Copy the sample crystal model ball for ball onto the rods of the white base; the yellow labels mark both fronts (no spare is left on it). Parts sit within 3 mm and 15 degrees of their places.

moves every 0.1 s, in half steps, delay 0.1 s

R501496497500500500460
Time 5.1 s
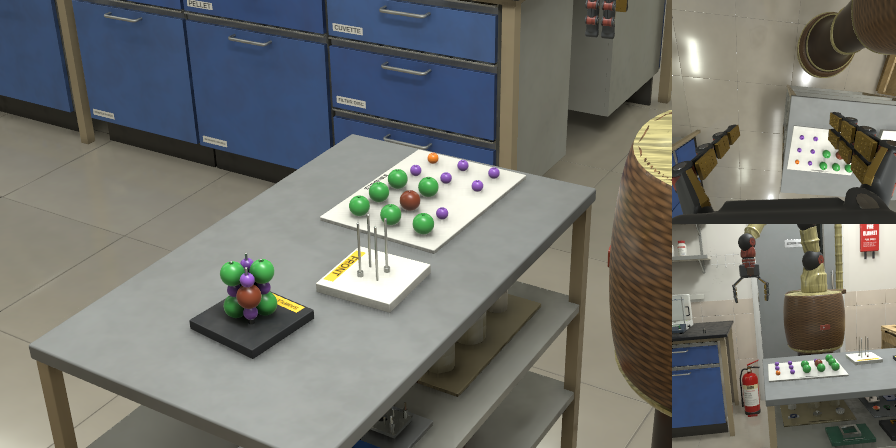C528 R612648701500600499455499411132e623506626

R495500494500496500460
R487506490500492500460
R470516483500486500500
R449528475500478500460
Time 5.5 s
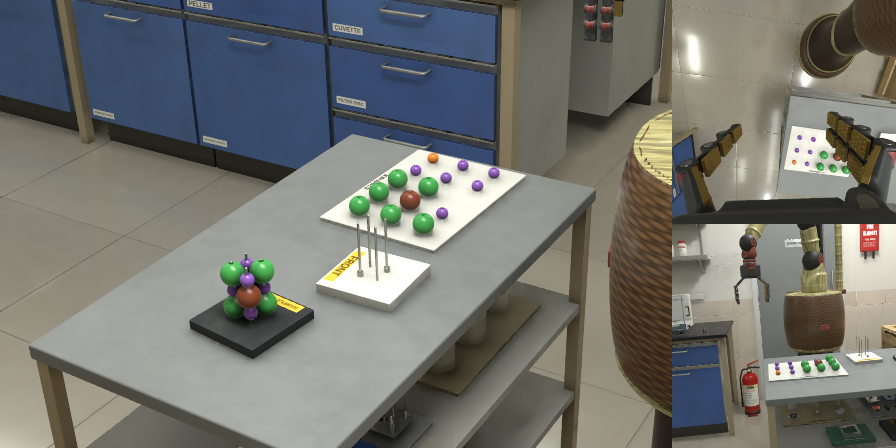C528 R610650700500600499459499409123e622507627

R432540465500472500460
R419546462501470502460
R413548458501470502460
R413548458501470502460
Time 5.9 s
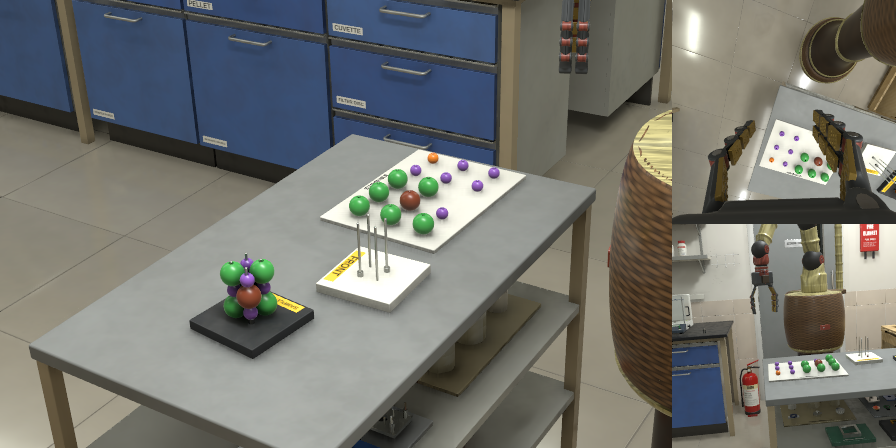C528 R594659693501600499479499402088e615509629

R413548458501470502460
R413550458501470502460
R413550458502472504466
R413550458502472504500
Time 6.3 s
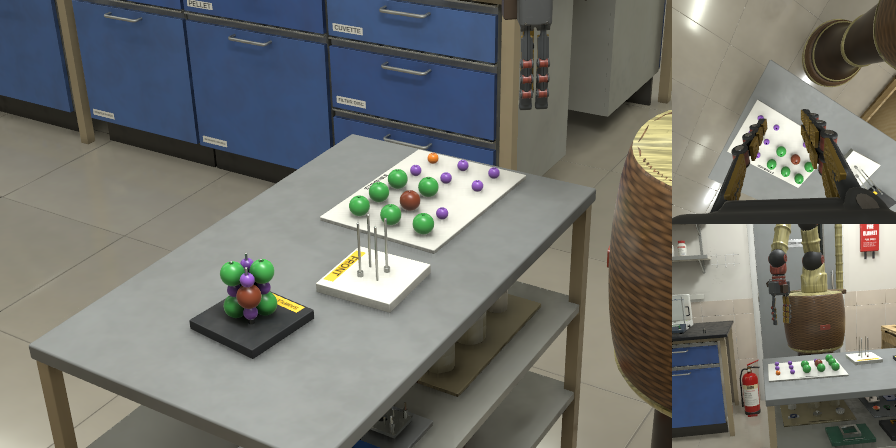C528 R577670685501600500498500400056e603515631

R413550458501470502500
R411548459499470503500
R411550459499470503500
R414552460501470502500
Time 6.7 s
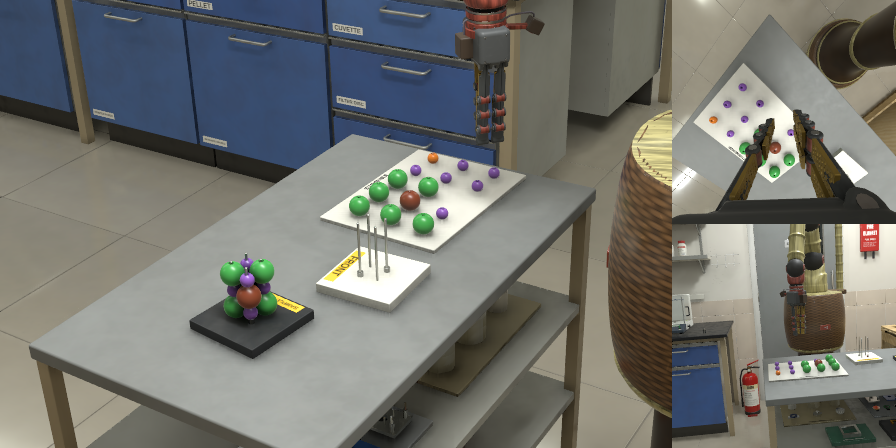C528 R555683676501600500523500403031e589523632

R425554464502474504500
R438552469500480504500
R460542479499486503500
R480530489
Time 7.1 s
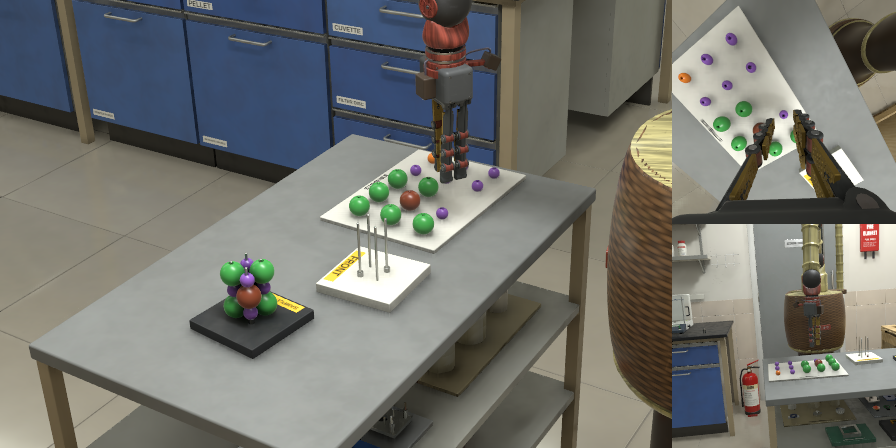C528 R540695669501600500540499408031e575532633

R495516498
hold
R502498499501500502500
hold
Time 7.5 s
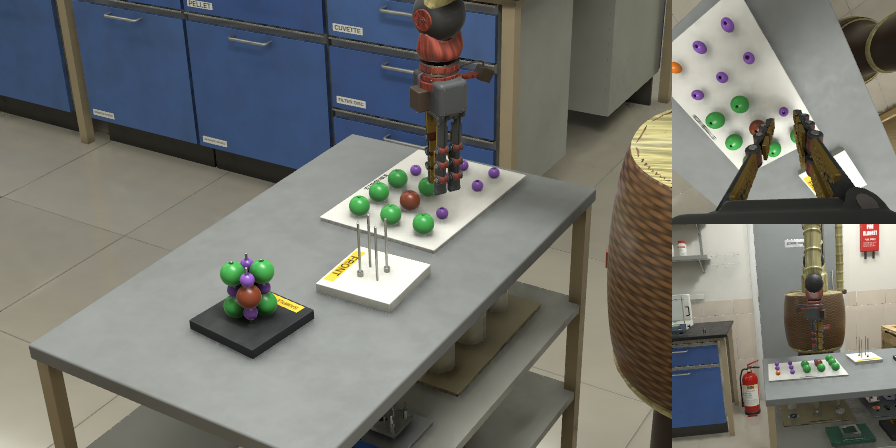C528 R538698668500600500541500409031e572536634

hold
hold
R501496497
R503494497
hold
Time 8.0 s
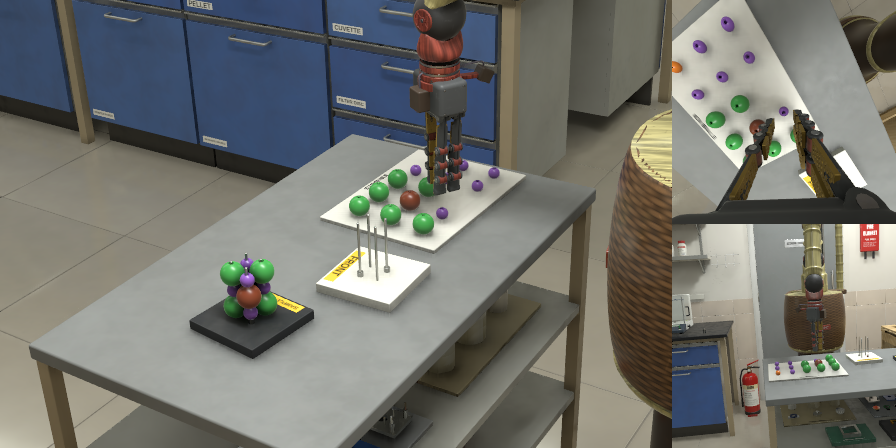C528 R538698668500600500541500409031e572536634

hold
hold
R503504501
R507516501
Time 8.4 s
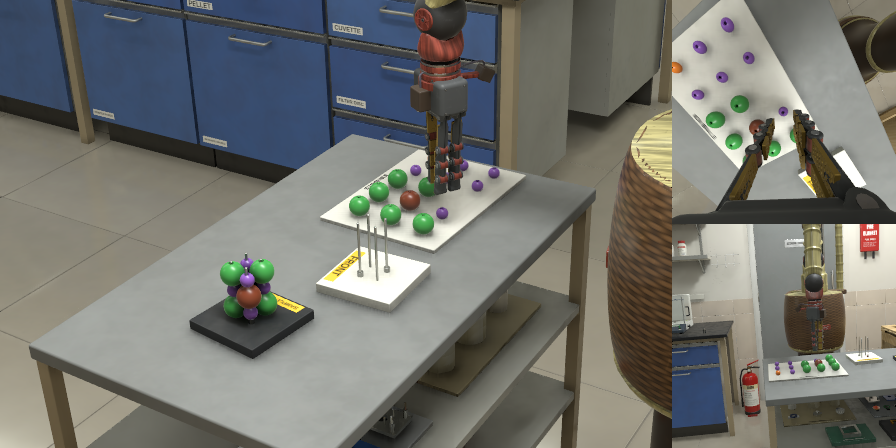C528 R538698668500600500541500409031e572536634

R512534503
R511546506
R508546503
R504540500
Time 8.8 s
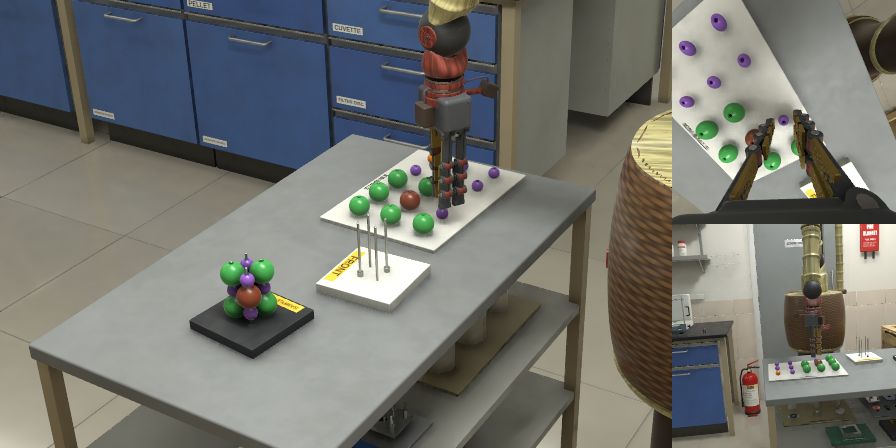C528 R540707669500600500541500409031e571541637

R503526497
R501512497
R501502497
R501498497
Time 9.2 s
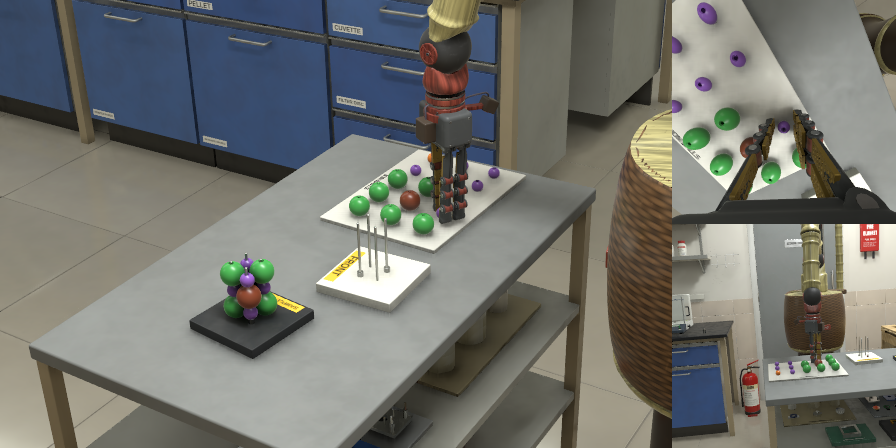C528 R540713669500600500541500409031e569547639

R501496497500500500484
hold
hold
hold
hold
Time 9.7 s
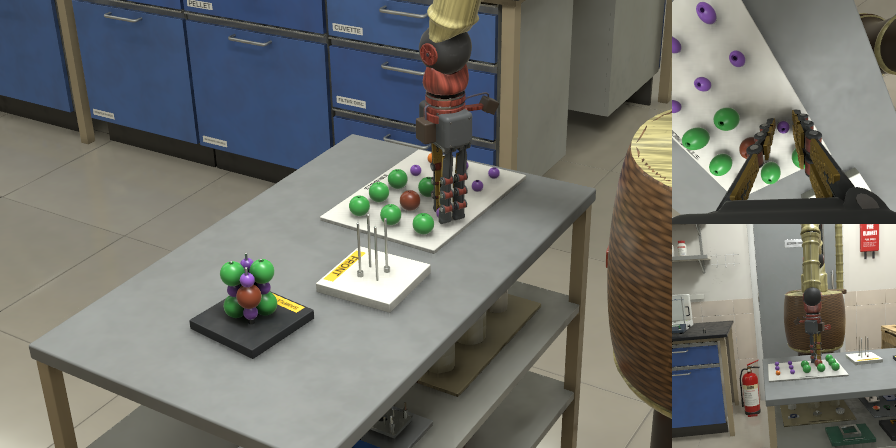C528 R540713669500600500541500409025e569547639

hold
hold
hold
R501490497
R501480497
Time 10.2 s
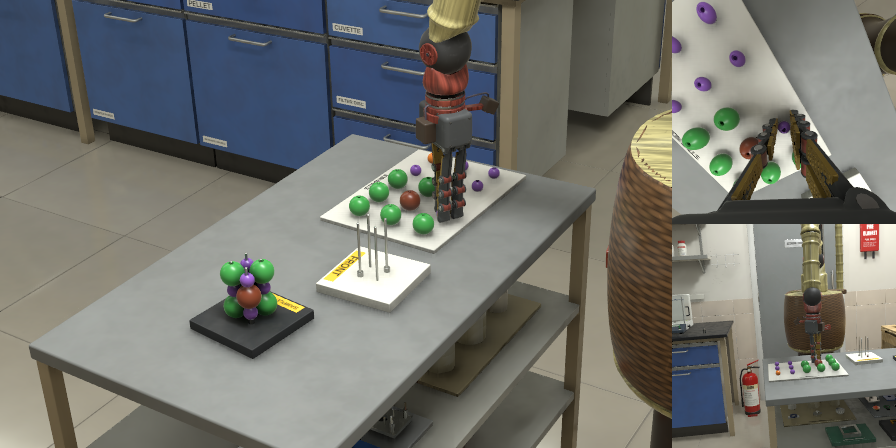C528 R540713669500600500541500409020e569547639

R501462497
R500446496
R494432487
R487426471500498500500
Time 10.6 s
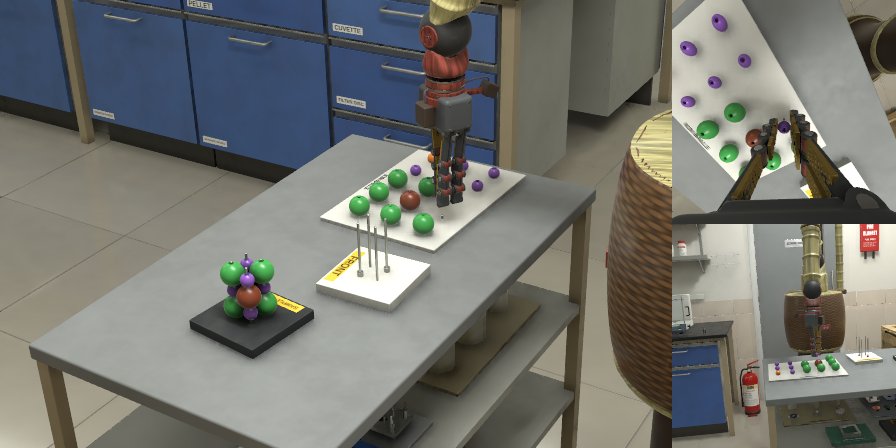C528 R540706669500600500541501409020e571541637

R473430451
R465438432499496498500
R459448424
R457454418498496501500
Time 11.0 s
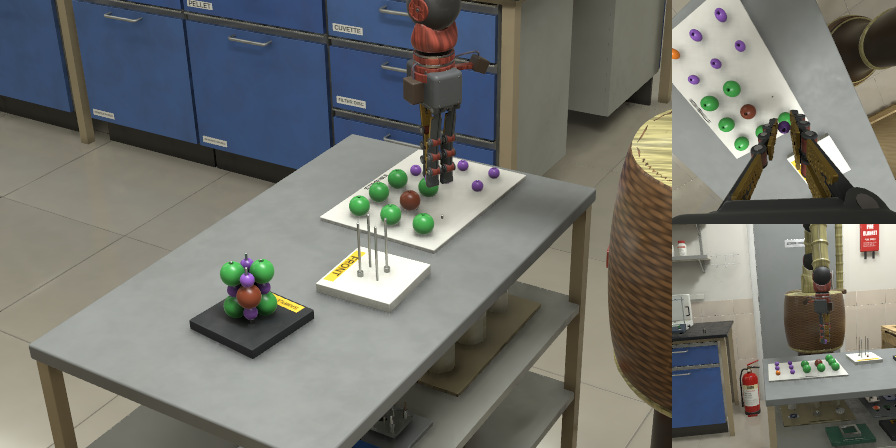C528 R534690658500600501543501410020e572530626

R458462416498496501500
R458466416498496501500
R455472415498496501500
R456480417498496501500
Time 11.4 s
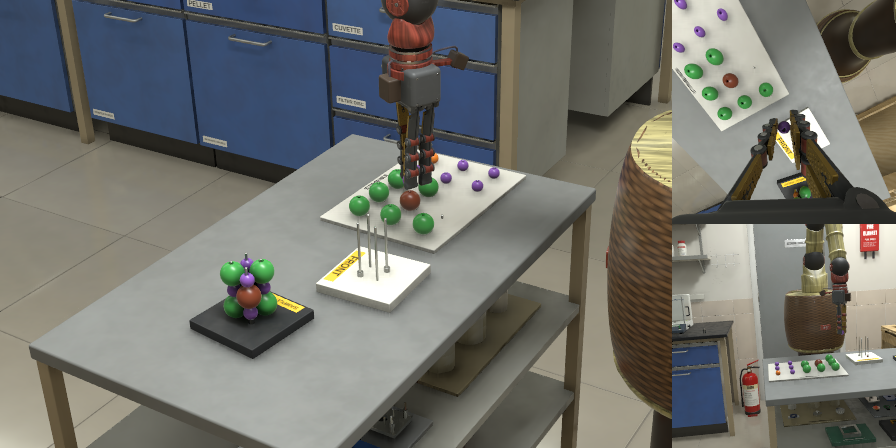C528 R524682640500600501546501411020e570523612

R463490427
R471502441496498500500
R481510462
R491514484498498501500
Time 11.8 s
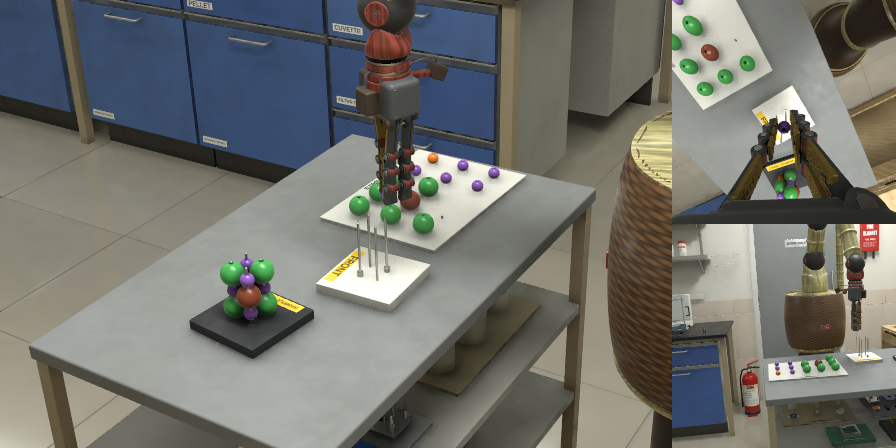C528 R517681626500600501547501412020e566522603

R498508496
hold
hold
hold
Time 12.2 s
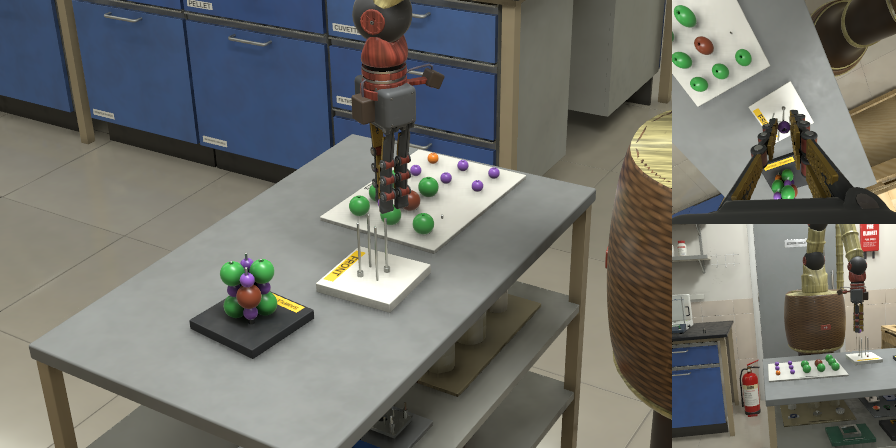C528 R515683624500600500548500412020e565524602

hold
R503498503
hold
hold
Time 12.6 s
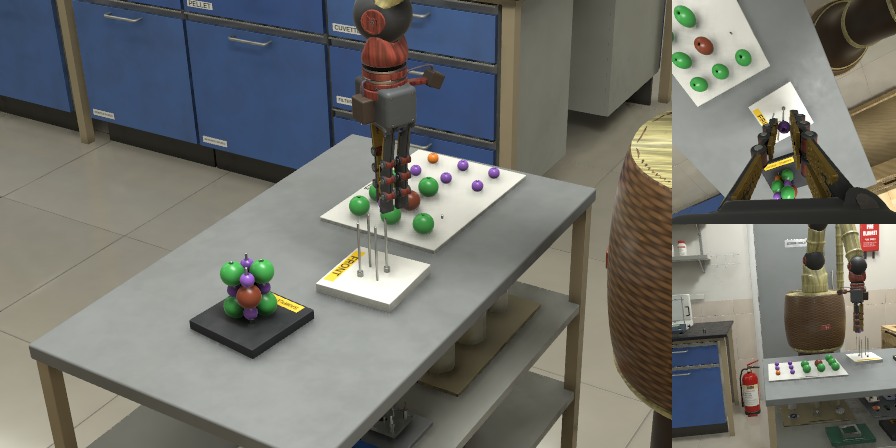C528 R515683624500600500548500412020e565524603

hold
R504498500
R504502500
R503506501500502500500
R503508503
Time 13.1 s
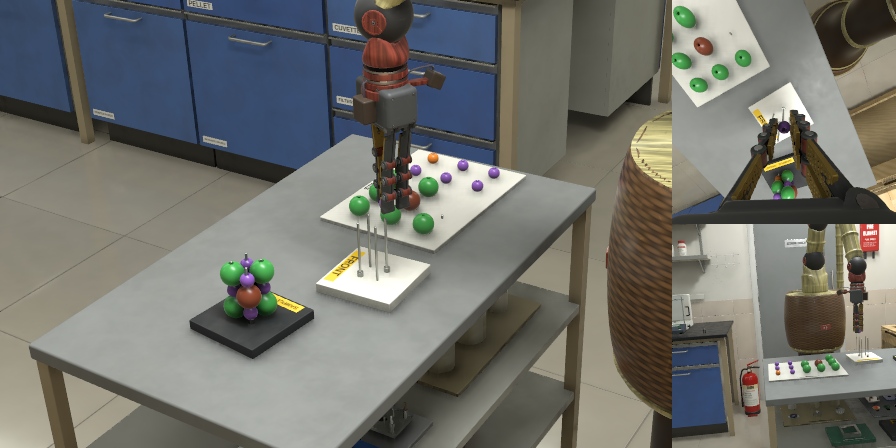C528 R515683624500600500548500412020e564524603

R503508503
R504508500
R504508500
R503508501
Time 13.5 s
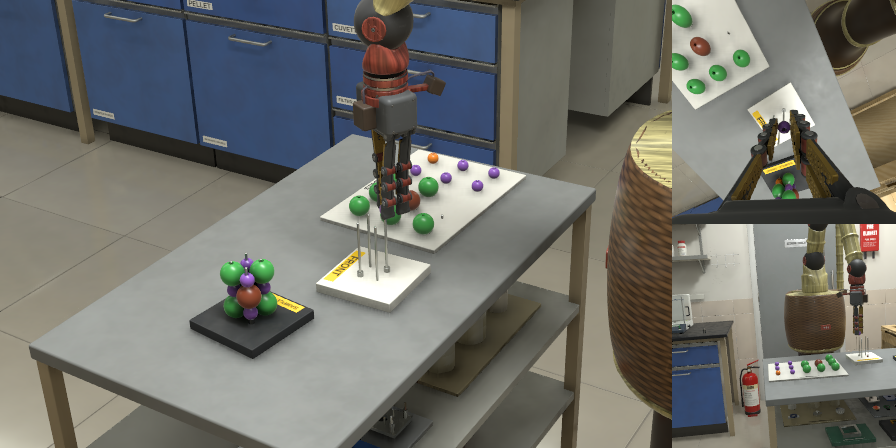C528 R515686624500600500547500412020e563526603

R503508501
R503508501
R504508500
R506506499500500500500
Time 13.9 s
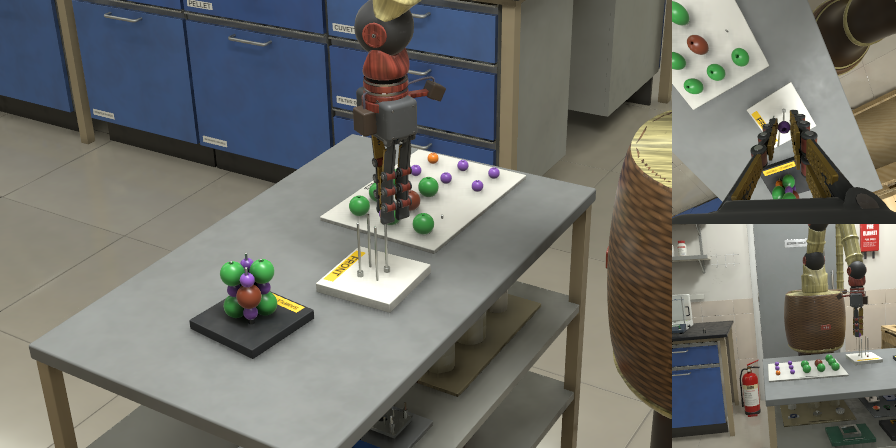C528 R515688624500600500547500412020e562527604

hold
hold
R506508499
R504522500
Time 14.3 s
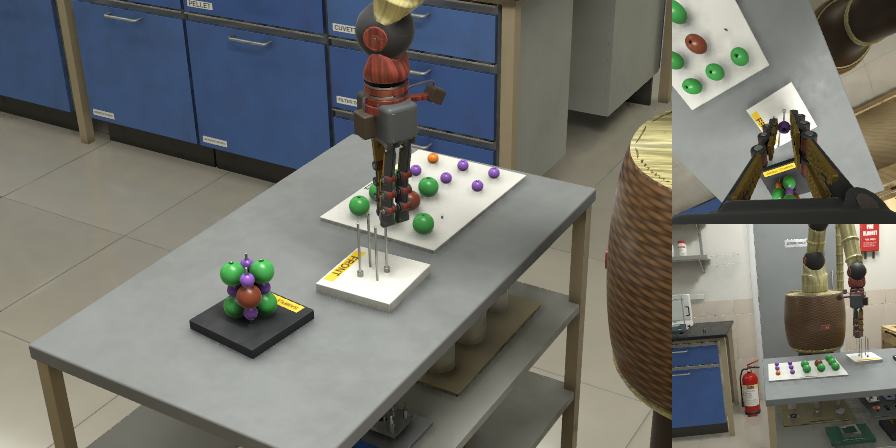C528 R515689624500600501547501412020e562527604

R504542500
R506558499
R504564500
R504558498
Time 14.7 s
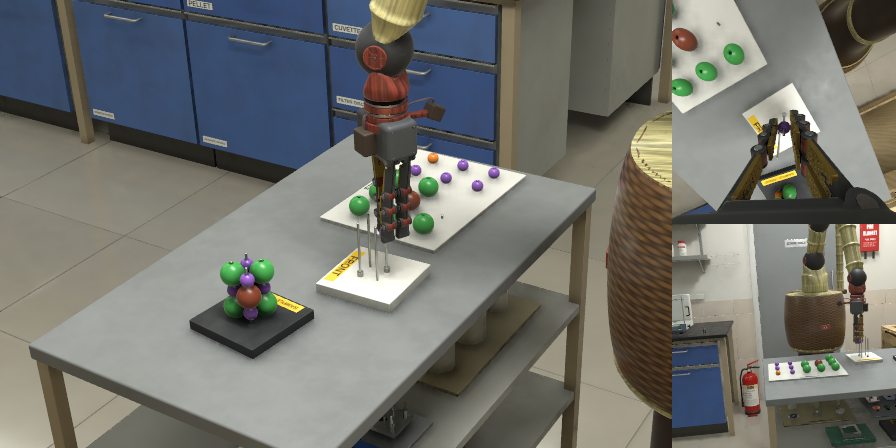C528 R515697624500600500547500412020e557534606

R504540498
R504522500501500502510
R504508500500500500505
hold
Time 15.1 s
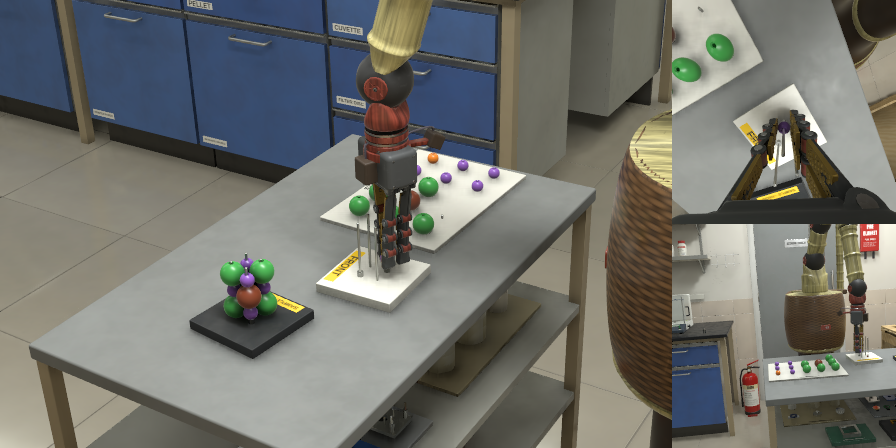C528 R515707624500600500547500412020e552541608

hold
hold
hold
hold
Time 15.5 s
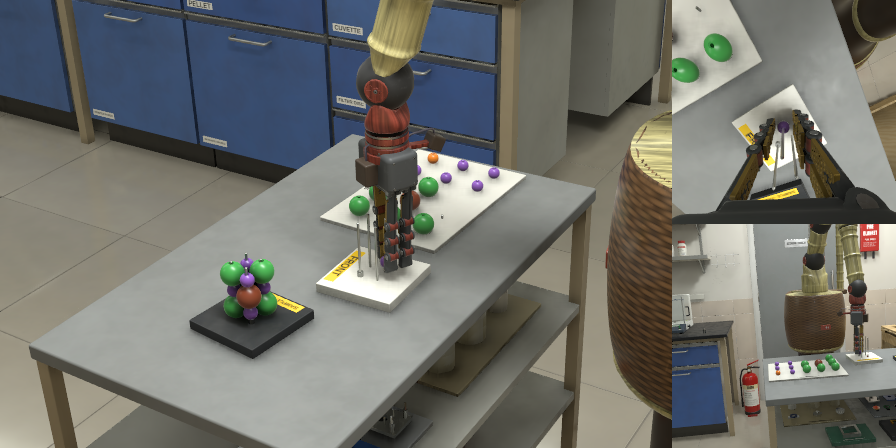C528 R515708624501600500547500412029e552542608

hold
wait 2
R503486501
R503472501
R503450501
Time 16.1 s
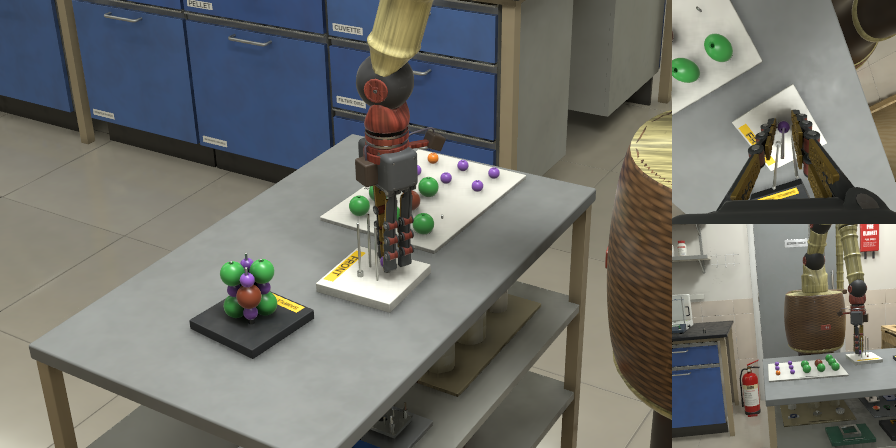C528 R515708624501600500547500412025e552541608

R503432501
R503416501
R503412503500500500506
R506426517500502500500
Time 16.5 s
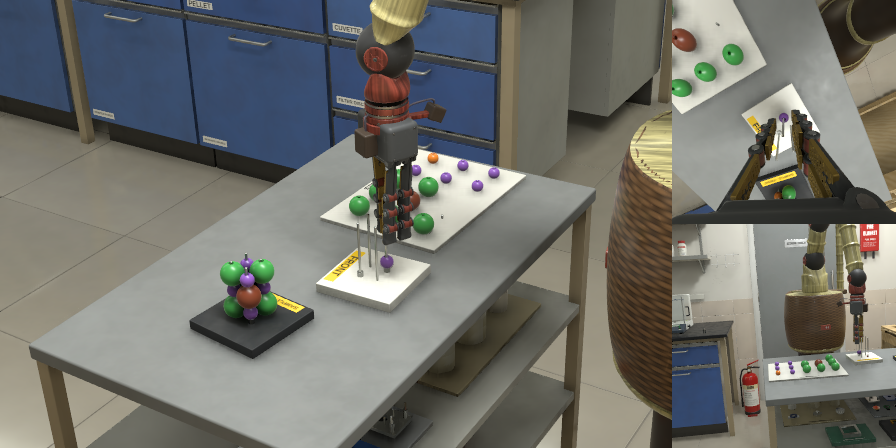C528 R515694624500600501547501412025e559531605

R510448537498504501500
R514472566497508499500
R520490588499512498500
R524506599500514500500
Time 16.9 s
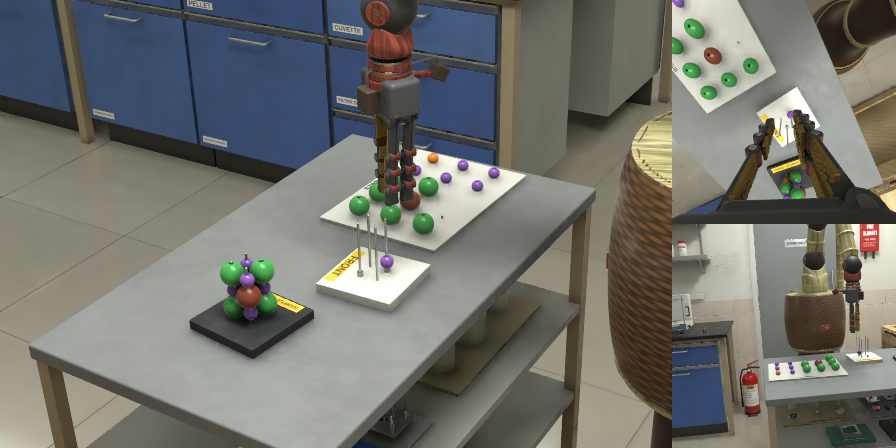C528 R517682632499600500544500410031e567524607

R526512602502516499500
R528514601502518499500
R525516600502518499500
R525516600503518501500
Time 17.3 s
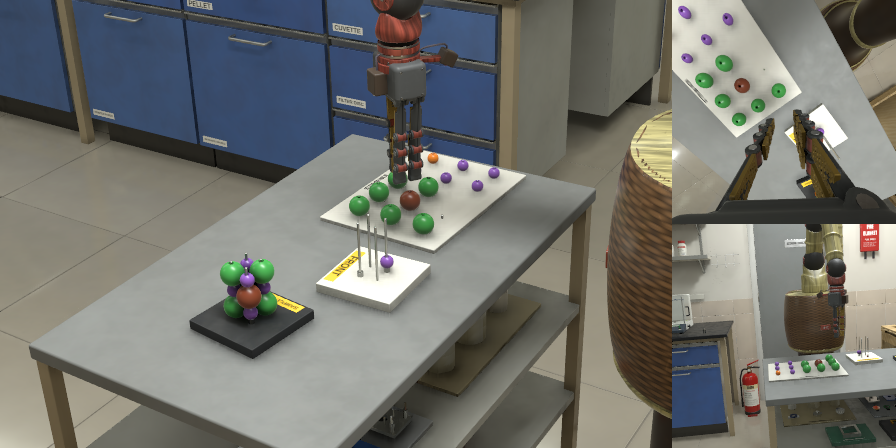C528 R522685653500600499534499406031e569528620

R525516600503518501500
R525516600502518499500
R525518600502516499500
R523518601503516501500
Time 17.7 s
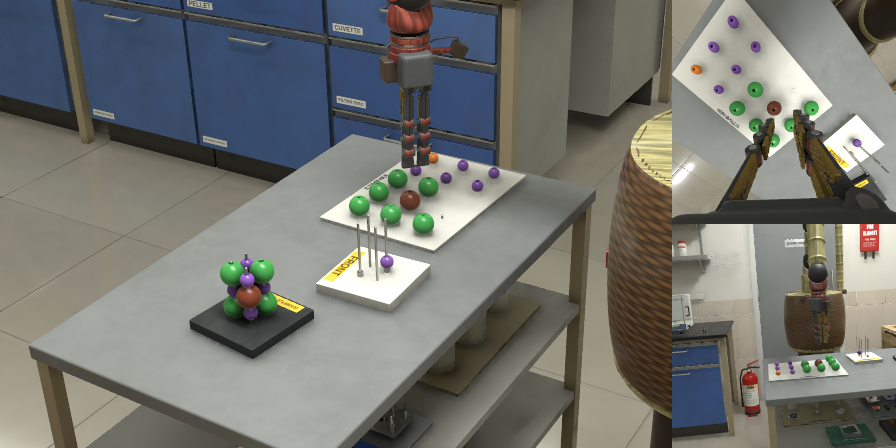C528 R527688673500600499522499402031e571534633

R525516600503518501500
R525516600502518499500
R524516599502516499500
R522518598503516501500
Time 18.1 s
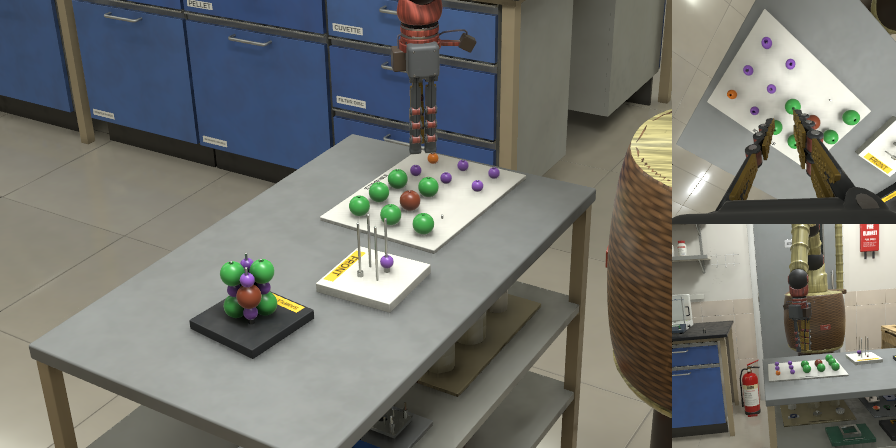C528 R533693698500600499508499400031e575543646

R522520593503516501500
R520524579502514499500
R514528561504510498500
R509526535504506500500
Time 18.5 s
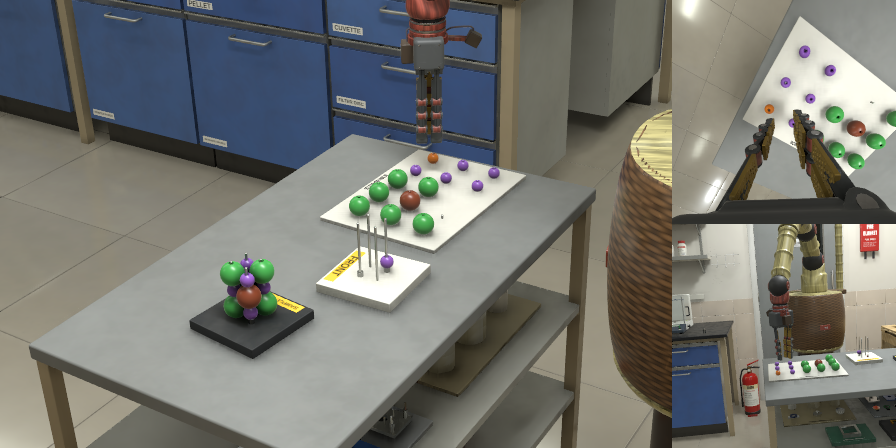C528 R537699719500600498496498400031e577554657

R504520514
hold
R501498497
hold
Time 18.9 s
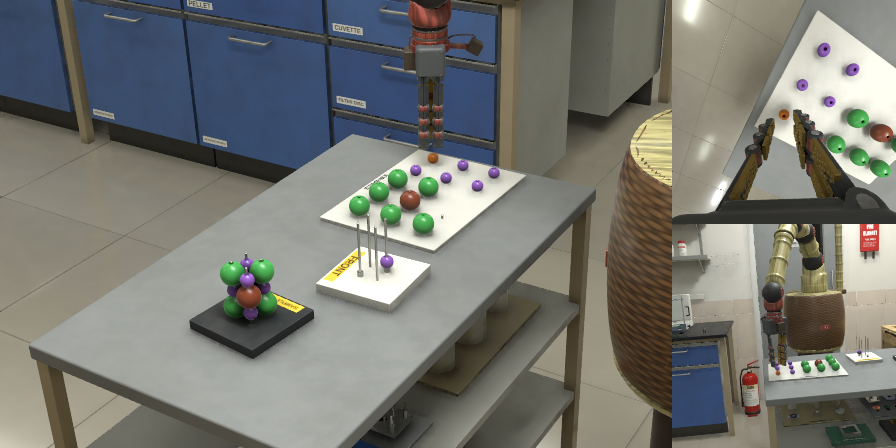C528 R539704724500600500493500400031e578560660

hold
hold
hold
R500496496
R499494494
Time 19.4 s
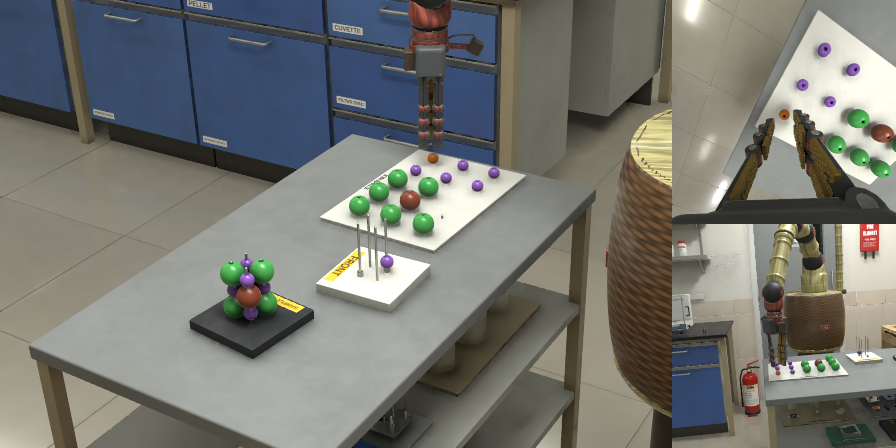C528 R539704724500600500493500400031e578560660

hold
hold
hold
R499506498
R498518496
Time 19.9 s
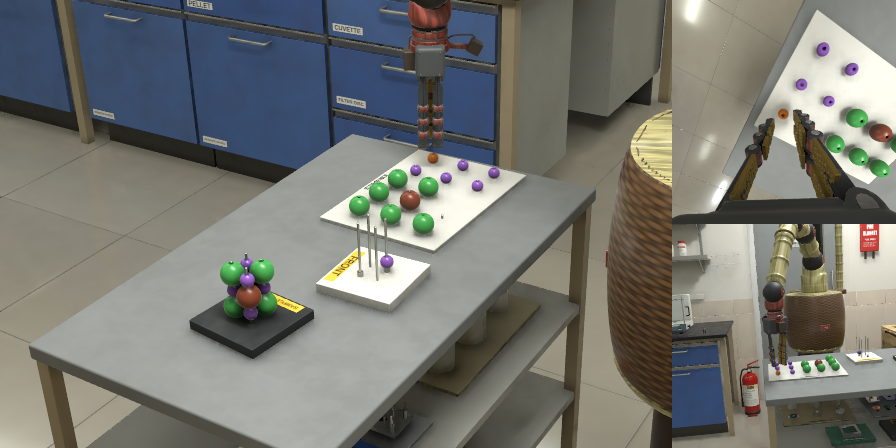C528 R538703724500600500493500400031e578560660

R498532496
R499536498
R499528498
R501514497
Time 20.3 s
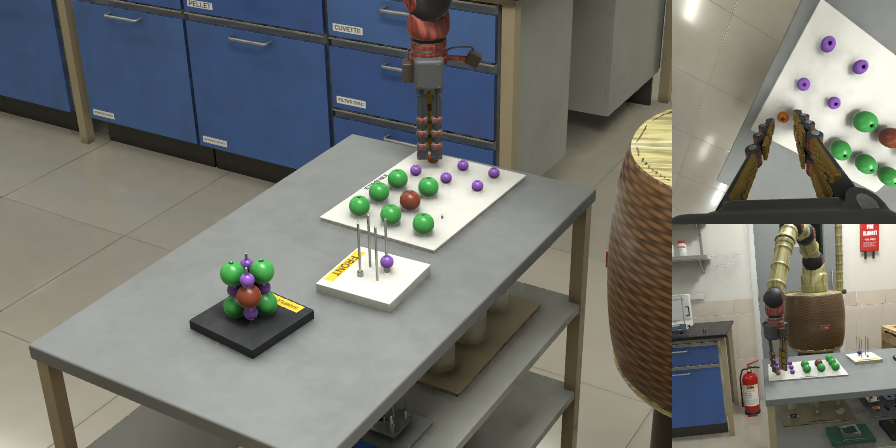C528 R538710724500600500493500400031e576565662

R501502497
hold
R501496497500500500484
hold
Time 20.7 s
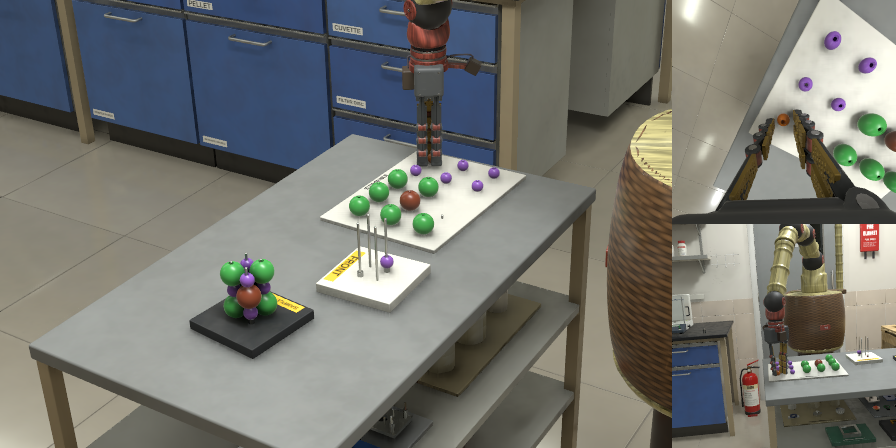C528 R538713724500600500493500400031e576567662

hold
hold
hold
hold
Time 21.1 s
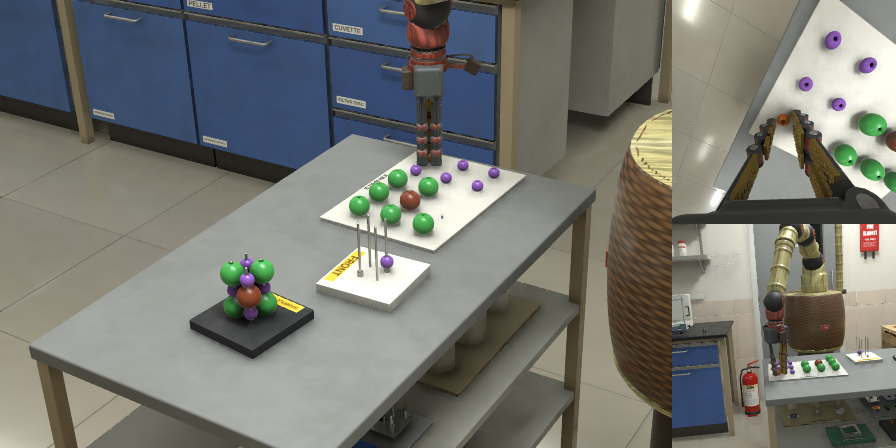C528 R538713724500600500493500400025e576567662

hold
hold
R501496497500500500495
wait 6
R501488497
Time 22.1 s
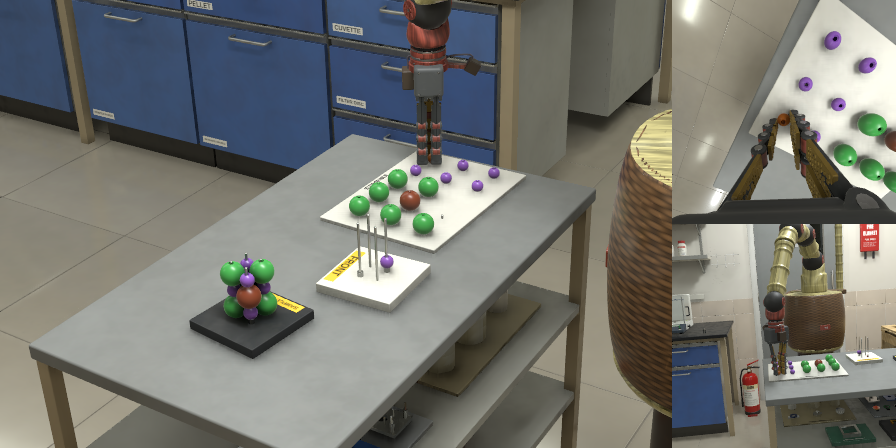C528 R538713724500600500493500400019e576567662

R501476497
R500454496
R500438491
R496434476
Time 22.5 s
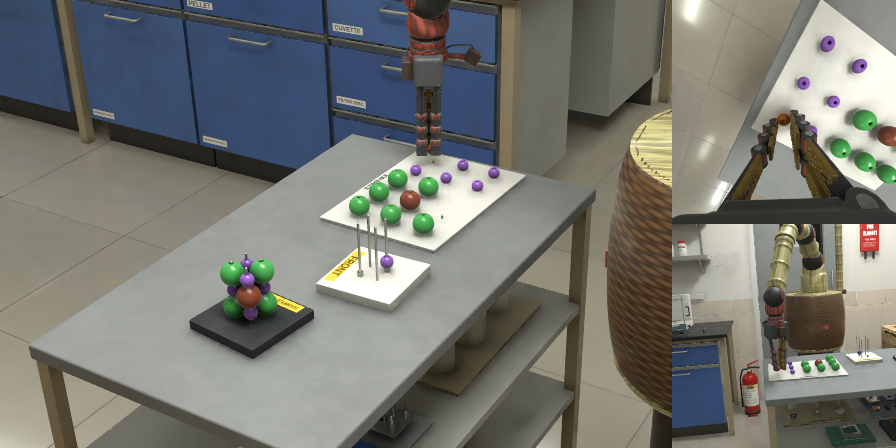C528 R537706724500600500493500400019e577563661

R487438456
R477450429
R470462408
R466472399
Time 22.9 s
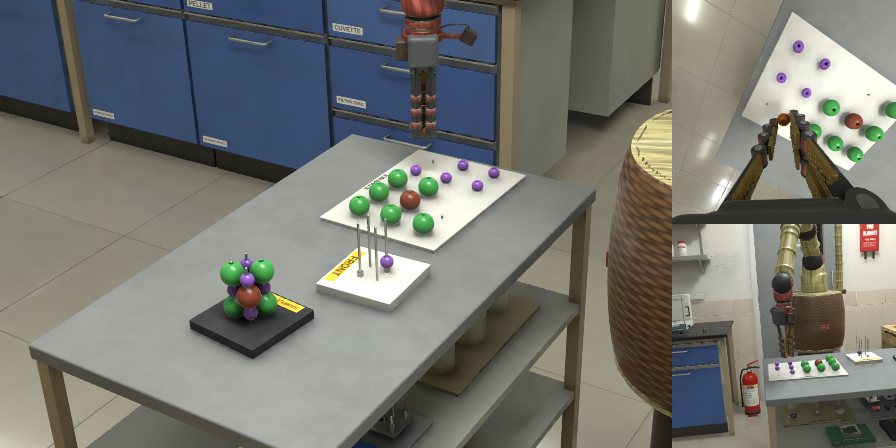C528 R534695712500600501493501400019e576551653

R465478397
R467482397
R468482398
R468482398
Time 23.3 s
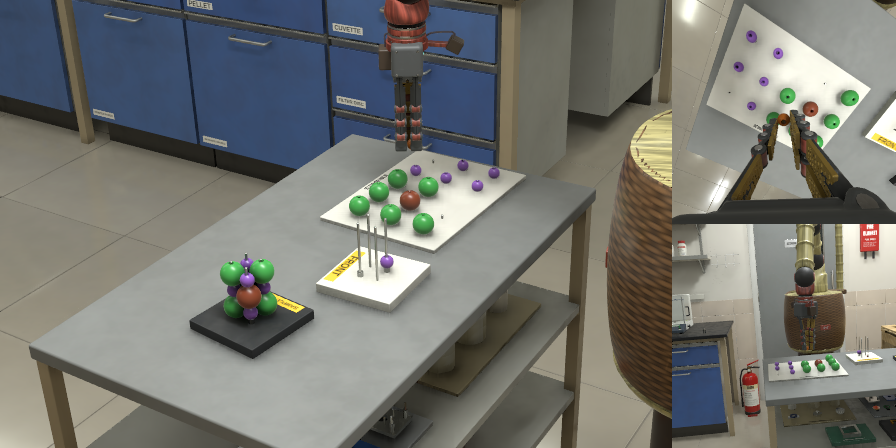C528 R527691693500600501493501400019e572541641

R467482397
R467482397
R465480397
R467482397
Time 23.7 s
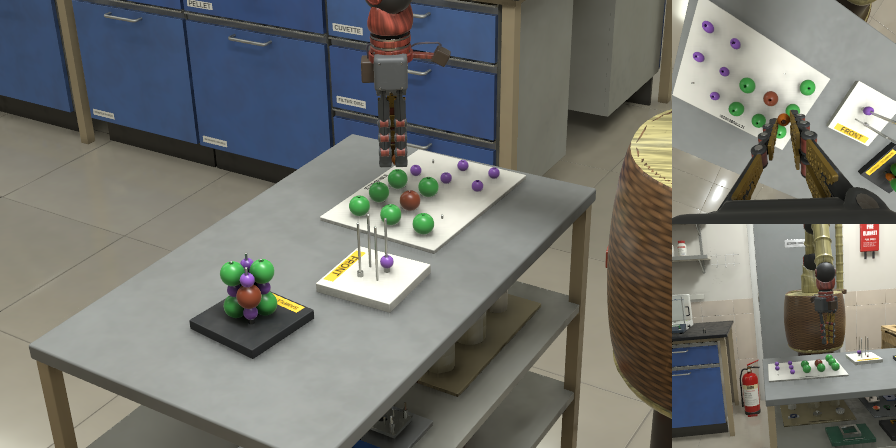C528 R519688671500600501493501400019e568535629

R467484397
R466484399
R466484399
R466486399
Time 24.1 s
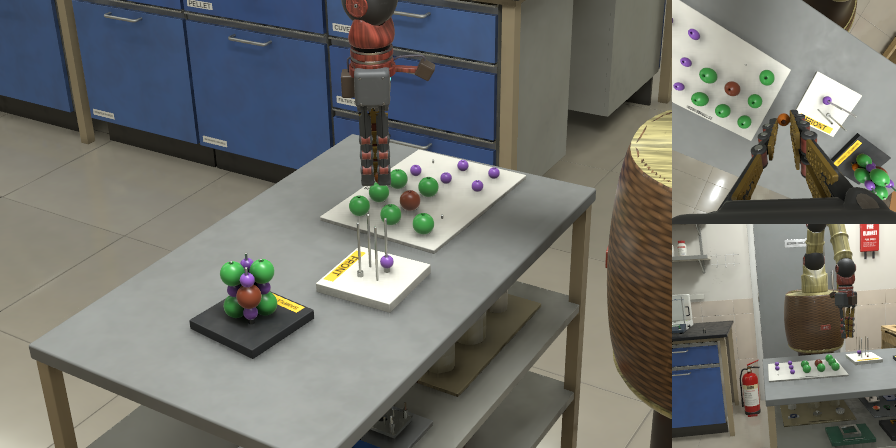C528 R510684646500600501493501400019e564530616

R468488400
R472494412
R476502427
R486510454
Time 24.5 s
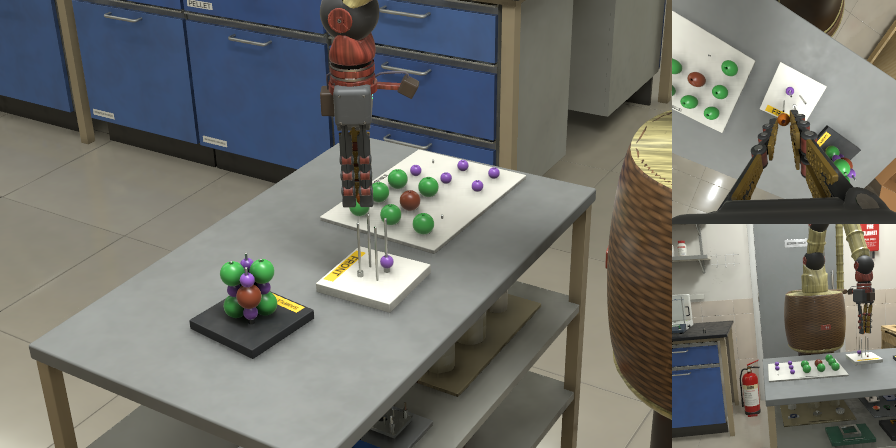C528 R503683626501600501493501400019e560528603

R493512479
R499508494
hold
hold
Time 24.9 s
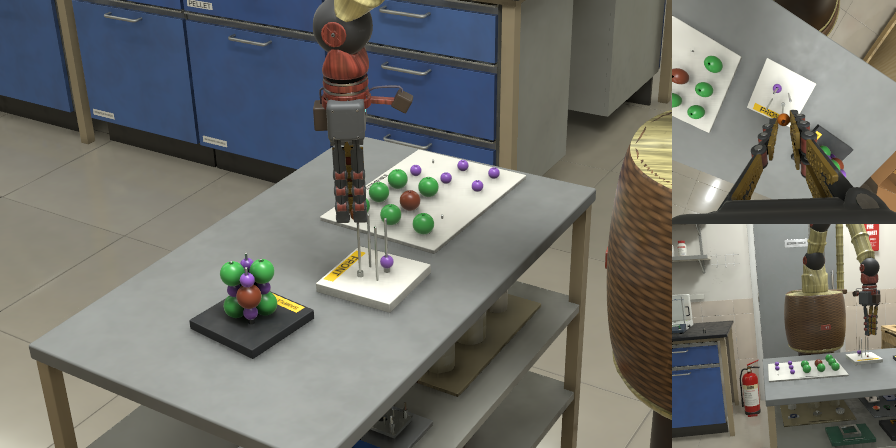C528 R501685621501600500493500400019e558530601

hold
hold
hold
R503498503
R504498505
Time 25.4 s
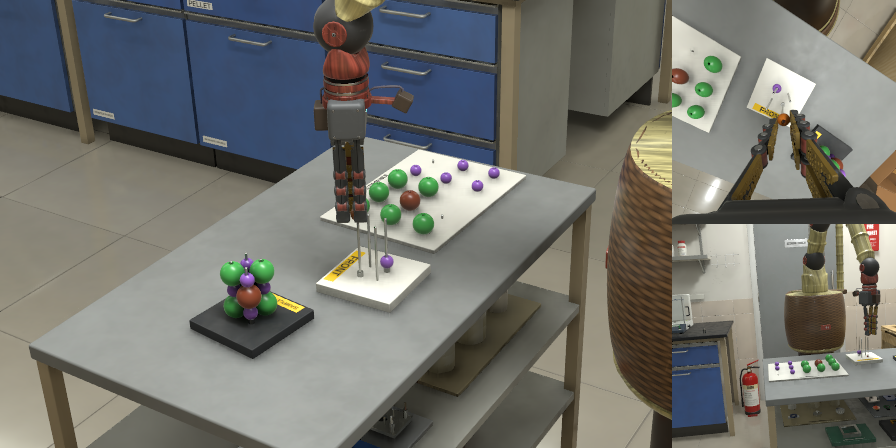C528 R501685621500600500493500400019e558530600

hold
hold
hold
hold
R503498501
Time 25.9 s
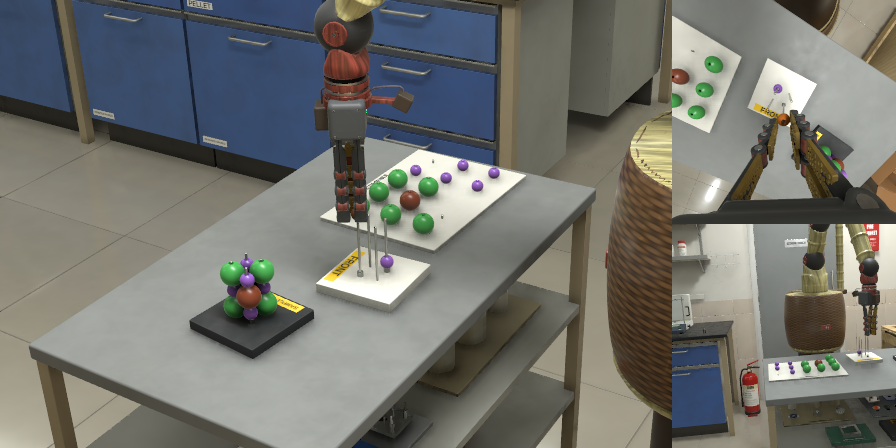C528 R502686621500600500493500400019e558530601

R503502501
R503506501
R503508501
R503508501
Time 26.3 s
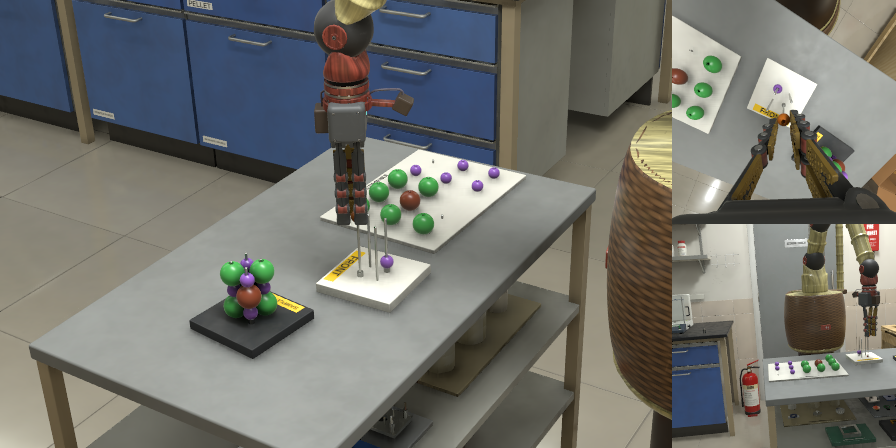C528 R501687621500600500493500400019e557530601

R503508501
R503504501
hold
hold
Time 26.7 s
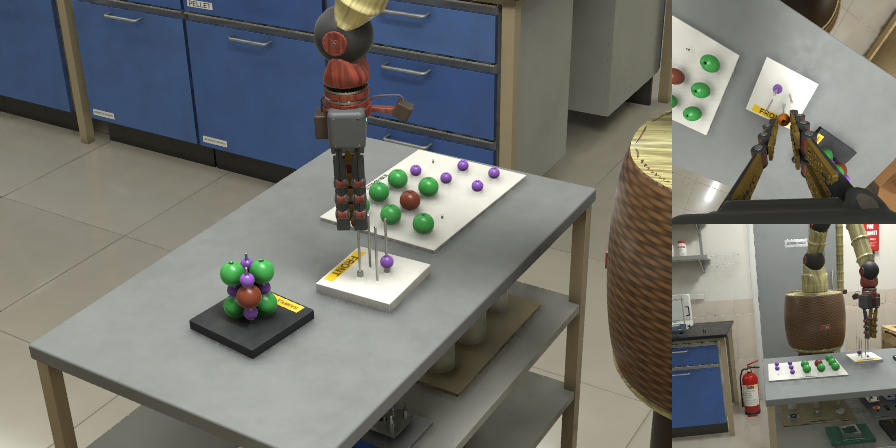C528 R501689621500600500493500400019e556532601

R504498500
hold
hold
R504498500
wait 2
R504508500
R504522500
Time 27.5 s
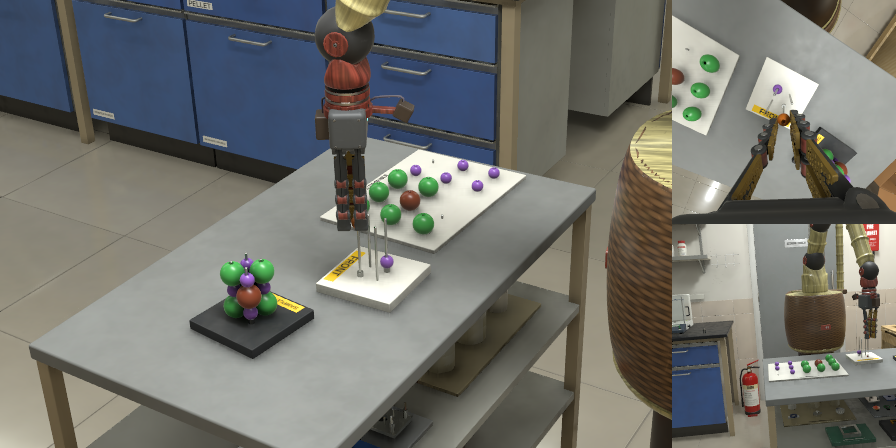C528 R501689621500600500493500400019e556532601

R504542500
R504556500
R503562501
R504556500
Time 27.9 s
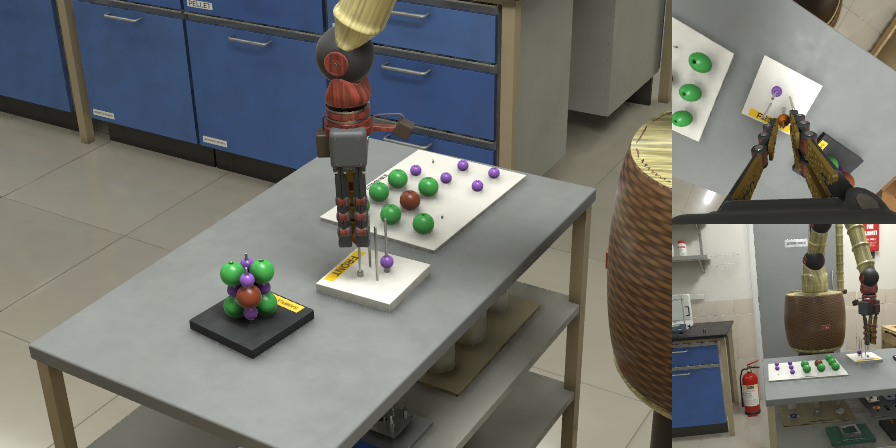C528 R502698621501600500493500400019e552538603

R504538500
R503520501499500503510
R502508499499500503507
hold
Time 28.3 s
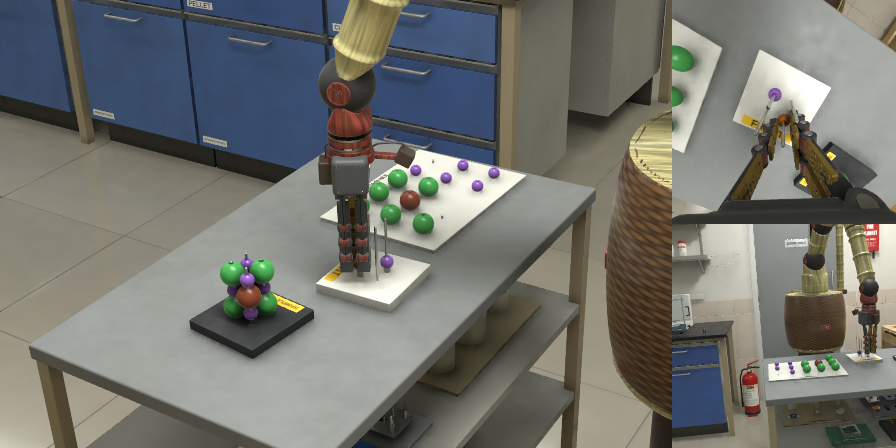C528 R502707621500600500493500400019e548545604

R503496501500500500500
hold
Re482504504
hold
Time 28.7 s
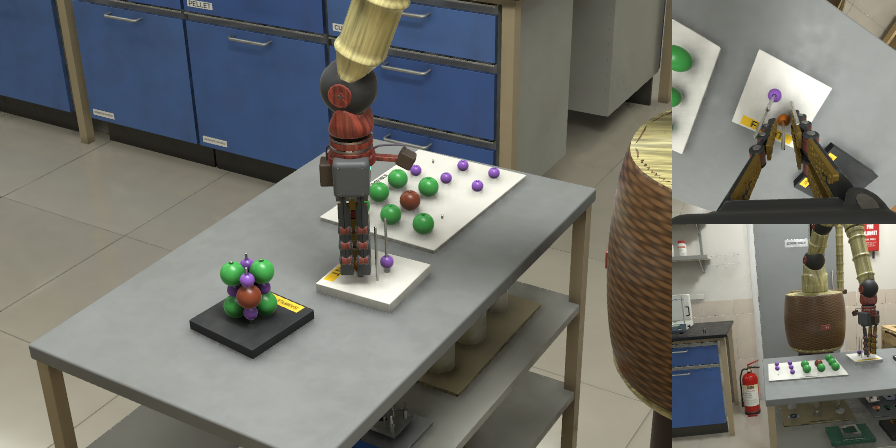C528 R502708621500600500493500400023e548545605

R503498501
hold
hold
hold
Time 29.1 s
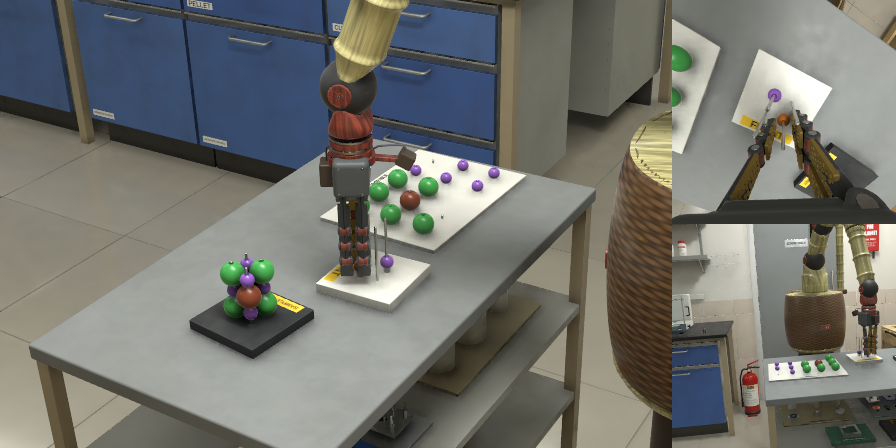C528 R502708621500600500493500400026e547545605

hold
hold
R500494500
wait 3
R503486501
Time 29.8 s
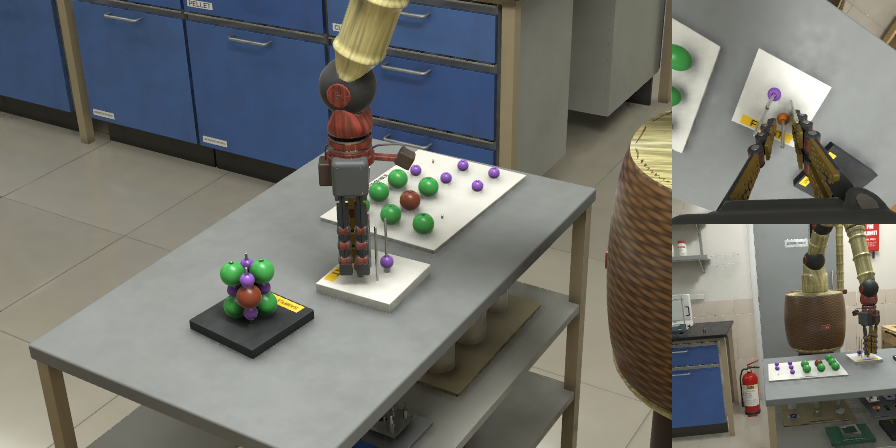C528 R501708621500600500493500400026e547545605

R503472501
R503450501
R504430500
R503414501
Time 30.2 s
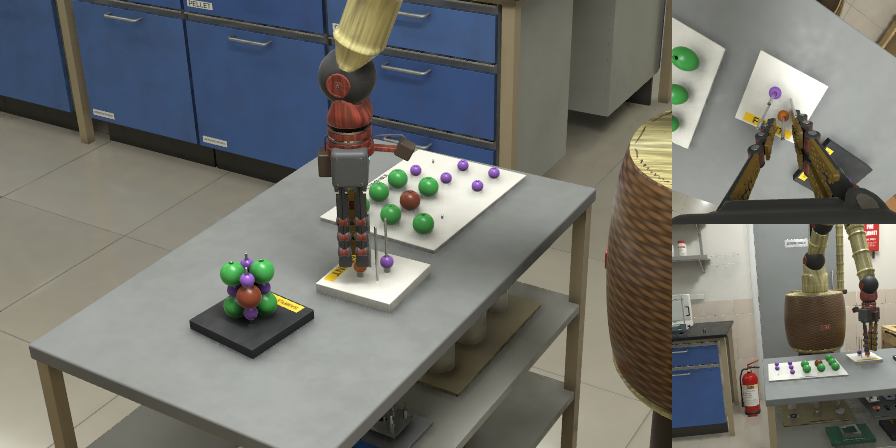C528 R501702621500600500493500400026e550541604

R504410505500500500520
R513424514499504498500
R523446527499510498500
R532472538499520498500
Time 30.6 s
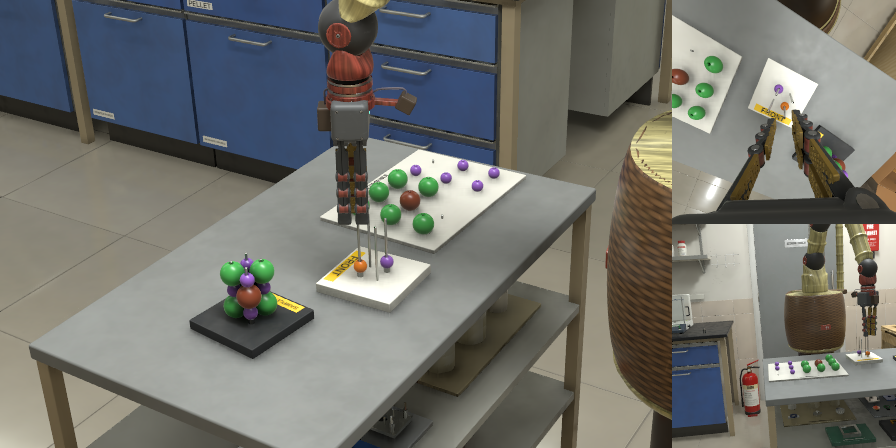C528 R502686622499600500493500400026e558528602

R538490546500530500500
R541502547500534500500
R541504547500536500500
R540510546500536500500
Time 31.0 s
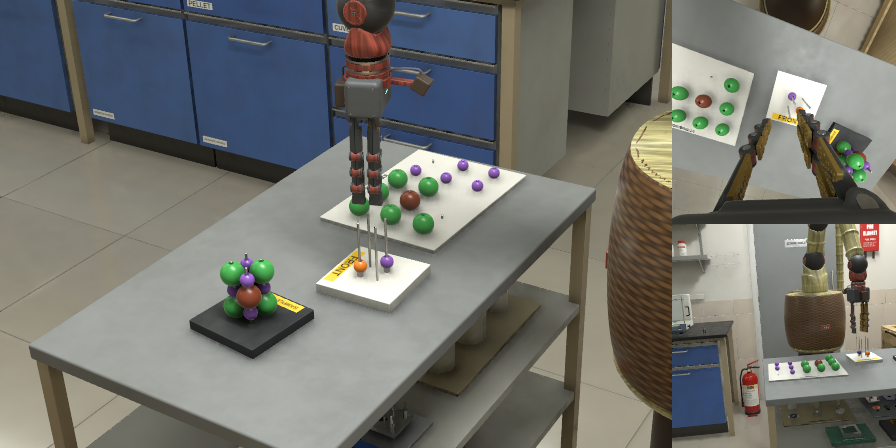C528 R510682631499600500473500404046e564525606

R540514546500536500500
R542518545501536497500
R539520544502536499500
R537522543500536500500
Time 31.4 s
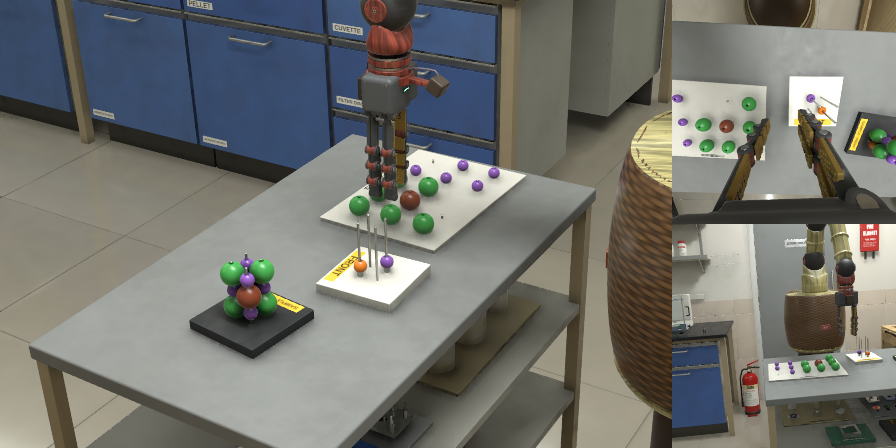C528 R518685641500600500447500415046e566527613

R536526541500536500500
R533532540500534500500
R531538534502534499500
R526542530502530499500
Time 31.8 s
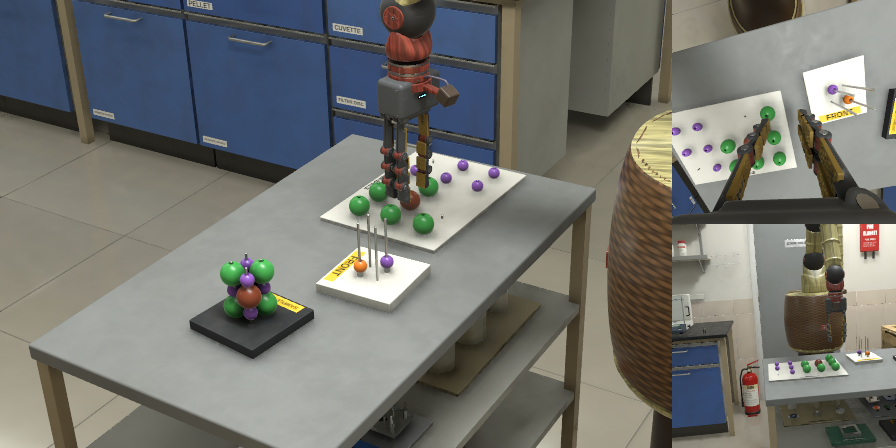C528 R526692650500600499426499432046e567531620

R521544523501522502500
R515536513501514502500
R509524505
R504510500
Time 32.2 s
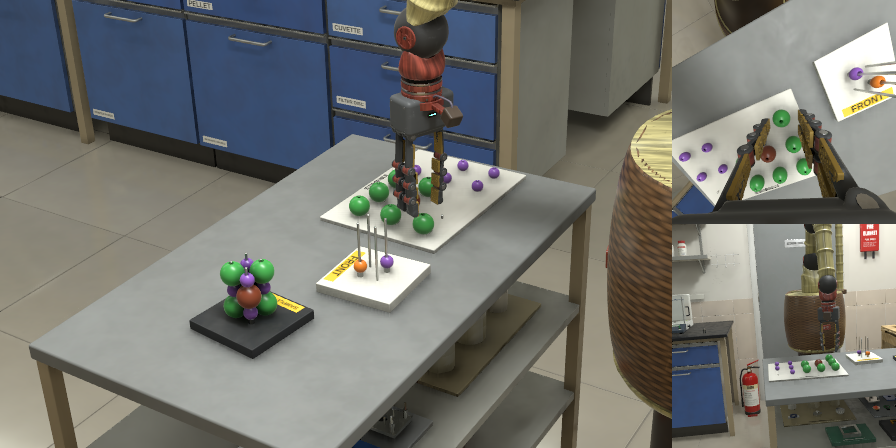C528 R530701655500600499416499446046e566538627

hold
R501496497
hold
hold
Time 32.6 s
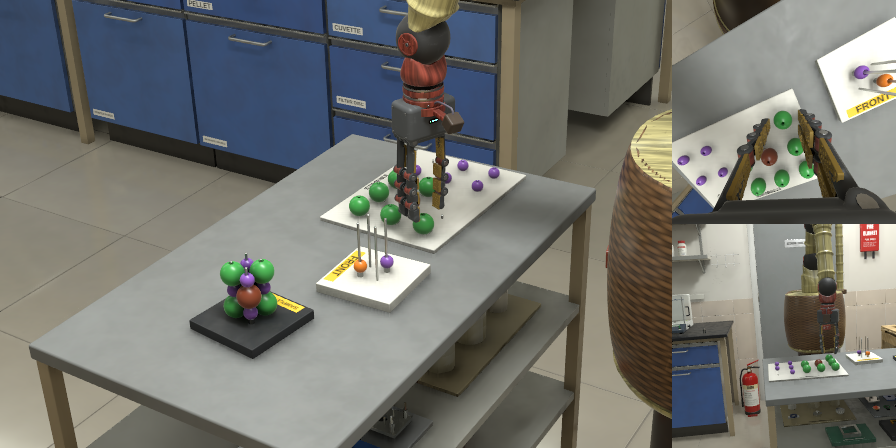C528 R530703656499600500415499447046e565539627

hold
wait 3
R502506499
R504516500
R506526499
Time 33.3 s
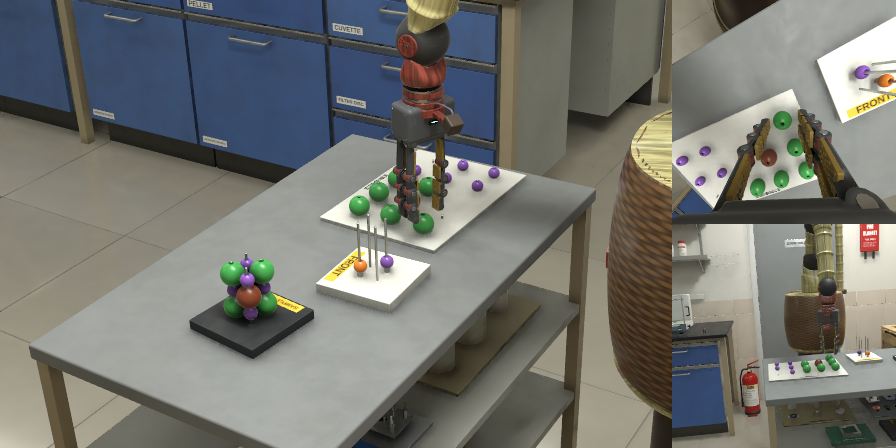C528 R530704655499600500415500447046e565540627

R504530500
R504524498
R502512499
hold
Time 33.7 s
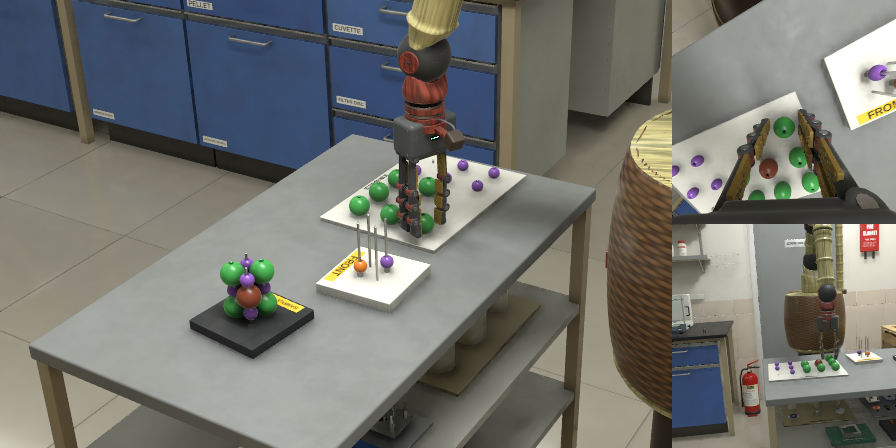C528 R531710656500600500415500447046e563545630

hold
R502496499500500500483
Re485506507
R502498499
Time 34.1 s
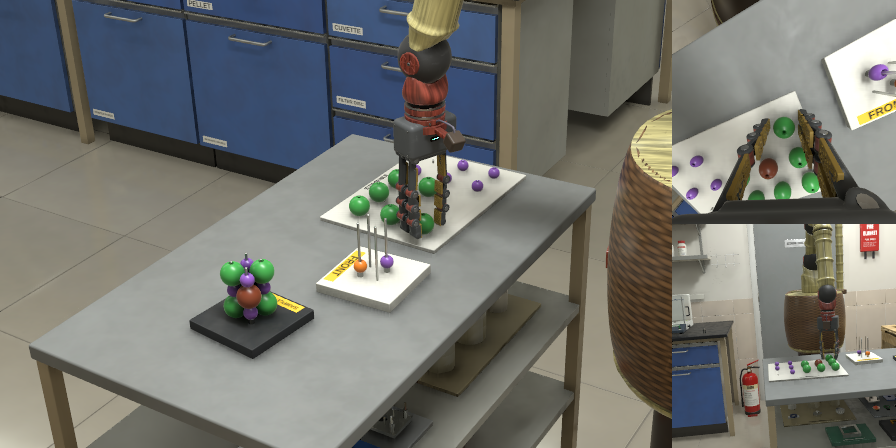C528 R531711656500600500415500447046e563545630

hold
hold
hold
hold
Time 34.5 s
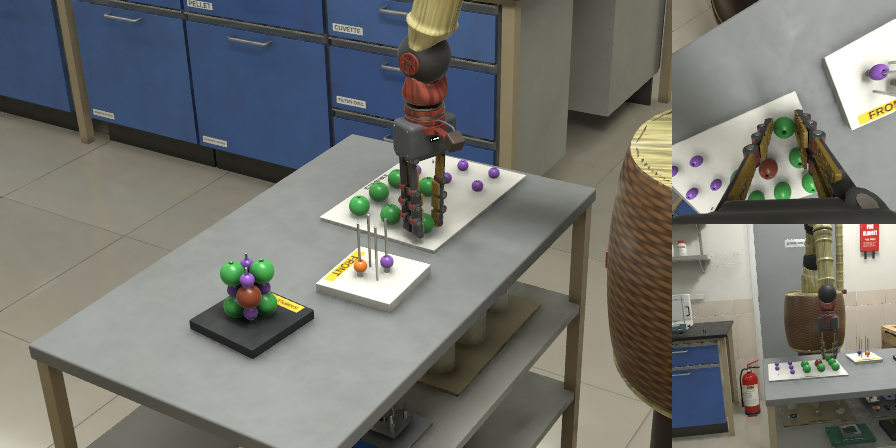C528 R531711656500600500415500447035e562545630

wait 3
R502488499
R502476499
R502458499
R500440496
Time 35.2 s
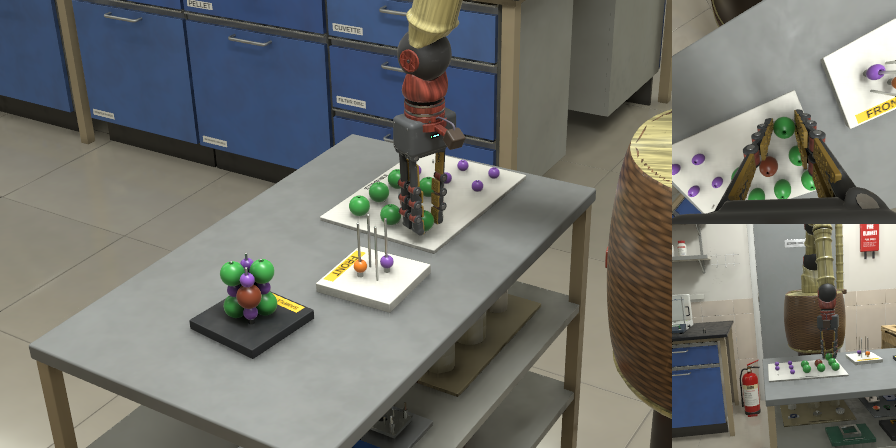C528 R531709656499600500415500447035e563543629

R493420485
R486412469499502498500
R474418448499504498500
R466432430499504498500
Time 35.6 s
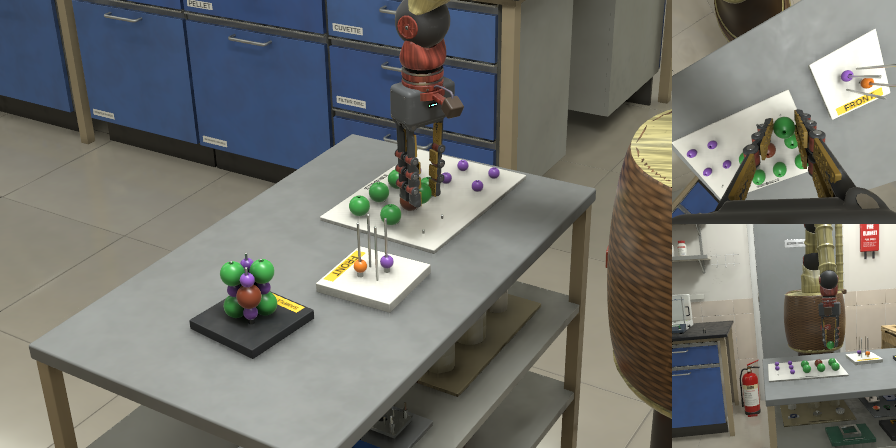C528 R529693653499600500415500447035e568531622

R459450418499504498500
R455466410498504501500
R454480407498504501500
R456488408498504501500
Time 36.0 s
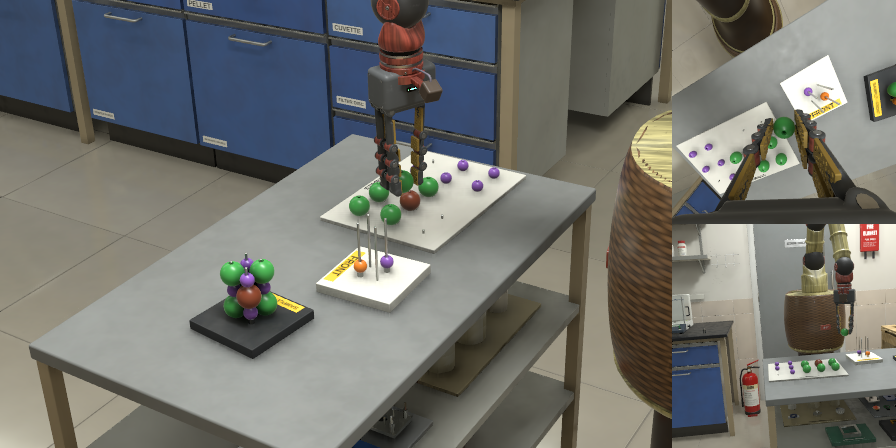C528 R520682636500600501413501450035e568523609

R461496419498504501500
R470502432
R481510458
R493514479
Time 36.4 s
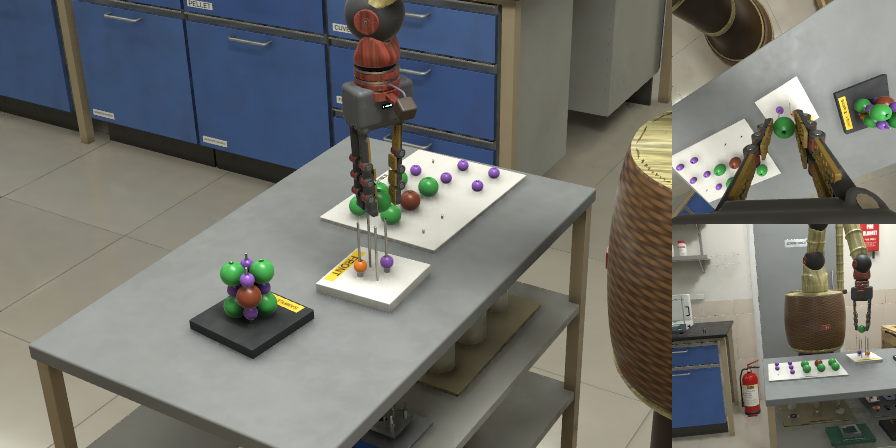C528 R511681618500600501412501452035e564523599

R499508494
R502500499
hold
hold
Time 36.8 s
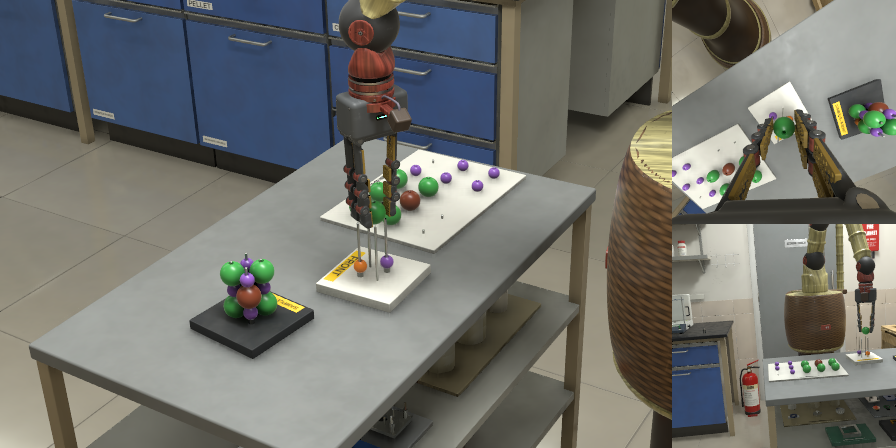C528 R510683616500600500412500452035e562525598

hold
hold
R503500503
R503504503
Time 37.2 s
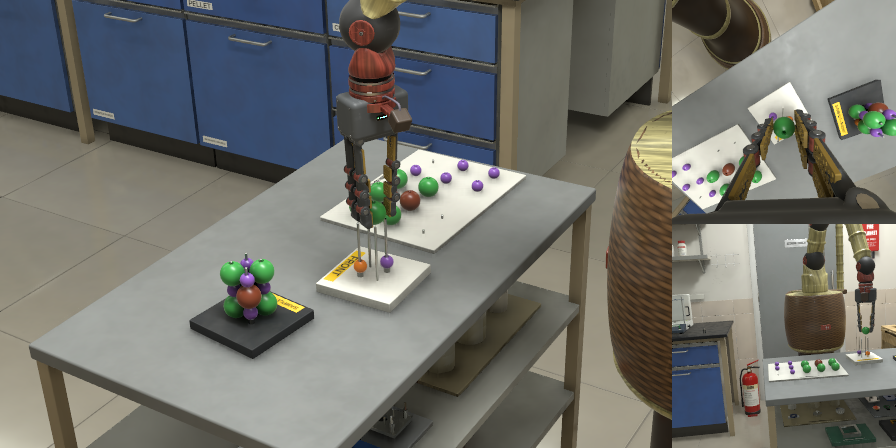C528 R510684615500600500412500452035e562525598

R503506503
R503506501
R503508501
R504508500
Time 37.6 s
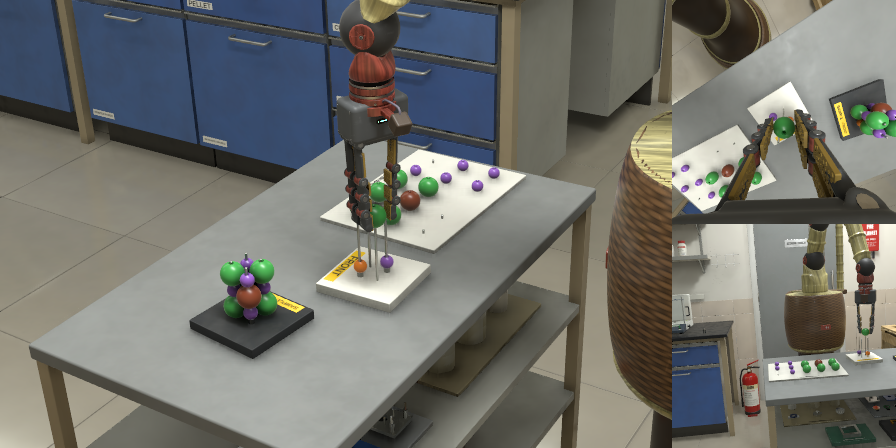C528 R510685616500600500412500452035e561526598

R504508500
hold
R502500499
hold
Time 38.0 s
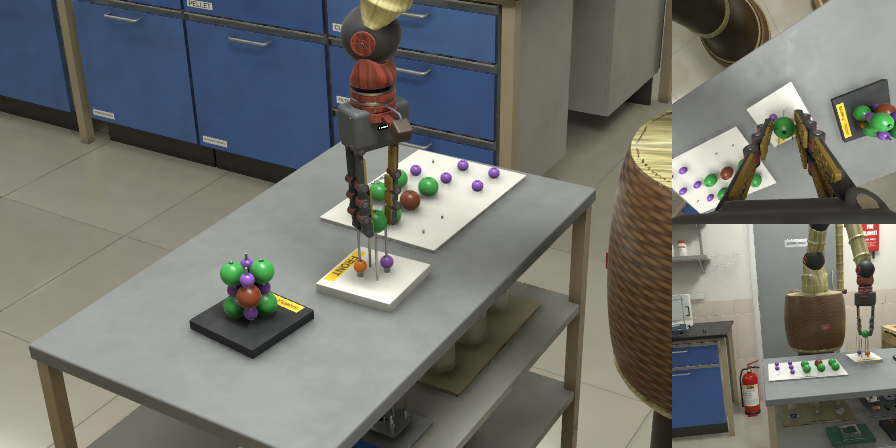C528 R510687616500600501412500452035e560527599

hold
R503508501
R503520501
R502540499
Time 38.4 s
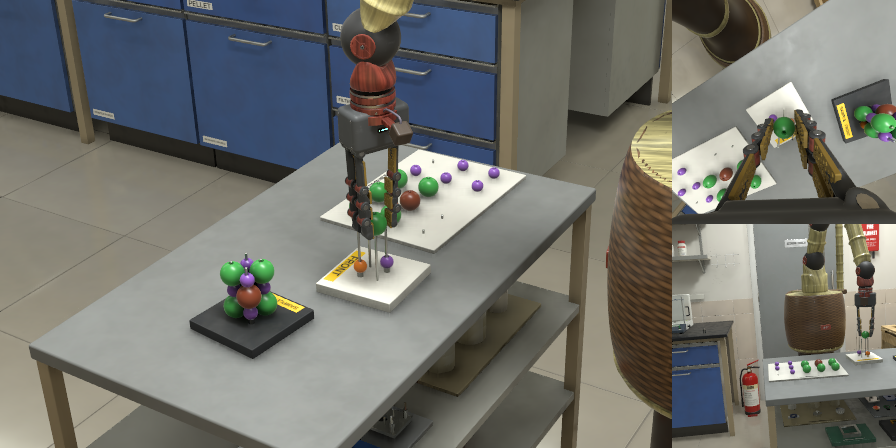C528 R510688616500600501412500452035e559528599

R502554499
R502560499
R502556499
R502538499
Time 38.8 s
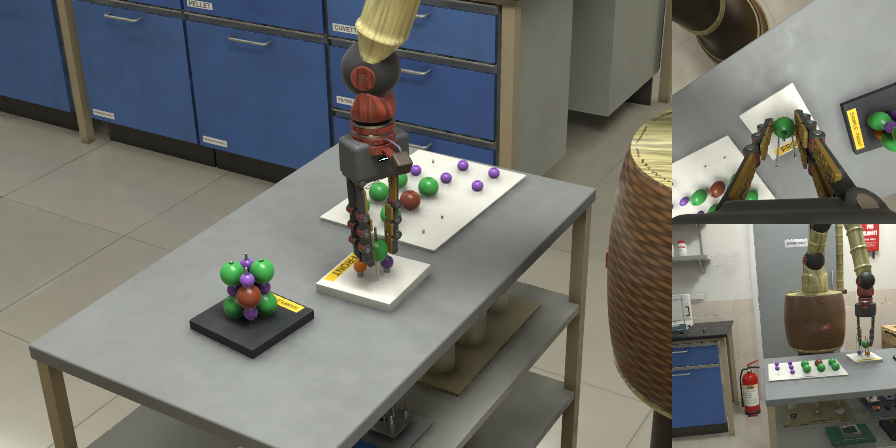C528 R510701616501600500412501452035e553536601

R502520499501500502510
R504506498500500500505
hold
hold
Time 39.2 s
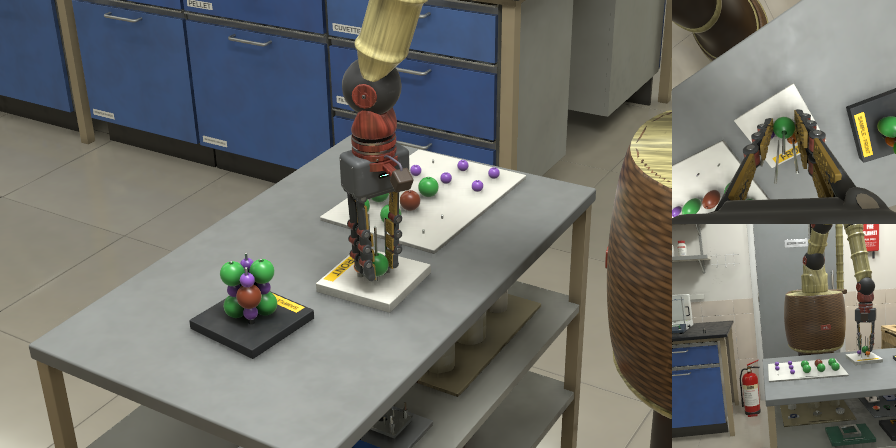C528 R510706616501600501412501452035e550541602

R503498501
hold
hold
R503496501
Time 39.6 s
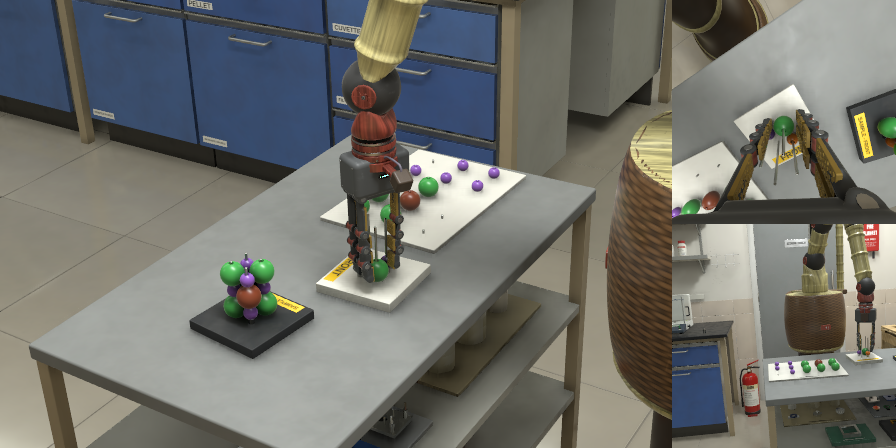C528 R510706616501600500412501452040e550541602

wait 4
R503496503
hold
hold
hold
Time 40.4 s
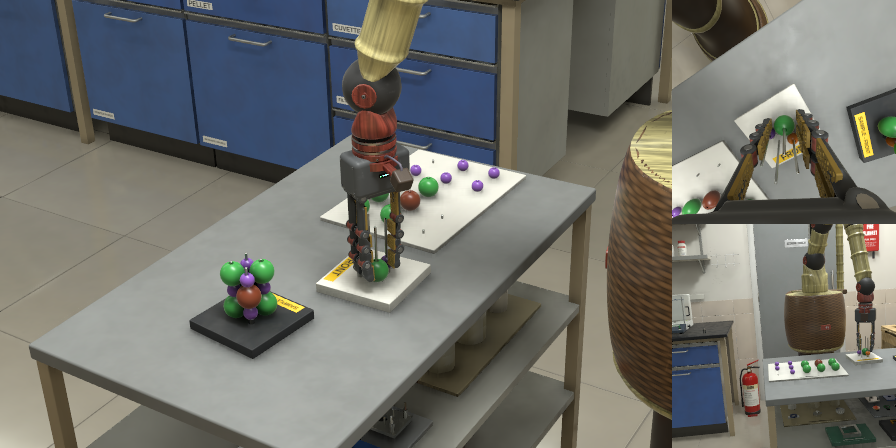C528 R510706616501600500412501452040e550541602

R503484501
R503470501
R503446501
R504426500
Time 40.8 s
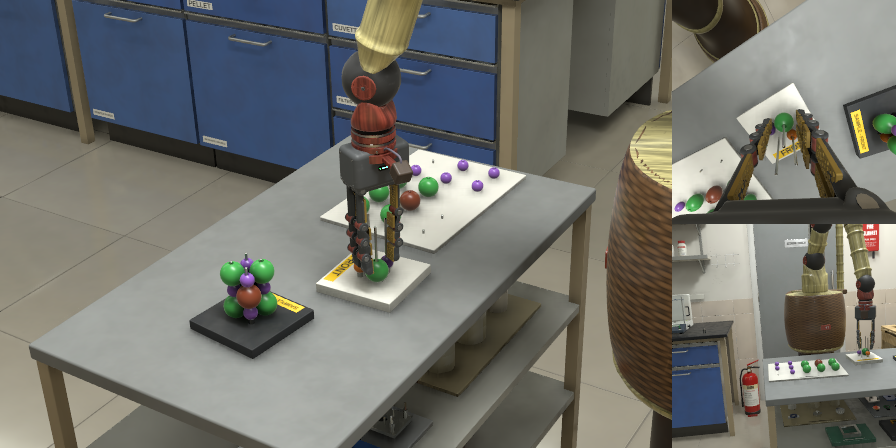C528 R510702616501600500412501452040e552538601

R502412504
R502414510498502501506
R499436531498508501500
R495460557499514498500
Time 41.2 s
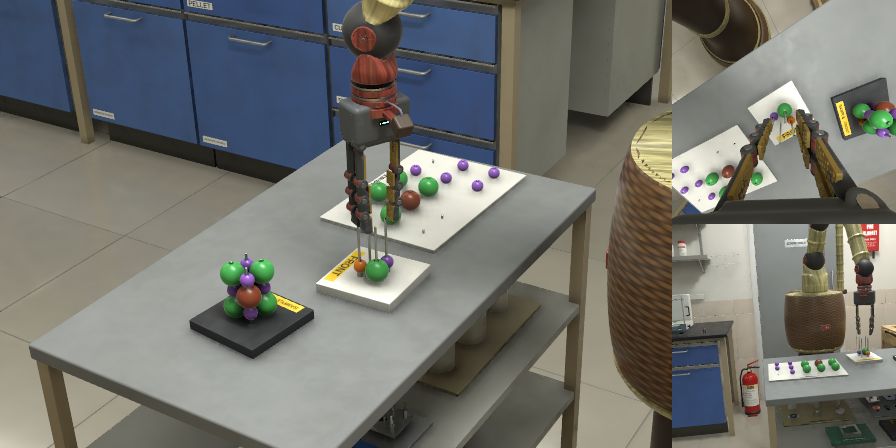C528 R511684617499600500411500453040e561526599

R492486585499520498500
R491506603500526500500
R492518609500528500500
R494522608502526499500
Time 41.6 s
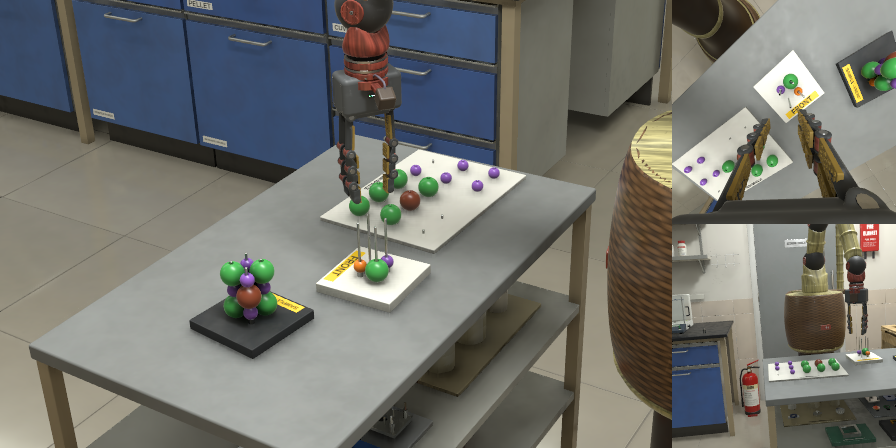C528 R508683636500600499405500469046e562527608

R495528605503526501500
R494532604503528501500
R493538602503528501500
R492542600503526501500
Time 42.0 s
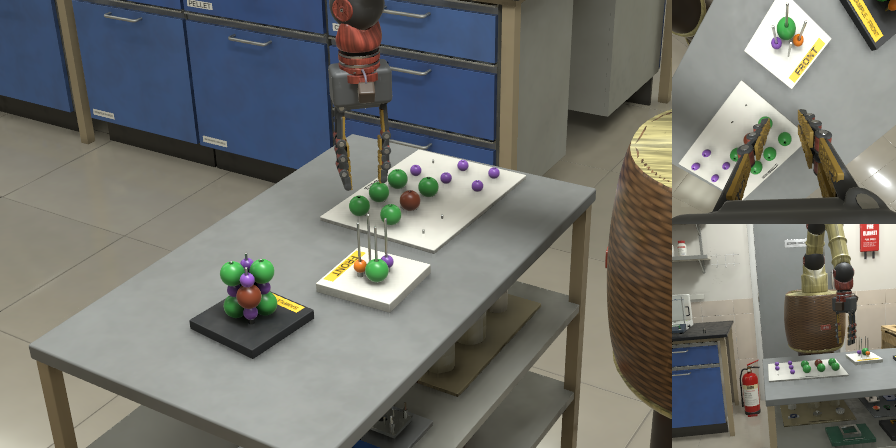C528 R506690659500600499401500489046e560536622

R494546584503524501500
R495546566503522501500
R499538538
R500524515503504501500
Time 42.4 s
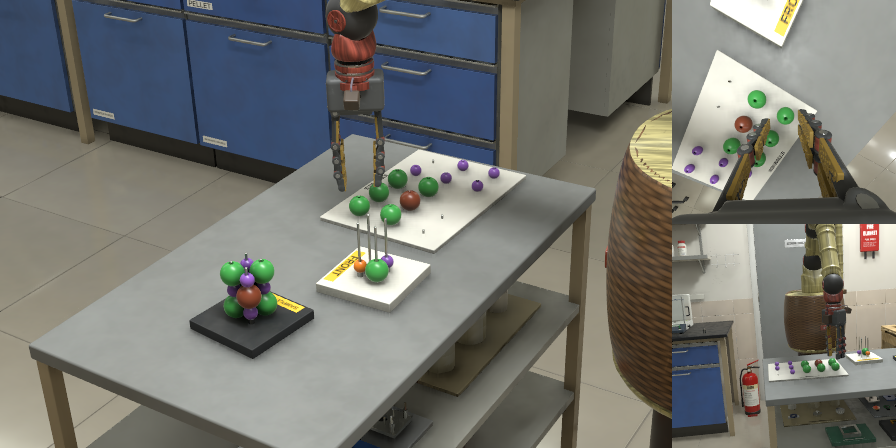C528 R505701677501600499400501506046e557549633

R500510500
hold
R501498497501500502500
hold
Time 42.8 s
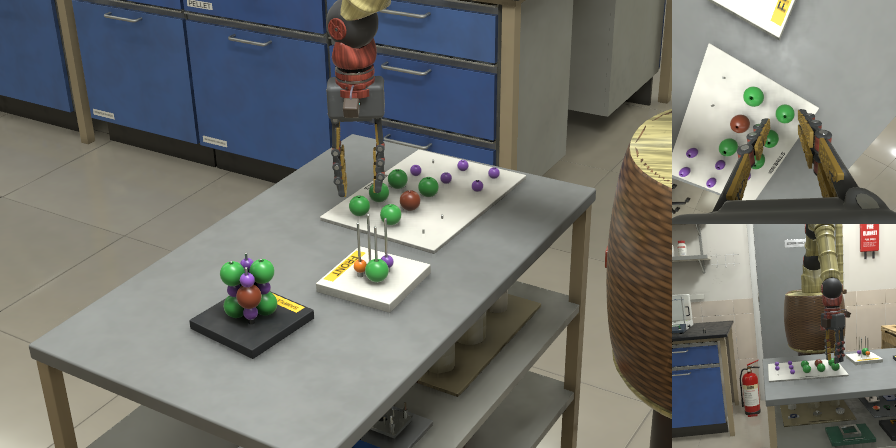C528 R505703678500600500400500507046e556552635

hold
hold
hold
R500496496
hold
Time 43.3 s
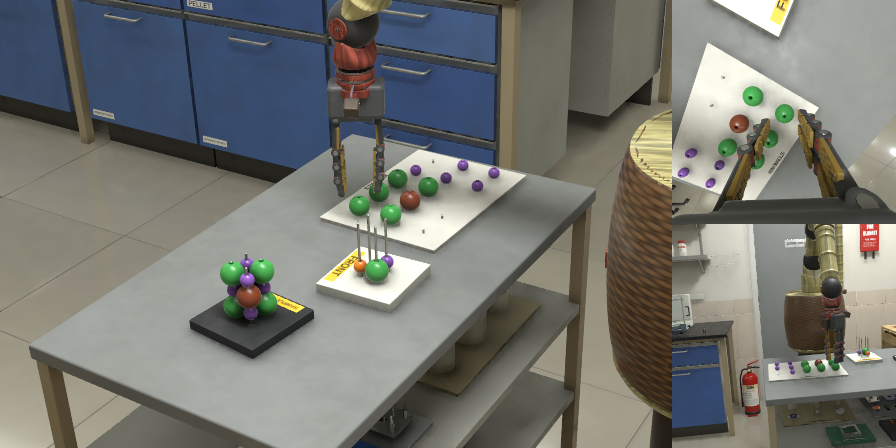C528 R505703678500600500400500507046e556552635

hold
hold
R501504497
R501514497
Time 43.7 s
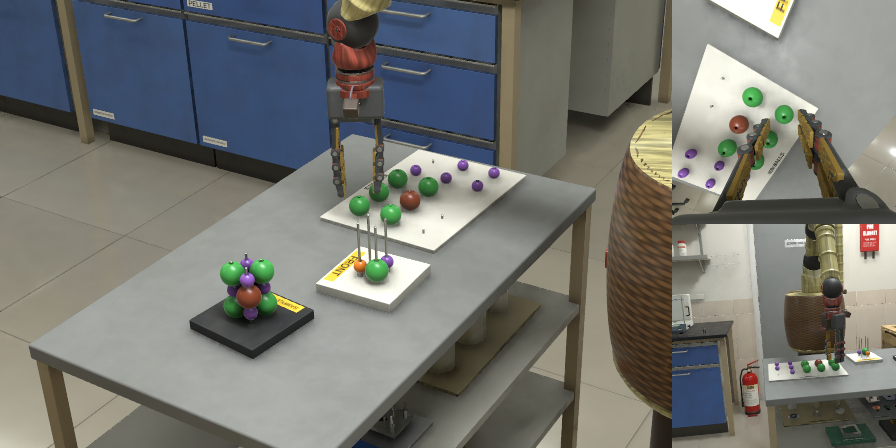C528 R505703677500600500400500507046e556552635

R502524499
R500528500
R500522500
R502512499
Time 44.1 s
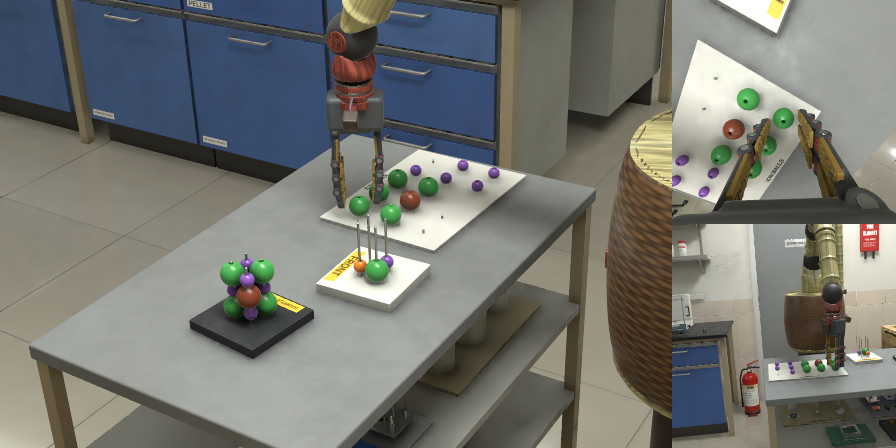C528 R504709677500600500400500507046e555556636

R502502499
hold
hold
R501496497500500500483
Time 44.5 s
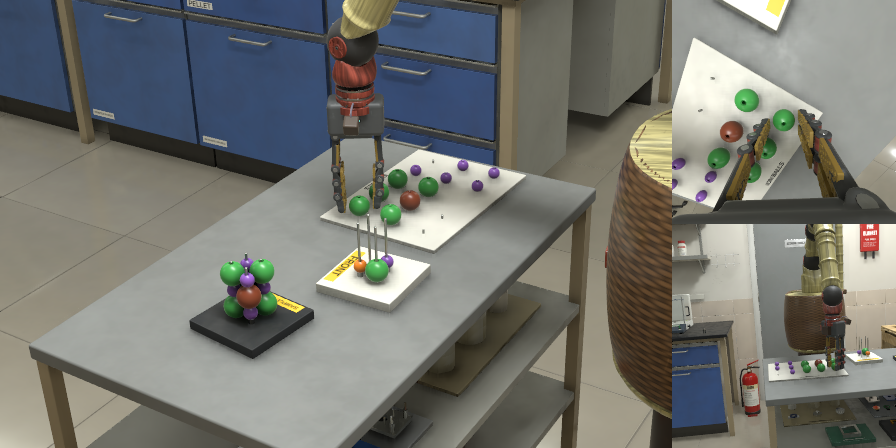C528 R504711678500600500400500507046e554558637

hold
hold
hold
hold
hold
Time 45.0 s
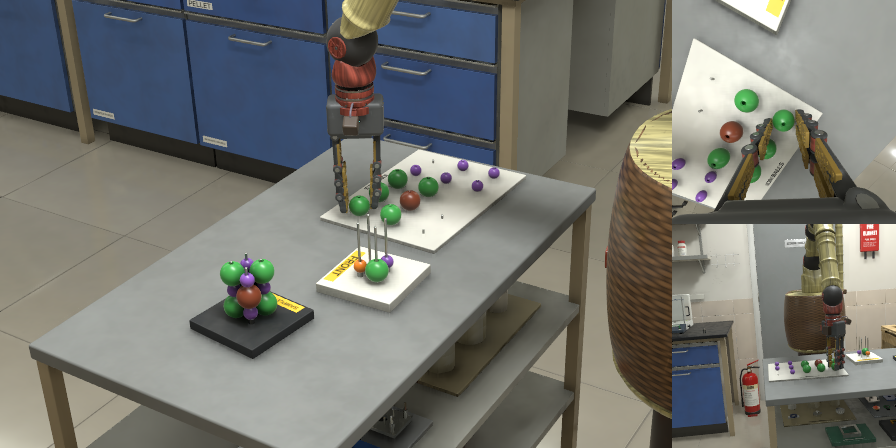C528 R504711677500600500400500507038e554558637

hold
hold
R502488499
R502476499
R502456499
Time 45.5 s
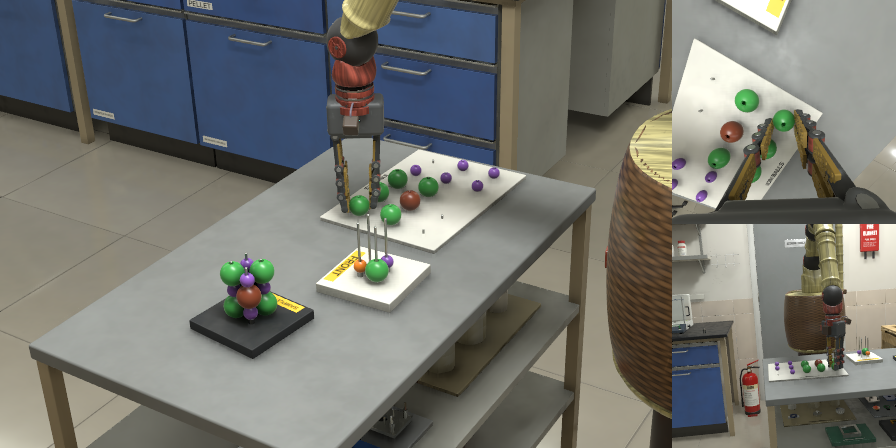C528 R504710677500600500400500507034e554557636

R504438494
R504426474
R505424452
R508432429
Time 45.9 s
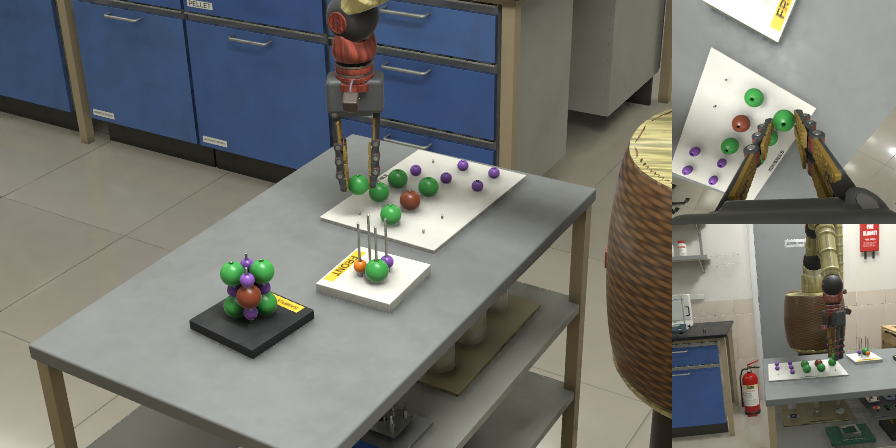C528 R504698675499600500400499507034e558548633

R506444412
R506454401
R506462396
R510468395
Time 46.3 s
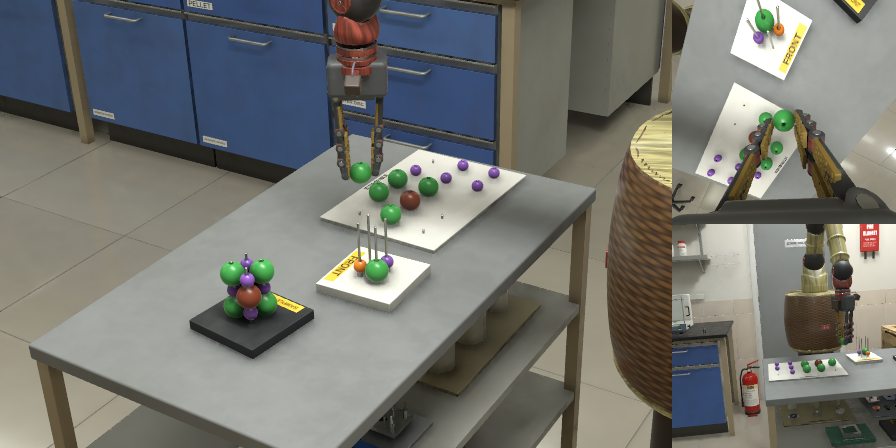C528 R506686658500600501400499507034e561535621

R509474397
R509486408
R510498423
R505508452
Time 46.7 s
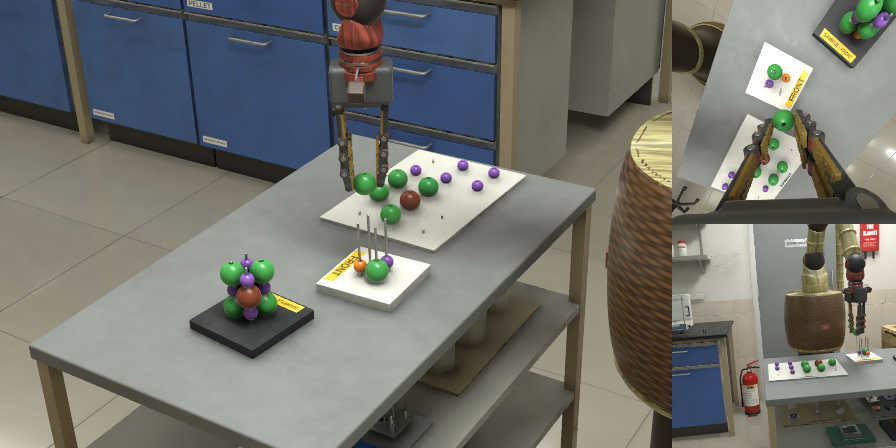C528 R507681636500600501400500507034e563527608

R503512477
R504510494
hold
hold
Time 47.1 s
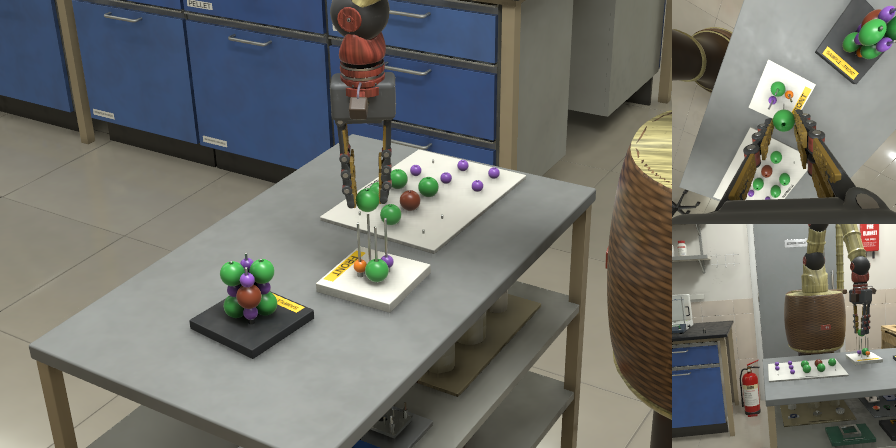C528 R507684629500600500400500507034e561527605

hold
hold
hold
hold
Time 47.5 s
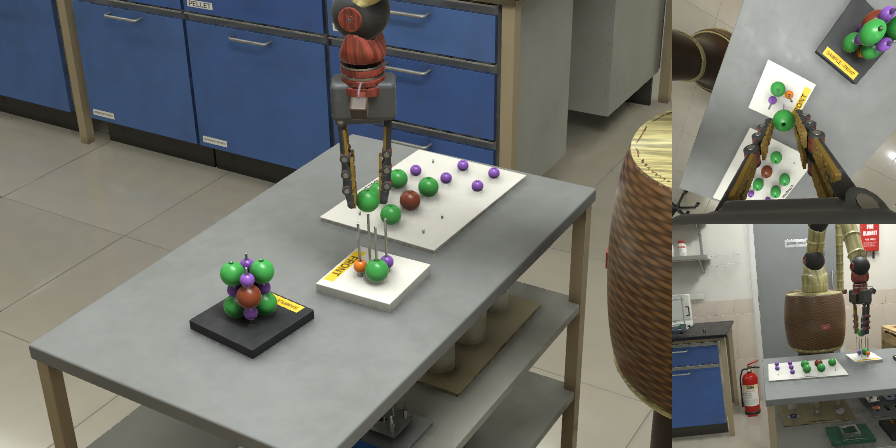C528 R507683629500600500400500507034e562527605

R503496503
R503496503
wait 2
R503498501
R503500501
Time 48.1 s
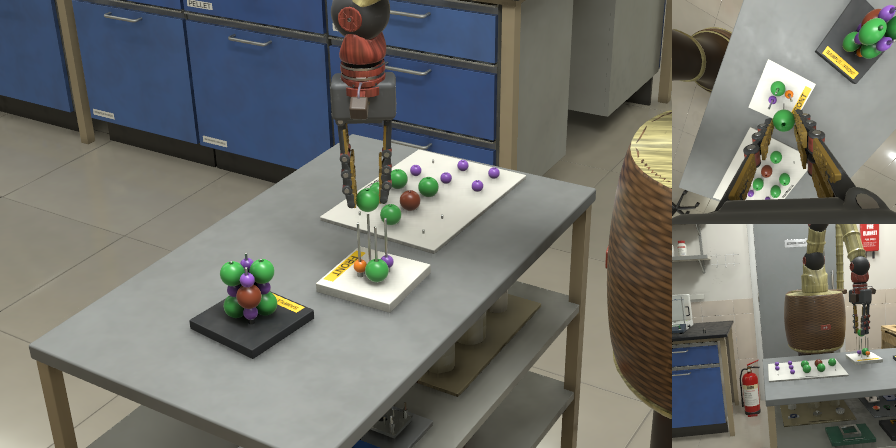C528 R507683629500600500400500507034e562527605

R503504501
R503506501
R503508501
R503508501
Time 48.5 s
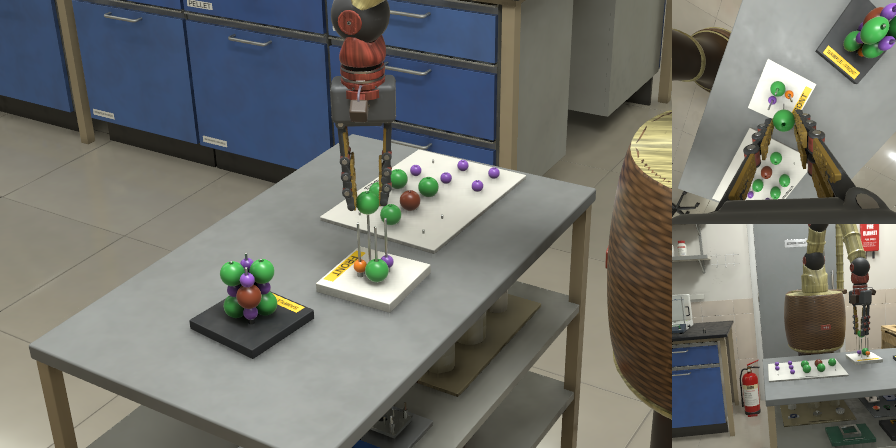C528 R507685629500600500400500507034e561528605

R504508500
R504504500
R503500501
hold
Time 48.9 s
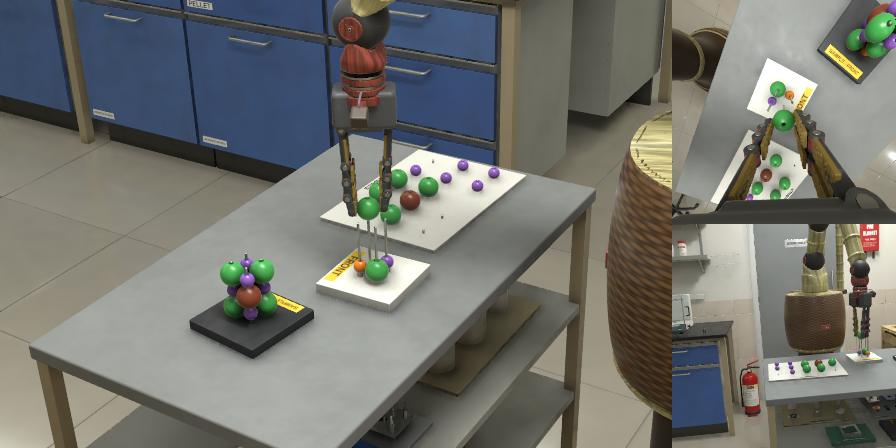C528 R507687629500600500400500507034e560530606

hold
R503508501
R503522501
R503540501
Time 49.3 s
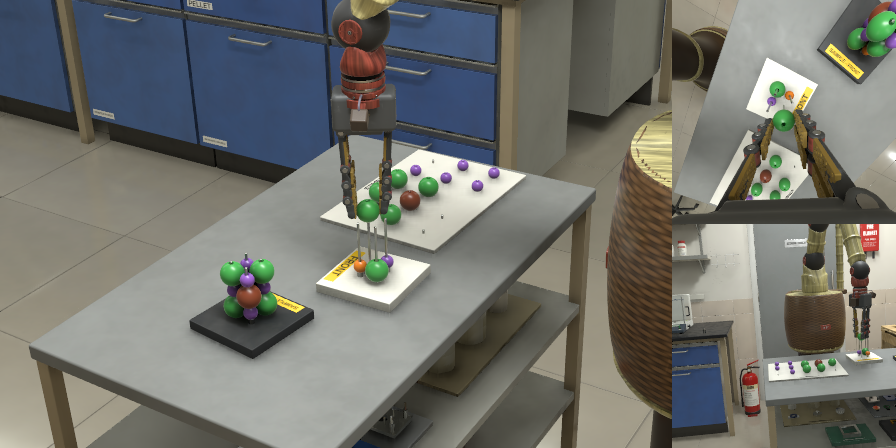C528 R507689629500600500400500507034e559530606

R503554501
R503558501
R504552500
R504536500
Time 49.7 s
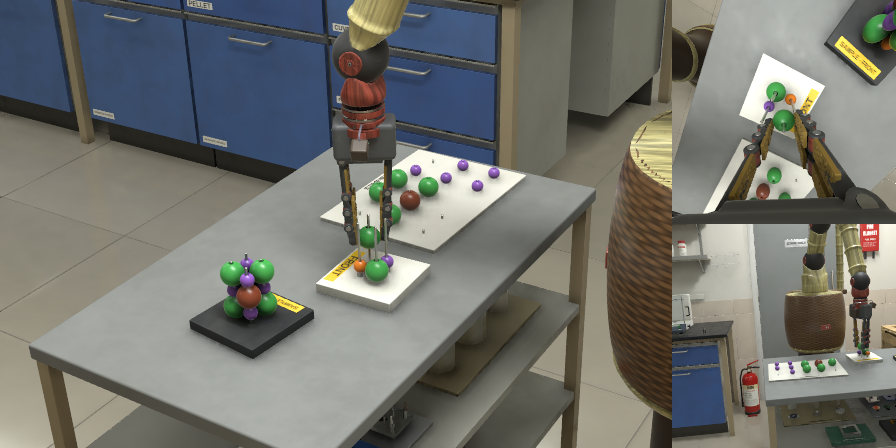C528 R507699629501600500400501507034e554538608

R503520501501500502510
R503506501501500502506
hold
hold
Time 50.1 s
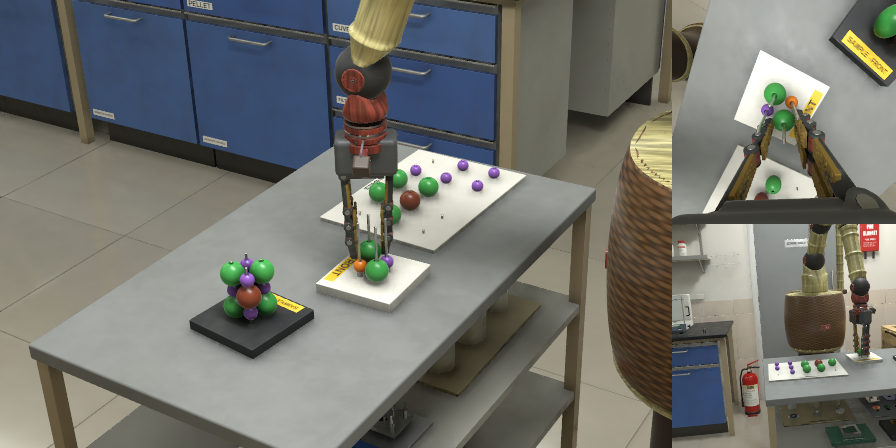C528 R507705629500600500400500507034e551543609

hold
R502498499
hold
hold
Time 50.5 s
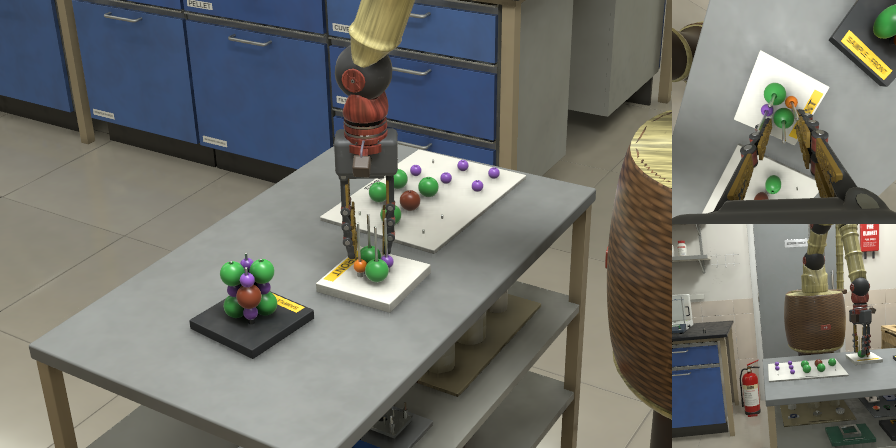C528 R507705629500600500400500507040e551543609

hold
R504486500
R504472500
R503448501
R503430501
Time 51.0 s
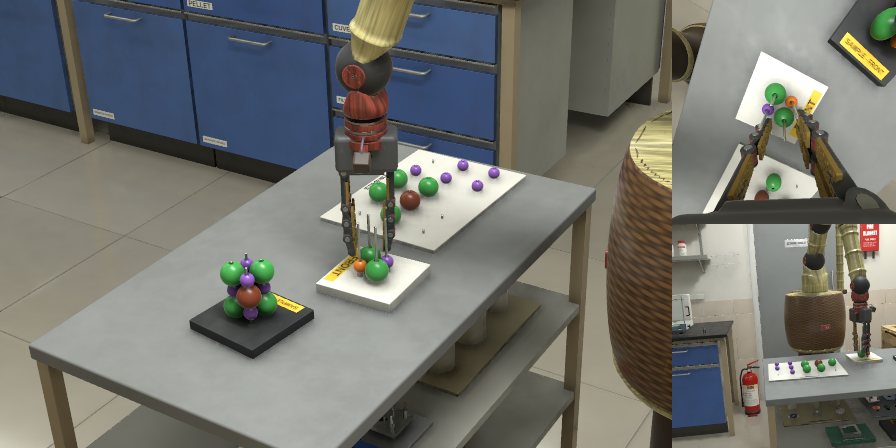C528 R507704629500600500400500507040e553541609

R503418503
R507418506499500498491
R516436521
R529458540
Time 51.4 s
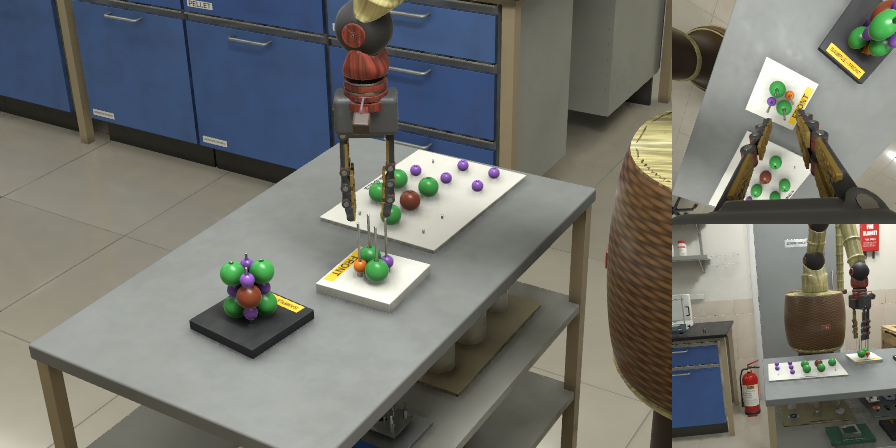C528 R508689629499600501400499507040e560529606

R546484563
R557502578
R564514583
R564518585
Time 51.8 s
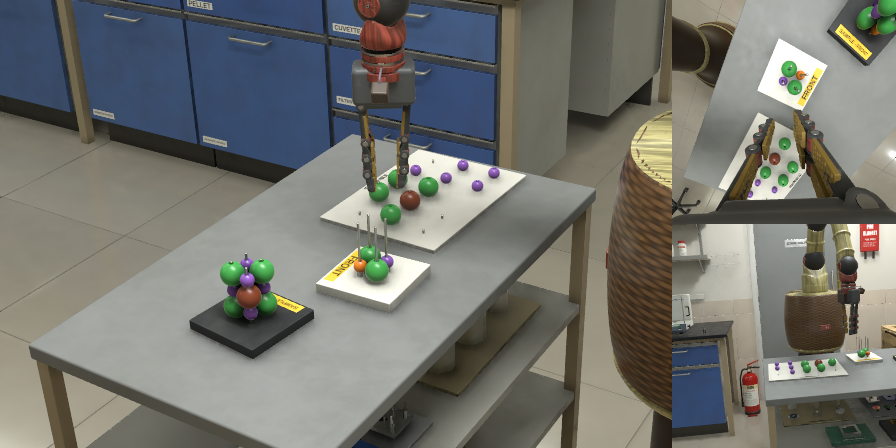C528 R515682639500600500400500507031e567526612

R566520584
R566522584
R565522582
R564522583
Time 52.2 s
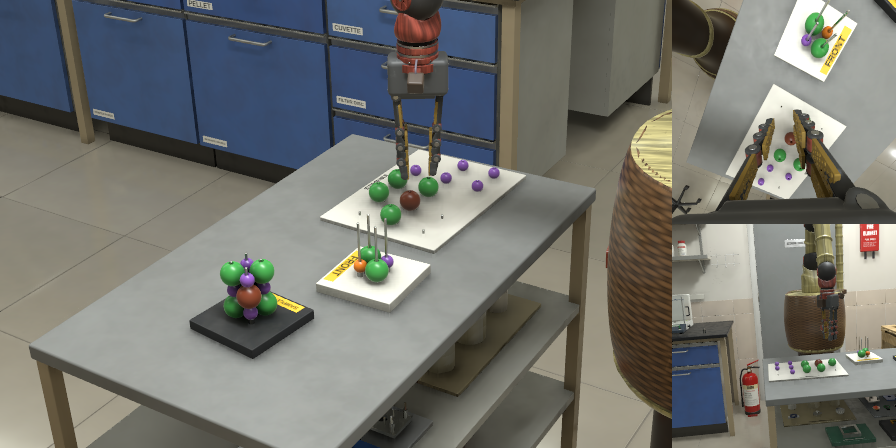C528 R530687660500600499400500507031e573529624

R564522583
R564522583
R565524582
R562526580
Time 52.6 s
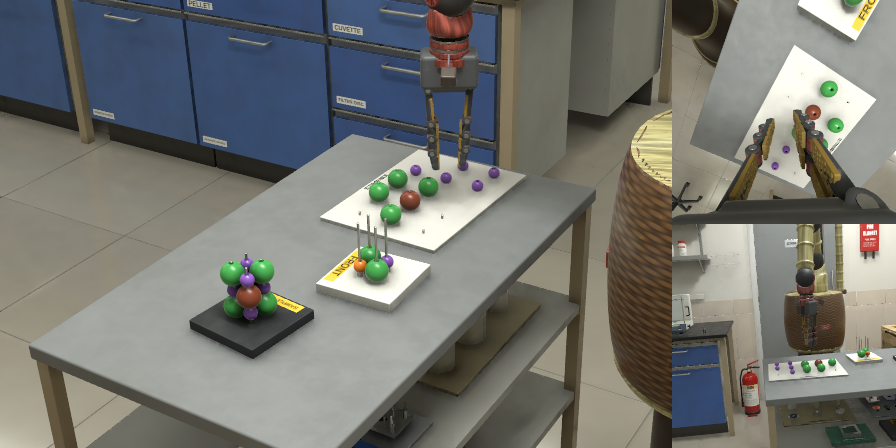C528 R544693678500600499400500507031e579534636

R554530566
R541532552
R524530529
R511522510
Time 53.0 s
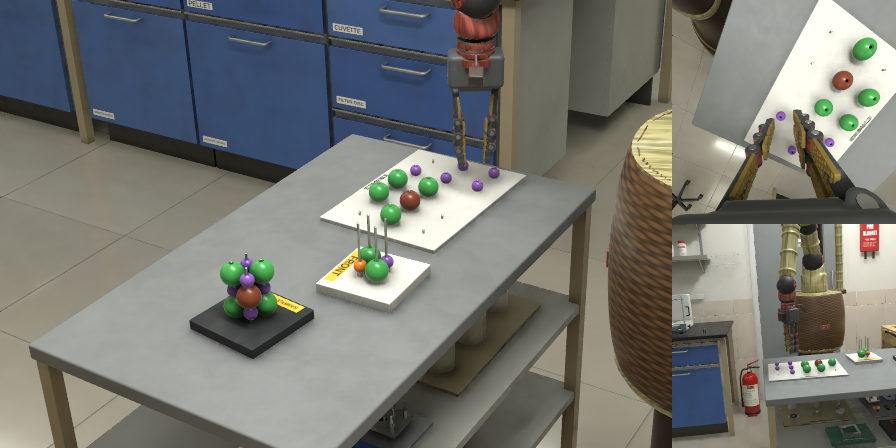C528 R555699692500600499400500507031e585541647

R503510501
hold
hold
hold
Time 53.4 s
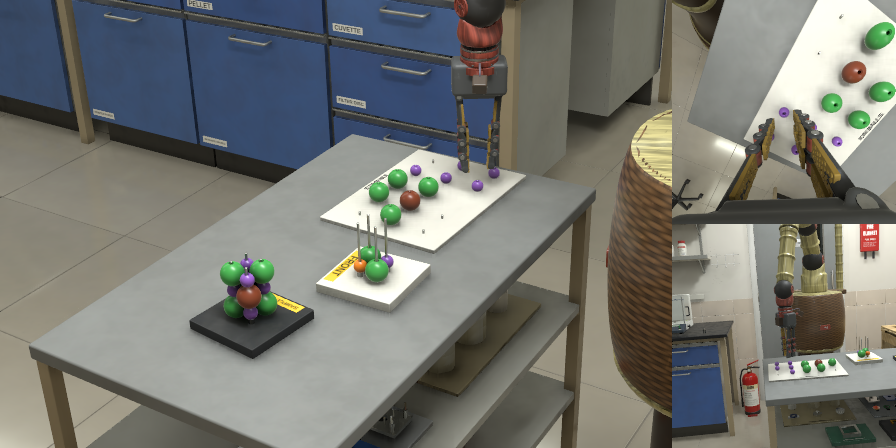C528 R557703695500600500400500507031e585544649

hold
hold
R500496496
hold
hold
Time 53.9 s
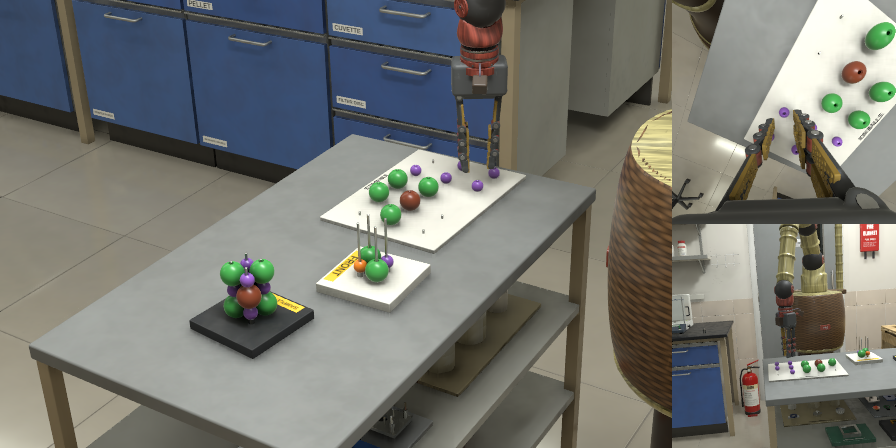C528 R557703695500600500400500507031e585543649

hold
R501506497
R501518497
R501532497
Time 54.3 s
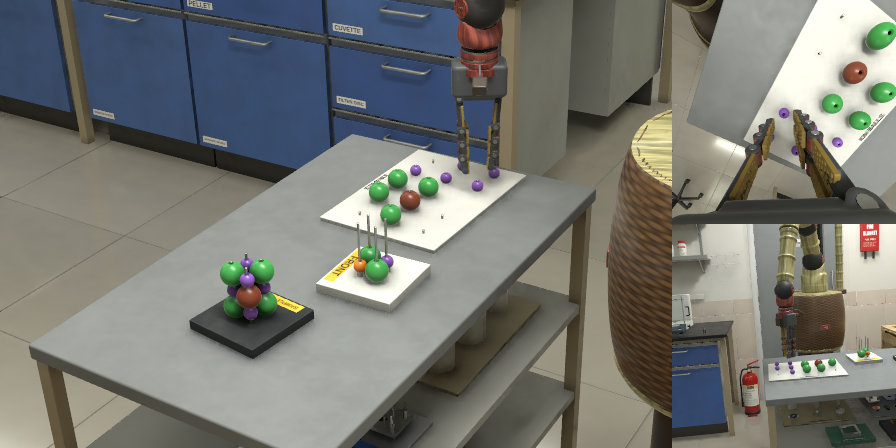C528 R557705695500600500400500507031e584544649

R499538498
R499530498
R499514498
R501504497
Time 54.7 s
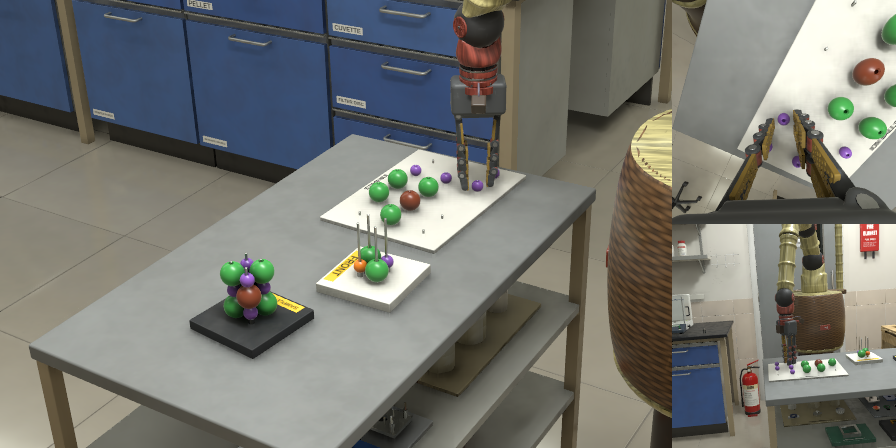C528 R557712695500600499400500507031e583550652

hold
hold
R501496497500500500484
hold
hold
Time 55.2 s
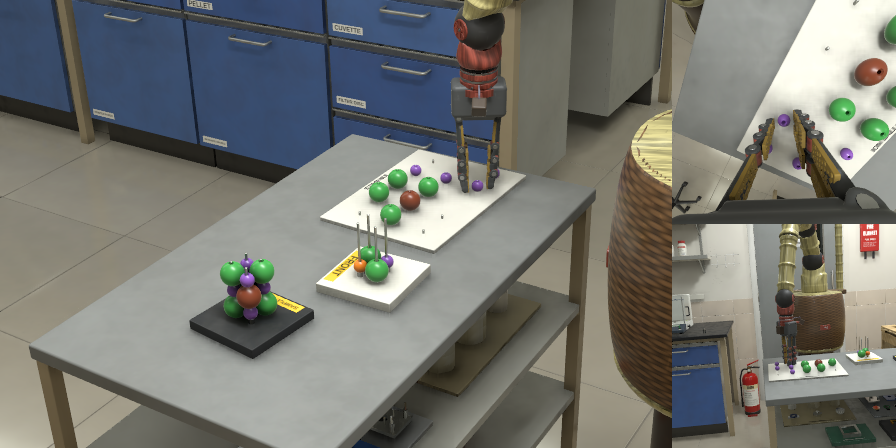C528 R557713695500600500400500507031e582551653

hold
hold
hold
hold
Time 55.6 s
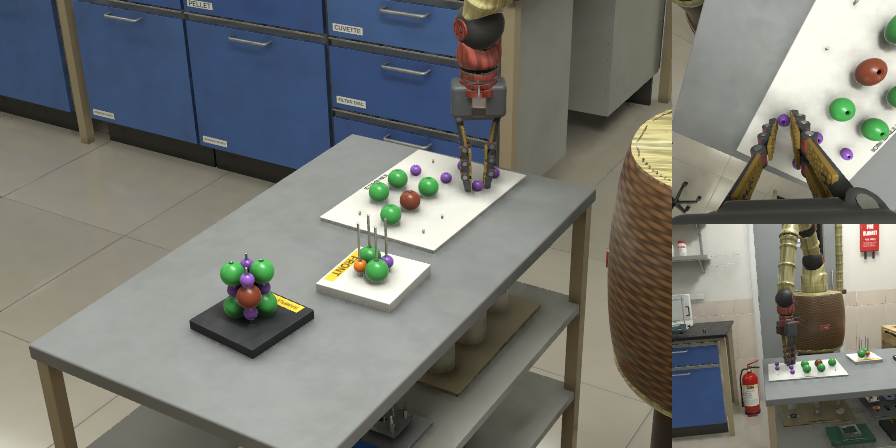C528 R557713695500600500400500507020e582551653

hold
R501496497500500500495
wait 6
R502488499
R502476499
R501456497
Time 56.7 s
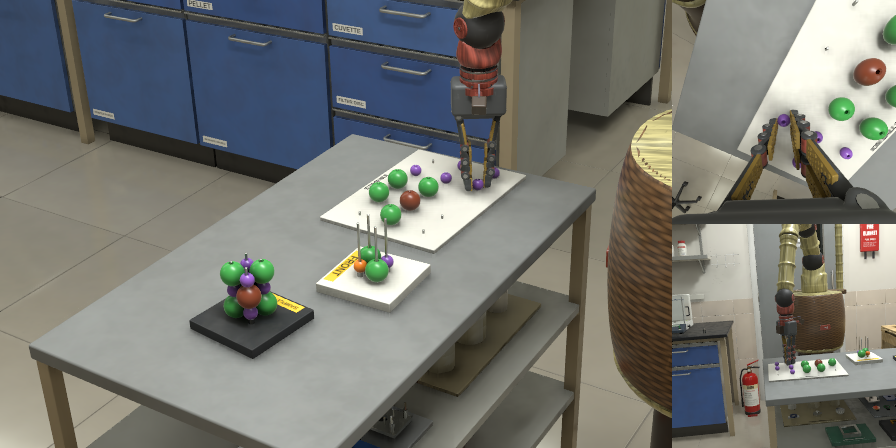C528 R557711695500600500400500507020e583550652

R499442492
R489434481
R477436464
R459448444
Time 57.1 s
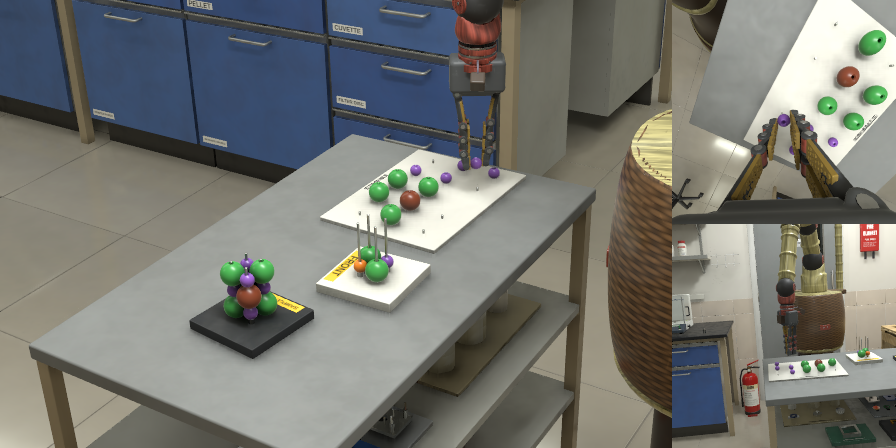C528 R555699692500600500400500507020e584542647

R447460425
R440470415
R440474415
R442476414
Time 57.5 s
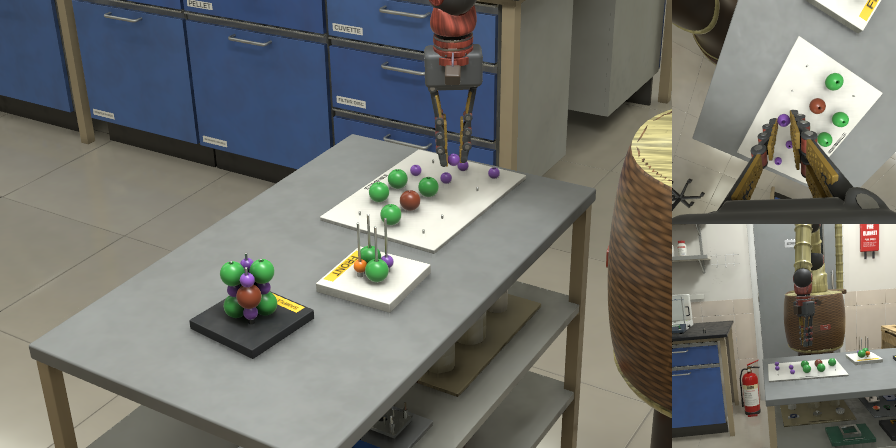C528 R543692677501600500400501507020e579534636

R440478415
R440478415
R440478415
R438478416
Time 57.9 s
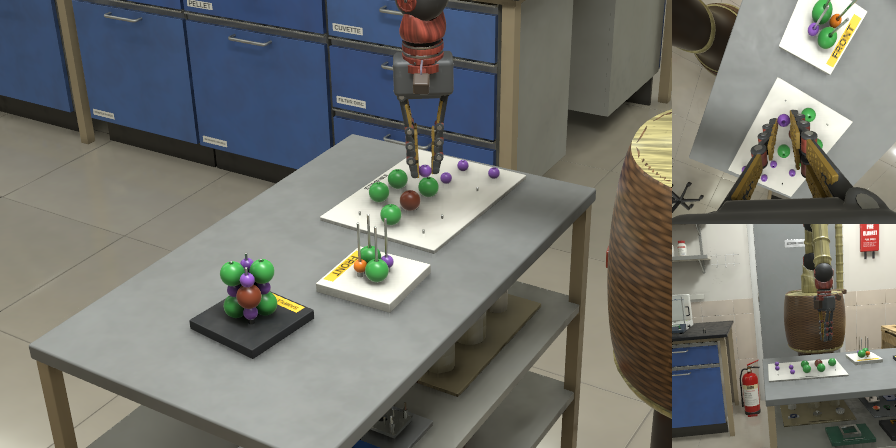C528 R530687658501600500400501507020e573529624

R440480415
R440482415
R441484417
R448492427
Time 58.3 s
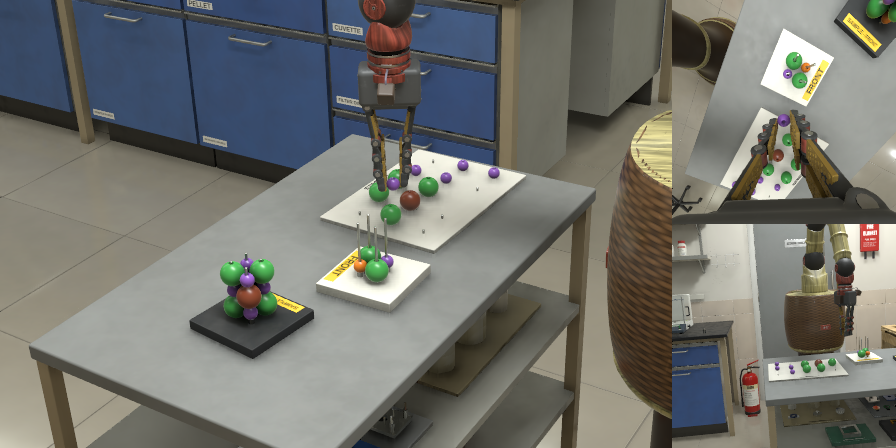C528 R518684642501600501400501507020e567527612

R458500440
R475508463
R488512483499500503500
R498508496
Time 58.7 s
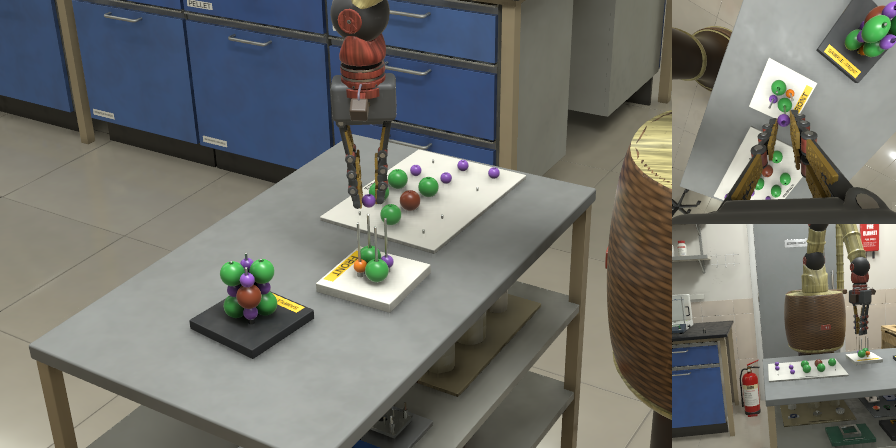C528 R508684629501600501400501507020e562528605

hold
hold
hold
hold
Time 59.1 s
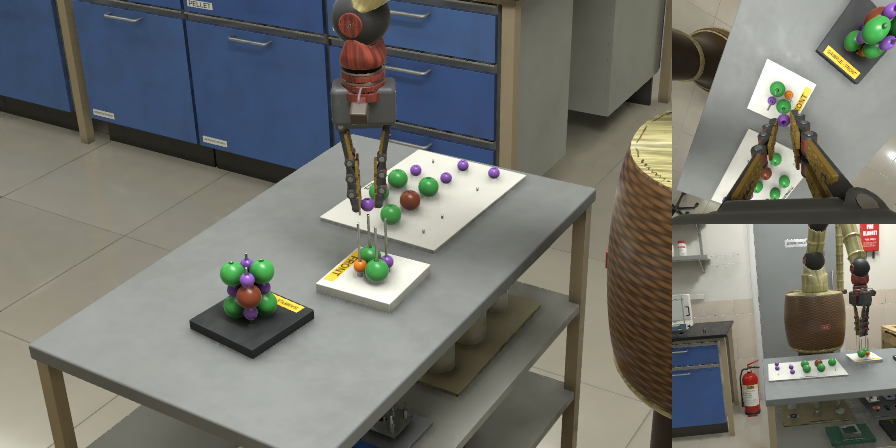C528 R507685629500600500400500507020e561529605

R503498501
R503498503
R504498505
hold
hold
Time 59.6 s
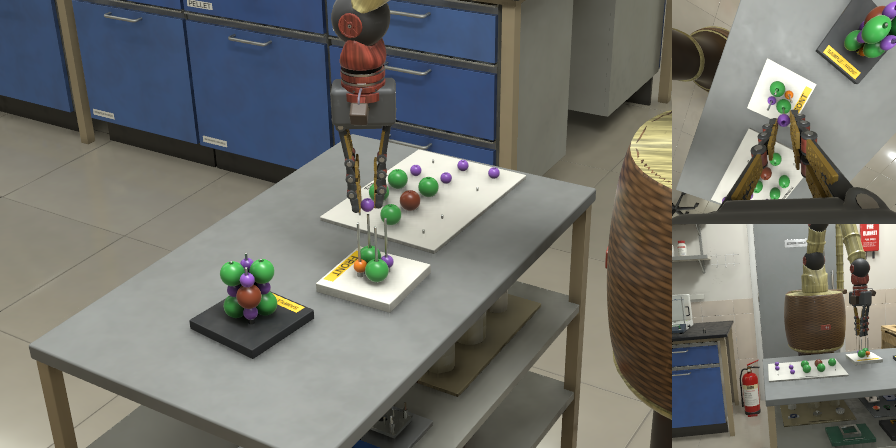C528 R507686629500600500400500507020e561529605

hold
R504498500
R504500498
R502504499
R503506501
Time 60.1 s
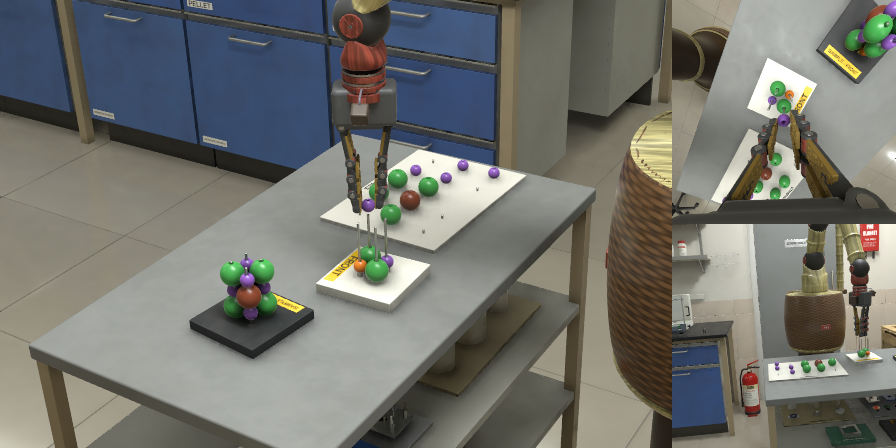C528 R508686629500600500400500507020e561529605

R503508501
R503508501
R503508501
R503504501
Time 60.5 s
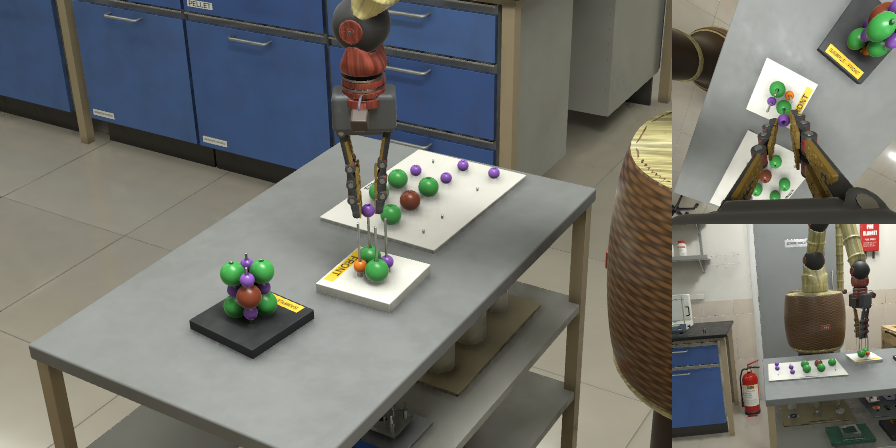C528 R507688629500600500400500507020e560531606

hold
hold
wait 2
R503504501
R503514501
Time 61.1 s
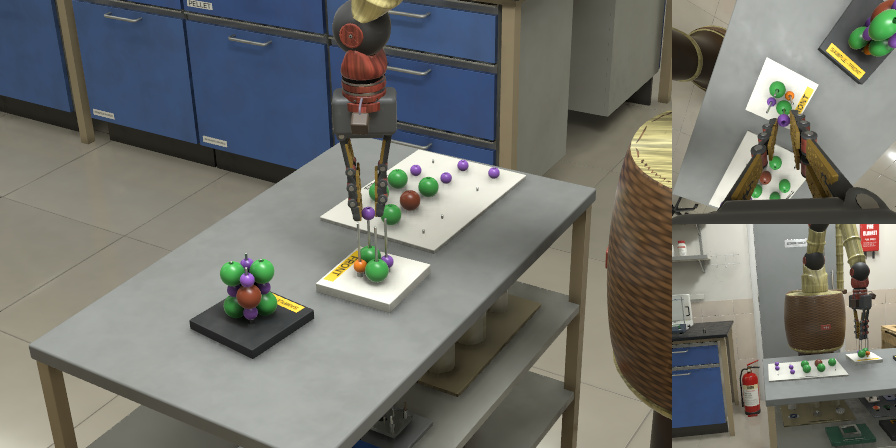C528 R507689629500600500400500507020e559531606

R503526501
R503536501
R504538500
R504534500
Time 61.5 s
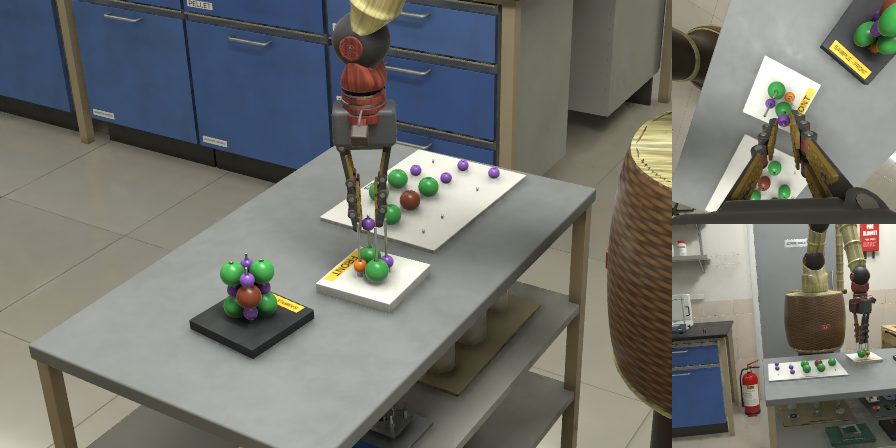C528 R507695629500600500400500507020e556536607

R504522500
R504510500500500500510
R503502501500500500506
hold
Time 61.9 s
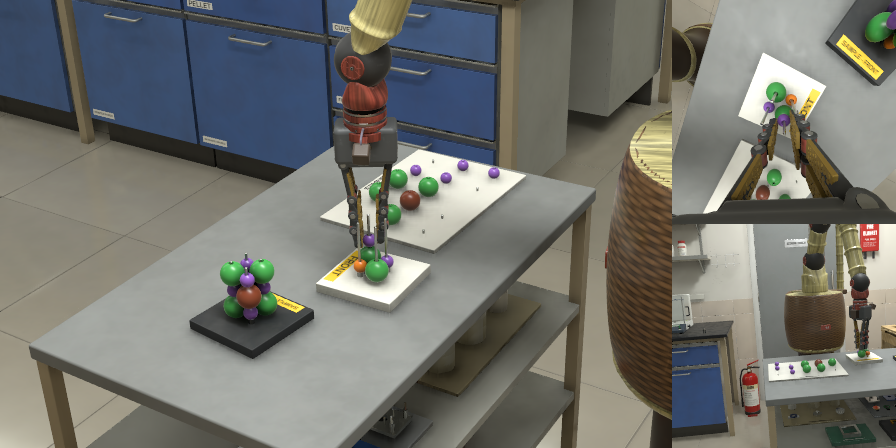C528 R507701629500600500400500507020e554540608

hold
hold
hold
hold
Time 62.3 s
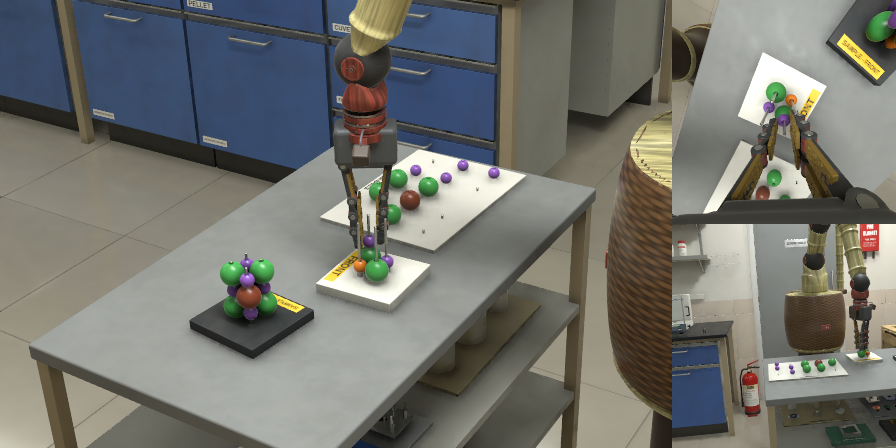C528 R507701629500600500400500507020e554540608

hold
hold
hold
R503486501
R503470501
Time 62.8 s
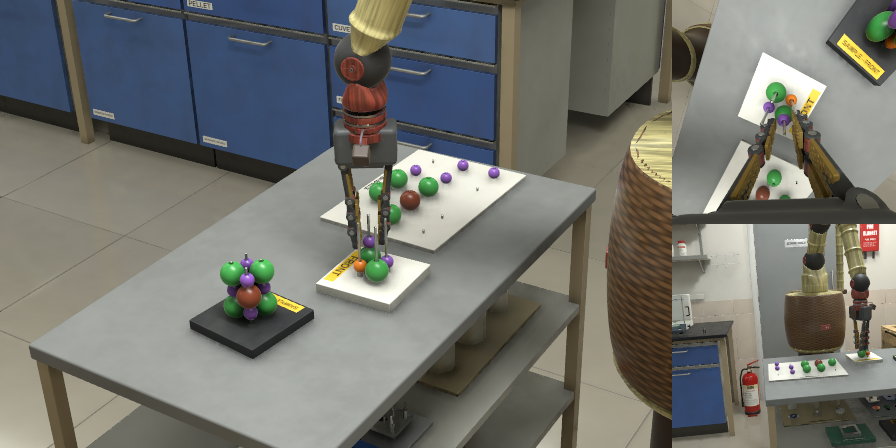C528 R507701629500600500400500507026e554540608

R503446501
R504428500
R508426507
R512436521500500500505
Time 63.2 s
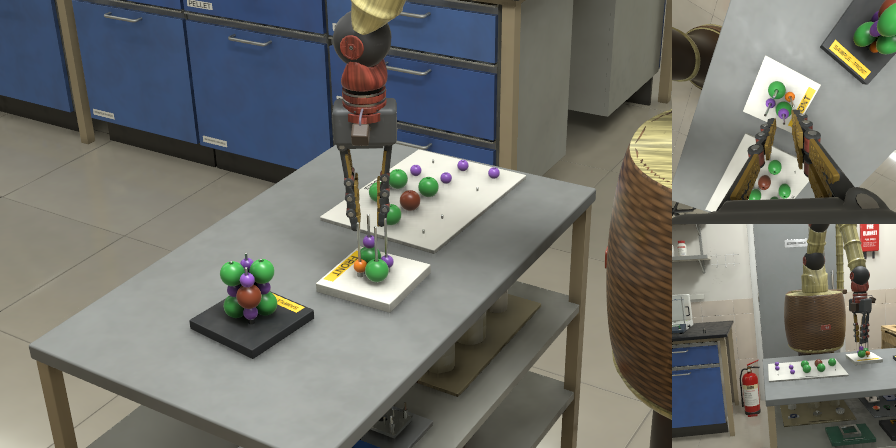C528 R508691629500600500400500507026e559533606

R522458549500502500500
R537482573499504498500
R546504589499506498500
R548516597500506500500
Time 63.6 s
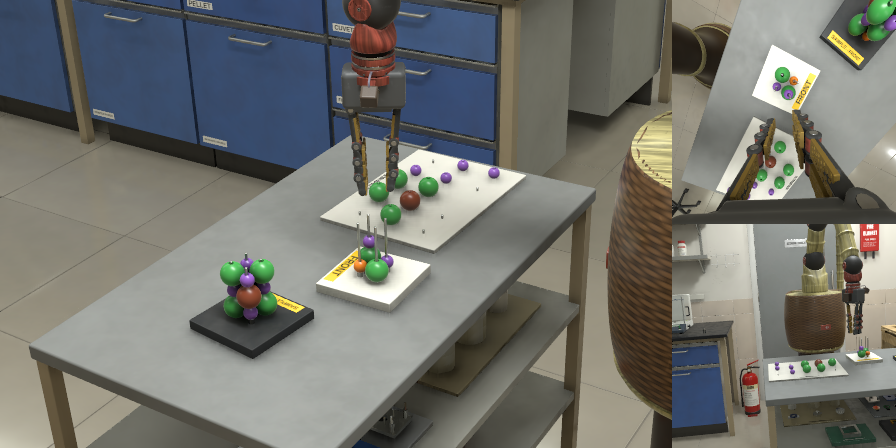C528 R512682638500600500400500508030e565527610

R550522598500506500500
R551522595
R550522596502504499500
R550524596502506499500
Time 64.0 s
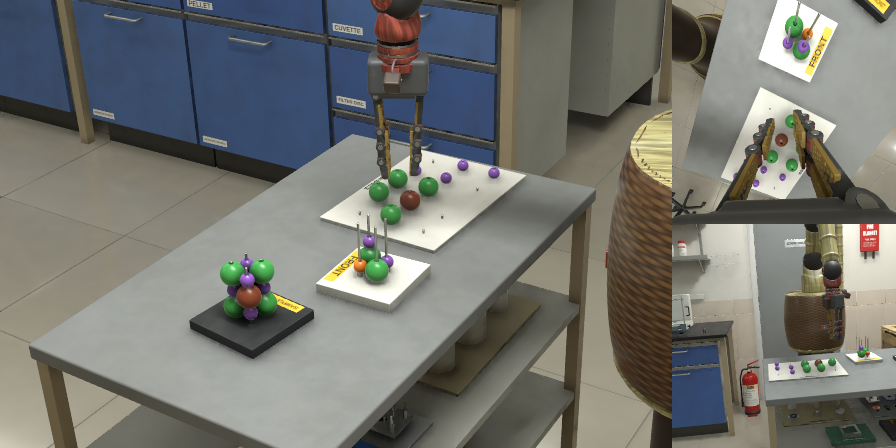C528 R522687660500600499401500512031e570531623

R550522598502506499500
R550522598502506499500
R550524596503506501500
R546526593504506500500
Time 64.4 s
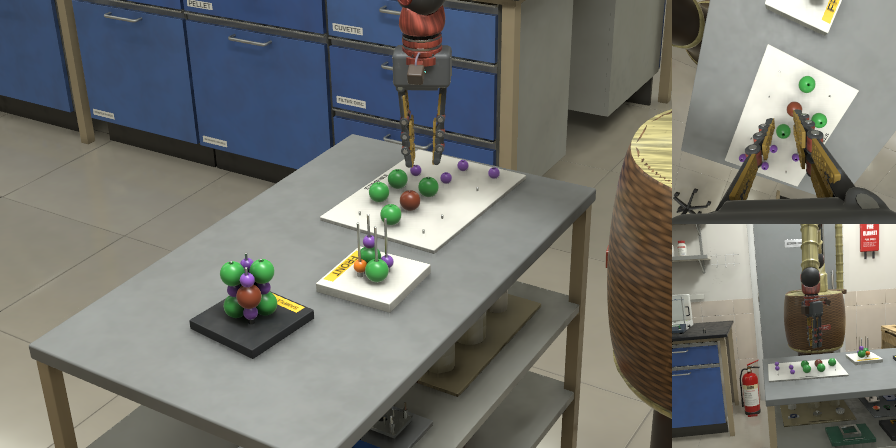C528 R532692678500600499401500516031e574537637

R540530581504504498500
R532534562502504499500
R521530537
R509522516
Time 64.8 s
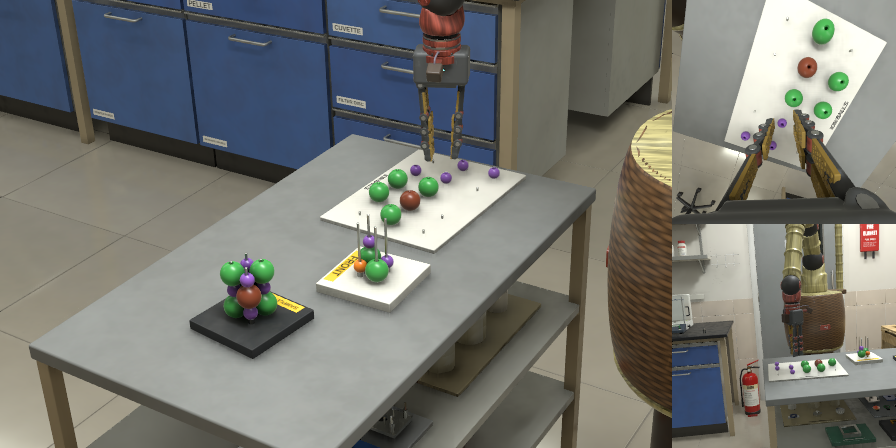C528 R542700699500600499402500520031e578546648

R503510501
hold
hold
hold
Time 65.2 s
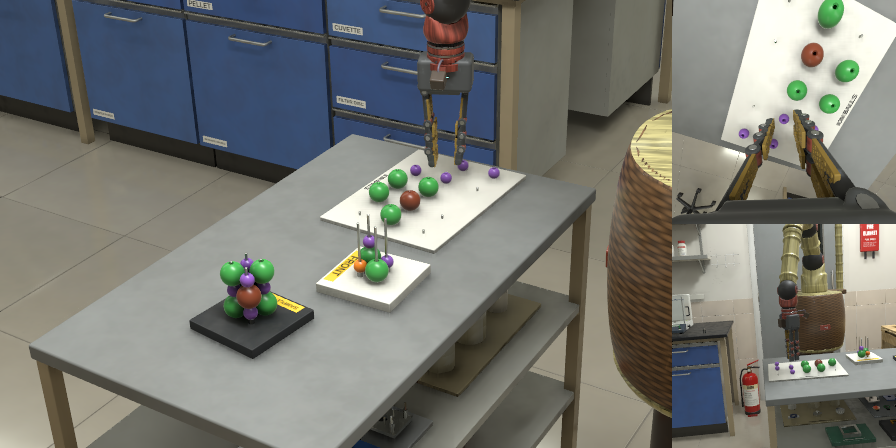C528 R543703701500600499402500521031e578549650

hold
hold
R498496496
hold
hold
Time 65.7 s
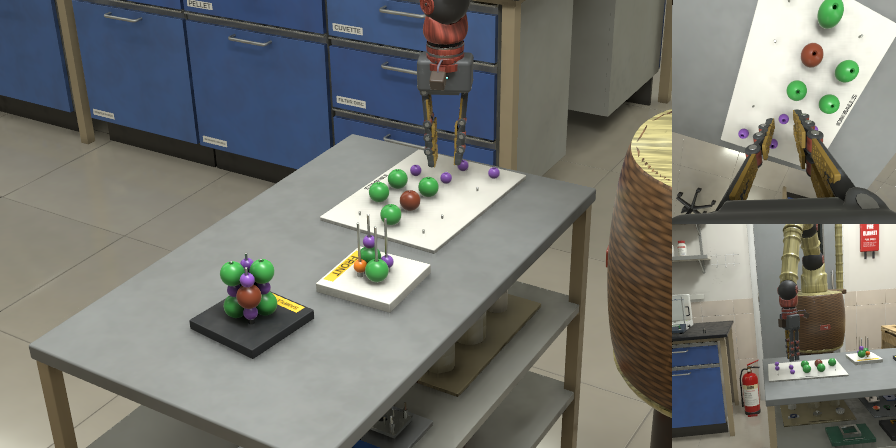C528 R543703701500600500402500520031e578549650

R500496496
hold
hold
R502506499
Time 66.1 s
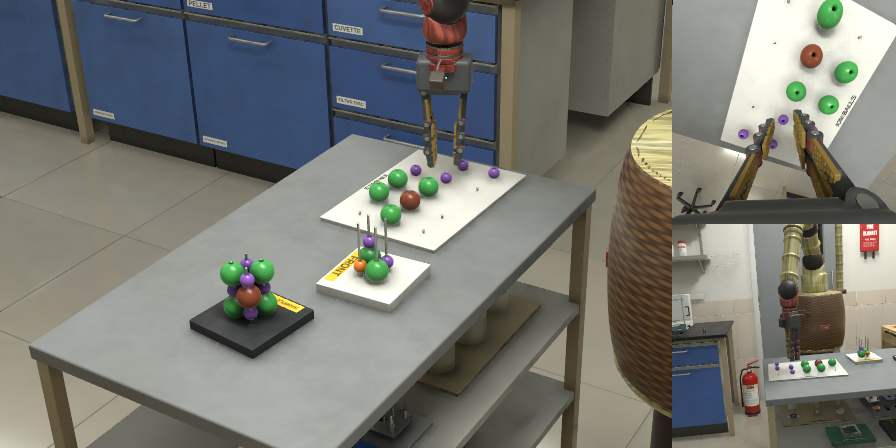C528 R543703701500600500402500520031e578549650

R504518498
R503532497
R501538497
R501530497
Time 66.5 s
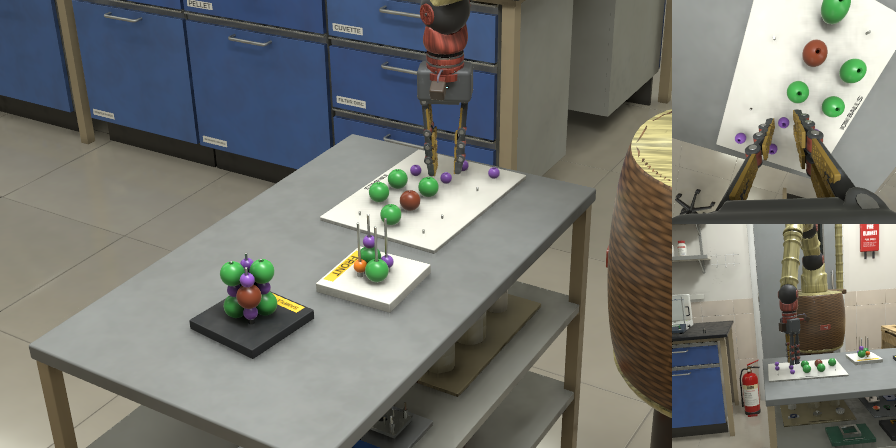C528 R543707701500600500402500521031e577552651

R501516497
hold
hold
hold
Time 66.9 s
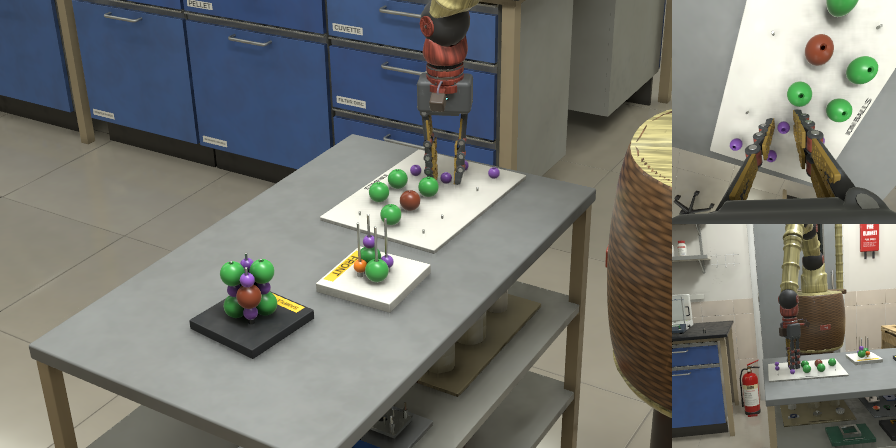C528 R543712701500600500402500521031e576556653

R501498497502500499484
Re490500513
hold
hold
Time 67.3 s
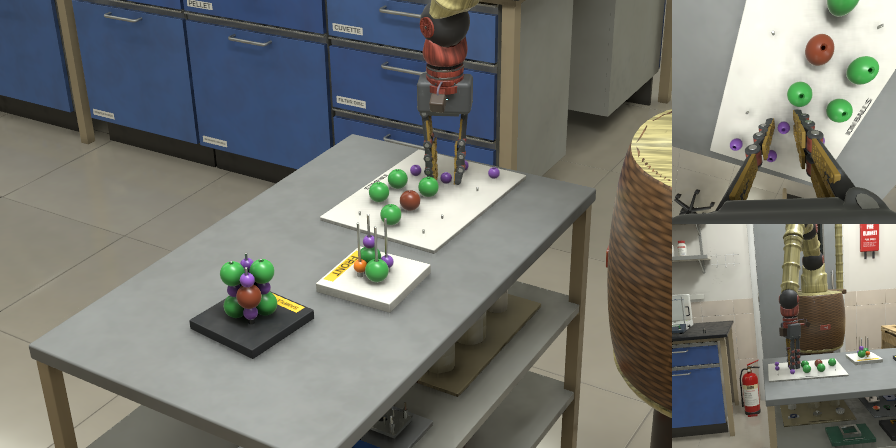C528 R543713701500600500402500520031e576555653

hold
hold
hold
hold
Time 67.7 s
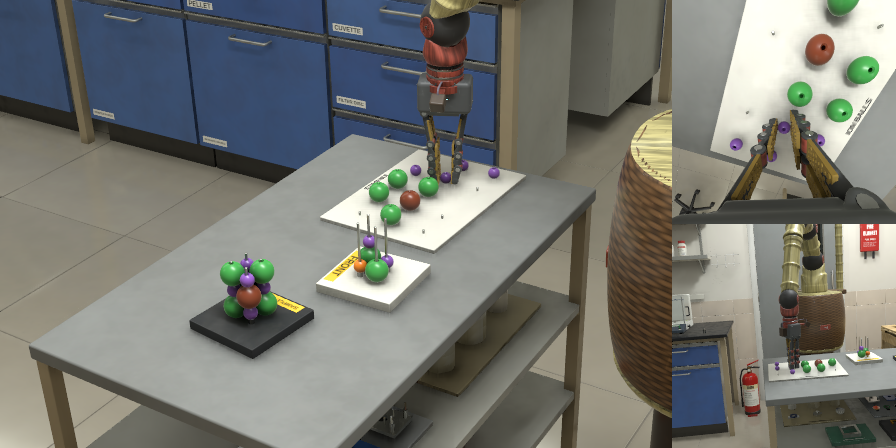C528 R543713701500600500402500520020e576555653

R501496497500500500494
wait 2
R501488497
R501476497
R501458497
R500444496
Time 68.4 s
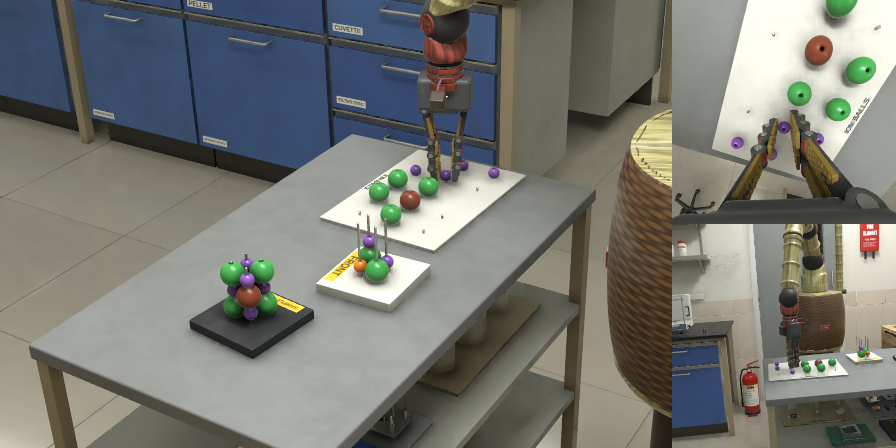C528 R543711701500600500402500520020e576554653

R495436480500496500500
R487436462500492500500
R478444437499486498500
R470456417497482499500
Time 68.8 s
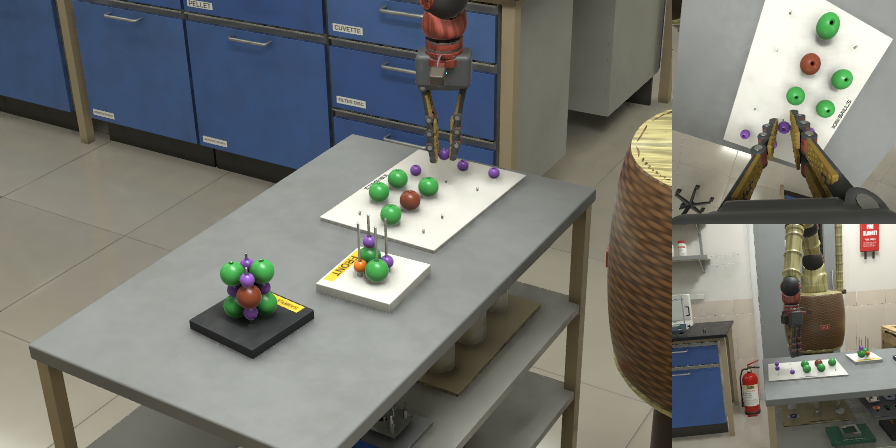C528 R542700698500600501402500518020e578543647

R466468405498478501500
R466476404498476501500
R466478404500476500500
R466478404497476499500
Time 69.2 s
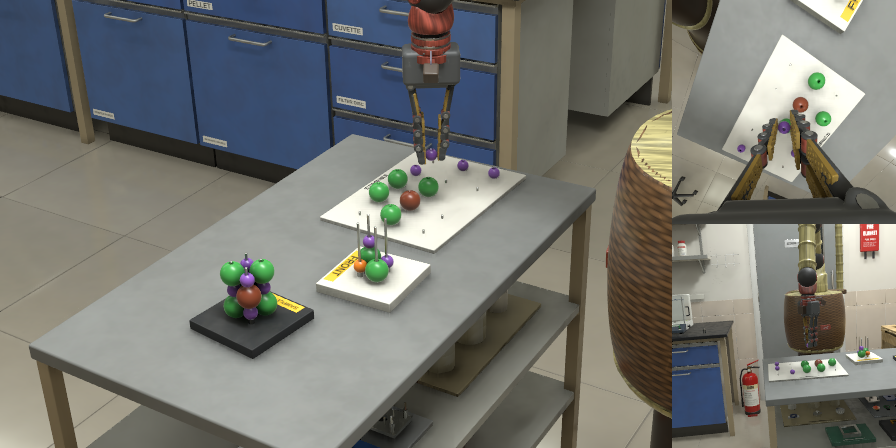C528 R534691678500600501400500502020e575535635

R465478402497476499500
R465478402498476501500
R465480402498476501500
R466482404498476501500
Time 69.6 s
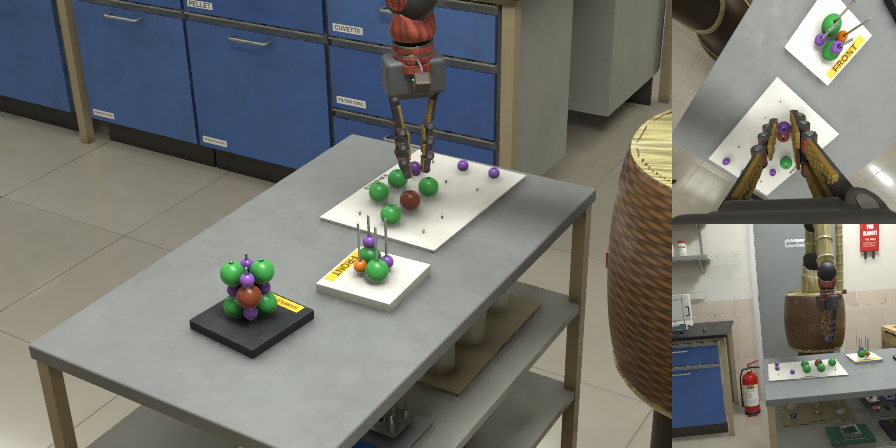C528 R526687657500600501401501484020e571529622

R466484404498476501500
R466486404498476501500
R464488404498476501500
R466492405498478501500
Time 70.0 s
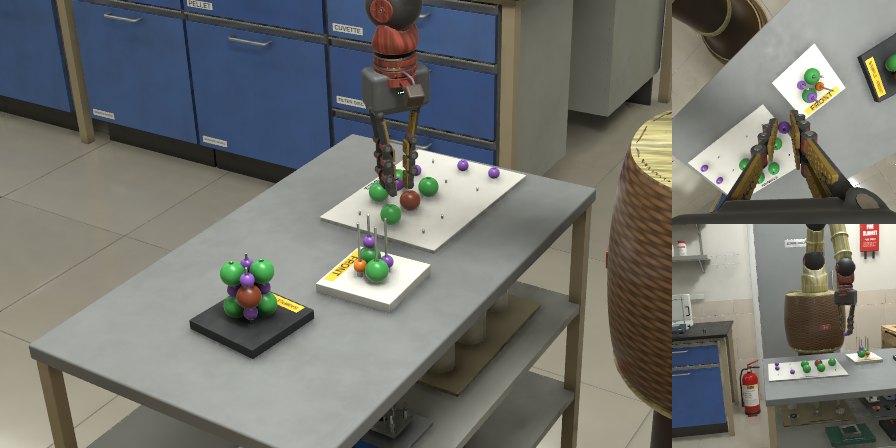C528 R518683636500600501406501466020e567525609

R471498416498482501500
R476504432498488501500
R486510458498494501500
R495512480
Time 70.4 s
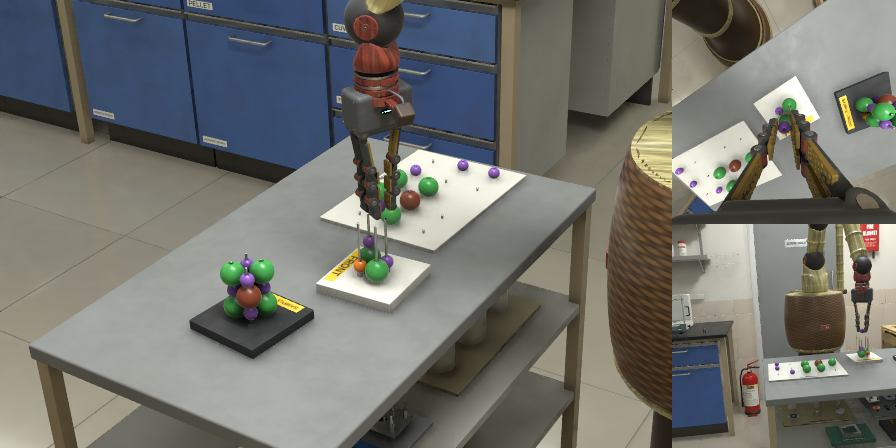C528 R511683618500600501411501454020e563525599

R499506494
R502500499498500501500
hold
hold
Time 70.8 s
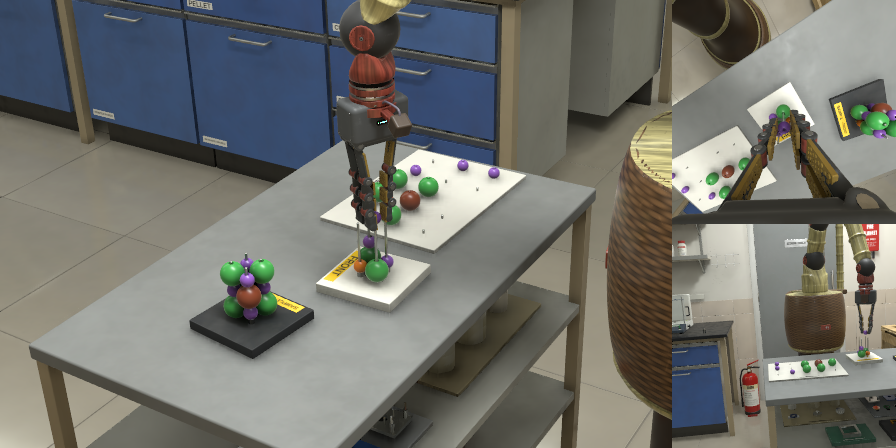C528 R510685615500600500412500453020e562526598

hold
hold
R503498503
R504496505
hold
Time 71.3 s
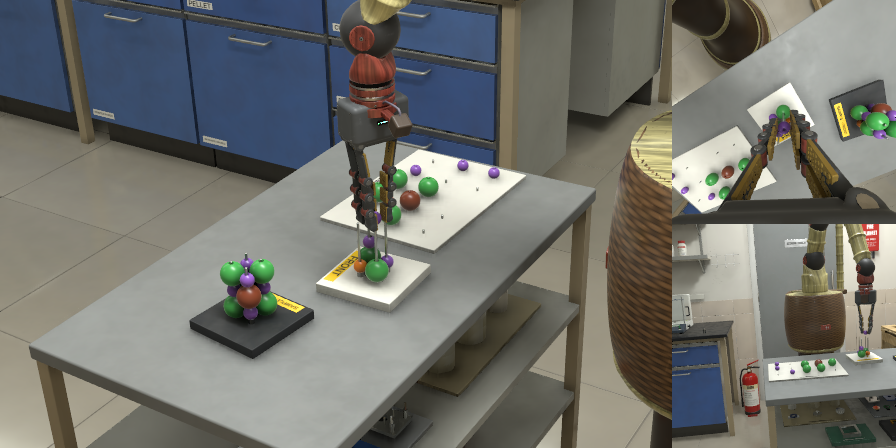C528 R510685615500600500412500453020e561526598

hold
hold
R503500501
R503502501
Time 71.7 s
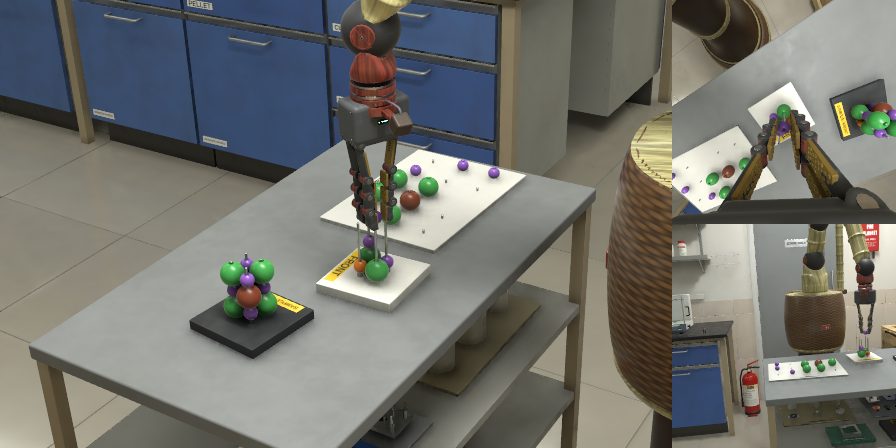C528 R510685616500600500412500453020e562526598

R503504501
R503506501
R503508501
R503508501
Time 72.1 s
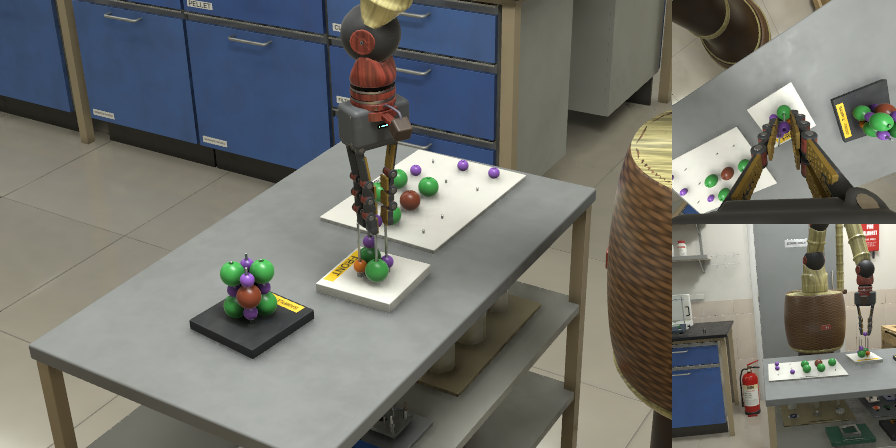C528 R510687616500600500412500453020e561527598

R503508501
hold
hold
R504498500
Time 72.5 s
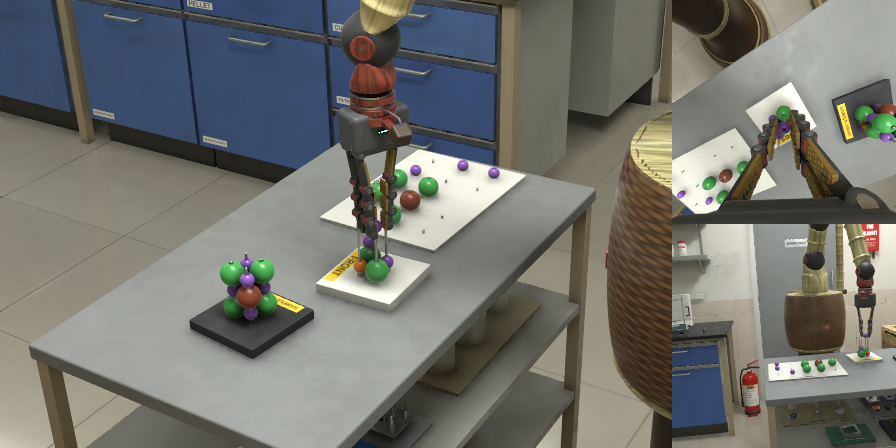C528 R510689616500600500412500453020e560529599

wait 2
R503496501
R503498501
R503504501
R503514501
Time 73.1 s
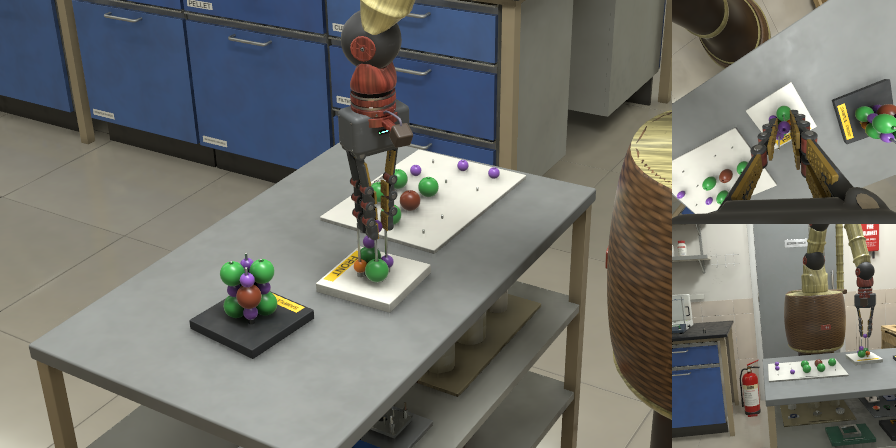C528 R510689616500600500412500453020e559529599

R503528501
R503538501
R503538501
R503530501
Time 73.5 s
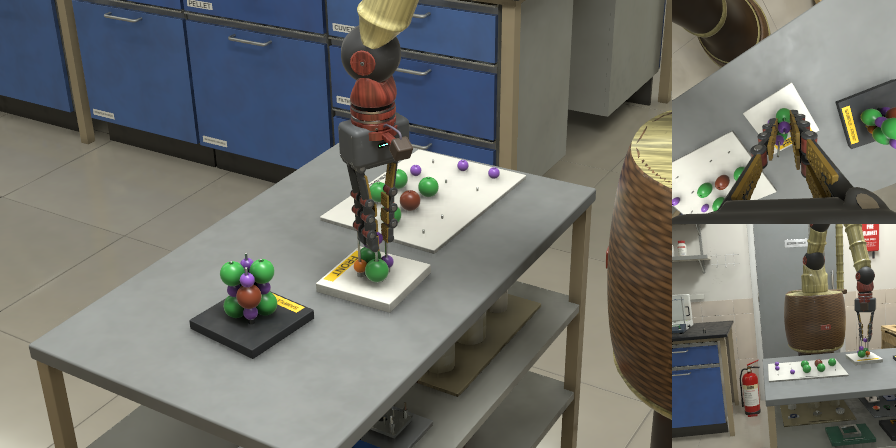C528 R510696616501600500412500453020e556533600

R504520500
R504510500501500502510
R503500501501500502505
hold
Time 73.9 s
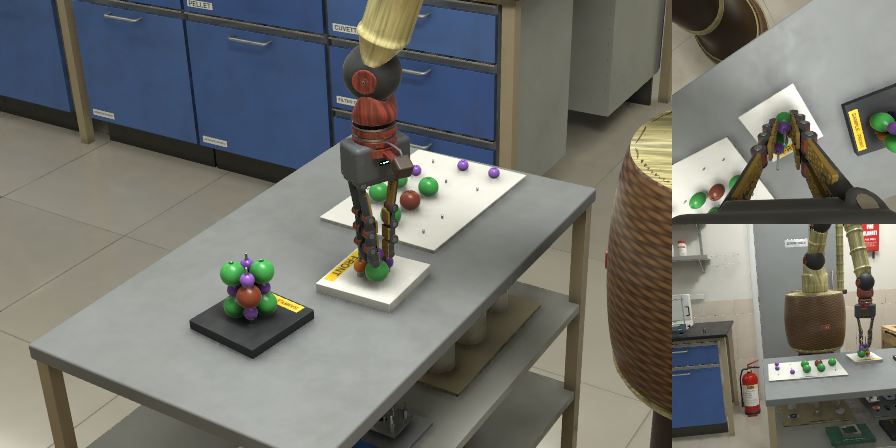C528 R510701616500600500412500453020e553537601

hold
hold
hold
hold
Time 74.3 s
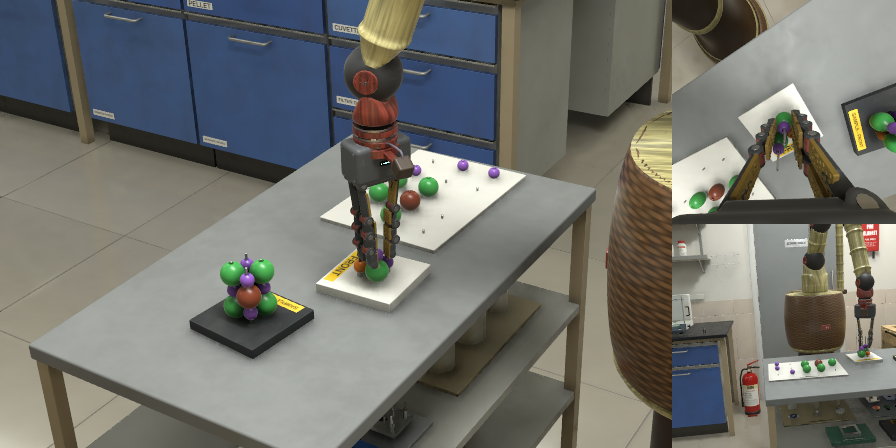C528 R510701616500600500412500453025e553537601

hold
R503486501
R503470501
R503444501
R505428502
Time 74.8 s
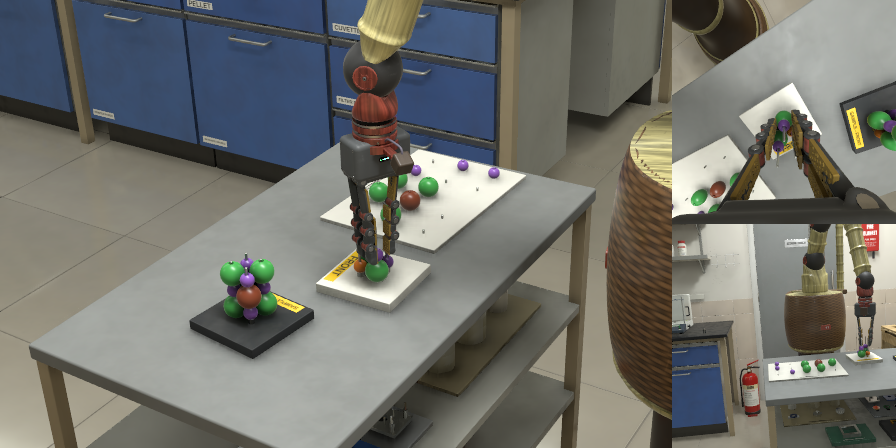C528 R510698616500600501412500453025e555535600

R502424510500498500500
R505434522499494498521
R504456544499486498500
R506478563499476498500
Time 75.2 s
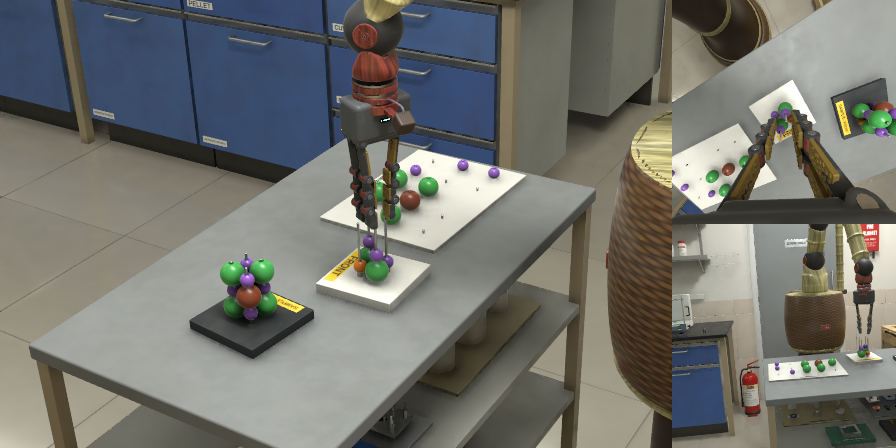C528 R511685617499600501413500452025e563525599

R508496571499468498500
R508506571500464500500
R509512568502462499500
R508512567503462501500
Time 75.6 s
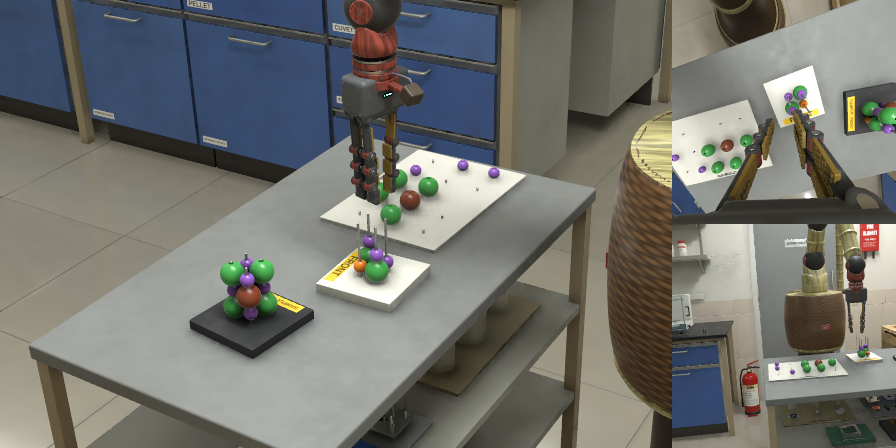C528 R512682632500600499426500433035e565526607

R510516566503462501500
R510518566503464501500
R510522566500464500500
R507526565500462500500
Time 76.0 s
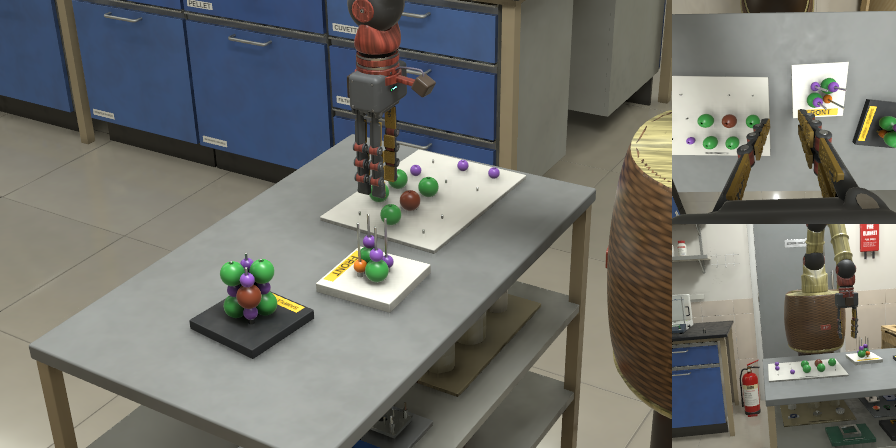C528 R513686647500600500448500414046e564531616

R507532560502462499500
R507536556503464501500
R507542550503470501500
R508544542503476501500
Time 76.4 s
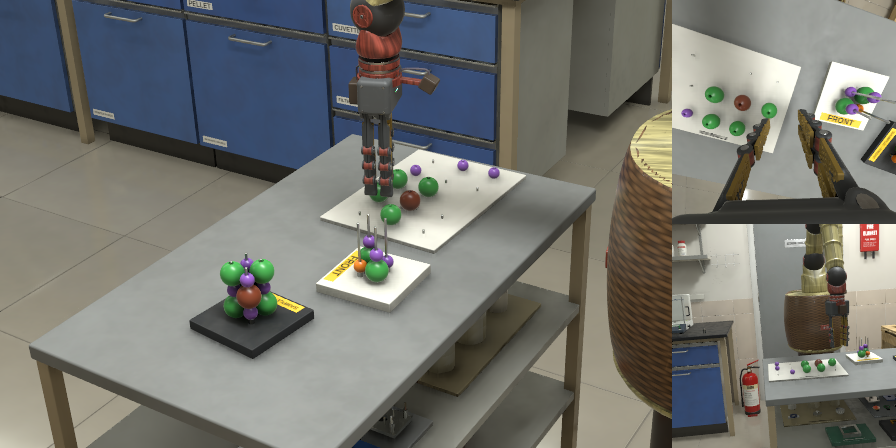C528 R514693659500600499471499404046e562538625

R505538526502484499500
R502526510
R503510501
R504500498
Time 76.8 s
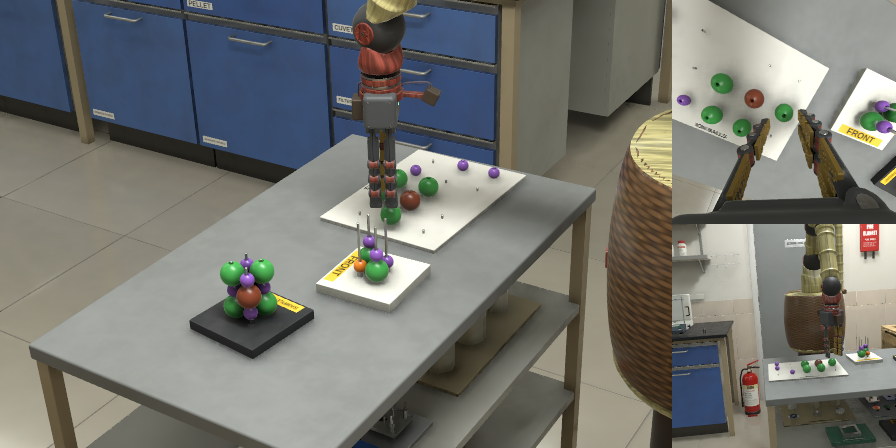C528 R515703667501600500487500401046e560546631

R504496498501500502500
hold
hold
hold
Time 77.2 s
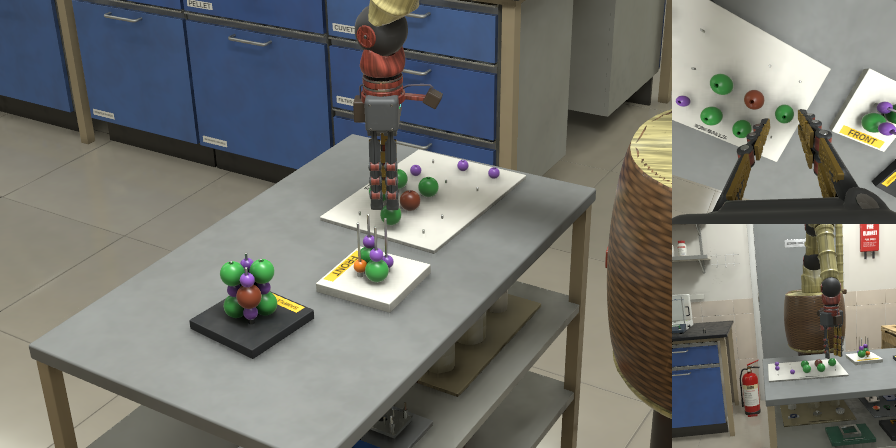C528 R515703667500600500487500401046e560546631

hold
R501496497
R500496496
hold
hold
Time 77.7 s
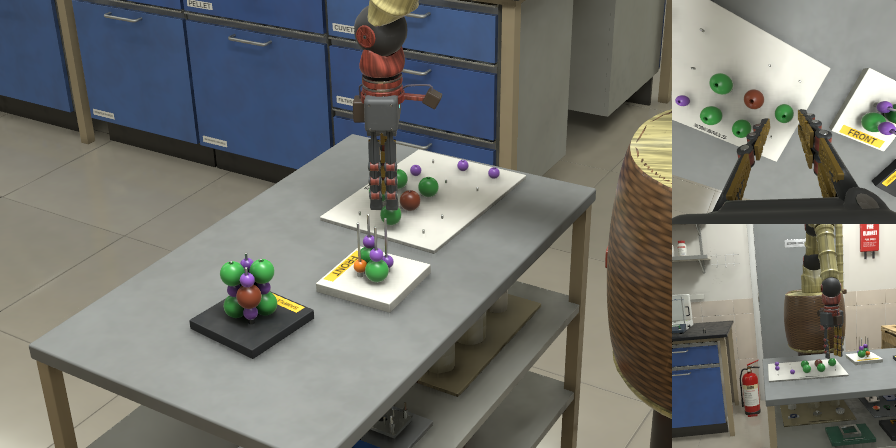C528 R515703667500600500487500401046e560546631

hold
R502504499
R504514498
R504526498
R502532499
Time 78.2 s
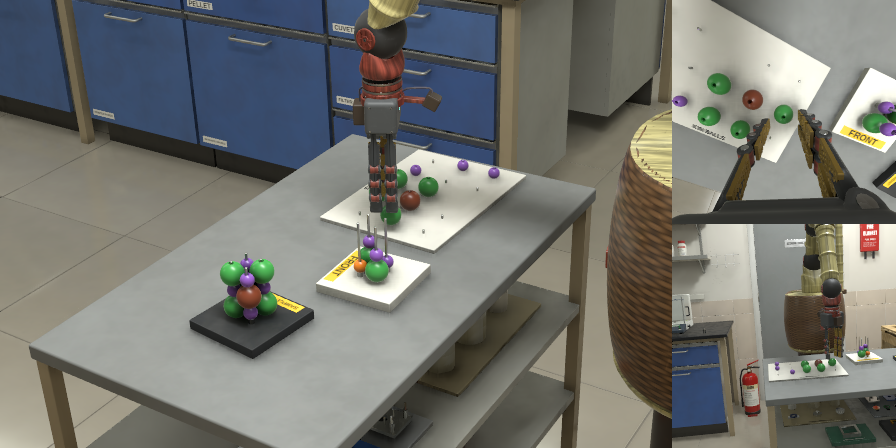C528 R515704667500600500487500401046e560547631

R502524499
R502510499
R504502498
hold
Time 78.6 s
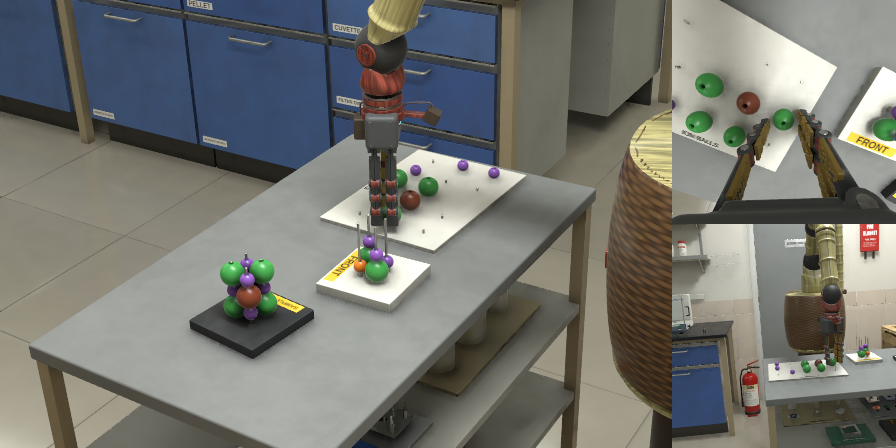C528 R515711667500600500487500401046e558551632

hold
R500496500500500500483
hold
hold
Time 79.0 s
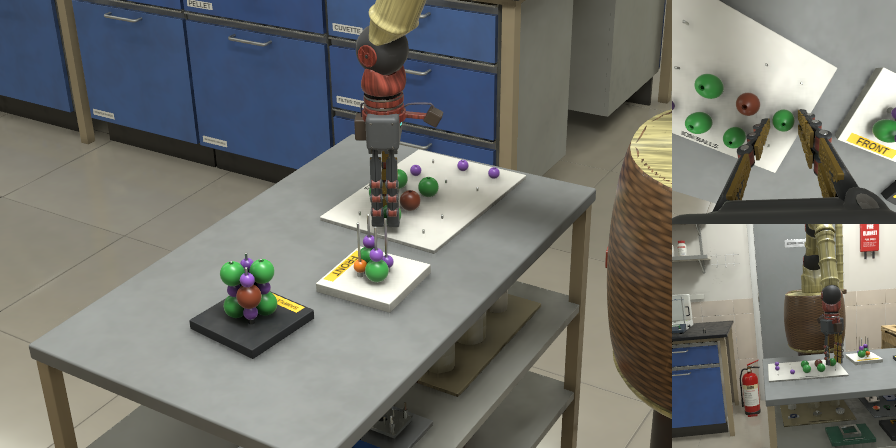C528 R515711667500600500487500401046e558552632

hold
hold
hold
hold
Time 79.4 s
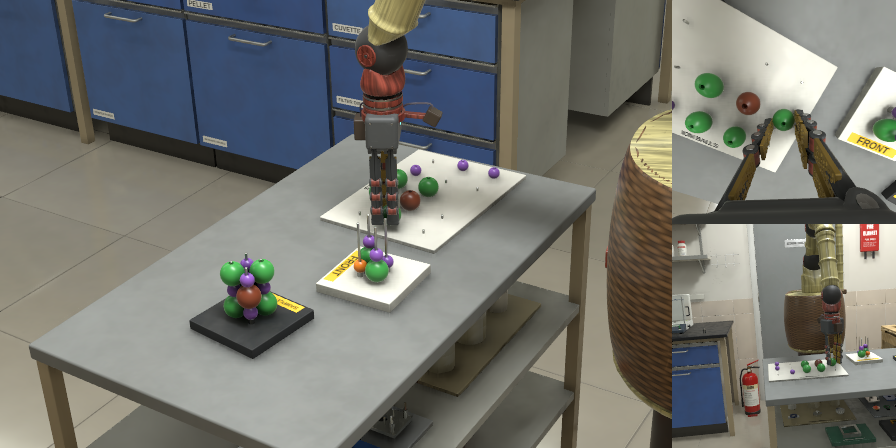C528 R515711667500600500487500401035e558552632

hold
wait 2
R501488497
R501476497
R502456499
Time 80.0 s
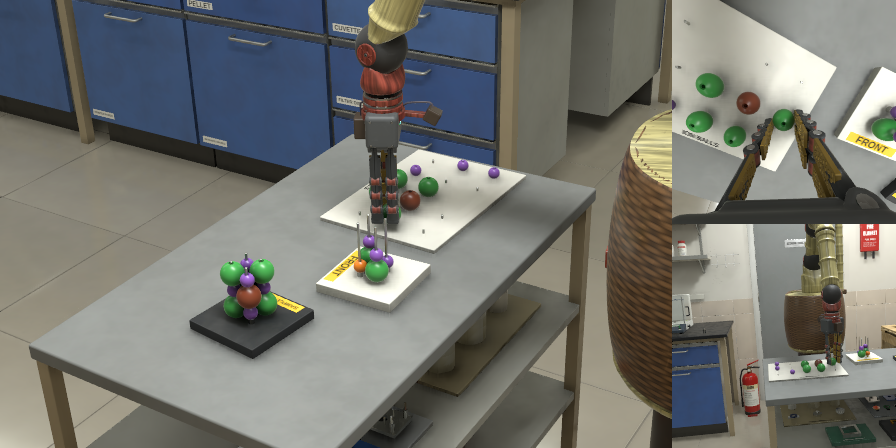C528 R515709667500600500487500401034e558551632

R502440495
R496422482
R492416462500498500500
R483422438
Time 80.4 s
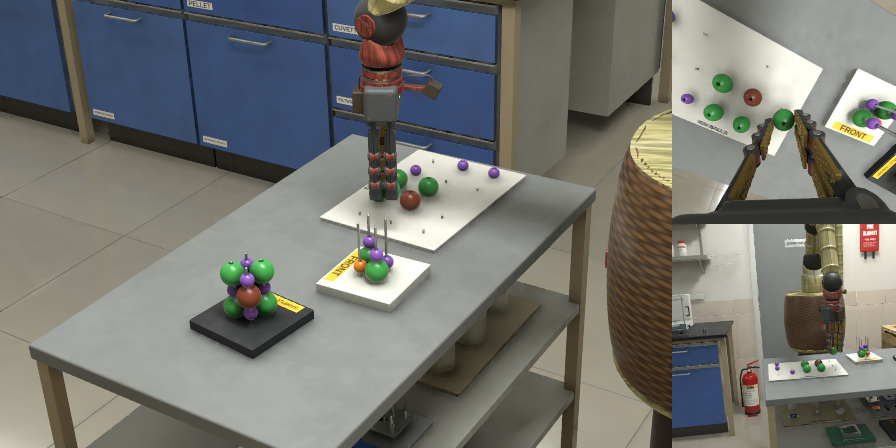C528 R515696664499600500487500401034e562542628

R477436418499496498500
R474450407499494498500
R472462403
R471474401497496499500
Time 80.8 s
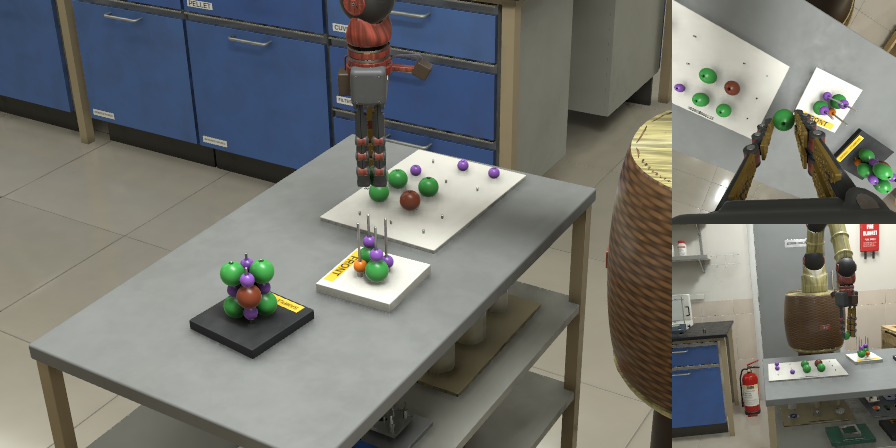C528 R509683646500600501490501401034e564530615

R471484401
R477496409498496501500
R483504427498496501500
R490510452
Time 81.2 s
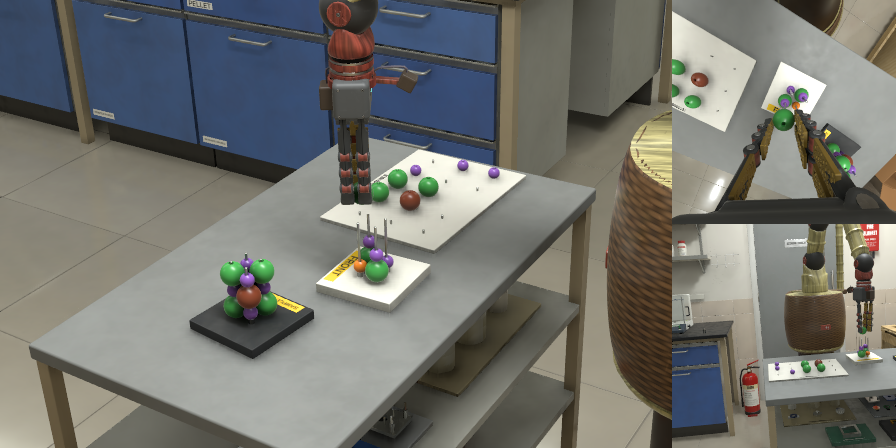C528 R503681626500600501493501400034e561527603

R495512478
R499508494
R502500499
hold
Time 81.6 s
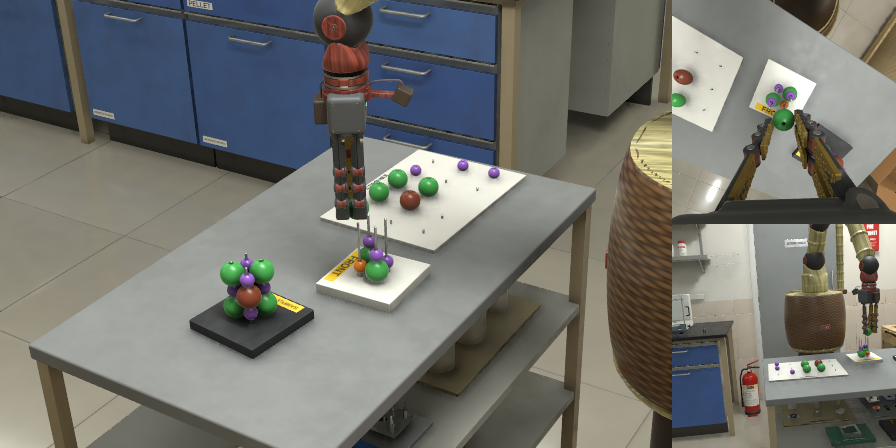C528 R501683622500600500493500400034e559529601

hold
hold
hold
hold
R503496503
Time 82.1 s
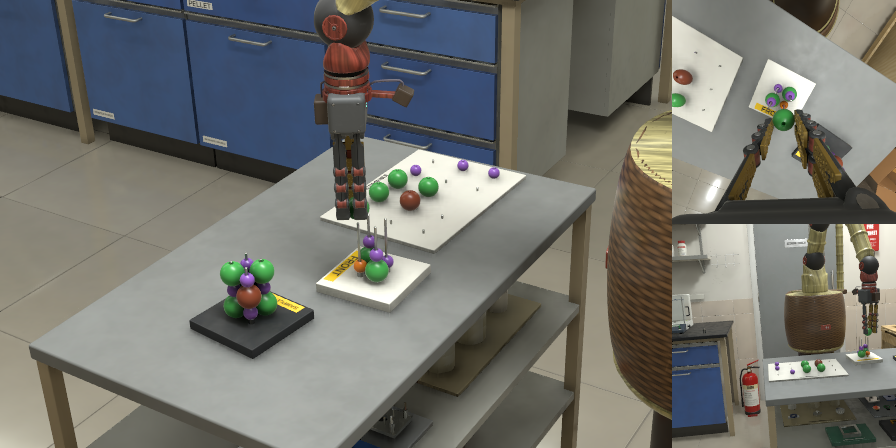C528 R502683621500600500493500400034e559529600

hold
hold
hold
R503500501
R502502499
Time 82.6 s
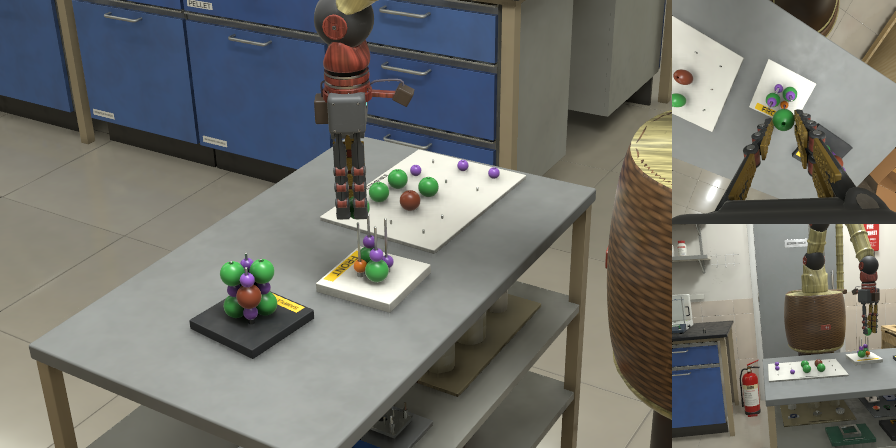C528 R502683621500600500493500400034e559528600

R502504499
R502506499
R503508501
R504508500
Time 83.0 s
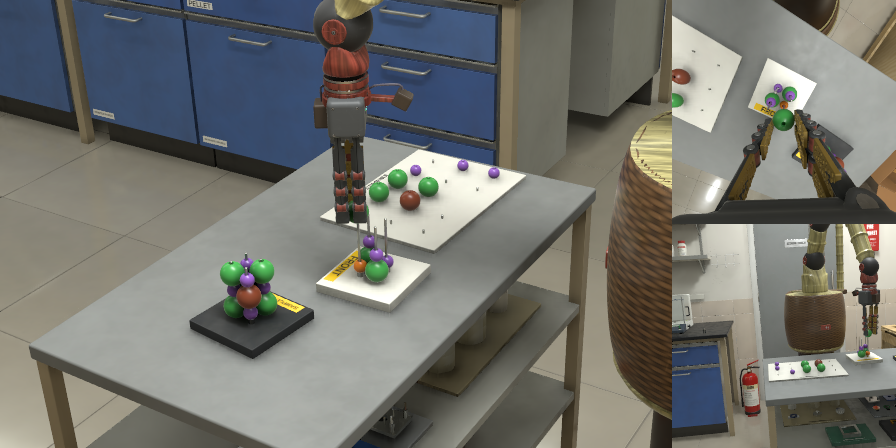C528 R501685621500600500493500400034e558530601

R504508500
R503506501
hold
hold
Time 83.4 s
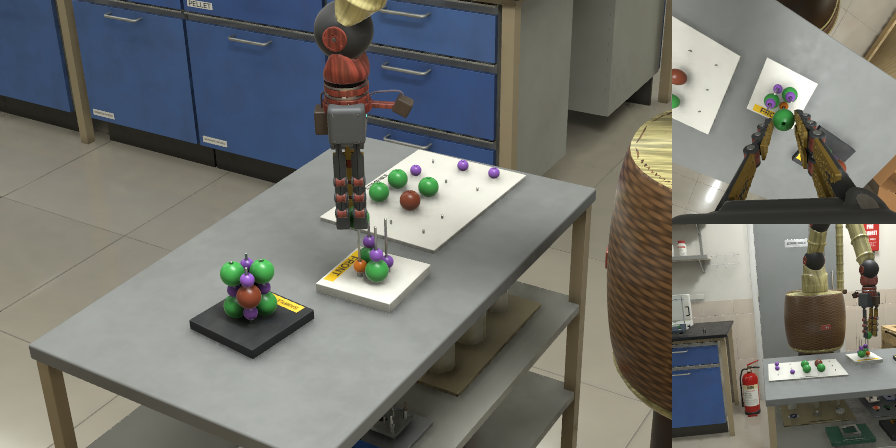C528 R501687621500600500493500400034e557531601

hold
R504504500
R504512500
R503526501
R503538501
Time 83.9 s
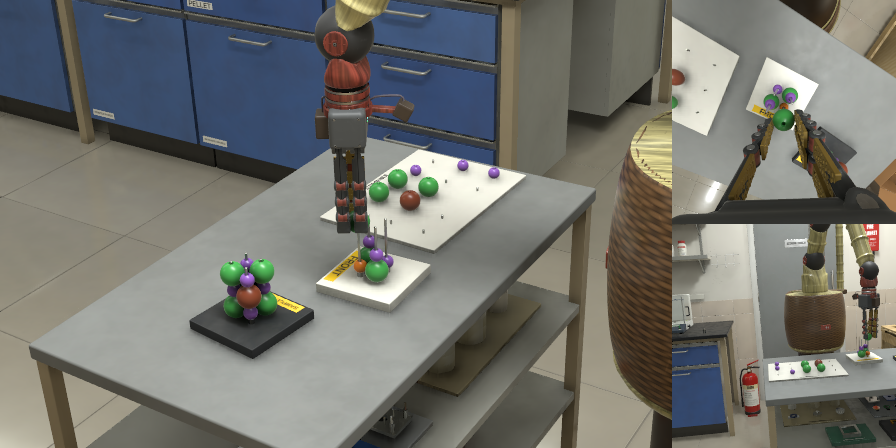C528 R501690621500600500493500400034e556532601

R503540501
R503534501
R503522501
R504512500501498502510
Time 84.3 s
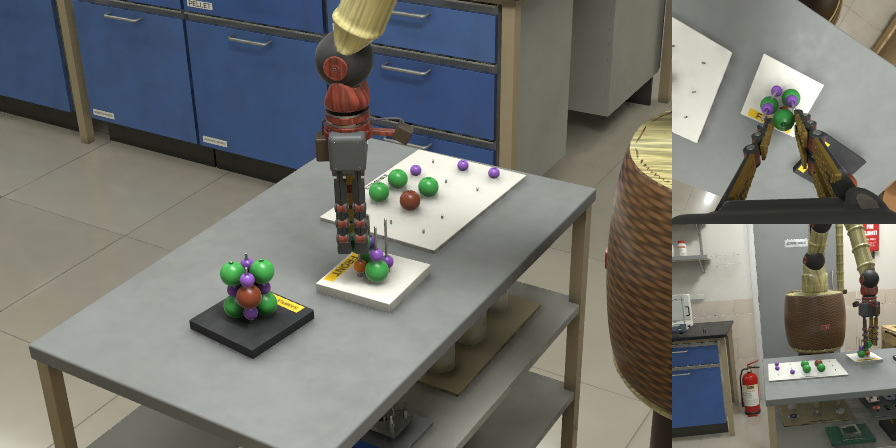C528 R501698621501600500493500400034e552538603

R503502501501498502506
hold
hold
hold
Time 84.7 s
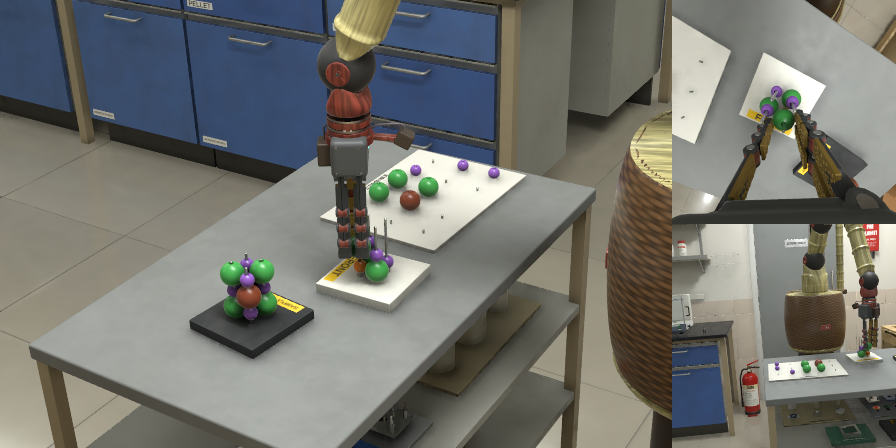C528 R501700621500600501494501400036e551540603

hold
hold
hold
R504486500
R504472500
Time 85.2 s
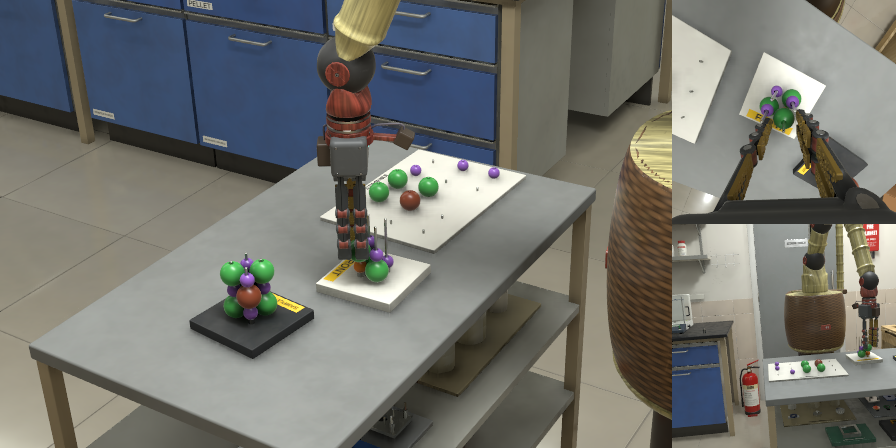C528 R501700621500600501494501400040e551540603

R503450501
R503432503
R506428508
R512438521497496499505
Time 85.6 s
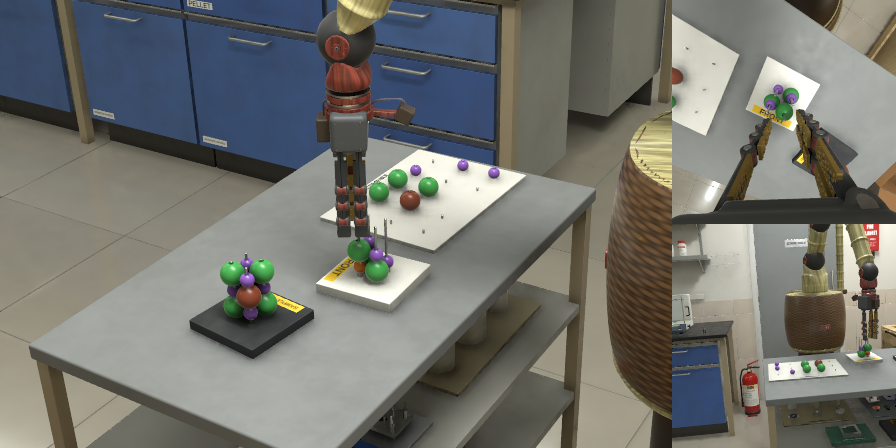C528 R502690621500600501494501400040e556533601

R522462545499488498500
R529484570500482500500
R538504586500478500500
R543516595500476500500
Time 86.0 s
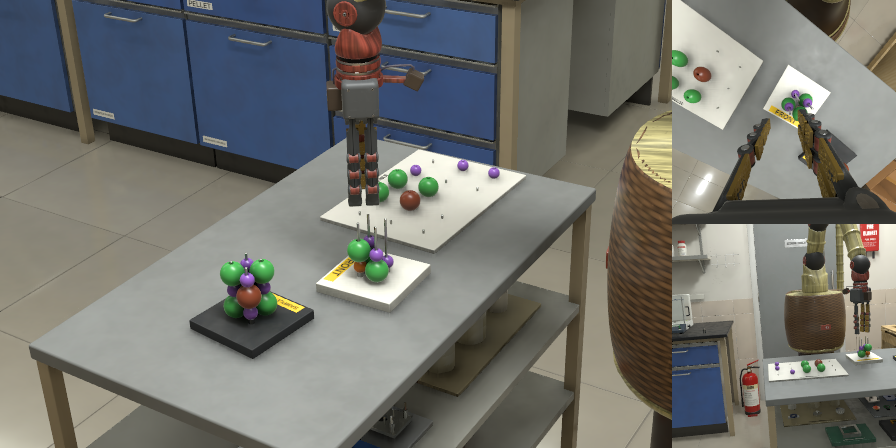C528 R507682633500600500504500400045e562527605

R545524596502474499500
R544526594502474499500
R545530591502474499500
R544530592502474499500
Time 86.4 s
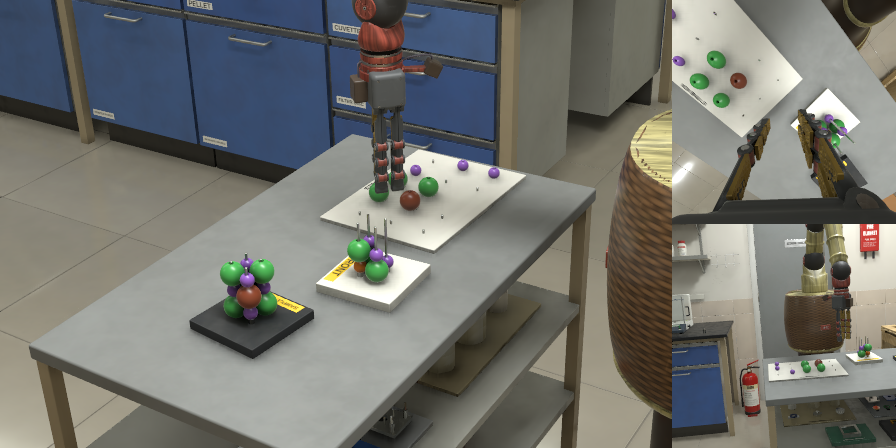C528 R516688653500600499523499403045e565532618

R545534590502476499500
R541538587503476501500
R535540574503478501500
R527540556502482499500
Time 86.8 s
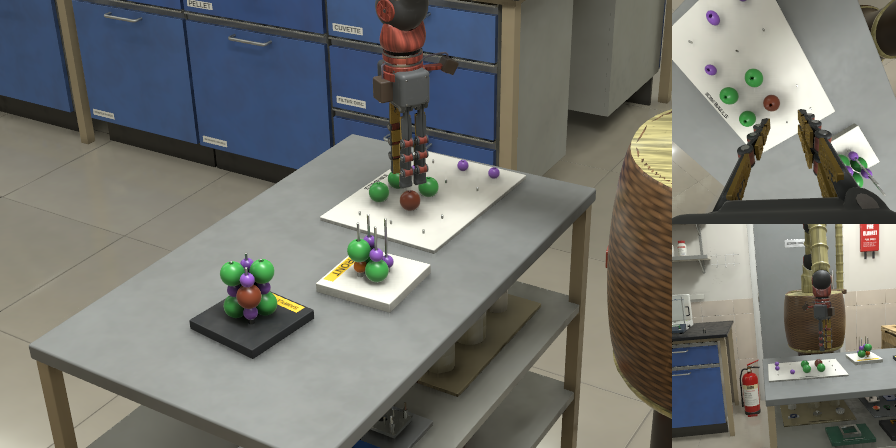C528 R525696673500600499541499409045e568539631

R517532532502490499500
R508524512
R503510501
hold
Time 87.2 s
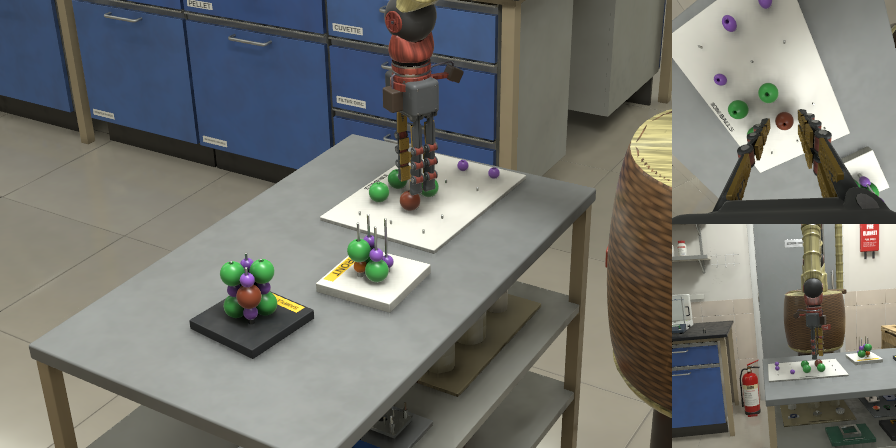C528 R528703679500600499547499412045e568546638

R501496497503498501500
R501496497
hold
hold
hold
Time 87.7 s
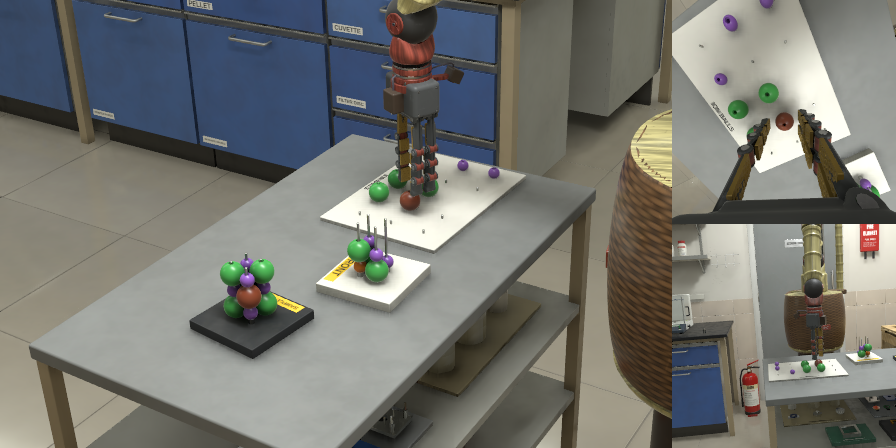C528 R528703679500600500548500412045e568546638

R500498496
hold
R502496495
hold
R501496497
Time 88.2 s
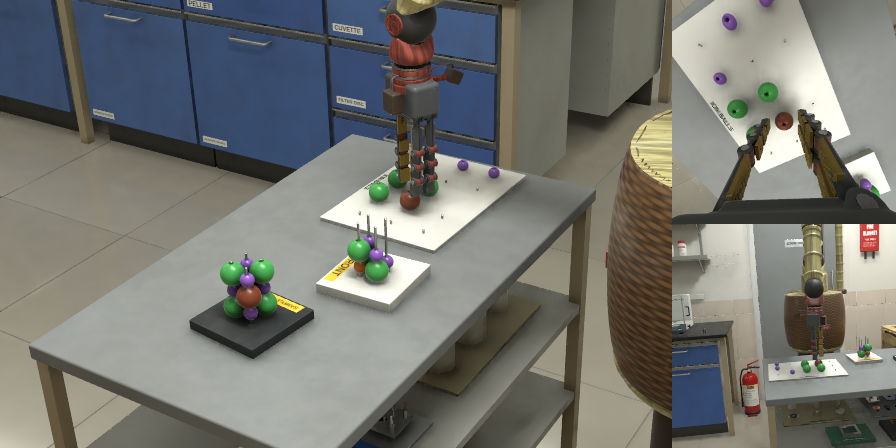C528 R527703679500600500548500412045e568546638

hold
R501502497
R501508497
R501518497
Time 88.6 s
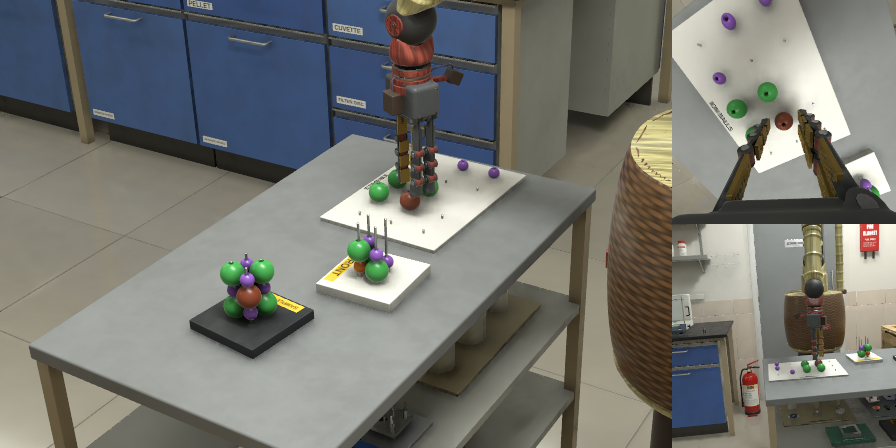C528 R527704679500600500548500412045e568546638

R499528498
R501528497
R502518499
R502504499
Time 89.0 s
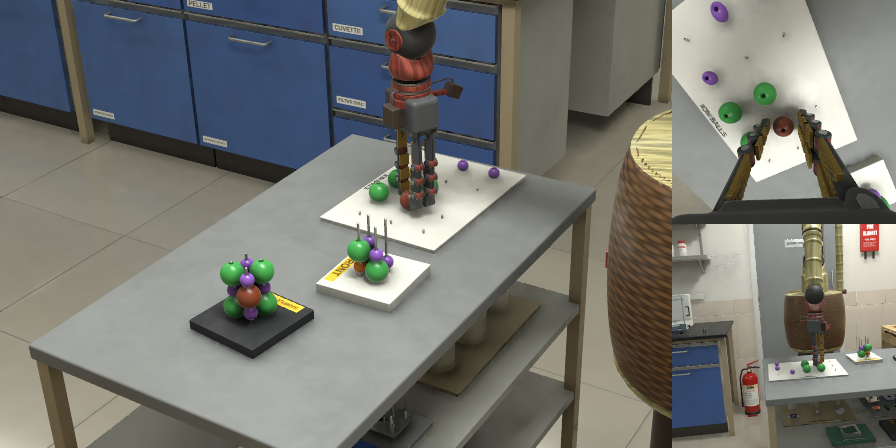C528 R527710679500600500548500412045e566551640

hold
R503498497500502500484
R501498497
hold
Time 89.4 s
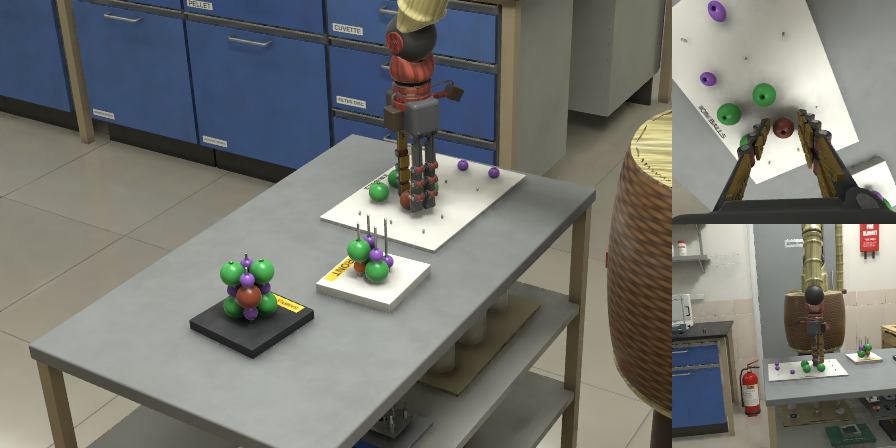C528 R527711679500600500547500412045e566551640

hold
hold
hold
hold
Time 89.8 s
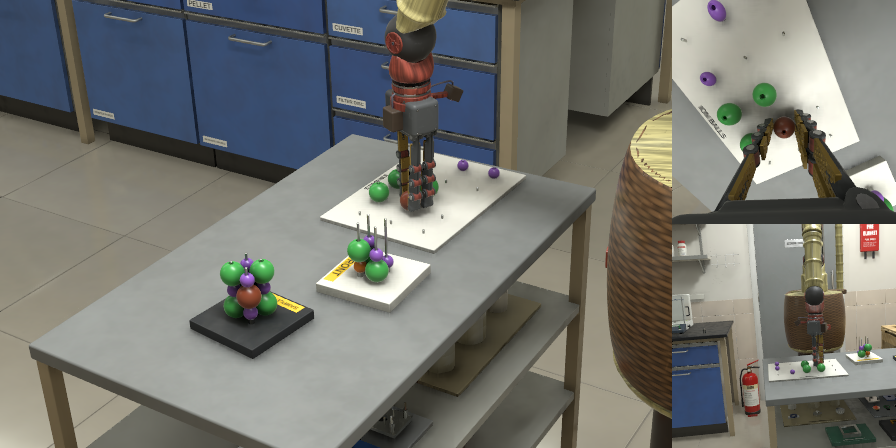C528 R527711679500600500547500412035e566552640

R501496497500500500494
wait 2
R501488497
R501478497
R501460497
R502442495
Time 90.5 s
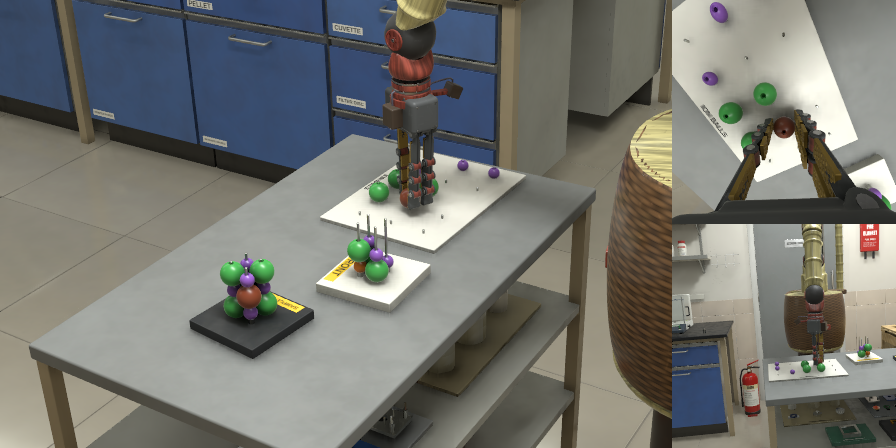C528 R527710679500600500547500412035e566550640

R498430481
R494430461
R487438436
R482446416
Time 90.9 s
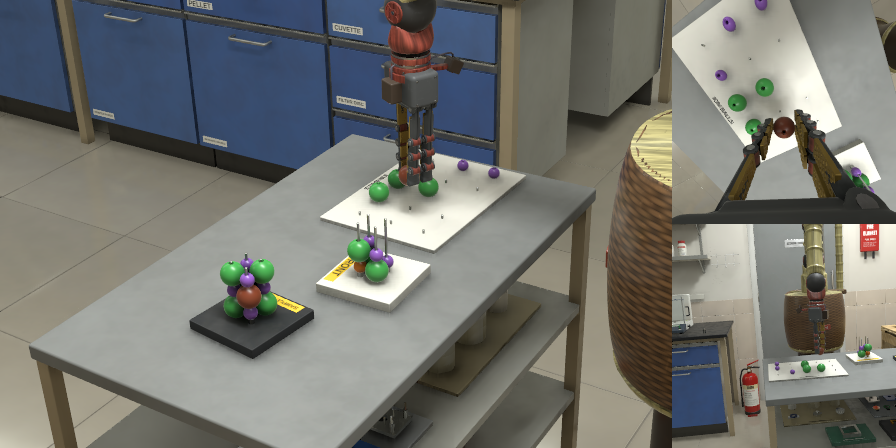C528 R527696675500600500547500412035e569539633

R480456406
R479462404
R480468402
R480472402
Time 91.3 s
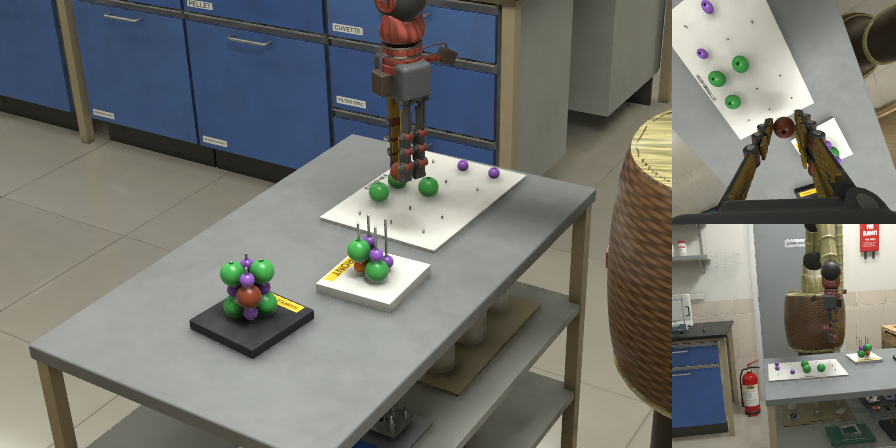C528 R523687658500600501547501412035e569530620

R480476402
R481482403
R483492413
R486502430
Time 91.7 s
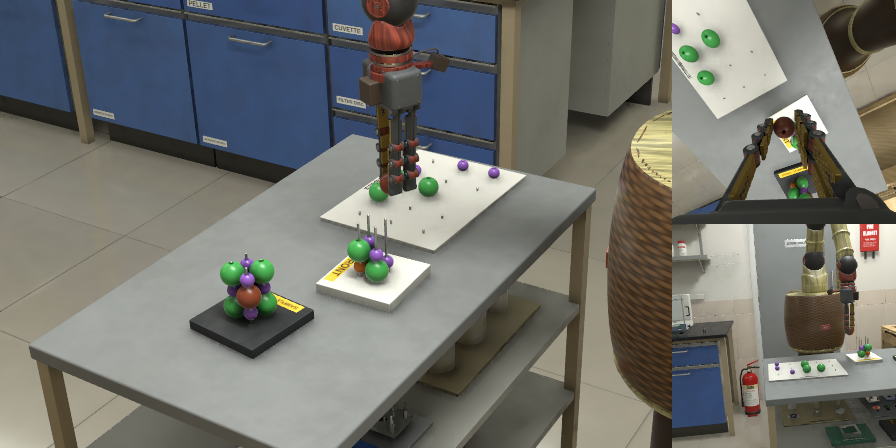C528 R517681635500600501547501412035e568524607

R492508458
R498512481
R500508496
hold
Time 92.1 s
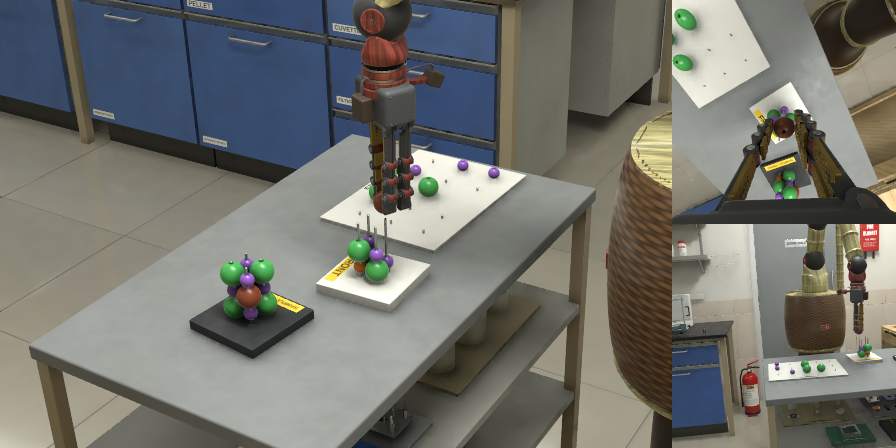C528 R515683624501600500547500412035e566525602

hold
R504496498
hold
hold
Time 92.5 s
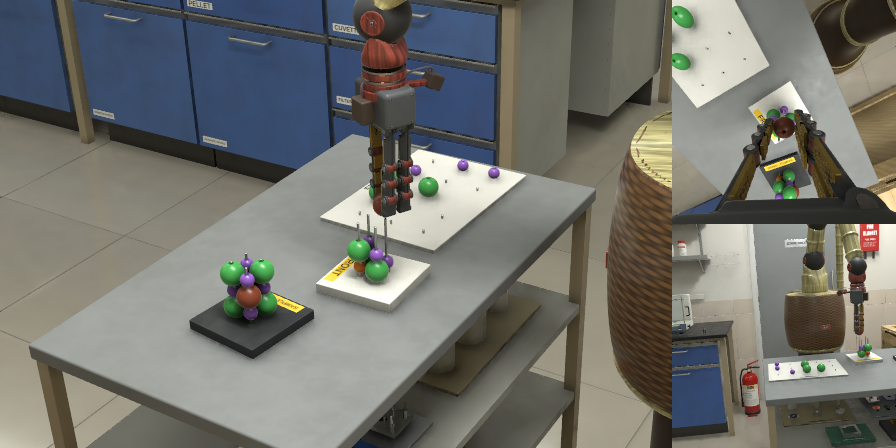C528 R515684624500600500547500412035e566525602

R503498503
R504498505
hold
hold
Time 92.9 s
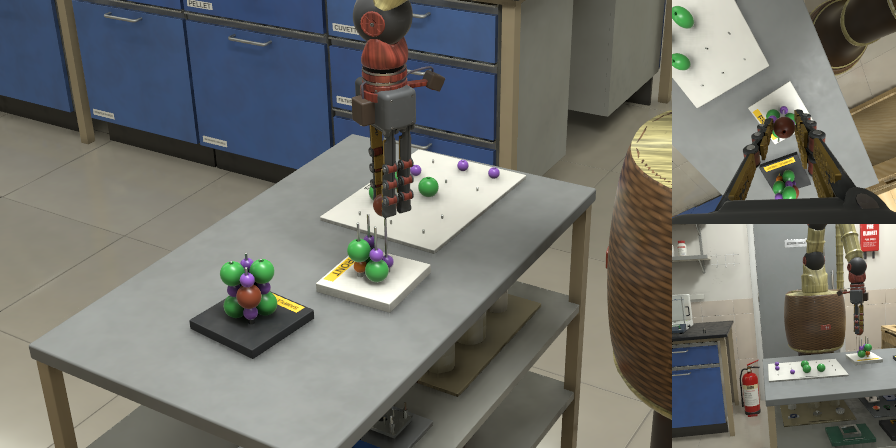C528 R515684624500600500547500412035e566525602

R503496501
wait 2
R503500501
R503504501
R503508501
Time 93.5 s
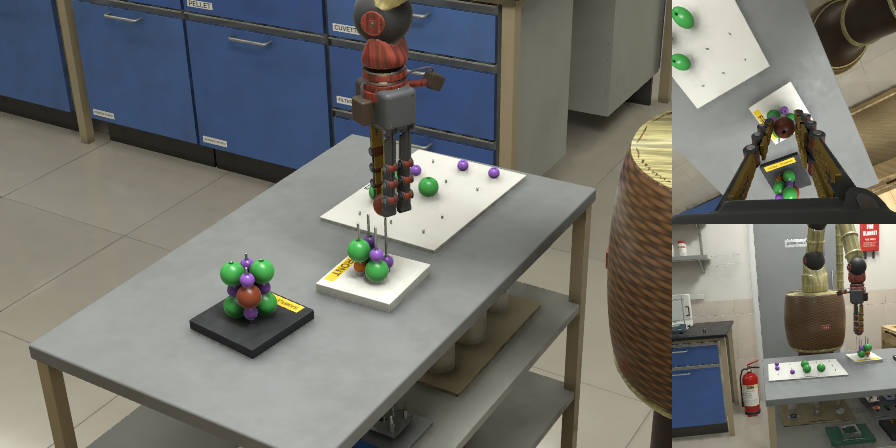C528 R515684624500600500547500412035e565525603

R503508501
R503508501
R503508501
hold
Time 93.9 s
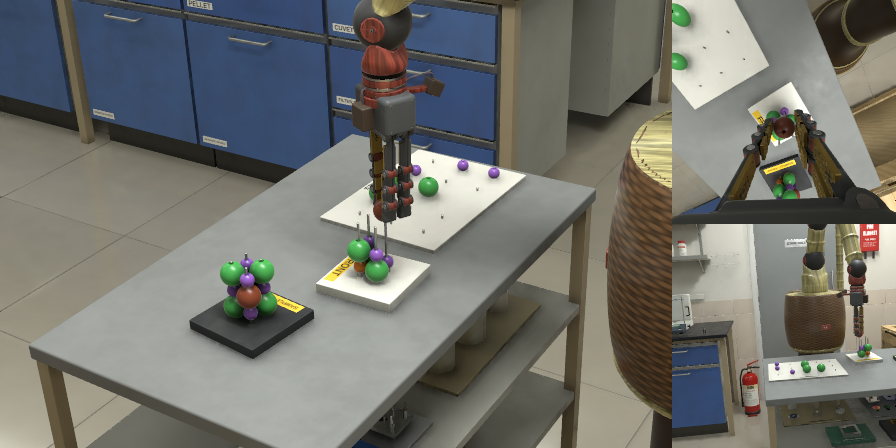C528 R515686624500600500547500412035e564527603

R503500501
hold
hold
R504508498
R504522498
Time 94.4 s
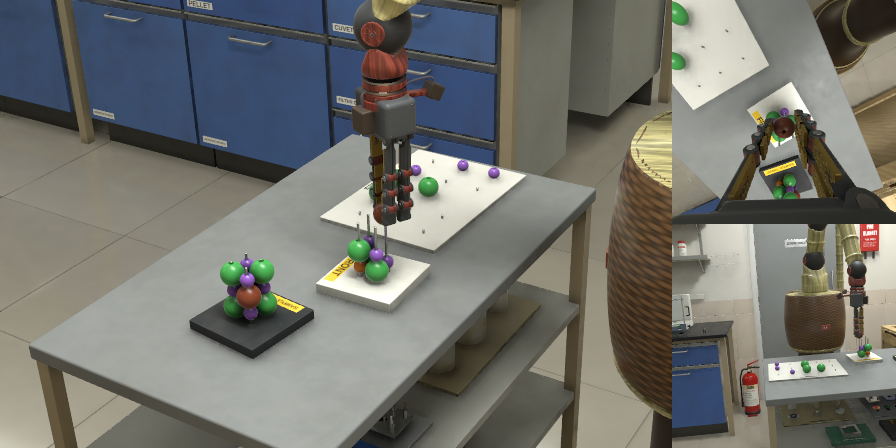C528 R515687624500600500547500412035e564528603

R503538501
R503548501
R503538501
R503520501501498502510
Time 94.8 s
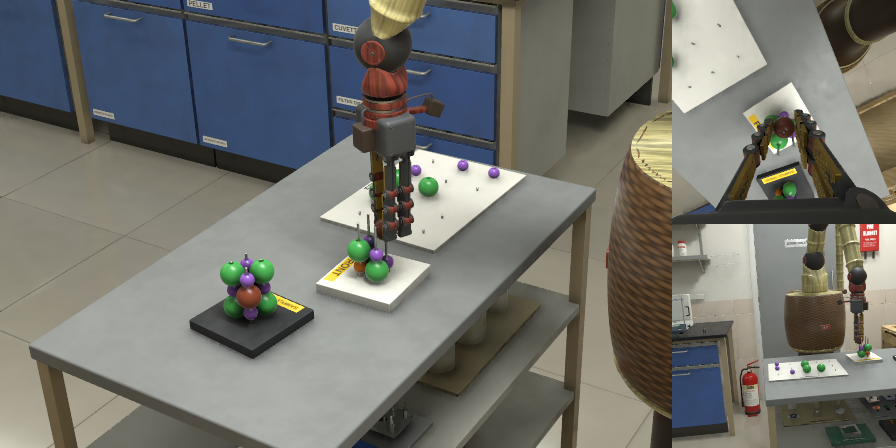C528 R515696624501600500547500412035e559533605

R503506501501498502505
hold
hold
R503496501
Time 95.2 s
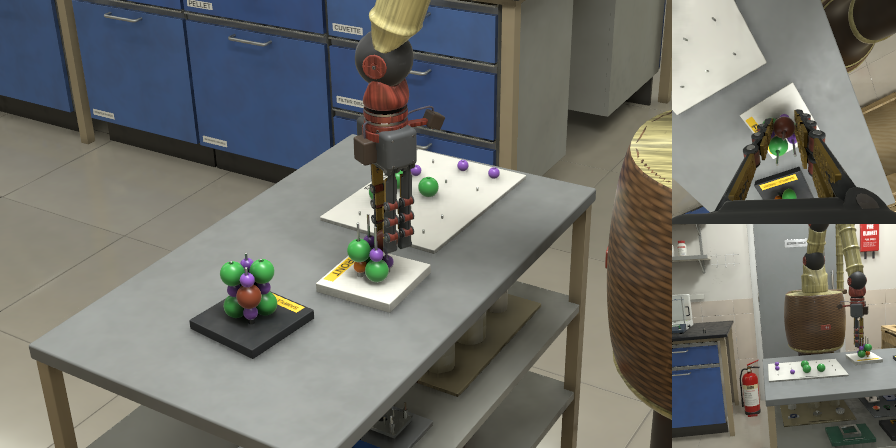C528 R515699624500600500548500412035e558536606

hold
hold
hold
R503486501
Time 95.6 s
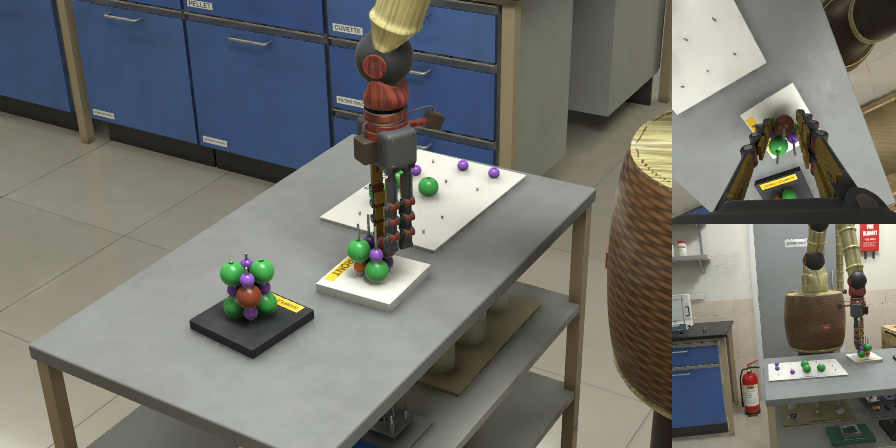C528 R515699624500600500548500412040e558536606

R503472501
R503450501
R505434502
R506432513
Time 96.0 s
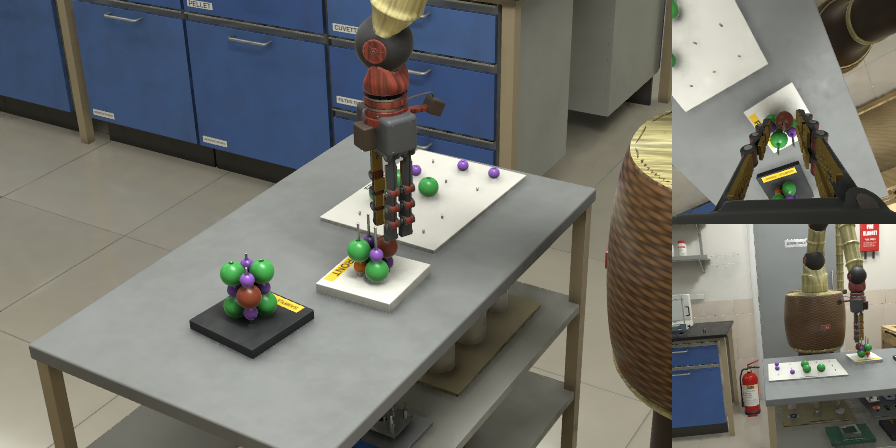C528 R515692624500600500548500412040e561532604

R508444527500500500491
R512466556
R515484583
R520502598
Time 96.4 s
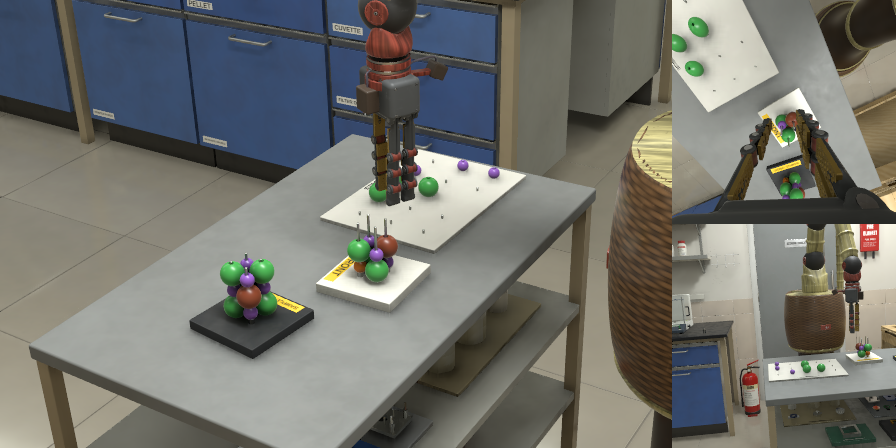C528 R517682633499600500548500412040e567525606

R522514604
R522518604
R523518601
R523518601
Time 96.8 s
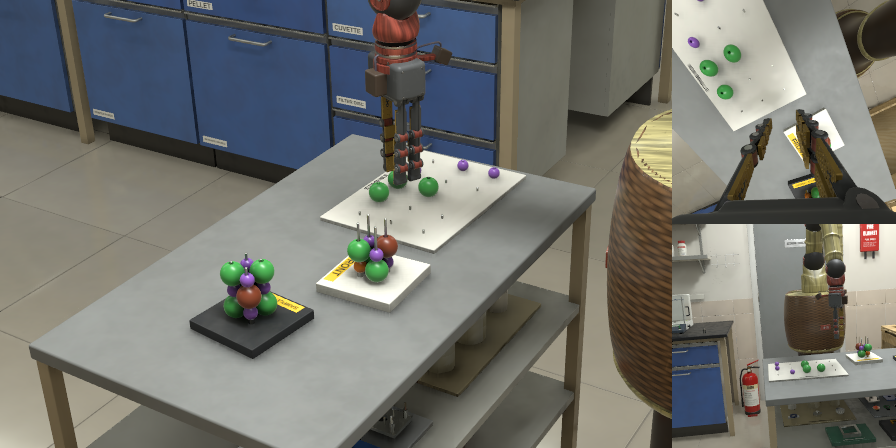C528 R521685655500600499548499412037e569529618

R522520602
R522520602
R522520602
R522518602
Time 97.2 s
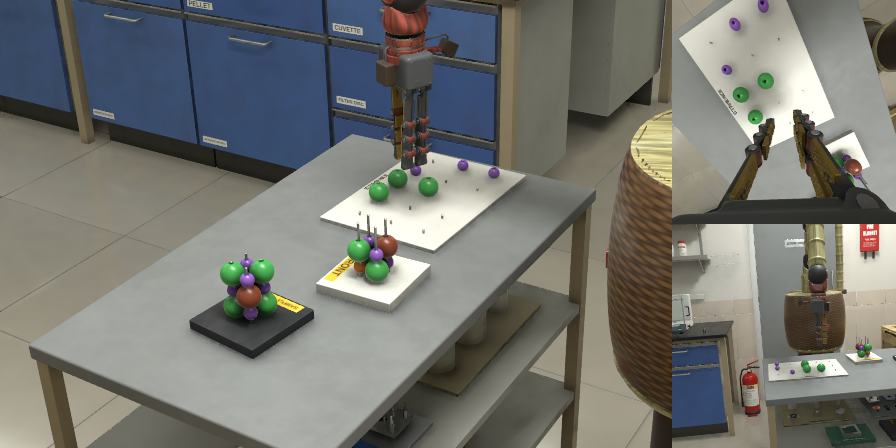C528 R525690678500600499548499412031e571536632

R522518602
R523520599
R519524597
R517528582
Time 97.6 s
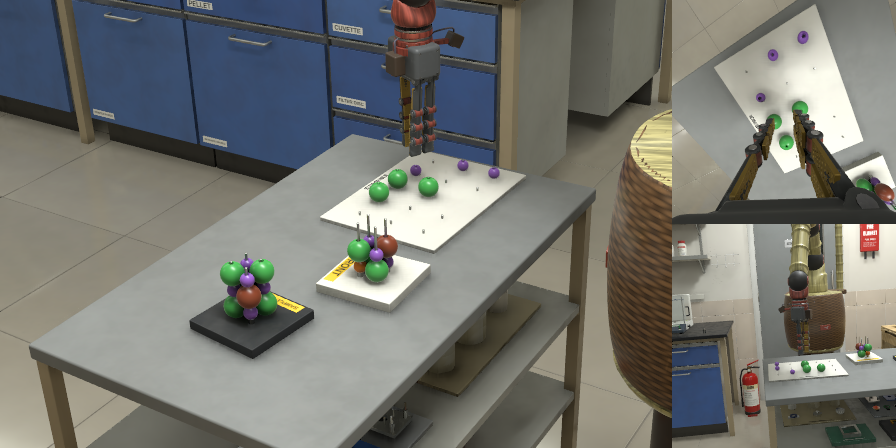C528 R530695700500600499548499412031e573545645

R513530564
R508528538
R504522514
Re485512515
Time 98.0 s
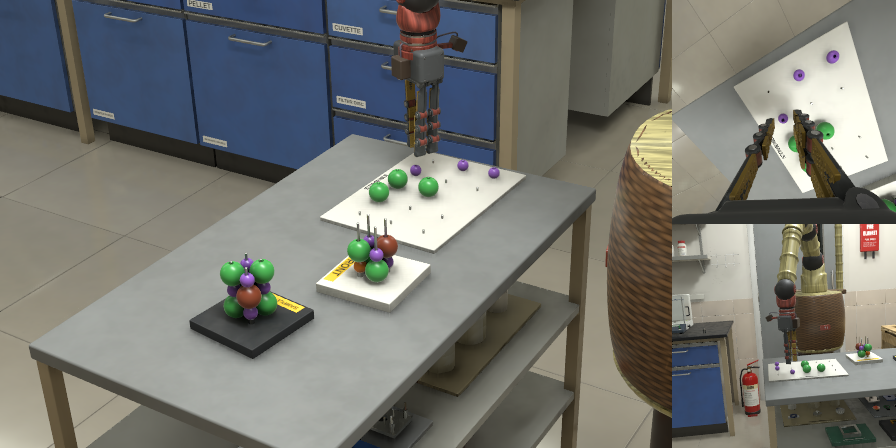C528 R533702713500600499548499412031e574555654

R500500496502500499500
hold
hold
R502496499
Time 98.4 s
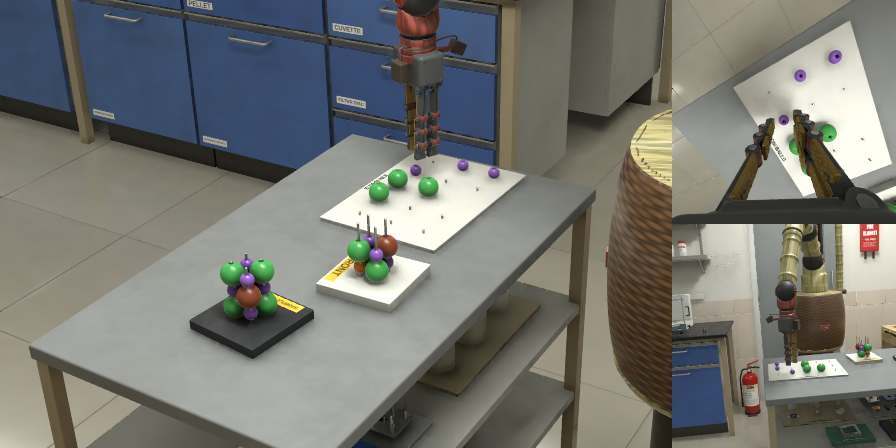C528 R532703713500600500548500412031e574556655

hold
R500494496
hold
hold
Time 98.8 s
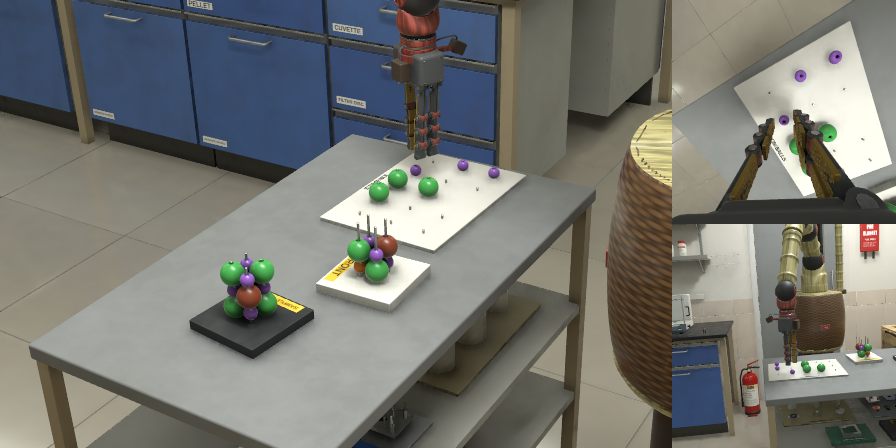C528 R532703713500600500548500412031e574556655

hold
R501506497
R498518496
R498532496
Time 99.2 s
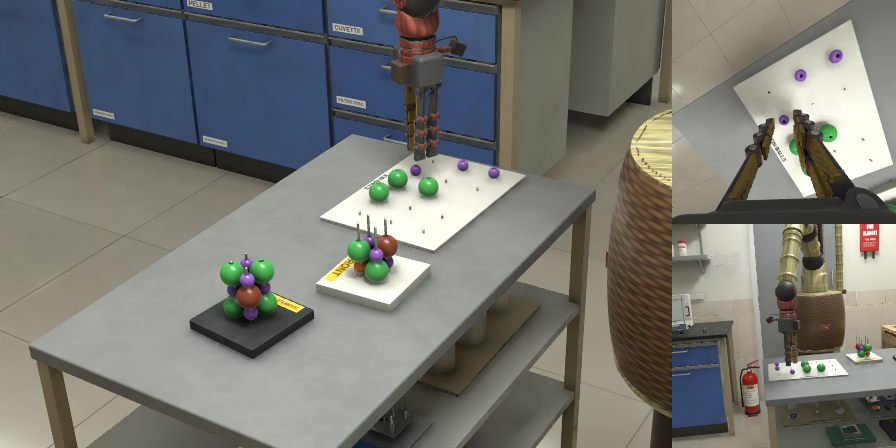C528 R532704713500600500548500412031e573557655

R499540498
R501530497
R503516497
R501502497
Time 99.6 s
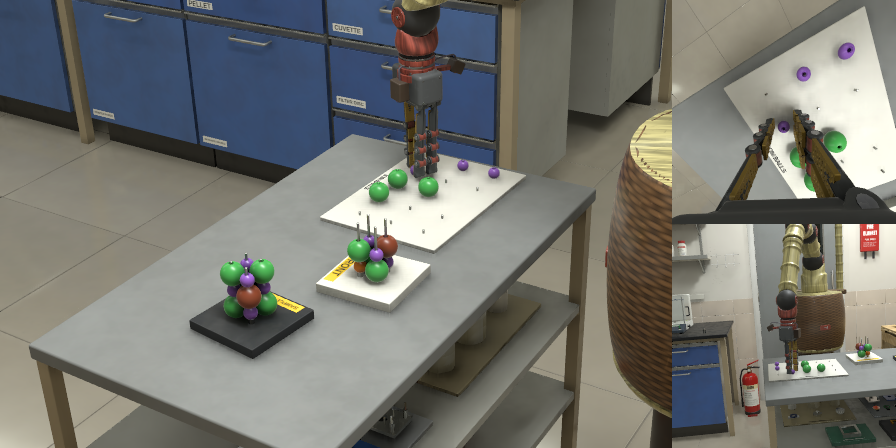C528 R532712713500600499548499412031e572563657

hold
hold
R501496497500502500484
hold
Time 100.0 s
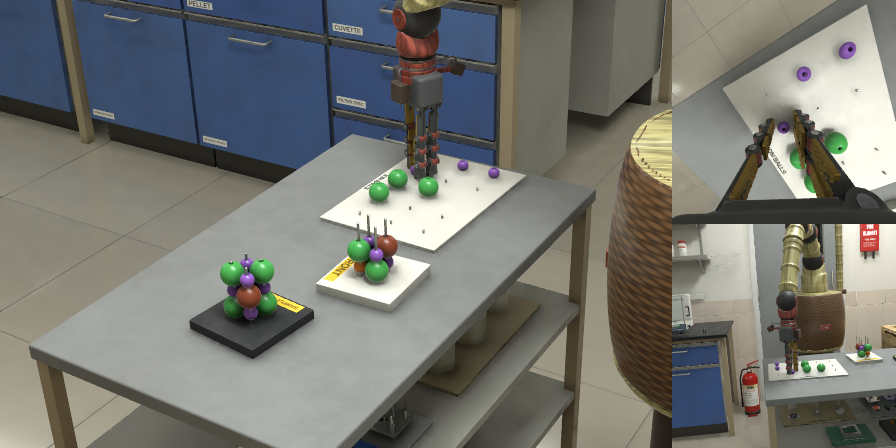C528 R532713713500600500547500412031e572563657

hold
hold
hold
hold
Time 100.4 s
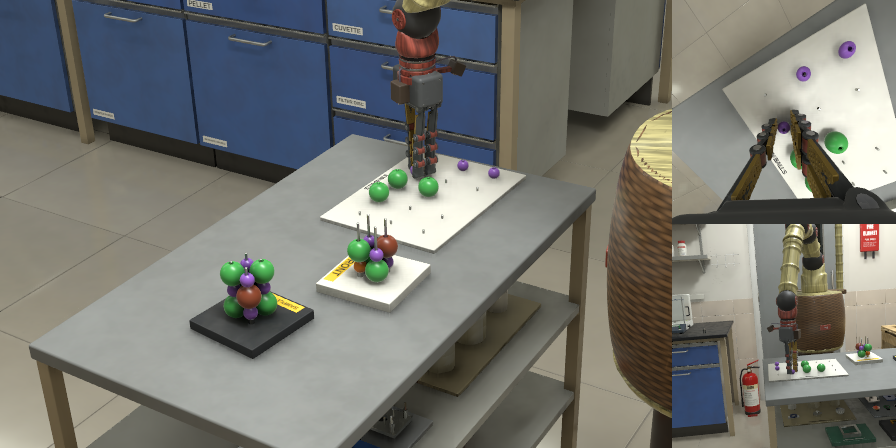C528 R532713713500600500547500412022e572563657

hold
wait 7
R500488496
R500478496
R501460497
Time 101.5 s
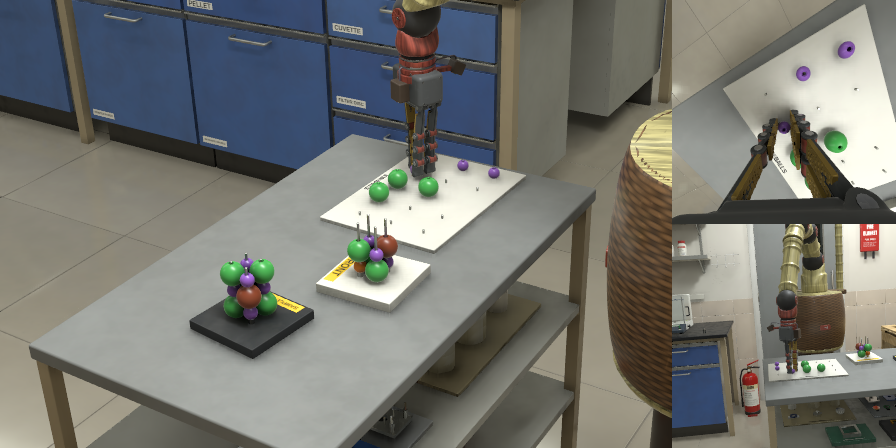C528 R532712713500600500547500412020e572563657

R500444496
R498434481
R494436461
R490446434
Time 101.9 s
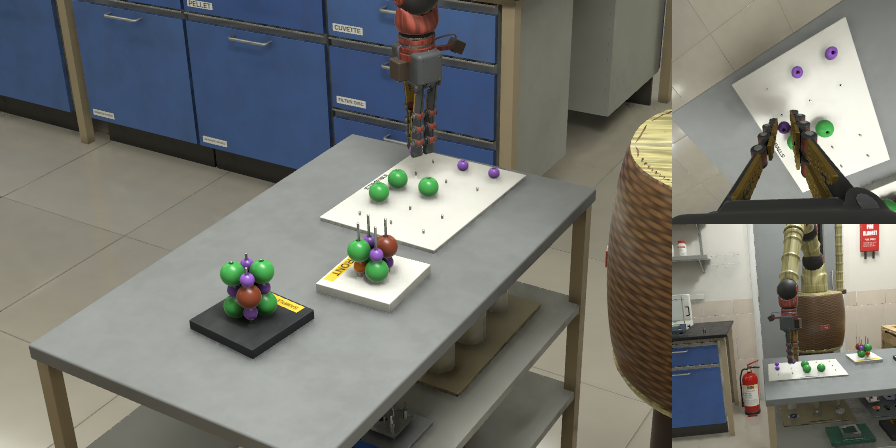C528 R532702711500600500547500412020e573554653

R485458413
R483470403
R481476399
R483480398
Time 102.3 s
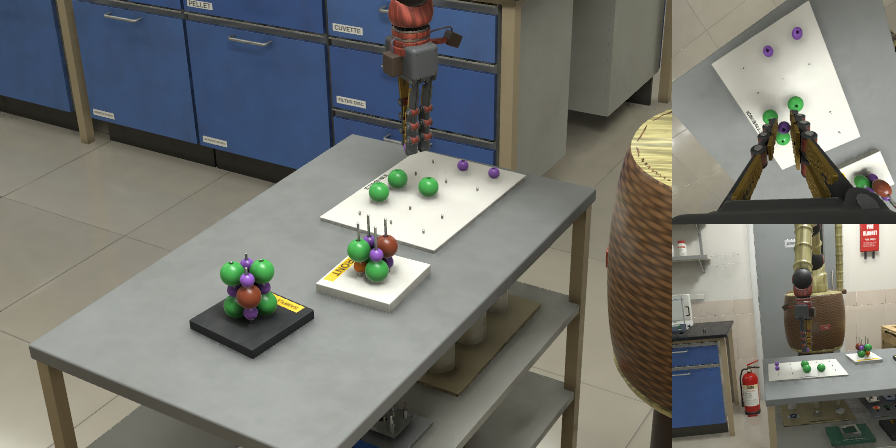C528 R528693694500600501547500412020e572543642

R484480400
R484480400
R483480398
R481480399
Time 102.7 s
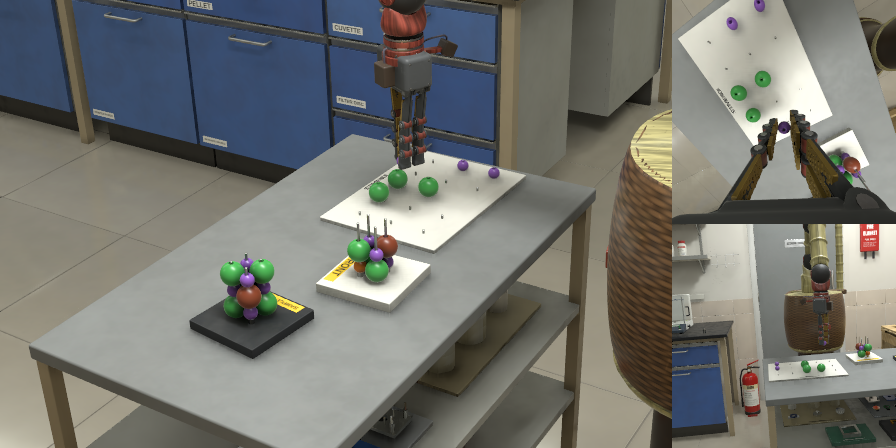C528 R524688670500600501547500412020e570535630

R483480398498498501500
R483482398
R482482401
R484484400
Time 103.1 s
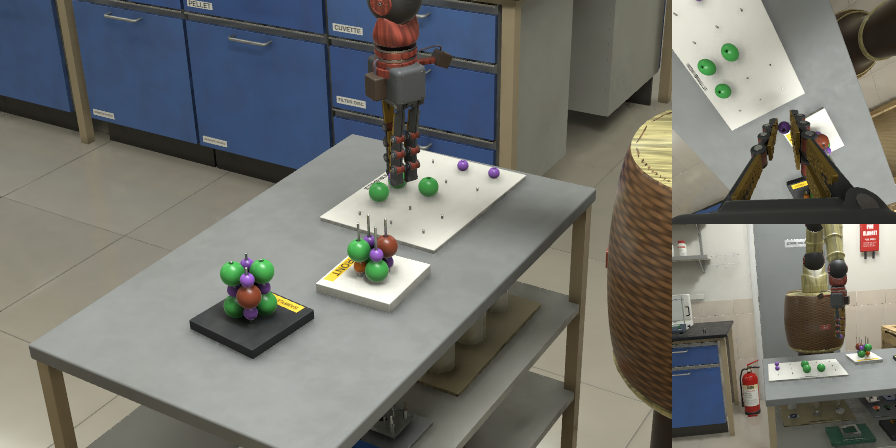C528 R520685648500600501547501412020e568528617

R484486402
R486494414
R489502431
R494508457
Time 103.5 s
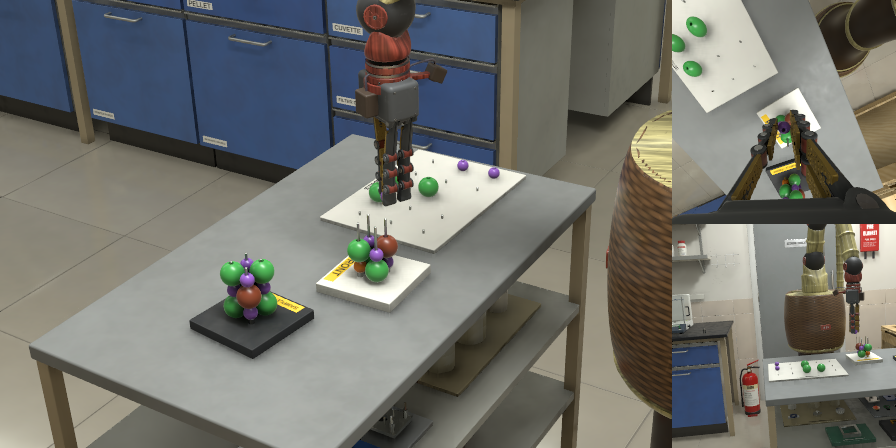C528 R516683628500600501547501412020e566525605

R498512481
R500508496
hold
hold
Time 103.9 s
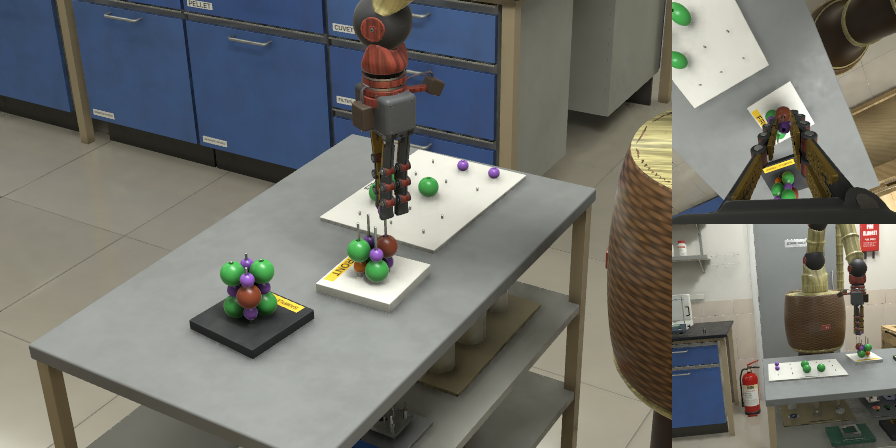C528 R515686624500600500547500412020e564526603

hold
hold
hold
R504498505
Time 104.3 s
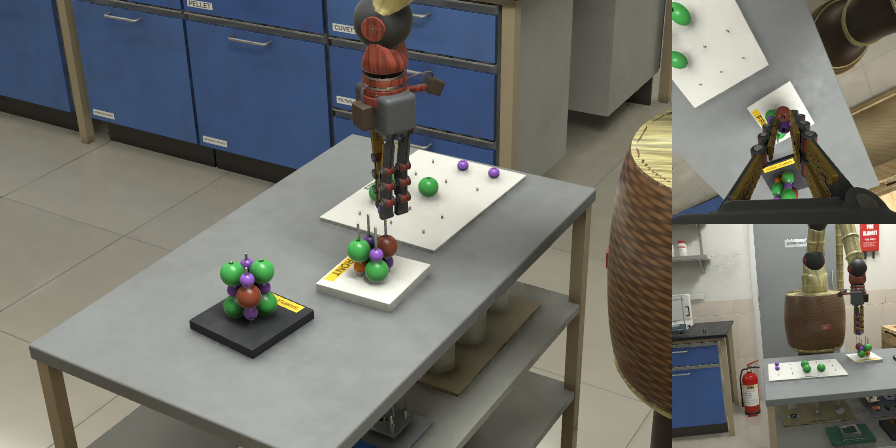C528 R515685623500600500547500412020e564526603

hold
hold
hold
hold
R503498501
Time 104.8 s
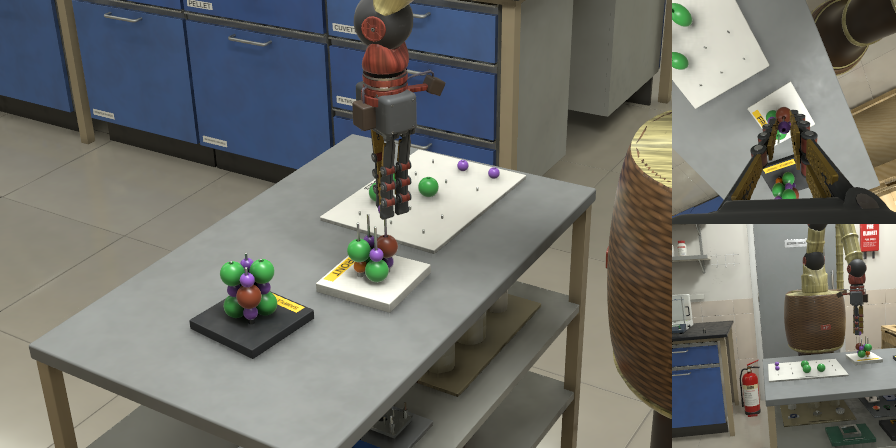C528 R515686624500600500547500412020e564526603

R503502501
R503504501
R503506501
R503508501
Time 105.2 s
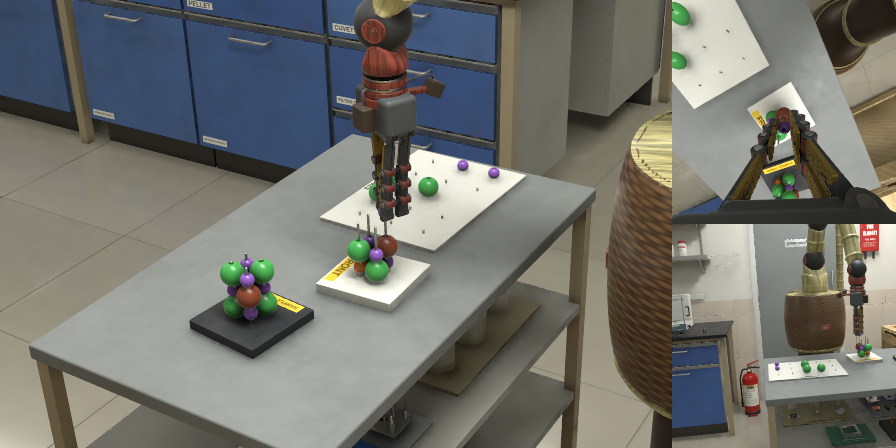C528 R515687624500600500547500412020e564527603

R503510501
R503508501
R503506501
hold
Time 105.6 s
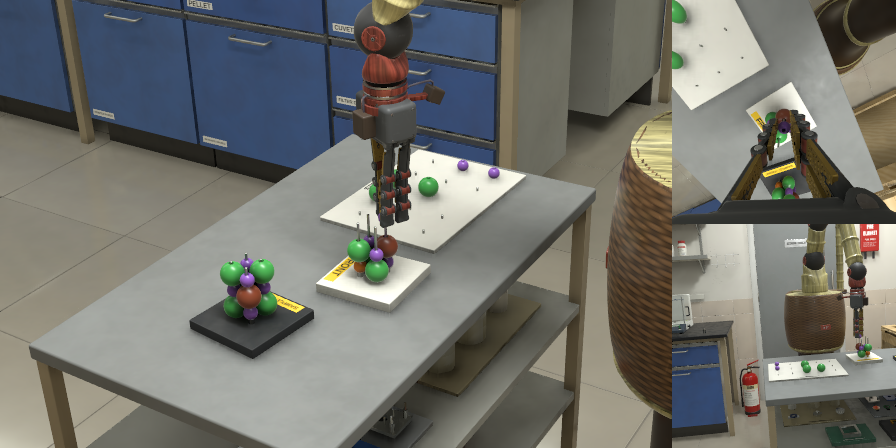C528 R515689624500600500547500412020e562528604

hold
hold
R503506501
R503518501
R503522501
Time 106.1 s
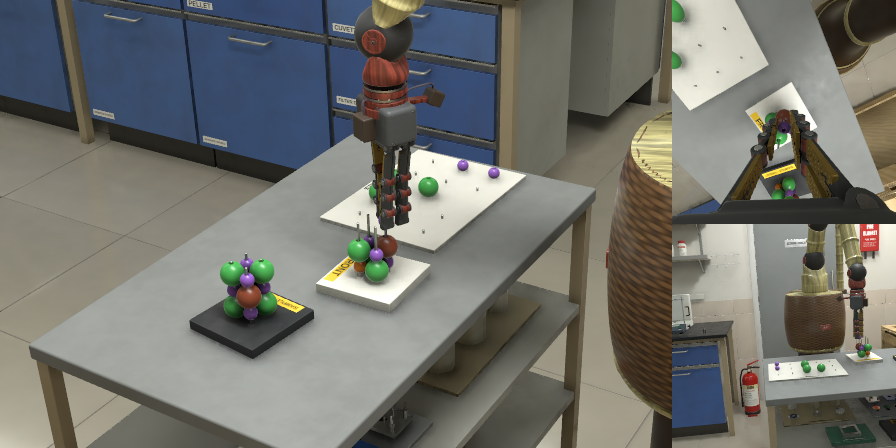C528 R515691624500600500547500412020e562529604

R502518499500500500510
R502508499501500502505
R504500500
hold
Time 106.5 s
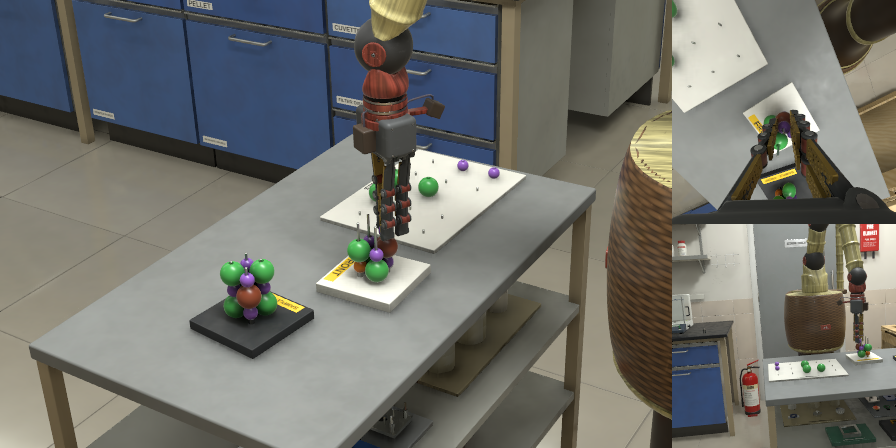C528 R515695624500600500547500412020e559532605

hold
hold
hold
hold
R503486501
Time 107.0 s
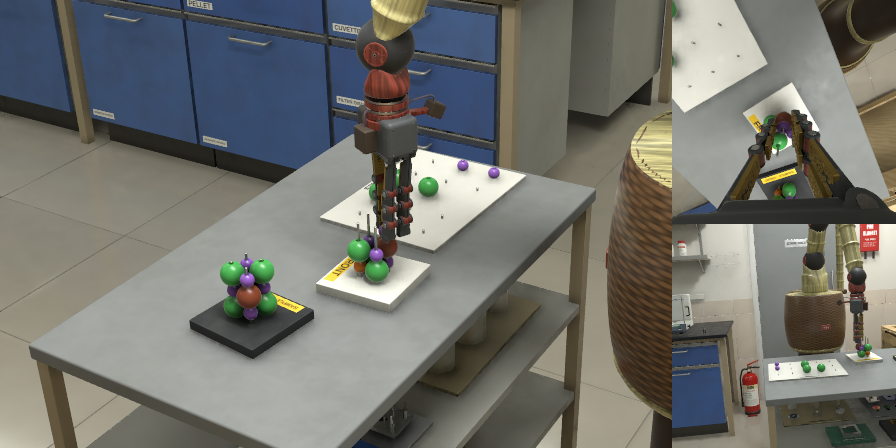C528 R515695624500600500547501412025e560532605

R503474501
R503454503
R508442507499500498506
R515446524500504500500
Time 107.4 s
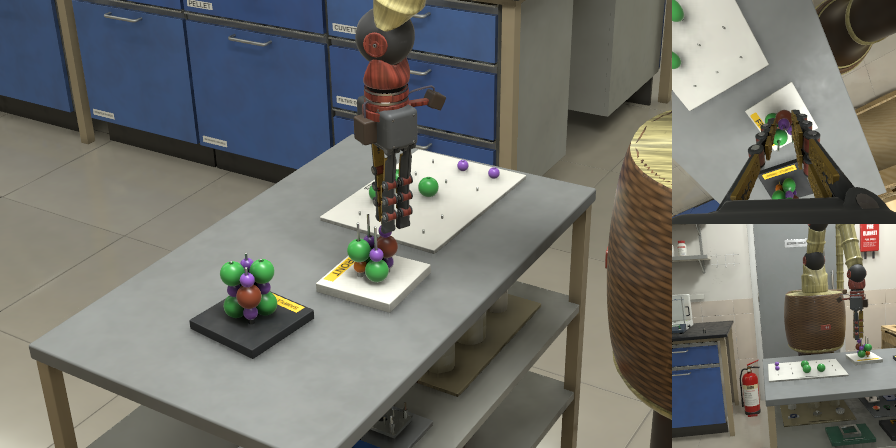C528 R515690624500600500547501412025e562528604

R529464544500508500500
R542486569499512498500
R551502585499516498500
R553512590500518500500
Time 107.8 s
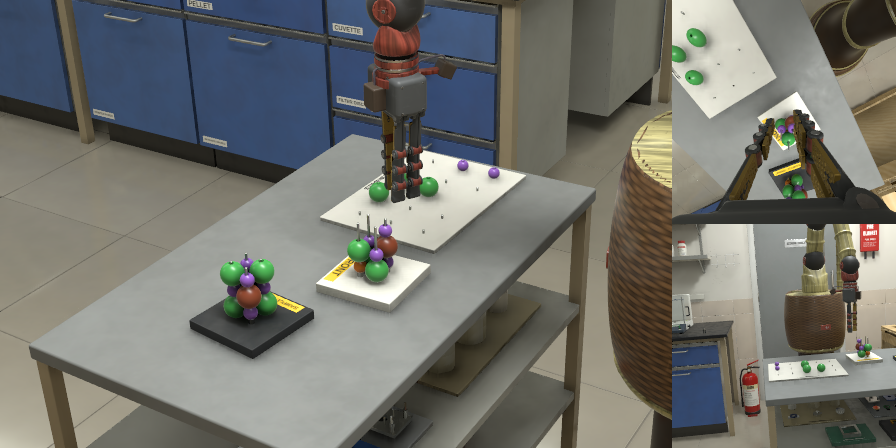C528 R521682633500600500543500410031e569523607

R556516591502518499500
R557518588502518499500
R557518588502518499500
R555518589502518499500
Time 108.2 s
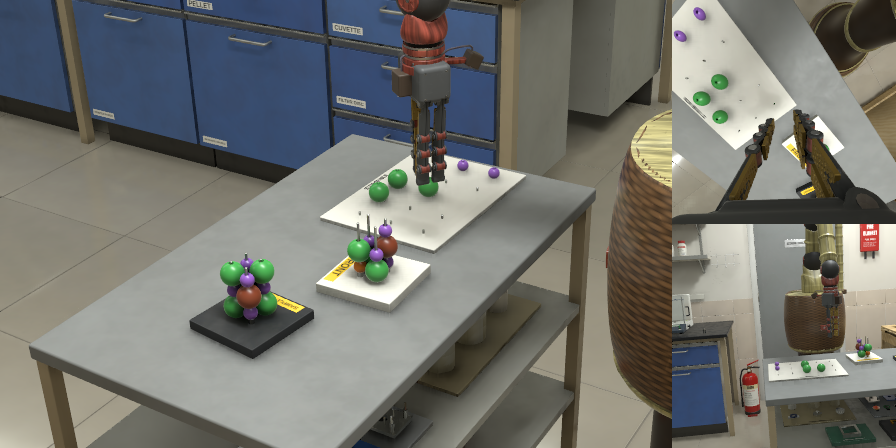C528 R532685653500600499530500405031e574526620

R555518589502518499500
R555518589502520499500
R555518589502520499500
R557518588502518499500
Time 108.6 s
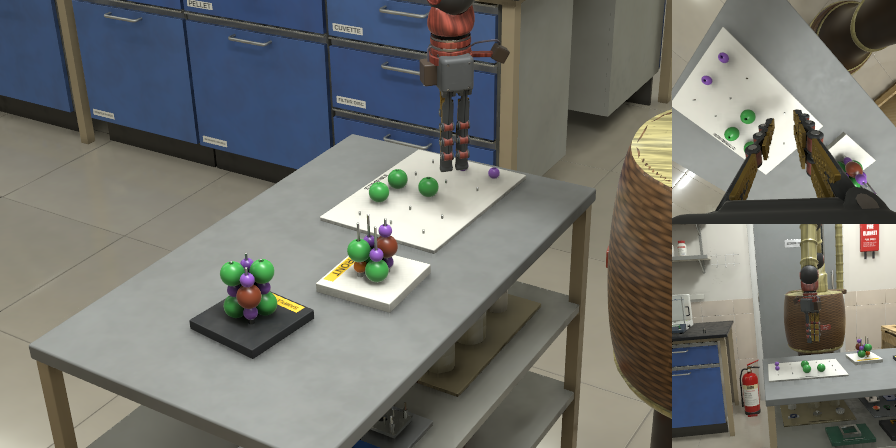C528 R544690672500600499516499401031e580531632

R554518587502518499500
R553520588504518498500
R551524585504518498500
R544528570502516499500
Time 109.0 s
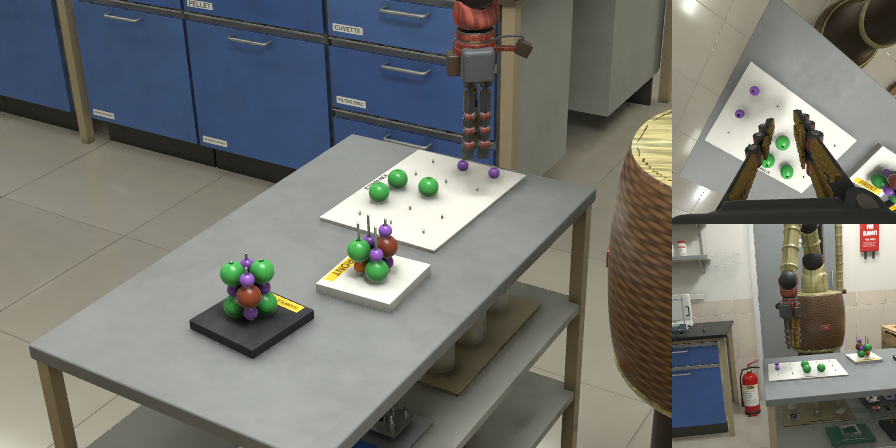C528 R556695692500600499502499400031e586537645

R534530552502512499500
R520528530
R509520511
R503508501
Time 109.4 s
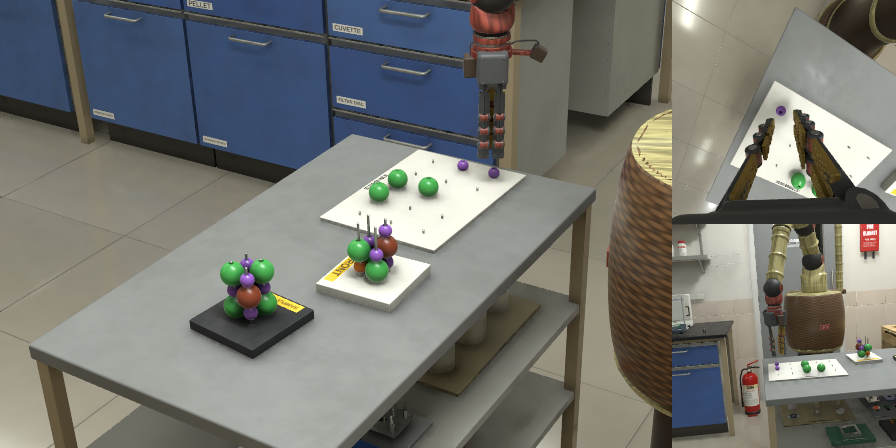C528 R563701704500600499493499400031e590545653

hold
hold
hold
hold
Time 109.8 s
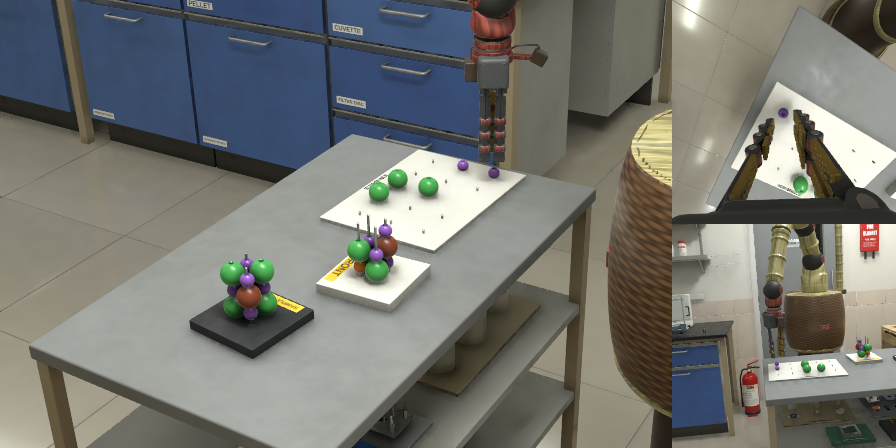C528 R564703705500600500493500400031e590546654

hold
R500496496
R499496494
hold
hold
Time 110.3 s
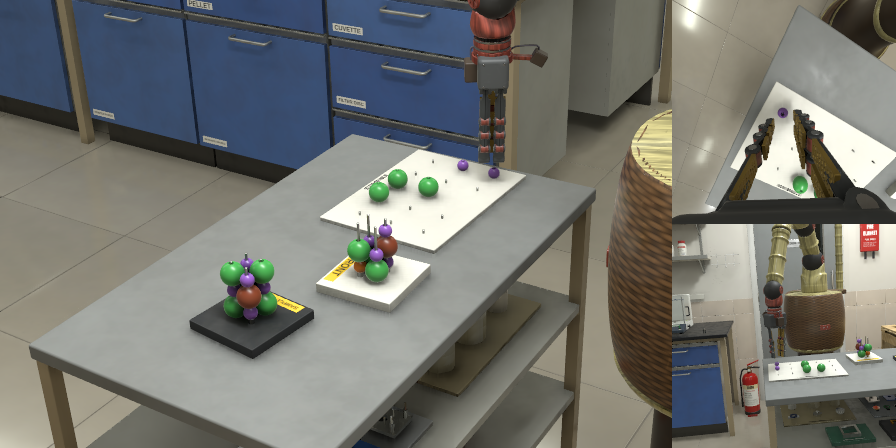C528 R563703705500600500493500400031e589546654

hold
R502508499
R500520500
R500532500
R500538500
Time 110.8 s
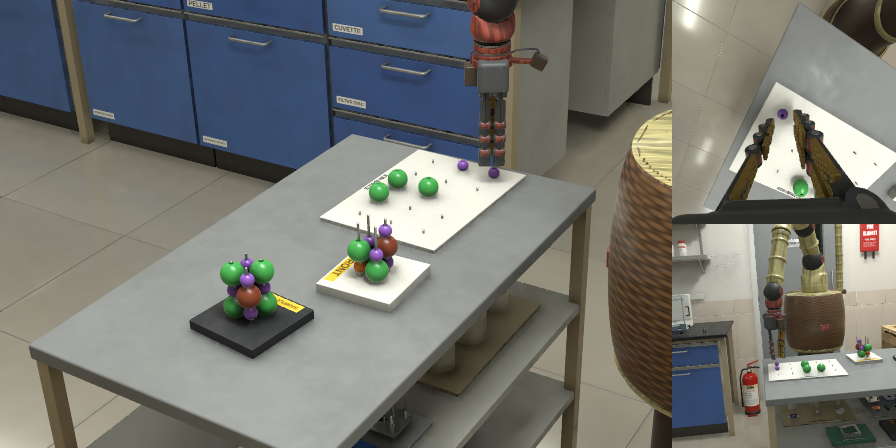C528 R564706705500600500493500400031e589548655

R501530497
R503516497
hold
hold
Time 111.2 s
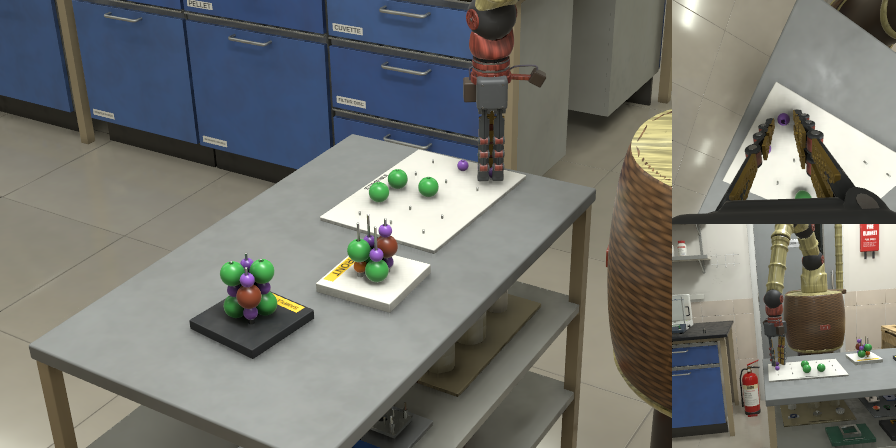C528 R563713705500600500493500400031e588553657

hold
R499496498501500502483
hold
Re488502512
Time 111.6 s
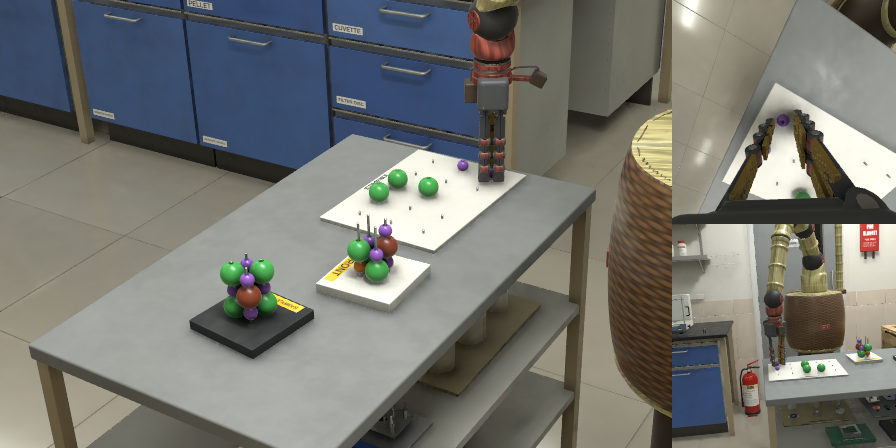C528 R563713705500600500494500400031e588553657

hold
R501498497
hold
hold
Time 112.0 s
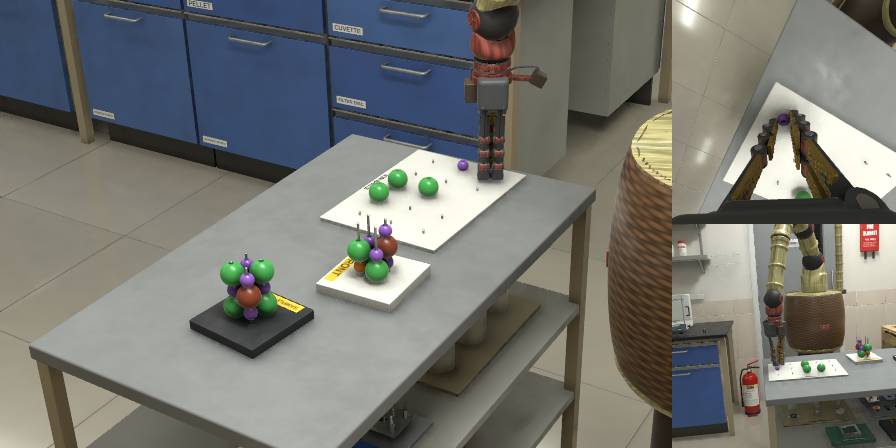C528 R563713705500600500493500400020e588552658

hold
R503490497
R503478497
R501458497
R498442495
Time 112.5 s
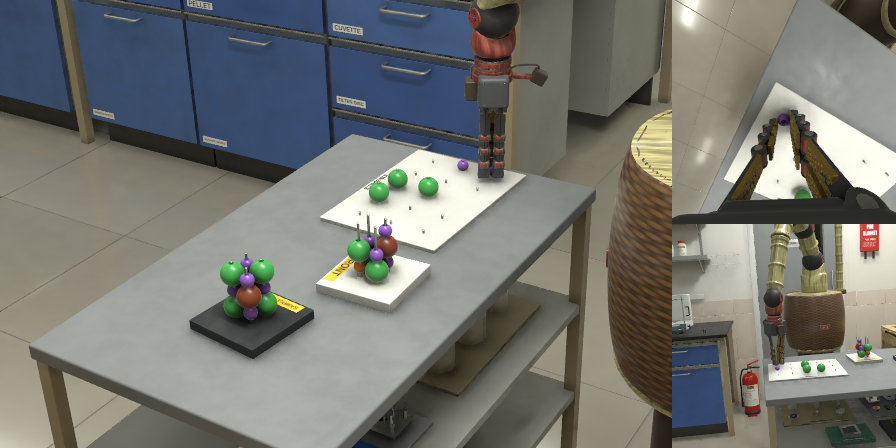C528 R563712705500600500494500400019e588551657

R490434483
R478436466499500498500
R460448445
R448460427
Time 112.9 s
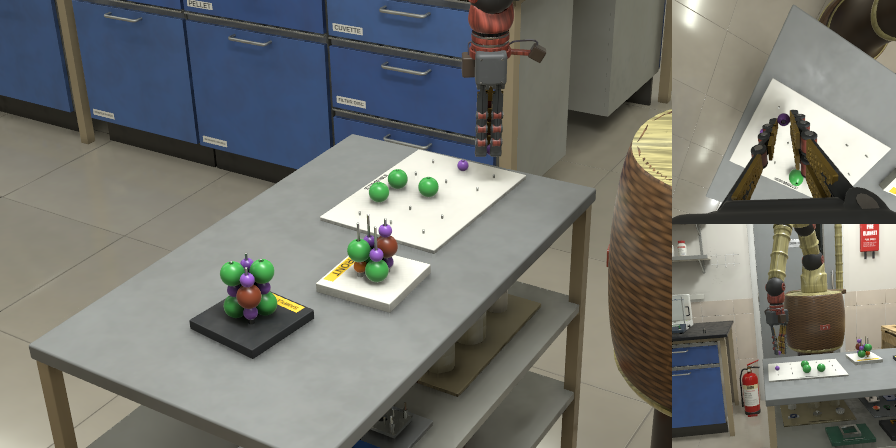C528 R561698702500600500494500400019e589541651

R441472417
R440478415
R442482414
R442480414
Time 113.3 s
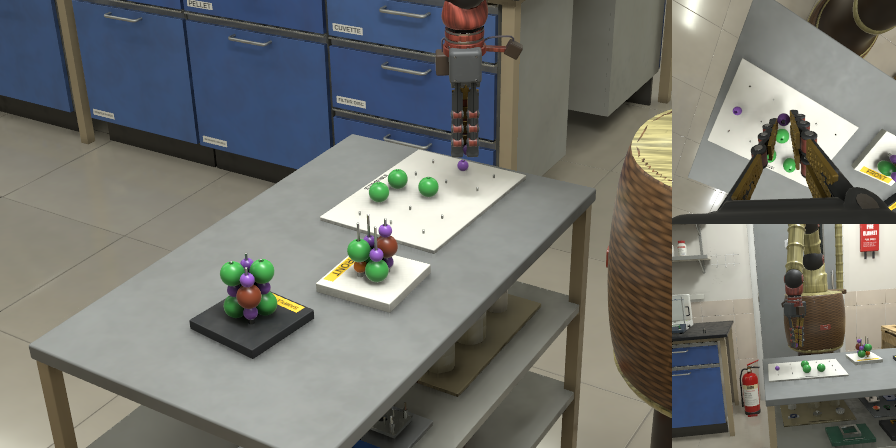C528 R550692687501600501493501400019e582534639

R440480415
R440480415
R439482413
R439482413
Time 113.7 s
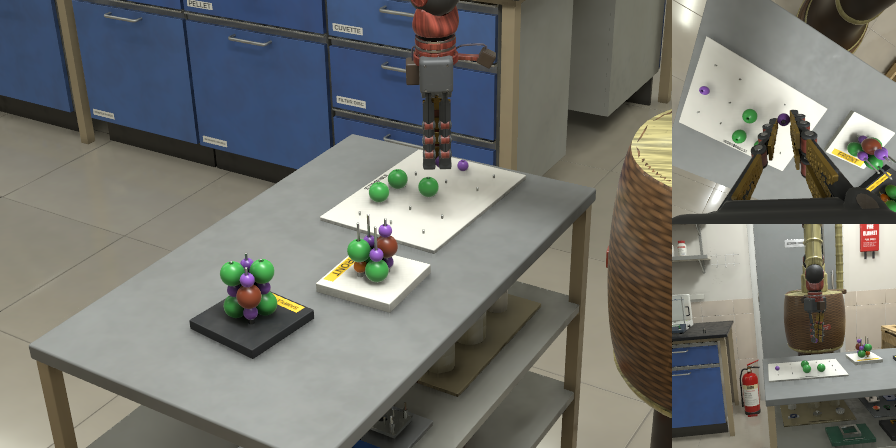C528 R535688667501600501493501400019e575530628

R439482413
R440482415
R440484415
R440486415
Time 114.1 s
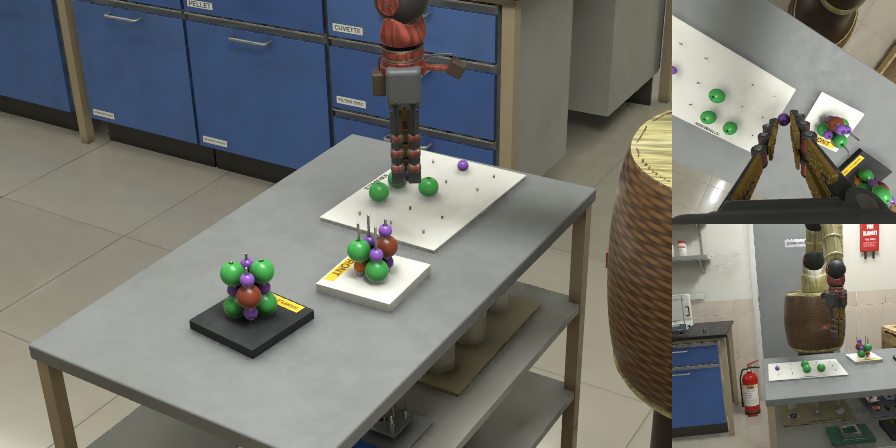C528 R522685648501600501494501400019e568527616

R438488416
R442492419
R449498426
R458504440
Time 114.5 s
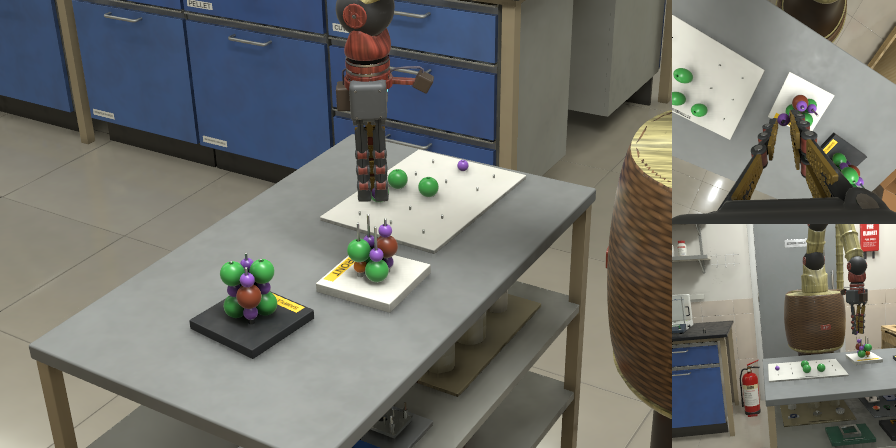C528 R510683632501600501494501400019e562527605

R473508464
R490512483
R498508496
hold
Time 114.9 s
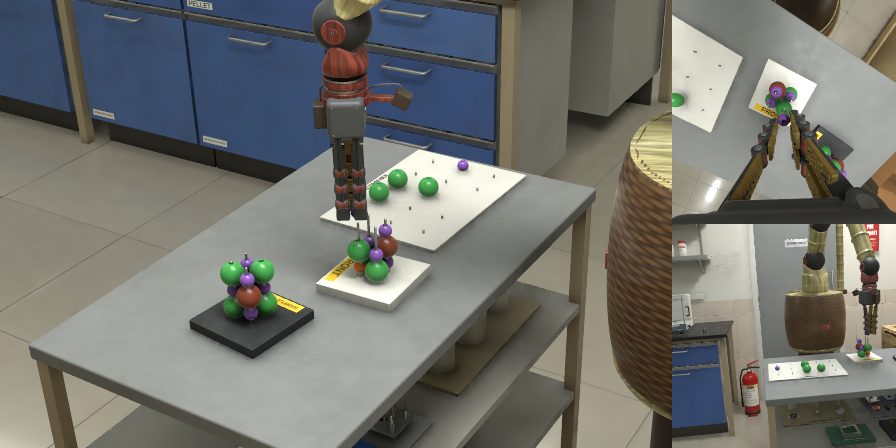C528 R501685621501600501493501400019e558530601

R503496501
hold
hold
hold
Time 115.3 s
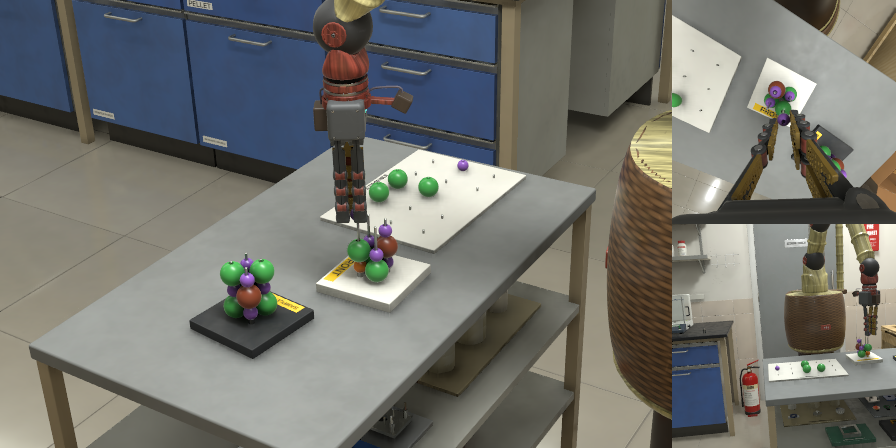C528 R501686621500600500493500400019e557530601

R503496503
R504496505
hold
hold
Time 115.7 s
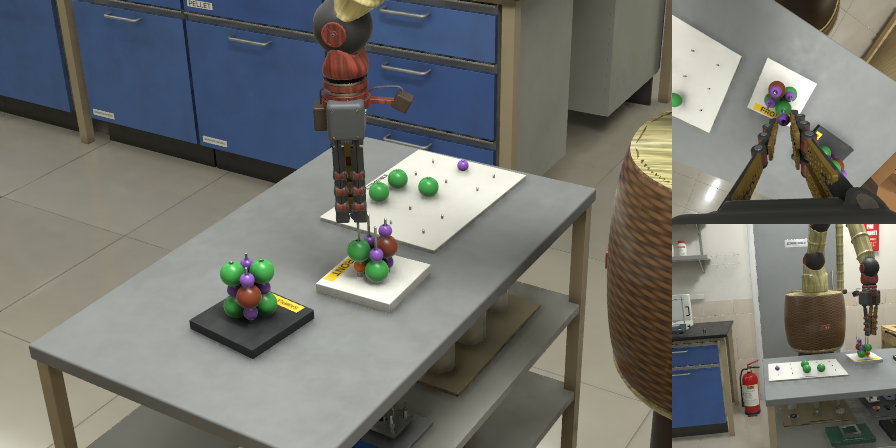C528 R501686621501600500493500400019e557530601

hold
R503498501
R503502501
R503504501
R503506501
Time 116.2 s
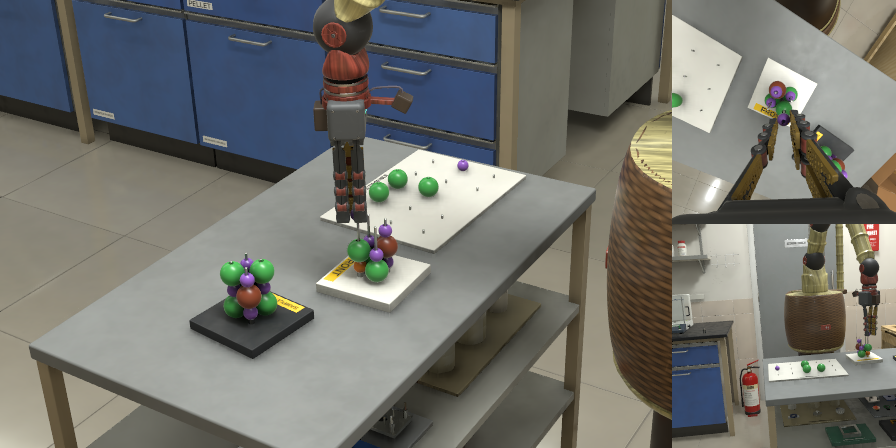C528 R501686621501600500493500400019e557530601

R503508501
R504508500
R504508500
R503504501
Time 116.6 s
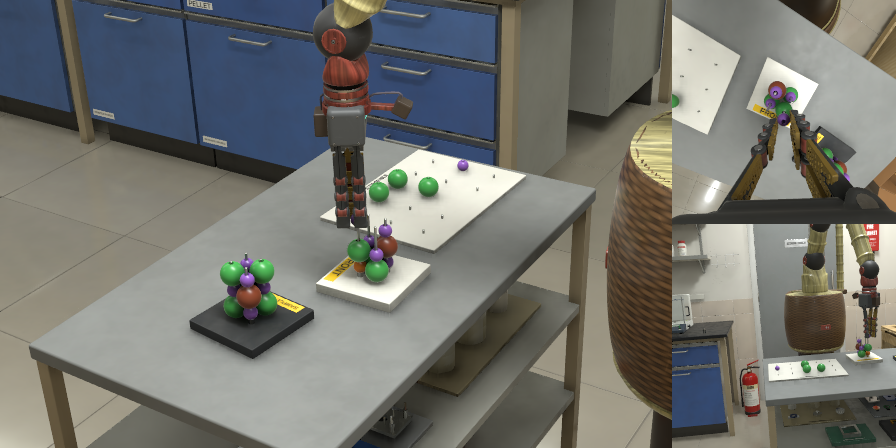C528 R501688621501600500493500400019e556532601

hold
hold
R503508501
R503520501
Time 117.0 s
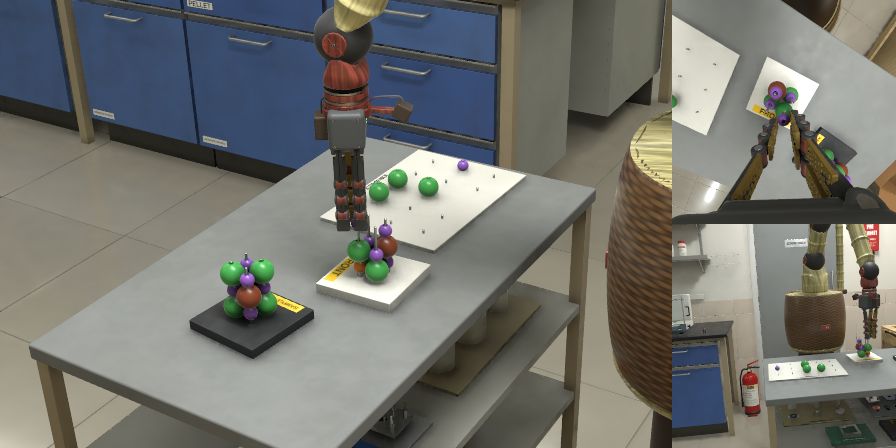C528 R501689621501600500493500400019e556532601

R503522501
R503516501501500502510
R504508500501500502506
hold
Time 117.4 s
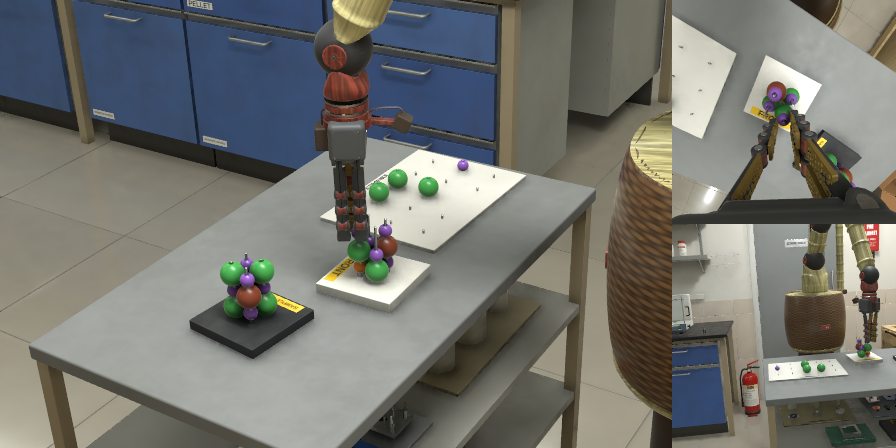C528 R501694621500600501493501400019e553536602

hold
hold
hold
hold
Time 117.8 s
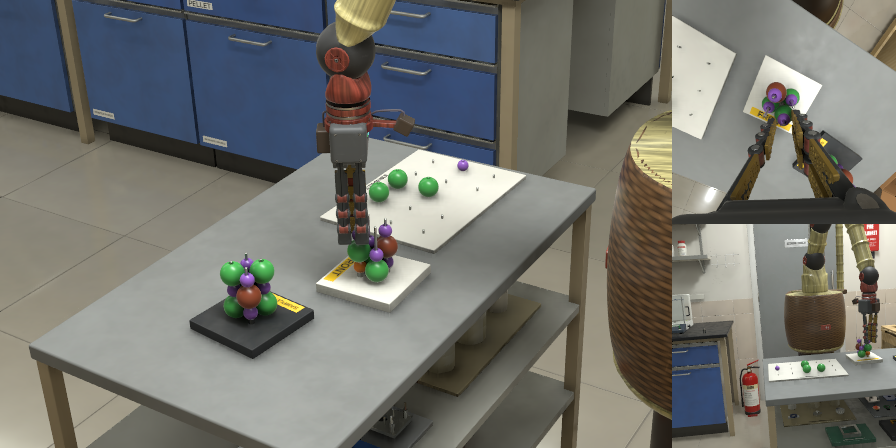C528 R502695621500600501493501400025e553536602

hold
R502486499
R503472501
R502452504
R504440509500502500520
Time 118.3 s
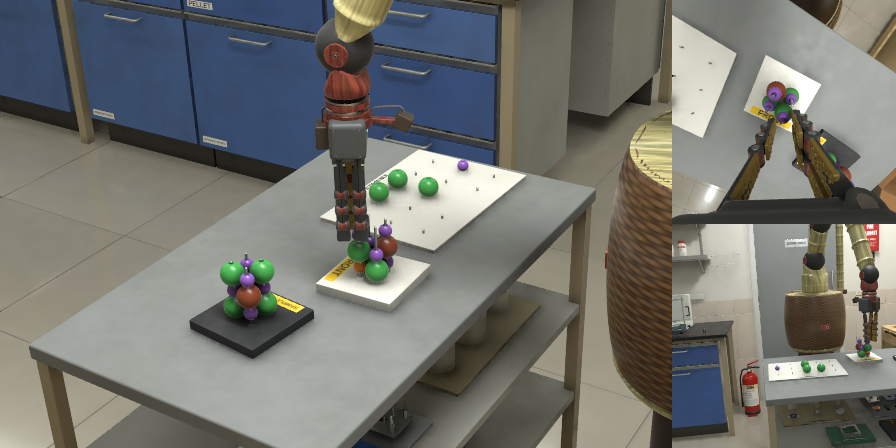C528 R501692621500600501493501400025e555534602

R508446527498508501500
R511464550497514499500
R515488568499524498500
R514506579500532500500
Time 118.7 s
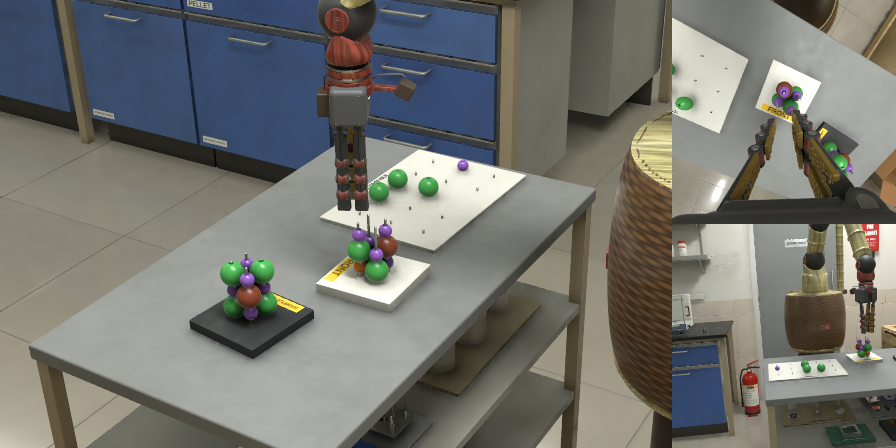C528 R502682625500600500489500401026e560528604

R516516580500534500500
R515516579500534500500
R519516577502534499500
R517518578503534501500
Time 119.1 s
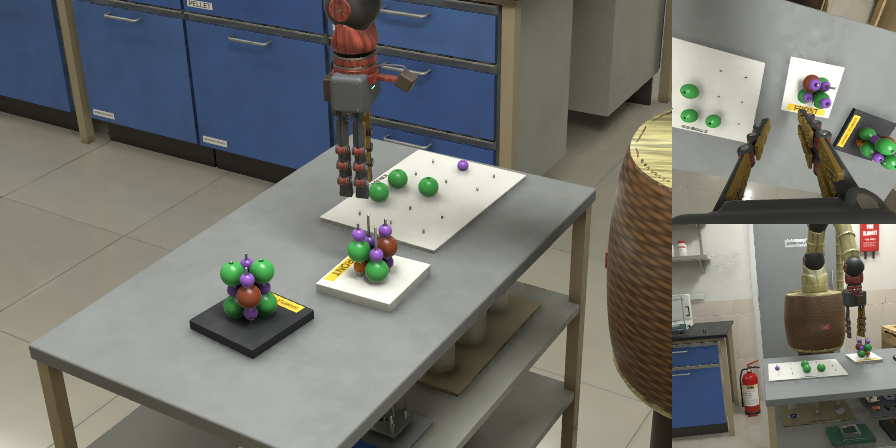C528 R505685644500600499464499407045e561532614

R517520578503536501500
R515520579500536500500
R517522578500534500500
R517522578503534501500
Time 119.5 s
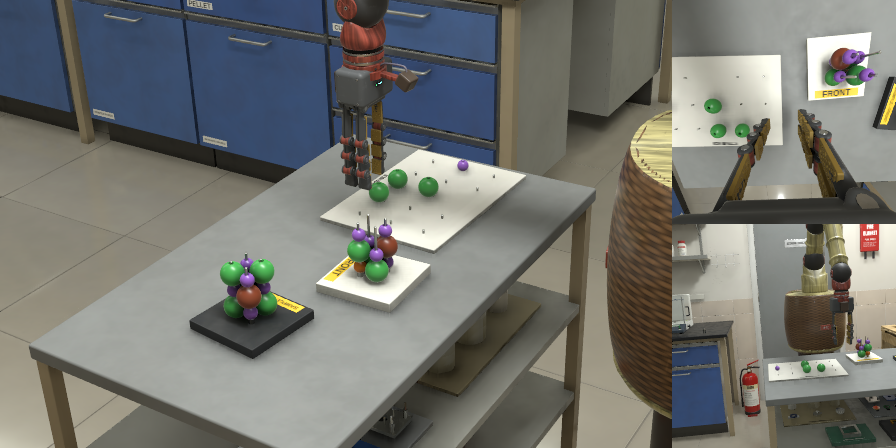C528 R509690661500600499440500420045e561538624

R516522576503534501500
R516524574503534501500
R514532566502528499500
R512536556502522499500
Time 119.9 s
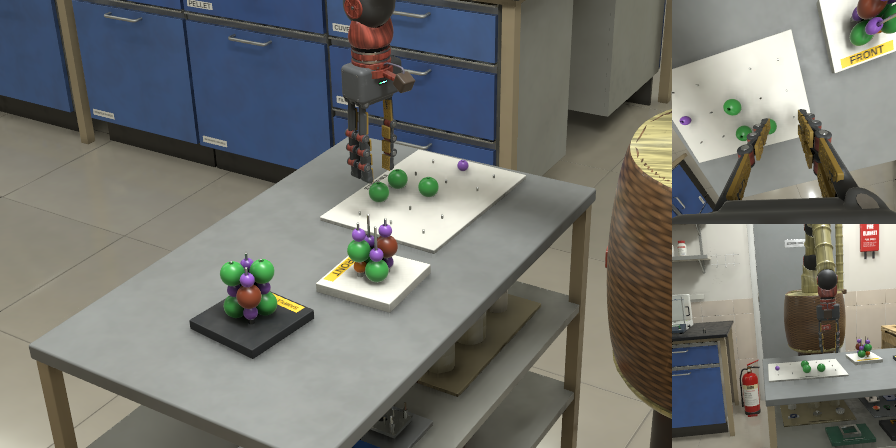C528 R511695676500600499423500436045e562545634

R508530533
R506520513501504502500
R503508501
hold
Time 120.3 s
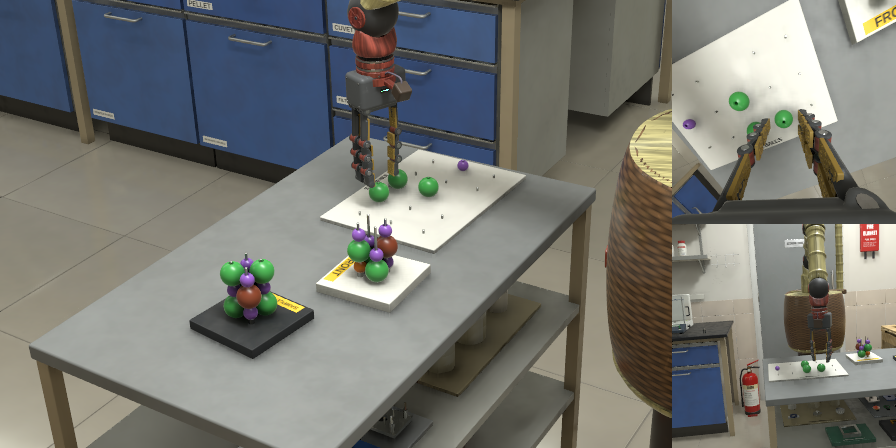C528 R513703687500600499415500447045e562552640

hold
hold
hold
R500498496
R499496494
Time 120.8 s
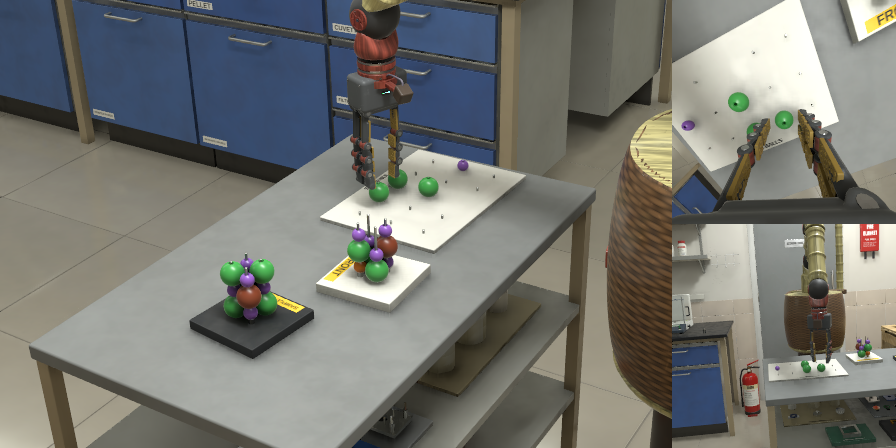C528 R514703687500600500415500447045e562553641

R500496496
hold
hold
R501504497
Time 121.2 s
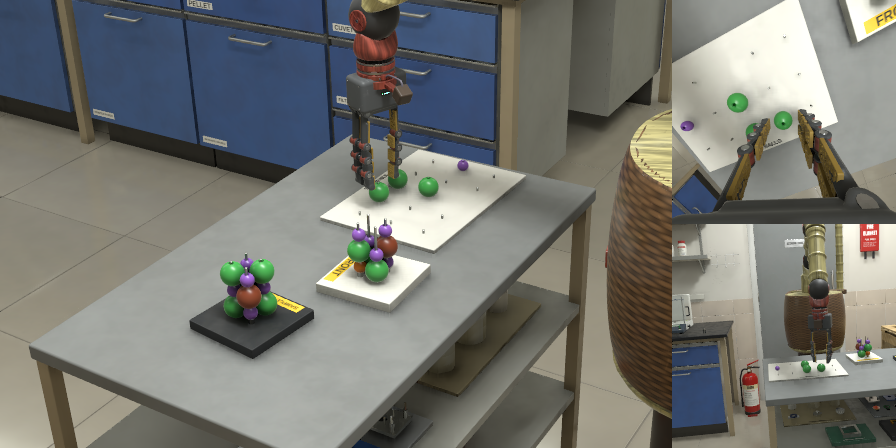C528 R513703687500600500415500447045e562553640

R503514497
R505524496
R504528498
R504524498
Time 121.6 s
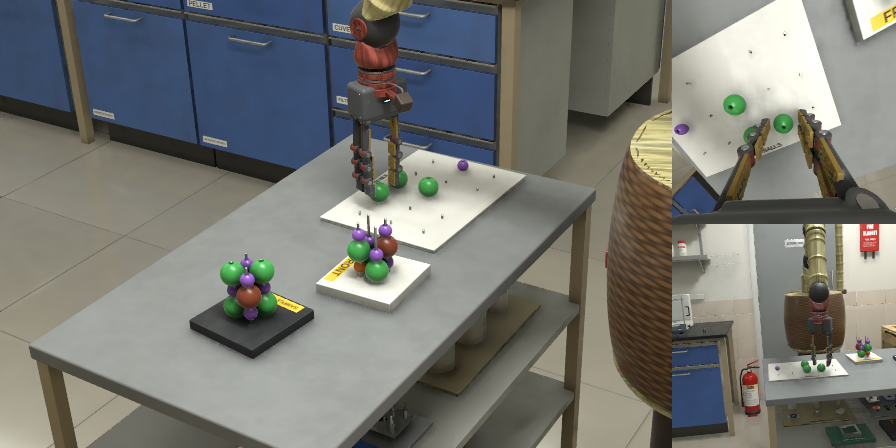C528 R514708686500600500415500447045e561555641

R502512499
hold
hold
R501496497502500499484
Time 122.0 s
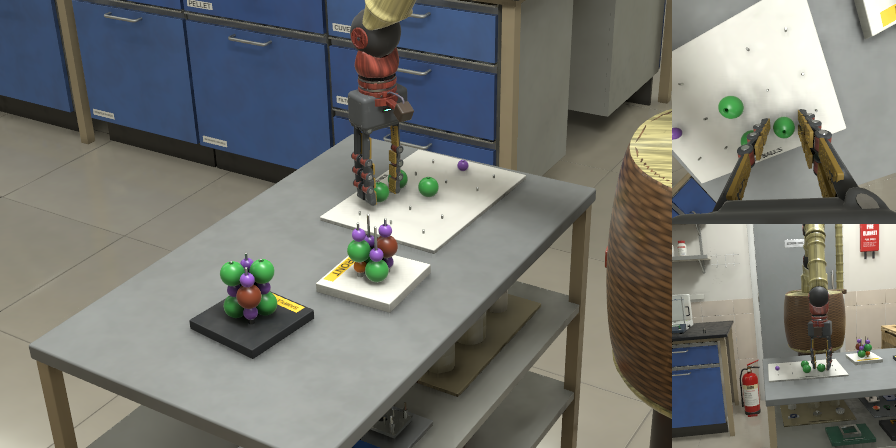C528 R514711687500600500415500447046e560558642

R501498497
hold
hold
hold
hold
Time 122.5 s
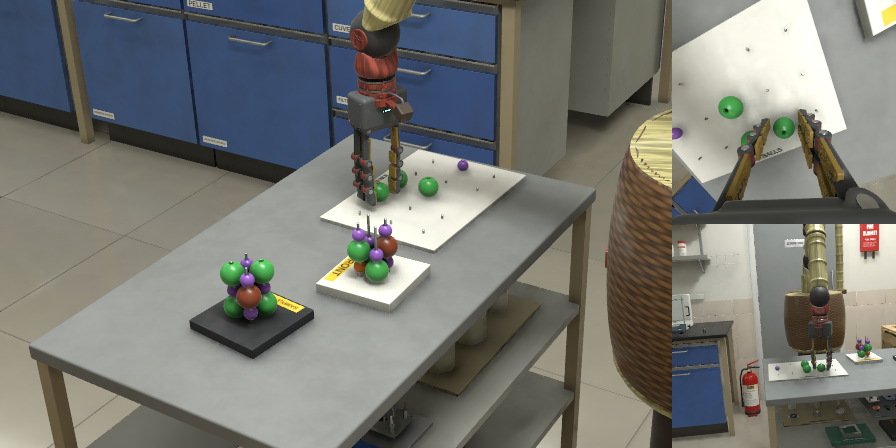C528 R514711687500600500415501447045e560558642

hold
hold
hold
hold
hold
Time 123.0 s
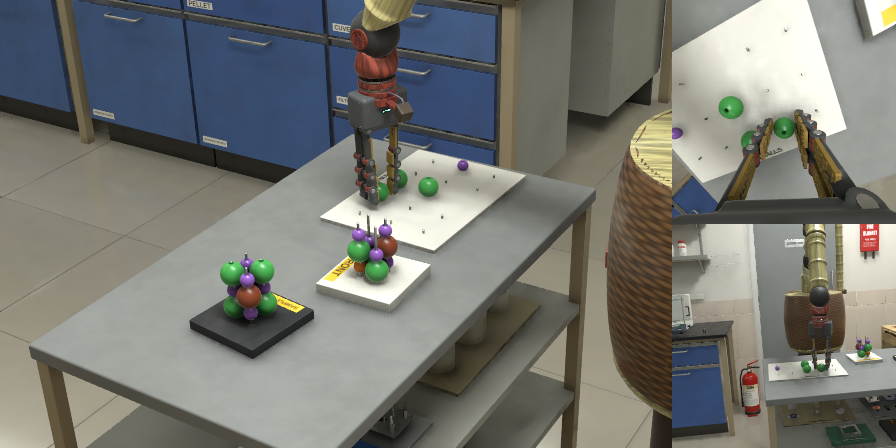C528 R514711687500600500415501447035e560558642

hold
R501496497500500500494
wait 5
R501488497
R501476497
R501456497
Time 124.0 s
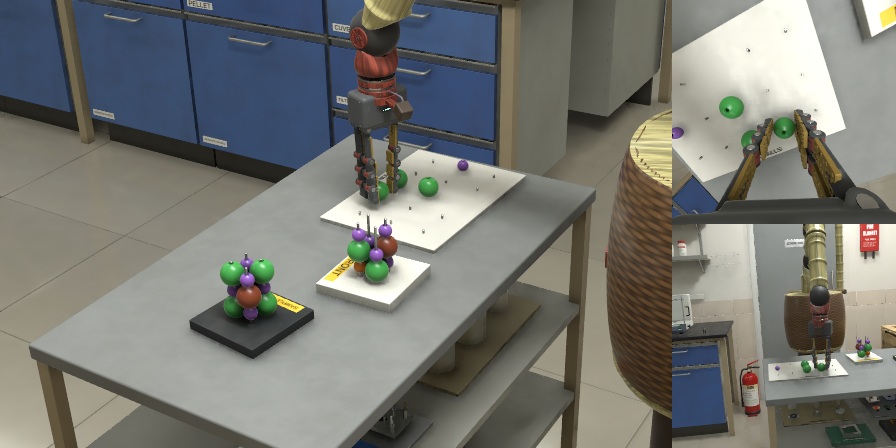C528 R514710686501600500415501447035e560557642

R502440495
R501430478
R499430454
R497438429500502500500
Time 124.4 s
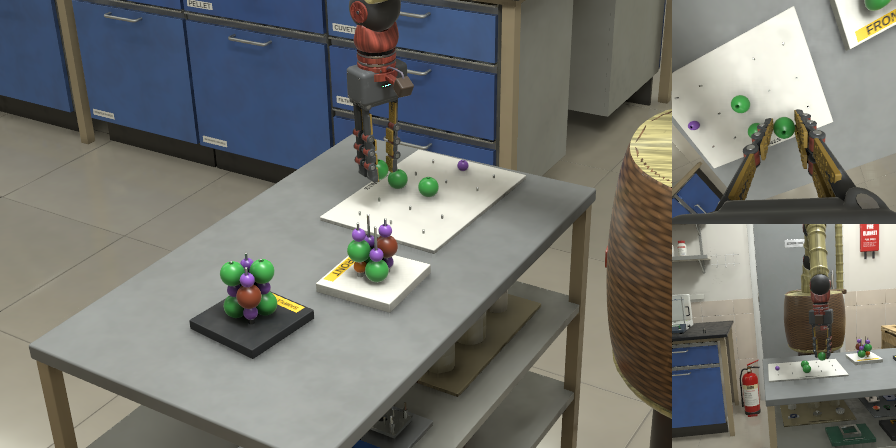C528 R514699685500600500415500447035e563548638

R497450409
R496460399497502499500
R495466397497504499500
R495470397
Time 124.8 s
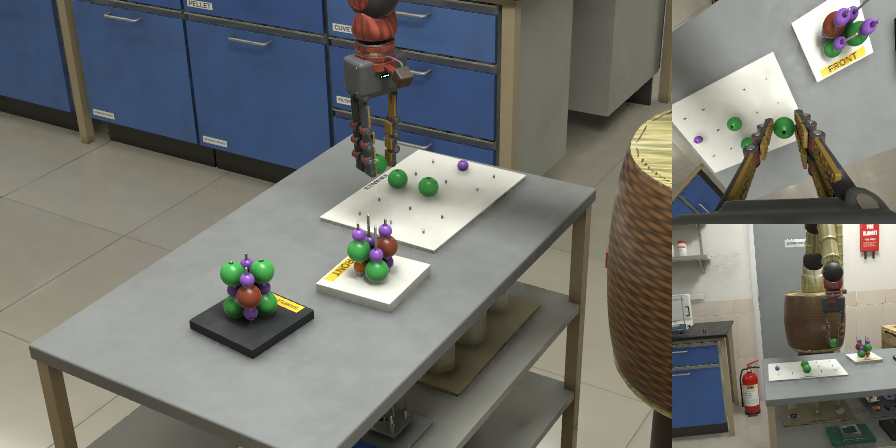C528 R513687664500600501414500449035e564536626

R497472396498504501500
R499478395
R499482395497502499500
R496486394497502499500
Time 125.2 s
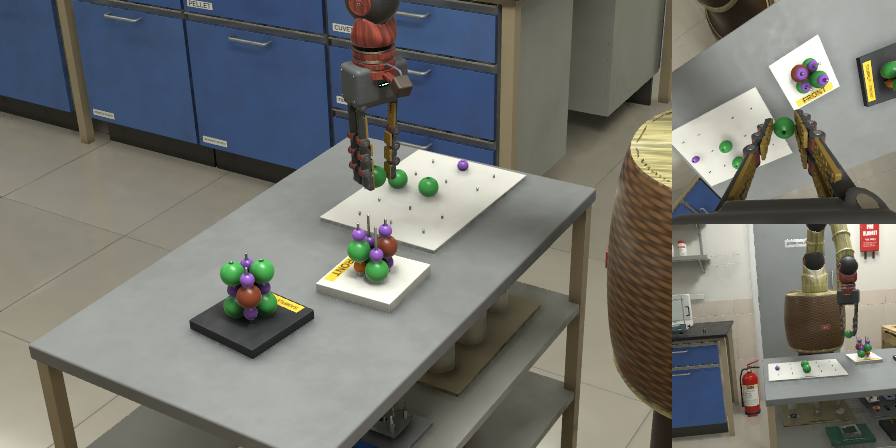C528 R512682641500600501413500451035e565528612

R495490397497504499500
R499498409
R500504426498502501500
R501510453
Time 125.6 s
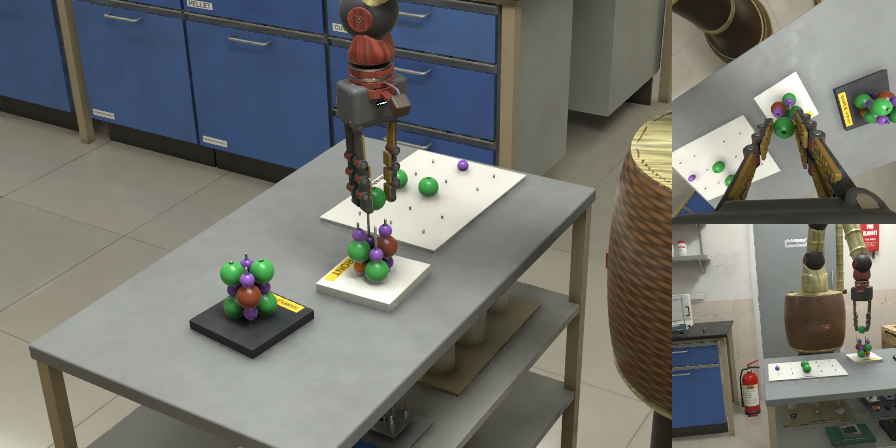C528 R510681620501600501412501452035e564524600

R501512478
R501508493
hold
hold
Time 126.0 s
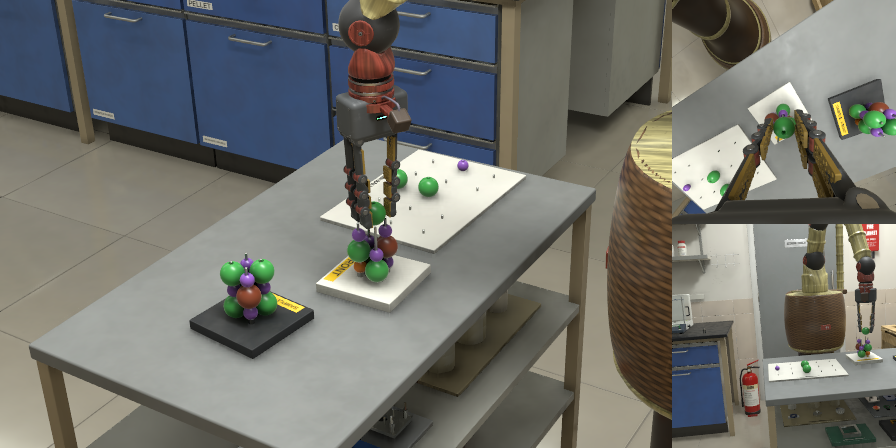C528 R510684615500600500412500453035e563525597

hold
hold
hold
R503496503
hold
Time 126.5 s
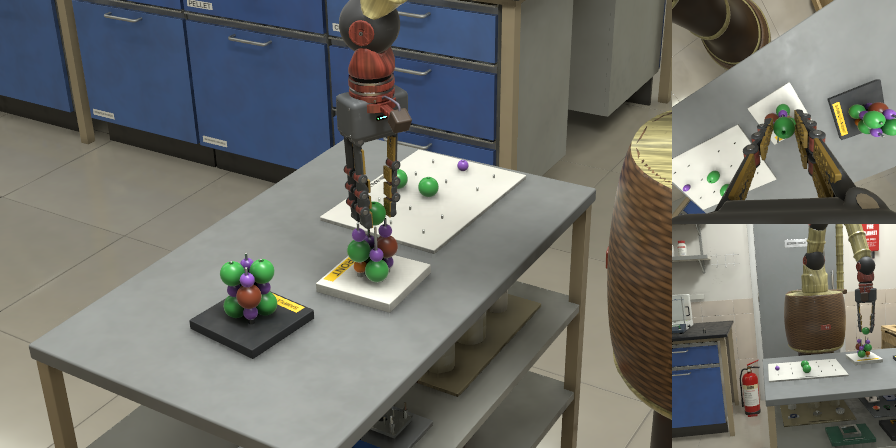C528 R510684615500600500412500453035e563525597

hold
hold
R505498502
R505502502
R503504503
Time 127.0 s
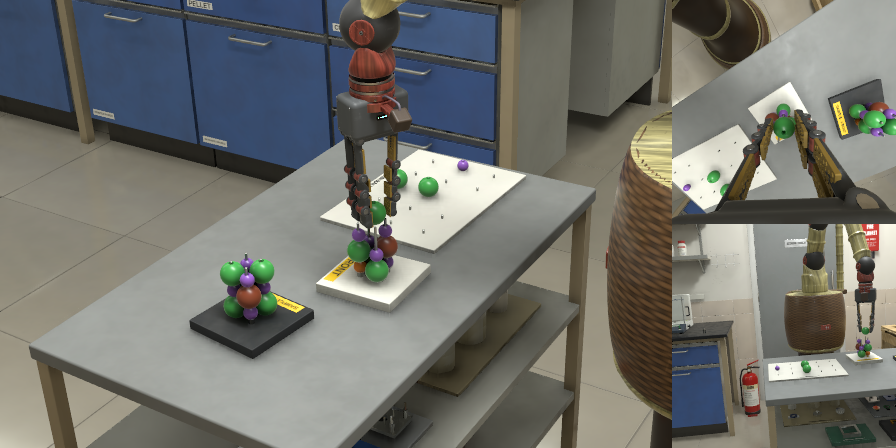C528 R510684615500600500412500453035e563525597

R503506503
R503508503
R504508500
R504508500
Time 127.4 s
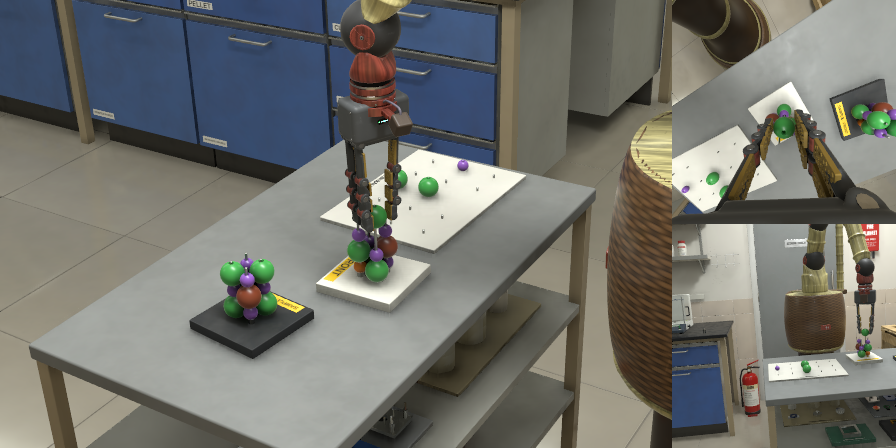C528 R510686616500600500412500453035e562527598

R503506501
hold
hold
hold
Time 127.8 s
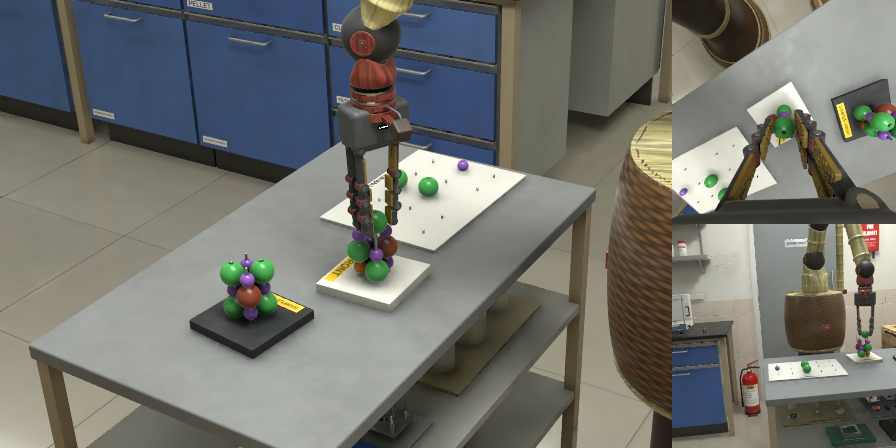C528 R510687616500600500412500453035e561528598

R504508500
R504520500
R503522501
R503516501500500500510
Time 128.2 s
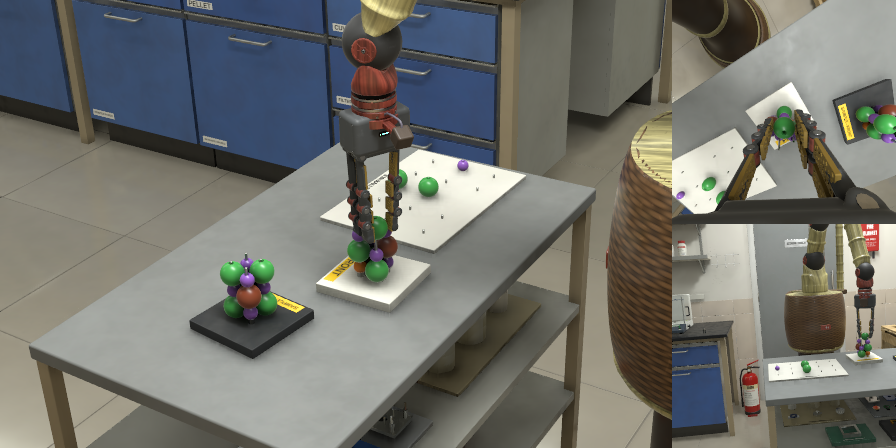C528 R511691616500600500412500453035e560529599

R503508501500500500505
hold
hold
hold
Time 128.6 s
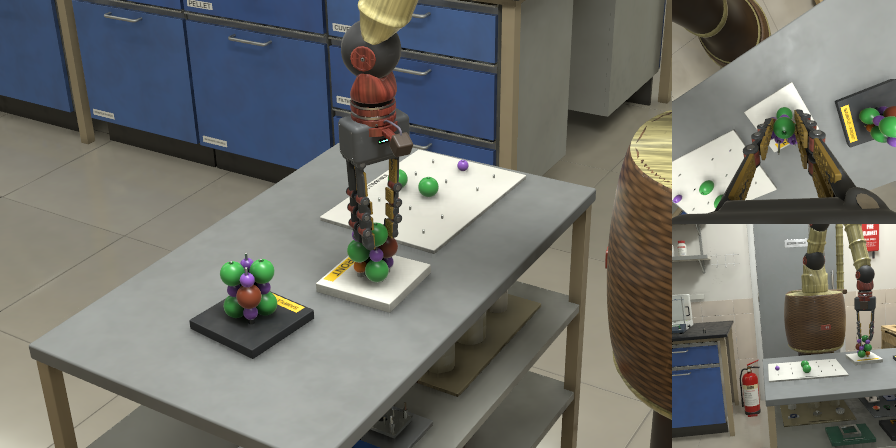C528 R510693616500600500412501453035e558531599

hold
hold
hold
R503486501
R503474501
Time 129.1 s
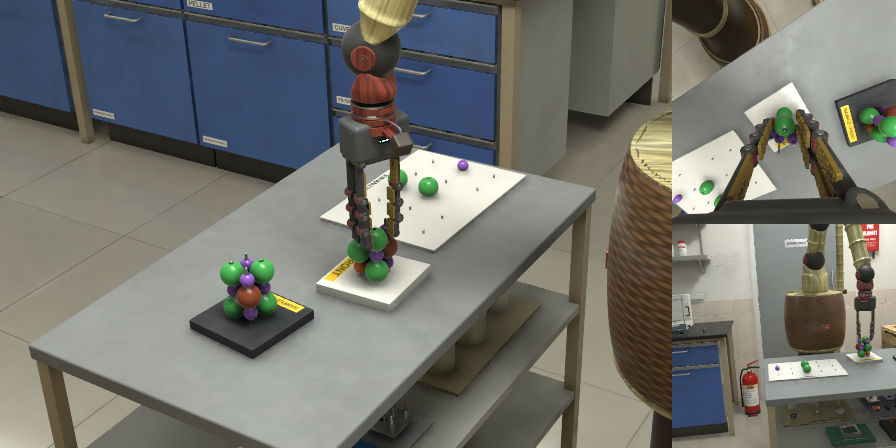C528 R511692616500600500412501453040e558531599

R504458505
R508448512500500500506
R512454532
R520470555500502500500
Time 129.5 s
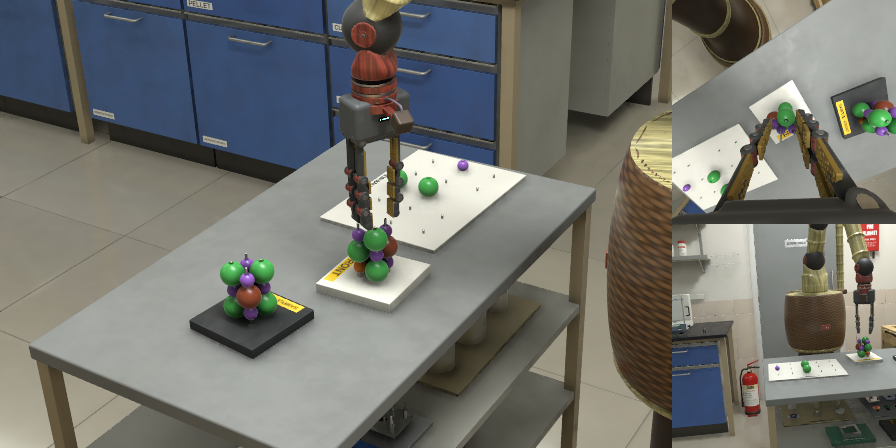C528 R511684618500600501412500453040e563526598

R525492576500504500500
R527506591500506500500
R530516596500506500500
R532518595500506500500
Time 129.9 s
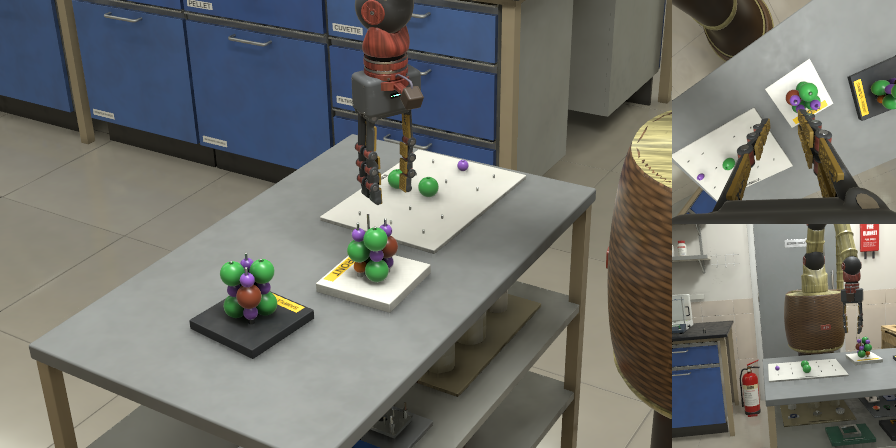C528 R516683632500600500411500455046e567525607

R534520595502504499500
R534520595502504499500
R532520595502506499500
R532522595502506499500
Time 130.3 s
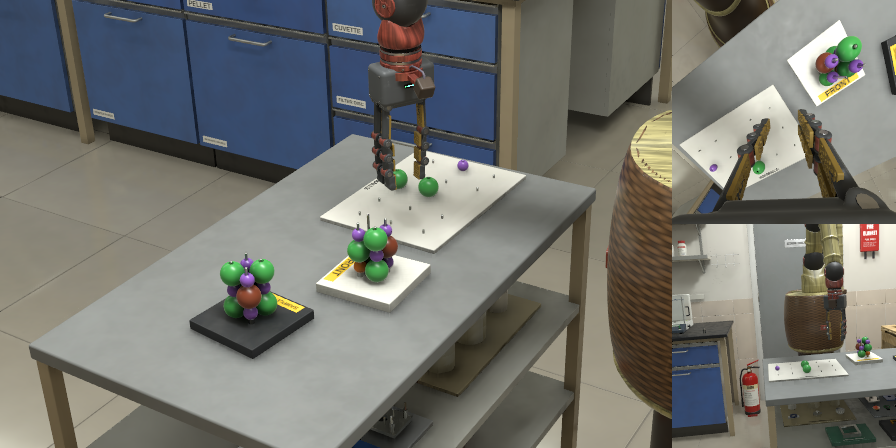C528 R523688656500600499409500459046e569530620

R531522594503504501500
R529522594503504501500
R530524592502506499500
R530528587502506499500
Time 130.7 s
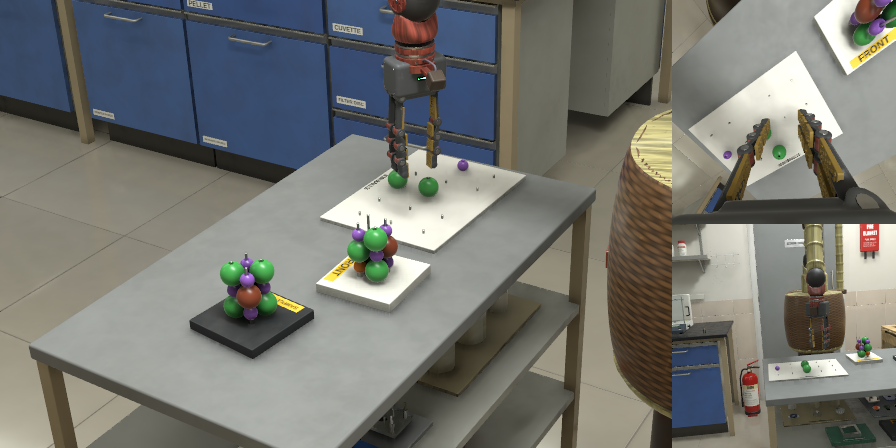C528 R529693677500600499407499463046e571537633

R525532574
R518532555503502501500
R511526530
R505518511
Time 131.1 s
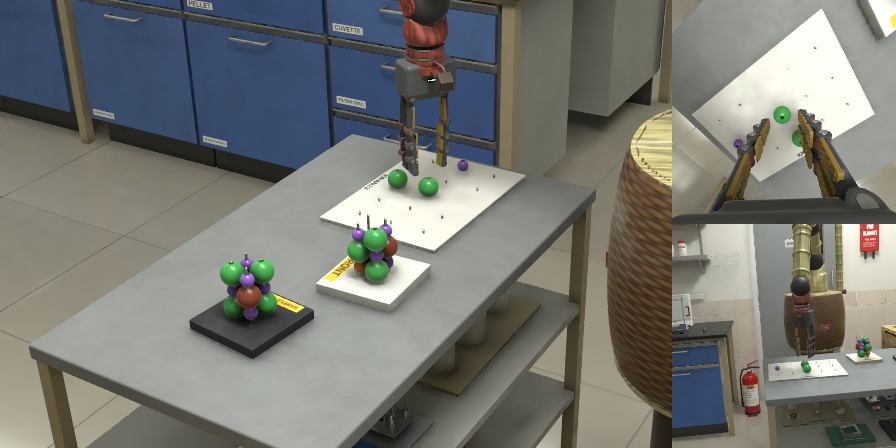C528 R534701692500600499406499465046e573546644

R500508500
hold
R501496497502500499500
hold
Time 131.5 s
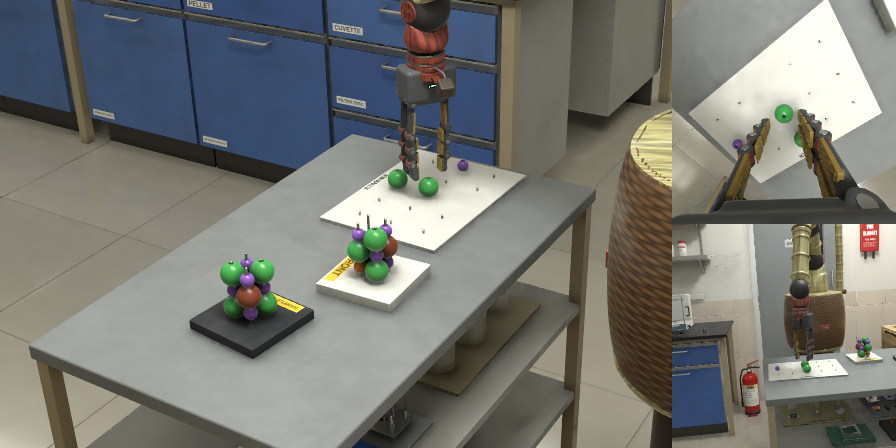C528 R534703692500600499406499465046e573548645

hold
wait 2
R500496496
R499496494
hold
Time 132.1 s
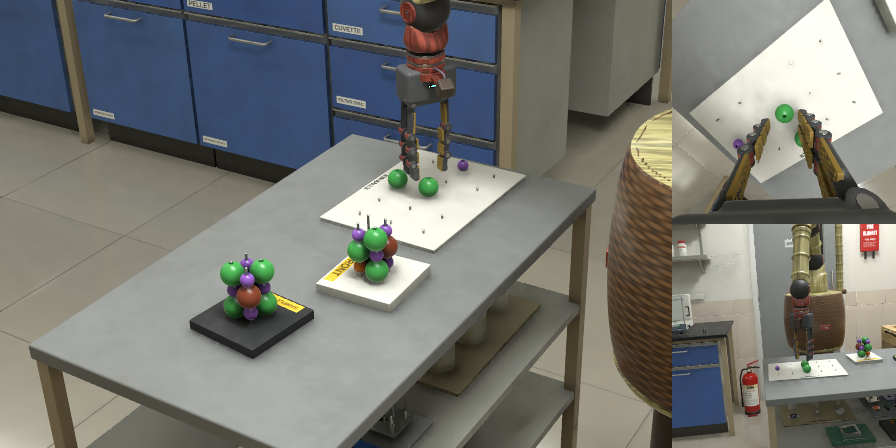C528 R534703692500600500406500465046e573548645

hold
hold
R501504497
R501514497
R501524497
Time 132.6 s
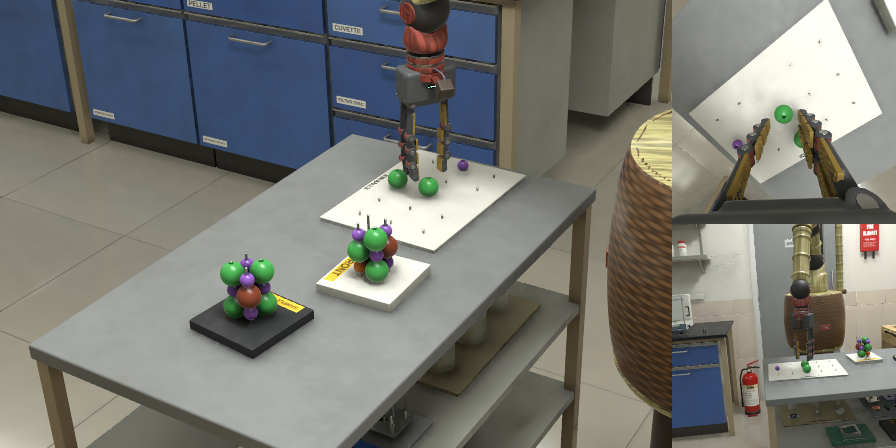C528 R534704692500600500406500465046e572548645

R499528498
R501524497
R501512497
hold
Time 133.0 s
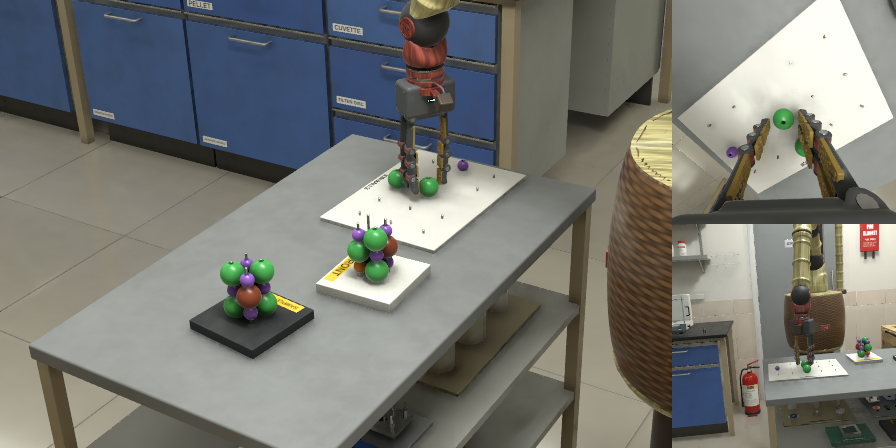C528 R534709692500600500406500465046e571553647

hold
R501496497
R501498497500500500483
hold
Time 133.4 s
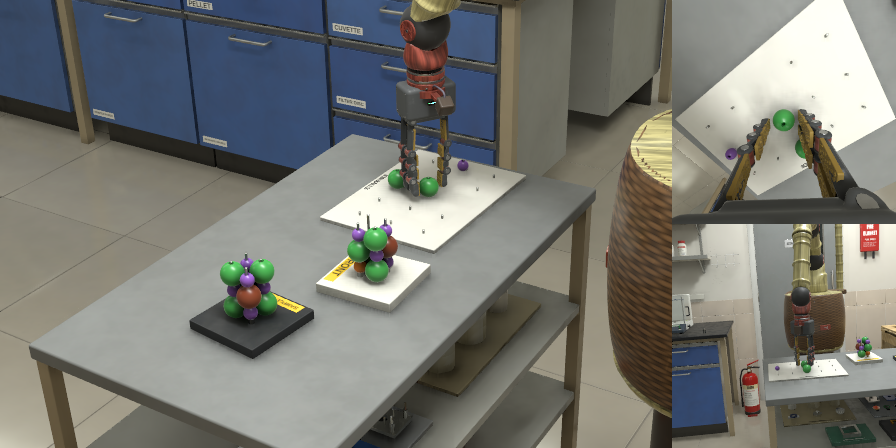C528 R534711692500600500406500465046e571554647

hold
hold
hold
hold
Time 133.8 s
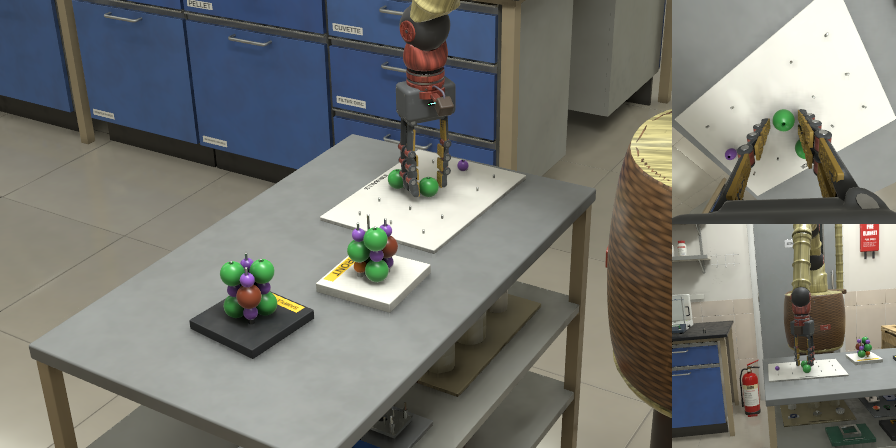C528 R534711692500600500406500465046e571554647

hold
hold
hold
hold
R501488497
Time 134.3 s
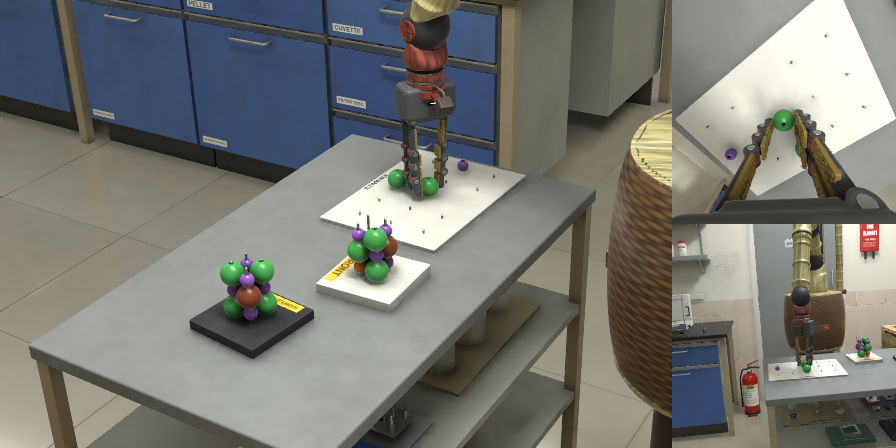C528 R534711692500600500406500465034e571554647

R501476497
R501458497
R500442496500502500500
R492432482500504500500
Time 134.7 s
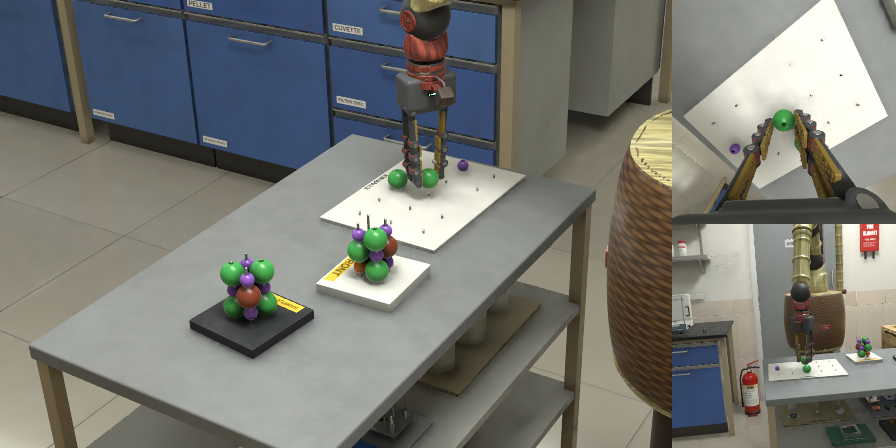C528 R534705692500600500406500465034e572550646

R485434461500506500500
R476442436500512500500
R468454420499516498500
R464464409497518499500
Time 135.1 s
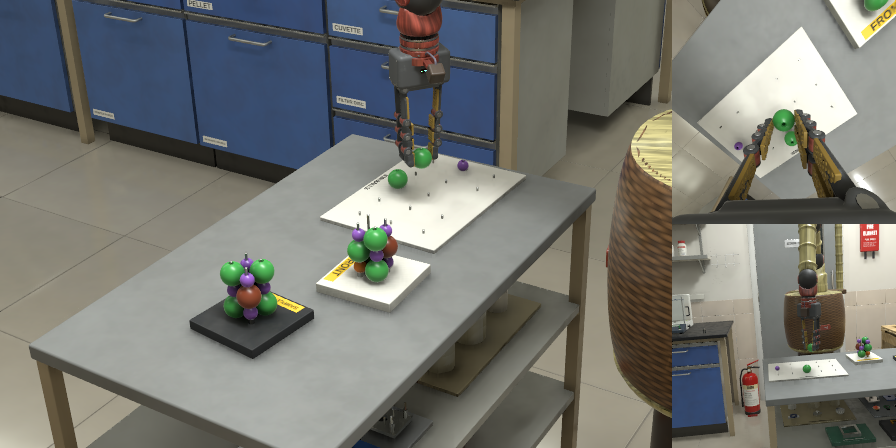C528 R530692682500600501404500472034e573539637

R462470405498518501500
R463472407498518501500
R463474407498518501500
R464474404498518501500
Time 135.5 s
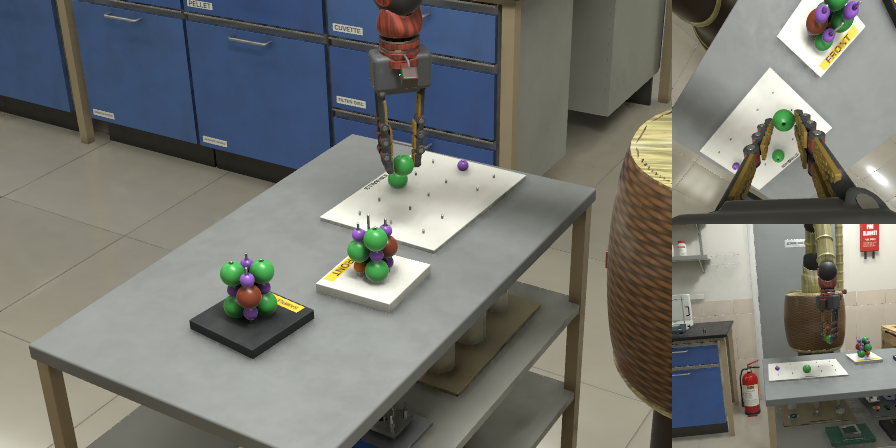C528 R521686662500600501401500486034e570532625

R464476404498518501500
R462478405498518501500
R465484406497518499500
R468492418498516501500
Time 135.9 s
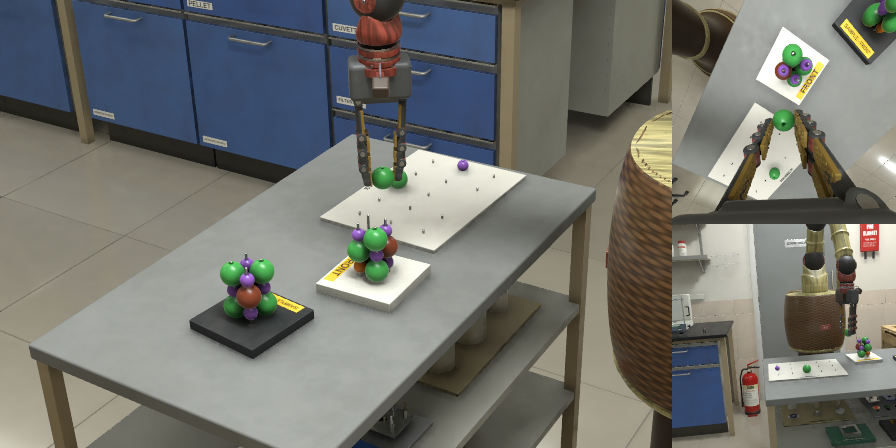C528 R513681641500600501400500499034e567527612

R473498435498512501500
R486508460
R494512483
R500508496
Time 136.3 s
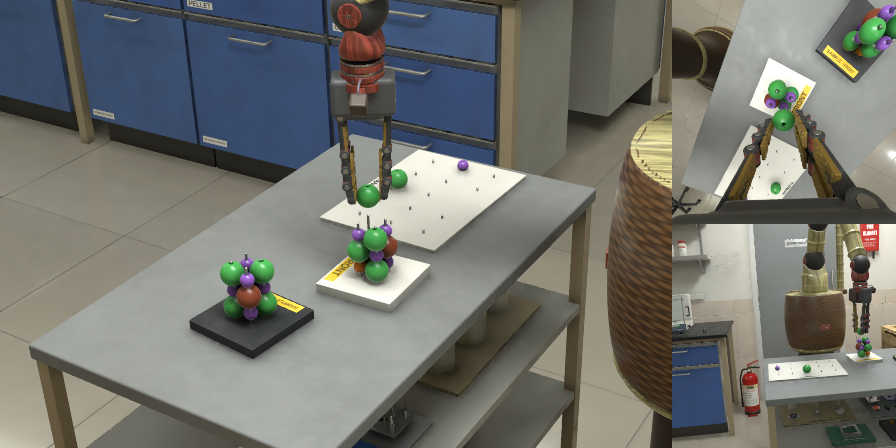C528 R508683629501600501400501506034e563527604

hold
hold
hold
hold
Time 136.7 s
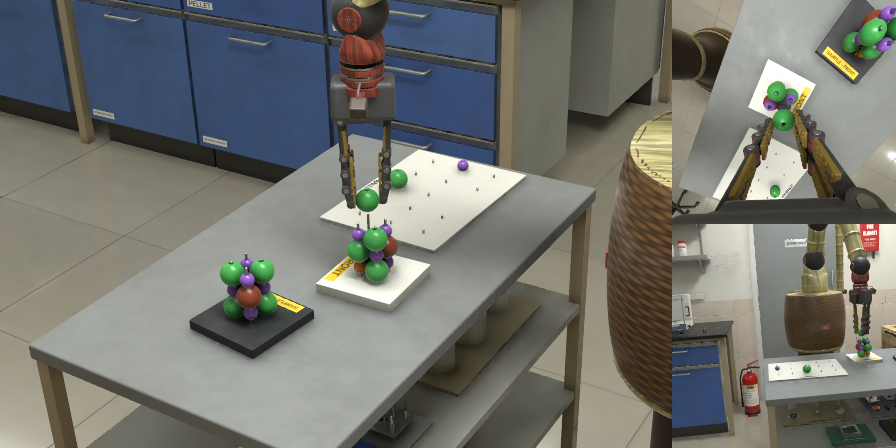C528 R507683629500600500400500506034e562528604

hold
R504498505
hold
hold
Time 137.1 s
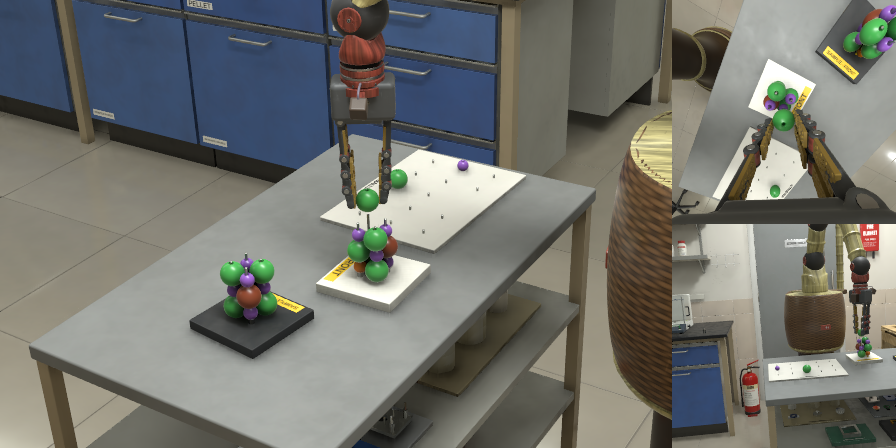C528 R507684629500600500400500506034e562528605

R503496501
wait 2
R503500501
R503502501
R503504501
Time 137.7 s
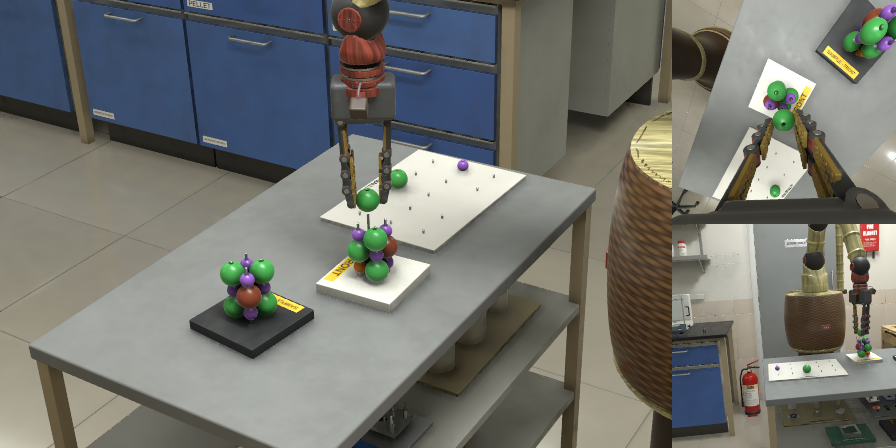C528 R507684629500600500400500506034e562528605

R503506501
R503508501
R503510501
R503508501
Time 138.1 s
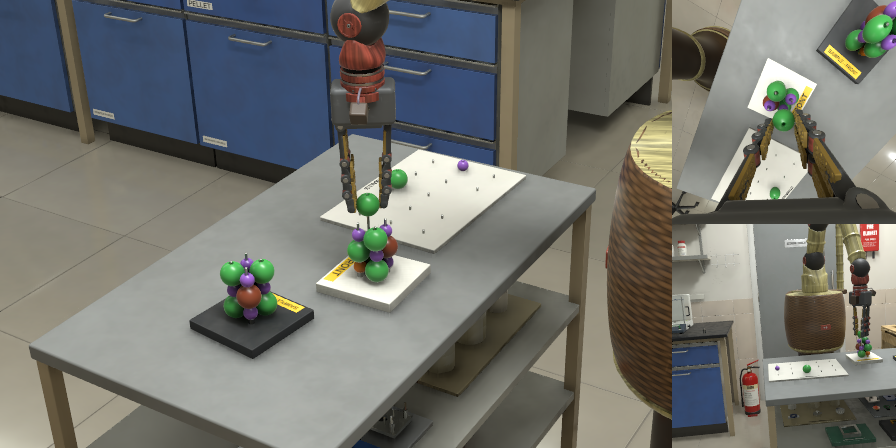C528 R507686629501600500400501506034e561530605

hold
hold
R503498501
R503508501
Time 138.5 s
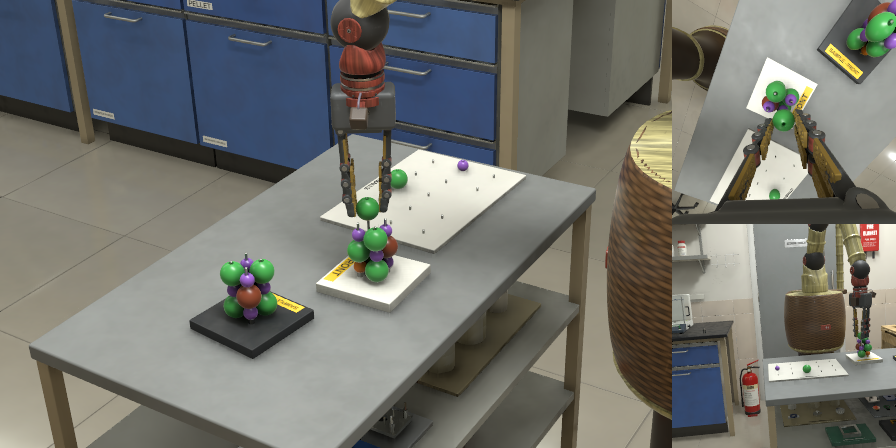C528 R507687629500600500400500506034e560530606

R503518501
R503520501
R503518501499502503510
R503508501499502503506
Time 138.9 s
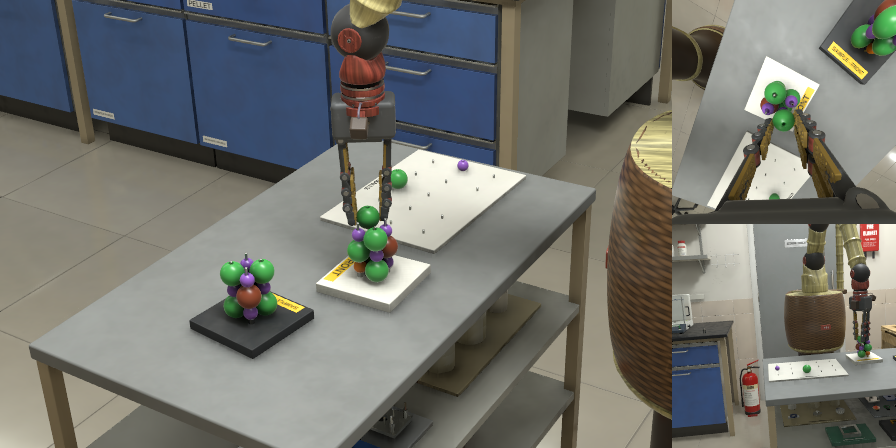C528 R507691629500600500400500506034e559533606

R504498500500500500500
hold
R503496501
hold
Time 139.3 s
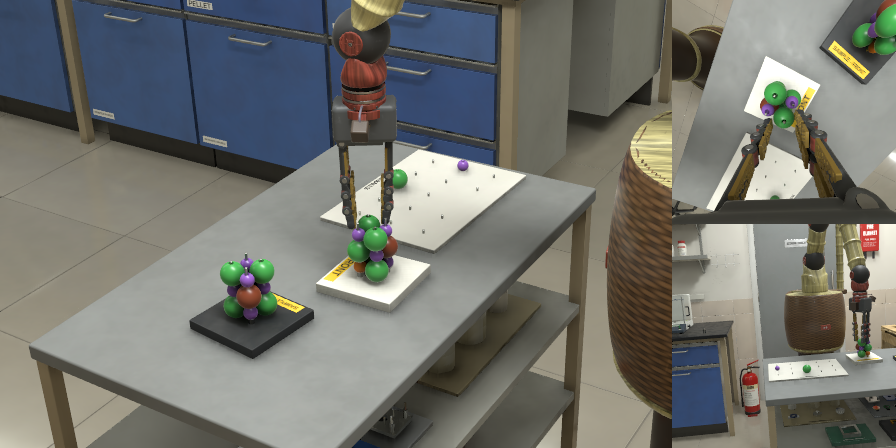C528 R507692629500600500400500507040e558534607

hold
hold
R503486501
R504472500
R508450499
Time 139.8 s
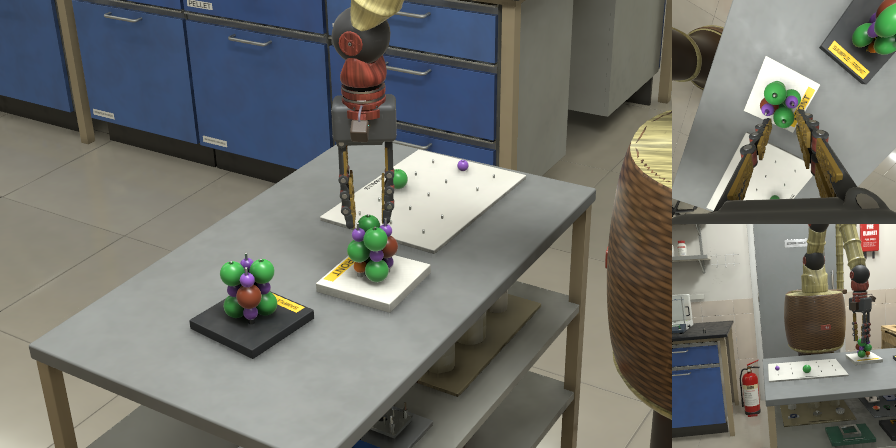C528 R507692629500600500400500507040e559533607

R515434495500500500540
R535422486500500500540
R556422477500500500540
R561434475500500500540
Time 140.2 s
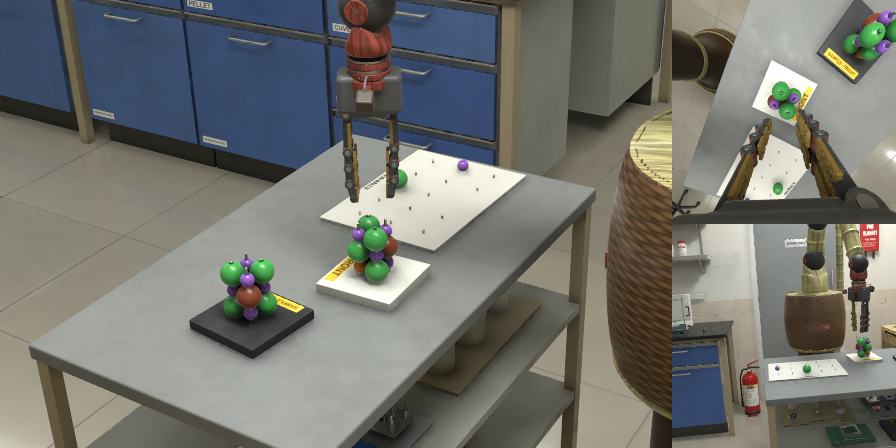C528 R511679628500600500400500507040e567523603

R556450479499500498540
R542470486499500498540
R525482491499500498535
R512492497
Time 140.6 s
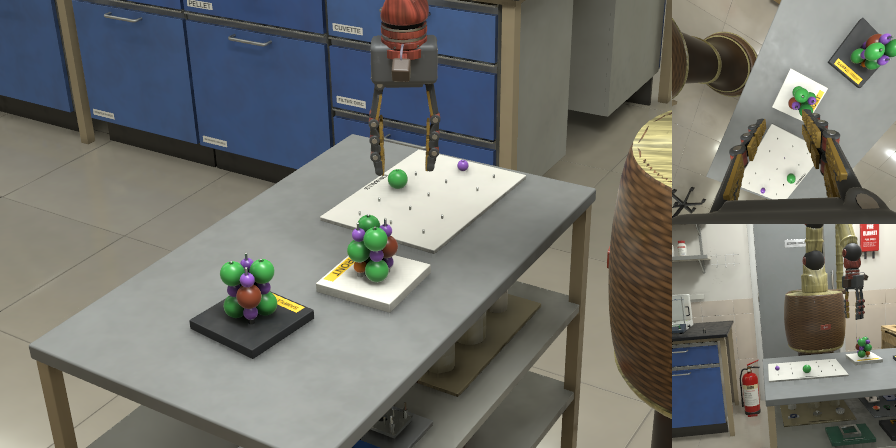C528 R522668623499600501400499507064e579514598

hold
R504498500
hold
hold
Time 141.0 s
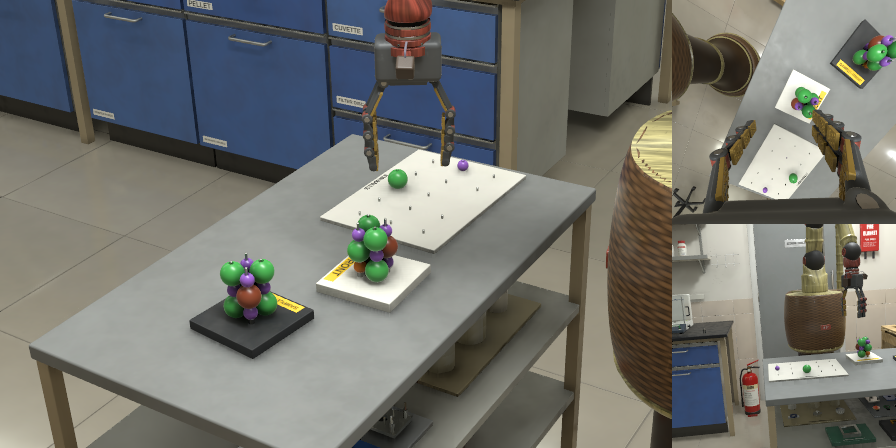C528 R523667622500600500400500507090e580513597

hold
hold
hold
hold
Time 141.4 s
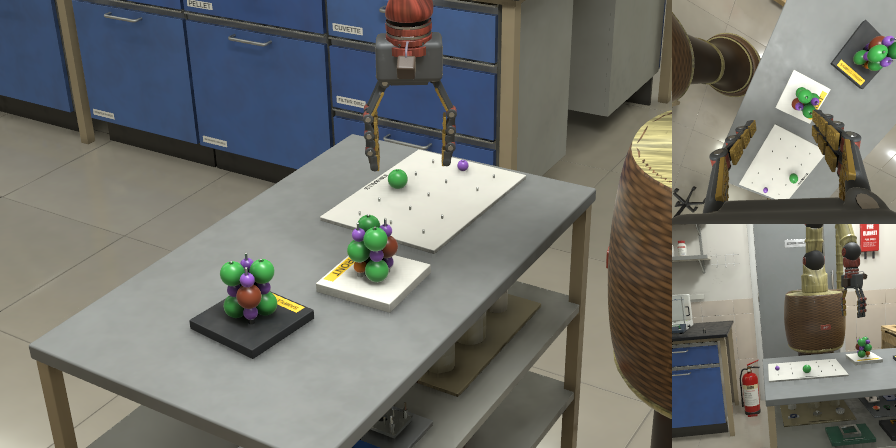C528 R524667622500600500400500507090e580513597

R503496501
hold
hold
hold
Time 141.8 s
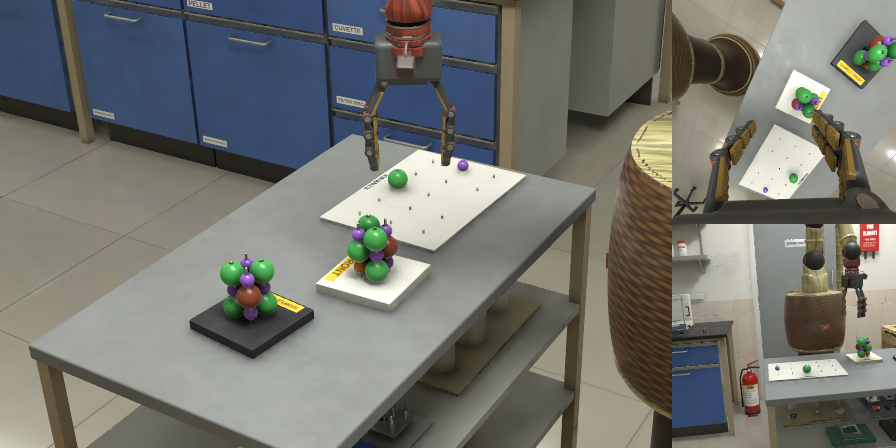C528 R523667622500600500400500507090e580513597

hold
hold
hold
hold
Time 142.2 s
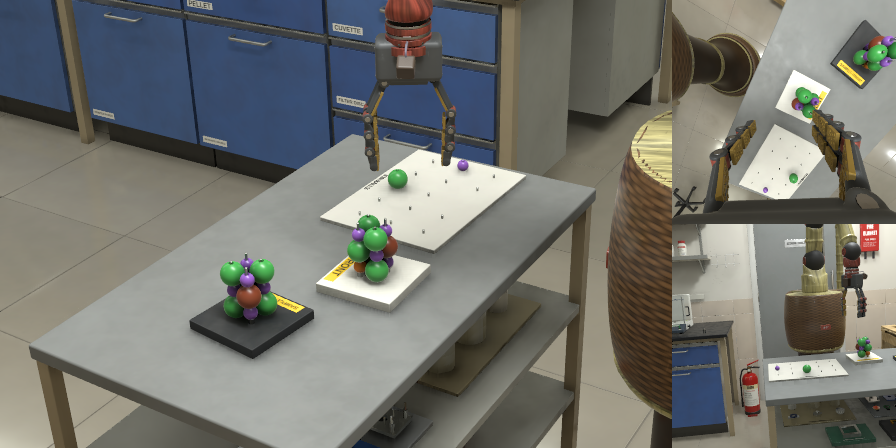C528 R523667622500600500400500507090e580513597

done
